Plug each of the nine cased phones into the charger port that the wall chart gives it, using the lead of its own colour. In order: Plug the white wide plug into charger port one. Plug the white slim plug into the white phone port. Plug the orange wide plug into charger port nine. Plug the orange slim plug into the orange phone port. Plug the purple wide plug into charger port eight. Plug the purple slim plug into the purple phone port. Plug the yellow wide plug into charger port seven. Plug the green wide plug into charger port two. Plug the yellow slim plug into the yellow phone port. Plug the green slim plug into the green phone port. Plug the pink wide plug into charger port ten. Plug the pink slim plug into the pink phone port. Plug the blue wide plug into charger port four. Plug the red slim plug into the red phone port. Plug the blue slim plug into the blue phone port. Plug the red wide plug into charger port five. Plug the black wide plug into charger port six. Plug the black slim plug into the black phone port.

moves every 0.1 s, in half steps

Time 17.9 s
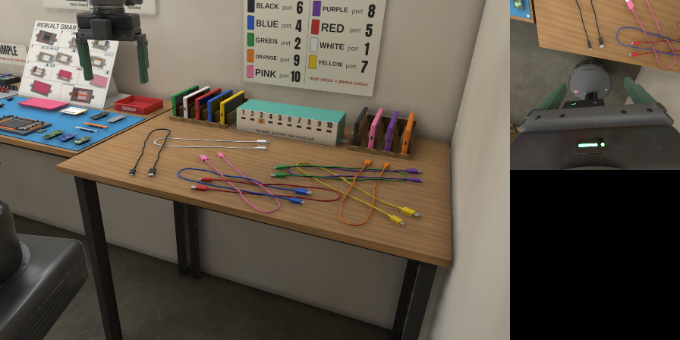C526 R430553459500600500599500486110e397452384

R500500500500500500460
R495504511500500500460
R489512527500500500460
R481522547
R474528564500500500460
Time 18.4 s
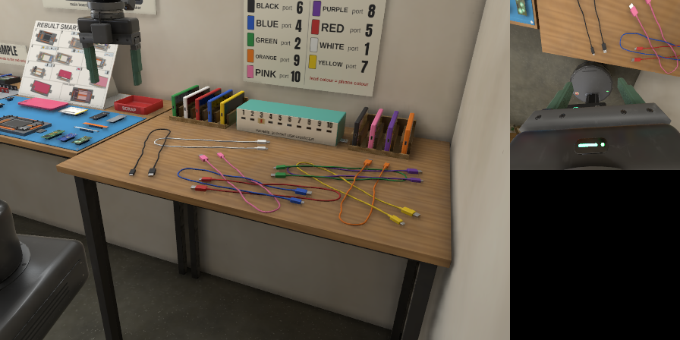C526 R427557467500600500599500486074e398453390

R470534577500500500460
R469538585503500501460
R469538585503500501478
R470536579
R472530568
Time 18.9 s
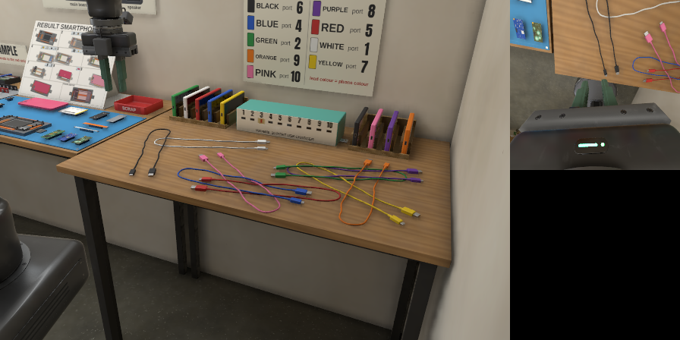C526 R419567489500600500599500486024e397459411

R477524555
R487514534
hold
R500498500
hold
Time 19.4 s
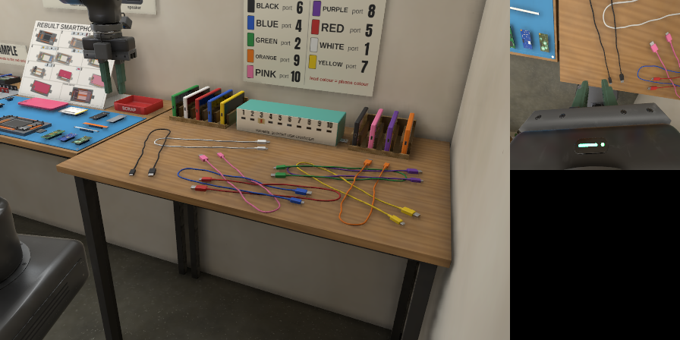C526 R417570495500600500599500486024e397462419

hold
hold
hold
R499496496
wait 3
B501499499
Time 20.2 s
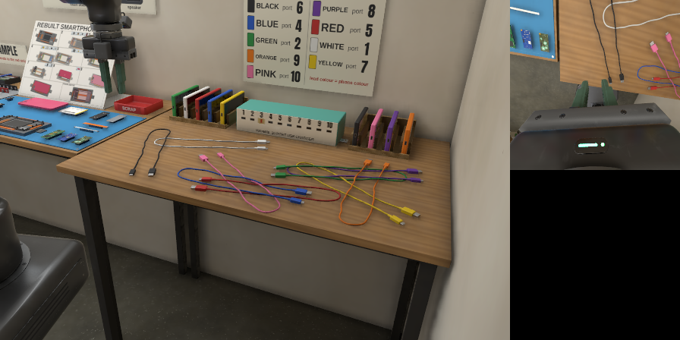C526 R417569495500600500599500486024e397462418

B505494495
B512484488
B519472479
B526463471
B531456466
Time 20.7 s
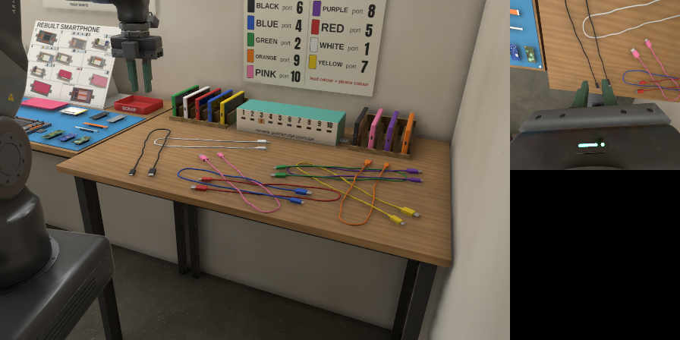C526 R436569499500600500598500481024e412462424

B534451463
B535448461
B535449461
B533452463
B529458467
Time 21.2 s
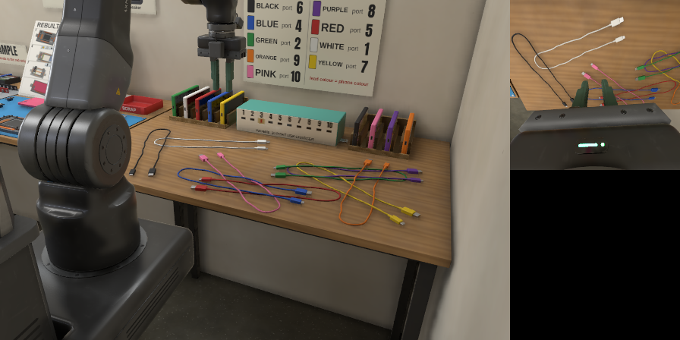C526 R487569506500600500594500467024e451462434

B523466473
B517476481
B510486489
hold
hold
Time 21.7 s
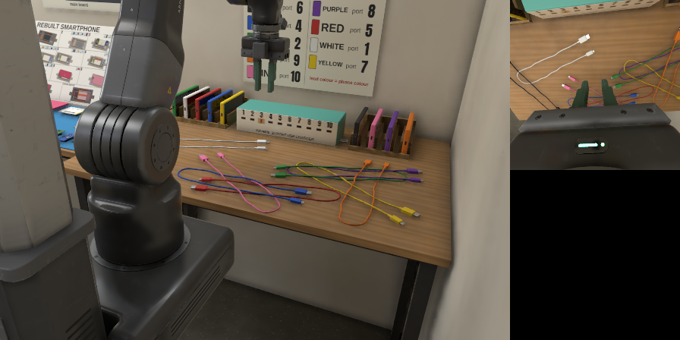C526 R508569505500600500592500461024e468462436

hold
hold
hold
hold
hold
hold
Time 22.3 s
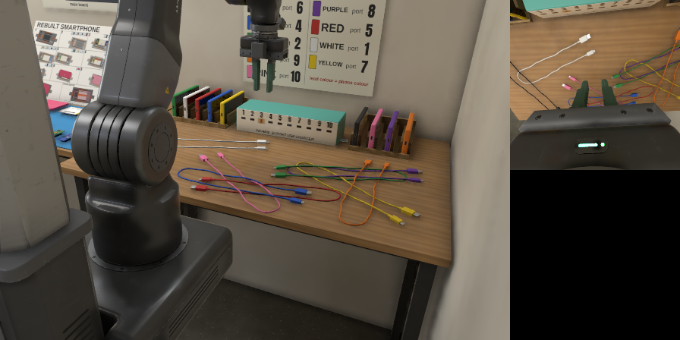C526 R508569505500600500592500461024e468462436

R498508499e500510500
R498524499e500526500
R500538497e502540501
R500544497e502544501
R500542497e500542500
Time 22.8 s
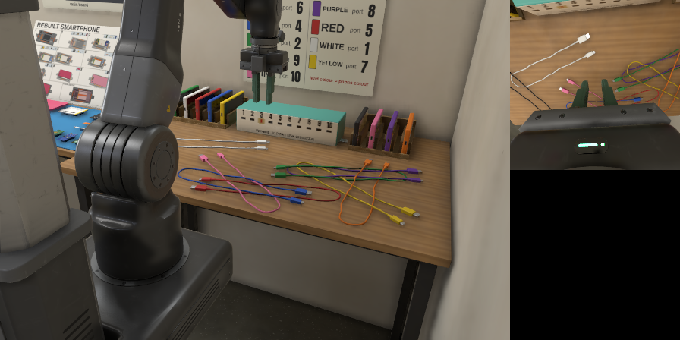C526 R508578505500600500592500461024e468470437

R498530499e498536499
R498514499e498520499
hold
hold
hold
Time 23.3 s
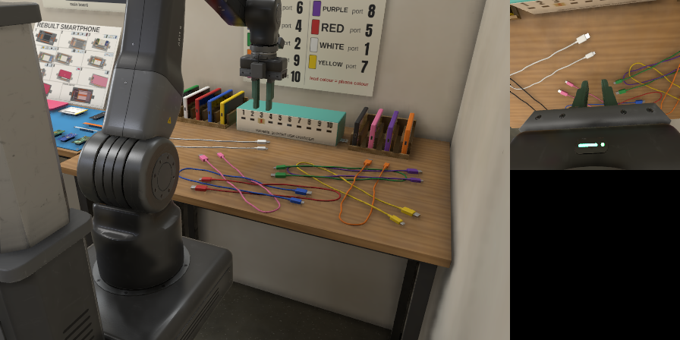C526 R508581506500600500592500461024e468474436

hold
R505506519500516500500
R508514543500532500500
R513526566500538500500
R515534578500538500500
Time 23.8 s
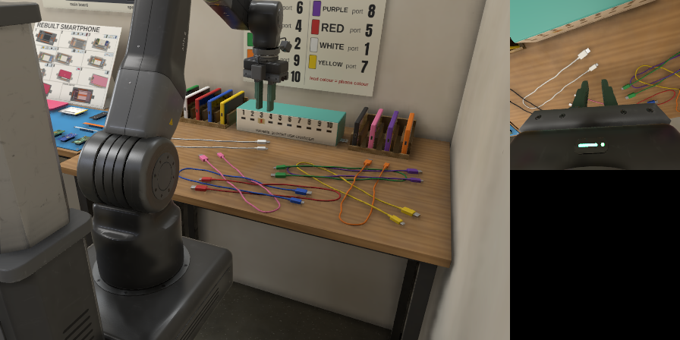C526 R510585516500600500581500441024e470479444

R513548574500540500500
R511556559500540500500
R507554532503538500500
R502544510503540500500
R500524500501556498500
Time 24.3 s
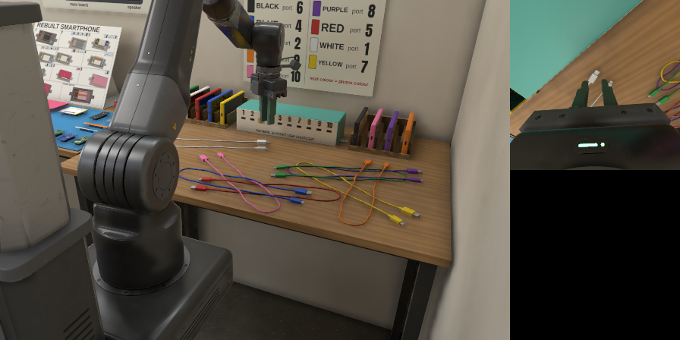C526 R512599527500600500552500415024e474489459

R498508499500574500500
R500500497500582500500
R500498497500578500500
R500498497500548500500
hold
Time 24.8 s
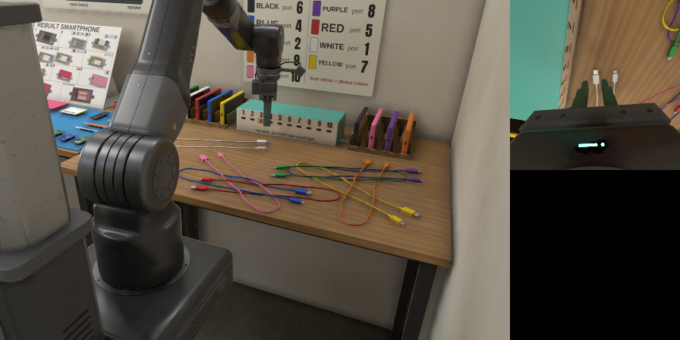C526 R512599527500600499496499400024e474490459

hold
hold
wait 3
R486524498500502500500
R474548497500504500500
R480554496
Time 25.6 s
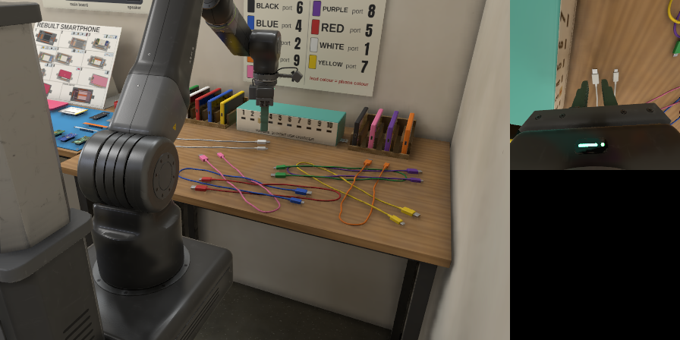C526 R509605527500600499495499400024e473491461

R494544498
R500536497
R500530497
R500518500
R500510500
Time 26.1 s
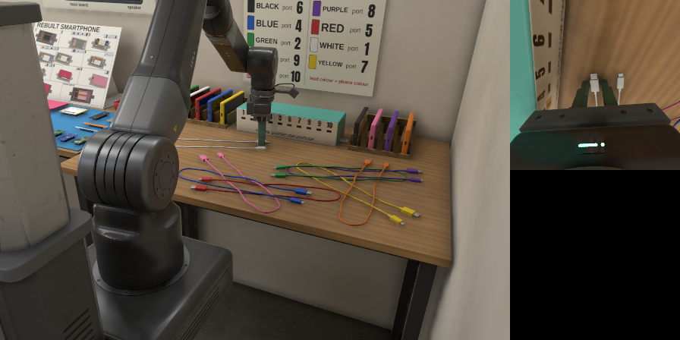C526 R508614527500600499495499400024e474495465

hold
hold
R498496499
R500492497500500500490
R500492497
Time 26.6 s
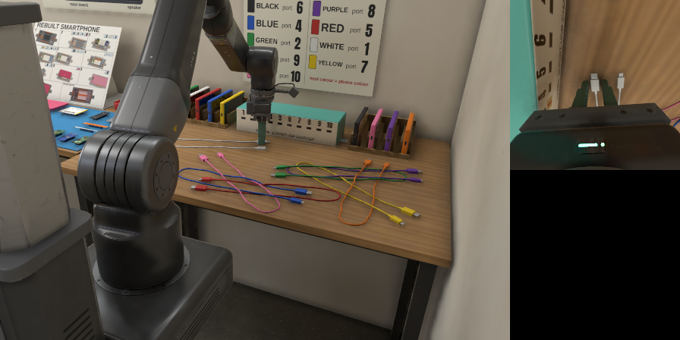C526 R508613527500600500495500400024e474495465

R500494497
hold
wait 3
R498504499
R498508499
R498508499500500500497
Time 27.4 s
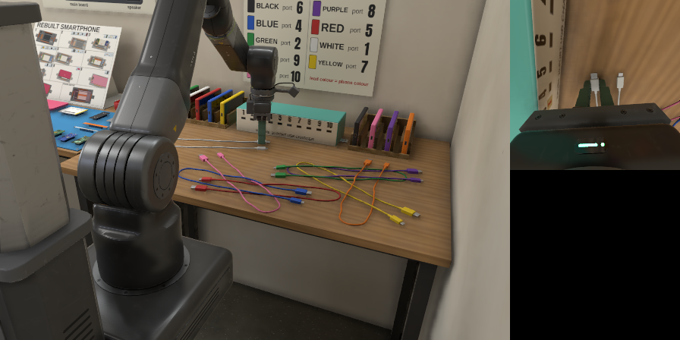C526 R508613527500600500495500400016e474495465

hold
hold
hold
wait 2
R498484499500500500492
R496460499500500500492
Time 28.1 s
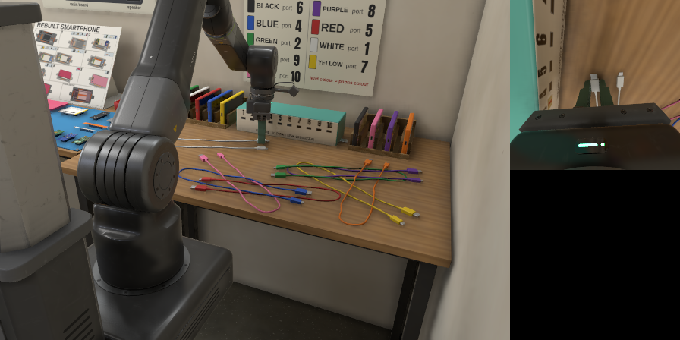C526 R508612527500600499495499400015e474494465

R493434499503500500492
R489418501503498500500
R475416511500484500500
R457424524497470500500
R438452539498462499500
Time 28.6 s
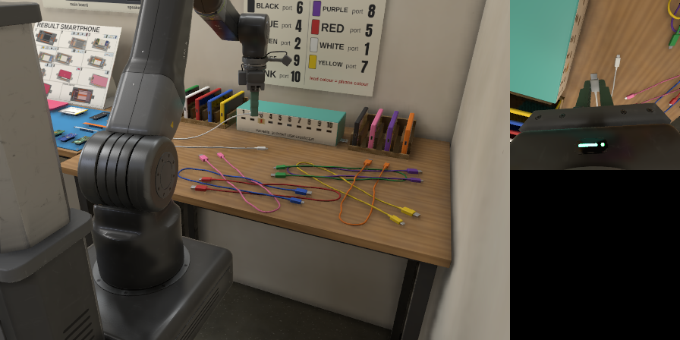C526 R501592531500600500510500400015e469487457

R429486547500460500500
R443526546500462500500
R466550537502458501500
R485538518502434501500
R496512505502410501500
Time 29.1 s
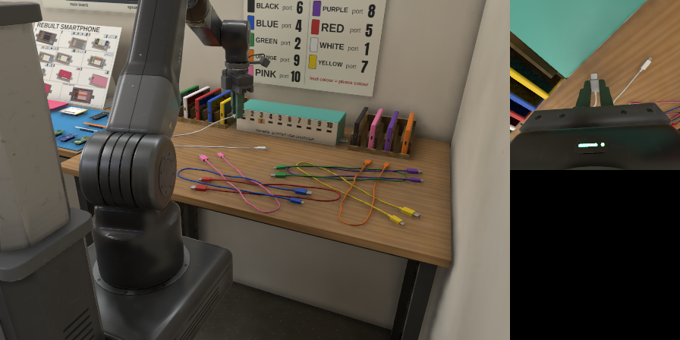C526 R490599540500600500557500418015e463492464

R500498497500400500500
R501502498500404500500
R502520501500440500500
R505534507500478500500
R507524514501496498500
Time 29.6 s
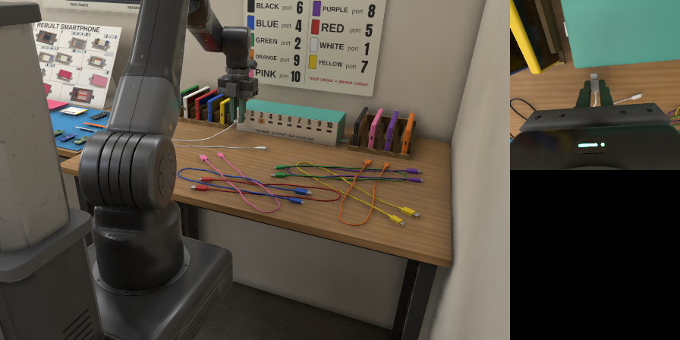C526 R490603541500600500592500461015e464494467

R508506515
R504498508503502500500
R502498501
hold
hold
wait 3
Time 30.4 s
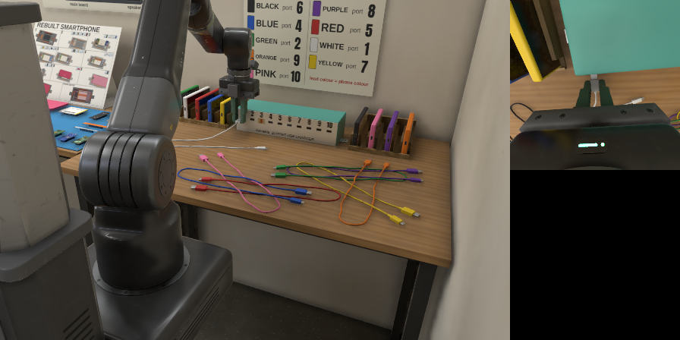C526 R491604543500600501592500460015e464496468

R502498504
R504498508
R507500511
R507500511
R505500512
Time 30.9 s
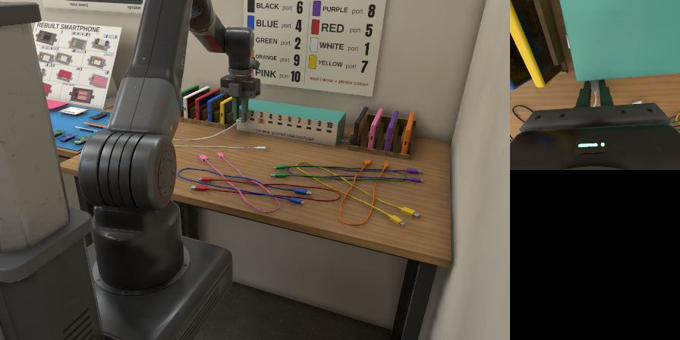C526 R492604546500600501592500460015e465497470

R508498515
R509498518
R510500522
hold
hold
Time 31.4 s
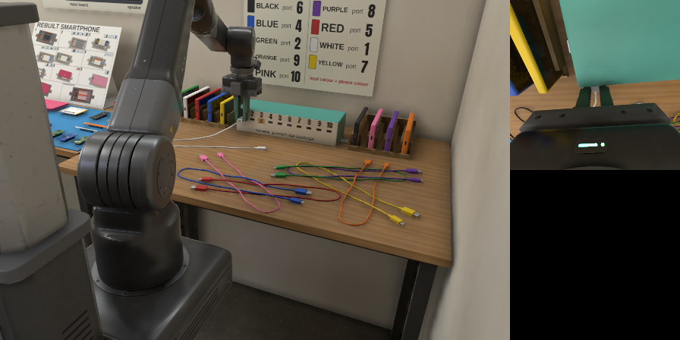C526 R493604548500600499592500460015e466500472

R505500507
R502500501
R500500497
R500500494
hold
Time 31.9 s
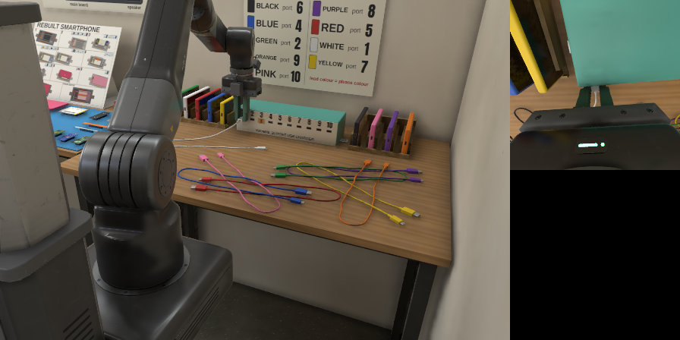C526 R493604548500600502592500460015e465499471

hold
R500498494500500500510
R500498494500500500506
hold
hold
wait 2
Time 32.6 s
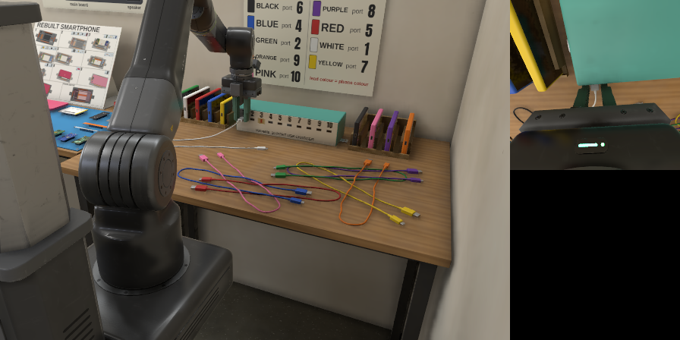C526 R493604547500600502592500460021e465498470

R500496500
R500480497497500500500
R500460494497502500500
R496450492499514502500
R496450486499528502500
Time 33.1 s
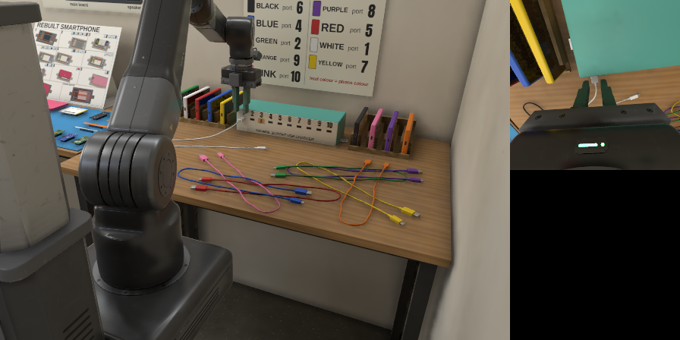C526 R492596546500600500589500454021e465496468

R502454479500536500500
R510462469500536500491
R518476460500536500500
R523488454500536500500
R527494452500536500500
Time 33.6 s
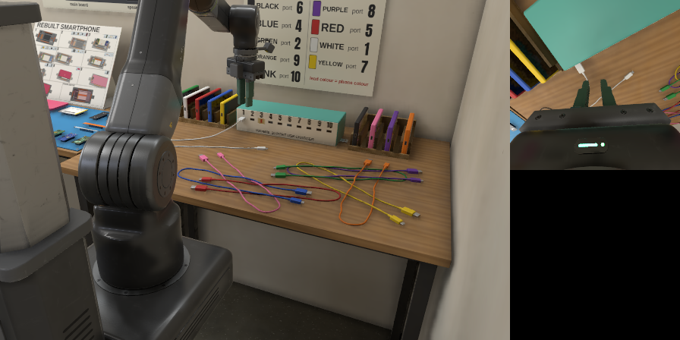C526 R496589537500600500568500427021e466489460

R529496454500536500500
R527500452500536500500
R527500452500536500500
R529500454500536500500
R529502454500536500500
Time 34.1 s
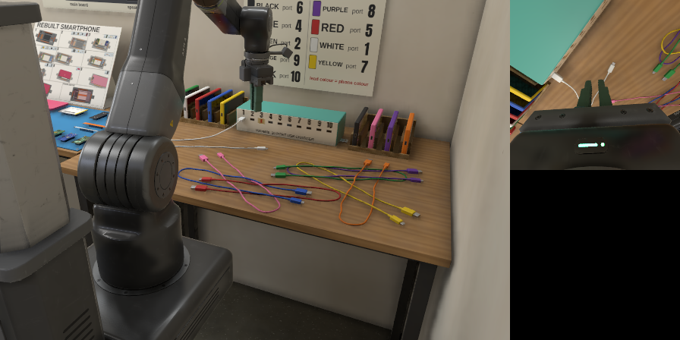C526 R504589525500600501539501408012e469484453

R527506455500536500500
R526512457498536499500
R522522461498534499500
R517532470500534500500
R510538482500536500500
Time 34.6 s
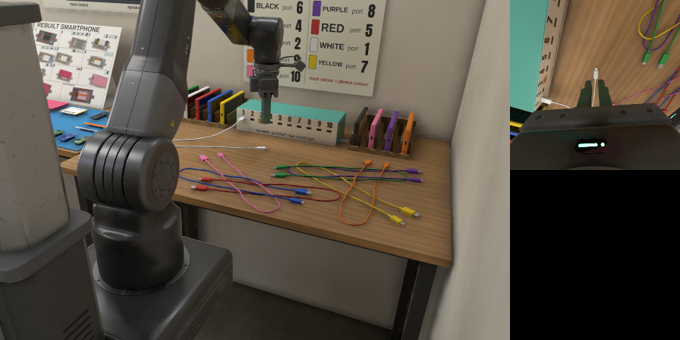C526 R511595515500600500506500400012e472482449

R504538493500534500500
R500522497500520500500
hold
hold
R498498499500500500500
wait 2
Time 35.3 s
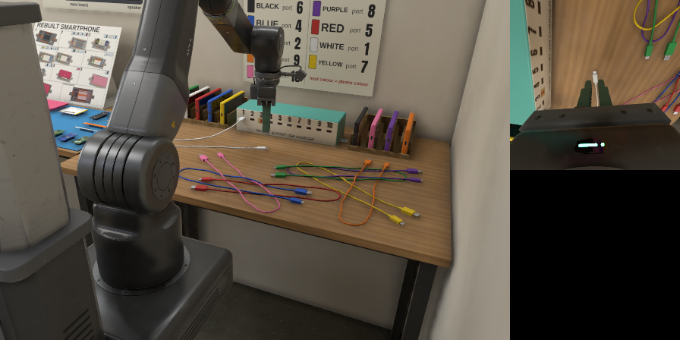C526 R511599515500600500494500400012e473484451

hold
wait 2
R488524505517500499500
R478548510528502498500
R484550507520502498500
R493542502508500499500
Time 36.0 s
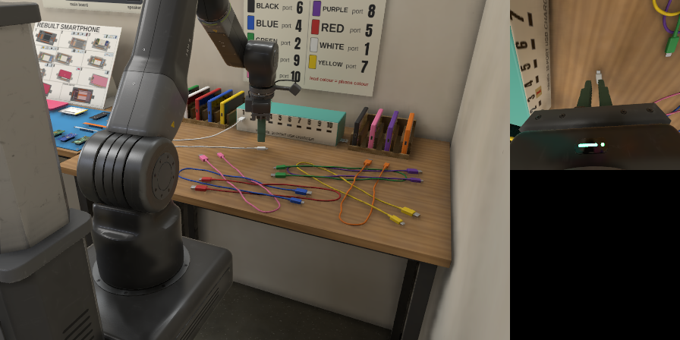C526 R508608517501599513493513401012e472484452

R498534499
R501524496
R500514494
R499508492
R499508492
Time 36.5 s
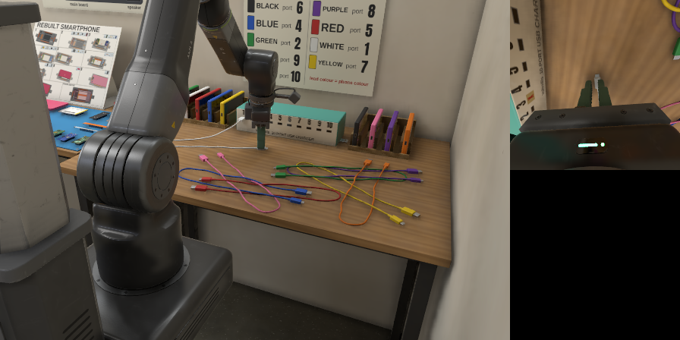C526 R508612516501599514493514401011e473486454

R499510489
R499510486492500501500
R499510486483500501500
R499510489480500502500
R499510492480500502488
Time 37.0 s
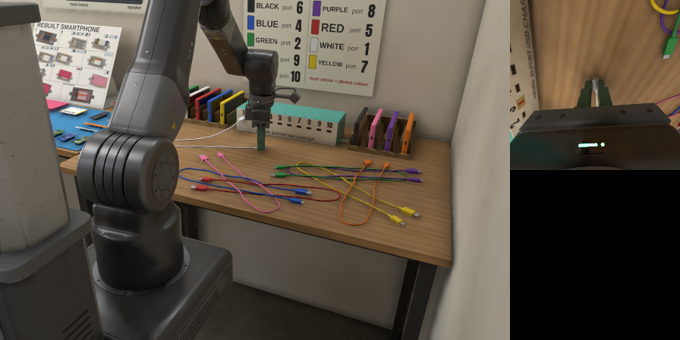C526 R507613514500600503493503400012e474487456

hold
hold
hold
hold
hold
hold
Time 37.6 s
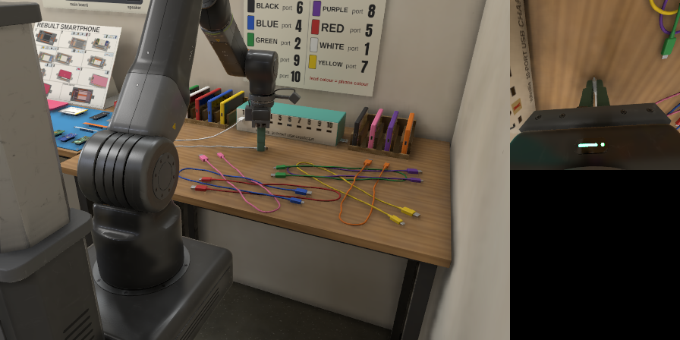C526 R507614513500600500493500400007e474488458

R501502498
R501506498
hold
R498506499
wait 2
R498486499
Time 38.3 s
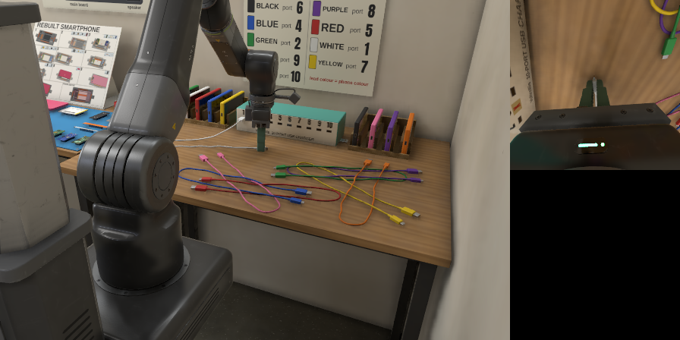C526 R507614513500600500493500400006e474489458

R496462499500498500500
R493432499500486500500
R489418501500472500500
R470418514500464500500
R450430528498462499500
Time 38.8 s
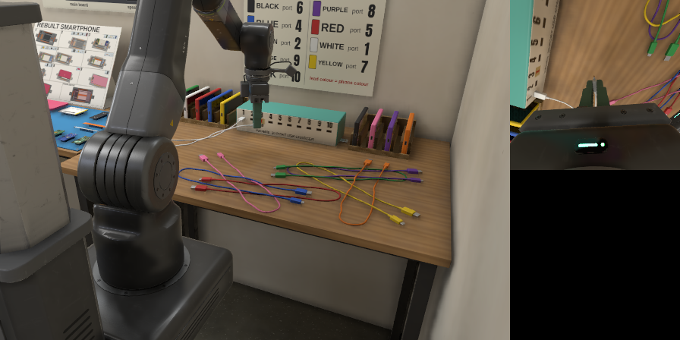C526 R503595516500600501515501401006e470482450

R433454546498464499500
R421476556499464502500
R416490560499464502500
R414496559502464501500
R416498557502464501500
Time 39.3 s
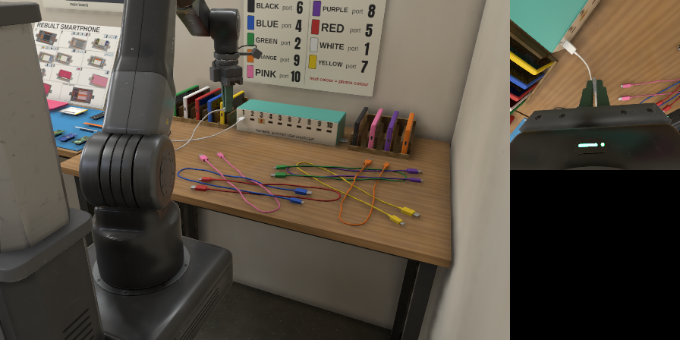C526 R481590531500600500547500412006e460483454

R416496557502464501500
R416496560502464501500
R416496560500464500500
R416496560500464500500
R417498558502464501500
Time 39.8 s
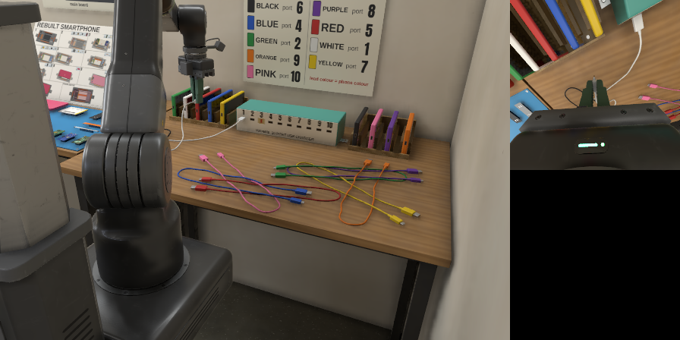C526 R458590548501600499574499433006e449491463

R420504558502464501500
R424514559502464501500
R443536552500464500500
R464554540500466500500
R485558524502480501500
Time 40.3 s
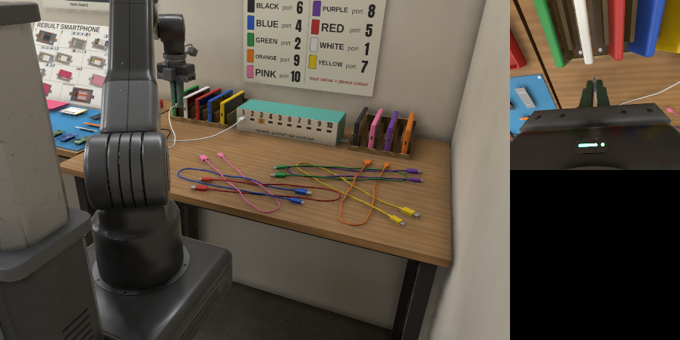C526 R442599562500600499592499460006e440504475

R500546513
R508524512503500500500
R508506515504500498500
R506500508
hold
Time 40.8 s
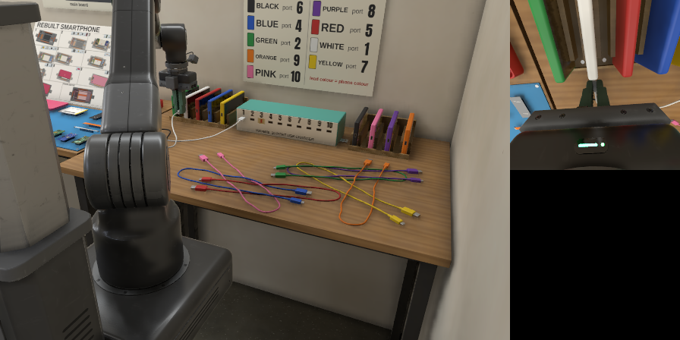C526 R443604565501600501592500461006e440509479

hold
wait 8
R503496503
R506496508
R507498511
R505498509
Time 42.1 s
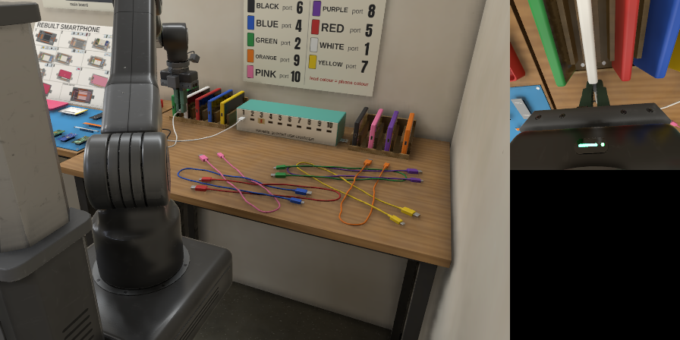C526 R444604567501600501592500461006e440510480

R506498508
R508498509
R510498513
R510498516
hold
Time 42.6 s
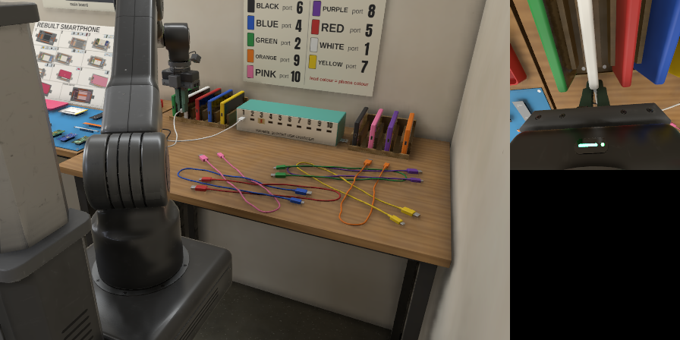C526 R445604568501600500592499461006e441513482

hold
hold
R503498503
R501498498
R501498496503500500500
R500496494
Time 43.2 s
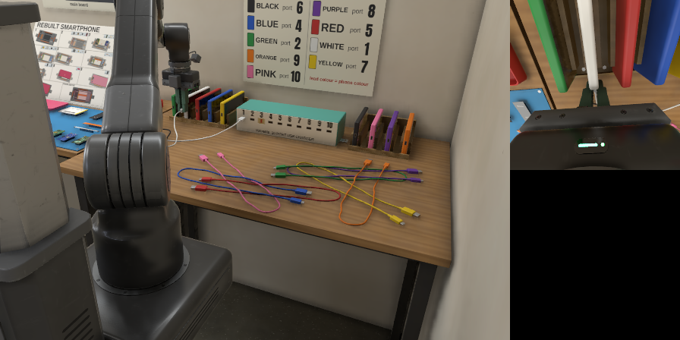C526 R445604568501600501592500461006e441512481

R501496493
R500496494
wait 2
R500496494500500500510
R500496494500500500507
hold
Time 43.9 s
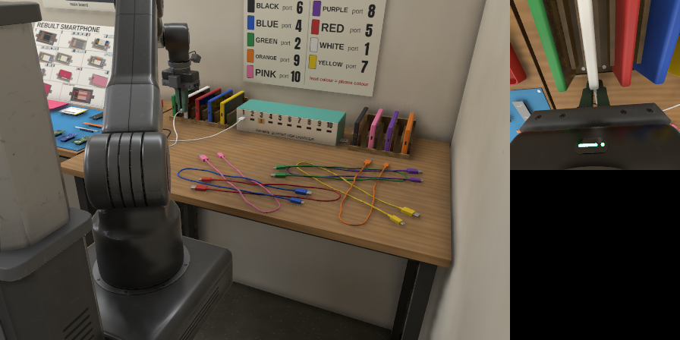C526 R445604568501600502592500461006e441511480

hold
hold
R500498497
R501488498
R501466496499500502500
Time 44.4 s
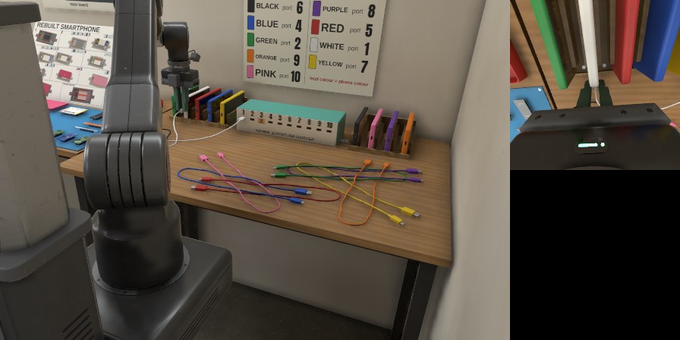C526 R444602568501600501592500461013e440511480

R503442487499500502500
R508428478499500502500
R531434466
R566460453
R589484447500498500511
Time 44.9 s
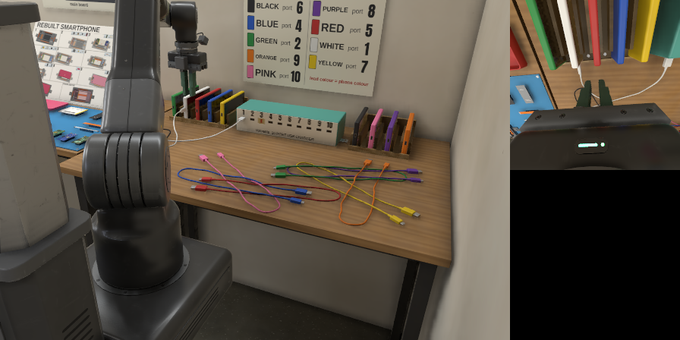C526 R454588559500600501592500461013e445500473

R598496446
R598498446
R596498448
R598498449
R598498449
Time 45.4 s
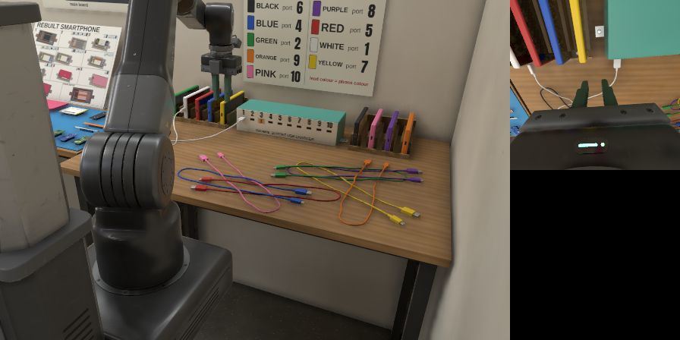C526 R481588546500600501592501462024e458492464

R596500448
R596498448
R598500446498500499500
R598500449
R597500450
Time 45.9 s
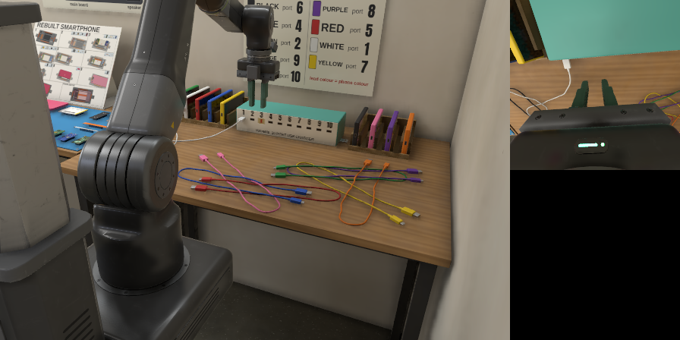C526 R507589533500600500592500462024e470488458

R596498448
R596498448
R596498448500498500500
R595500449
R595500449
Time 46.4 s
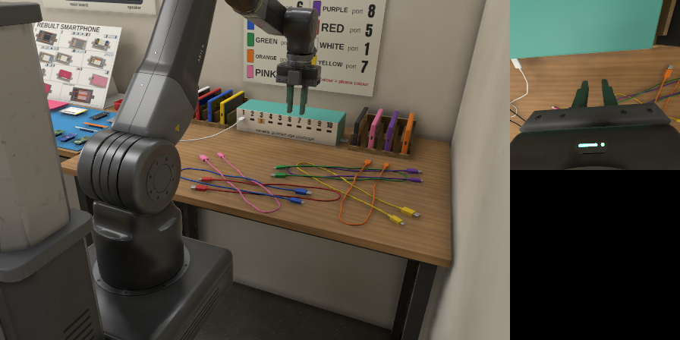C526 R534589519499600500593501463024e483488453

R595500449
R596500448
R596498448
R595498449
R595500449
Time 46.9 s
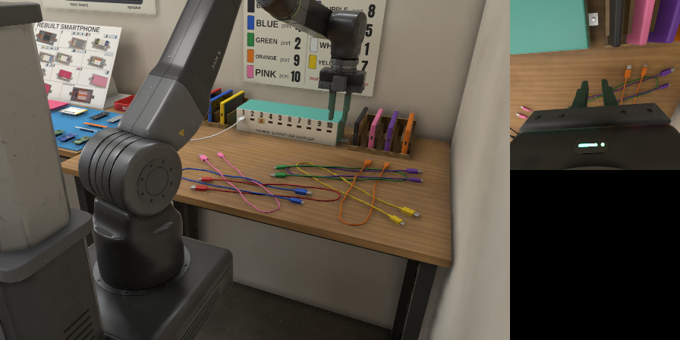C526 R560589506499600500593501463024e496491450

R595502449
R587512453
R572528461500498497500
R547540475
R520542488
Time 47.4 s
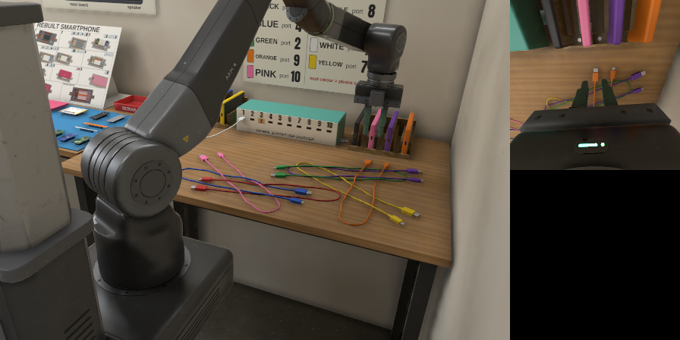C526 R580596496500600500593500463024e509498448

R504532495500500500500
hold
hold
R496498499
hold
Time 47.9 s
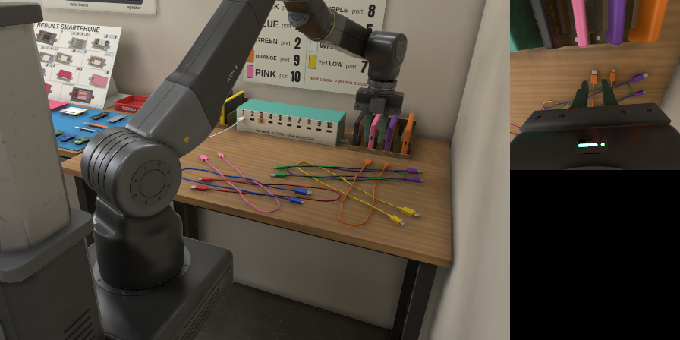C526 R580599496500600500593500463024e511499449

R495506496500504500500
R494516492500514500500
R492526485500520500500
R490528484500520500500
R492530488500516500500
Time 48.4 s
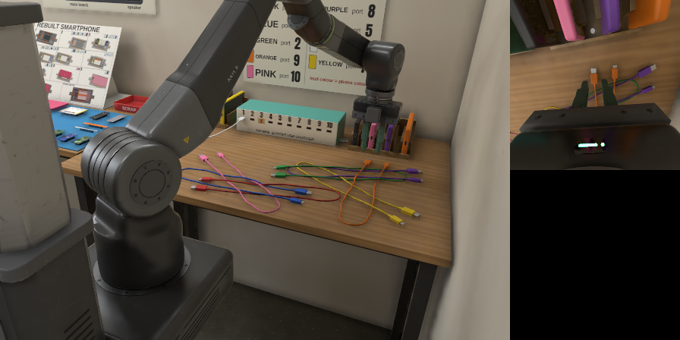C526 R578605493500600500587500451024e511500449

R495536493
R497536497
R498528499
R498518499
R498510499
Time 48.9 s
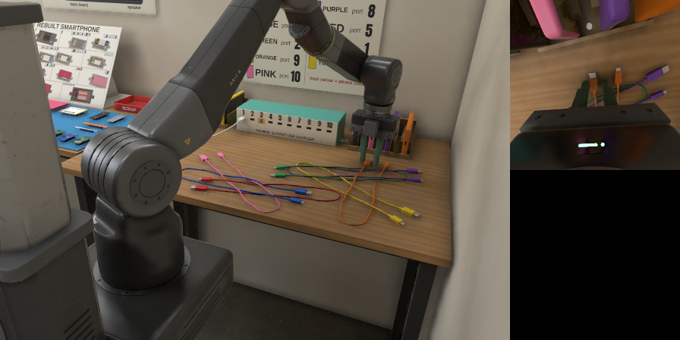C526 R578613493499600500586501449024e513503451

R498504499
hold
hold
R497498500501500498489
hold
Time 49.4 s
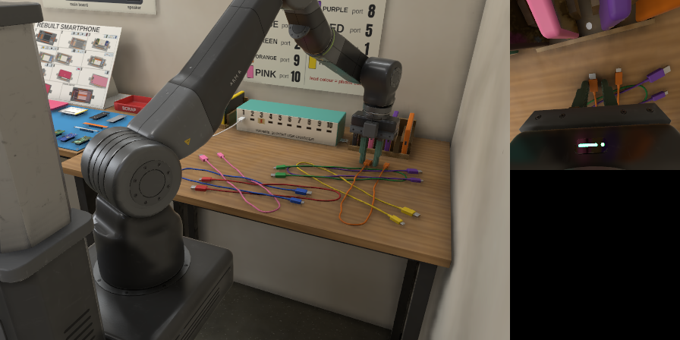C526 R578614493500600500586500449024e513503451

hold
hold
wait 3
R498502499
R498506499
hold
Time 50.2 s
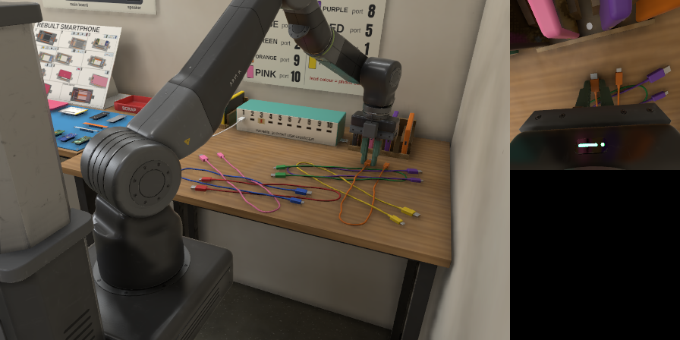C526 R578614493500600501586500449016e513503451

hold
R498504499499500502497
hold
hold
hold
hold
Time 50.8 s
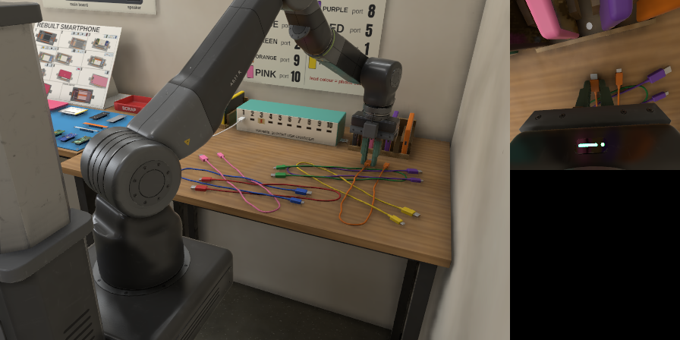C526 R578614493499600500586501449016e513504451

R498482496498500499492
R498454493498500499492
R495424493501498498492
R488410498501494498500
R464414514500492500500
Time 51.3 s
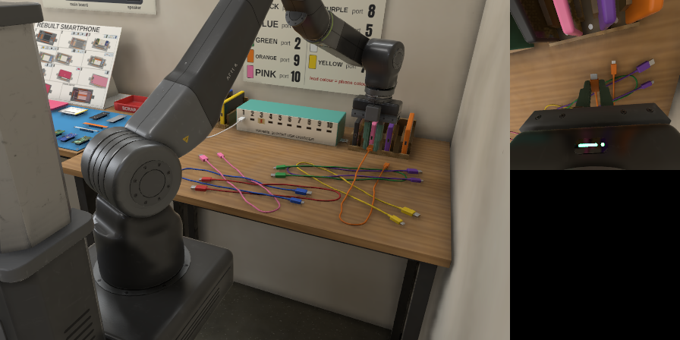C526 R578600492501600500587500451015e509497447

R438430537499494502500
R418456554499494502500
R410480560500492500500
R408496563500492500500
R412504564502494501500
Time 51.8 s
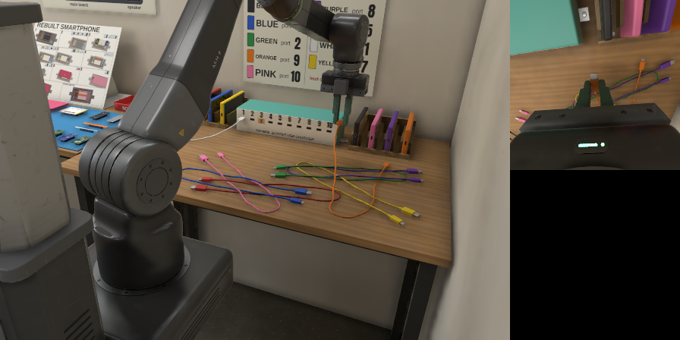C526 R557590506500600500590499457015e495490449

R427530559502494501500
R449554548500494500500
R476560532500496500500
R495550519
R504528514503500500500
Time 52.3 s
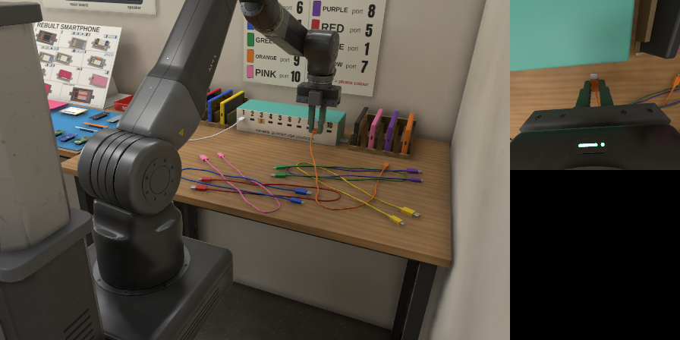C526 R546602517500600500592500461015e492495458

R506508515504500498500
R505498509
hold
hold
hold
hold
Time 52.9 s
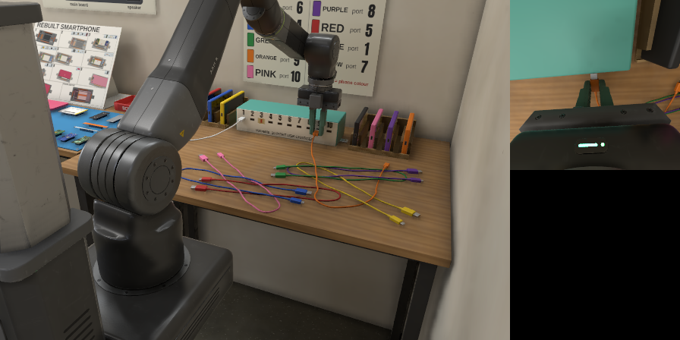C526 R547604519501600501592500461015e493497459

hold
R497498500
hold
hold
hold
hold
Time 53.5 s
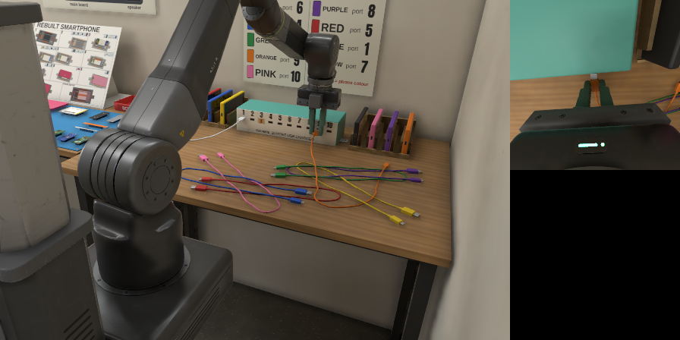C526 R546604520501600501592500461015e493497459

hold
hold
R499500504
R501500511
R504498514
R504498511
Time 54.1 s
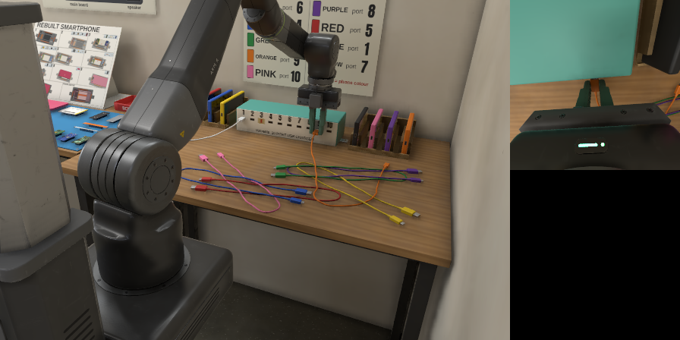C526 R547604522501600501592500461015e493498461

R504498511
R506498515
R507498519
R509498521
R509498518
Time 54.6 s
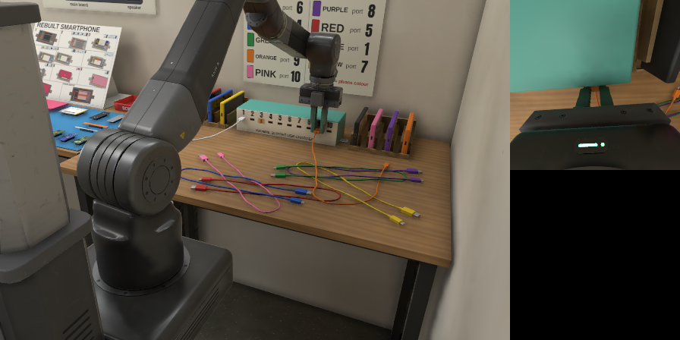C526 R548604524500600500592500461015e494501463

R505498512
R502498507
R500498500
R498498496
R497498495
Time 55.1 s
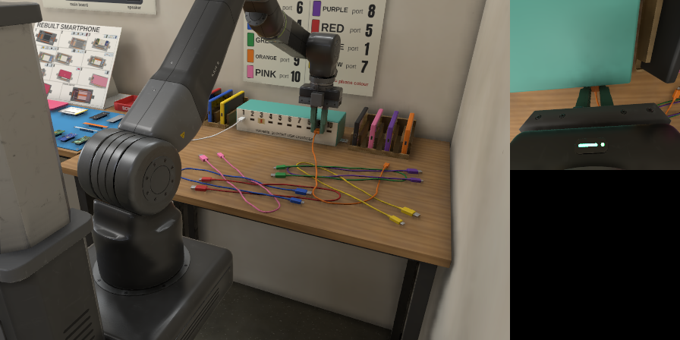C526 R548604524501600501592500461015e494500462

hold
hold
R497498495500500500510
R497498495500500500506
hold
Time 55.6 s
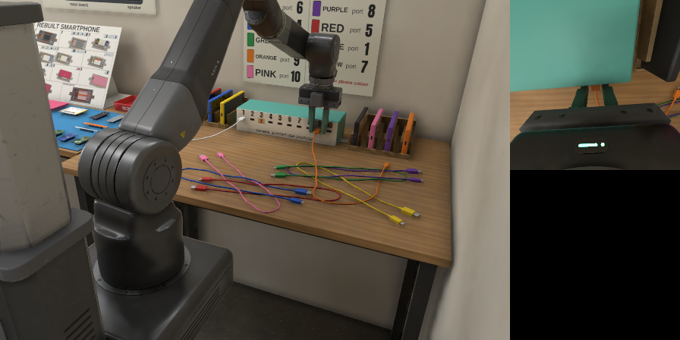C526 R548604524501600502592500461024e494499462

hold
hold
hold
R498488499499500502500
R498468496
R499446489497500500500
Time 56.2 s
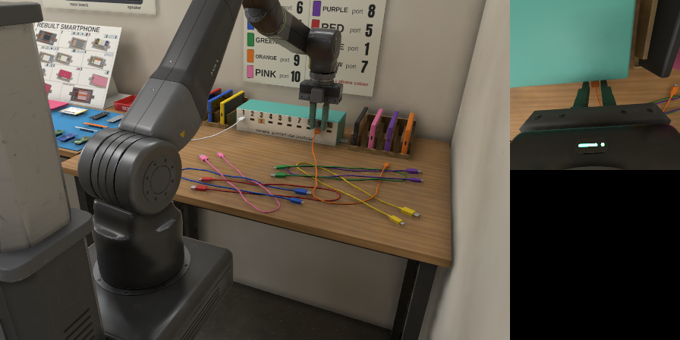C526 R548599523500600501592500461021e493499461

R501430480497502500500
R520436467500504500500
R551460452
R576484441500502500491
R584496440499504502500
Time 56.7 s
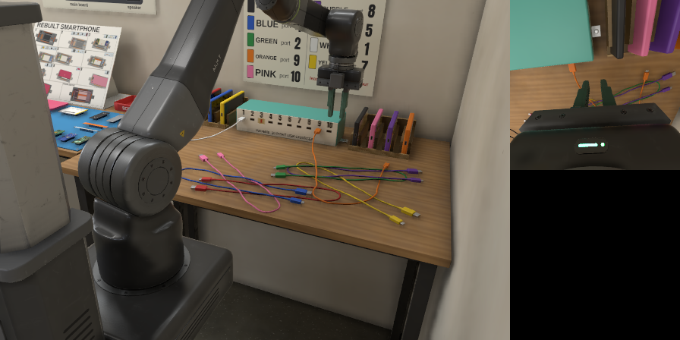C526 R560588512500600500591500458020e496494453

R584500440500504500500
R581500440500504500500
R581502440
R583504442498504499500
R576514447
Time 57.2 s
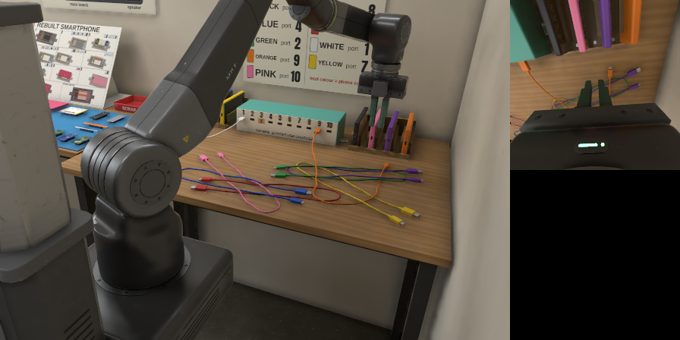C526 R583590496500600500589500455012e510498448

R559530458501504498500
R536542473
R516540487498504499500
R503530497
hold
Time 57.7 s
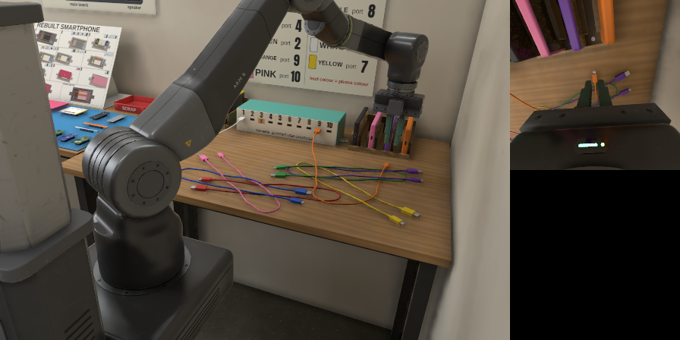C526 R591599492500600500588500453012e517504448

R496500499
hold
hold
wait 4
R488522493510502513500
R479544488515506526500
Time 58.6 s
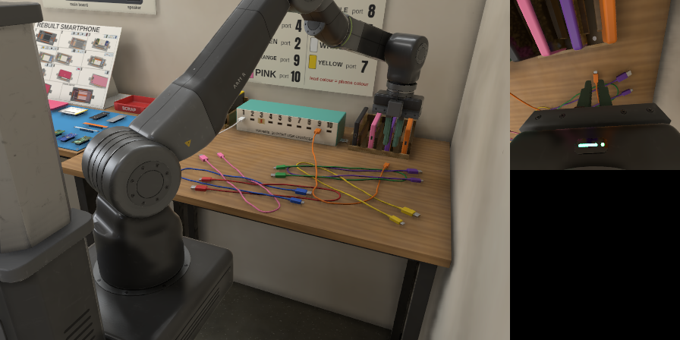C526 R589601491496600502588504452012e518505447

R486550488510504519500
R493542496
R496532499
R498524499
R503512497
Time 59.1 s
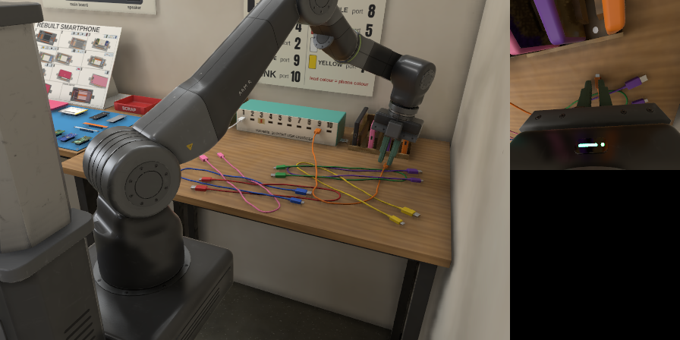C526 R588612490488599507586514451012e522509448

R503506497
R504506495
R505506494
R505508494495502493500
R505508494493502486500
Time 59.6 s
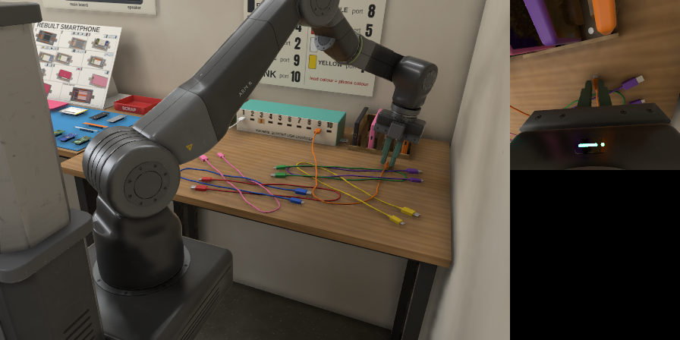C526 R590612489490599506586512451012e523510448

R501508496492500485500
R500506497492500485488
R501498498493500489500
hold
hold
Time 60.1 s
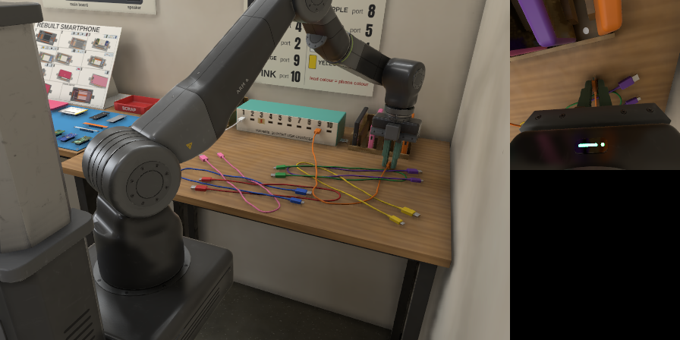C526 R591613489500600500587500450007e520508449

hold
hold
hold
R496502499
R496506499
hold
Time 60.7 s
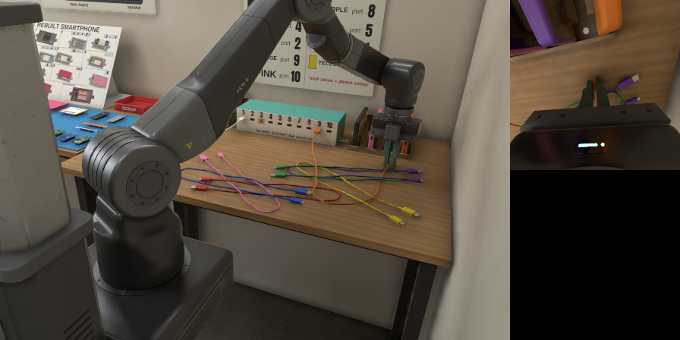C526 R591613489500600500587500450006e520508449

hold
R506490502500494500500
R516472509500486500500
R533460517500484500500
R543460523500486500500
R538468524500492500500
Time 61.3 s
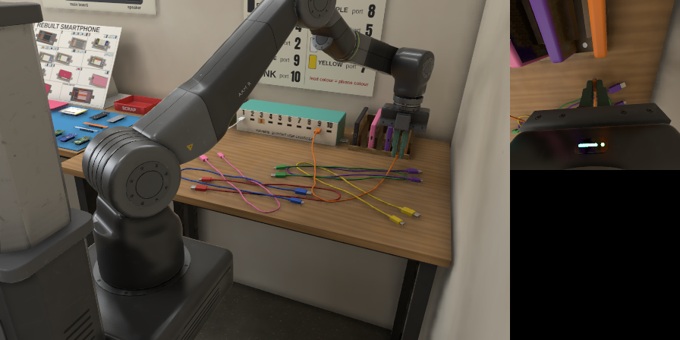C526 R597607492500600500591500460006e523512450

R526474522
R516484519503500500500
R509494518504500498500
R502498510
hold
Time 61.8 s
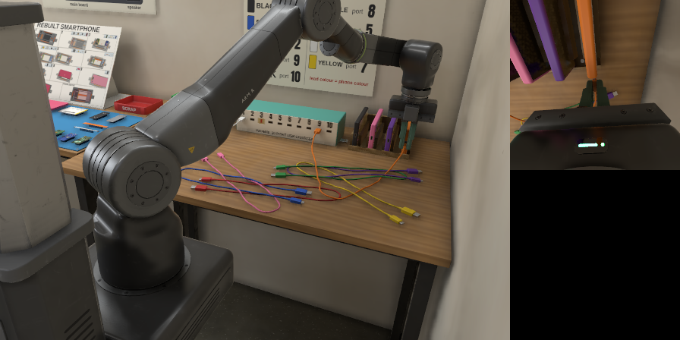C526 R602604497500600501592500461006e525516452

hold
R498498499
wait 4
R500498506
R503498513
R503498513
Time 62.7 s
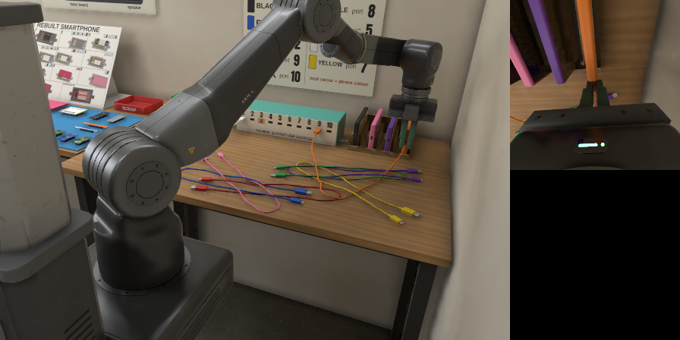C526 R602604498500600501592500461006e525518453

R502496510
R502496510
R504498511
R504498514
R506498518
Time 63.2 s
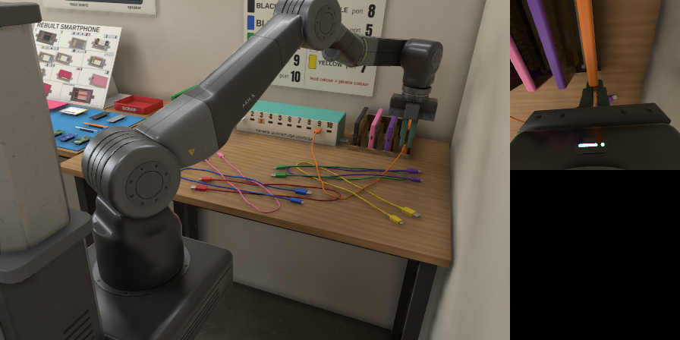C526 R603604500499600500592501461006e526521454

hold
hold
hold
R499498504
R500498500
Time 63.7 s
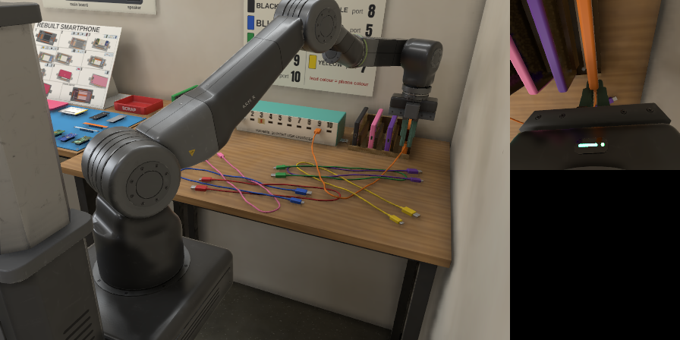C526 R604604501500600500592500461006e526522455

R497498497
R497498495
hold
hold
hold
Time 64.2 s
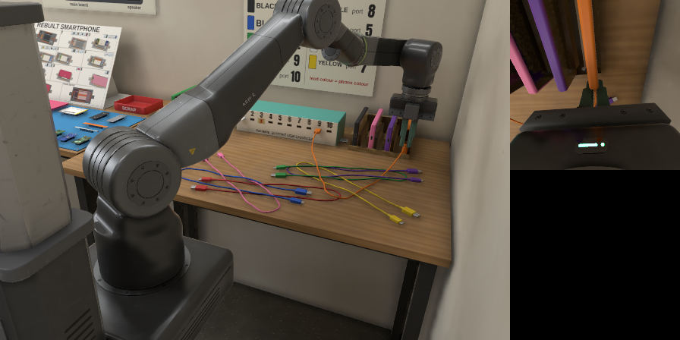C526 R603604501501600502592500461006e526520454

hold
R497498497500500500510
R497498497500500500507
hold
hold
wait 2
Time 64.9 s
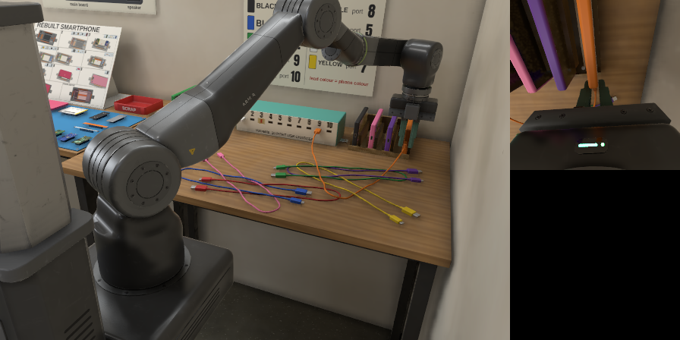C526 R603604500500600502592500461013e526520454

R497486497
R495468496497500500500
R496446489497508500500
R493432481499524502500
R498436456500536500500
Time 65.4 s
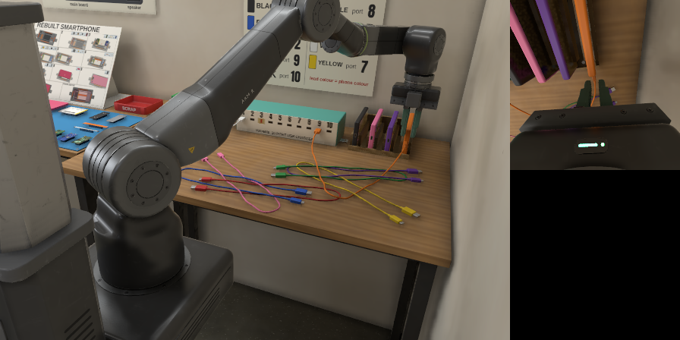C526 R603594498500600500588500453013e524516452

R508462426500538500500
R507498420500538500511
R495530441500538500500
R487544468500538500500
R490542487500538500500
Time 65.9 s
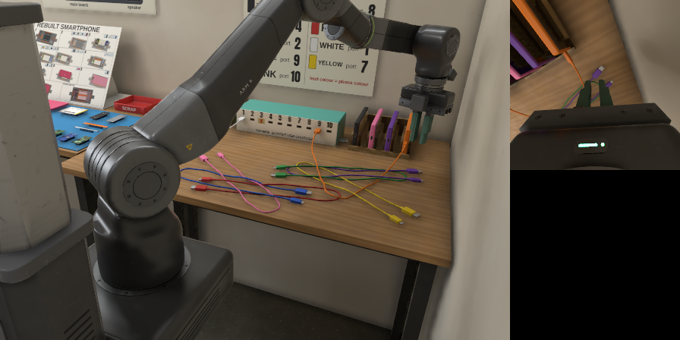C526 R603595483500600501566500425023e524507444

R495530496500548500500
R497512500500564500500
R497500500500576500500
R496496499500580500500
R504498495500562500500
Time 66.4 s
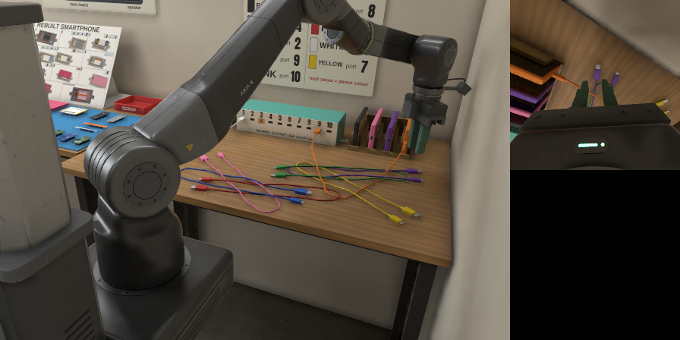C526 R603599482500600500511500401024e524508444

R516498490500530500500
R519498490
hold
hold
hold
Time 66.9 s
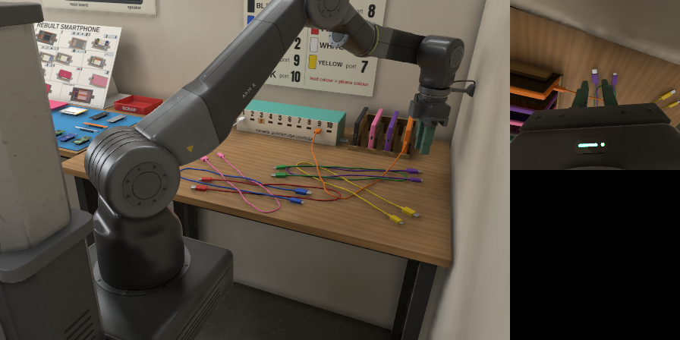C526 R606599481500600500498500400024e526510444

R498498499
R496502499
R487524500
R479544500500498500500
R482550500
R493544499
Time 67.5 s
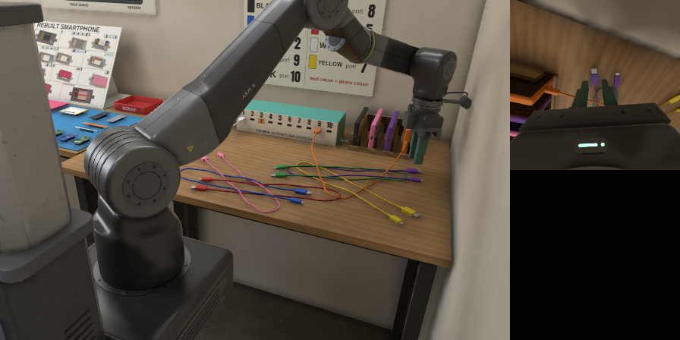C526 R603607481500600500499500400024e526511445

R498532499
R498520499
R497512500
R497508500
hold
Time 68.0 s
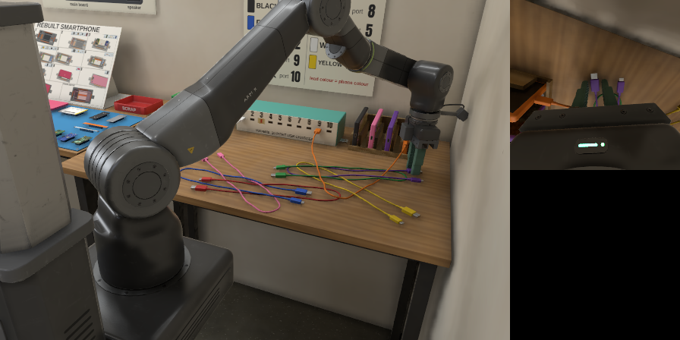C526 R603613481500600500499500400024e527514446

hold
R498498499500500500489
hold
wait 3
R496502499
R496506499
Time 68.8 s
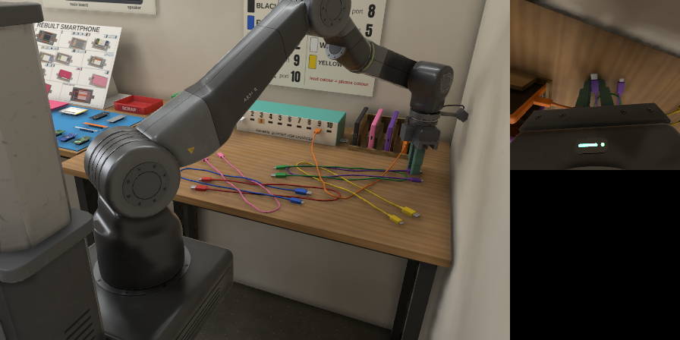C526 R603614481500600500499500400016e528514446

hold
hold
R498504499500500500497
hold
hold
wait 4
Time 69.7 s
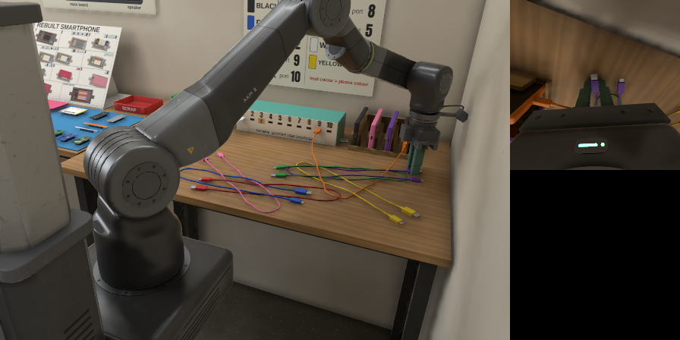C526 R603614481500600500499500400016e528514446

R496482499500500500492
R493460499500498500492
R492432501500486500492
R487418503500472500500
R471418510500466500500
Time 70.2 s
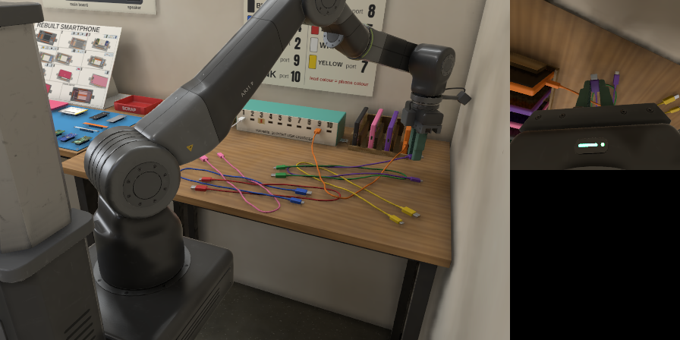C526 R602601481500600500509500400015e524508444

R451430521500466500500
R432452534500466500500
R420474542500464500500
R416488547500466500500
R415494549500466500500
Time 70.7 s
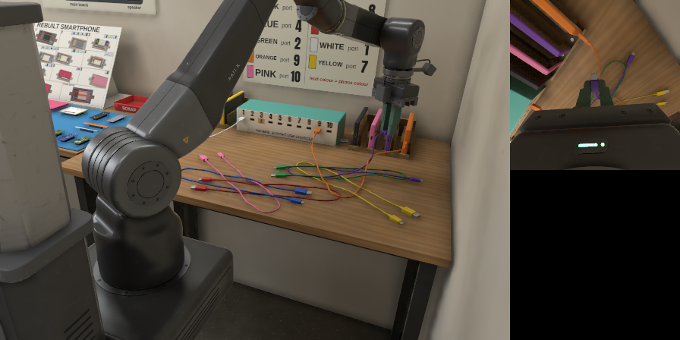C526 R584591491500600500541500409015e511497445

R413496547500466500500
R415494546500466500500
R415494546499466502500
R415496549500466500500
R415498549502466501500
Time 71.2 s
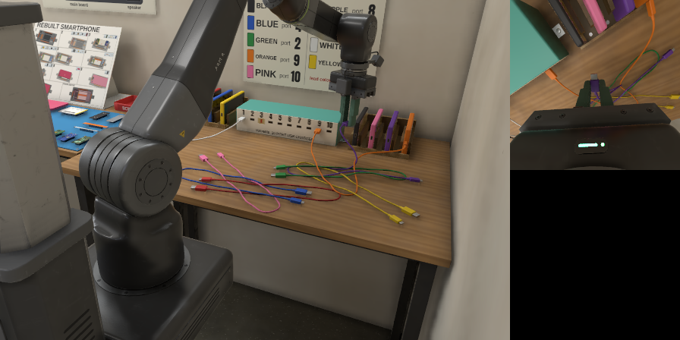C526 R561590504501600500568499427015e498491449

R416496547502466501500
R418502548500466500500
R420512548500466500500
R437534544500466500500
R458552535500468500500
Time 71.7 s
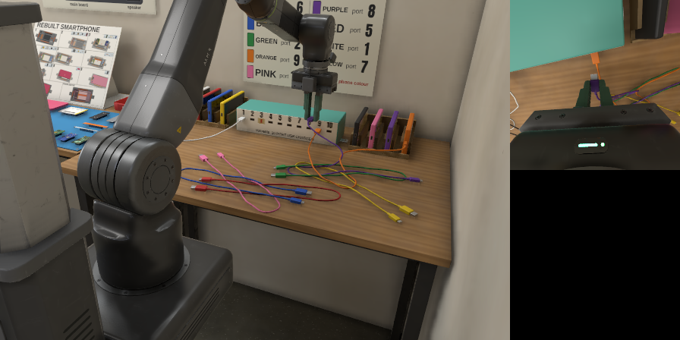C526 R540593517501600500588499452015e488490454

R482558524502480501500
R498546514502492501500
R505526512
R506508515504500498500
R502500510
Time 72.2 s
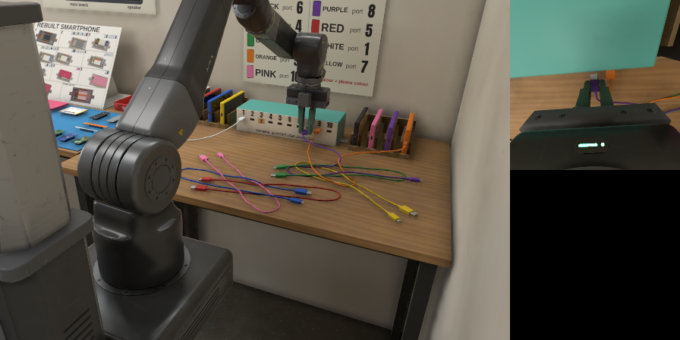C526 R539604522500600501592500461015e489496460

R500496503
hold
hold
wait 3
R502498504
R504498511
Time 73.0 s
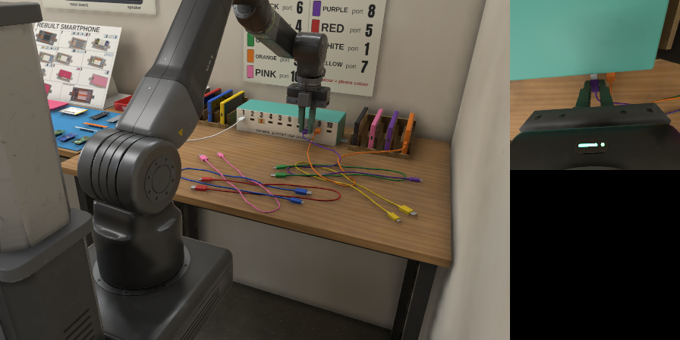C526 R540603523501600502592500461015e489496461

R504500514
R505500512
R505498512
R506498515
R507498519
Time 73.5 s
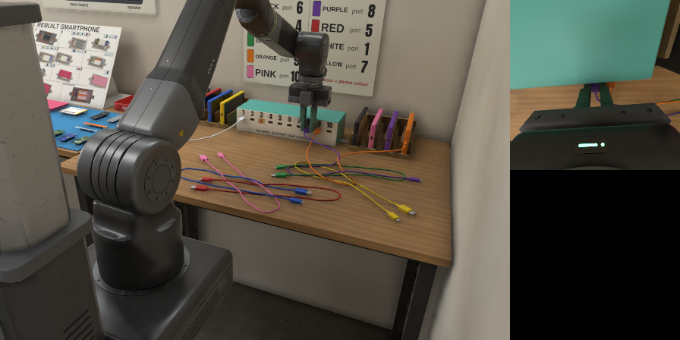C526 R541604526500600501592500461015e490499463

R509498521
R507498519
R505498512
R502498507
R499498502
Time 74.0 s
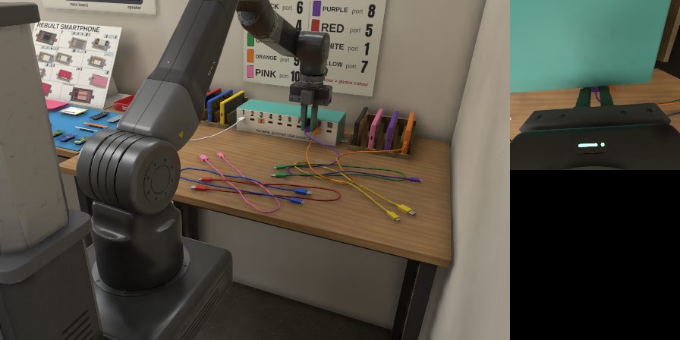C526 R541604527500600500592500461015e491500464

R497498497
R497498495
hold
hold
R497498495500500500510
R497498495499500502506
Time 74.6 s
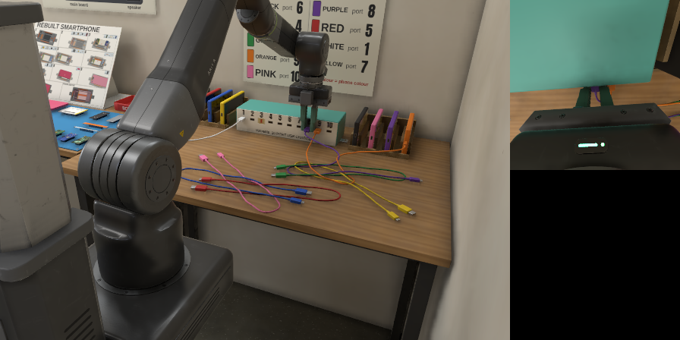C526 R541604527501600502592500461015e490499463

hold
hold
R498486496
R498464496497502500500
R502442486497510500500
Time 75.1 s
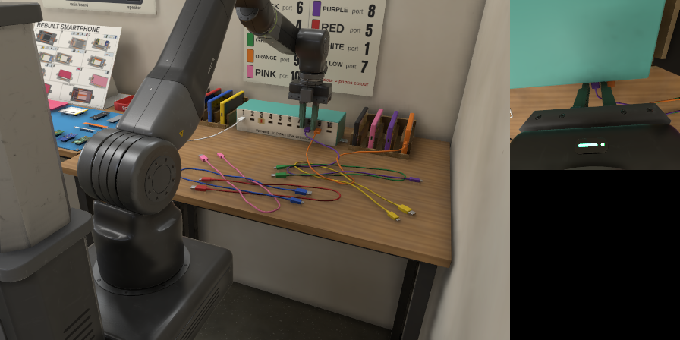C526 R541600526500600501592500461021e490498462

R508428472500522500500
R529438454500532500500
R557464435500536500500
R576490425499536502491
R583498423500536500500
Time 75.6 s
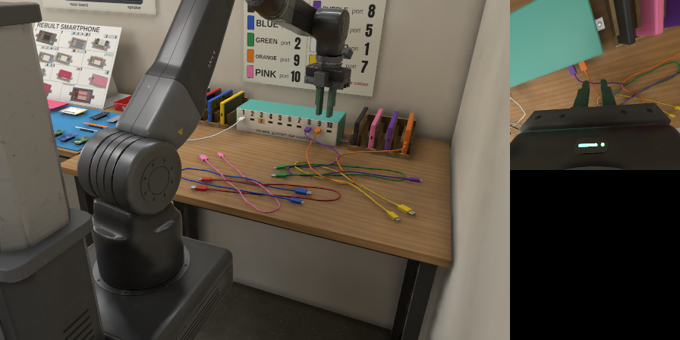C526 R552588513500600500577500437021e493491452

R583500426500536500500
R581498425500536500500
R582500425498536499500
R582500425498536499500
R582500425500536500500
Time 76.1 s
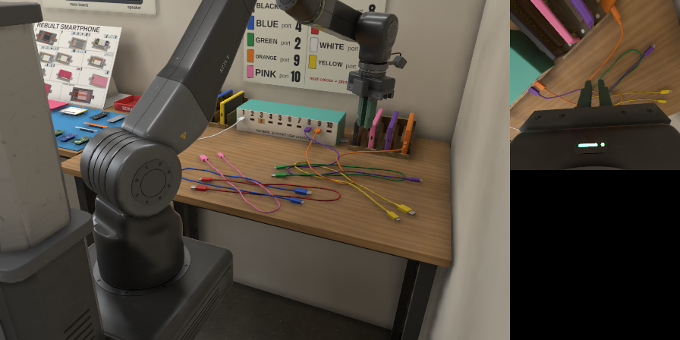C526 R575589493500600500552500414012e505493445

R582500425500536500500
R583500426498536499500
R582500425498536499500
R568510434500536500500
R545528449501536498500
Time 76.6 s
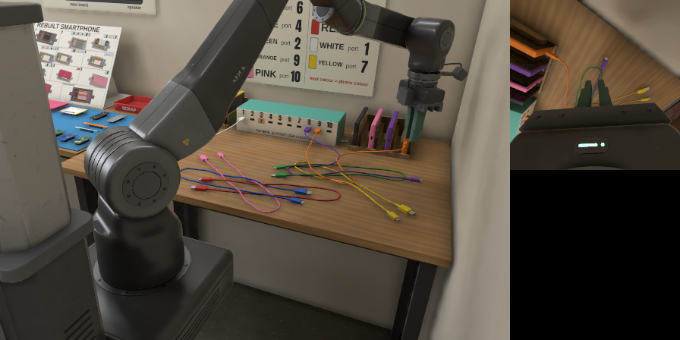C526 R597590474499600500519500402012e519498438

R525540467500536497500
R515542482498536499500
R509534492500528500500
hold
hold
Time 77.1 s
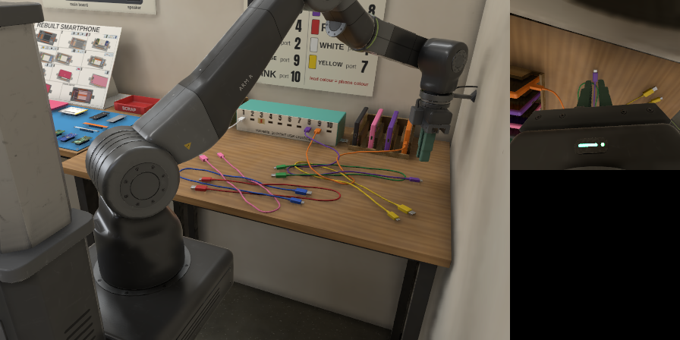C526 R602599469500600500493500400012e524503437

hold
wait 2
R497498500
R497498500500502500500
hold
hold
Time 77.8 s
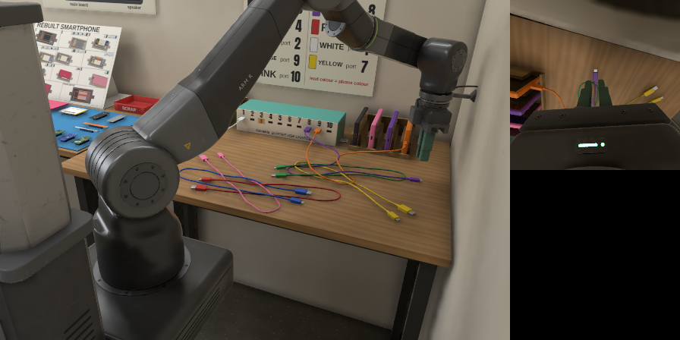C526 R602599469500600500493500400012e523502437

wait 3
R493510502507506498500
R491522505515514497500
R491526505518516497500
R492526506518516497500
R495532503
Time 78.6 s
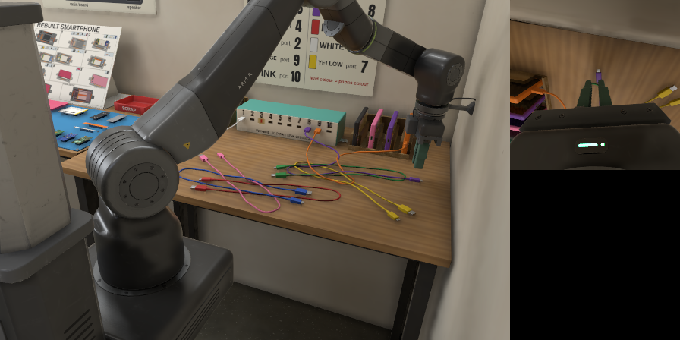C526 R601605471502599512482512402012e523501435

R497536500504504498500
R497532500
R497524497500500500500
R497514495
R498506493
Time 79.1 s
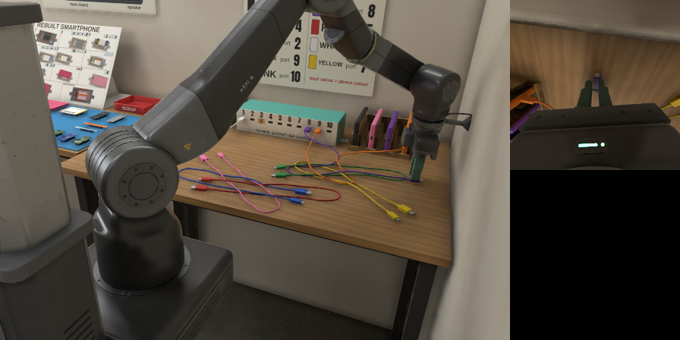C526 R600612471503599514480514403011e525503436

R498506493
R498508490
R496508489492500501500
R495508488485500503500
R498506493481500505500
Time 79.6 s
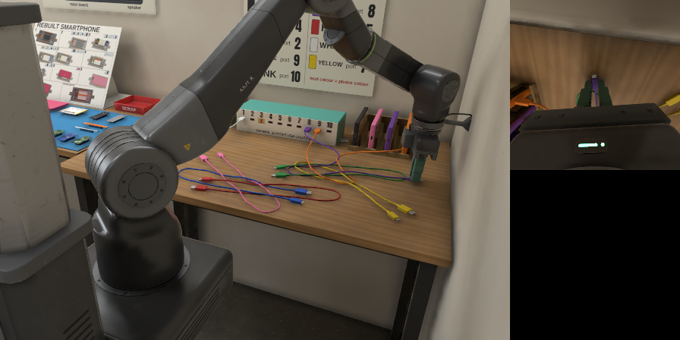C526 R600612469502600509480509402012e525504437

R496506492481500505488
hold
hold
hold
hold
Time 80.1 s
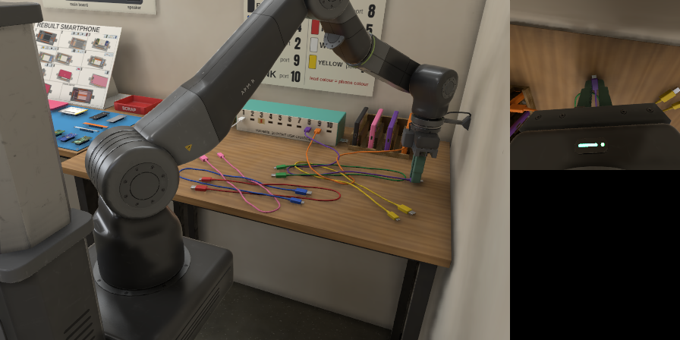C526 R600613468500600501480501402012e526506439

R497506497
R497510497
hold
hold
R497504497
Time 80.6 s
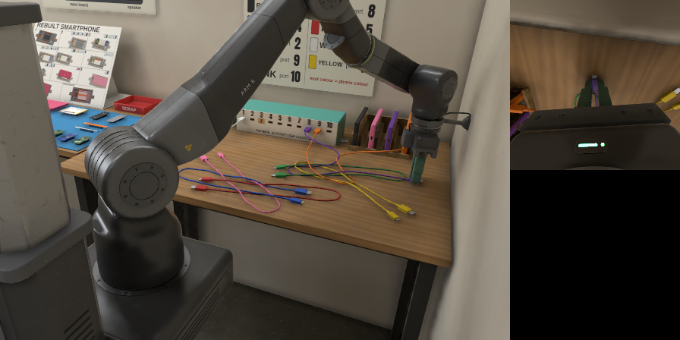C526 R600613468500600501480501402011e526506439

R496500499499500502510
R497498500500500500506
hold
hold
hold
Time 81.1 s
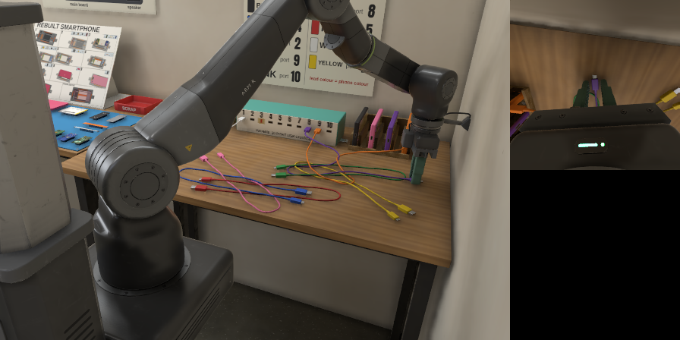C526 R600613469500600500480500402018e526506439

hold
hold
hold
R497478497
R498458499
R500444500
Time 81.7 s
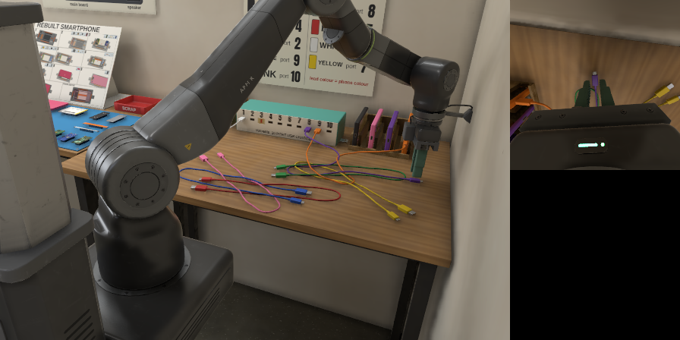C526 R600608469500600501480501402017e525504438

R503442500500498500500
R512452502
R517470501500498500500
R513488500
hold
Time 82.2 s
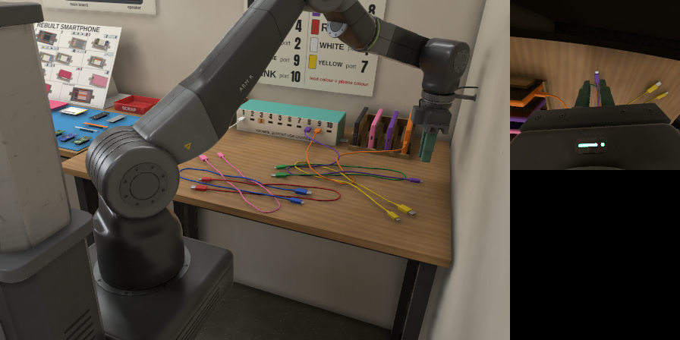C526 R603599469500600501482501402017e524503437

hold
hold
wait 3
R485522493485502503495
R473544488472504505500
R478550492478504505500
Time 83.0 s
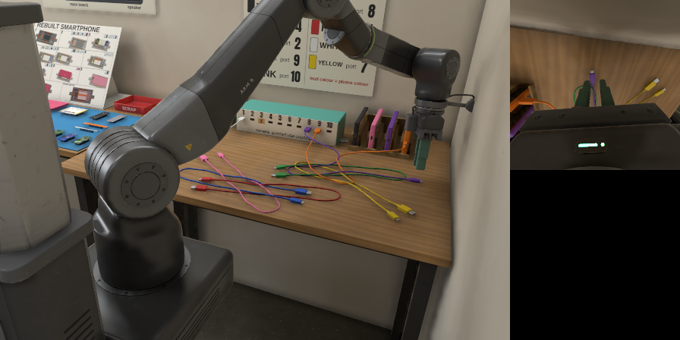C526 R600605468497599488480488403017e525506440

R491542495
R498532496
R498524499
R499514502
R499506504
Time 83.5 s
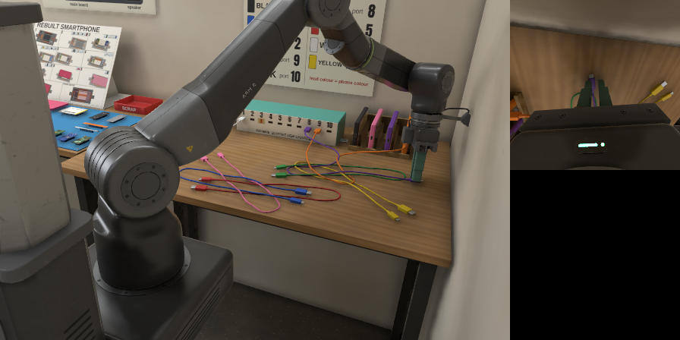C526 R600612467497599487480486403012e527510443

R499506507
R501506508
R501508508507500498500
R499508507514500496500
R497506503518500497500
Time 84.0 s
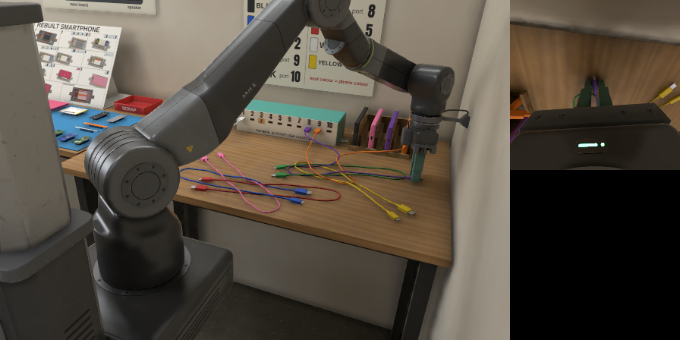C526 R600613470498600493479493402012e527510442

R499500502519500495500
R499496502
hold
hold
R498498499500500500494
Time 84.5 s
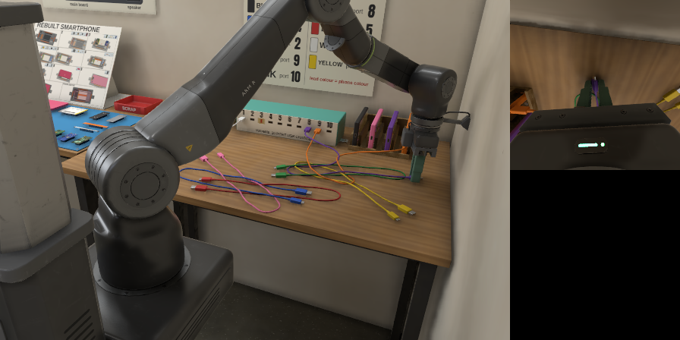C526 R600613470500600500479500402013e526507440

R498498499500500500494
R498498499501500498494
R496498499501500498493
R496496499500500500500
hold
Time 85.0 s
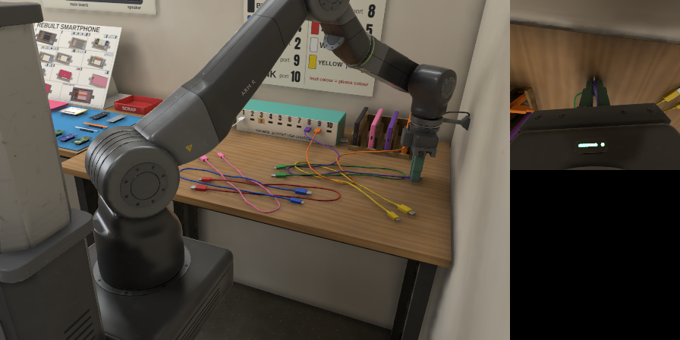C526 R600613470500600500479500402007e526507440

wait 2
R498498499
hold
R498500499
R498502499
R498506499
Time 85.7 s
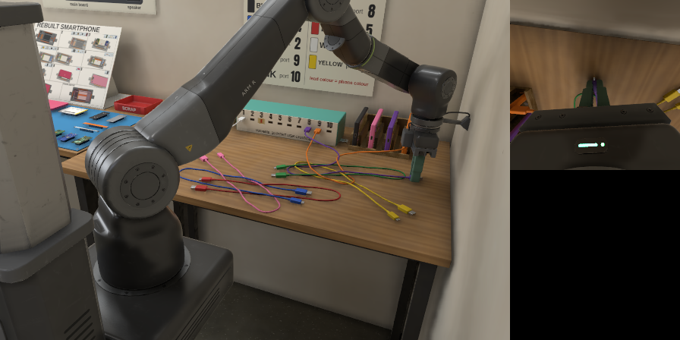C526 R600614470500600500479500402006e526507440

hold
hold
R496484499
R493464499500498500500
R492438501500484500500
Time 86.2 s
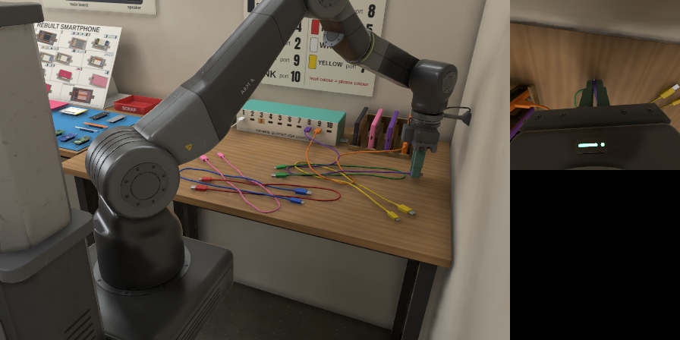C526 R600609470500600500481500402006e525506439

R491424505500468500500
R485418518500462500500
R479422537500462500500
R473442561500462500500
R470470576500462500500
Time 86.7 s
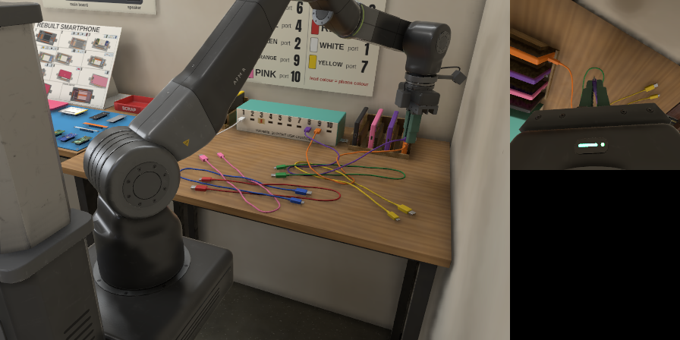C526 R595591480500600500517500401006e518499440

R469494586500462500500
R472514586500462500500
R482538568500462500500
R490550546500458500500
R496534523503442500500
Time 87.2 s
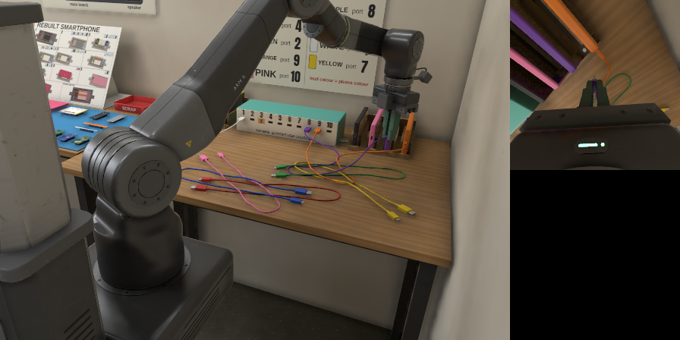C526 R590599498500600499553500415006e517507451

R496510507503424500500
R497498497500416500500
R498500499500422500500
R500516503500452500500
R500530506501482498500
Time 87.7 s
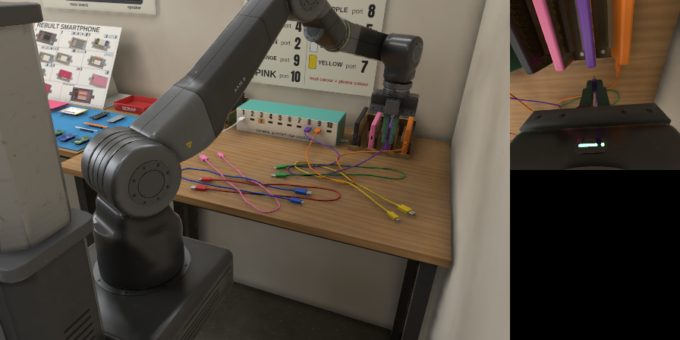C526 R590602499499600500592501460006e517508452

R503524513
R504506517503500497500
R504498511
hold
hold
hold
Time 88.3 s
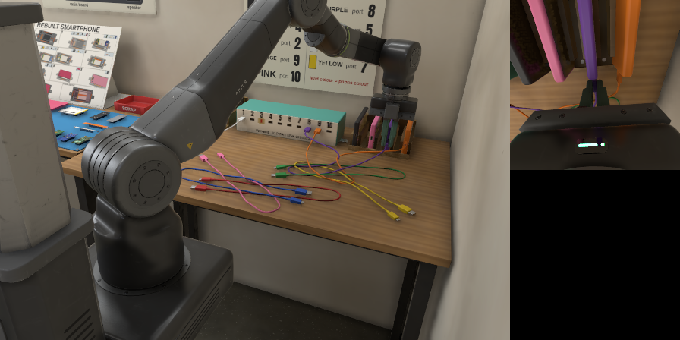C526 R592604502501600501592500461006e518511454

hold
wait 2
R498496506
R501496511
R504498514
R504498511
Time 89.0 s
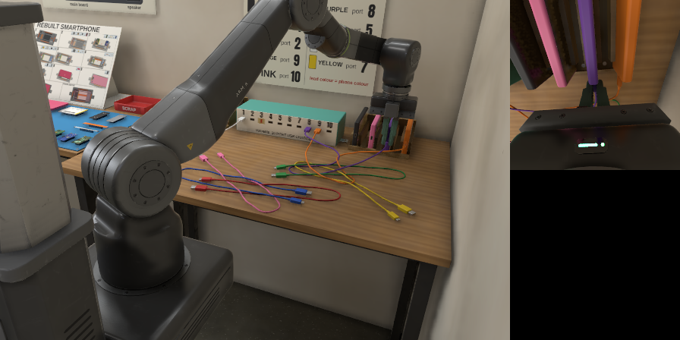C526 R592604504501600501592500461006e519513455

R502498510
R502498510
R504498517
R506498518
hold
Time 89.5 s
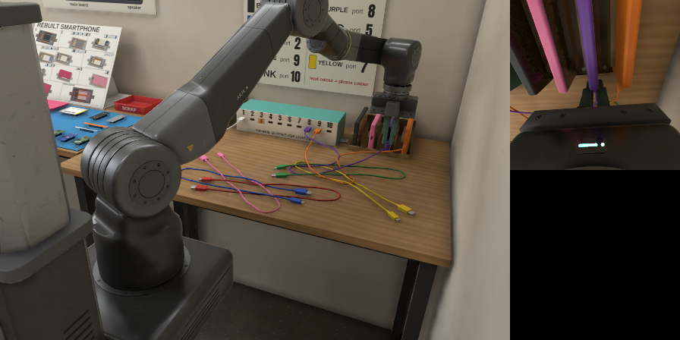C526 R593604505500600500592500461006e520516457

hold
hold
R499498504
R497498500
R497498497
R495498496
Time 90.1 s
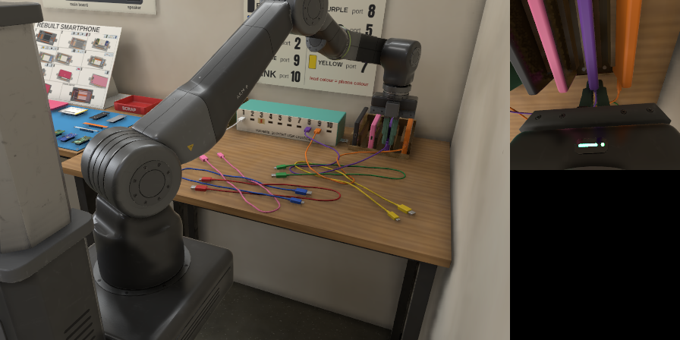C526 R593604505501600501592500461006e519515456

hold
R495498496
hold
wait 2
R497496497500500500510
R497496497500500500507
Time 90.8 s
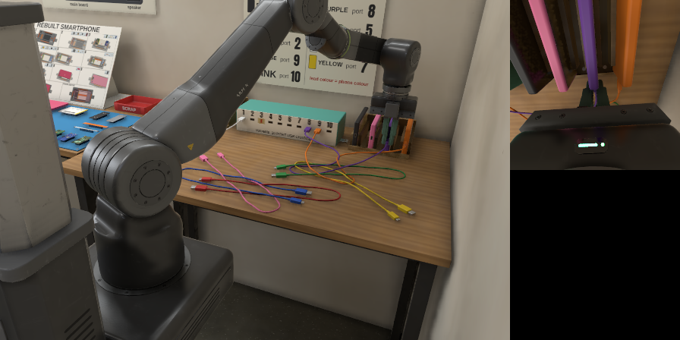C526 R593604505501600502592500461006e519514456

hold
hold
R497496497
R498478496499500502500
R496452492497502503500
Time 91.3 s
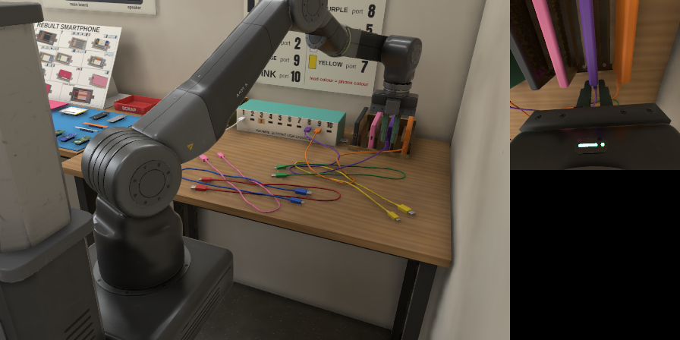C526 R593601504500600501592500461013e519513455

R492432478499516502500
R488428461498530499500
R485446430498538499500
R486474405500540500511
R488492390500538500500
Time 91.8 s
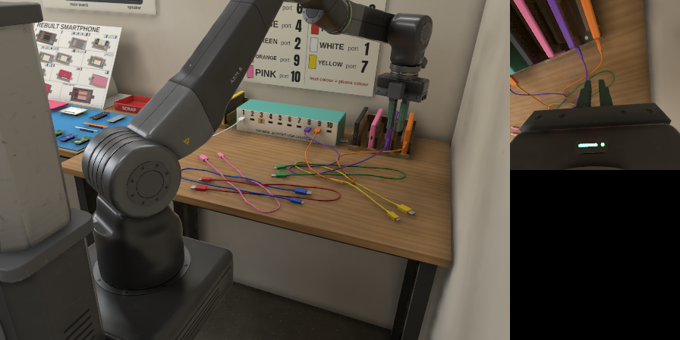C526 R590588487500600500576500435014e515500445

R486498389500538500500
R485498391500538500500
R485498391500538500500
R486500389499538502500
R486500389499538502500
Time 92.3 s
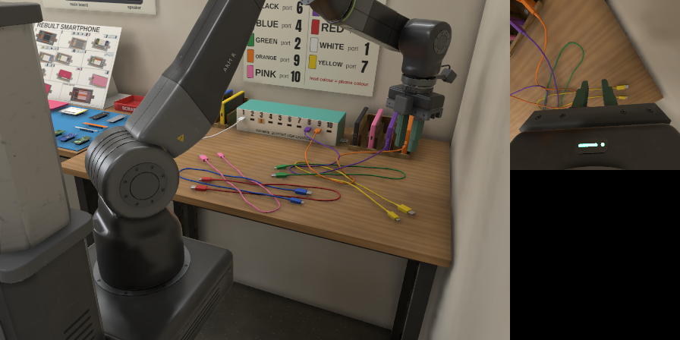C526 R587589457500600500548500412024e511488429

R486500389500538500500
R485504393500538500500
R484520408497538500500
R484536429497538500500
R488542461500538500500
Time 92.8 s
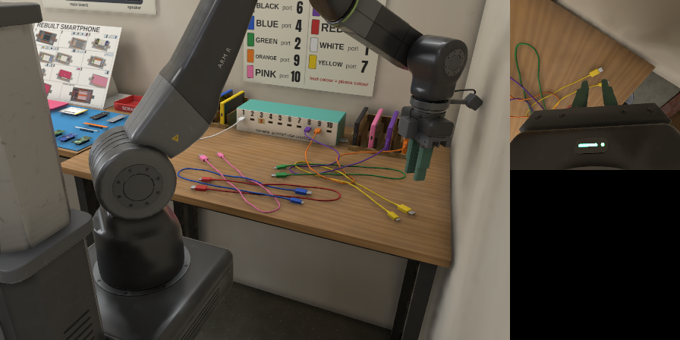C526 R584594433500600500514500401024e509482418

R493540486500542500500
R496524499498558499500
R497508500500576500500
R497498500500584500500
R498498499500586500500
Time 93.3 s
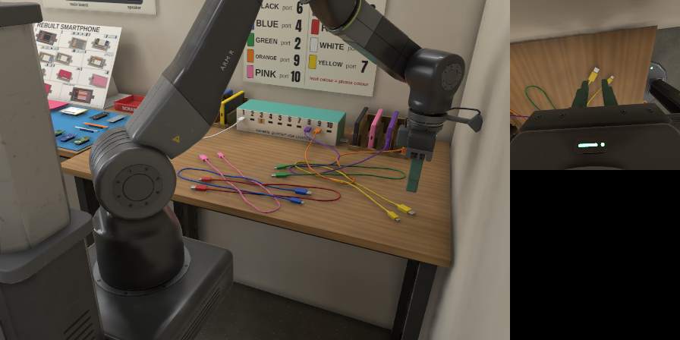C526 R584599433500600500452500412024e511484418

R498498499500586500500
R498498499500580500500
R497498500500550500500
R497498500500518500500
hold
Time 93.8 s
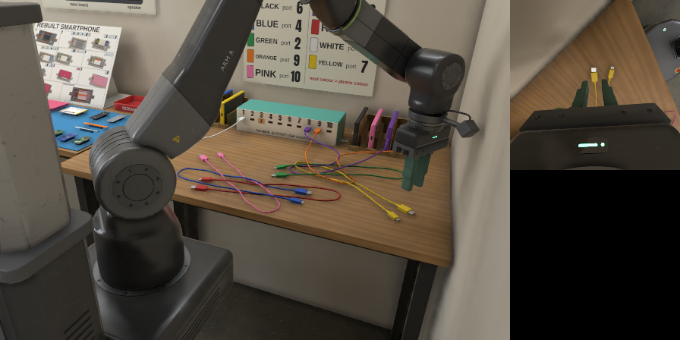C526 R584599433499600500417499444024e511484418

hold
R495524506501508498500
R493548512501514498500
R494552510500510500500
R496542505
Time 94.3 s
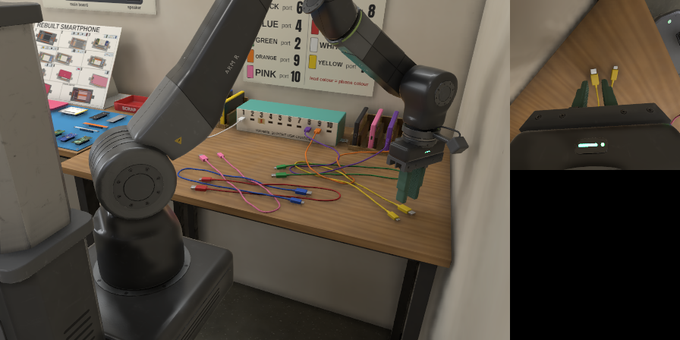C526 R583608435500600500414500450024e515487420

R497532500
R498522499
R498514499
R498508499
hold
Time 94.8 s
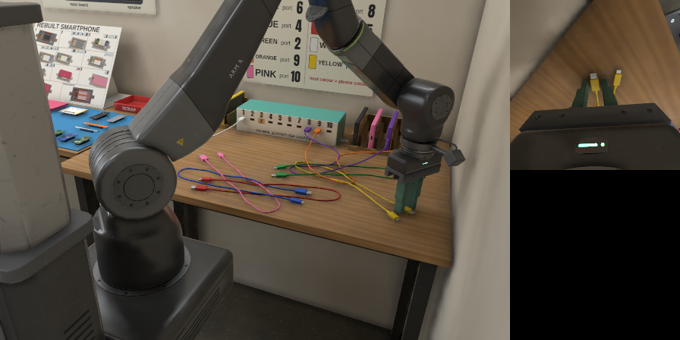C526 R583613435500600500414500450024e518490422

R497500500
R497498500500500500489
hold
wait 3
R498502499
R498506499
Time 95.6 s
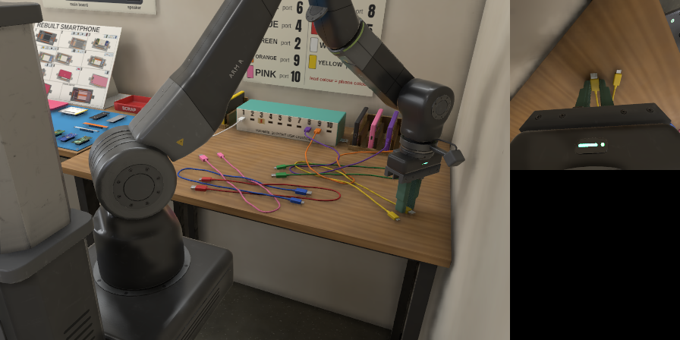C526 R583613435500600500414500450016e518490422

hold
R498506499
hold
R497504500498500499497
hold
hold
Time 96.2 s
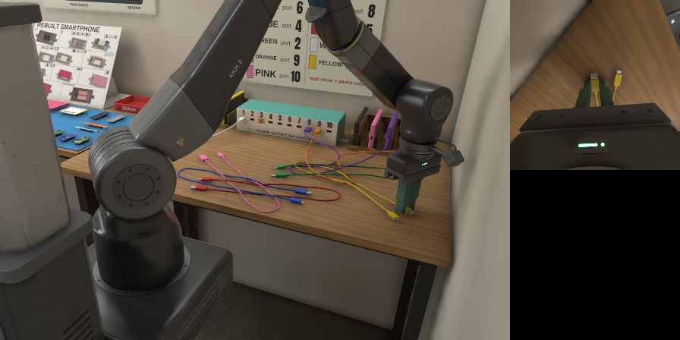C526 R583614435500600500414500450016e518490422

R496482502500500500492
R495456503500498500492
R495426506500484500492
R490412512500470500500
R476416535500464500500
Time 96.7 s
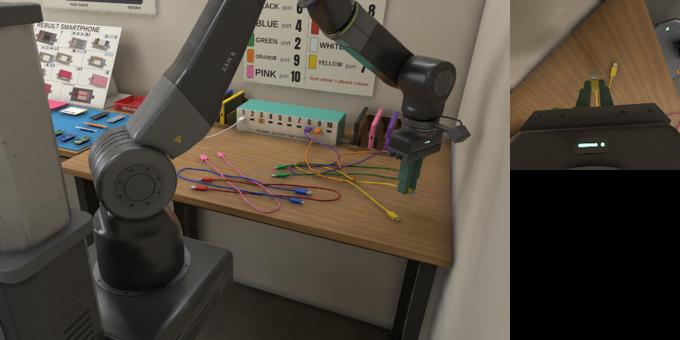C526 R582600436500600500420500440015e511484420

R461432559500462500500
R450458578500460500500
R444482589502460501500
R441494594502462501500
R441496594500462500500
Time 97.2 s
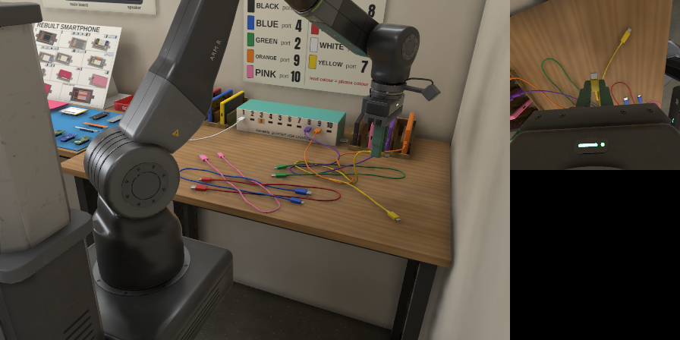C526 R569591457500600500447500415015e499479426

R440496593500462500500
R440496593502462501500
R441496592502462501500
R441496592500462500500
R440496593500462500500
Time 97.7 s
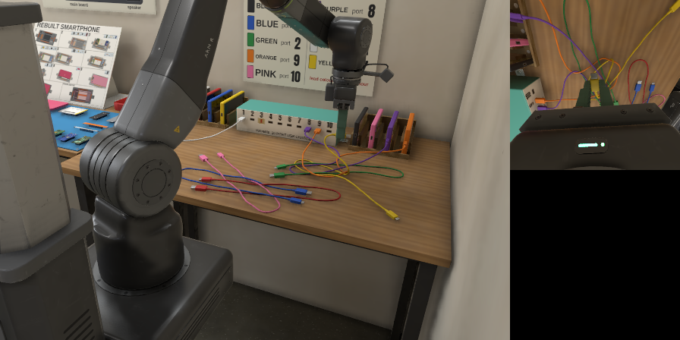C526 R553590483500600499481499402015e491480436

R440496593502462501500
R441496592502462501500
R443498593503462500500
R443502593502462501500
R445510590502462501500
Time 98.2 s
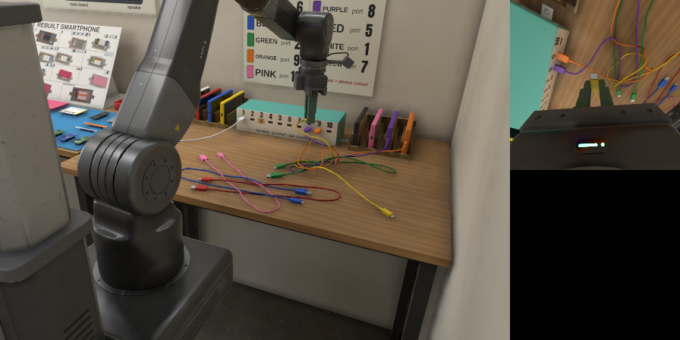C526 R537590508500600500517500401015e485484448

R457534579500462500500
R473550561500458500500
R487536534502436501500
R495510509503412500500
R498498499503402500500
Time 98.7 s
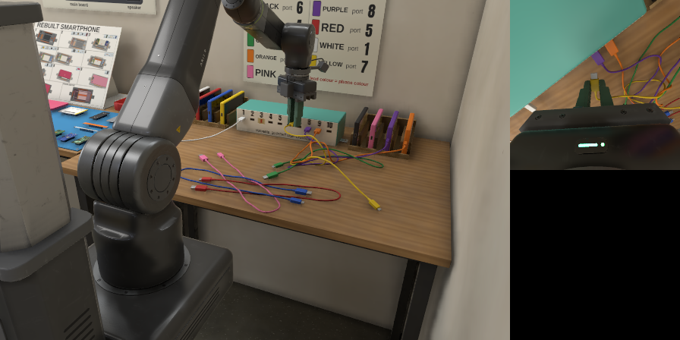C526 R531598522500600500566500425015e484491458

R500502497500408500500
R503520503500442500500
R504536508
R504528514501498498500
R506510515
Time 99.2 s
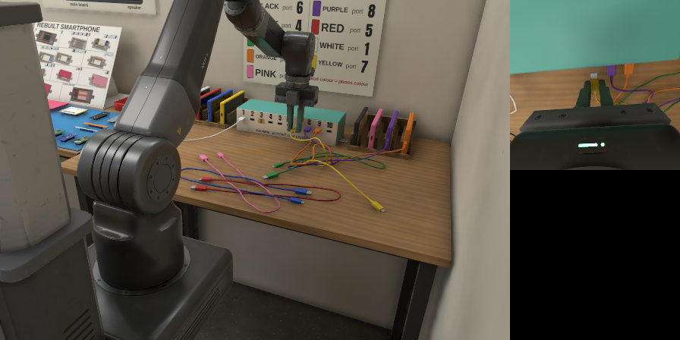C526 R531603524500600500592500461015e485494461

R505498509503500500500
R502498501503500500500
R498498499
hold
hold
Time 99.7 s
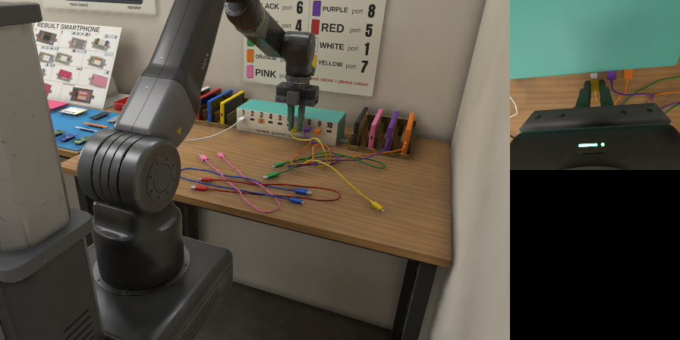C526 R532603525501600502592500461015e485495461

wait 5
R500500497
hold
R501498498
hold
hold
hold
hold
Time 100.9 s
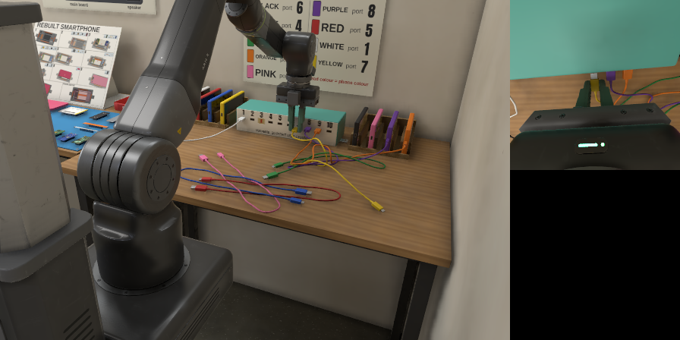C526 R532603525501600502592500461015e485495461

hold
R502500504
R502500510
R503500513
R505496512
R505496512
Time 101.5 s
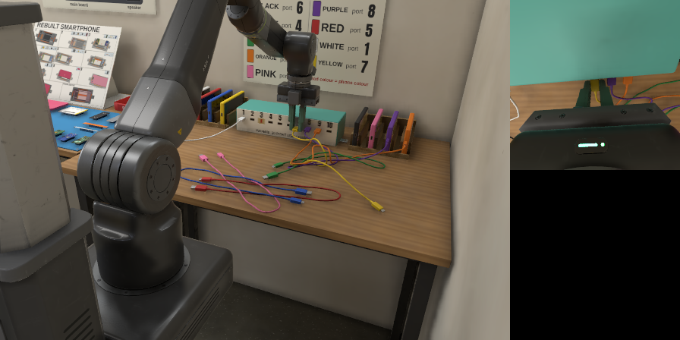C526 R533604528500600501592500461015e486497463

R506498515
R507498519
R509498521
hold
hold
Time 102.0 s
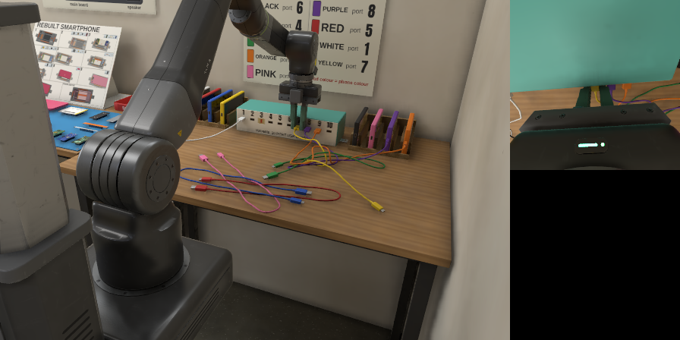C526 R534604530500600500592500461015e487499465

R502498507
R500498500
R498498496
R497498495
R497498495
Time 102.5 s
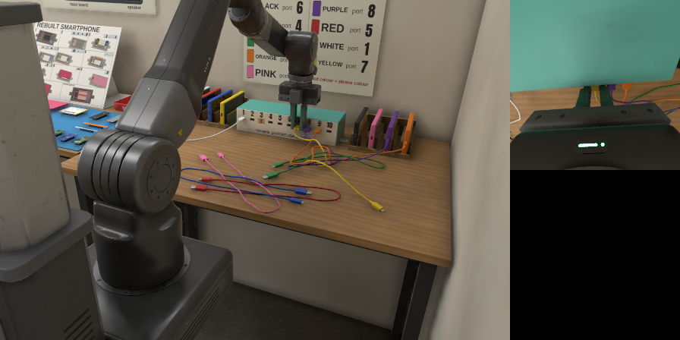C526 R534604530501600502592500461015e487498464

hold
hold
R497498495499500502510
R497498495499500502506
hold
hold
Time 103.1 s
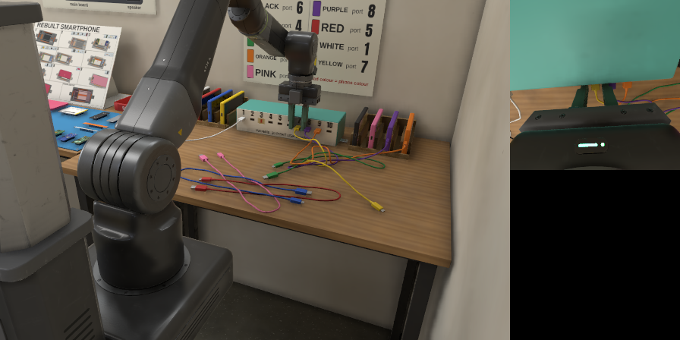C526 R534604529500600502592500461024e486498464

R498486496
R498464496497500500500
R494442485497492500500
R486430470498476499500
R477438444500464500500
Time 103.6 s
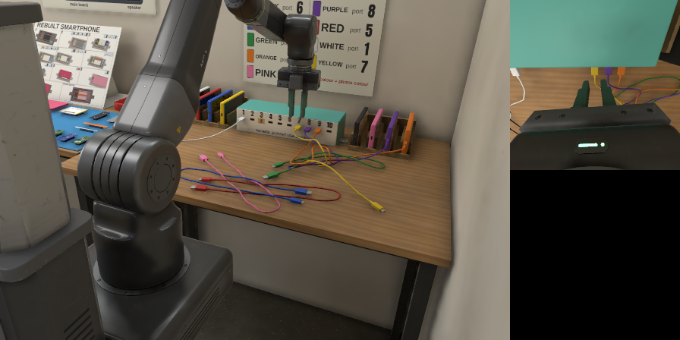C526 R532591525501600500596500472021e484492458

R466464416500462500500
R463488398500462500503
R460496396499462502500
R460500396499462502500
R460502396498462499500
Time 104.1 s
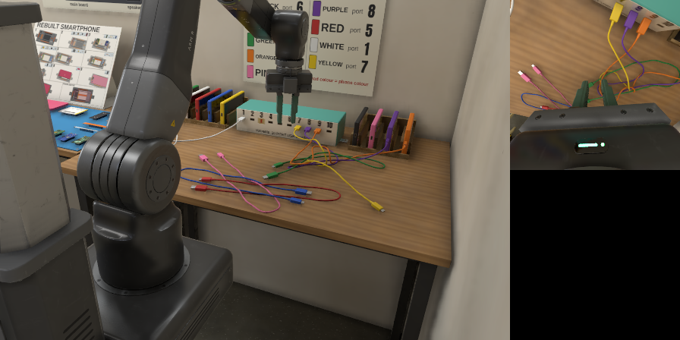C526 R522589498500600501600500508024e476477440

R460502396498462499500
R460502396500460500500
R463512401499460502500
R469528416499462502500
R478540445500462500500
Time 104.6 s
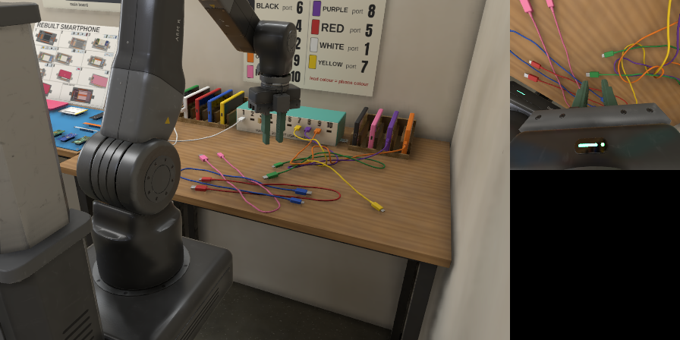C526 R513593473500600501590500543024e470469423

R488544474498462499500
R496534492498452499500
R500516500500434500500
R500502500500422500500
R498498499500418500500
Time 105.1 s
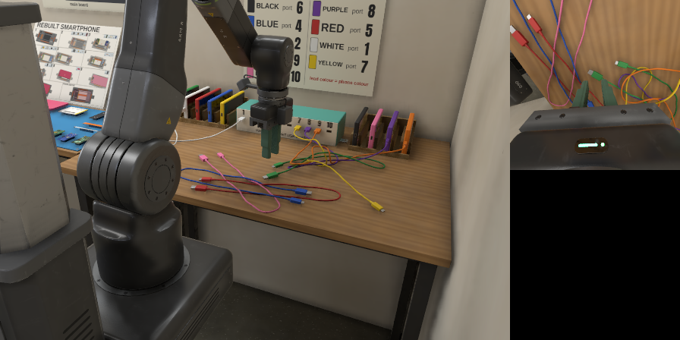C526 R512599471500600500551500586024e471470426

R498500499500416500500
R498500499500416500500
R498498499500416500500
R500498500500416500500
R500498500500436500500
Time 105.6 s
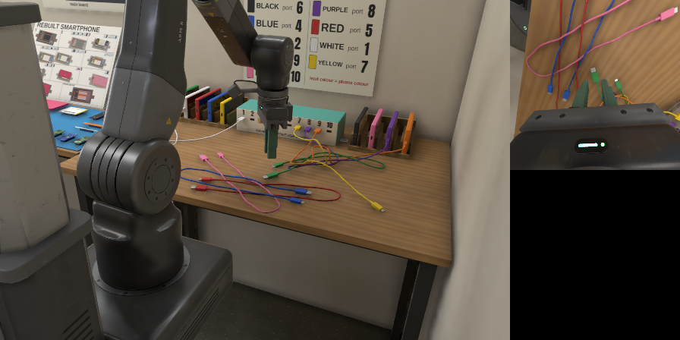C526 R512599471500600500477500597024e471470426

R498500499500470500500
hold
hold
hold
R506524500500486500500
R510548501500476500500
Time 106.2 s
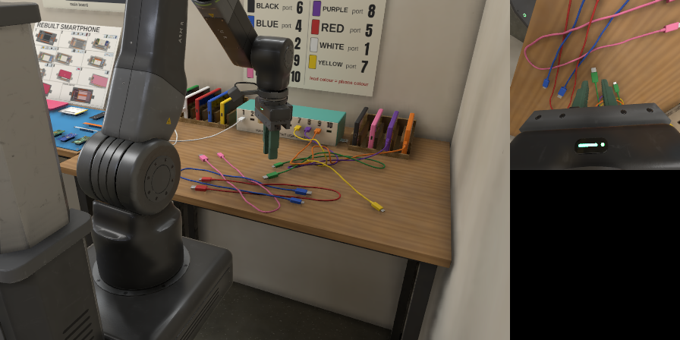C526 R512601471500600500466500594024e472471428

R507554501500482500500
R501544498
R498532499
R500522500
R498514499
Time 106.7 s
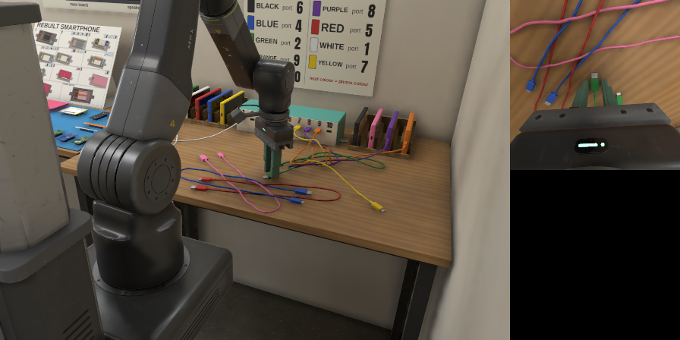C526 R513612471499600499458500591024e477476436

R498508499
hold
hold
R500498497500500500490
hold
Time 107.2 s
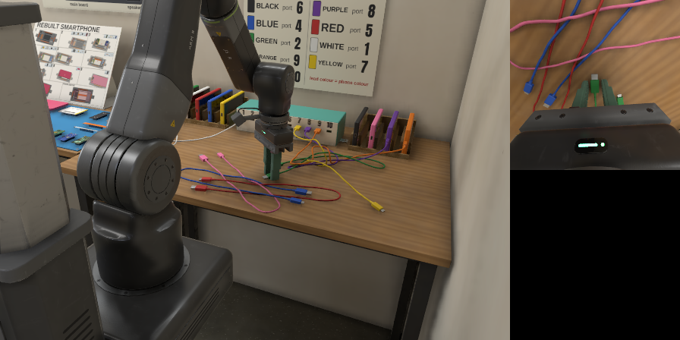C526 R513613471500600500458500591021e477476437

hold
R500500500
hold
R500504500
R498508499
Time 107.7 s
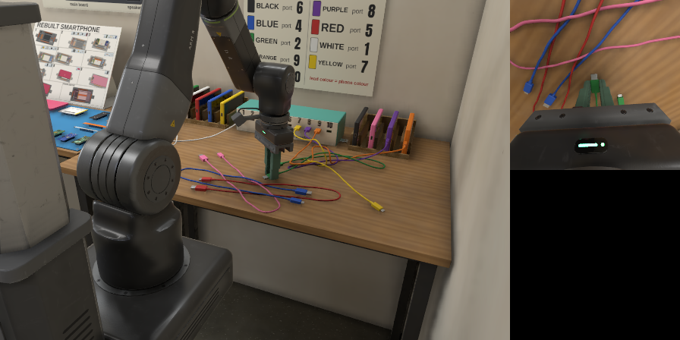C526 R513613471500600500458500591016e478476437

R498508499501500498497
hold
hold
R498502499
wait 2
R498500499
R498498499500500500504
hold
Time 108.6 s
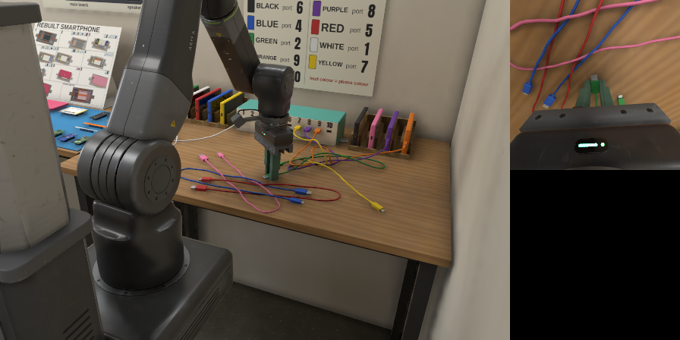C526 R513614471500600500459500591016e478477438

hold
hold
hold
hold
hold
R498494499
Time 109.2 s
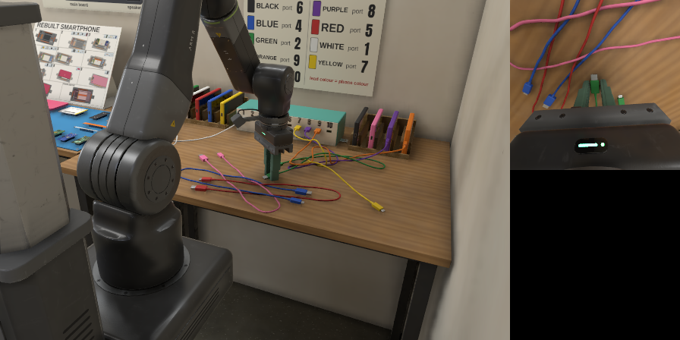C526 R513614471500600500458500591020e478477438

R498492499500500500494
R500494500
hold
hold
hold
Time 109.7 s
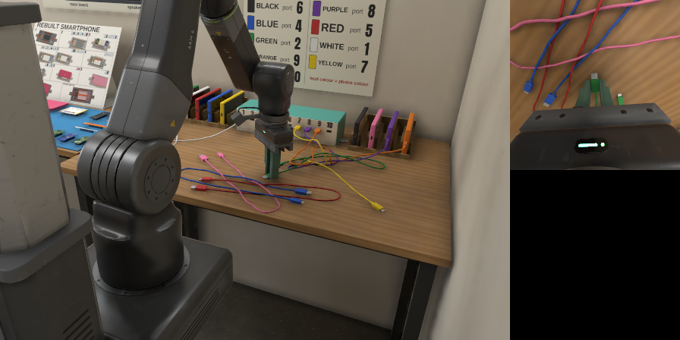C526 R513613471500600500458500591016e477476437

hold
hold
R498504499
R498508499
R498508499500500500497
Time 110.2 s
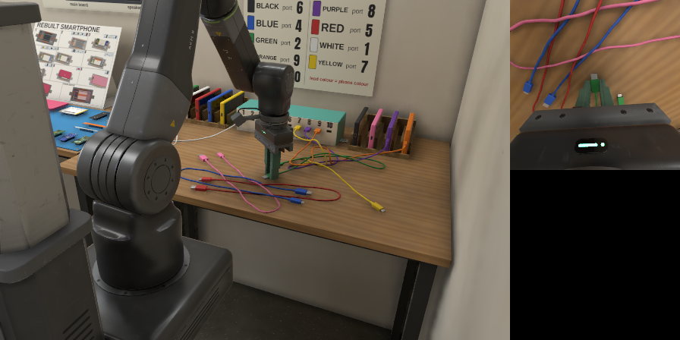C526 R513614471500600500458500591016e477476437

hold
hold
hold
hold
hold
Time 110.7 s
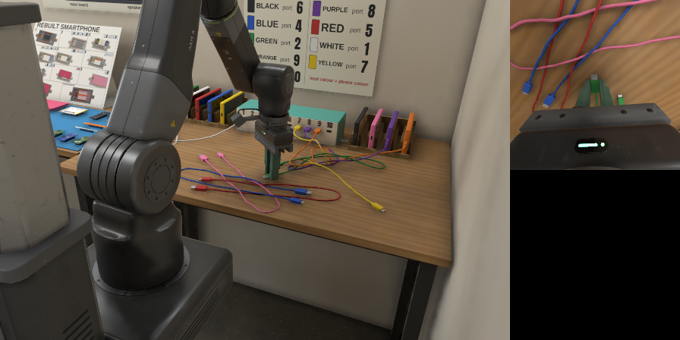C526 R513614471500600500458500591016e478477438

hold
R501484498500500500492
R503460500500502500492
R504434501500516500492
R503420505500530500500
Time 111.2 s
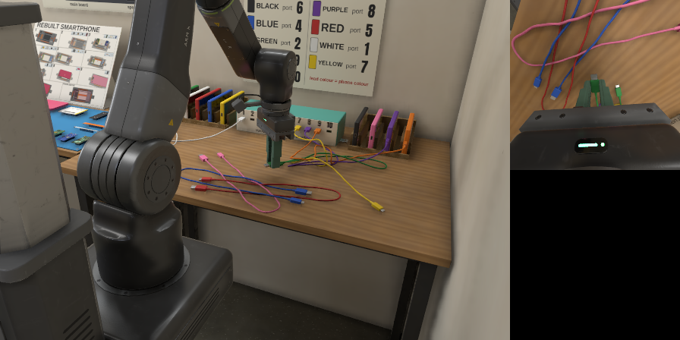C526 R514604472500600500466500594015e475473432

R497420526500538500500
R489430551500540500500
R481452575500538500500
R474476590500538500500
R470492598500538500500
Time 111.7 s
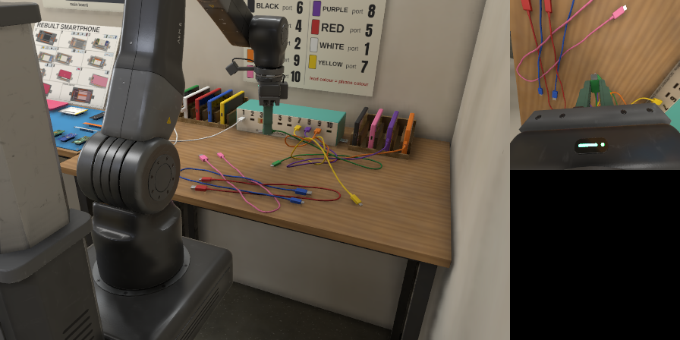C526 R510590490500600500502500600015e469472430

R470496598502538501500
R470496595502538501500
R470496595502538501500
R469496596500538500500
R470496598500538500500
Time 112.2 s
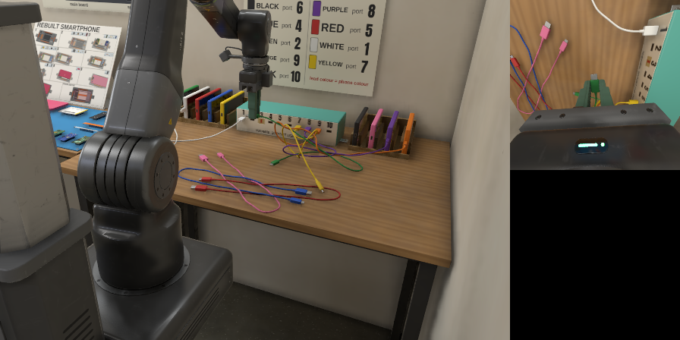C526 R501590516500600499537501593015e468479446

R471504596503538500500
R474514590503538500500
R482534574500538500500
R491550555500542500500
R497536529503558500500
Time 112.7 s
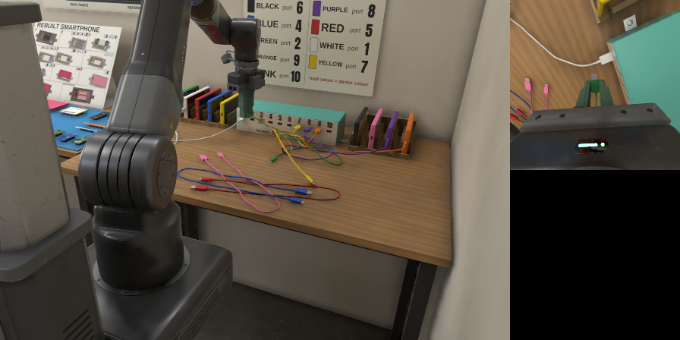C526 R496598537500600499570501571015e467491462

R499510507503572500500
R500496497502580501500
R500498497500582500500
R501500498500582500500
R501500498500580500500
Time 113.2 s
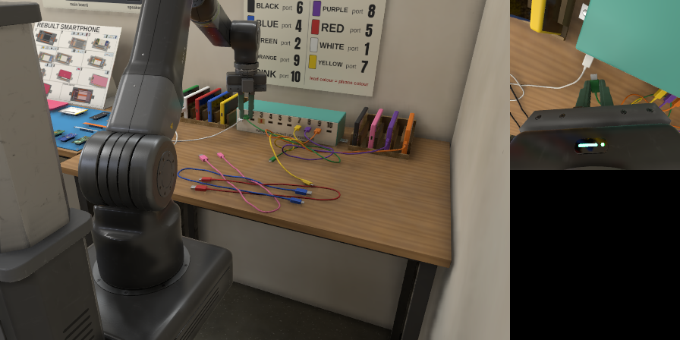C526 R496598537500600500600500504015e467491463

R500498497500582500500
R498500499500576500500
R502518501500548500500
R505534507
R507526514503502500500
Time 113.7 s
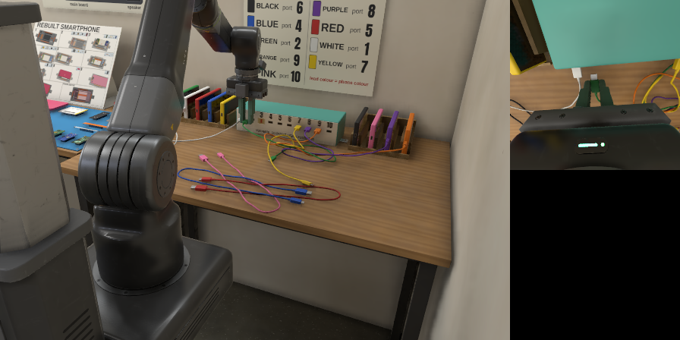C526 R497603538500600500592500461015e467494465

R507506516
R504498508503500500500
hold
hold
hold
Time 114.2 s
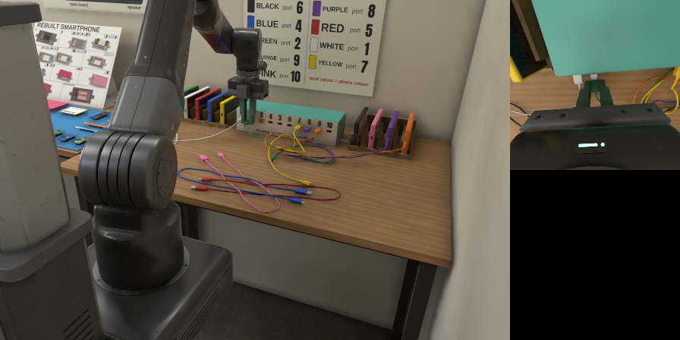C526 R498603540500600501592500461015e468495467

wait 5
R503498505
R507498511
R508498512
R507498511
R505498512
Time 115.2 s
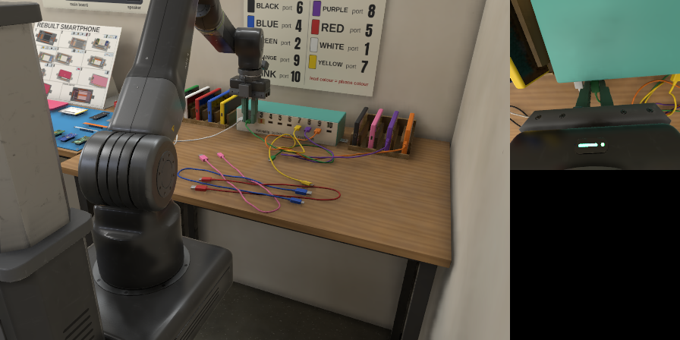C526 R499603543500600501592500461015e468497468

R506498515
R509498518
R509498521
R510498519
R507498514
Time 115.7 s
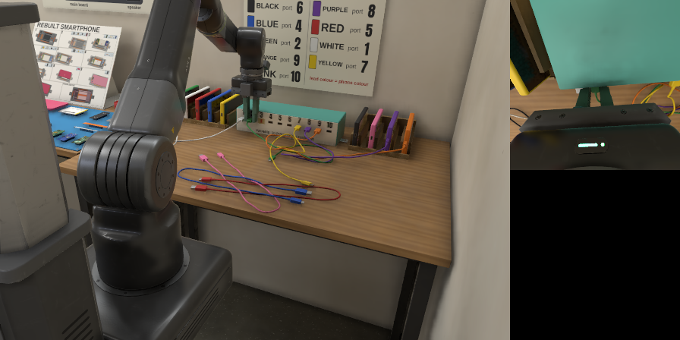C526 R500604545499600499592500461015e469500471

R503498505
R500498500
R498498496
R498498493
hold
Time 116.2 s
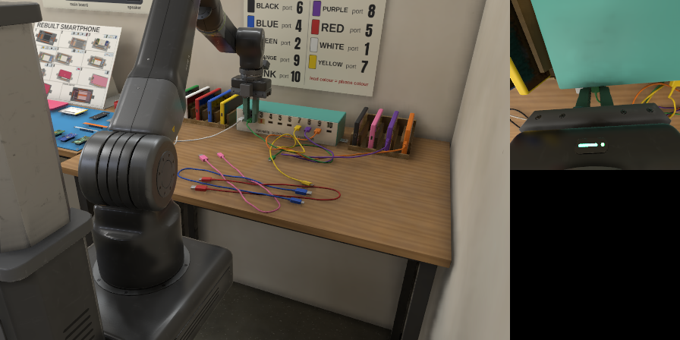C526 R500604545500600502592500461015e469498470

hold
R498498493498500499510
R498498493498500499506
hold
R498498493499500502500
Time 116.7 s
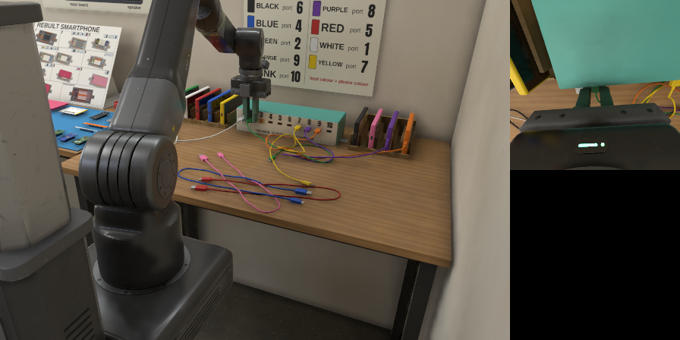C526 R500604545501600502592500461015e469498469

hold
hold
R501496498
R500478497
R498454493497502500500
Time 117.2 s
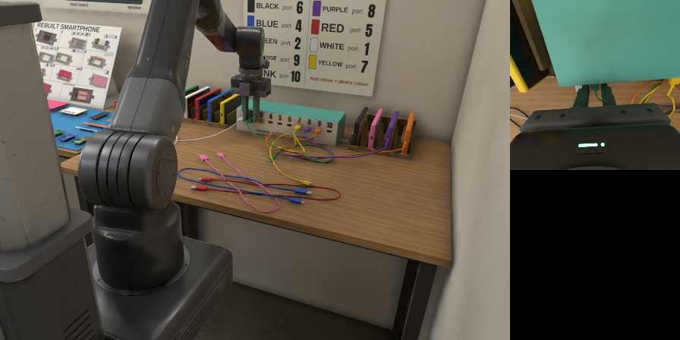C526 R500602544501600501592500461021e468497469

R497438485497516500500
R499436476499530502500
R509450455500538500500
R522470437500538500491
R529488428500538500500
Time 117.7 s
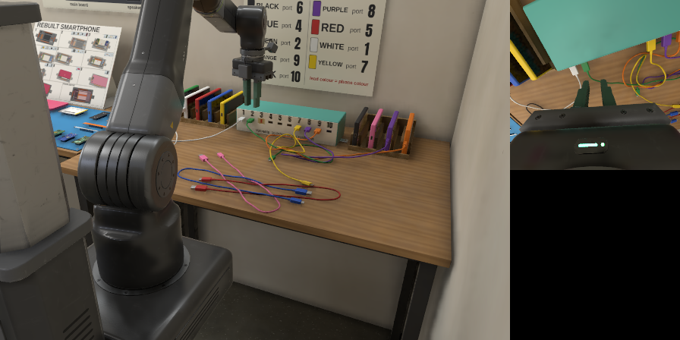C526 R502589535500600500579500438021e468488459

R532496428500538500500
R531498429500538500500
R532498430500538500500
R534500429500536500500
R532500428499536502500
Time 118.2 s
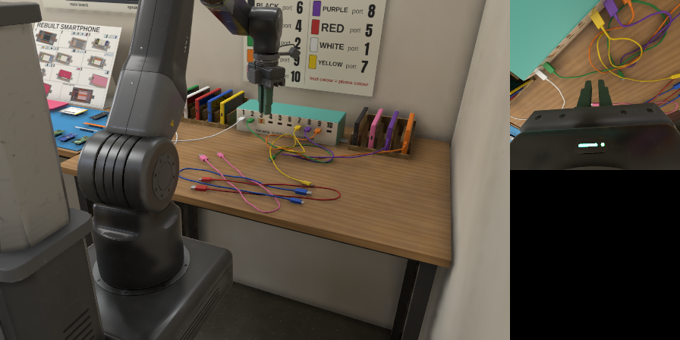C526 R511588516500600500552500415012e472481447

R531500429500538500500
R531500429500538500500
R531498429500538500500
R534498429498538499500
R534500429498538499500
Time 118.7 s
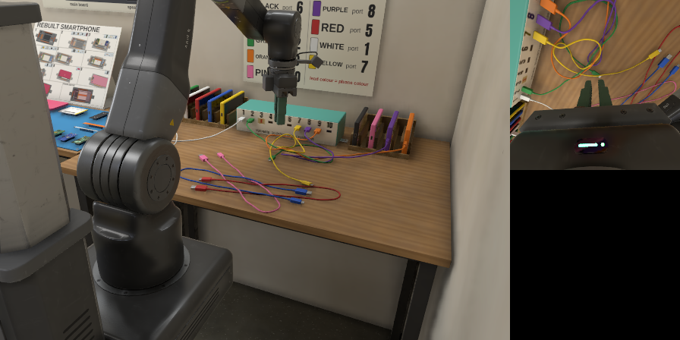C526 R520589497500600500519500402012e474476437

R531500429500536500500
R531500429500536500500
R531498429500538500500
R531500429500538500500
R531500429498538499500
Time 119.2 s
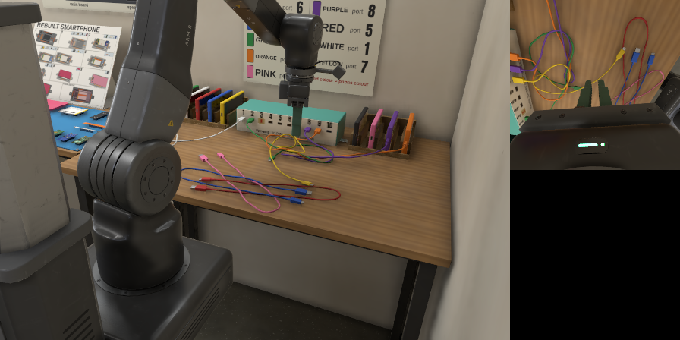C526 R529589478500600501483501401012e477472427

R531502429498538499500
R530506431500536500500
R527520437500536500500
R523536448498538499500
R512544471498538499500
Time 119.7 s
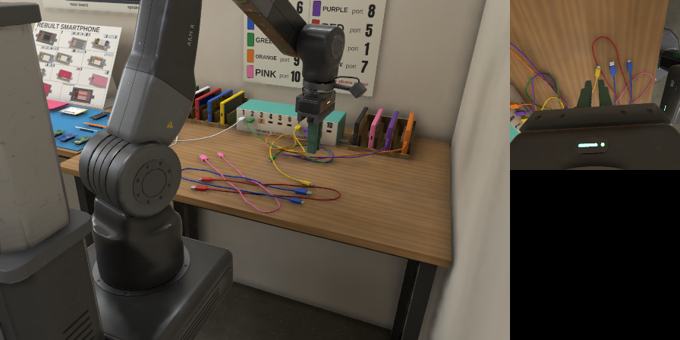C526 R537594461500600500450500413012e481472423

R503538490500534500500
R500522497500522500500
R500506500
hold
hold
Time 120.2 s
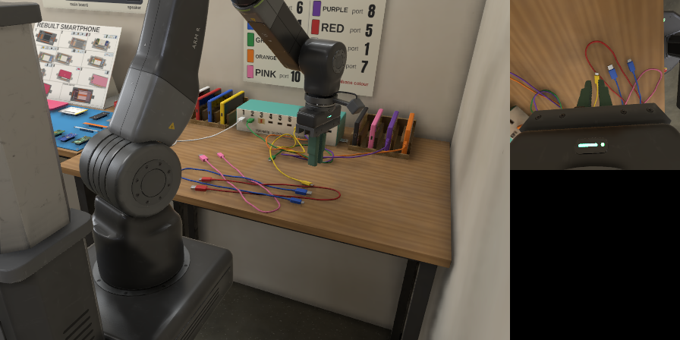C526 R537599460500600500436500423012e484473425

hold
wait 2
R496524486488502511500
R495546478479504519500
R499552483483502514500
R497542495
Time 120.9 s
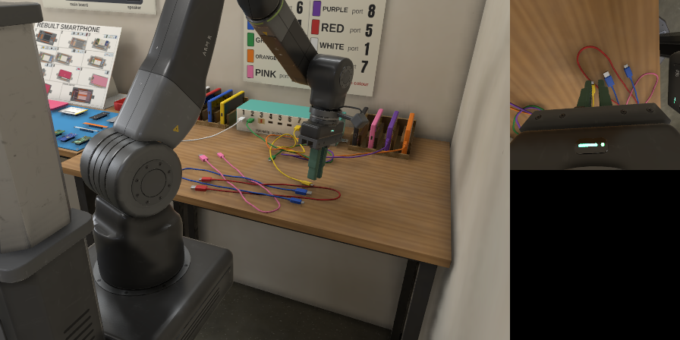C526 R537608457491599489436486425012e491478432

R489524504
R483508511
R480500515
R483502514
R489508509
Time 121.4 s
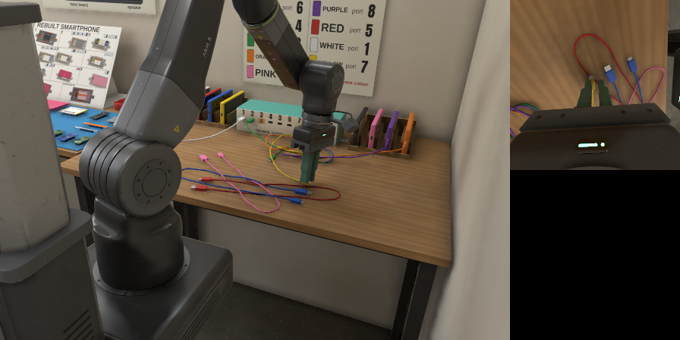C526 R533611460491599489436486425012e491480435

R495514503
R499512502
R503508503
R503508505
R505508507501502498500
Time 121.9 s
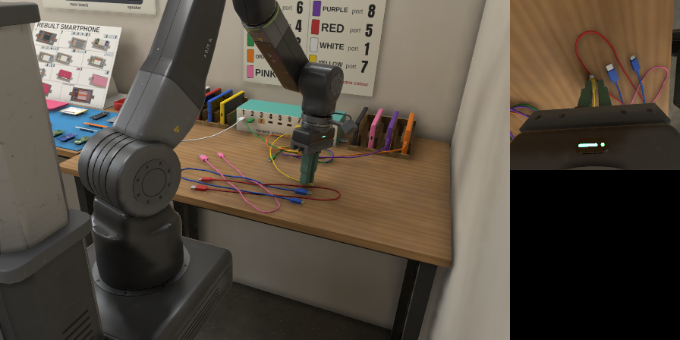C526 R534612461491599489436486425011e491481436

R505510507507500495500
R505510507512500489500
R502510501513500488500
R502504501515500489500
hold
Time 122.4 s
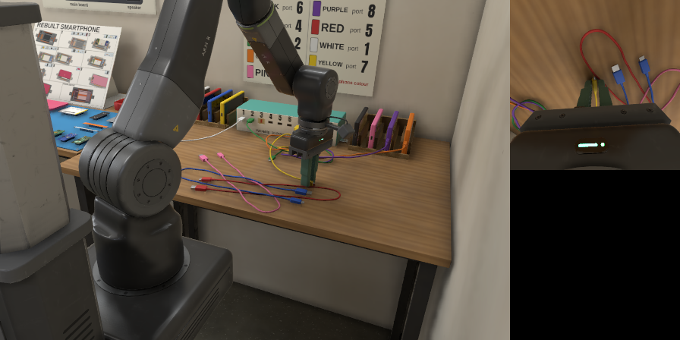C526 R535613463499600499435499424012e490479435

hold
R502500501501500498500
R500500500501500498488
R500500500
hold
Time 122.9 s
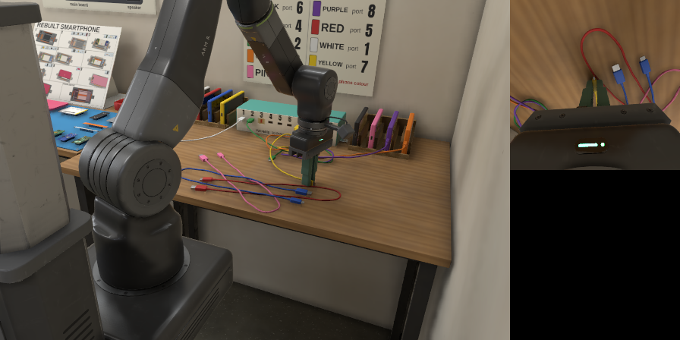C526 R535613463500600500435500424007e490479434

hold
hold
R500504500
R500508500
R500508500
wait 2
R497486500
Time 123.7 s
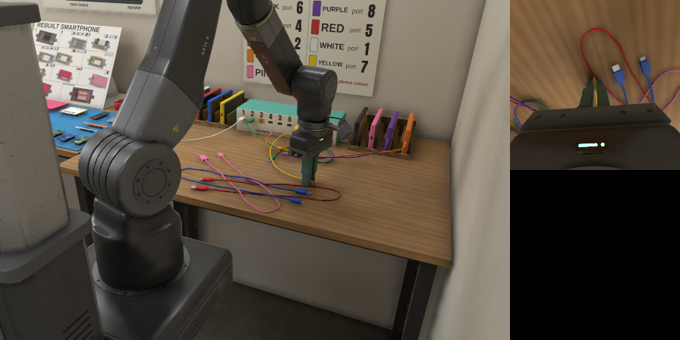C526 R535613463500600500435500424007e490479434

R496464502500498500500
R493438502500484500500
R492422506500470500500
R483420517500462500500
R472432534500462500500
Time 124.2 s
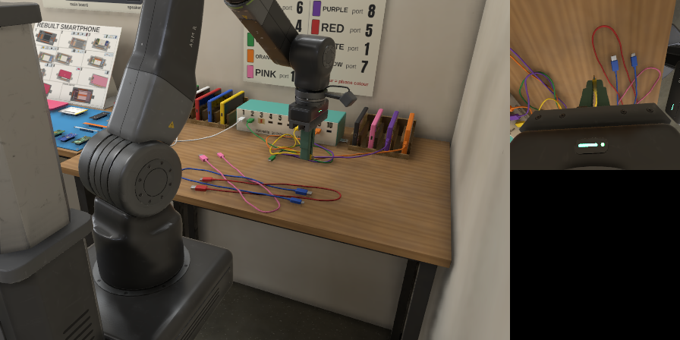C526 R532596466500600500454500411006e481473426

R460454550500462500500
R451474561500462500500
R449488567500462500500
R448494568500462500500
R448498568502462501500
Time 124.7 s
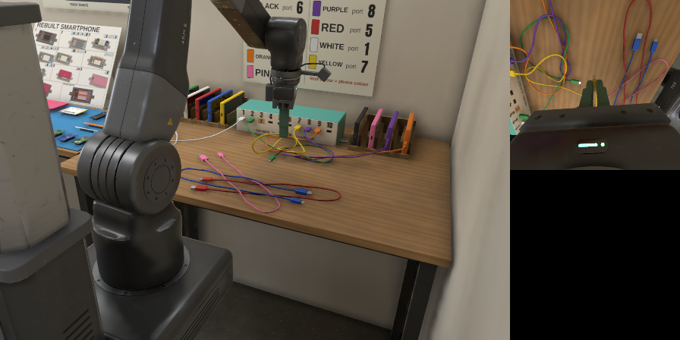C526 R519590483501600500488500401006e473472428

R448498568502462501500
R448498568502462501500
R448498568500462500500
R449496567500462500500
R449498567502462501500
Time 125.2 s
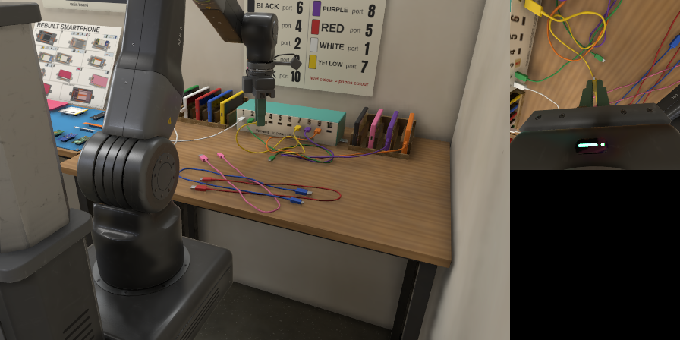C526 R505590502501600500524499403006e468475437

R449498567502462501500
R448498568500462500500
R448496568500462500500
R449496567502462501500
R449496567502462501500
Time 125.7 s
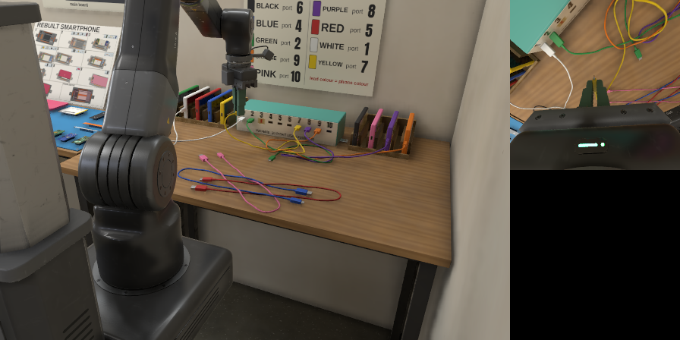C526 R491590521500600500557500418006e463479447

R449498567502464501500
R448498568500464500500
R449498567500462500500
R450504565502462501500
R455516566502462501500
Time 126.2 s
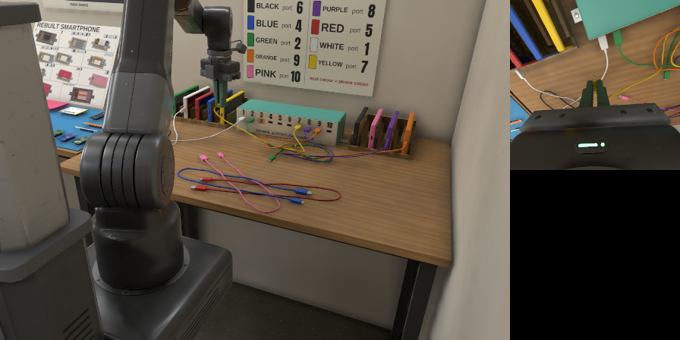C526 R477590539500600500582500443006e457487459

R464536558500462500500
R477552546500464500500
R491556529502478501500
R503546515
R508526512503500500500
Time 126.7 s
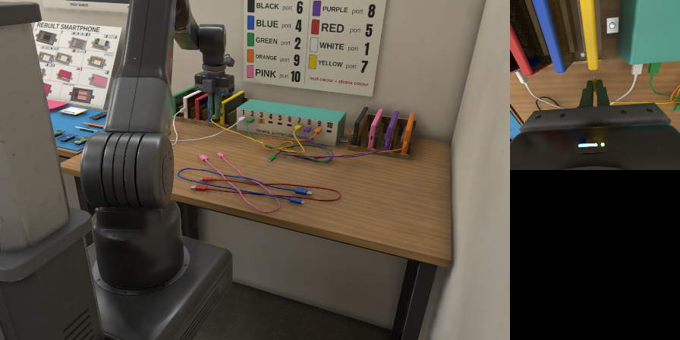C526 R473603549500600500592500461006e455497470

R510508513504500498500
R505498509
hold
hold
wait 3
R503498497
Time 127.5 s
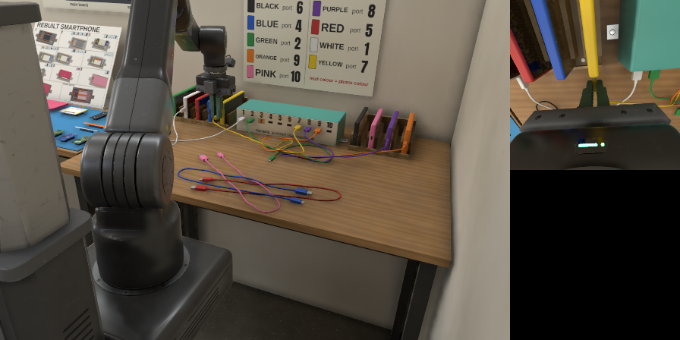C526 R474604551501600501592500461006e455499472

hold
hold
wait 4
R505498504
R507498511
R507498511
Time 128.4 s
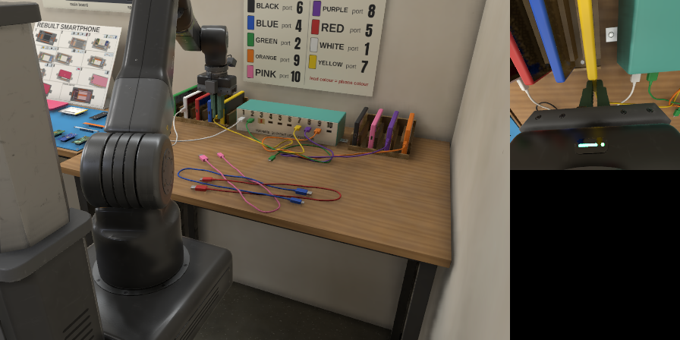C526 R475603552501600501592500461006e456500472

R505498509
R505498509
R505500509
R507498514
R509500518
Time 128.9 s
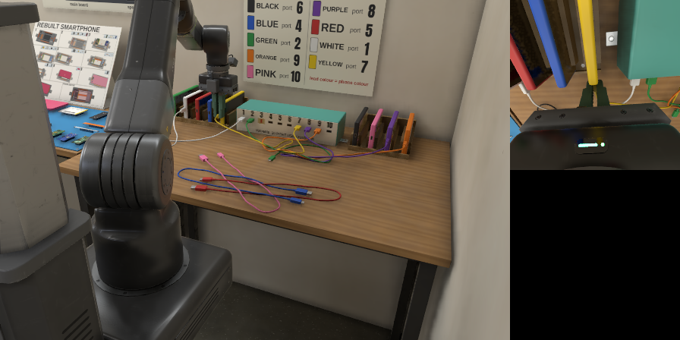C526 R475603553500600499592500461006e456502474

hold
hold
hold
R504500508
R500500497
R498500493
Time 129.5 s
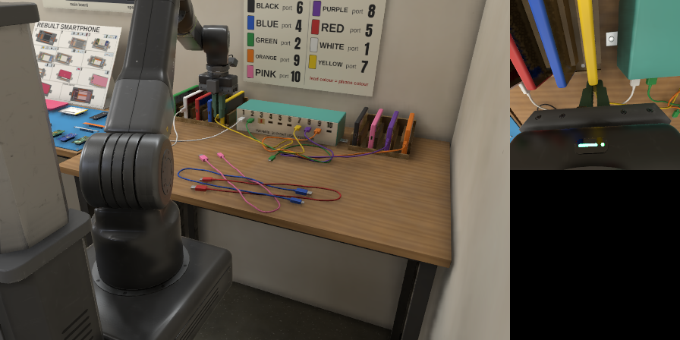C526 R475604554501600501592500461006e456501474

R496498489
R494496485
R494496485
R498498490
hold
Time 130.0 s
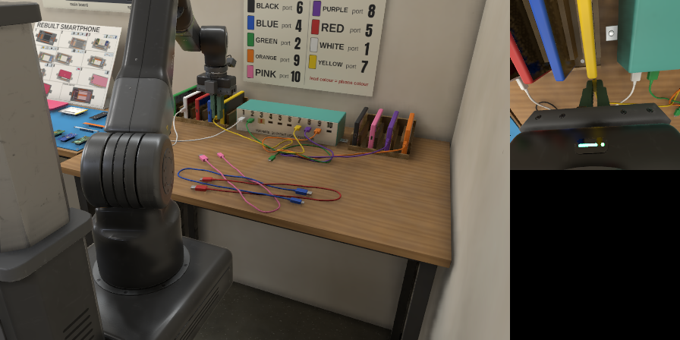C526 R474604551501600501592500461006e456499472

R500498497
hold
hold
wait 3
R502496504
R505496509
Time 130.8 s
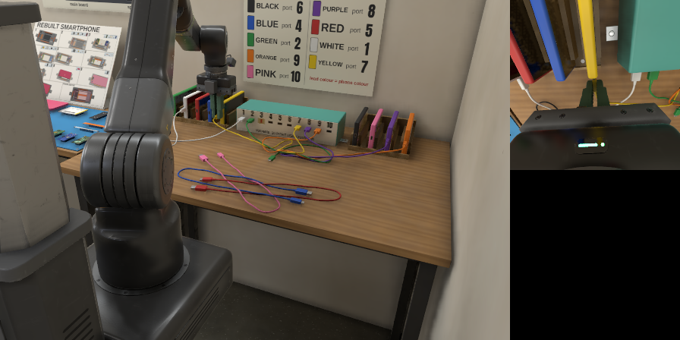C526 R474603552501600501592500461006e456499472

R507498511
R507498511
R505498509
R504498508
R505498512
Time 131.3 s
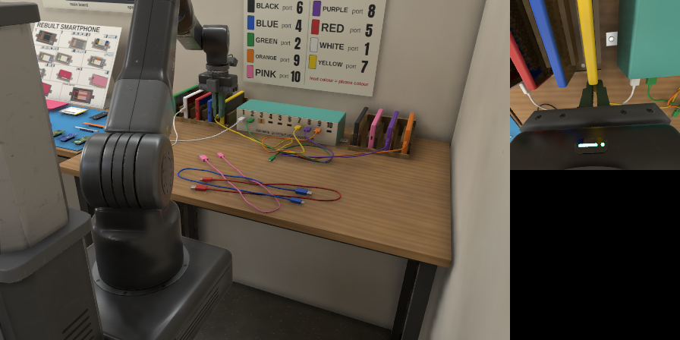C526 R475603554500600500592499461006e456501474

R507498514
hold
hold
R503500505
R500502497
R498502493
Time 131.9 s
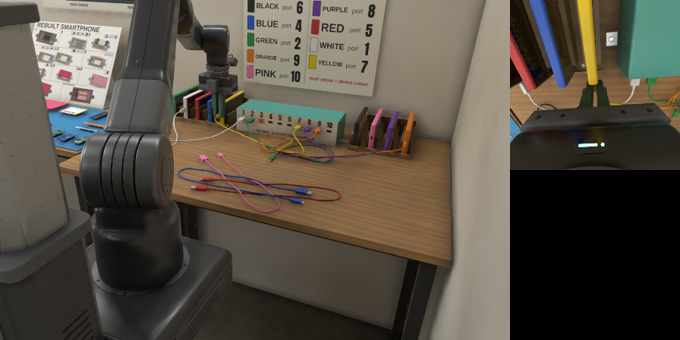C526 R475604554501600501592500461006e456501473

R496500489
R494496485
R494496485
R495498491
hold
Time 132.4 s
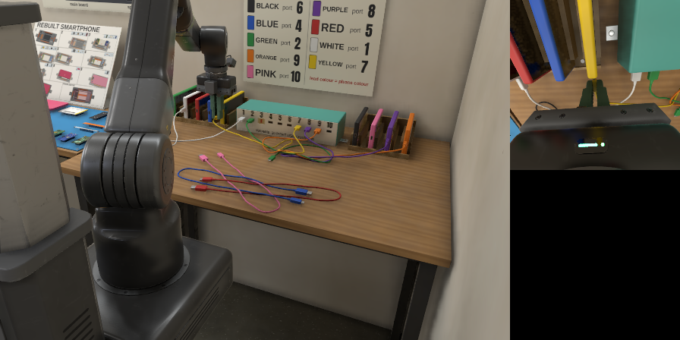C526 R474604551501600501592500461006e456499472

hold
hold
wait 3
R505498504
R508498509
R508500512
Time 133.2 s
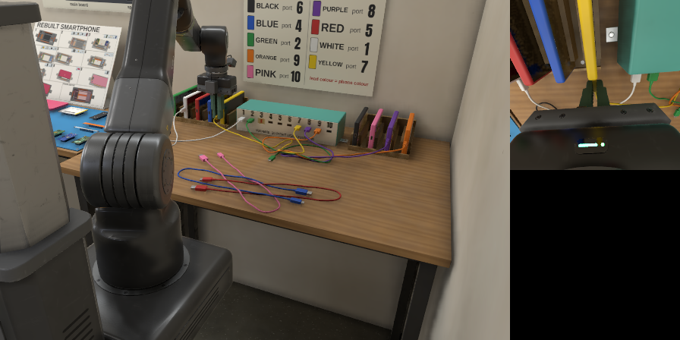C526 R475604552501600501592500461006e456500472

R507500511
R504498508
R504496508
R505498509
R507498511
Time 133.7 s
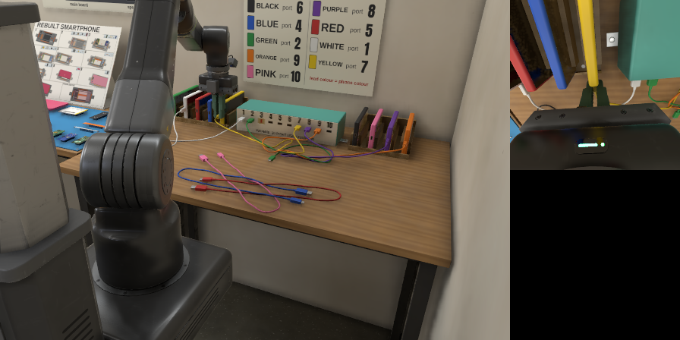C526 R475604554500600500592500461006e456502474

hold
hold
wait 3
R503498503
R505498504
R505498507
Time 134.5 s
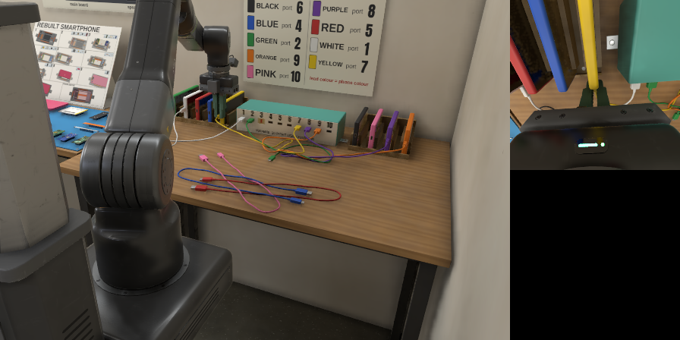C526 R476604555500600500592500461006e457502475

R506498508
R505498507
hold
hold
R503498503
R501498498
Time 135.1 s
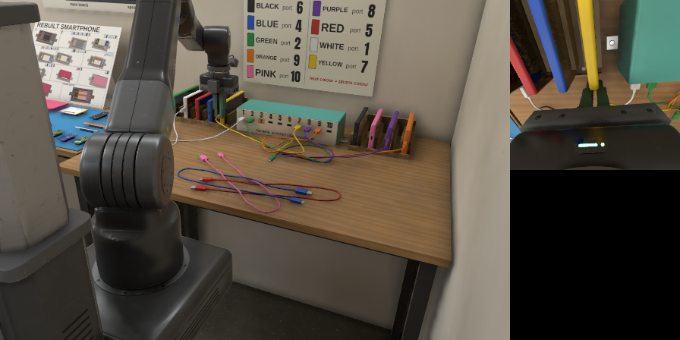C526 R476604555500600500592500461006e457503475

R501498496
R498498493
hold
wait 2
R500496494500500500510
R500496494500500500507
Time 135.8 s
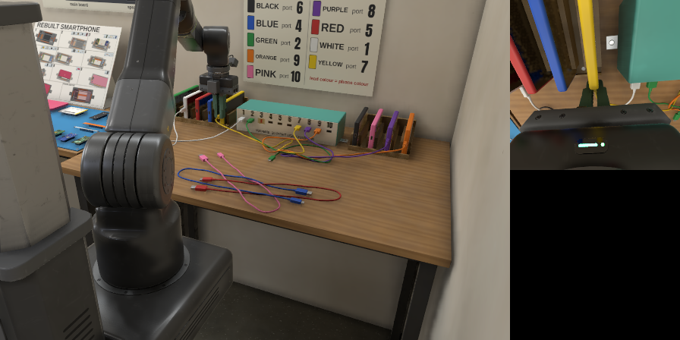C526 R476604555501600502592500461006e456501474

hold
hold
hold
hold
R501488498
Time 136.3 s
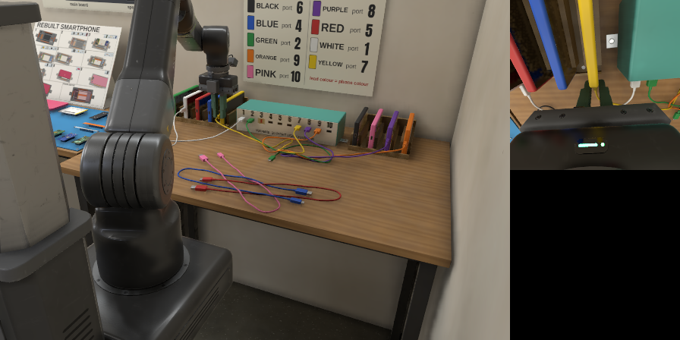C526 R475604554501600501592500461013e456501474

R500466497499500502500
R500444487497492503500
R502428473499476502500
R516436453500466500500
R536460429500462500500
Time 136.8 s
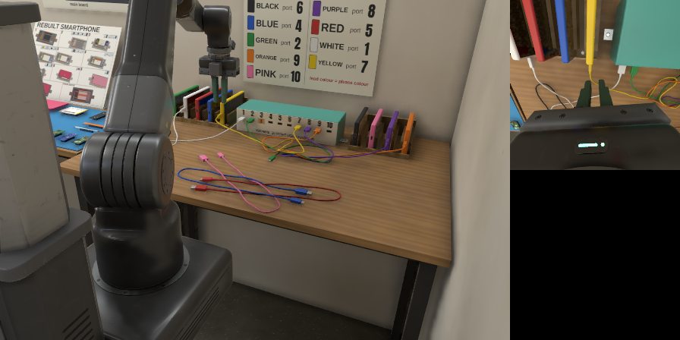C526 R478589547500600501598500479013e457493466

R555484413498460499500
R560494410498462499500
R562500411500462500500
R562500411500462500500
R560500410500462500500
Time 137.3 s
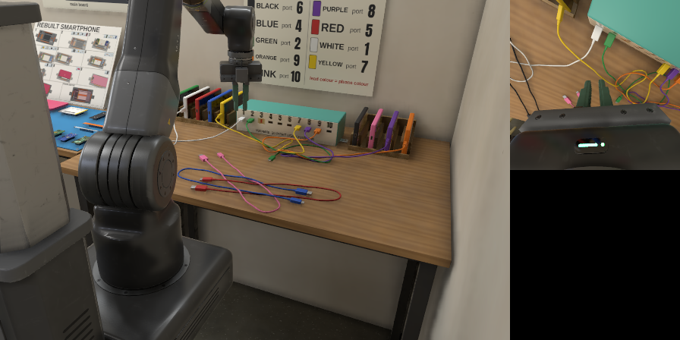C526 R494588523500600501599500515013e464482451

R560500410498462499500
R562500411498462499500
R562502411500462500500
R554514417500460500500
R544530432498460499500
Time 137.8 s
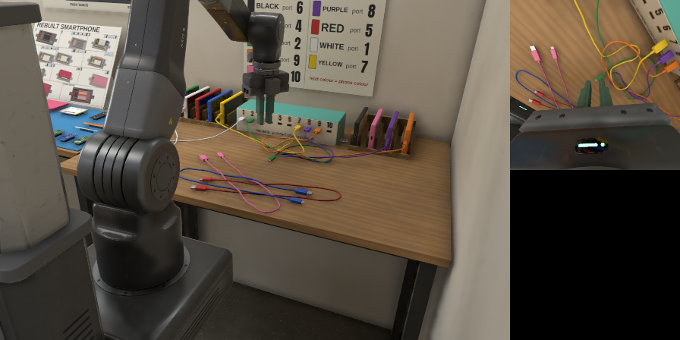C526 R510591500499600501587500550013e470476439

R530540455498462499500
R514542478498462499500
R502532494500450500500
R498516499500428500500
R498502499501412498500
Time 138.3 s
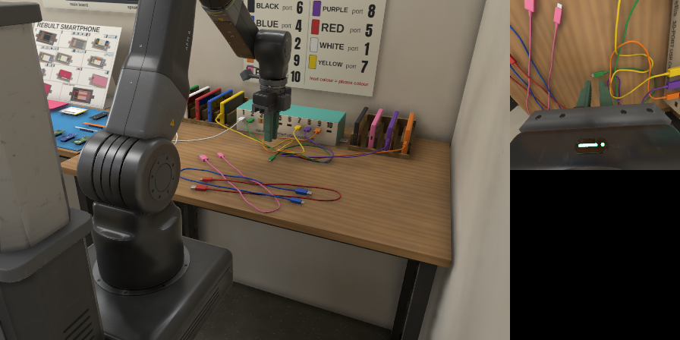C526 R513599496499600500550500587013e474477441

R498498499501406498500
R498498499500406500500
R500498500500406500500
R500498500500406500500
R500498497500406500500
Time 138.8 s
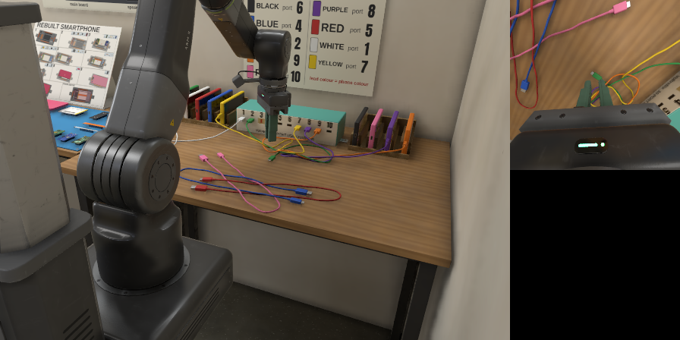C526 R513599497500600500464500593013e474478441

R498498499500406500500
R498498499501406498500
R498498499501426498500
R500498497500464500500
hold
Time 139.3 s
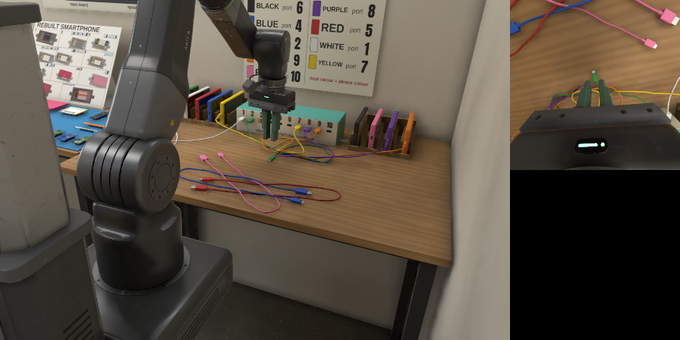C526 R513599497500600500418500557013e473477441

hold
hold
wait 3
R504510501497492495500
R509522502493484486500
R512530505490482484500
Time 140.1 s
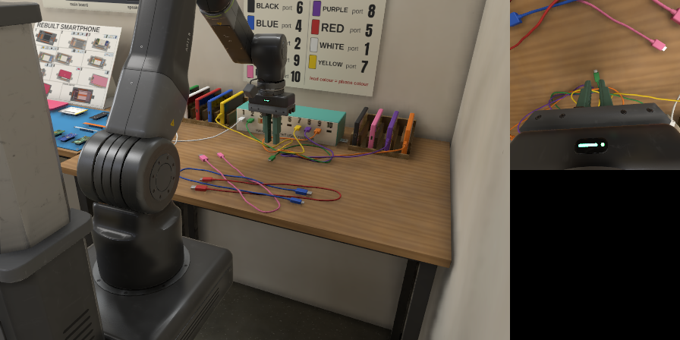C526 R515602497506600496414507550013e473479444

R510530503492484485500
R507532501495490491500
R503536497
R501534498
R498526499
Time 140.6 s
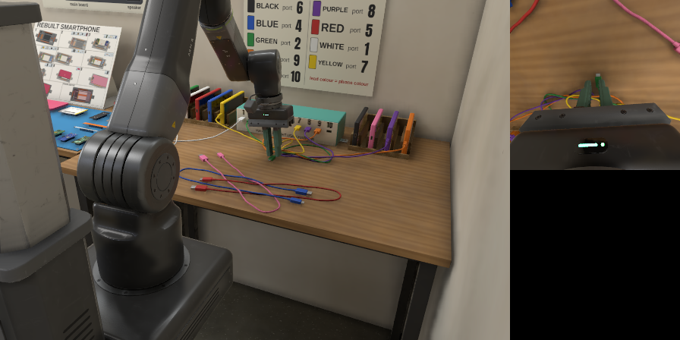C526 R516611498512599493412514545013e474483451

R496514499
R494506500
R493508502
R492508501
R490508502504502508500
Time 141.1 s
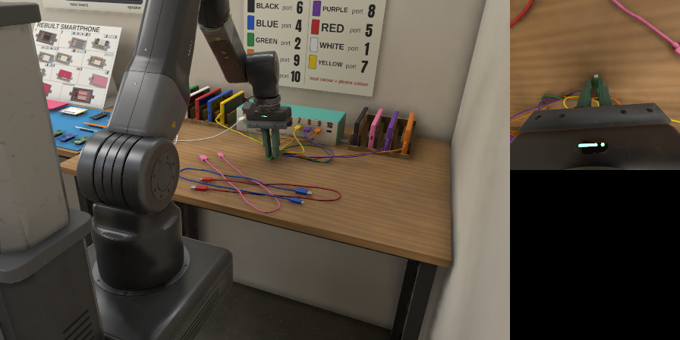C526 R515612498512599494412514545012e474484452

R490508502507506514500
R493510502510514516500
R496508502510520516486
R499500502505514510500
hold
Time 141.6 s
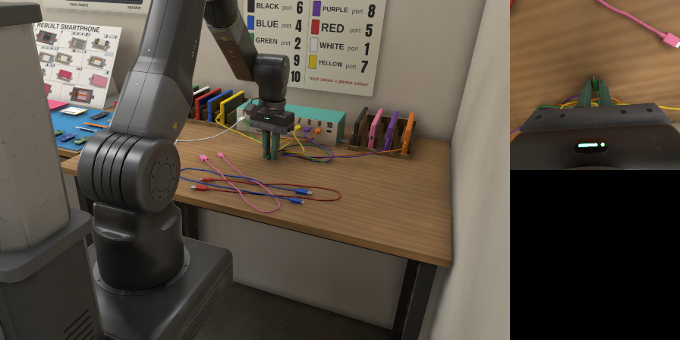C526 R514613499500600500416500555013e477484451

R498498499
hold
hold
hold
R500502497
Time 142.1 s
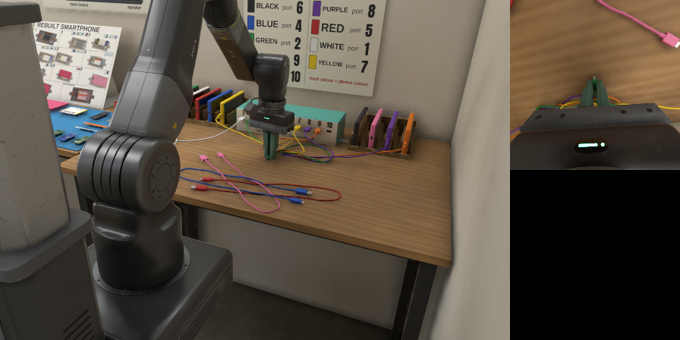C526 R514613499500600500416500555007e477484451

R500506497
R500508497
hold
hold
R500486500
R502462501499504502500
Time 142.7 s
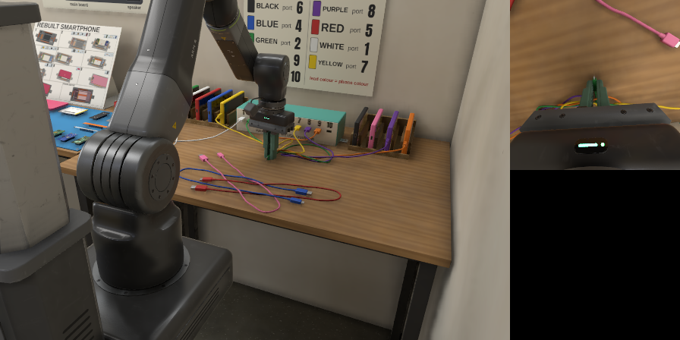C526 R514613499500600500416500555006e477484451

R503432503500518500500
R499416507500530500500
R478416523500536500500
R454430539500538500500
R433456551500540500500
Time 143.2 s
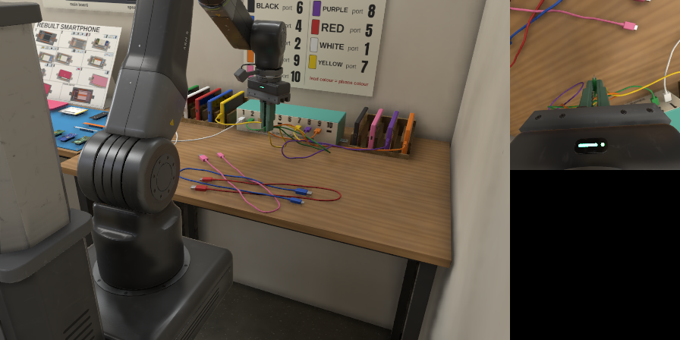C526 R509593505500600500434500575006e471478442

R421480559500538500500
R416492563500538500500
R415496564502538501500
R414498561502538501500
R414496561502538501500
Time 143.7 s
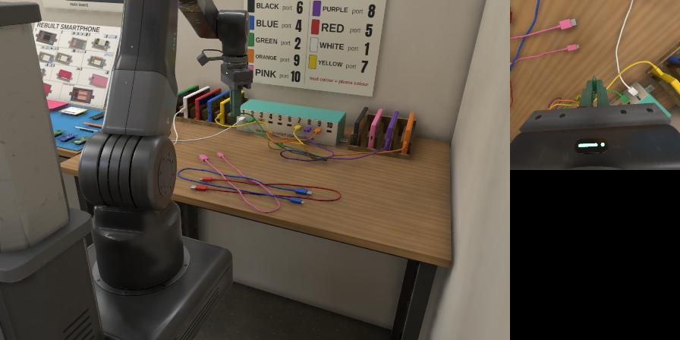C526 R487590521500600500465501594006e461480449

R416496563502540501500
R416496563500540500500
R416498563500538500500
R414496561502538501500
R417496561502538501500
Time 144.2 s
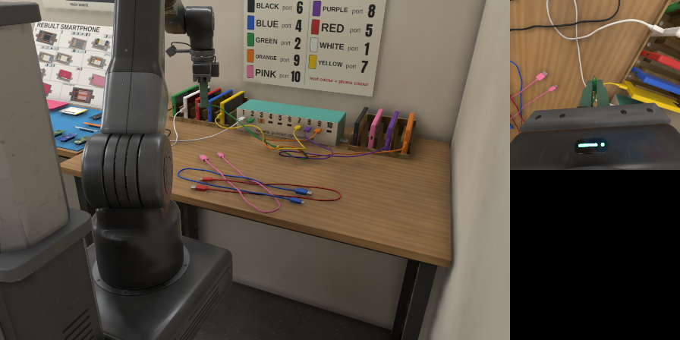C526 R464590539500600500501500600006e451486458

R417496561502538501500
R416498563502538501500
R416498563502538501500
R417502561500538500500
R423512561500538500500
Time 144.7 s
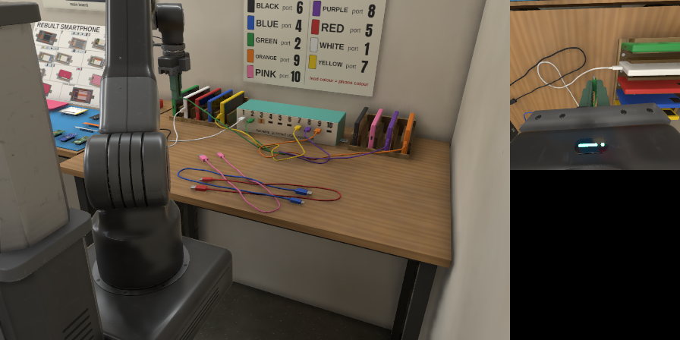C526 R441590556500600500537500593006e440498469

R441536555502538501500
R461552543502542501500
R484536523502560501500
R495510506502580501500
R500496497502588501500
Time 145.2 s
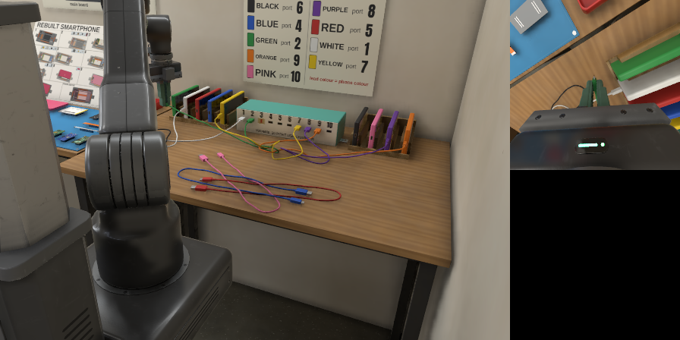C526 R431598566500600500578500562006e434509478

R501498496500588500500
R501498498500590500500
R501498498500590500500
R500498497500590500500
R501502498500584500500
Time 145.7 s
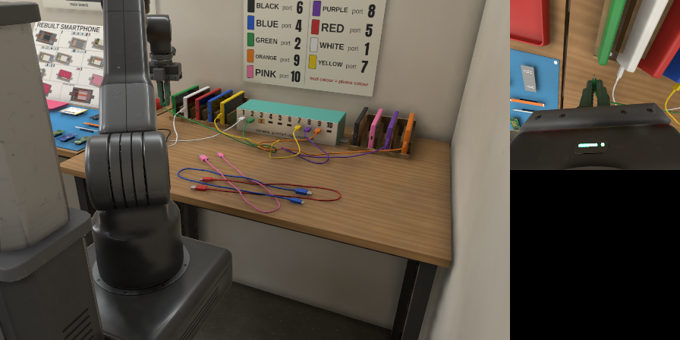C526 R431598566500600500599500483006e434509478

R502518501500552500500
R505534507502518501500
R508526512503502500500
R508508515504500498500
hold
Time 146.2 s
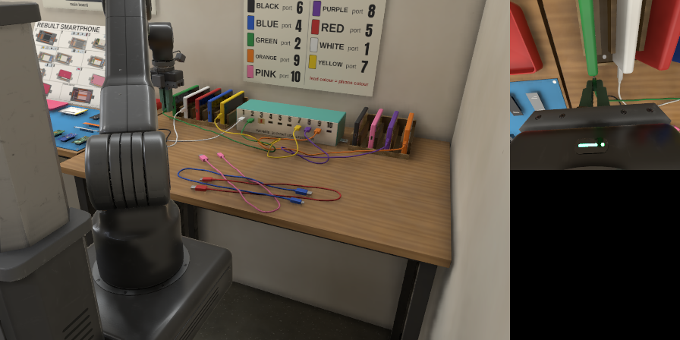C526 R432604568501600501592500461006e434513480

hold
R501498498
hold
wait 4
R505496504
R508496509
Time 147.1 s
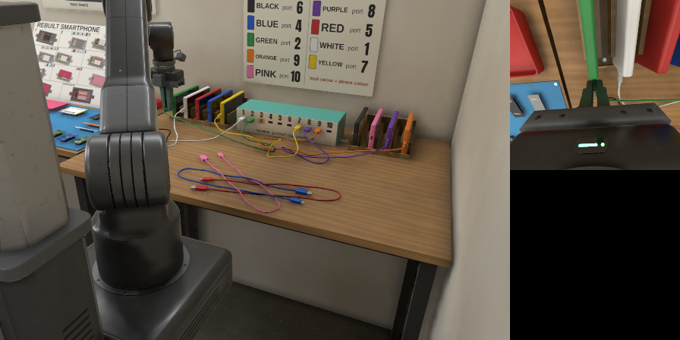C526 R433603570501600502592500461006e434513481

R509498511
R507498511
R505498509
R505498509
R508498512
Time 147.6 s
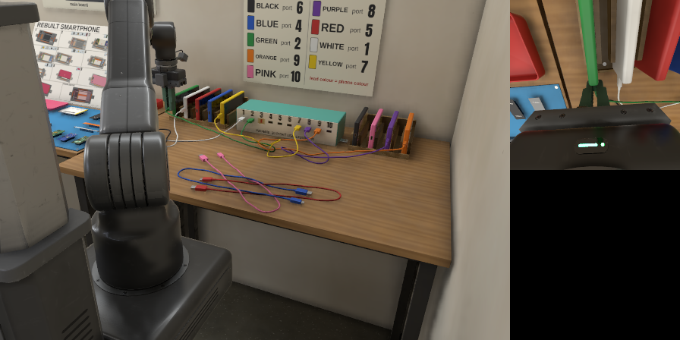C526 R434604571501600500592500461006e435517483

R510498516
hold
hold
hold
R503498503
R501498498
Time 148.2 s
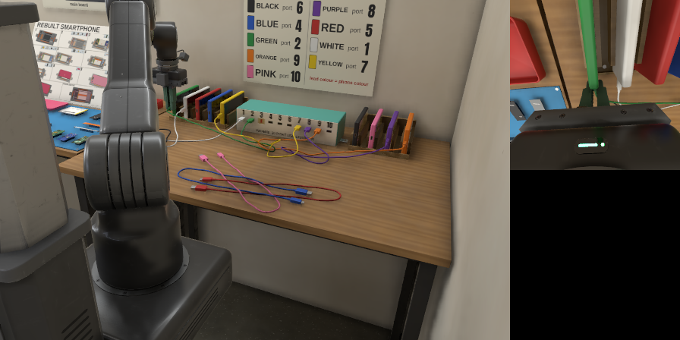C526 R434604573500600500592500461006e435518484

R500498494
R498498493
hold
hold
hold
R501496496500500500510
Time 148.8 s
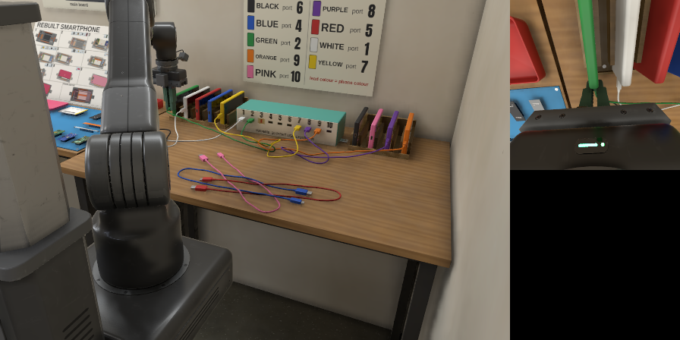C526 R434604572501600502592500461006e435516483

R501496496500500500507
hold
R500498497
R500488497499500502500
R500466494
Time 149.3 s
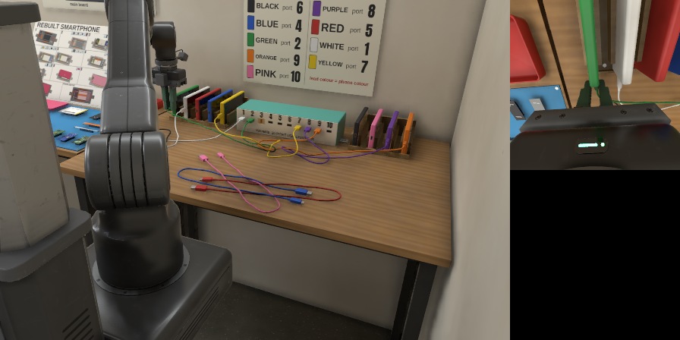C526 R434603572501600501592500461013e435516483

R500444487499494502500
R501428474499484502500
R510436451499476502500
R529460422500474500500
R543482405500474500511
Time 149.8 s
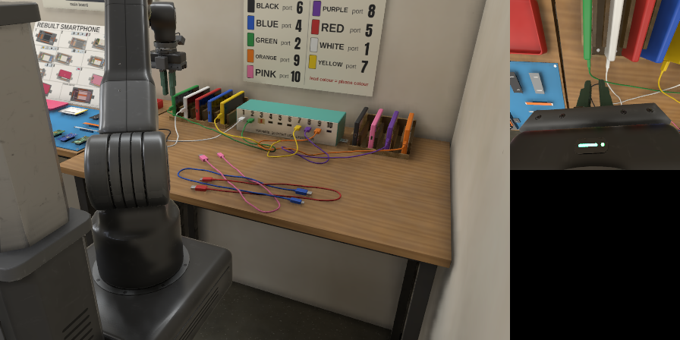C526 R436589562500600501597500476013e438502473

R547492404498472499500
R547498404498472499500
R548500402500474500500
R548500402500474500500
R548500402498474499500
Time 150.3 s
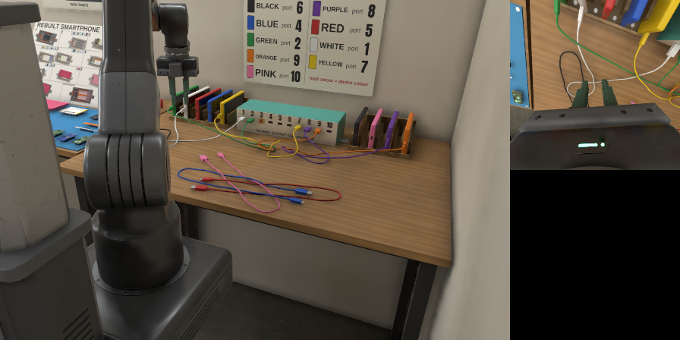C526 R449589536500600501600500501024e445484455

R548500402498474499500
R548498402500474500500
R548500402500472500500
R547502404498472499500
R542512413498474499500
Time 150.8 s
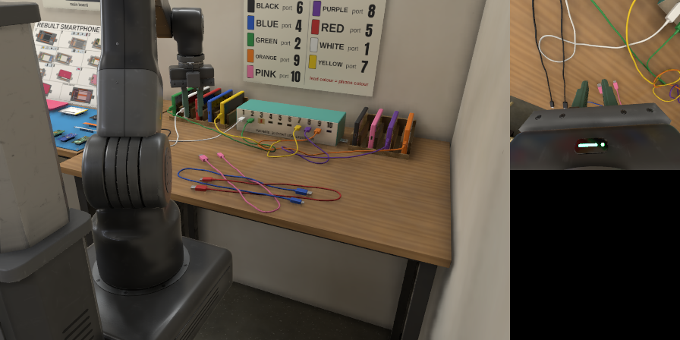C526 R463589510500600501596500527024e451474437

R535530427500474500500
R524542450500474500500
R511542478498474499500
R502532494498480499500
hold
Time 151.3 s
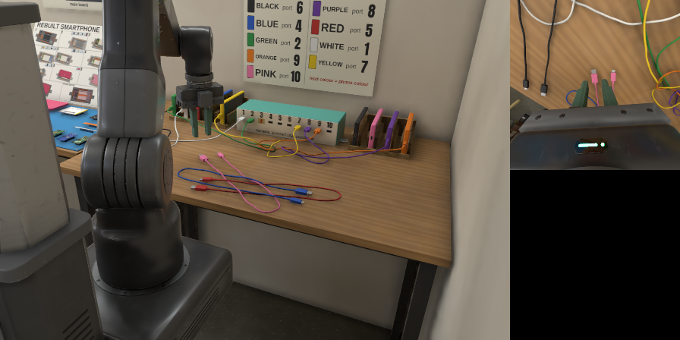C526 R468599499500600500588500548024e453473436

R501502498500498500500
R501498498
hold
R502512491500498500500
R507536480500496500500
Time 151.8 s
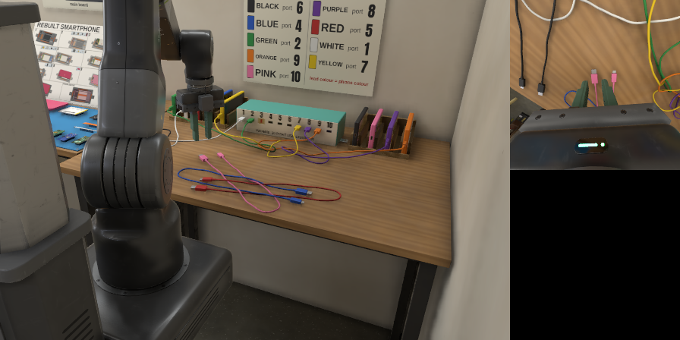C526 R469601498500600500587500550024e453473437

R508550478
R505548488
R501538496
R500528497
R498518499
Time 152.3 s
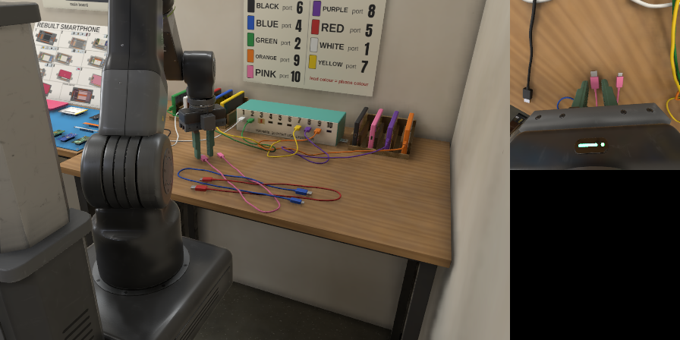C526 R469612496500600500586500550024e453477445

R500510500
R501504498
R500502497
hold
hold
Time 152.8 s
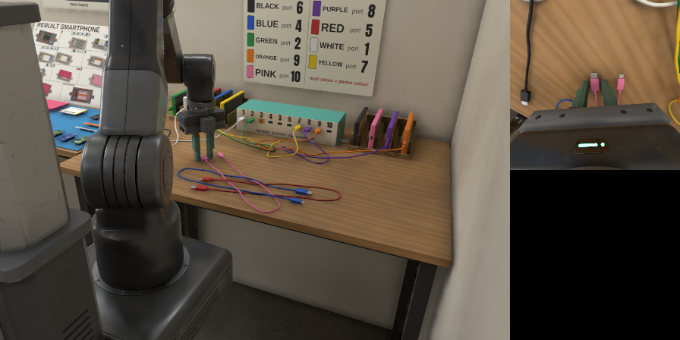C526 R469613496500600500586500551024e453478446

R501498498500498500489
hold
hold
hold
hold
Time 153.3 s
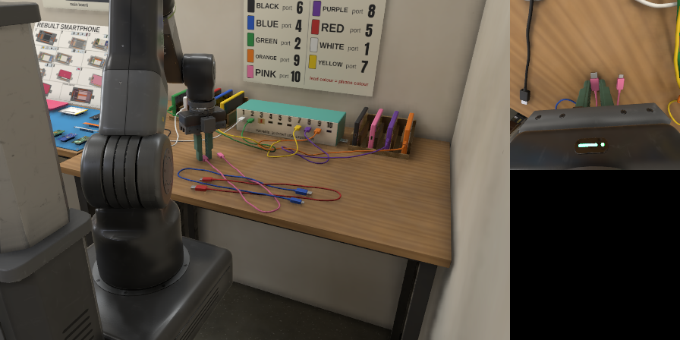C526 R469613496500600500586500551016e453478446

hold
R498502499
R500506497
R500508497
R500506497500500500497
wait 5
R501482496500500500492
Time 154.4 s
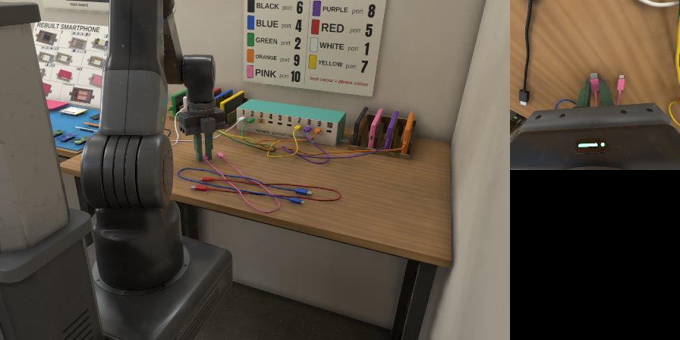C526 R469614496500600500586500551016e453478446

R502458494500502500492
R504430493500512500492
R511416493500522500500
R534418500500528500500
R561432505500528500500
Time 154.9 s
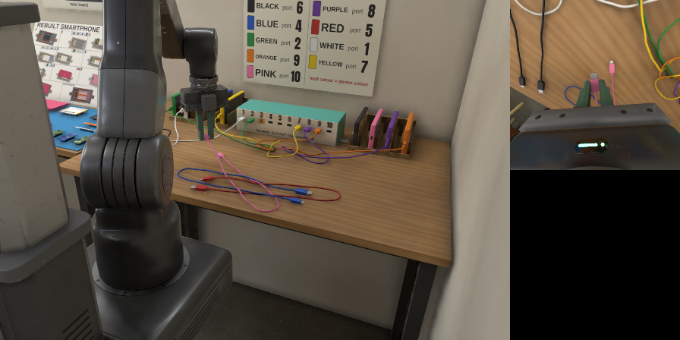C526 R473596495500600500592500539015e455472433

R586456512500528500500
R598478517500528500500
R604494519500528500500
R605496521500526500500
R604496519498526499500
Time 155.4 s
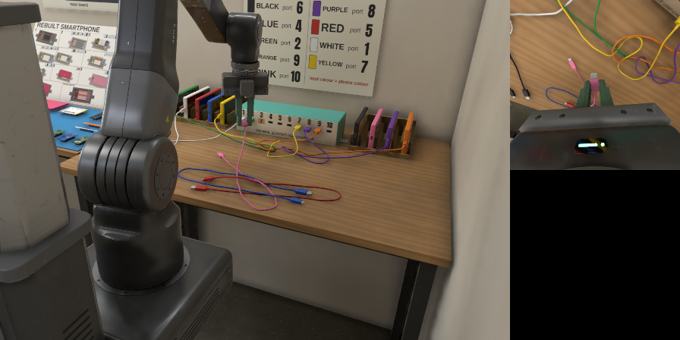C526 R499590500499600500599501514015e466474436

R604496519500528497500
R604498519501528498500
R604496519501526498500
R603496521501526498500
R601498520501528498500
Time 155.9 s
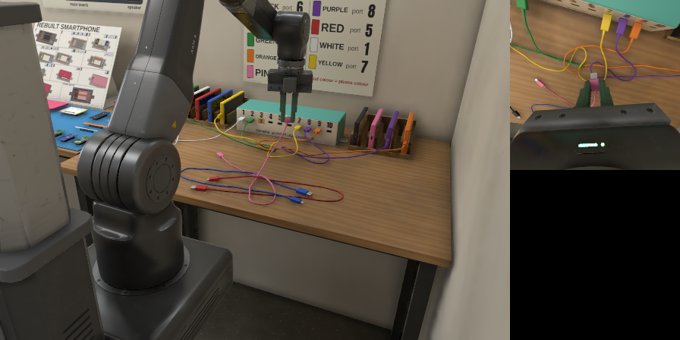C526 R527589506500600500599500488015e479481444

R601504520500528500500
R598512520498528499500
R580534523500528497500
R557554522501524498500
R530558517501516498500
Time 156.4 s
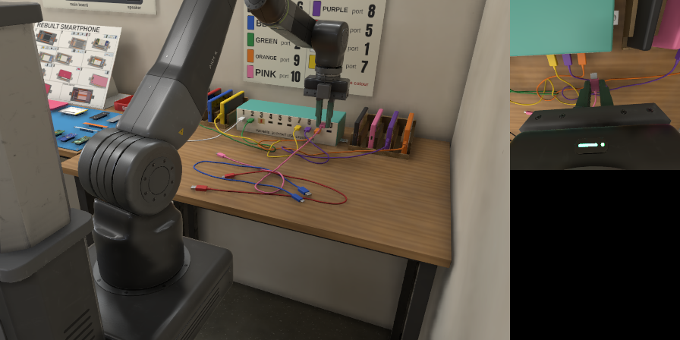C526 R551597512500600500593500463015e494493454

R512548513
R505526512
R506506515504500498500
R502498510
hold
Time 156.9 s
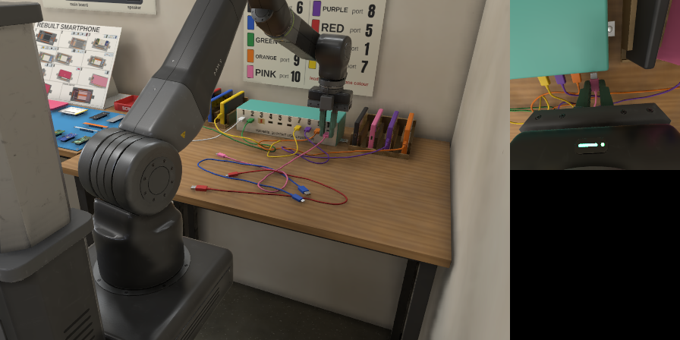C526 R553603516501600501592500460015e497498458

hold
hold
hold
R497498500
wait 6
R499498504
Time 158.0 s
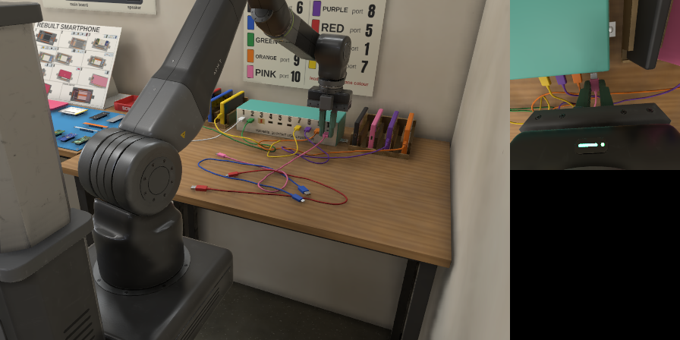C526 R553604516501600501592500460015e496498458

R501500511
R504500514
R505498512
R505498512
R506496515
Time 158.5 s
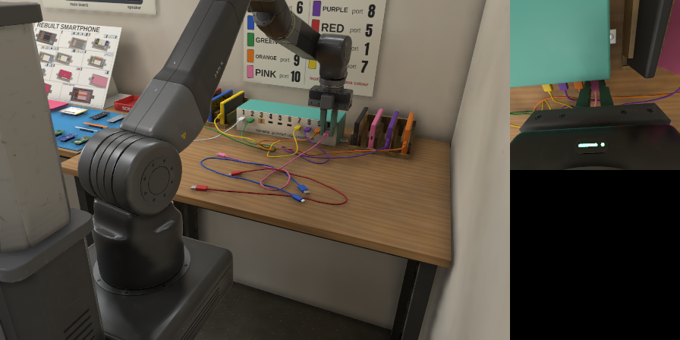C526 R554604519500600501592500460015e497500460

R506498518
R508498522
hold
hold
R500498506
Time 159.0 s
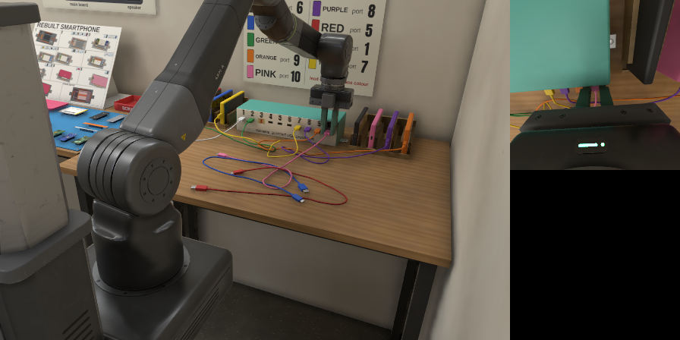C526 R555604521500600499592500460015e498502462

R497498500
R497498497
R495498493
hold
hold
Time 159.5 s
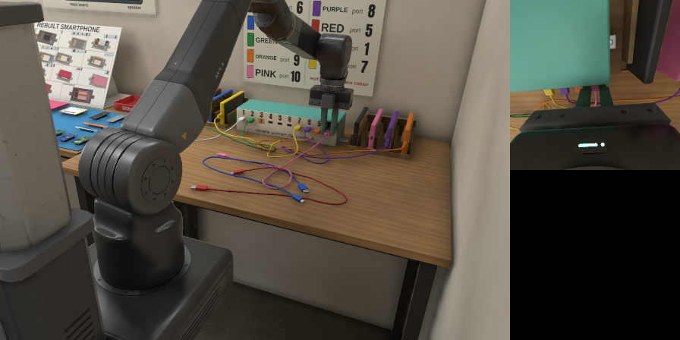C526 R555604521501600502592500460015e497501461

R495496496499498502510
R495496496499498502506
hold
R495496496500500500500
R497494497
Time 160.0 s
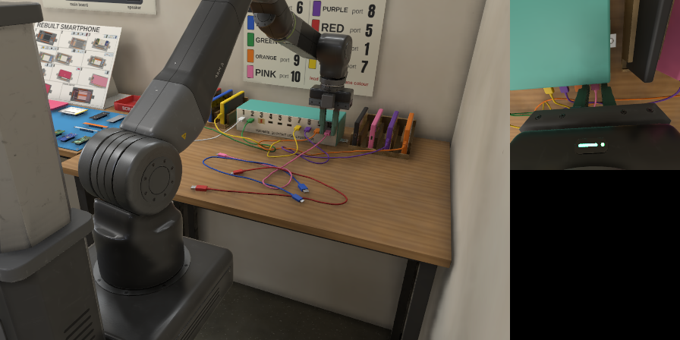C526 R555604520501600501592500461021e497501461

R498478496499500502500
R497458495497498500500
R491440489497486500500
R480434483499470502500
R457448480500464500500
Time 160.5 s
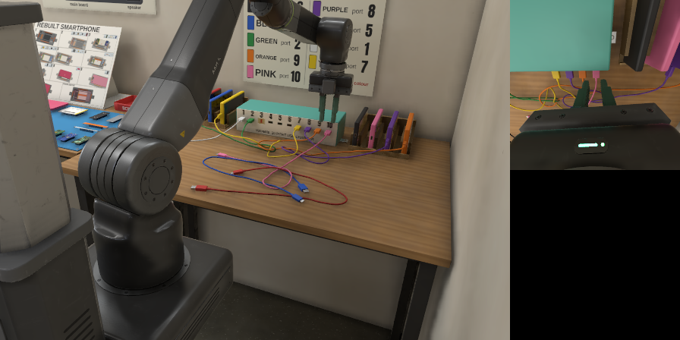C526 R553592518500600500596500471021e495495456

R436470480500464500491
R423488482500464500500
R422496484500462500500
R421498486500464500500
R421498486500464500500
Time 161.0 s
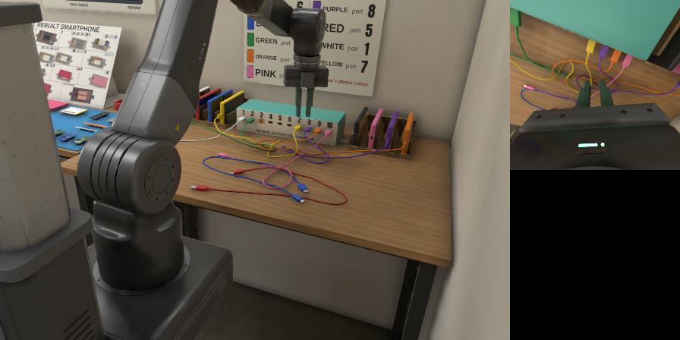C526 R533588514500600500600500506012e483485450

R422500484500464500500
R422500484500464500500
R422500484499464502500
R421500486499464502500
R421500486500464500500
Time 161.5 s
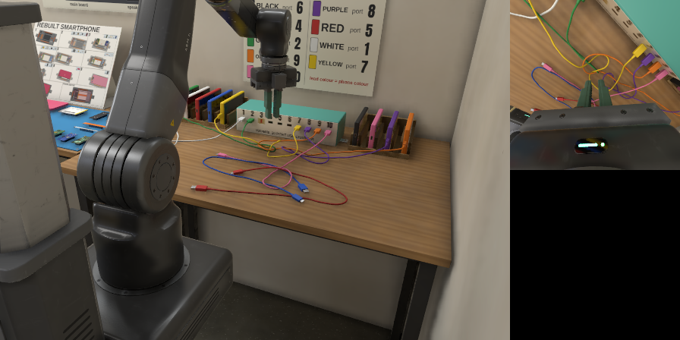C526 R512589510500600500592500539012e472479444

R422498484500464500500
R422498484500462500500
R422500484502462501500
R422502484500464503500
R423508485499464502500
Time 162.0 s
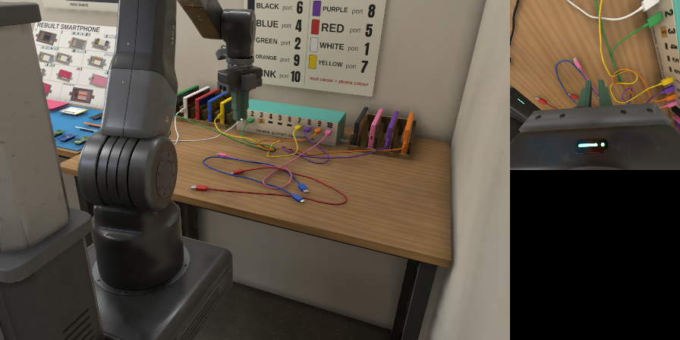C526 R491589506500600500573500568012e462474438

R432522487500464500500
R445536488500464500500
R468542491500464500500
R488538495500466500500
R498522499502480501500
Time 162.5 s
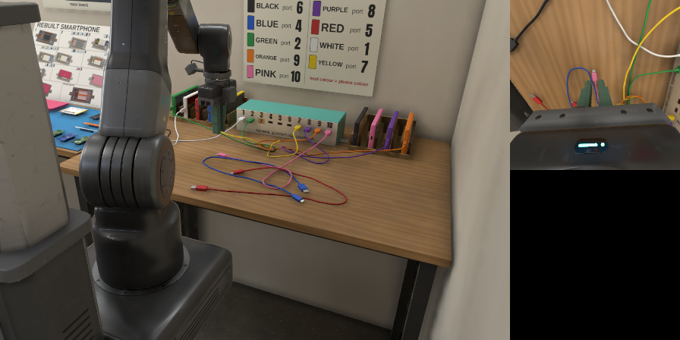C526 R479598504501600500546500589012e458475440

hold
hold
R501498498500500500500
hold
hold
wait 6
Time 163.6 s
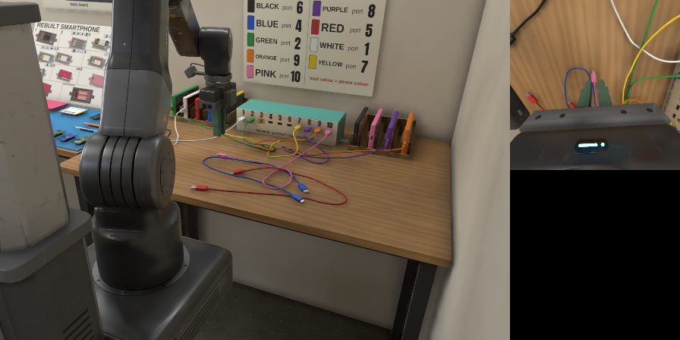C526 R479599504500600500544500590012e458475441

R512502489493502505500
R524506478486504507500
R528506473482504509500
R523508475485504508500
R509522489491504505500
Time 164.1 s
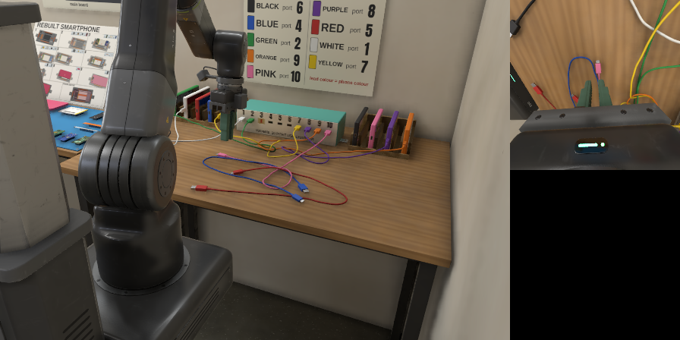C526 R485601499493599489546513588012e462477444

R492536501
R481542507
R479540509
R488532505
R496524502
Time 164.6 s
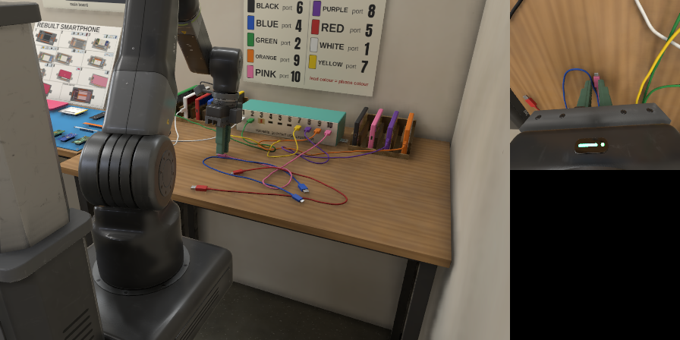C526 R481612501493599487547514587012e462482452

R502514501
R503506503
R503506505
R503508505501500498500
R503508505507500495500
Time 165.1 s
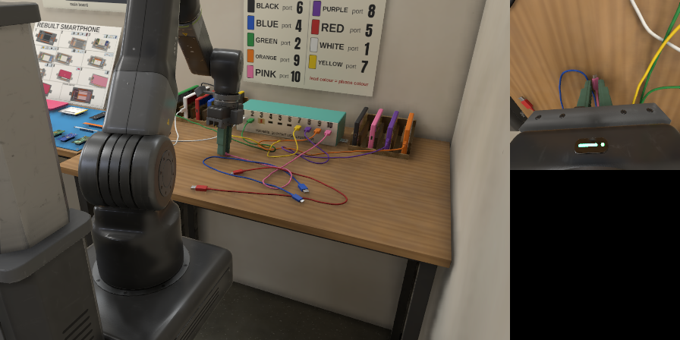C526 R482612503494599489547513587013e462483454

R503508503512500495500
R503504503516500493500
R503500503515500492500
R502498501511500493500
hold
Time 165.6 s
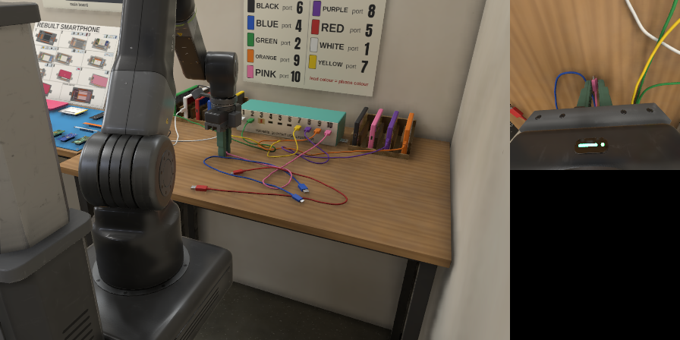C526 R482613503500600500547500588012e460481451

hold
R501500498500500500488
hold
hold
hold
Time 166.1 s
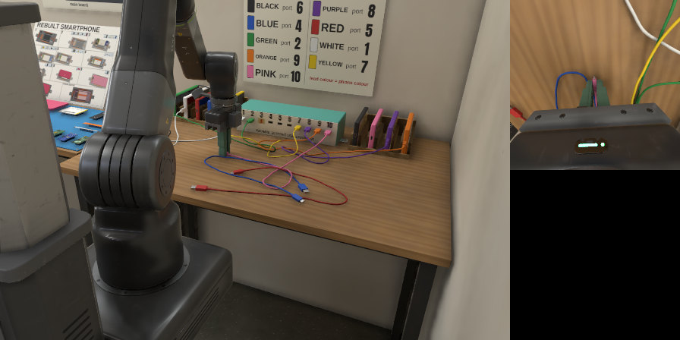C526 R483613503500600500547500588007e460481451

R498502499
R498504499
R498508499
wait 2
R503488497
R504464495502502501500
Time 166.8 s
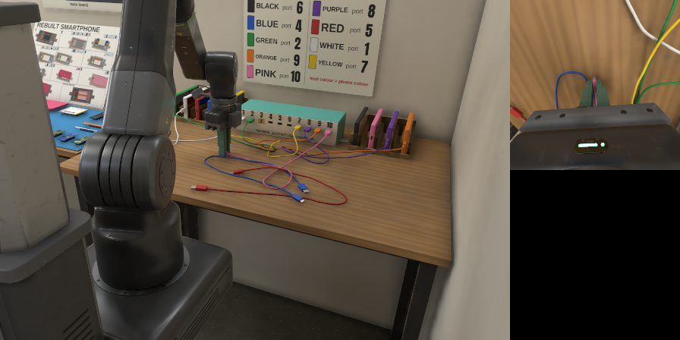C526 R483613503500600500547500588006e460481450

R505436497502514501500
R509418495500528500500
R528418495500534500500
R552430494500536500500
R575454495500536500500
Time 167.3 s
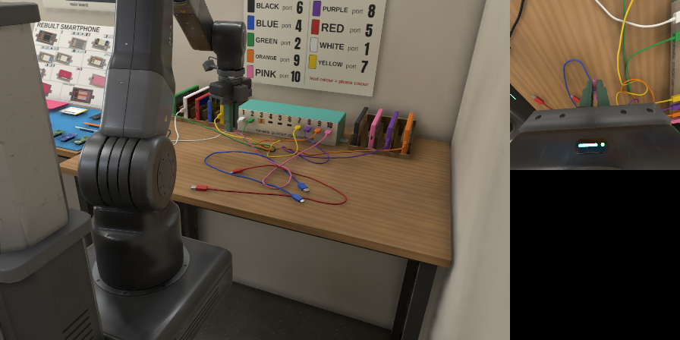C526 R489594503500600501567500574006e462474438

R589478494498536499500
R596492495498536499500
R596496497500536500500
R596496497500536500500
R598496496501534498500
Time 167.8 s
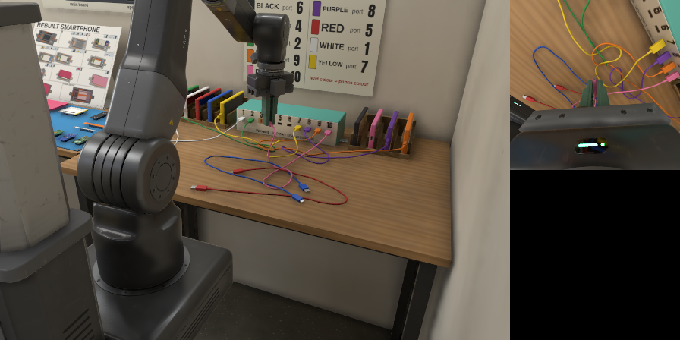C526 R515590502499600500588501547006e473477440

R596498495500534497500
R595496496498536499500
R595496496500536500500
R596498495501536498500
R596498495501536498500
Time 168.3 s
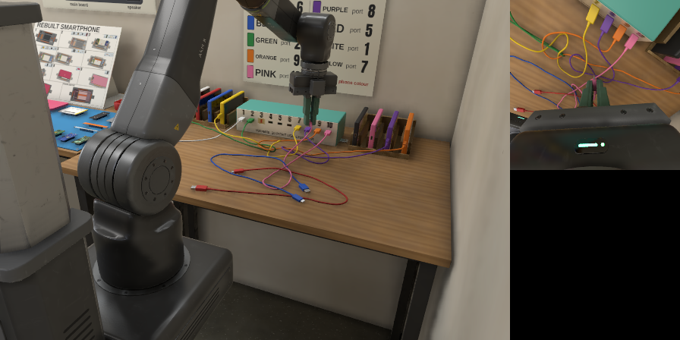C526 R541590501500600500599500516006e486483444

R595496496500534500500
R595496496500534500500
R595498496500536497500
R593504498500536497500
R589514499500536500500
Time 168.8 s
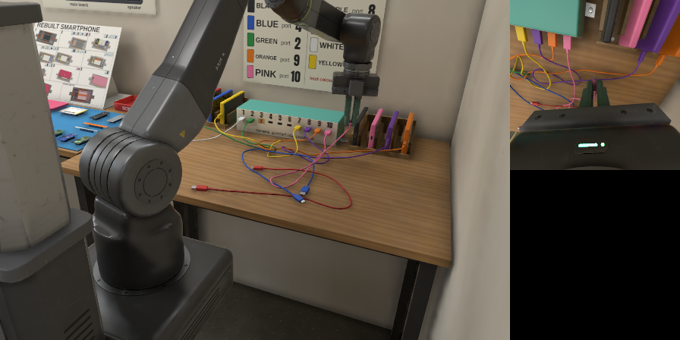C526 R567590501500600500598500482006e501492448

R574534505500536500500
R555552509501532498500
R529556512501520498500
R511546512
R503526513501500498500
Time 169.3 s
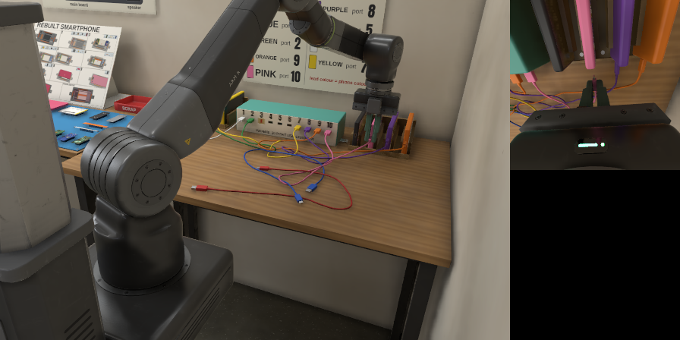C526 R580602503499600500592501460006e512505454

R504506514503498497500
R504498511
R499498504501500498500
hold
hold
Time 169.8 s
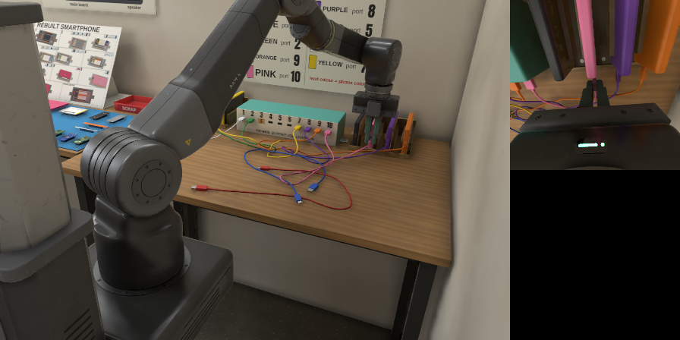C526 R581604506501600501592500461006e512506455

hold
hold
hold
R496496499
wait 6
R500498506
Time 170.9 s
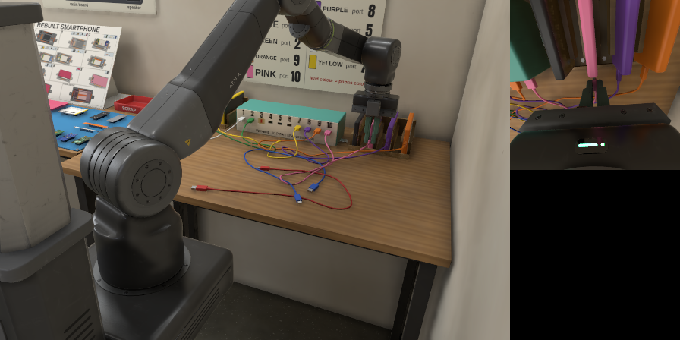C526 R581603506501600501592500461006e512506455

R503498513
R504498514
R504498511
R502498510
R502498510
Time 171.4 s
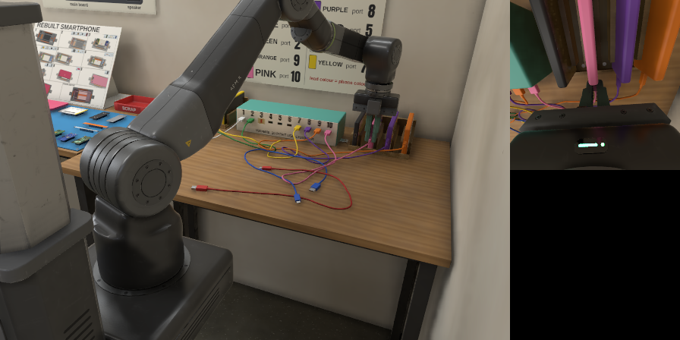C526 R582604508500600500592500461006e513509457

R504498514
R506498518
hold
hold
hold
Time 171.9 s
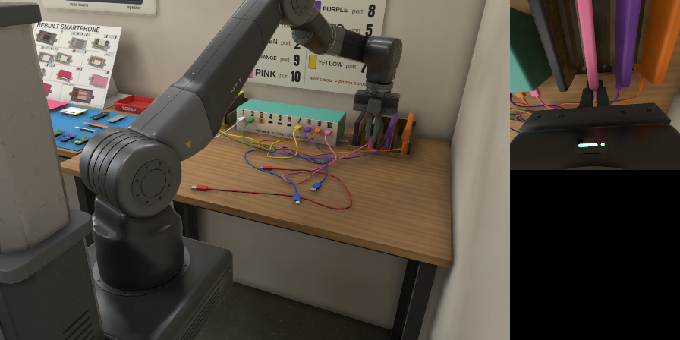C526 R583604510500600500592500461006e514511458

R500498503
R500498500
R497498497
R497498495
hold
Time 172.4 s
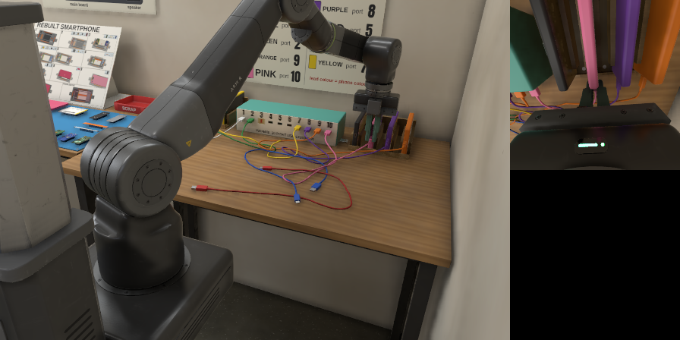C526 R583604509501600501592500461006e513509457

hold
R497498497
hold
R497498497500500500510
R497498497500500500507
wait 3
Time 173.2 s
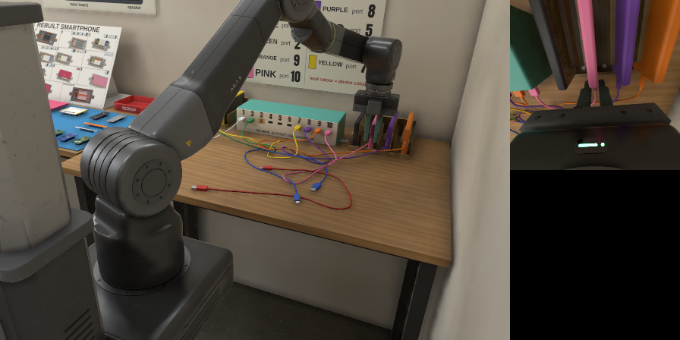C526 R582604509501600502592500461013e513509457

hold
R498494499
R497476497499500502500
R495454493497502500500
R489436483497516500500
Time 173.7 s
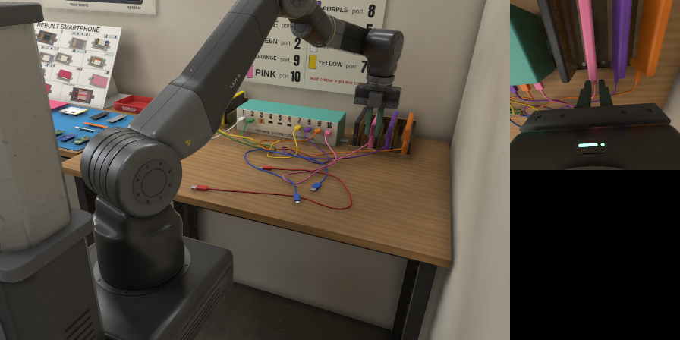C526 R582597508500600500591500459013e512507456

R478430471499532502500
R457448448500538500500
R439474430500538500511
R429490420500538500500
R429496420500538500500
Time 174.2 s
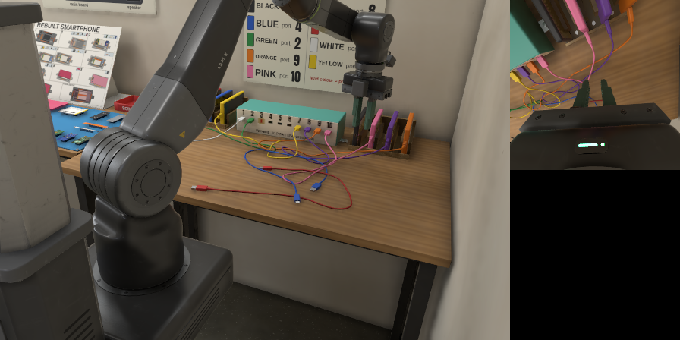C526 R569588491500600500571500430024e502490444

R428500421500538500500
R426500420499540502500
R428500418499540502500
R429500420500538500500
R428502421500538500500
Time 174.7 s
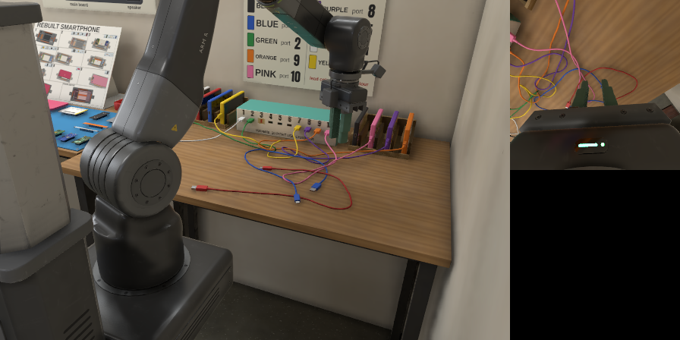C526 R550589470501600501541500409024e489476429

R429506422499538502500
R440520434499538502500
R456536450500538500500
R475544471500538500500
R491538489500542500500
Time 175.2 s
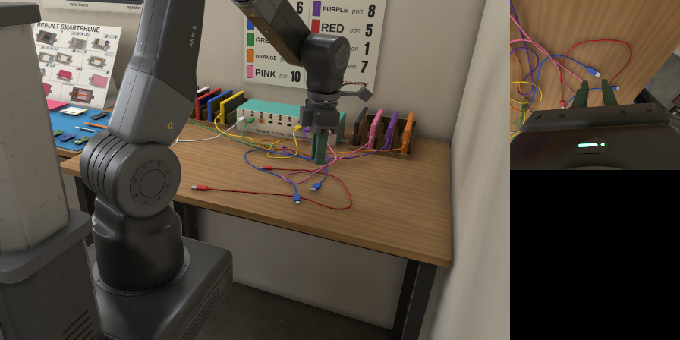C526 R538597456500600500506500400024e482472422

R498524499499560502500
R498508499499578502500
R498498499500588500500
R498498499501590498500
R497498500500590500500
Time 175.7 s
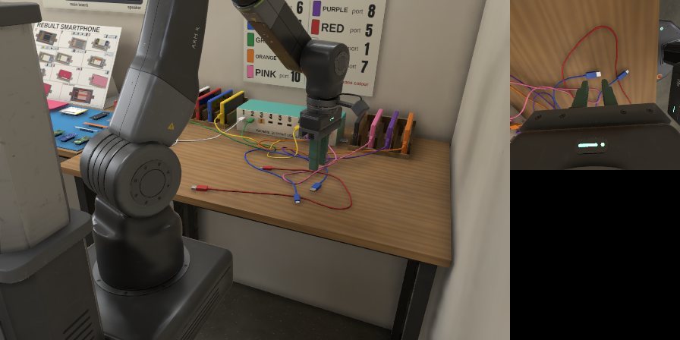C526 R538599456500600500435500424024e484473423

R497498500500592500500
R498498499500592500500
R498500499500590500500
R500500500500590500500
R498498499500590500500
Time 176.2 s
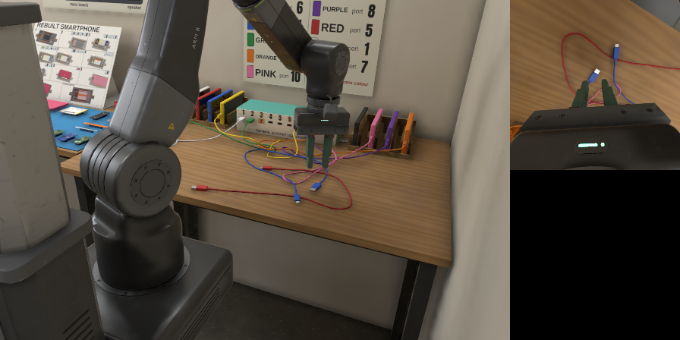C526 R538599456500600500400500499024e484473423

R498498499500592500500
R498498499500586500500
R498500499500552500500
R498500499501518498500
hold
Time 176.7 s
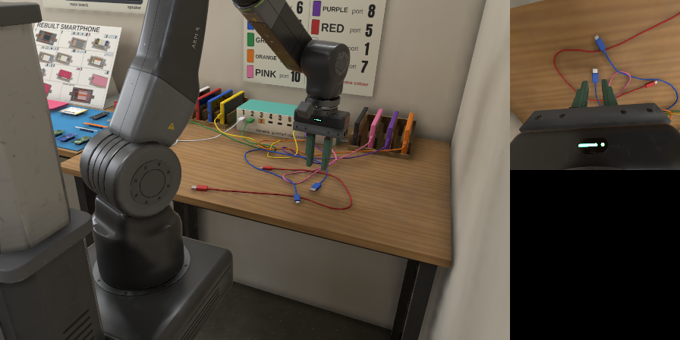C526 R538599456500600500412500547024e484473423

hold
R504524508500506500500
R507548514500512500500
R507552511
R500542503
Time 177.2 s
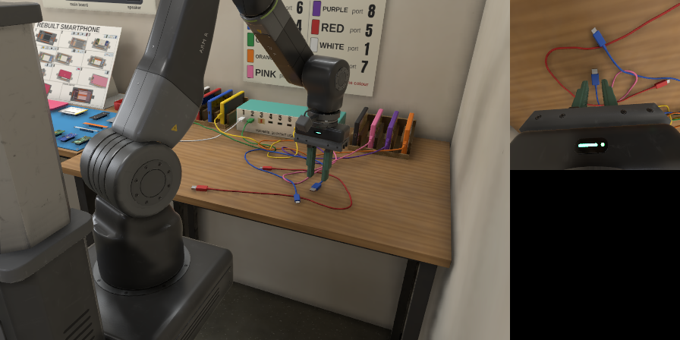C526 R539608458500600500414500551024e489476429

R498532499
R498522499
R498512499
R498508499
hold
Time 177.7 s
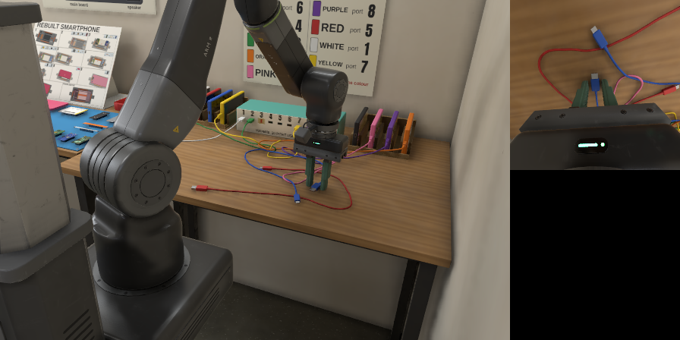C526 R539613458500600500414500551024e492479432

hold
R498498499500500500489
hold
hold
hold
hold
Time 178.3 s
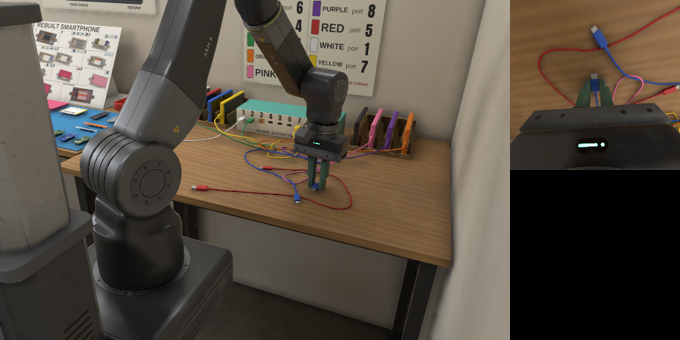C526 R539613458500600500414500551016e492479432

hold
hold
R498502499
R498506499
R498506499
R498506499500500500497
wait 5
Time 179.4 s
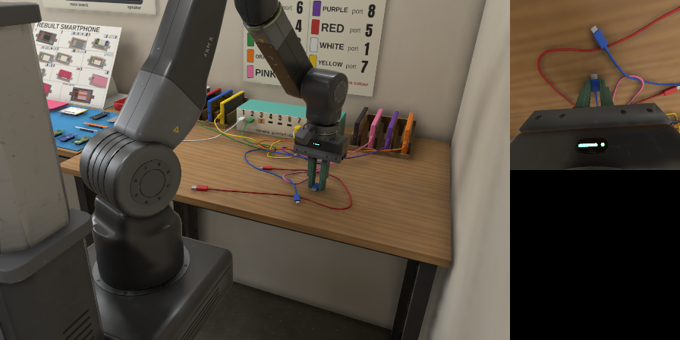C526 R539614458500600500414500551016e492479432

R499482502498500499492
R500456503498498499492
R500426506500484500492
R500412513500470500500
R486418538500464500500
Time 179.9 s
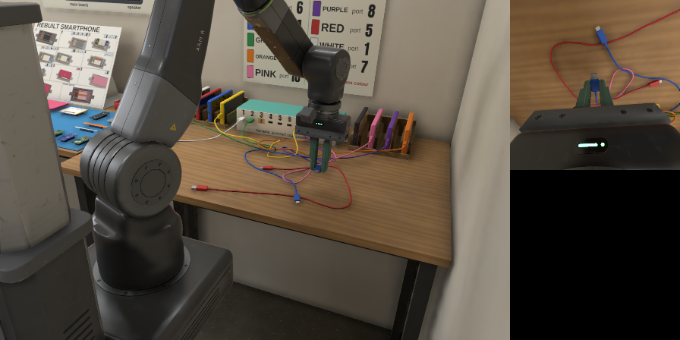C526 R540600460500600500409500541015e485474426

R473434566500462500500
R462460588499460502500
R457482597500460503500
R456494602502462501500
R456496602503462500500
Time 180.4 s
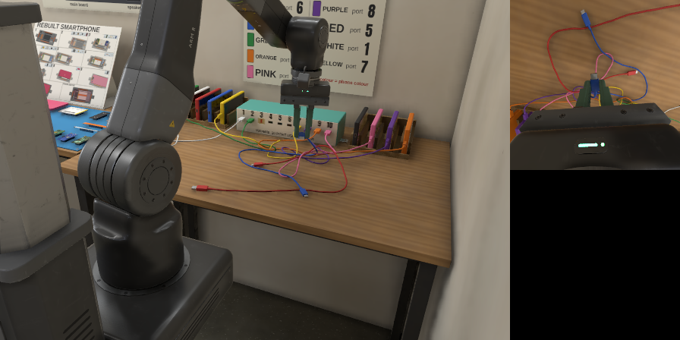C526 R530590483500600499400500506015e479474432

R453496602500462500500
R453496602500462500500
R455496600502462501500
R456498599502462501500
R456502599502462501500
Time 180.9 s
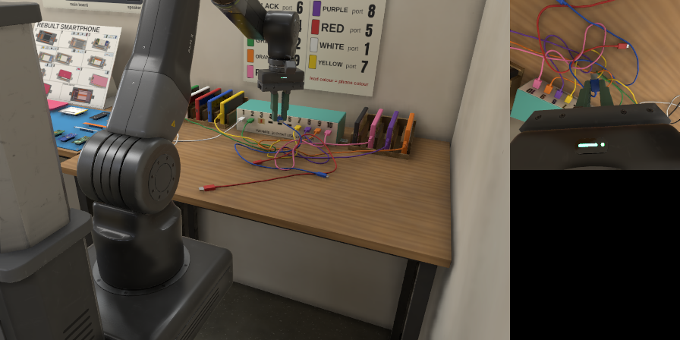C526 R518590511500600499405500470015e475481446

R457510597503462500500
R468532585503462500500
R479548566502458501500
R490536536502438501500
R497512510502418501500
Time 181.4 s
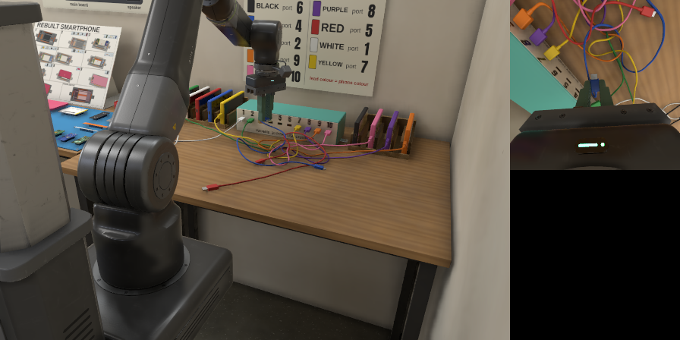C526 R510598531500600499427499432015e473491461

R500498497501408498500
R500498497500408500500
R498498499500408500500
R501498498500406500500
R500498497500406500500
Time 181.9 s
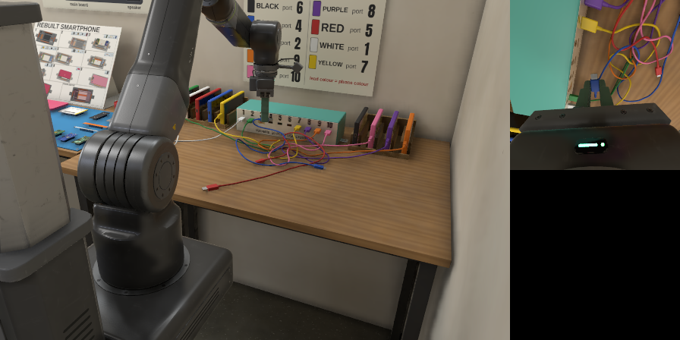C526 R510598531500600500505500400015e473490461

R500498497500408500500
R498498499500408500500
R498498499500406500500
R500500497500406500500
R501502498500414500500
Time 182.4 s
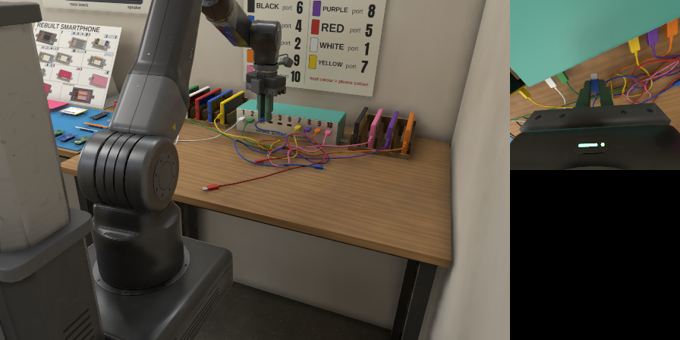C526 R510598531500600500580500440015e473490460

R502520504500446500500
R504538508500480500500
R506530515501496498500
R507508516504500498500
hold
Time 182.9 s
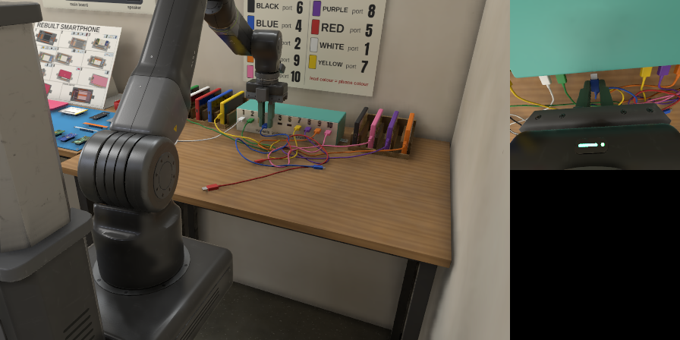C526 R511603534501600501592500461015e474494464

R502498501
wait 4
R500498497
hold
hold
R501500498
hold
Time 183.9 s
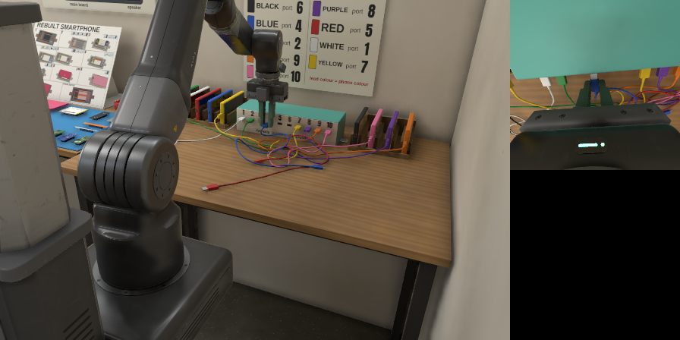C526 R512603534501600502592500461015e475494464

hold
hold
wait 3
R502498504
R504498511
R505498512
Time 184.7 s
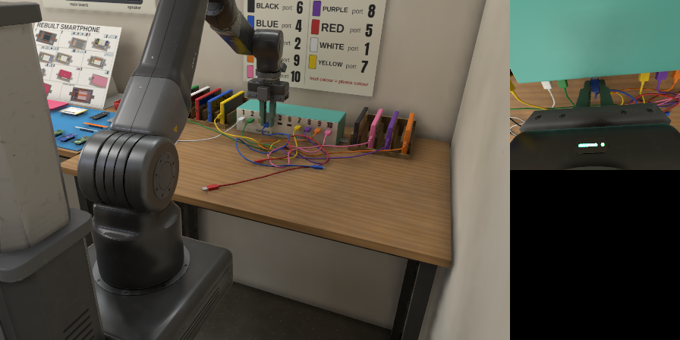C526 R512603536501600502592500461015e475495465

R505498509
R507498511
R507498516
R509498518
R509498521
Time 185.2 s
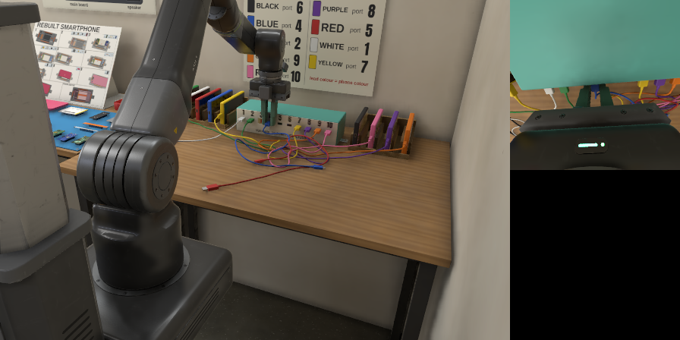C526 R514604539500600500592500461015e476498468

R509498518
hold
R503498505
R500498500
R498498496
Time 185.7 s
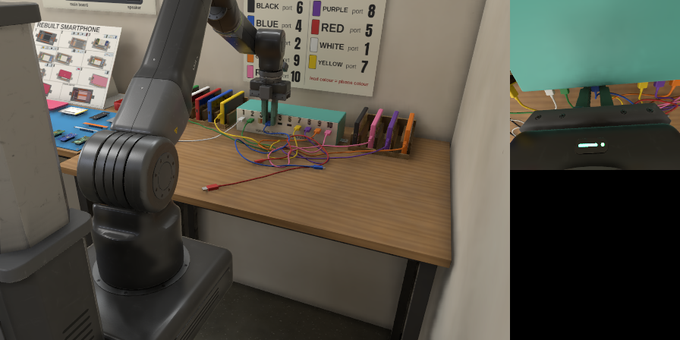C526 R514604539500600501592500461015e476498468

R497498495
hold
hold
R498498496500500500510
R498498496500500500506
hold
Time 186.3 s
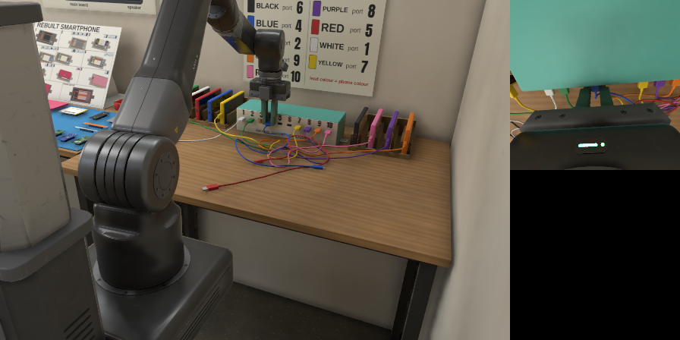C526 R514604539501600502592500461022e476497467

hold
hold
R500498497
R500486497499500502500
R498466496
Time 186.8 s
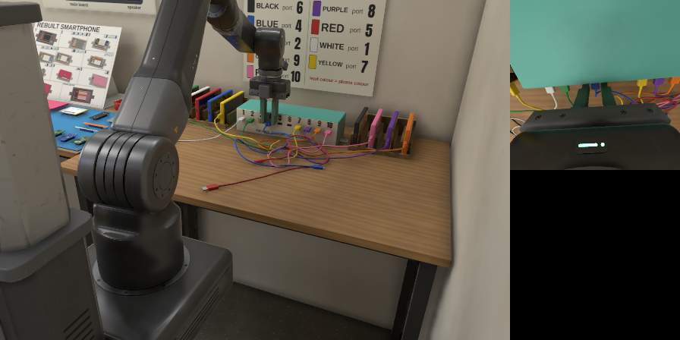C526 R513602538500600501592500461021e476497467

R494446485497492500500
R492430469497476500500
R487438444499464502500
R481464416500462500500
R478486398500462500491
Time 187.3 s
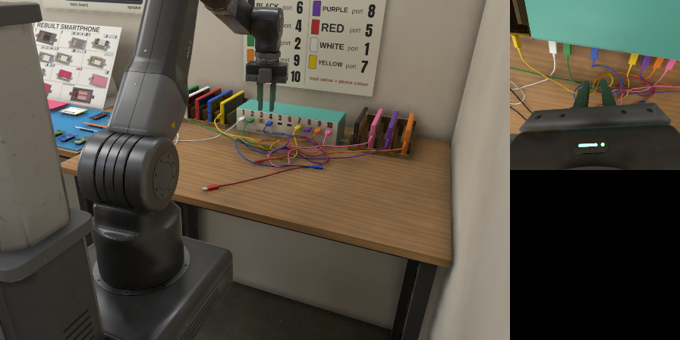C526 R510589524500600500599500486021e472486455

R481496392500460500500
R481502392500460500500
R481504392498462499500
R481512401498462499500
R484530419499462502500
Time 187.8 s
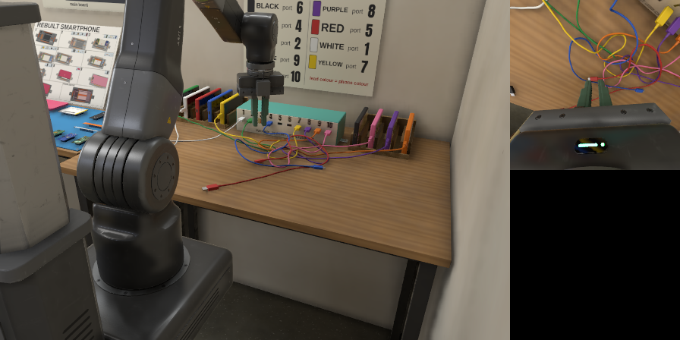C526 R505591496500600501597500523012e468474436

R489542444499462502500
R495544475498462499500
R498532493498452499500
R498516499500432500500
R500502497500418500500
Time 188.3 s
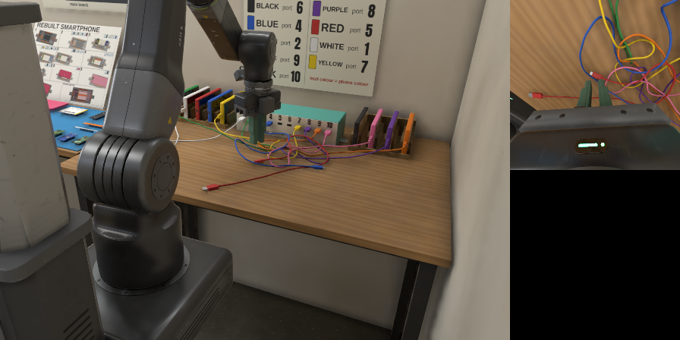C526 R504599491500600500574500567012e469474437

R500498497500414500500
R498498499500412500500
R498498499500412500500
R498498499500412500500
R501498498500412500500
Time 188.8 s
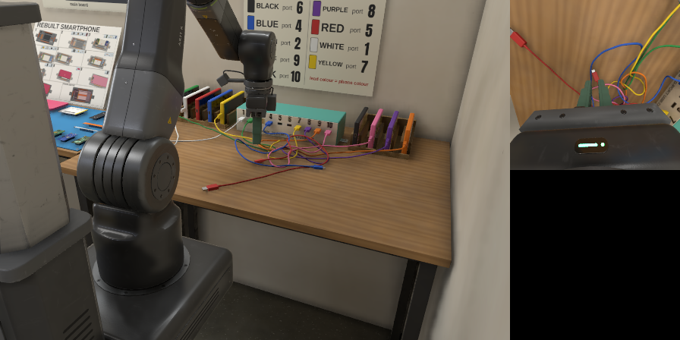C526 R504599491500600500500500600012e469474437

R501498498500432500500
R498500499500468500500
R498500499
hold
hold
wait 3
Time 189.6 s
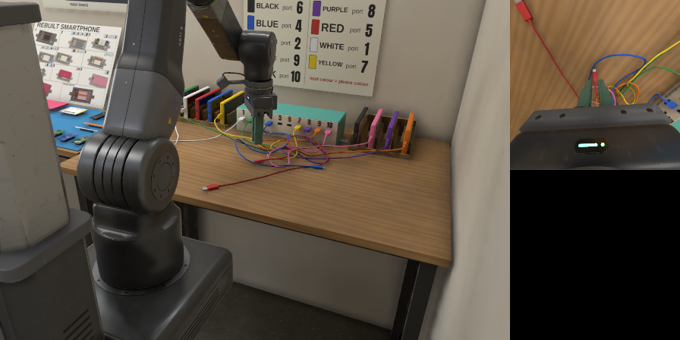C526 R504599491500600499478500598012e469475437

R510522501500502500504
R520546501
R516550500500502500500
R504542498
R498530499
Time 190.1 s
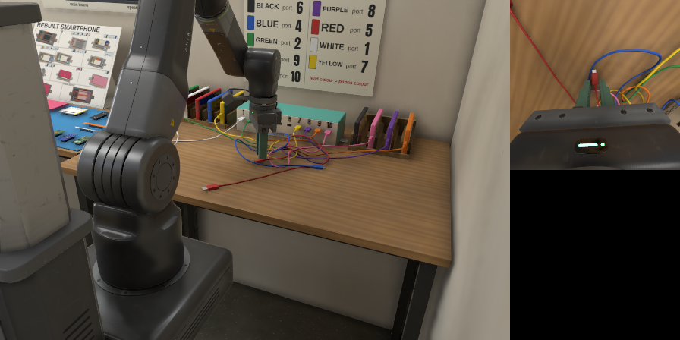C526 R507610492500600499480501598016e473479444

R498522499
R498514499
R500508500
R500502500
hold
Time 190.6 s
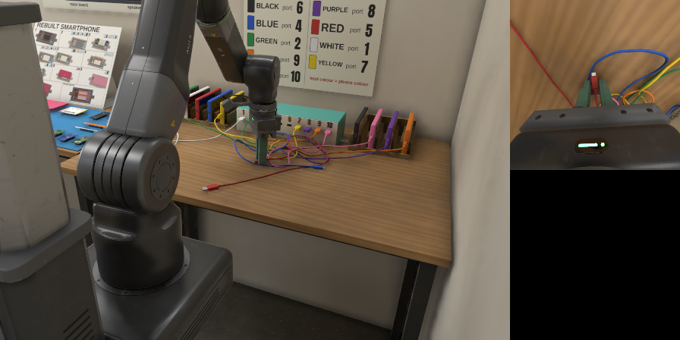C526 R507613492500600499480501598016e474481447

R500498497503500500484
hold
R498498499500500500500
R498500499
hold
hold
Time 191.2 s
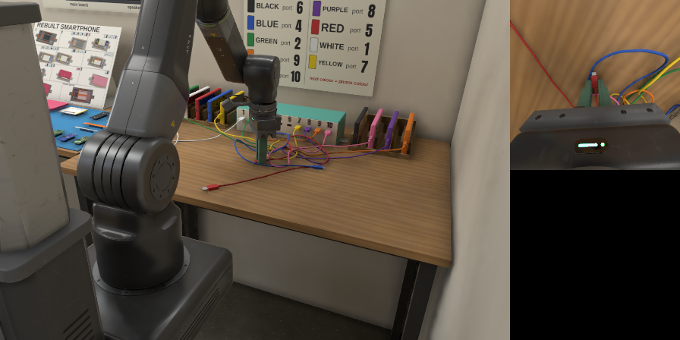C526 R507613492500600500480500598011e474480446

R498476499
R491454498
R461454491
R426470482
R403486479
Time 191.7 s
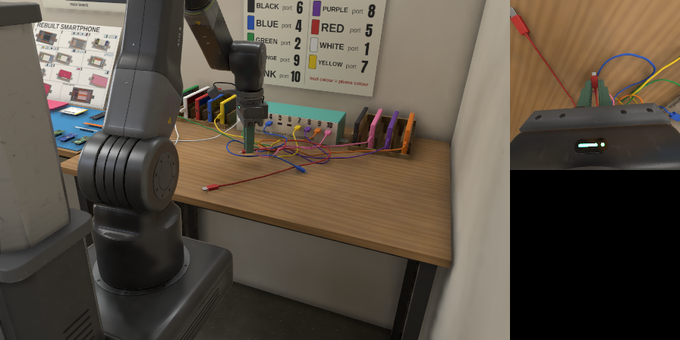C526 R496604490500600500480500598011e467475439

R396498478
R405510480
R419518481
R447526489
R474530494
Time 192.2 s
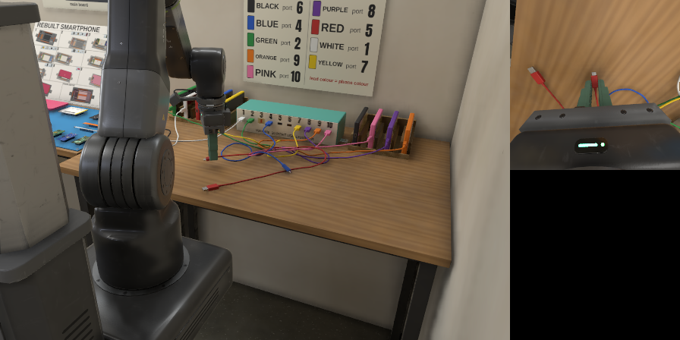C526 R476609485500600500480500598011e457473436

R491526498
R497518497
R498510496
R500506497500500500510
R498502499500500500506
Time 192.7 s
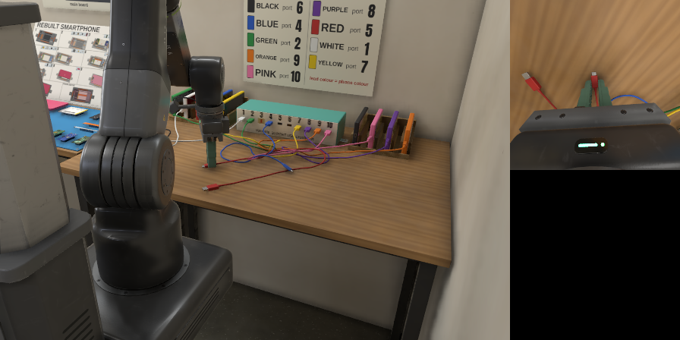C526 R475613485500600500480500598011e457475440

hold
hold
R501500498
hold
hold
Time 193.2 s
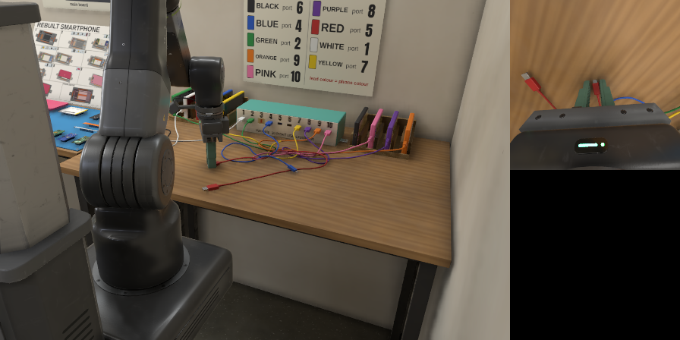C526 R475613485500600500480500598017e457475441

hold
hold
hold
R498480499
R498458499
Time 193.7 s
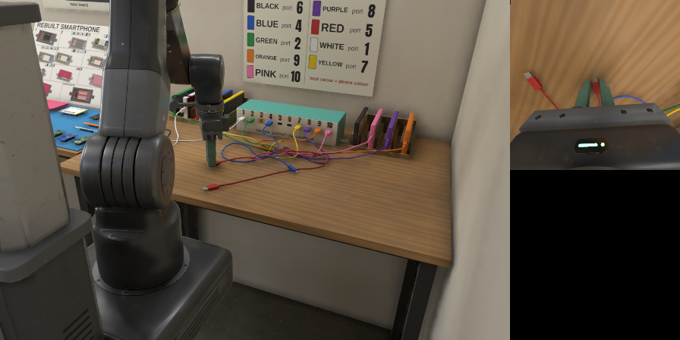C526 R475610485500600500480500598017e456475439

R497444497
R493440496
R483454496
R475474495
R483490496
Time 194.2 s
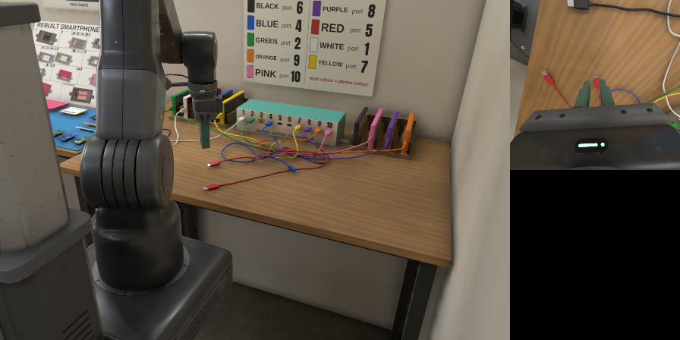C526 R471599484500600500480500598017e454470428

hold
hold
hold
hold
hold
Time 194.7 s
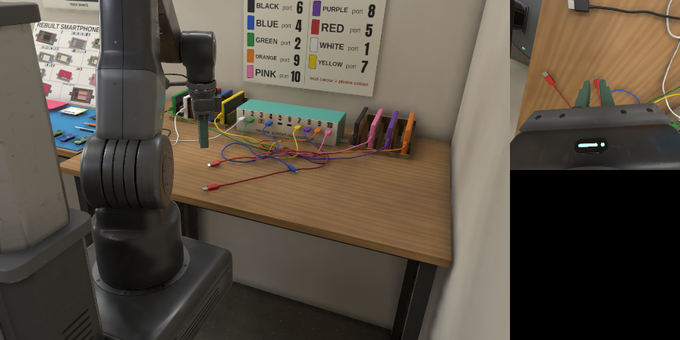C526 R471599484500600500480500598017e454469427

hold
hold
hold
hold
hold
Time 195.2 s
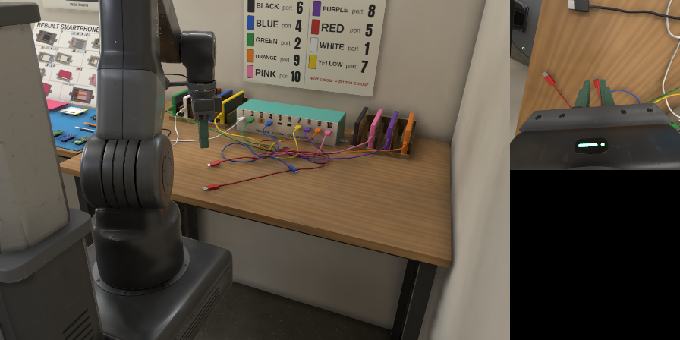C526 R471599484500600500480500598017e454469427

R512512505509492502495
R522524511515484504500
R528528513517480504500
R525528511517480504500
R515532507510488503500
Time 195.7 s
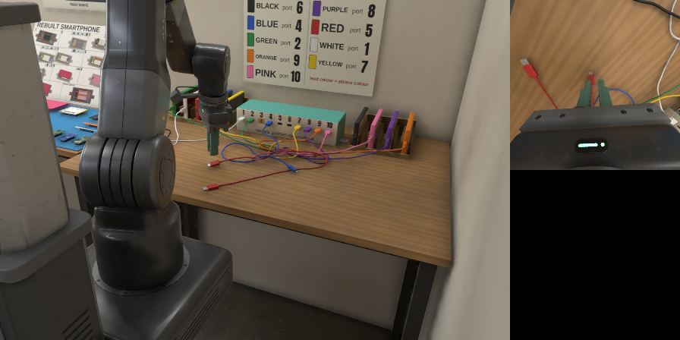C526 R477606487495599512466487593012e458471431

R504538501504496501500
R500534500
R500524497
R501514496
R502508491
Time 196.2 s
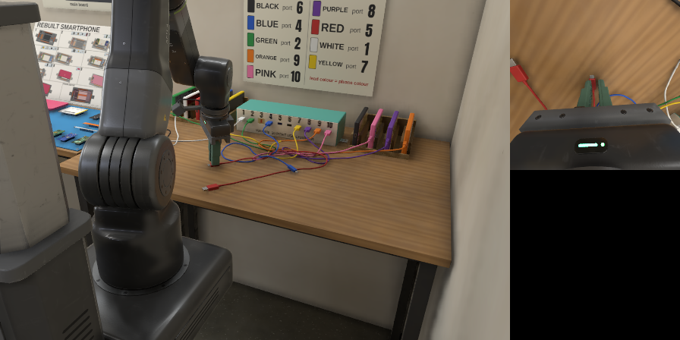C526 R477612488495599514465486593011e459474437

R503508490
R502508488497500500500
R502510488491500498500
R502510488484500494500
R501508496482500493500
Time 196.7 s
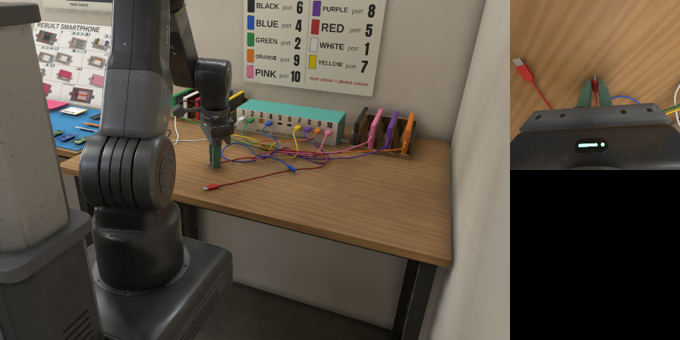C526 R478613485498600506465494593012e459474439

R502500494484500494500
R501498496490500497500
hold
hold
R500500497500500500488
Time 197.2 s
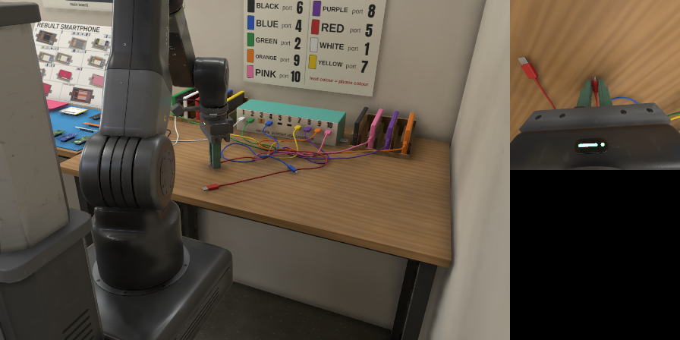C526 R478613485500600500465500594012e458476441

hold
hold
hold
hold
R501502498
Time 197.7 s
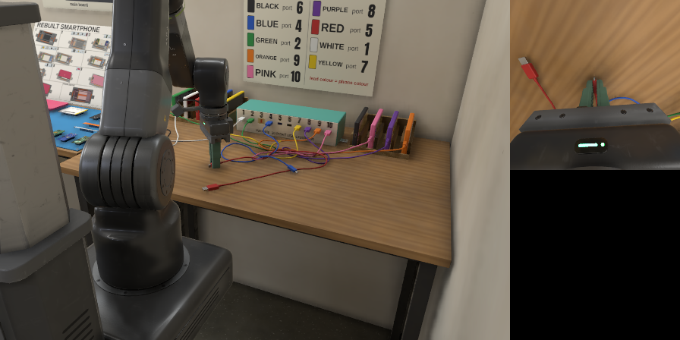C526 R478614485500600500465500594007e458476441

R501506498
hold
hold
R503484500
R504458501501504498500
R504428501500516500500
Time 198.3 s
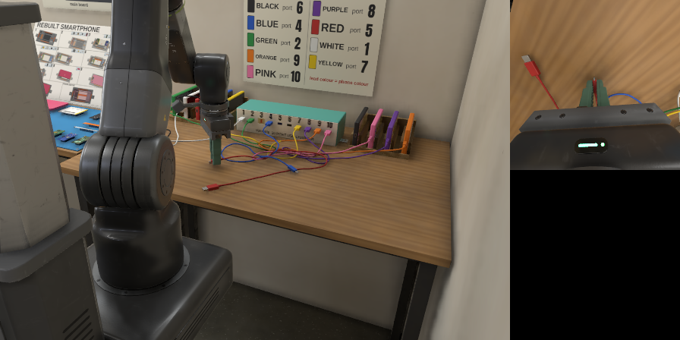C526 R478610485500600500466500594006e458474438

R502412507500530500500
R492416535500538500500
R480434564500538500500
R468460588500538500500
R462484598500538500500
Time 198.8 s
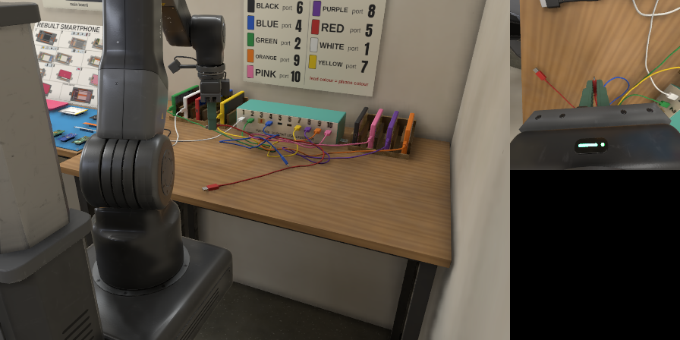C526 R475591498500600500498500600006e455471431

R458494603500538500500
R458496603502538501500
R459496601502540501500
R459496601502540501500
R459496601502538501500
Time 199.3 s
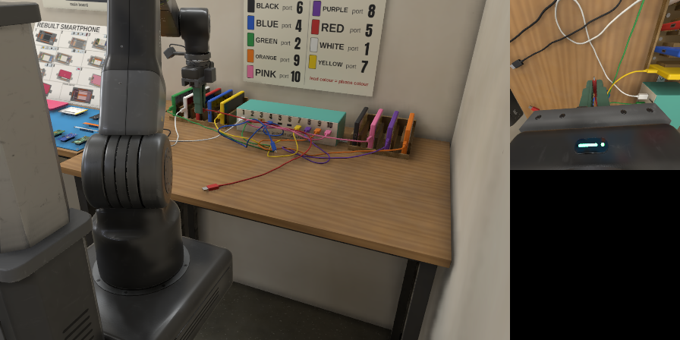C526 R463590526500600499534500594006e451480449

R458496600502538501500
R458502600502538501500
R462510598502538501500
R473534585500538500500
R483550564501542498500
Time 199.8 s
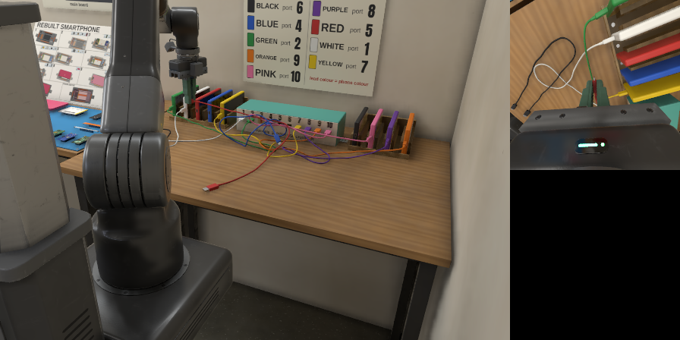C526 R453593552500600499565501576006e446496469

R492536535503564500500
R498510509503590500500
R503496497502602501500
R501498498502602501500
R501498498500602500500
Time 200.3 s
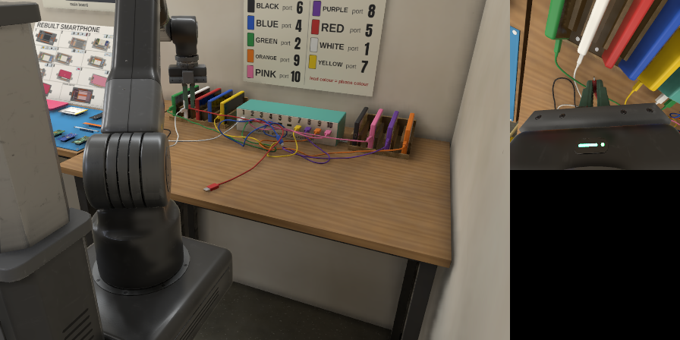C526 R452598557500600500600500506006e445501473

R500502497500596500500
R502520501500560500500
R505536507502522501500
R508528515
R508508515503500500500
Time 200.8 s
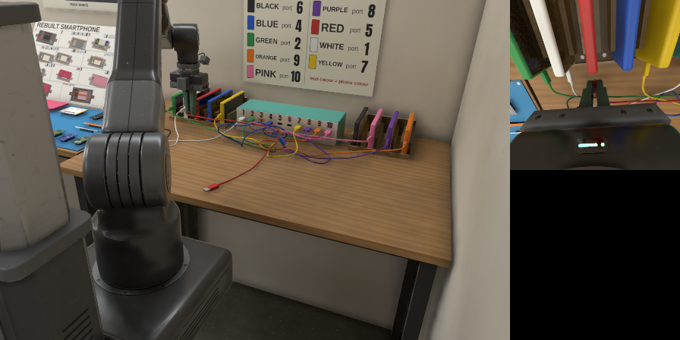C526 R453604559500600500592500461006e445504476

R505498509
R502498501
hold
hold
hold
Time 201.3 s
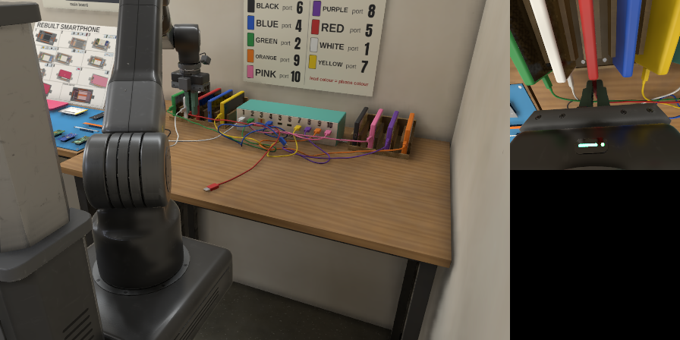C526 R453604561500600501592500461006e445505476

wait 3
R494478498
R488462498
R480462502
R475476505
R478490505
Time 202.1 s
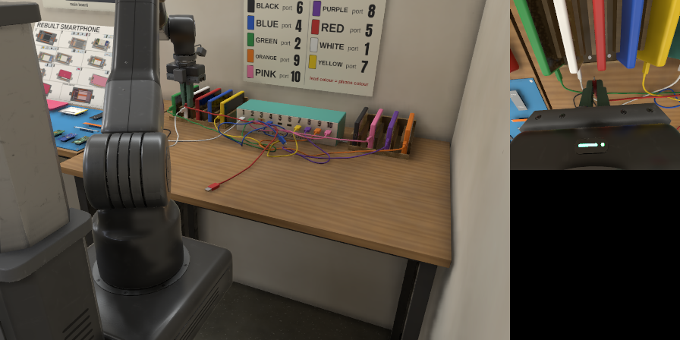C526 R449597561500600501592500461006e443503475

R486496504
R507502495
R526508488
R530520489
R524528494
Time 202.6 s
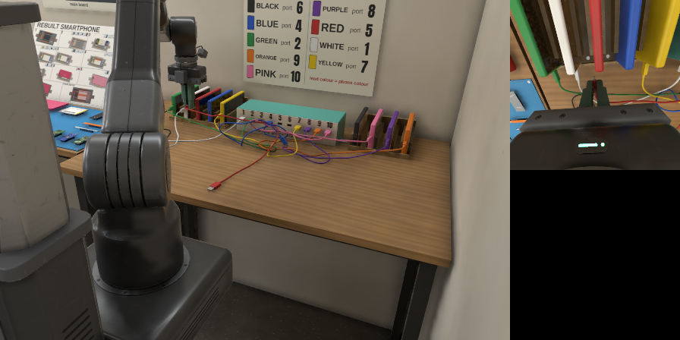C526 R452599561500600501592500461006e445503475

R514526496
R507516498501500498500
hold
R500500497
hold
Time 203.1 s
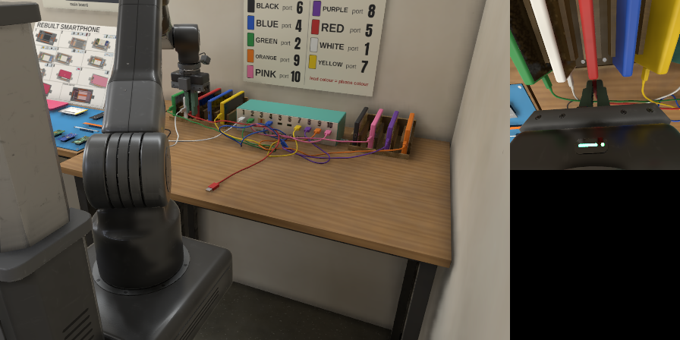C526 R453604560501600501592500461006e445504476

hold
hold
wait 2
R503498497
hold
hold
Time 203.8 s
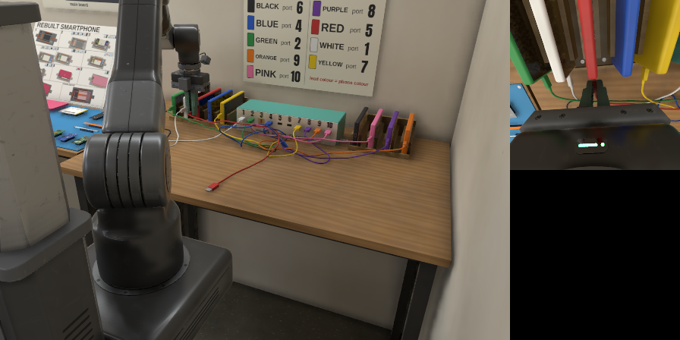C526 R453604560501600502592500461006e445504476

hold
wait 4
R503498505
R507496511
R508498512
R508498509
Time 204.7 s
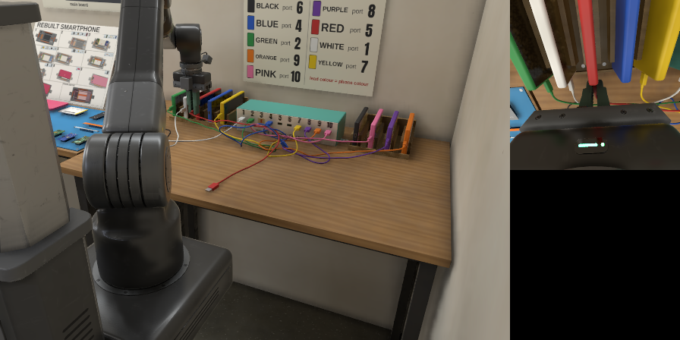C526 R455604563501600501592500461006e446506477

R506498508
R505498509
R505498512
R507498514
R508498512
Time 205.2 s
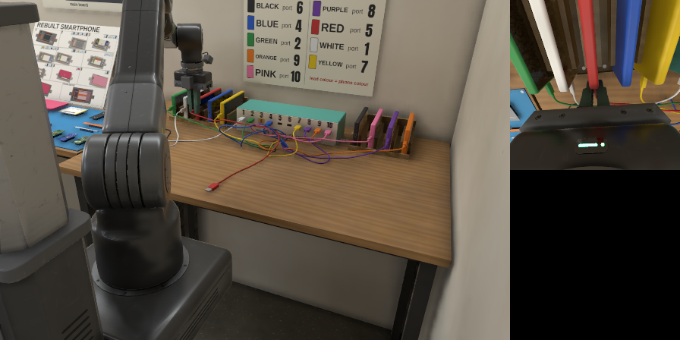C526 R455604564500600500592499461006e446509479

hold
hold
R506498508
R503498505
R505498509
R507498511
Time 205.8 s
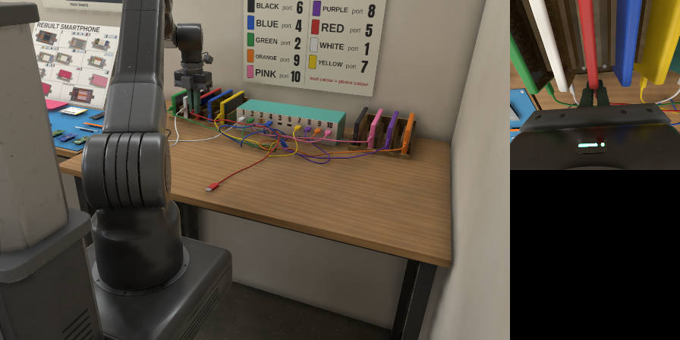C526 R455604564500600500592500461006e446508479

R508498512
hold
hold
R506500508516500493500
R503502505527500489500
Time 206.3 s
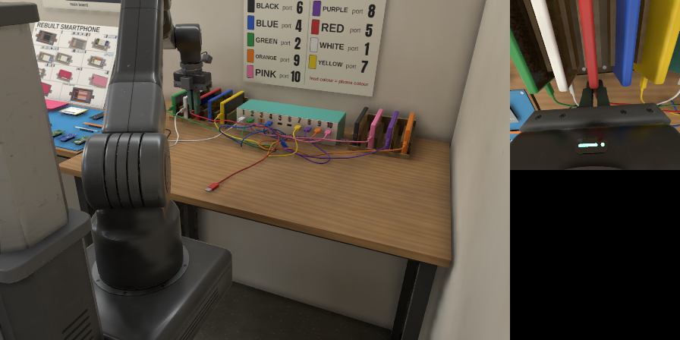C526 R455604564503600506592499461006e446507478

R503502503522500492500
R503498503
R505498507
R506498508
R506498508
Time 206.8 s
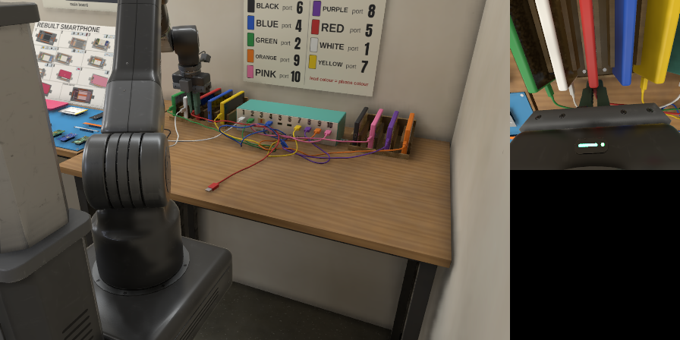C526 R455604564505599511592500461006e445504476

hold
hold
R503500505508502496500
R502500504515500494500
R502500501
R502498501504500498500
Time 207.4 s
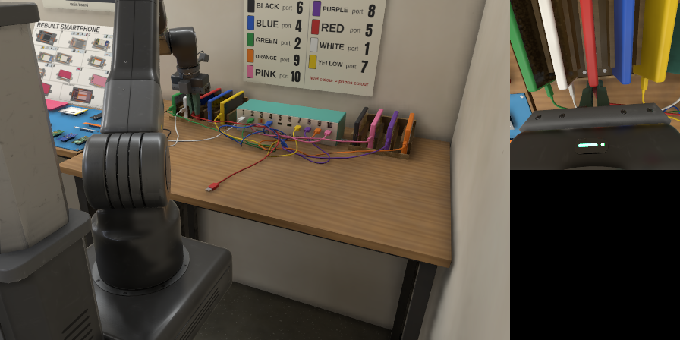C526 R455604565507598517592500461006e444502474

R505498504
R506498508
hold
hold
hold
R502498504502500501500
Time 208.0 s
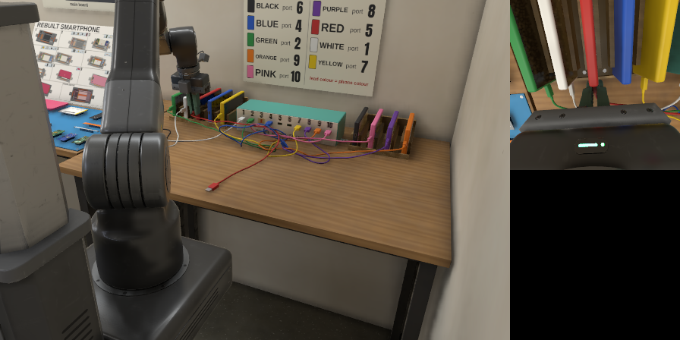C526 R455604565507598516592499461006e444502474

R500498500499500502500
R501498496
R500498494
hold
R500498494
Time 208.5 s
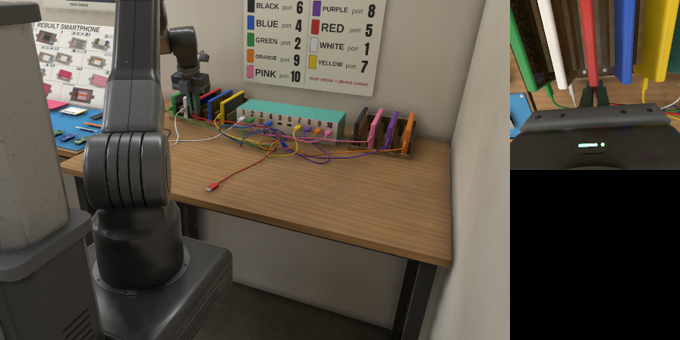C526 R455604564507599515592500461006e444502474

hold
hold
R501498496499500502510
R501498496499500502507
hold
hold
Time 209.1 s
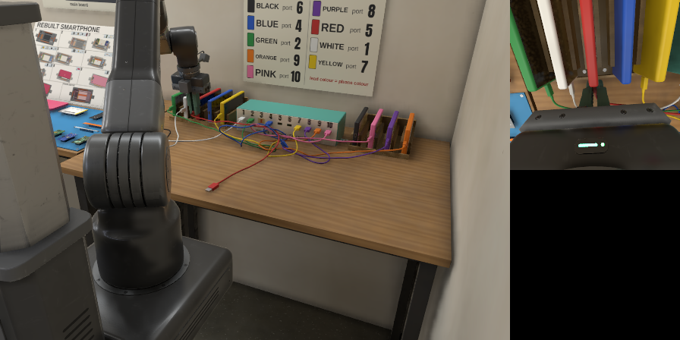C526 R455604564506599515592500461006e444502474

hold
hold
R500490497496500502500
R500476494488500505500
R499464492484504507500
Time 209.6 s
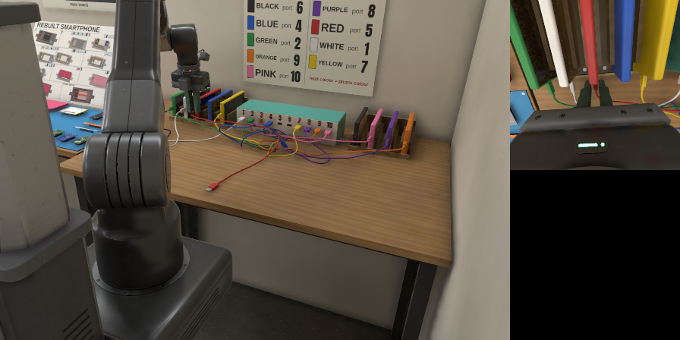C526 R455602564505599511592500461013e445502474

R498462490486512507500
R496462489491518505500
R496464489491520505500
R510462479493522505500
R534460463496530502500
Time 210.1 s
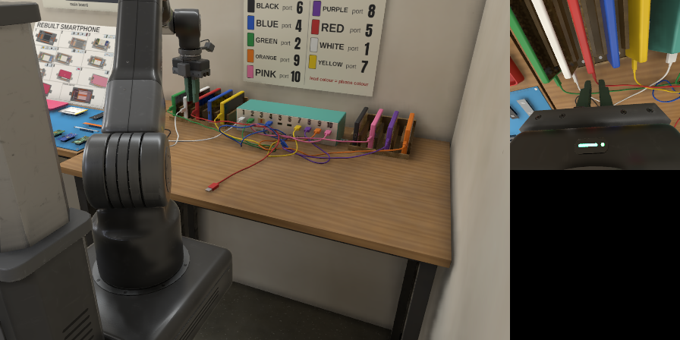C526 R455593561500600500585500447013e446501474

R554464451500536500503
R568482447500538500500
R575496448500538500500
R578500448500538500500
R578498448500538500500
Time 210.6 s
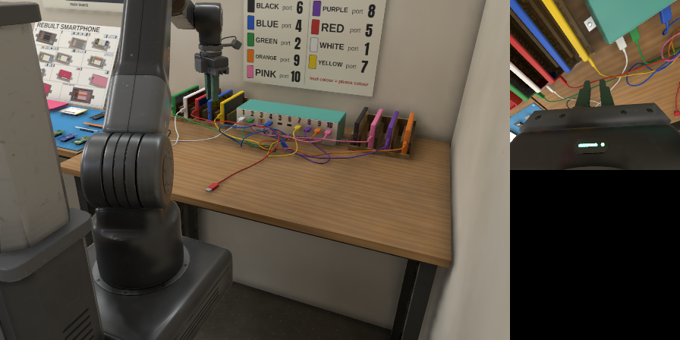C526 R473588548500600500561500421016e455492464

R576498447500538500500
R577500449500536500500
R577500449500536500500
R577500449500538500500
R576498447500538500500
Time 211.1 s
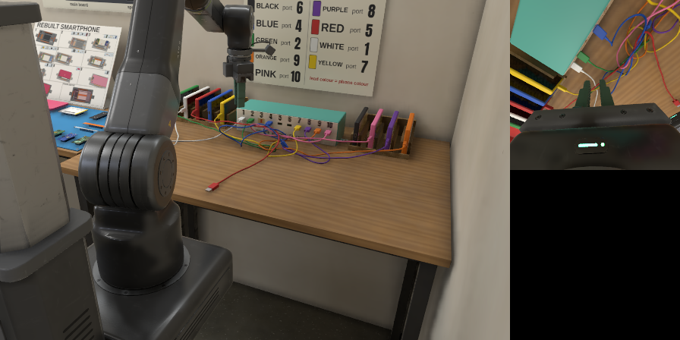C526 R494589534500600500530500404016e465486457

R576498447498538499500
R577500449498538499500
R575500451500536500500
R575500448500536500500
R574502450500538500500
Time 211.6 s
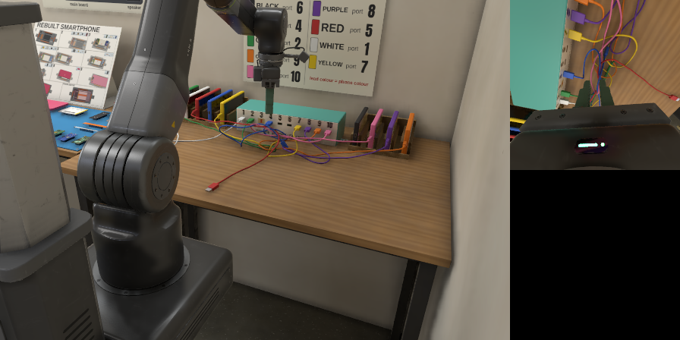C526 R515589521500600500495500400016e474484451

R568508453498538499500
R552516463498538499500
R531524479501538498500
R513522490501528498500
R504510495
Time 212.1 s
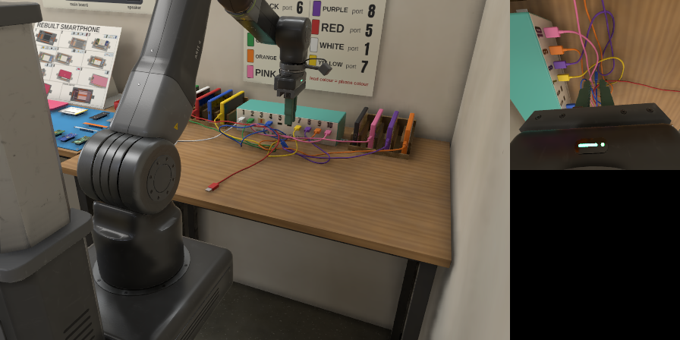C526 R527594513500600500462500408016e480485450

hold
R498498499500500500500
hold
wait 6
R496500499
hold
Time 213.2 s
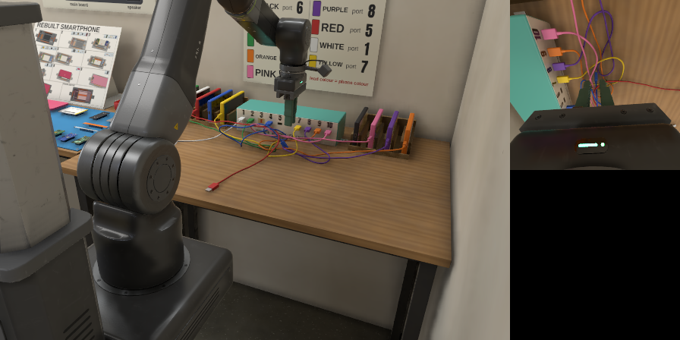C526 R527594513500600500461500408016e480485450

hold
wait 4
R492512491500506500500
R484526484500512500500
R484534484
R488536490
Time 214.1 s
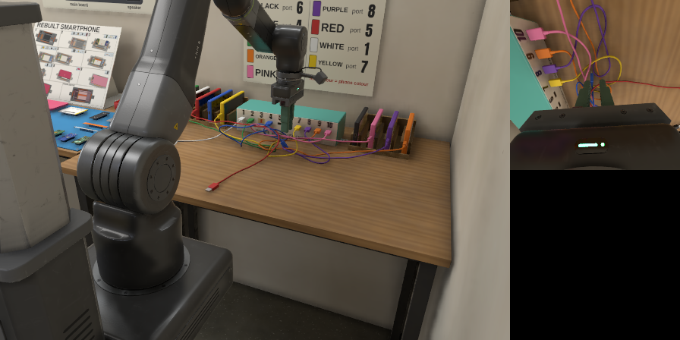C526 R524599511500600500456500410016e480485451

R494536495
R497532497
R500522500
R500510503
R502502507
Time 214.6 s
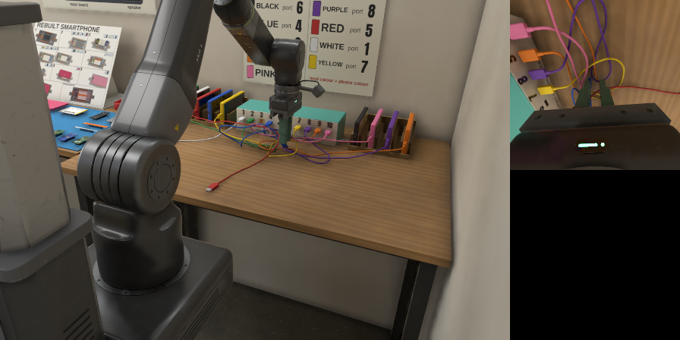C526 R524606511500600500456500410016e481488454

R504500511
R505500509
R504502508
R500506503
R497512500
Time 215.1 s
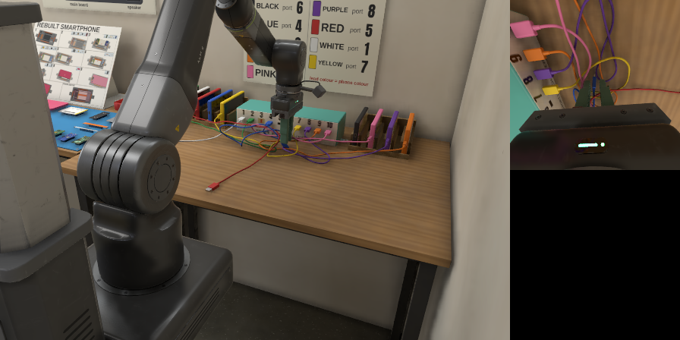C526 R525607513500600500456500410016e482489456

R497516500
R496516502
R494512500
R496506499
R498502499
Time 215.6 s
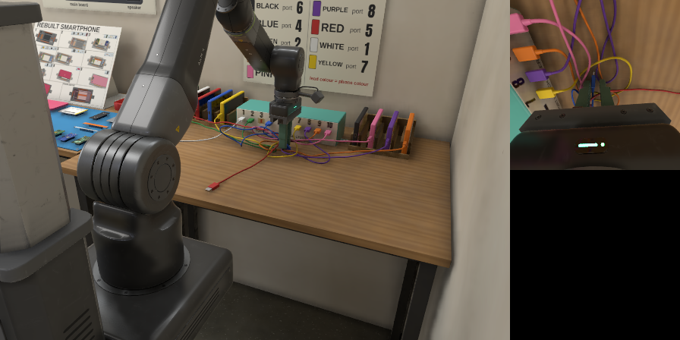C526 R524611514500600500456500410016e482491458

hold
R498500499500500500484
hold
hold
hold
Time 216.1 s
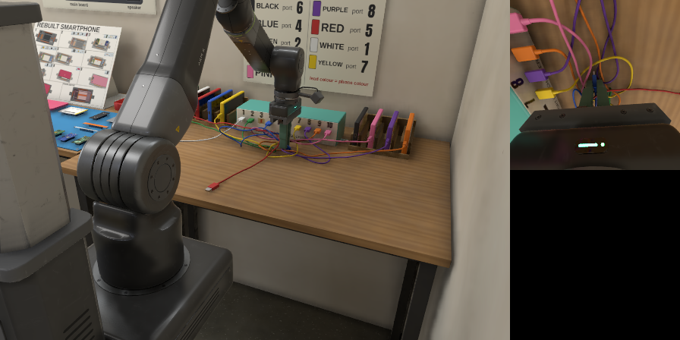C526 R524611514500600500456500410007e482491458

hold
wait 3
R500486497
R501472493
R499466486
R498470477500502500500
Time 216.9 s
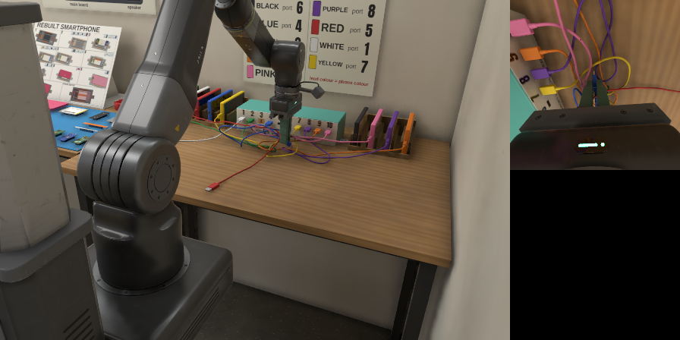C526 R524607512500600500456500410006e481488455

R496476471500514500500
R494482466500528500500
R494486464500534500500
R494490461500534500500
R494494461500534500500
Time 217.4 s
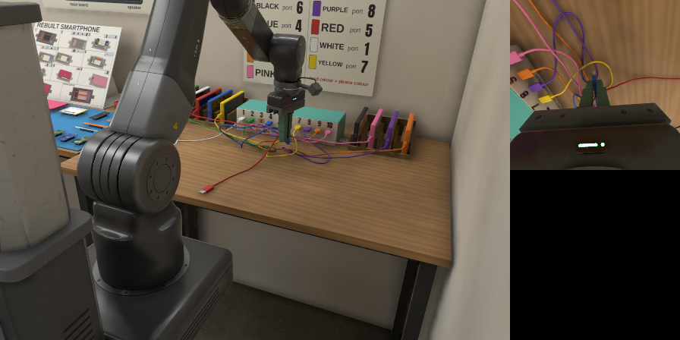C526 R523602504500600500436500423006e479483448

R491496461500534500500
R490498463498534499500
R490500463498534499500
R490500463500534500500
R491502461500534500500
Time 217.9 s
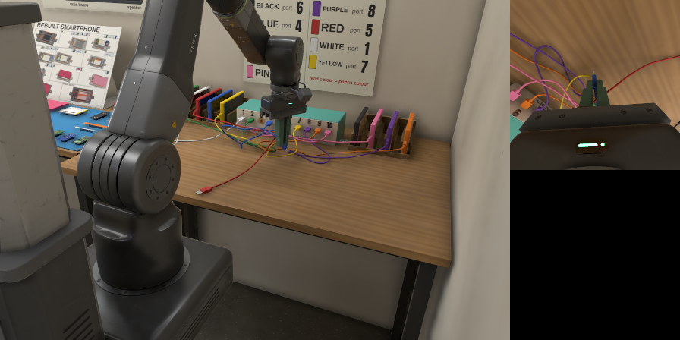C526 R520602494500600500415500447006e478479442

R491502461500534500500
R489502460500534500500
R489502460500534500500
R490502463500534500500
R490504463500534500500
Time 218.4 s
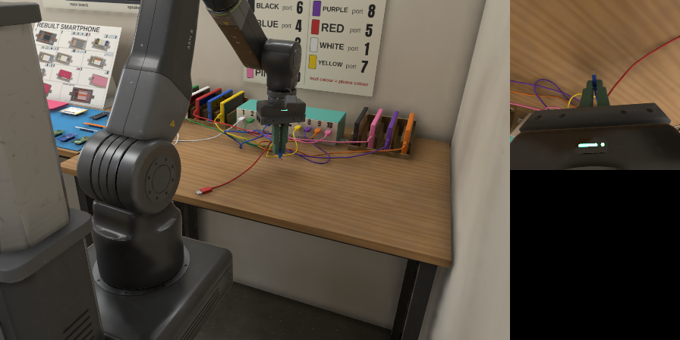C526 R518603483500600500403500477006e476476437

R491508464500534500500
R491514467500534500500
R493522471500532500500
R495524478500520500500
R497522485
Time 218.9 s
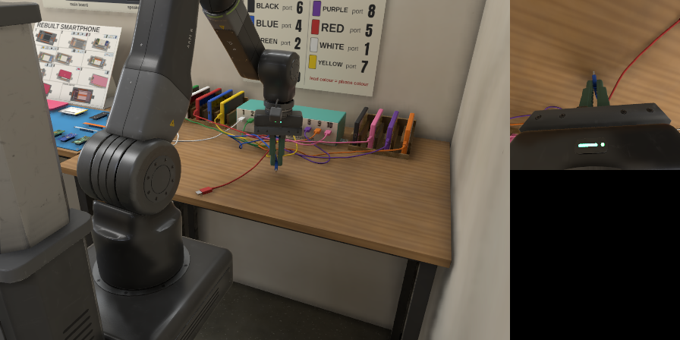C526 R516608476500600500400500505006e477475435

R499512492
hold
hold
R498500499
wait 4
R498498499500500500507
hold
R500504497
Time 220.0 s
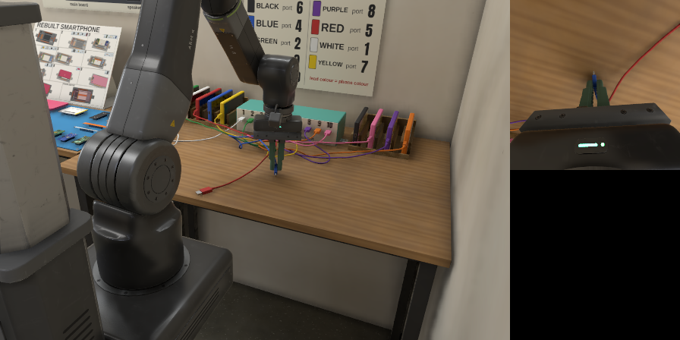C526 R516610475500600500400500505006e477476436

R501510498
R500512500
R499510504
R499510504
R499512504500500500507
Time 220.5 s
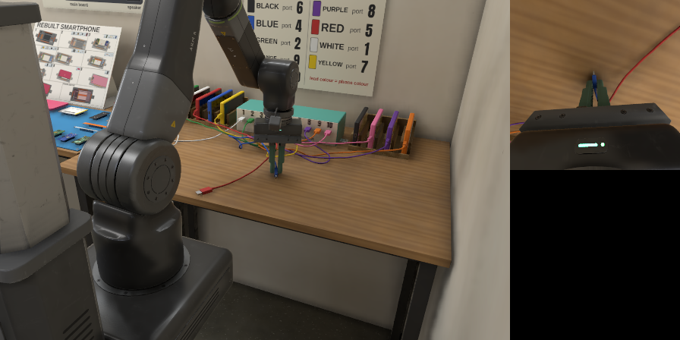C526 R516612475500600500400500505007e478477439

R499512502
R499512502
R498510499
R498508499
hold
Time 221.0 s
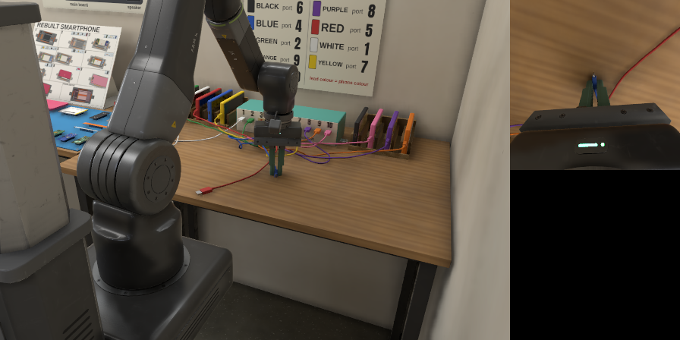C526 R516614476500600500400500505007e479478440

R500508497
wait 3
R500486500500502500490
R500462503500498500500
R499434504500484500500
R497418510500470500500
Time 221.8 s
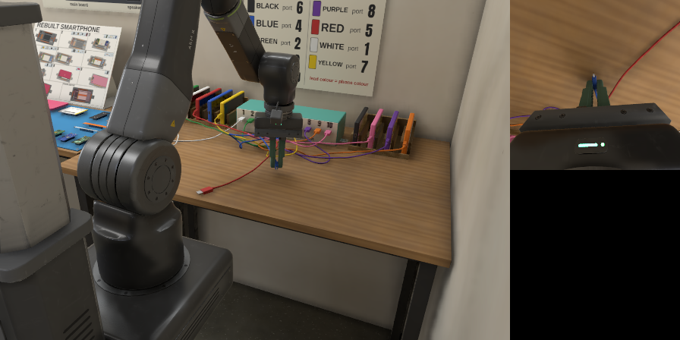C526 R516607477500600500400500500007e476475435

R484416526500462500500
R467426545500460500500
R452452564500462500500
R441476576500462500500
R436490582500462500500
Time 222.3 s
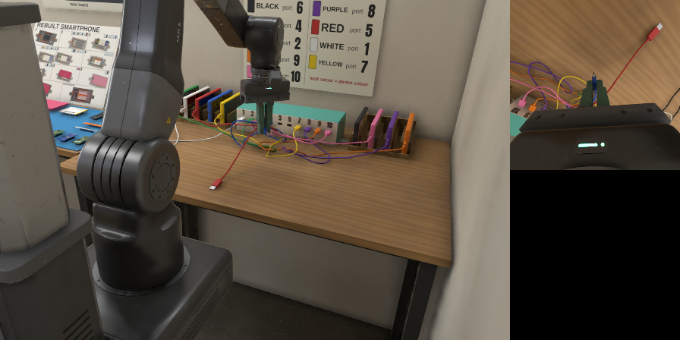C526 R507591490501600500406500465006e468472431

R436496582502462501500
R436498582502462501500
R436496582502462501500
R435496581500460500500
R435498581500460500500
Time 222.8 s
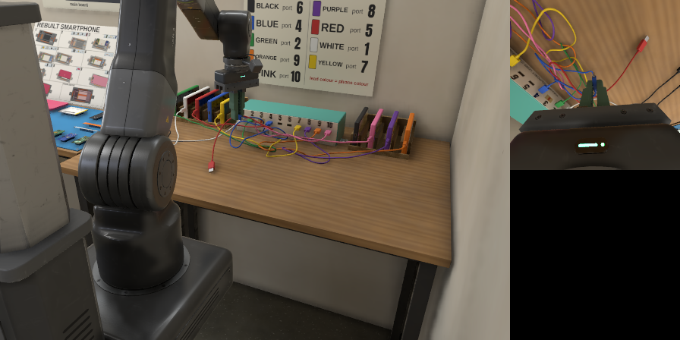C526 R489590513501600500425500434006e462477443

R435498581502462501500
R437496581502462501500
R437496581502462501500
R437498581502462501500
R437504581502462501500
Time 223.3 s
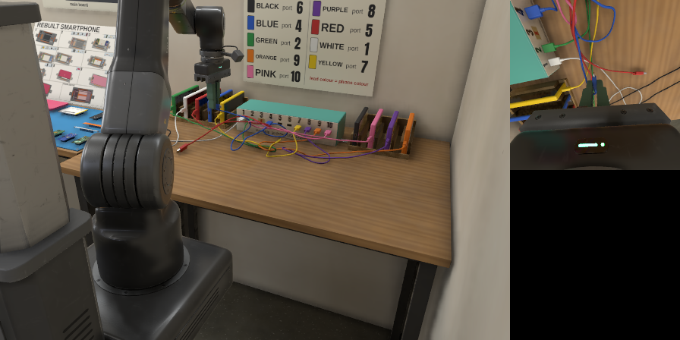C526 R472590536500600500454500411006e454485457

R442516579500462500500
R457538566500462500500
R476554548502458501500
R491538524502442501500
R498512506502422501500
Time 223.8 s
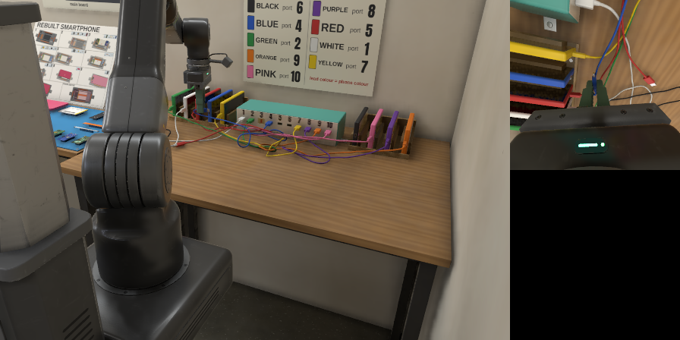C526 R461599551500600499495499400006e449497470

R501498498502414501500
R503498497500412500500
R501498498500412500500
R501498498500412500500
R503498497500412500500
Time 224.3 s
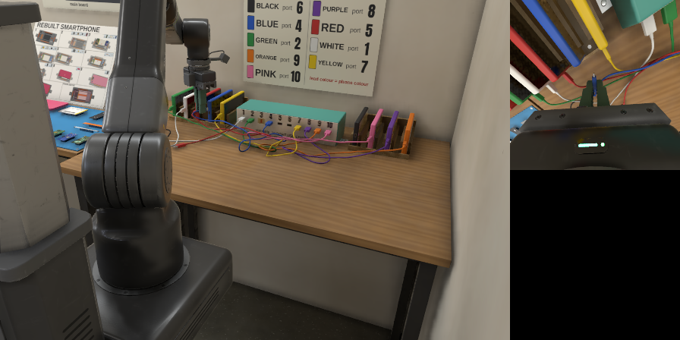C526 R461599551500600500570500428006e450497470

R501502498500418500500
R502518501500450500500
R503534505500482500500
R508526512503496500500
R508508515
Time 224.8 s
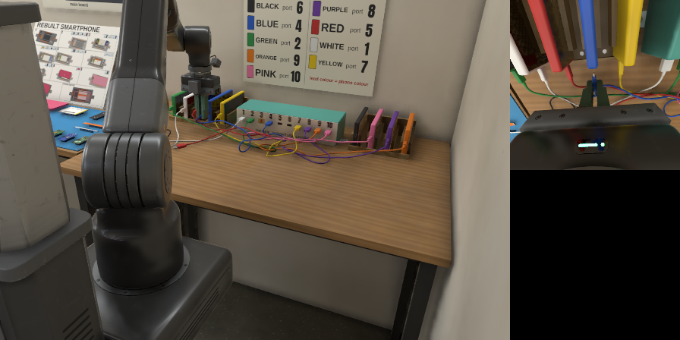C526 R462604553500600500592500461006e450500473

R506498508
R502498501501500498500
hold
hold
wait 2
R503498497
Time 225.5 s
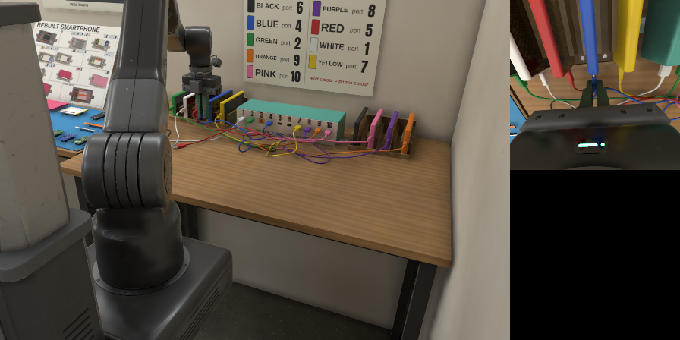C526 R463604554501600501592500461006e450500473

R504498498
hold
hold
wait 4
R503498503
R506498508
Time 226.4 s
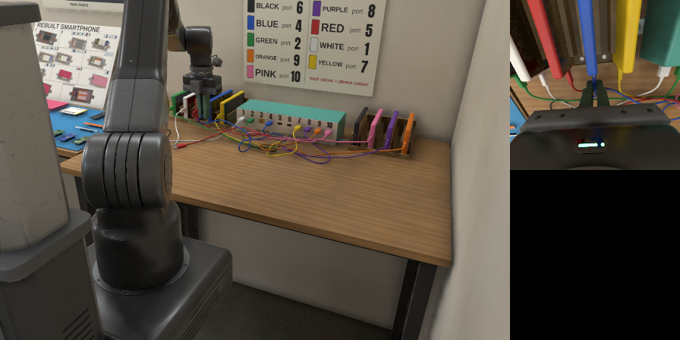C526 R463604555501600501592500461006e450501473

R508498512
R507498511
R506498508
R505498509
R507498514
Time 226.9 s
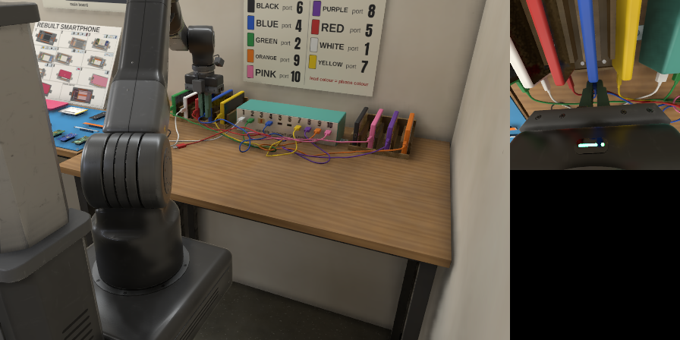C526 R464604557500600500592500461006e451503475

R509498518
hold
R506498508
hold
hold
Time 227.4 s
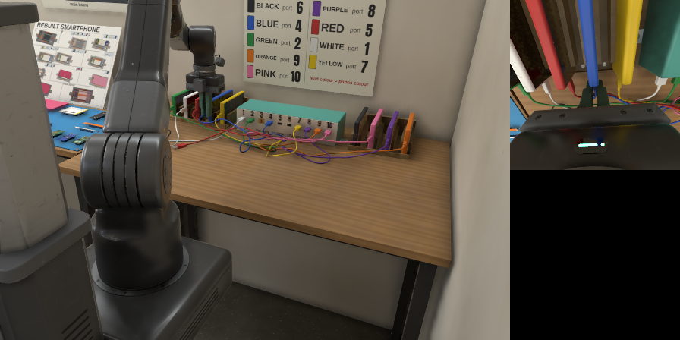C526 R465604558500600500592500461006e451504476

R503498503
R501498498
R500498497
R500498494
R500498494
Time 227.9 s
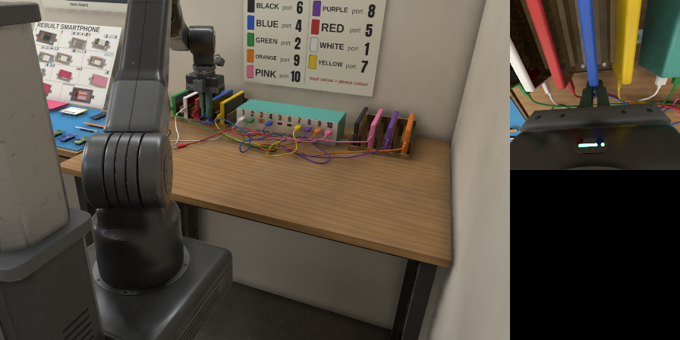C526 R465605558501600501592500461006e451503476

hold
R500498494
hold
R500498494500500500510
R500498494500500500507
hold
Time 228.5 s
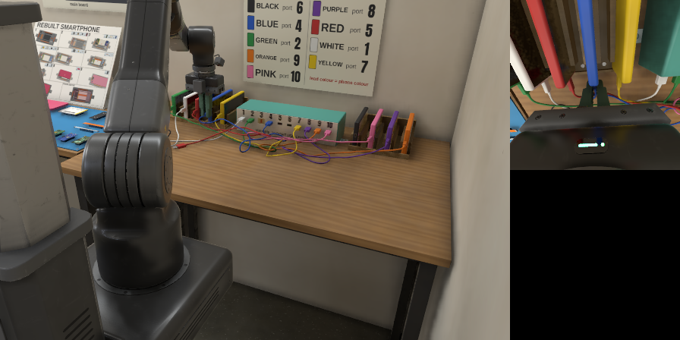C526 R465605557501600502592500461015e451503475

hold
R501494498
R500478497499500502500
R500456494497498503500
R494436485497484500500
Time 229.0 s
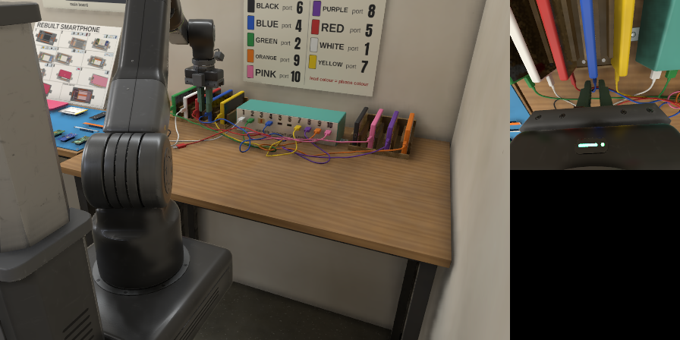C526 R464598557500600500593500463013e451501474

R489428470500470500500
R478444442500462500500
R470468415499462502511
R465488402500462500500
R465498402500462500500
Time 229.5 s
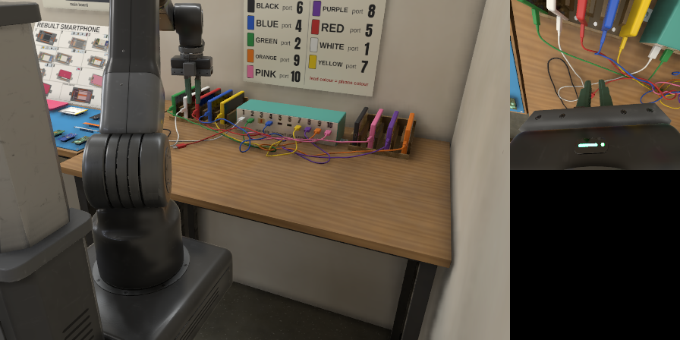C526 R457588537500600501600500497017e448486458

R465504402498462499500
R465508405498462499500
R470522417499462502500
R479536438499460502500
R490542465500462500500
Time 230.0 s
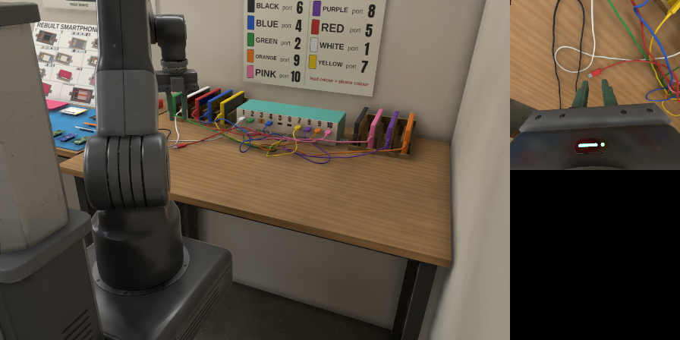C526 R449595517500600500594500533024e445478445

R495538488500458500500
R500524497500438500500
R501508498500418500500
R501498498500410500500
R501496498500408500500
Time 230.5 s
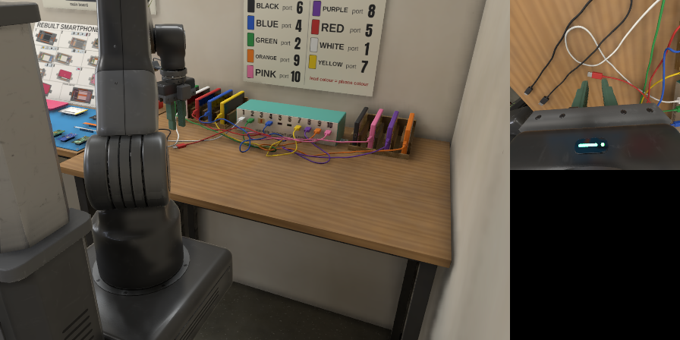C526 R449599516500600500552500585024e444479447

R501498498500406500500
R500498497500406500500
R500498497500406500500
R500498497500406500500
R501498498500406500500
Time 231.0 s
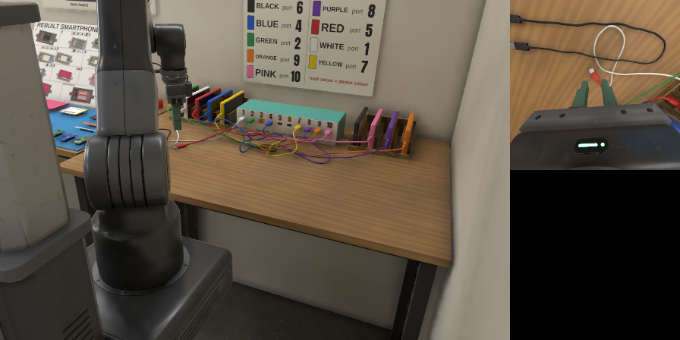C526 R449599516500600500467500594024e444479447

R501498498500414500500
R501498498500446500500
hold
hold
R500498497502500501500
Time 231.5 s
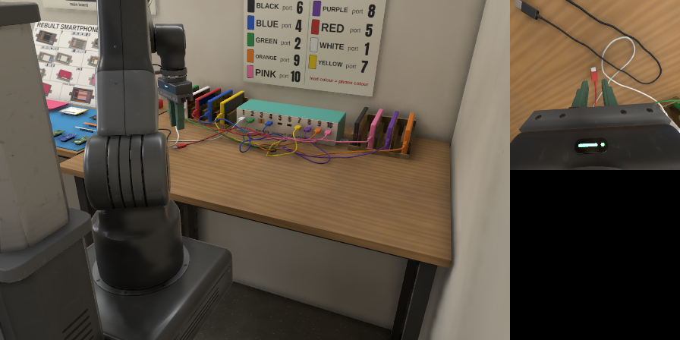C526 R449599516500600499438500579024e444479447

hold
hold
R507524498
R511548499500498500500
R509554502
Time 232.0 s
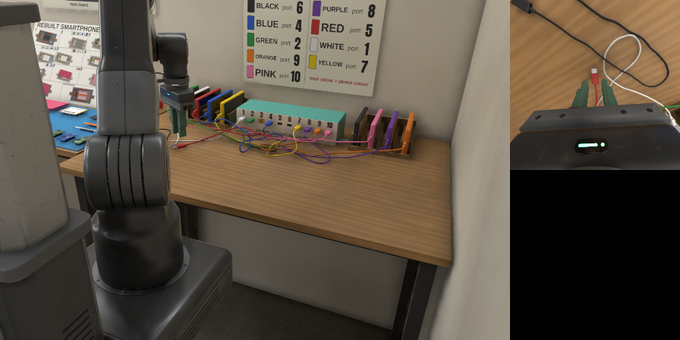C526 R450606516500600499438500578024e445481450

R503544500
R500532497
R500522497
R501514498
R501508498
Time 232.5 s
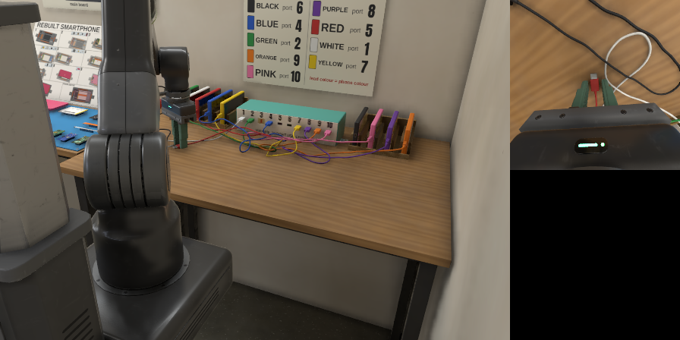C526 R451613517500600500438500578024e444485456

hold
hold
R501500496500500500489
hold
hold
hold
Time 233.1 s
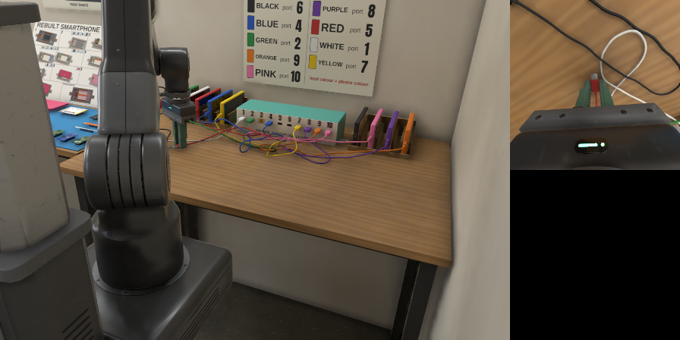C526 R450613517499600500438500578016e444485456

hold
hold
R501500498
R501504498
R501508498
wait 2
R503484500498500499492
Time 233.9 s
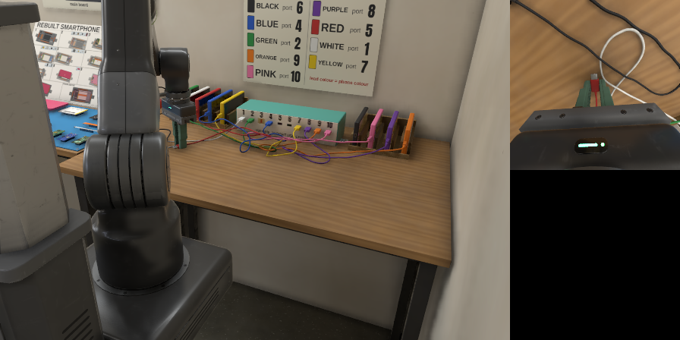C526 R451613517499600500438500578016e444485456

R506458500500502497492
R509426502501516498492
R515410504500530500500
R542416506500538500500
R573434509500538500500
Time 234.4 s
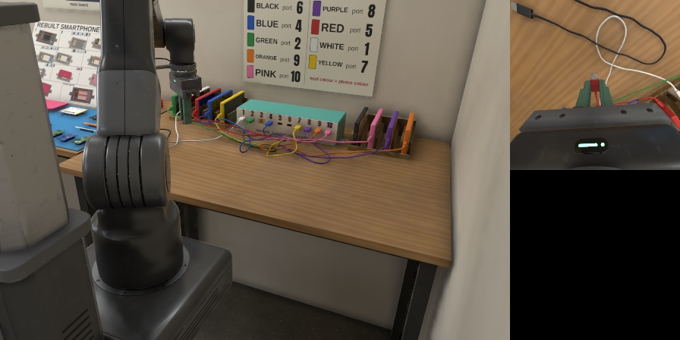C526 R457594518500600500457500590015e447479446

R598460511500538500500
R608482512500538500500
R612492513500538500500
R612494513500540500500
R612496510501540498500
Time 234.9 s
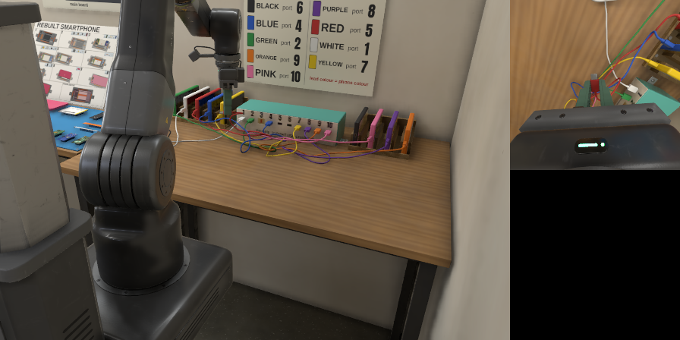C526 R487590523499600500492500600015e460480449

R612496510501538498500
R610500512501538498500
R608508515498538499500
R591530516498538499500
R570546517501542498500
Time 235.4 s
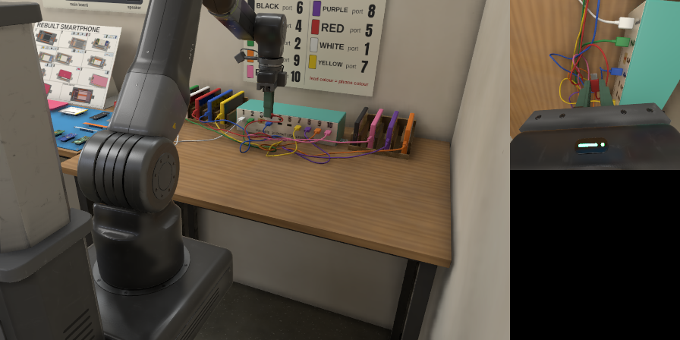C526 R514594527499600499528501596015e474487456

R538534511501558498500
R512510502501576498500
R500498497501584498500
R498498499500586500500
R500500500500586500500
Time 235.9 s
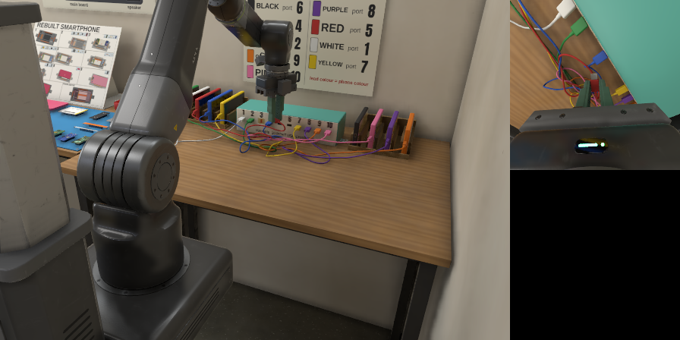C526 R517597528500600500585500553015e477490459

R498500499500586500500
R497498497500586500500
R498498499500586500500
R501498498500586500500
R501502498502580501500
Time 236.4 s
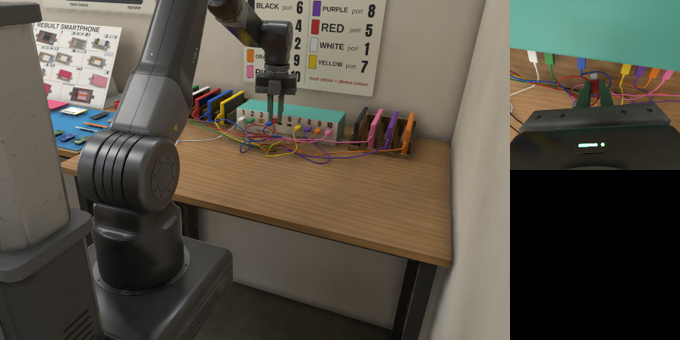C526 R517597528500600500597500475015e477490459

R500522503502550501500
R504538508500518500500
R507530514501502498500
R508510515504500498500
R505498509
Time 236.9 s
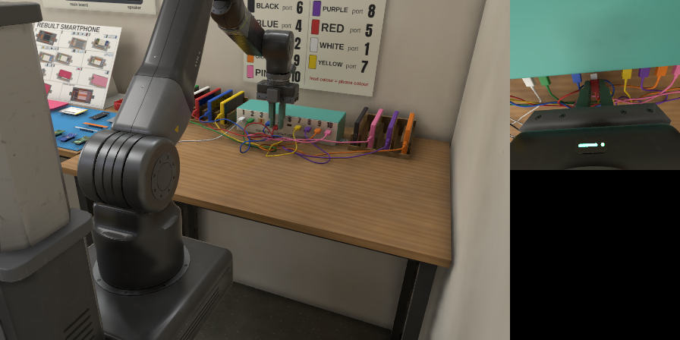C526 R519603531501600501592500461015e478494463

hold
hold
R498498499
hold
hold
R498498499
hold
hold
R498498499
hold
hold
hold
hold
R498500499
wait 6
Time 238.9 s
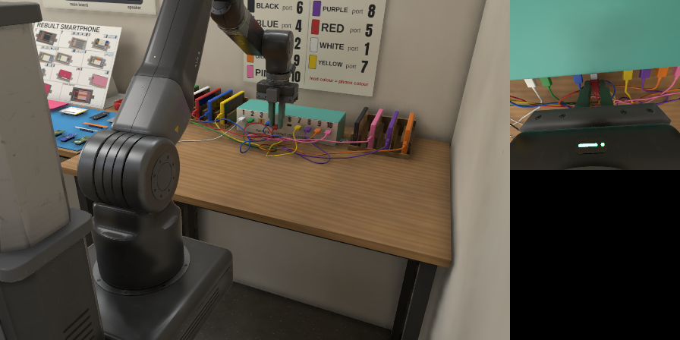C526 R519603531501600502592500461015e478494463

R502498504
R505498509
R505498512
R505500512
R505498512
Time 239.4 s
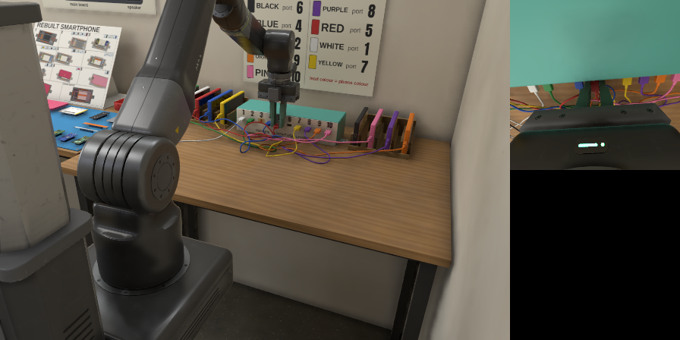C526 R520603534500600501592500461015e479496465

R507498514
R509498518
R509498521
R507498519
hold
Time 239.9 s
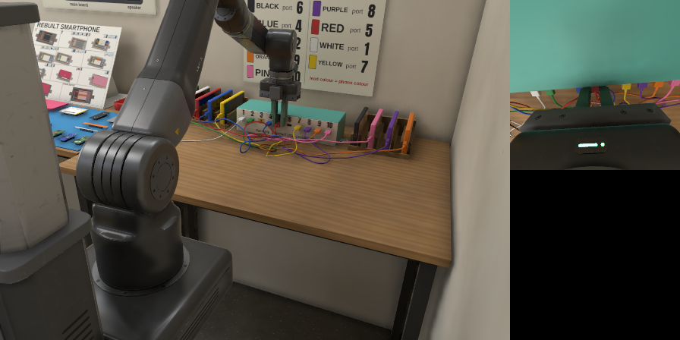C526 R521603536500600500592500461015e480499467

R503498505
R500498500
R498498496
R497498495
R498498493
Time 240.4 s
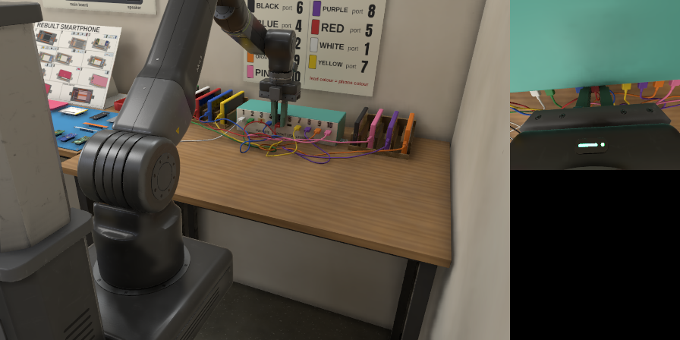C526 R521603536501600502592500461015e479497466

hold
hold
R497498495497500500510
R497498495497500500506
hold
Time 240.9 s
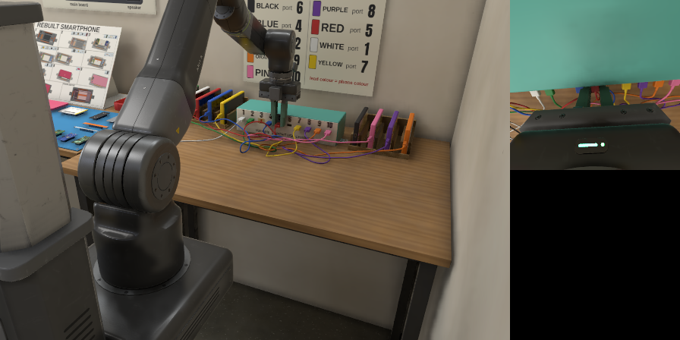C526 R521603536501600502592500461015e479497466

hold
hold
hold
R500488497
R498468496499500502500
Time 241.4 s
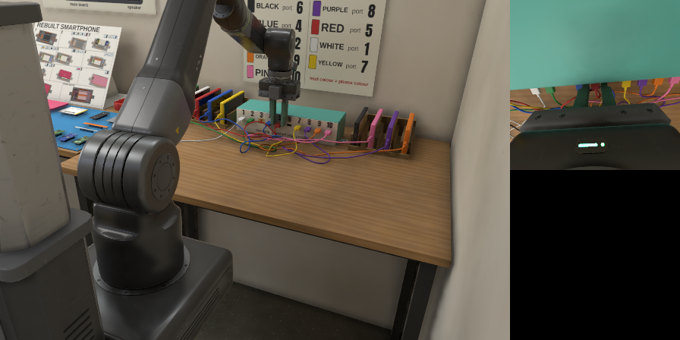C526 R520602535501600501592500461021e479497466

R493446489499492502500
R485432477499476502500
R464438462500464500500
R439462449500462500500
R421484439498462499503
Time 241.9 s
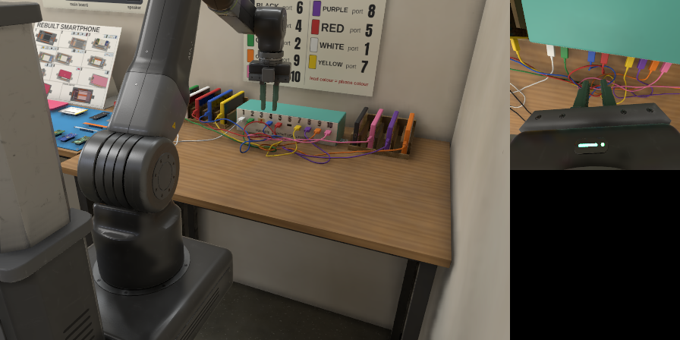C526 R510588526500600500599500486021e473486455

R415494436498462499500
R415498436500462500500
R415500436499462502500
R416500435499460502500
R416500435500460500500
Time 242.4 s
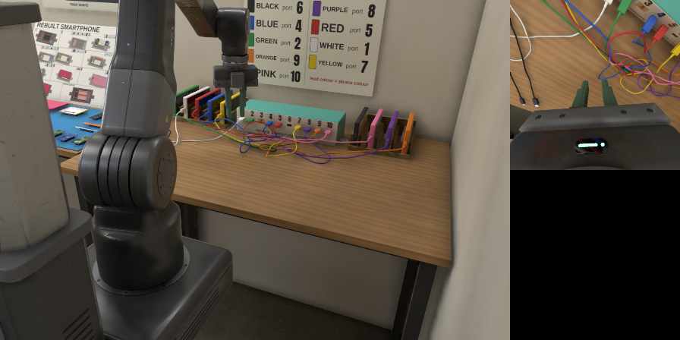C526 R488588509500600500597500523024e462475441

R415500436500462500500
R415500436499462502500
R417500438499462502500
R417500438500462500500
R415500436500462500500
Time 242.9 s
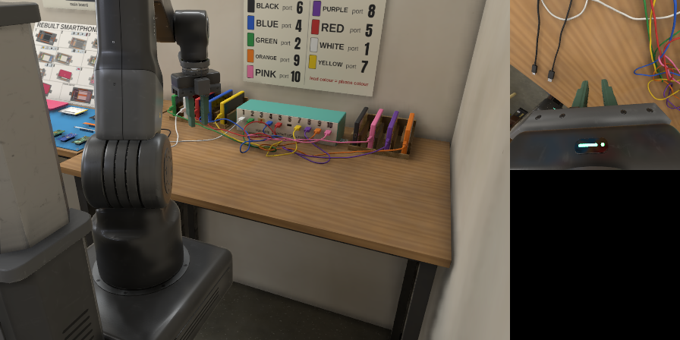C526 R465589492501600500583499556024e453469425

R416498435499462502500
R418500436499462502500
R417504438499462502500
R424514444499462502500
R439530454500462503500
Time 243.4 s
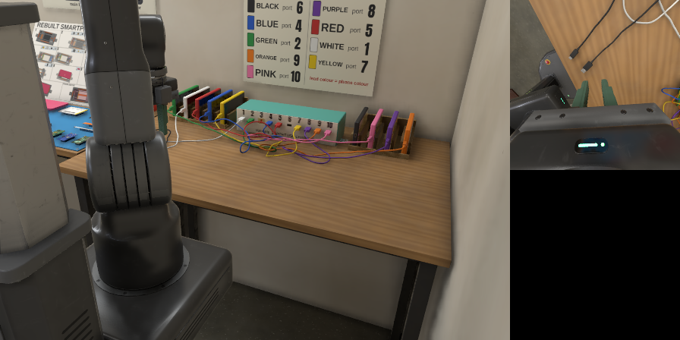C526 R443591476501600500557500582024e447466412

R460542469500462503500
R482542485499462502500
R495532496500450500500
R500514500500430500500
R500502500500416500500
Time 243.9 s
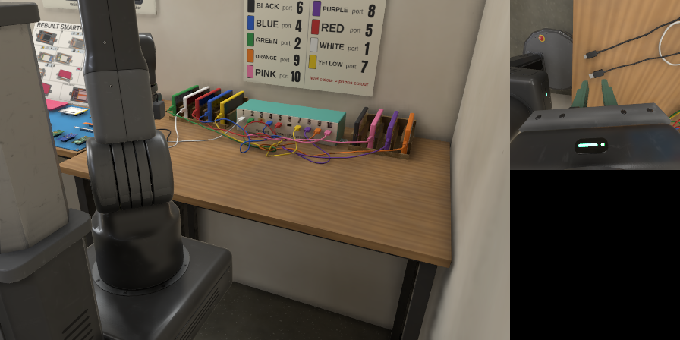C526 R439599473500600500509500600024e444467416

R500500500500412500500
R501500498500410500500
R501498498500410500500
R500498500500410500500
R500500500500412500500
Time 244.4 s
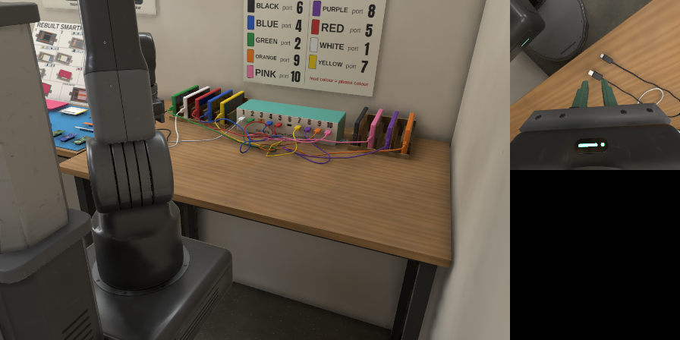C526 R439599473500600500432500573024e444467416

R501500498500412500500
R503500500500410500500
R503498500500410500500
R500500500500410500500
R500500500500430500500
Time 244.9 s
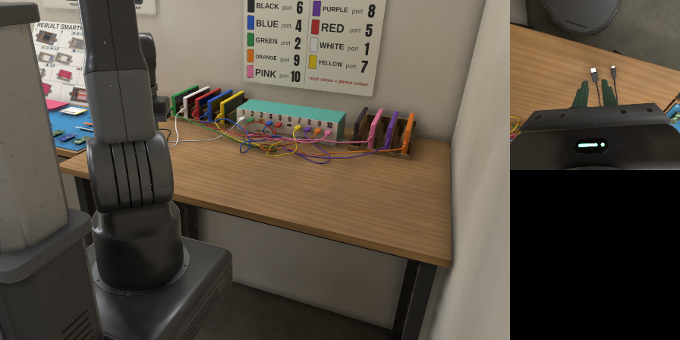C526 R439599473500600500400500499024e444467416

R501500498500466500500
R501498498
hold
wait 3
R503500500
hold
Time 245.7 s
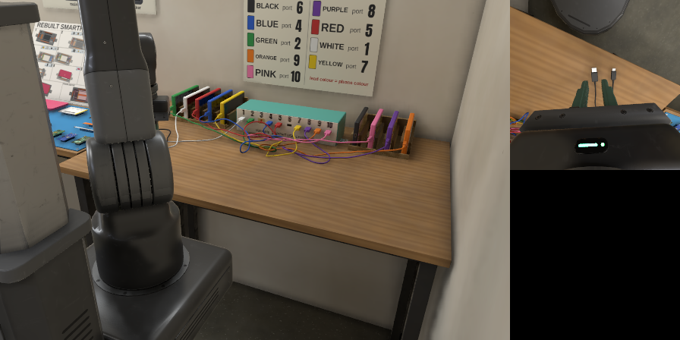C526 R440599473500600500400500491024e444467416

hold
hold
R502526507500504500500
R505550512500508500500
R505554509
R502544501
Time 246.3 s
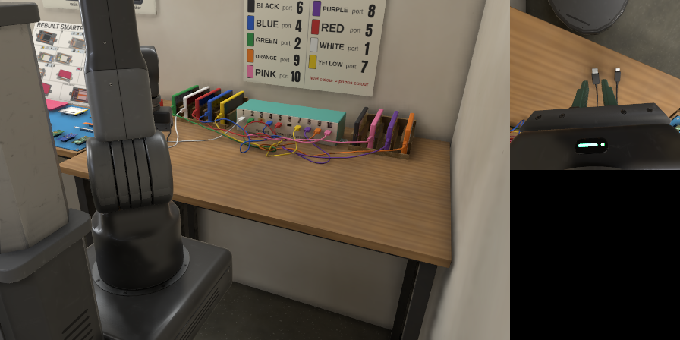C526 R440607475500600500400500495024e441470426

R501532498
R501522498
R501514498
R500508500
R500504500
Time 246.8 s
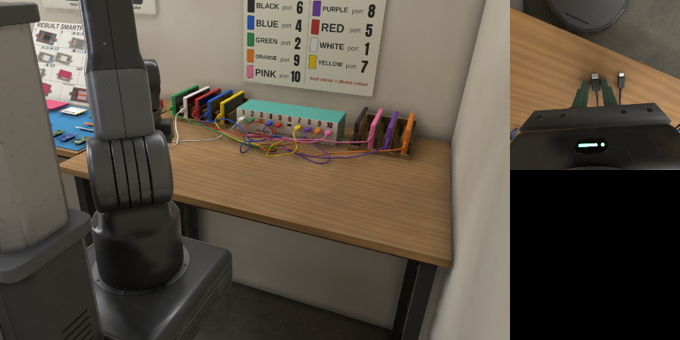C526 R440613475500600500400500495024e439472432

hold
hold
R501498498500500500490
hold
hold
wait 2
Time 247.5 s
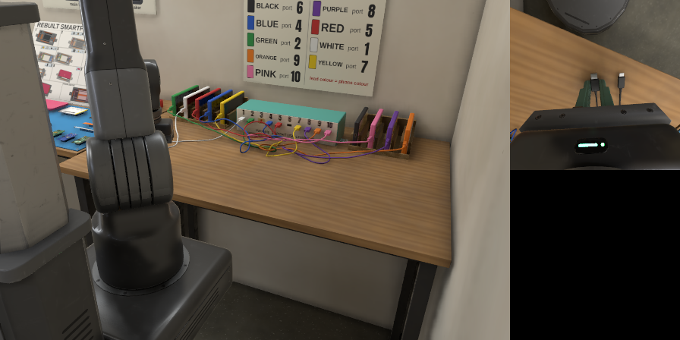C526 R440613475501600500400500495016e439472432

R501500498500500500497
hold
R501504498
R501508498
hold
R501508498
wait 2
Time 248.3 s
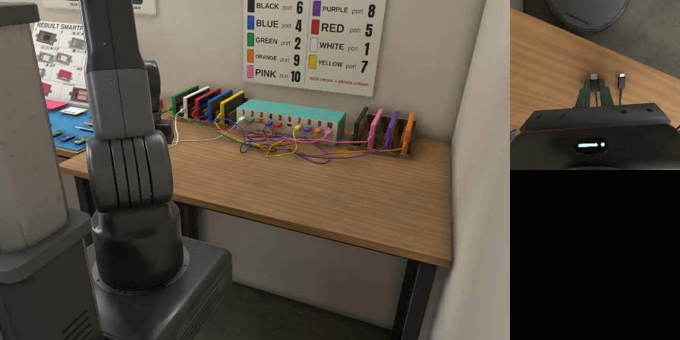C526 R440614475501600500400500495016e438473433

R500484500500500500490
R500458503500504500500
R500430506500516500500
R508416509499530502500
R530418520499538502500
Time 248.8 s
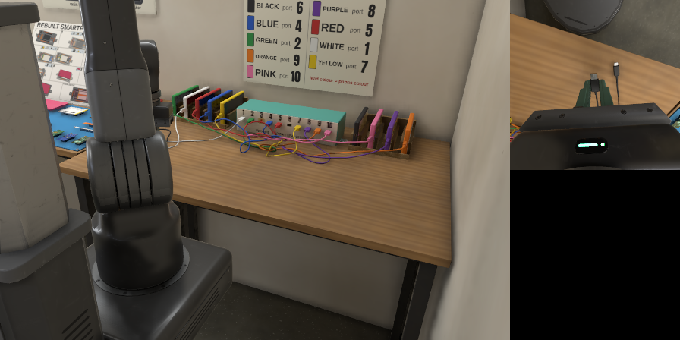C526 R441601476500600500400500507015e443468421

R555432534500540500500
R578458544500538500500
R589482549500538500500
R595494551500538497500
R595498551500538497500
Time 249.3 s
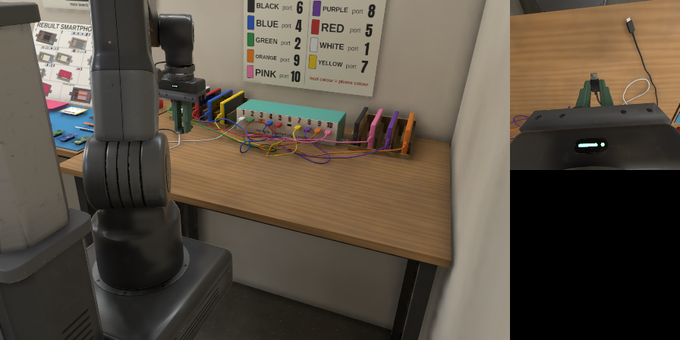C526 R461590488499600500409499542015e451468422

R595500551501538498500
R597500553501538498500
R595498551500538497500
R595498551500538497500
R595498551501538498500
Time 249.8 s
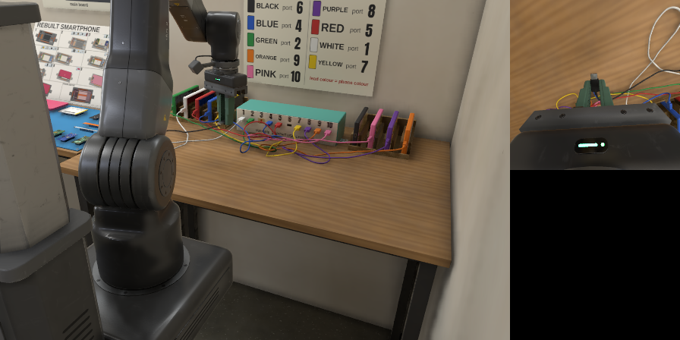C526 R486590503500600499430500572015e460473436

R595498551500540500500
R594496550500540500500
R594498550501538498500
R592504549501538498500
R589512549501538498500
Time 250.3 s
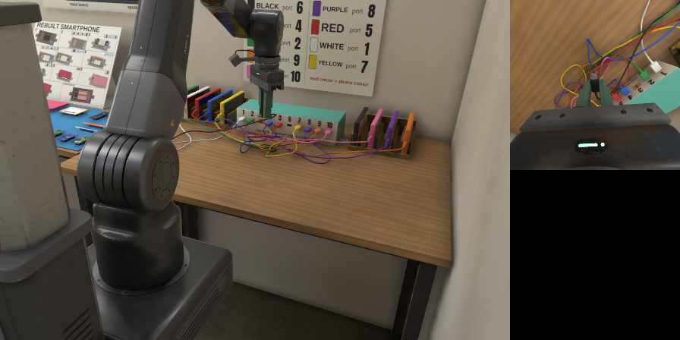C526 R512590517499600500461500592015e473482449

R574534546501538498500
R553550537501542498500
R527536520501562498500
R506510505501582498500
R497498497500592500500
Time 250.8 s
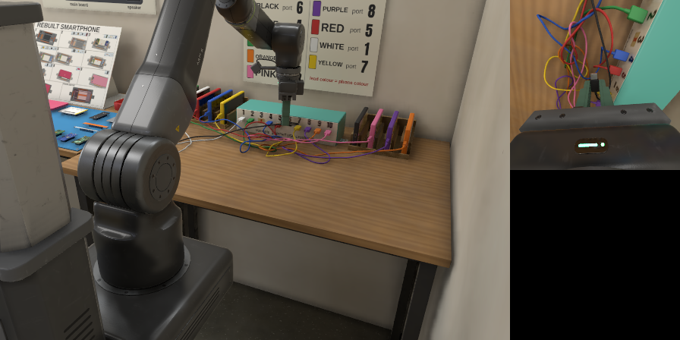C526 R524598525500600500513500599015e480491459

R497498497500594500500
R501500498500594500500
R498498499500594500500
R498498499500594500500
R498498499500594500500
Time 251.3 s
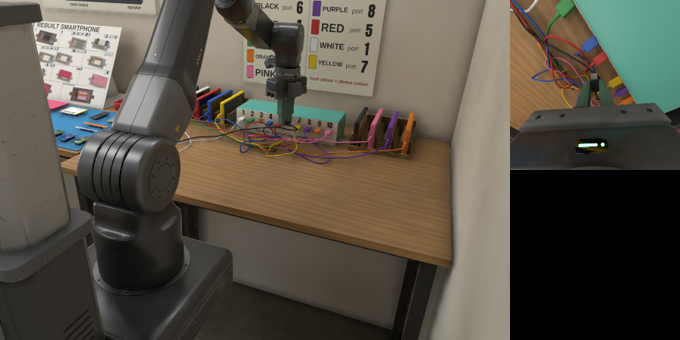C526 R524598525500600500585500553015e480491459

R500500497500594500500
R500500497500594500500
R498498499500594500500
R500500500500588500500
R502520504500554500500
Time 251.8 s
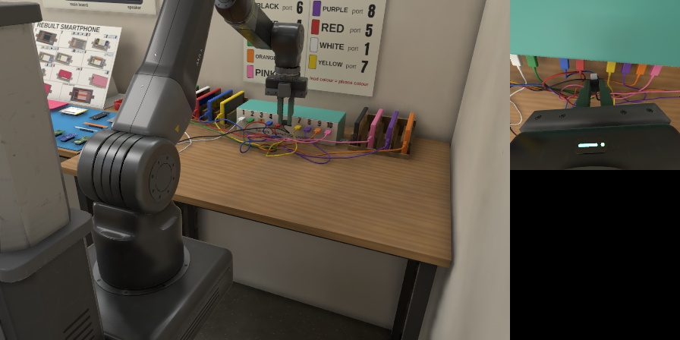C526 R524598525500600500595500469015e480491459

R504536508502520501500
R505528512503504500500
R507508514504500498500
R504498508
hold
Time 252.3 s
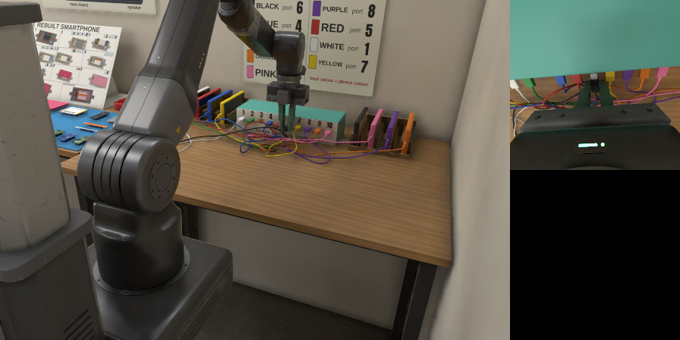C526 R526604528500600501592500461015e482495462

R500500500
hold
hold
R498498499
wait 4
R498498499
hold
hold
R499498504
R502498510
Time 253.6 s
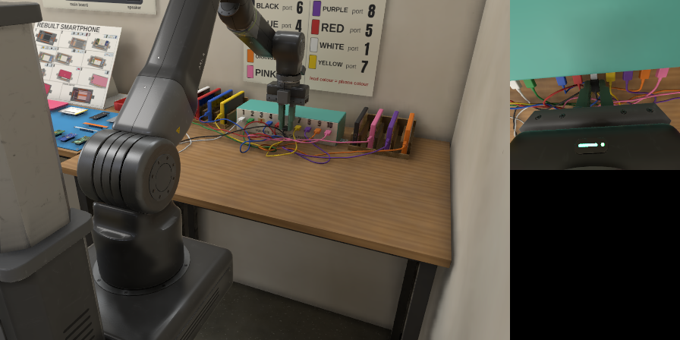C526 R526604529500600502592500461015e482495463

R504498514
R505498512
R505498512
R506496515
R507498519
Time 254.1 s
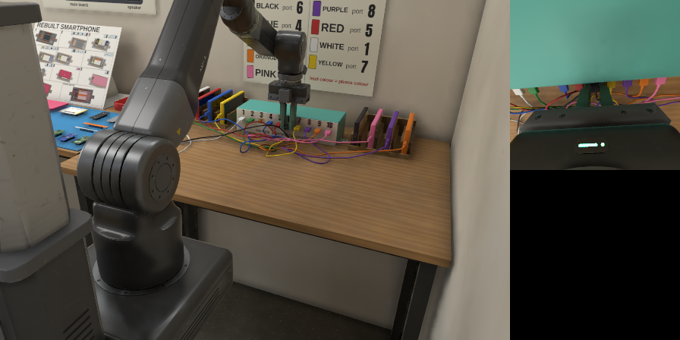C526 R527604532500600500592500461015e483498465

R509498521
R507498519
hold
R502498507
R499498502
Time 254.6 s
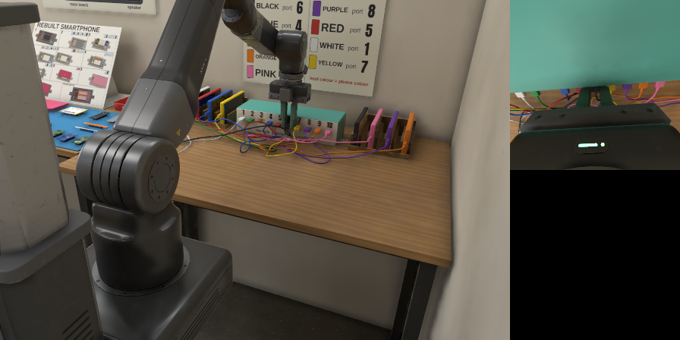C526 R527604533500600500592500461015e483499466

R497498497
R497498495
hold
hold
R497496495500500500510
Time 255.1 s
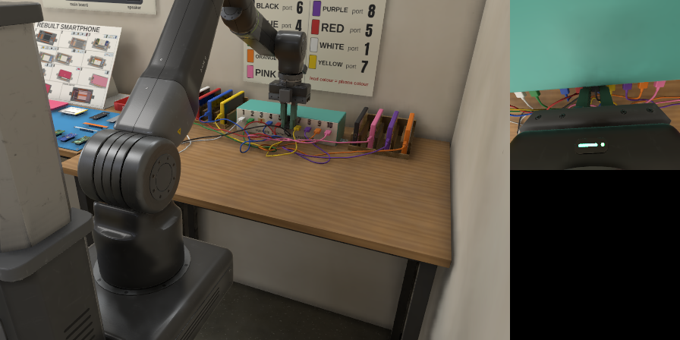C526 R527604533501600502592500461015e483498465

R497496495500500500506
hold
hold
R497486497499500502500
R498468496497500500500
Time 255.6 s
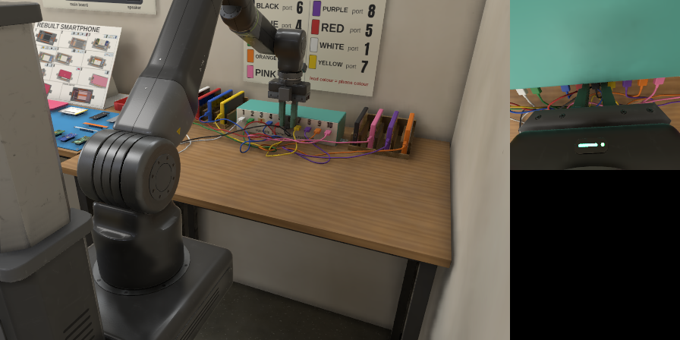C526 R527602532500600501592500461021e483497464

R493446489497492500500
R481430479499476502500
R461436465500464500500
R433462452500462500500
R413484445500462500491
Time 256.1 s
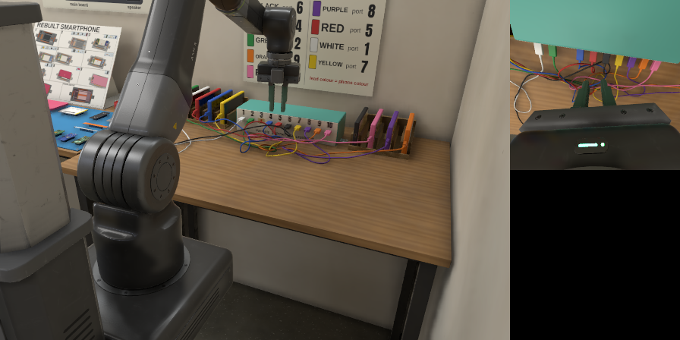C526 R516588524500600500599500486021e476486455

R409496444500460500500
R409498444500460500500
R407500446499462502500
R406500444499462502500
R407500443500462500500
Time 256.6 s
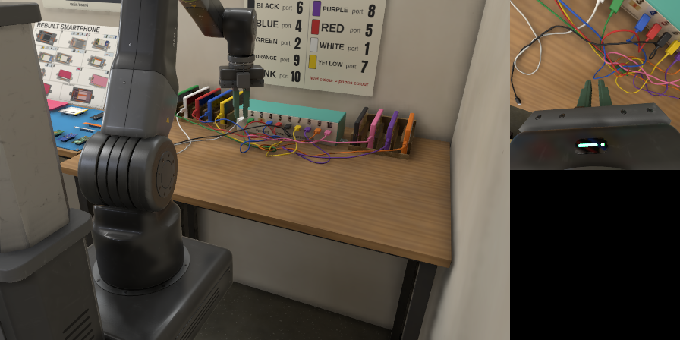C526 R491588509500600501597500523012e463476441

R409500444500462500500
R409500444499462502500
R409500444499462502500
R409498444500462500500
R409498444500462500500
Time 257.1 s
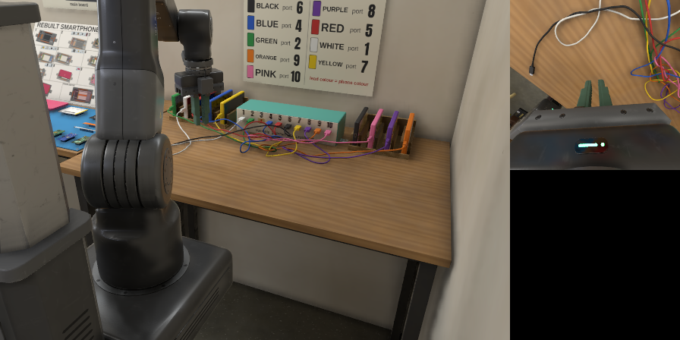C526 R466589494501600501583499556012e453469427

R407500443499462502500
R409500444499462502500
R407500446499462502500
R407502446499462502500
R407502446499462502500
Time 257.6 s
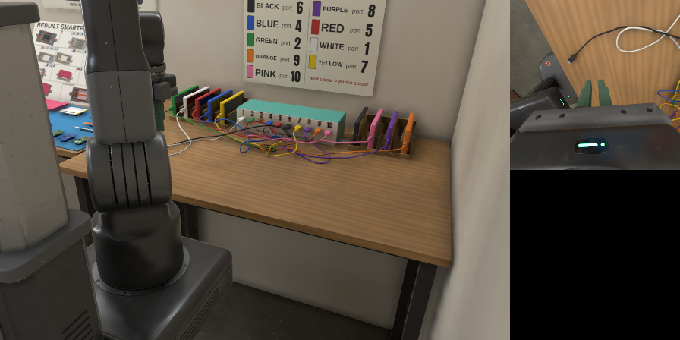C526 R441589479501600500558500582012e447466414

R416512450502462501500
R433530459502462501500
R455542473499462502500
R478544489499462502500
R494532498499448502500
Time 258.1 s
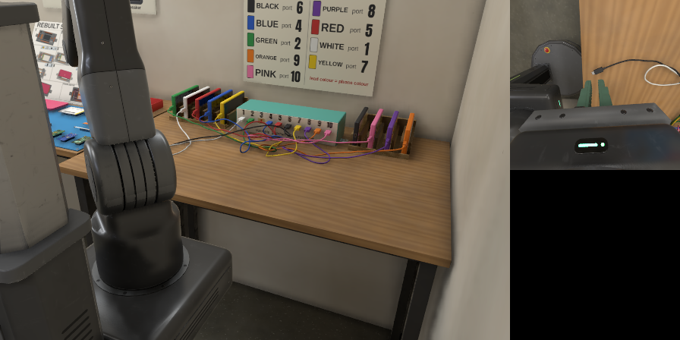C526 R428598471501600500524500597012e441466414

R501514498499424502500
R503502500500408500500
R502500501500404500500
R500500500500402500500
R501500498500402500500
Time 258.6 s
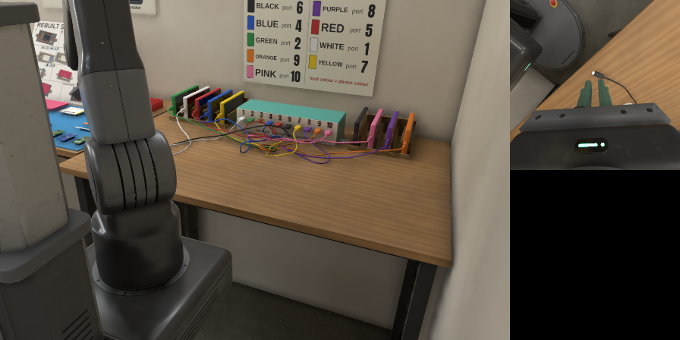C526 R428599471500600500441500581012e440467416

R501498498500402500500
R500498500500402500500
R500498500499402502500
R501500498499402502500
R503500500502424501500
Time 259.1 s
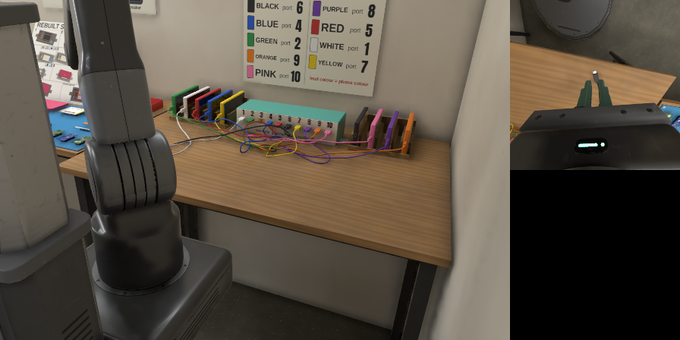C526 R428599471500600499400500504012e440467416

R501500498502464501500
R501498498500492500500
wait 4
R503500500
hold
hold
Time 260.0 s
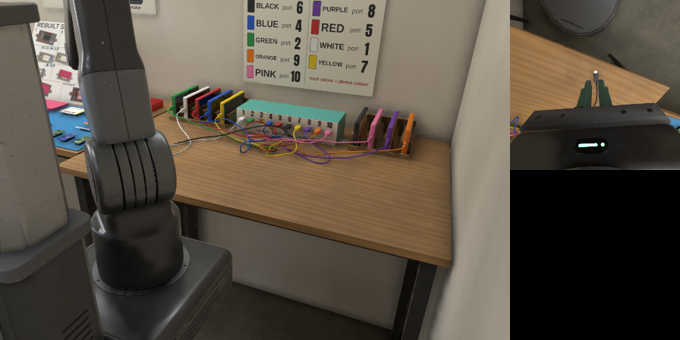C526 R428599471500600500400500495012e440467416

hold
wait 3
R505524509500502484500
R506548518500504472500
R503554515502504479500
R502544504
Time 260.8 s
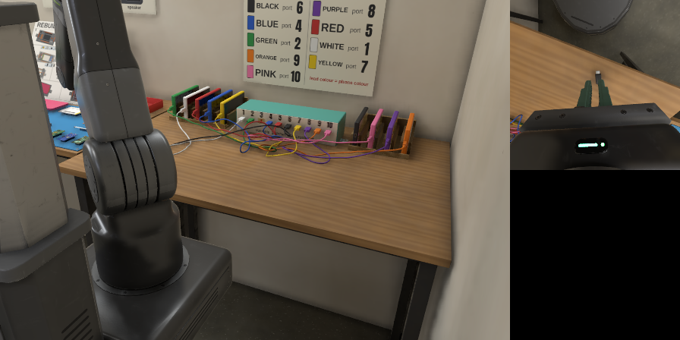C526 R429608474514599500401514498012e433471425

R504532498500500500500
R501524498
R498514499
R496508499
R494508498
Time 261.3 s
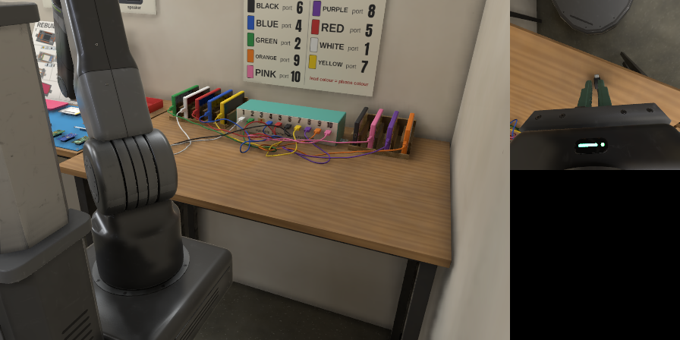C526 R428612474514599500401514498010e430473430

R493510499
R491510498499500507500
R491510498500500516500
R494512498499500520500
R498508499499500517487
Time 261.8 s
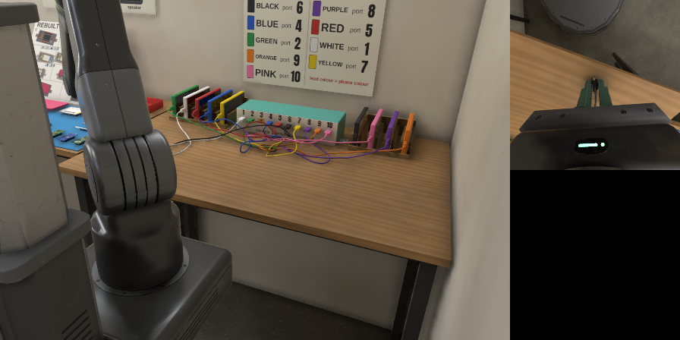C526 R426614473503600500400503498012e431473430

R500500500501500511500
hold
hold
hold
R500504500
R500508500
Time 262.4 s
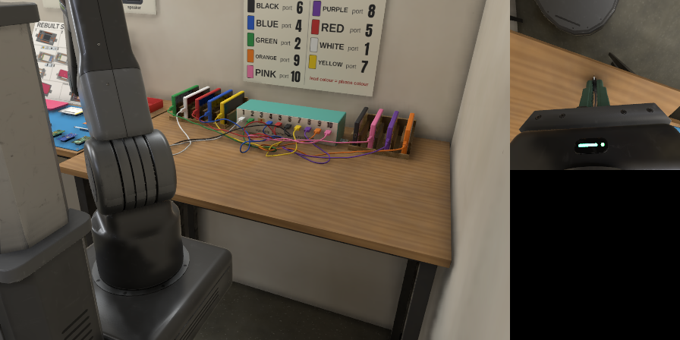C526 R426614474500600500400500498006e432473430

hold
hold
R500486500
R500460503500502500500
R503430505500516500500
R509414508500532500500
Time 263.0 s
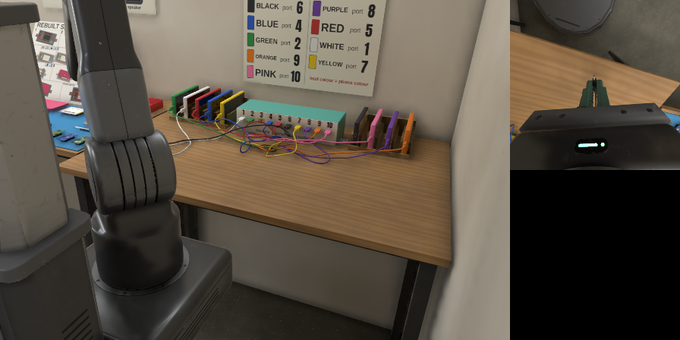C526 R426603475500600500400500506006e436470424

R535416511500538500500
R564432517500538500500
R590460521500538500500
R604484522498538499500
R610496522498538499500
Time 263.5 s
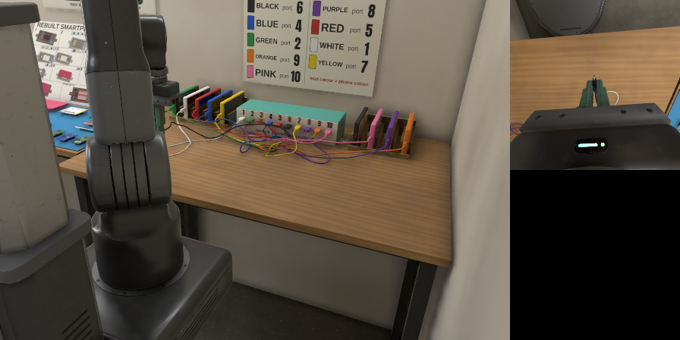C526 R447591480499600500409499541006e447466414

R610500522500538497500
R610500519500538497500
R610500519501540498500
R610500522501540498500
R610500522500538497500
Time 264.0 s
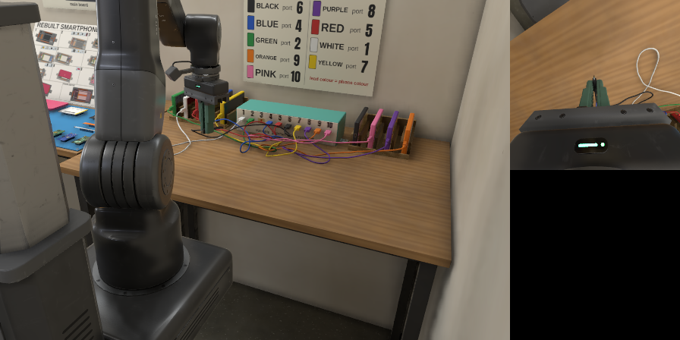C526 R476590486499600500430499571006e455467421

R610500522498538499500
R610500522500538500500
R611500520501538498500
R610500519500538497500
R608500520500538497500
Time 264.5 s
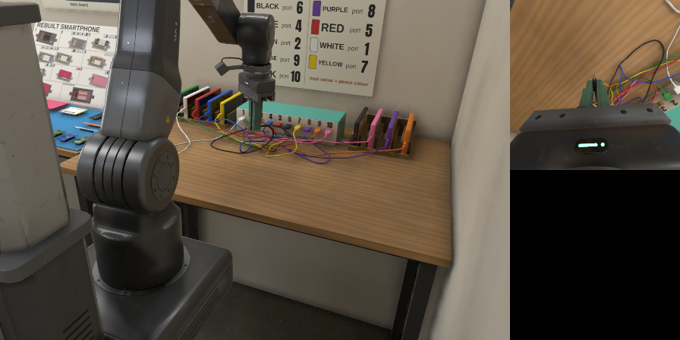C526 R506590492499600500459500591006e466471431

R608500520500538497500
R608498520500538500500
R608498520500538500500
R607498519501538498500
R607498519500538497500
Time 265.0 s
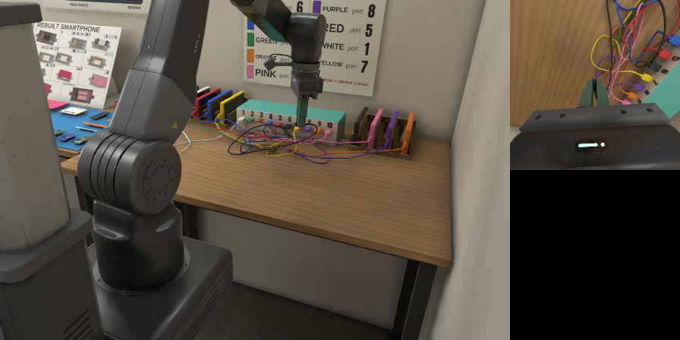C526 R535590498499600500495500600006e481479440

R607498519500540497500
R605500521500540500500
R604504522500538500500
R600512521501538498500
R581534521501538498500
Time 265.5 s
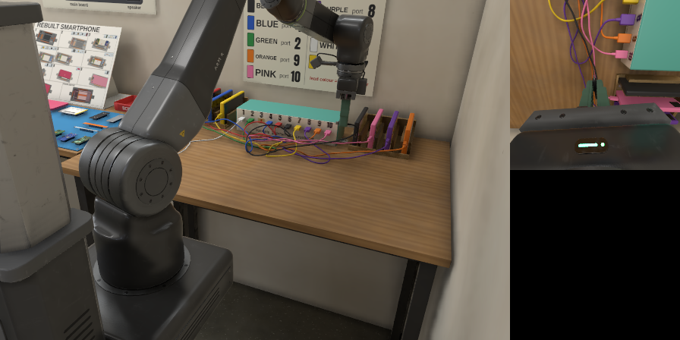C526 R563592504499600500531500595006e498491449

R561550520501542498500
R532538514500564497500
R507512504500588497500
R496496499501598498500
R496496499500600500500
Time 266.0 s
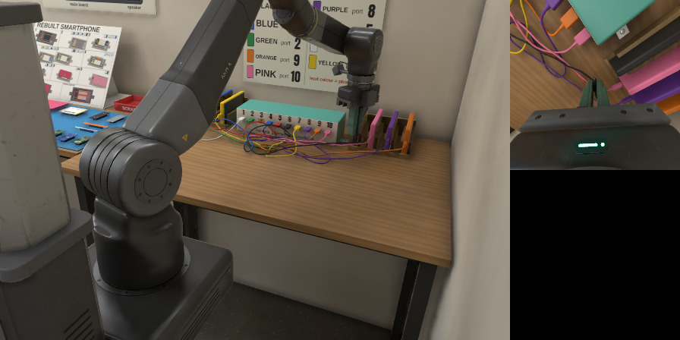C526 R570598507500600500586500550006e505499453

R498500499500600500500
R498500499500600500500
R498498499500602500500
R497500500500594500500
R499520504500558500500
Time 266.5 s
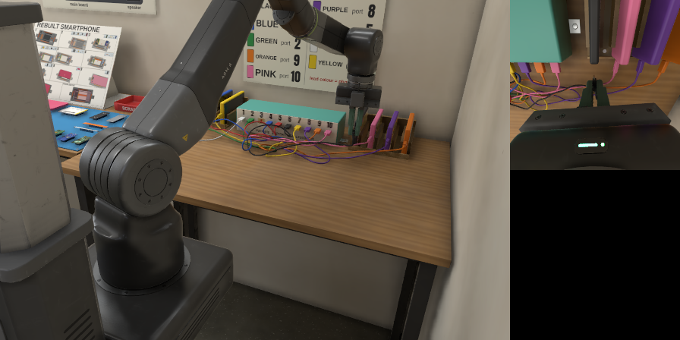C526 R570599507500600500594500465006e505499454

R501536508502522501500
R504530514503504500500
R507508516
hold
R500498503501500498500
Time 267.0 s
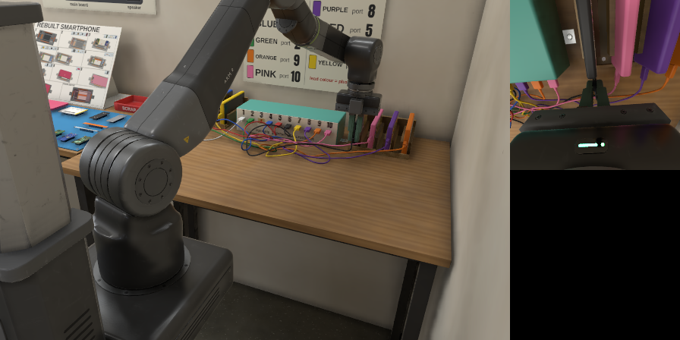C526 R571604510500600501592500461006e507503457

hold
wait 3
R496496499
R494496498
hold
hold
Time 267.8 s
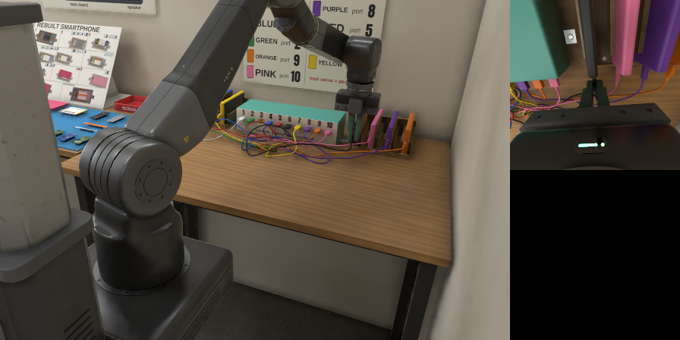C526 R571604510501600501592500461006e506503456

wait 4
R500498506
R503498513
R504498514
R504498511
R504498508
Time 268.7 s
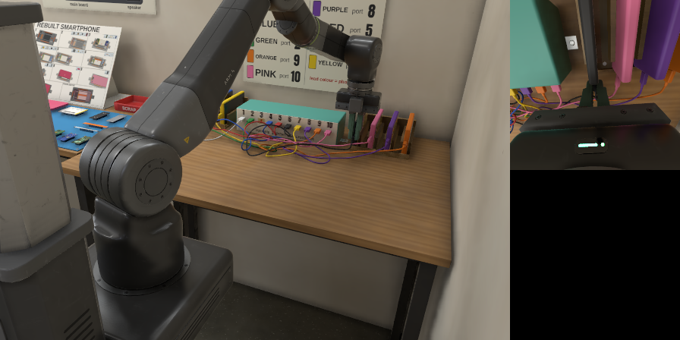C526 R572604513501600501592500461006e507505458

R502498510
R504498514
R506498518
hold
hold
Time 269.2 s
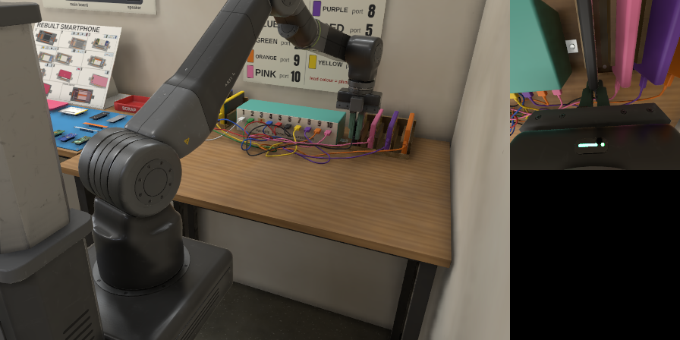C526 R572604514500600500592500461006e508507459

hold
R500498503
R498498499
R498498496
R497498495
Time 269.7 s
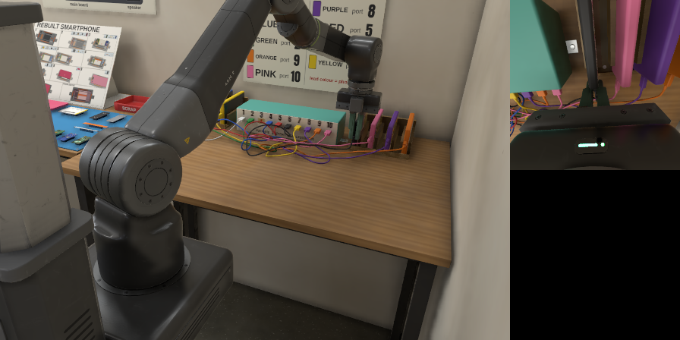C526 R572604514501600501592500461006e507506459

R495498493
hold
hold
hold
R498498496500500500510
R498498496500500500507
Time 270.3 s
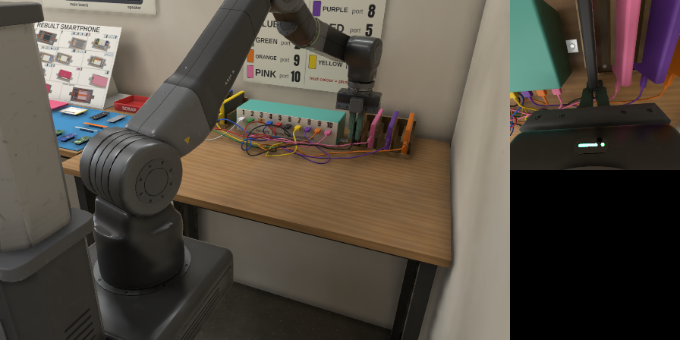C526 R572604514501600502592500461010e507505458

hold
hold
R498488499499500502500
R497470497
R495450493497500500500
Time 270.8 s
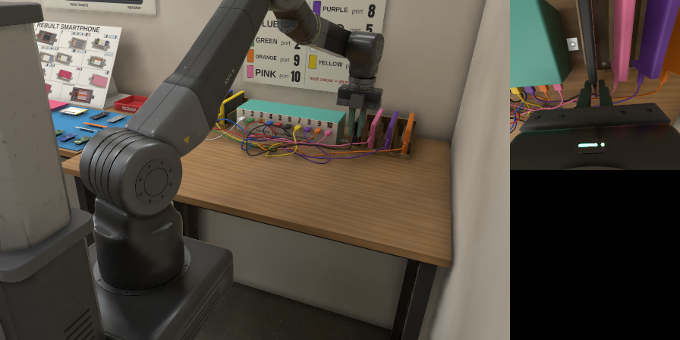C526 R572600513500600501592500461013e507504458

R495432491
R514434496
R549452507
R573476519
R574494523
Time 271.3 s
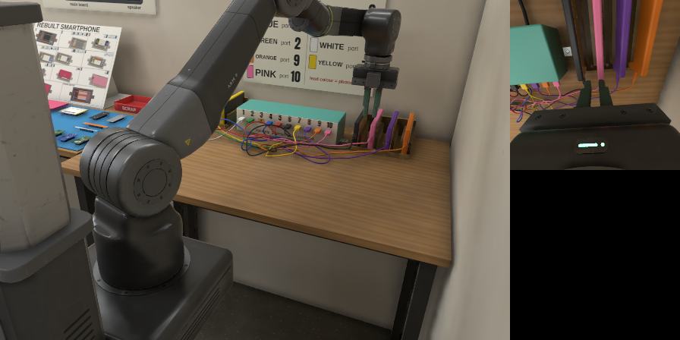C526 R583588515500600500592500461013e510507458

R564500520500500500511
R550500516
R531498510
hold
R500498500
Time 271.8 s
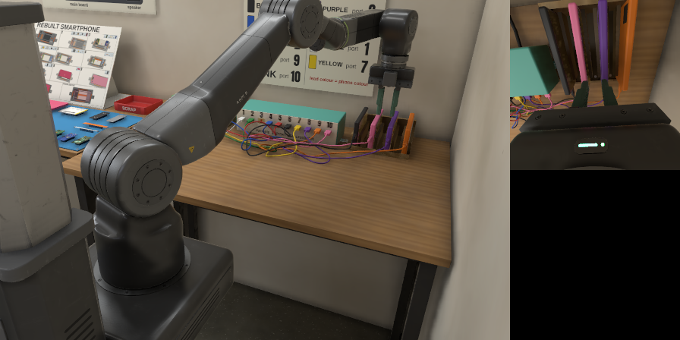C526 R593588518500600500592500461024e519521462

hold
hold
hold
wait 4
R482498485500500500493
R466502472
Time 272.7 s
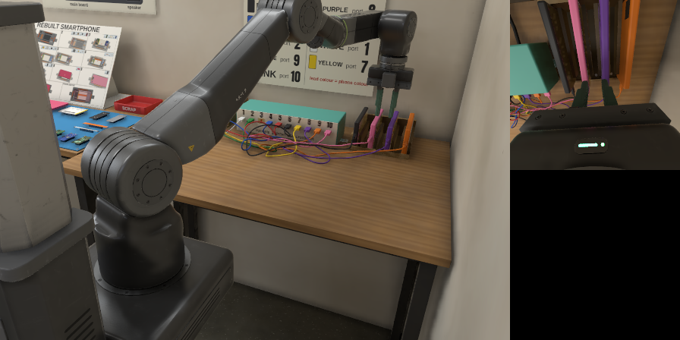C526 R591589516500600500592500461024e518519461

R453506460
R449518458
R462530471
R482542487
R494548498501500498500
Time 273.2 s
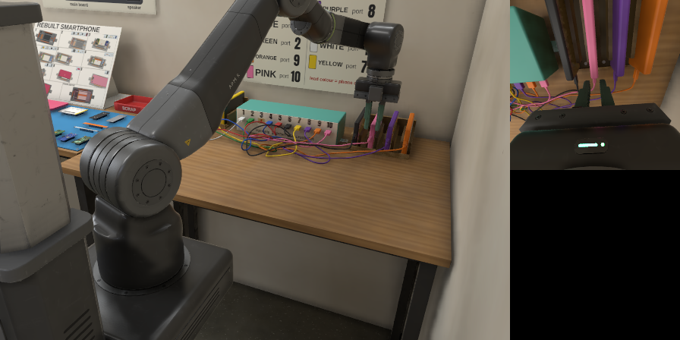C526 R582597509500600500592500461017e512507456

R497542500
R497532500503500500500
R498524499
R500512497
R501502498
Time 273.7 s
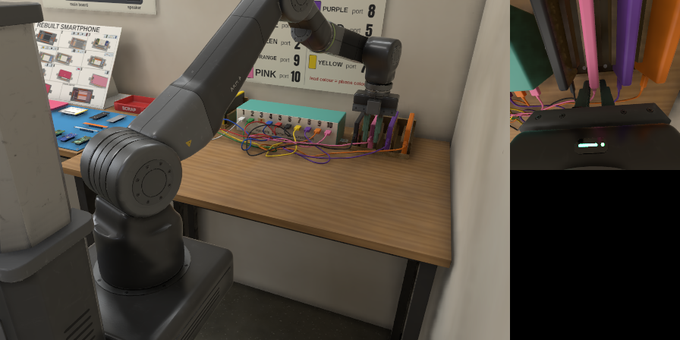C526 R582604509500600502592500461017e513509457

hold
hold
R498498499500500500483
hold
hold
hold
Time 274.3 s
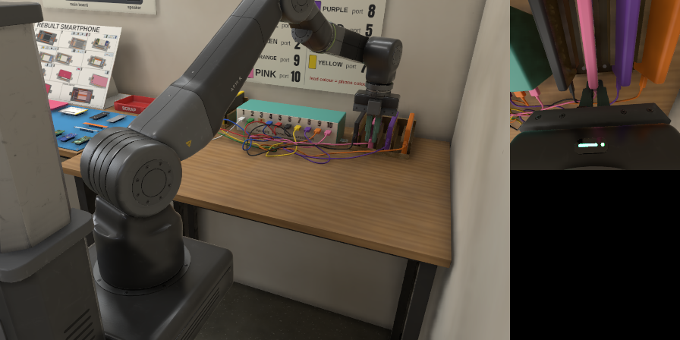C526 R583604509500600502592500461006e513509457

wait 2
R499496502
R500496503
R502498507
R502498510
hold
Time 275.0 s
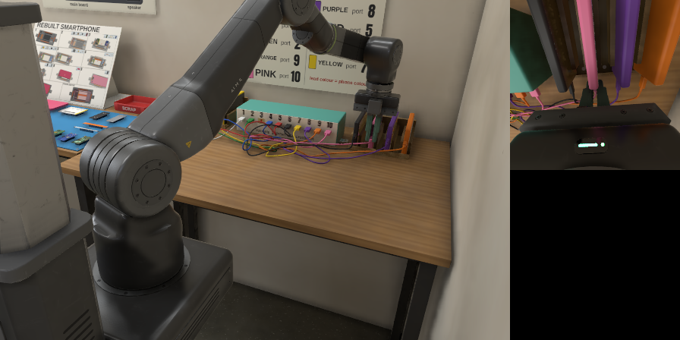C526 R583604510500600500592501461006e514511458

hold
hold
R500498503
R498498499
R495498496
R495496493
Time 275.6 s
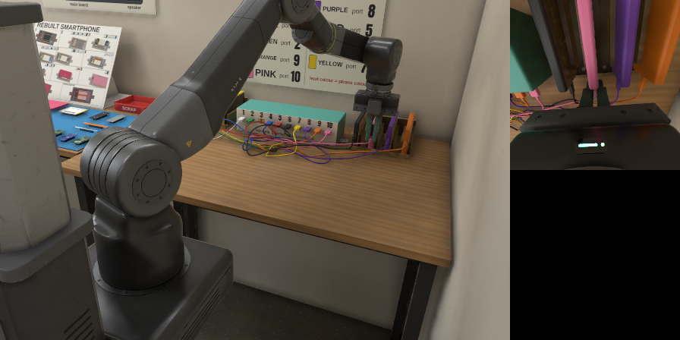C526 R583604510500600501592500461006e513510457

hold
hold
R498496496498500499510
R498496496498500499507
hold
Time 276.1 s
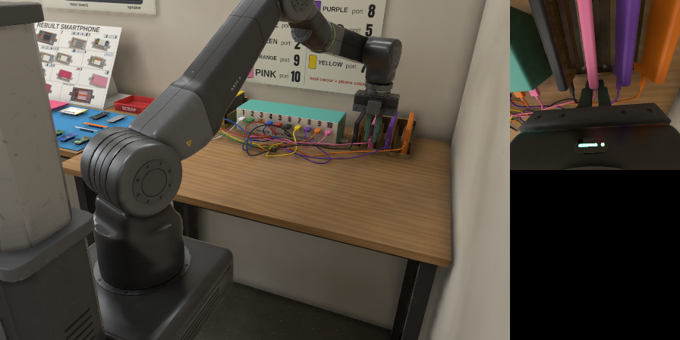C526 R583604509501600501592500461016e513509457

hold
R496494499
R496476499499500502500
R494452495
R485430493
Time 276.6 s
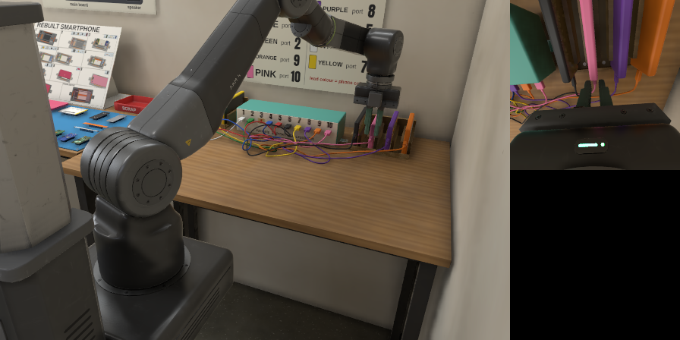C526 R582597508500600501592500461013e512507456

R470424498
R441446521
R414476543497500500500
R402494554
R401498553500500500511
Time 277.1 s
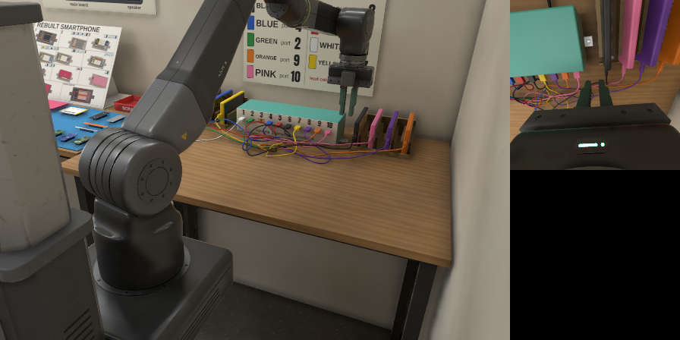C526 R563588517500600500592500461013e501498456

R401498553
R401498555
R401498555
R402498554
R402498554
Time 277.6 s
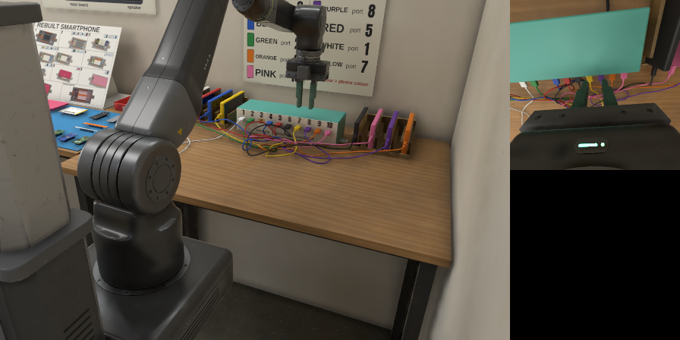C526 R536588532501600500592500461024e487495461

R402500554
R402500554
R402498554
R402498554
R404498552
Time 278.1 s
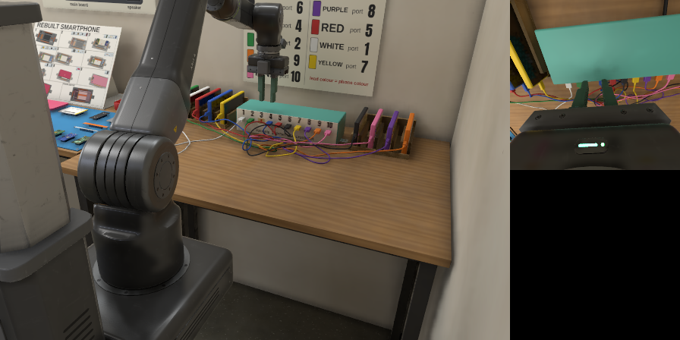C526 R509588547501600500592499461024e474497467

R404500552
R404500552
R402498554
R404498552
R404500552
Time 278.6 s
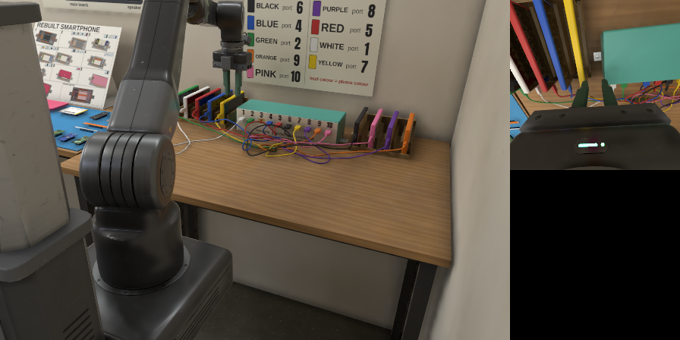C526 R483588562501600500592499461024e461502474

R405500554
R411498550
R419498544
R435498534
R454500524
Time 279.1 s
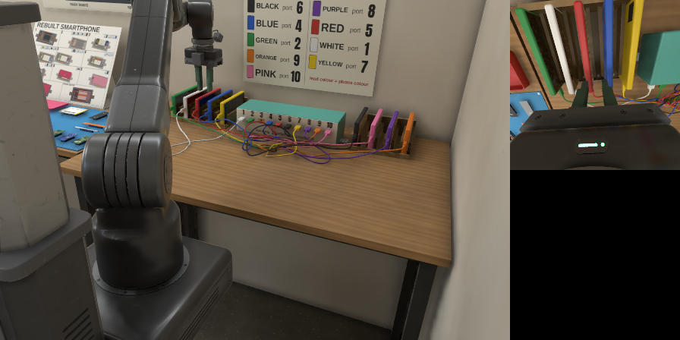C526 R461588574501600500592499461024e450513482

R477498512
hold
hold
R501498498
hold
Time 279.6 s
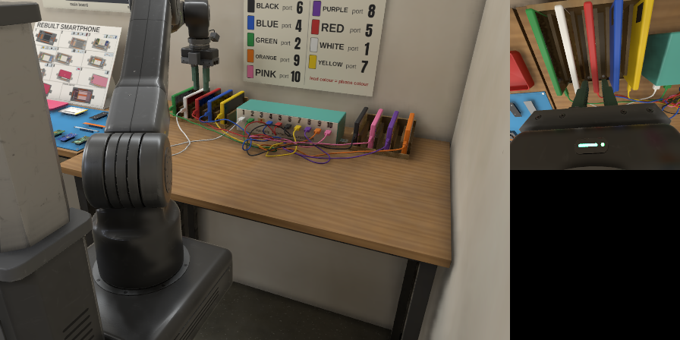C526 R459588575500600500592500461024e448515484

hold
hold
hold
hold
hold
hold
R504498495
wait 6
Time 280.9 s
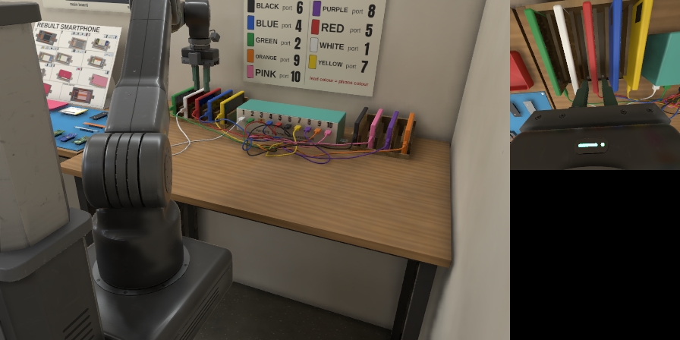C526 R460588575500600500592500461024e449515484

R498484480500500500516
R495470462
R494454442
R491448430
R489440420
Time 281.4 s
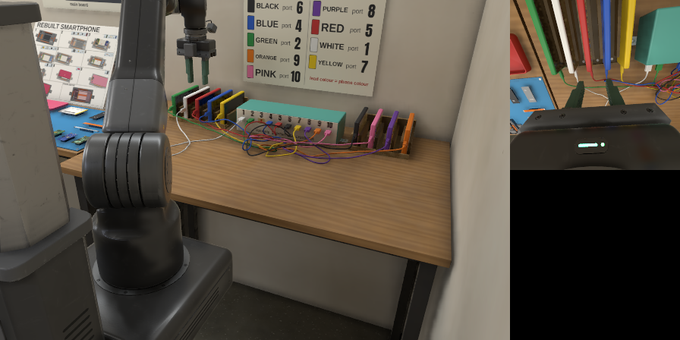C526 R458578562500600500592500461040e448501473

R488438414
R490436413
R488436414
R489440420
R491446427
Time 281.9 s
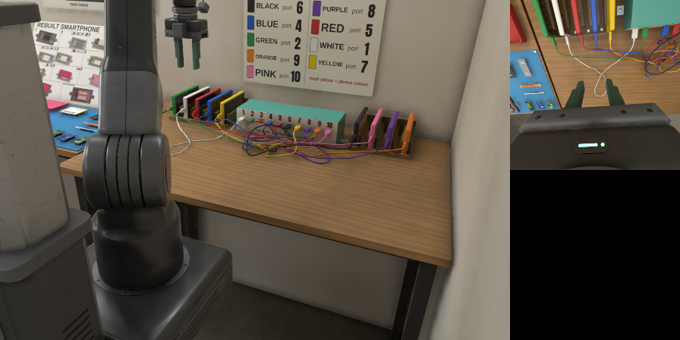C526 R455562540500600501592500461040e448482452

R494456442
R495468456
R498484477
R499494492
hold
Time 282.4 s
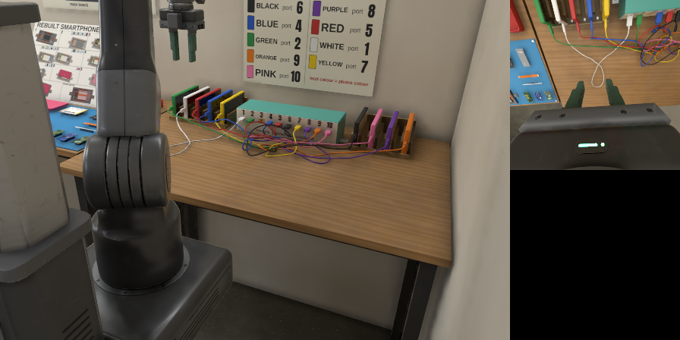C526 R454557533500600500592500461040e448476442

hold
hold
hold
hold
hold
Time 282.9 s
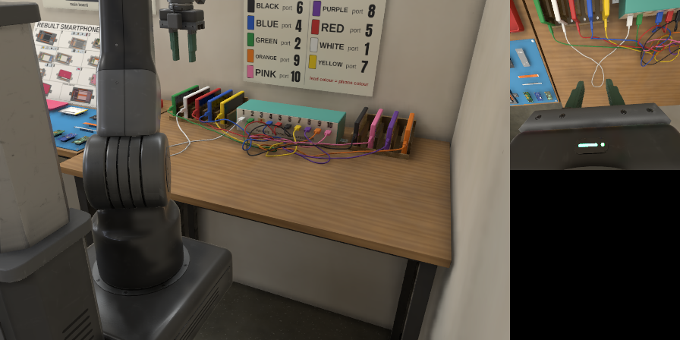C526 R454557533500600500592500461040e448476442

hold
hold
hold
hold
hold
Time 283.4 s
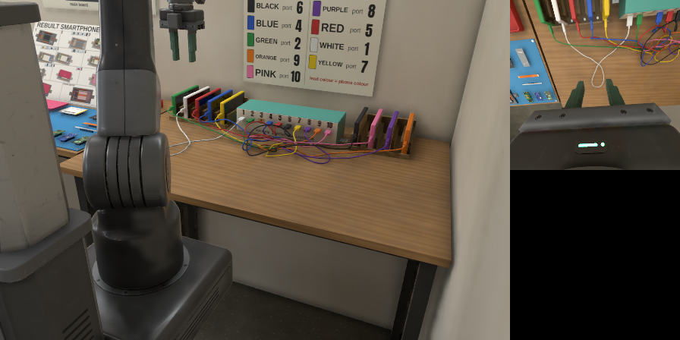C526 R454557533500600500592500461040e448476442

done
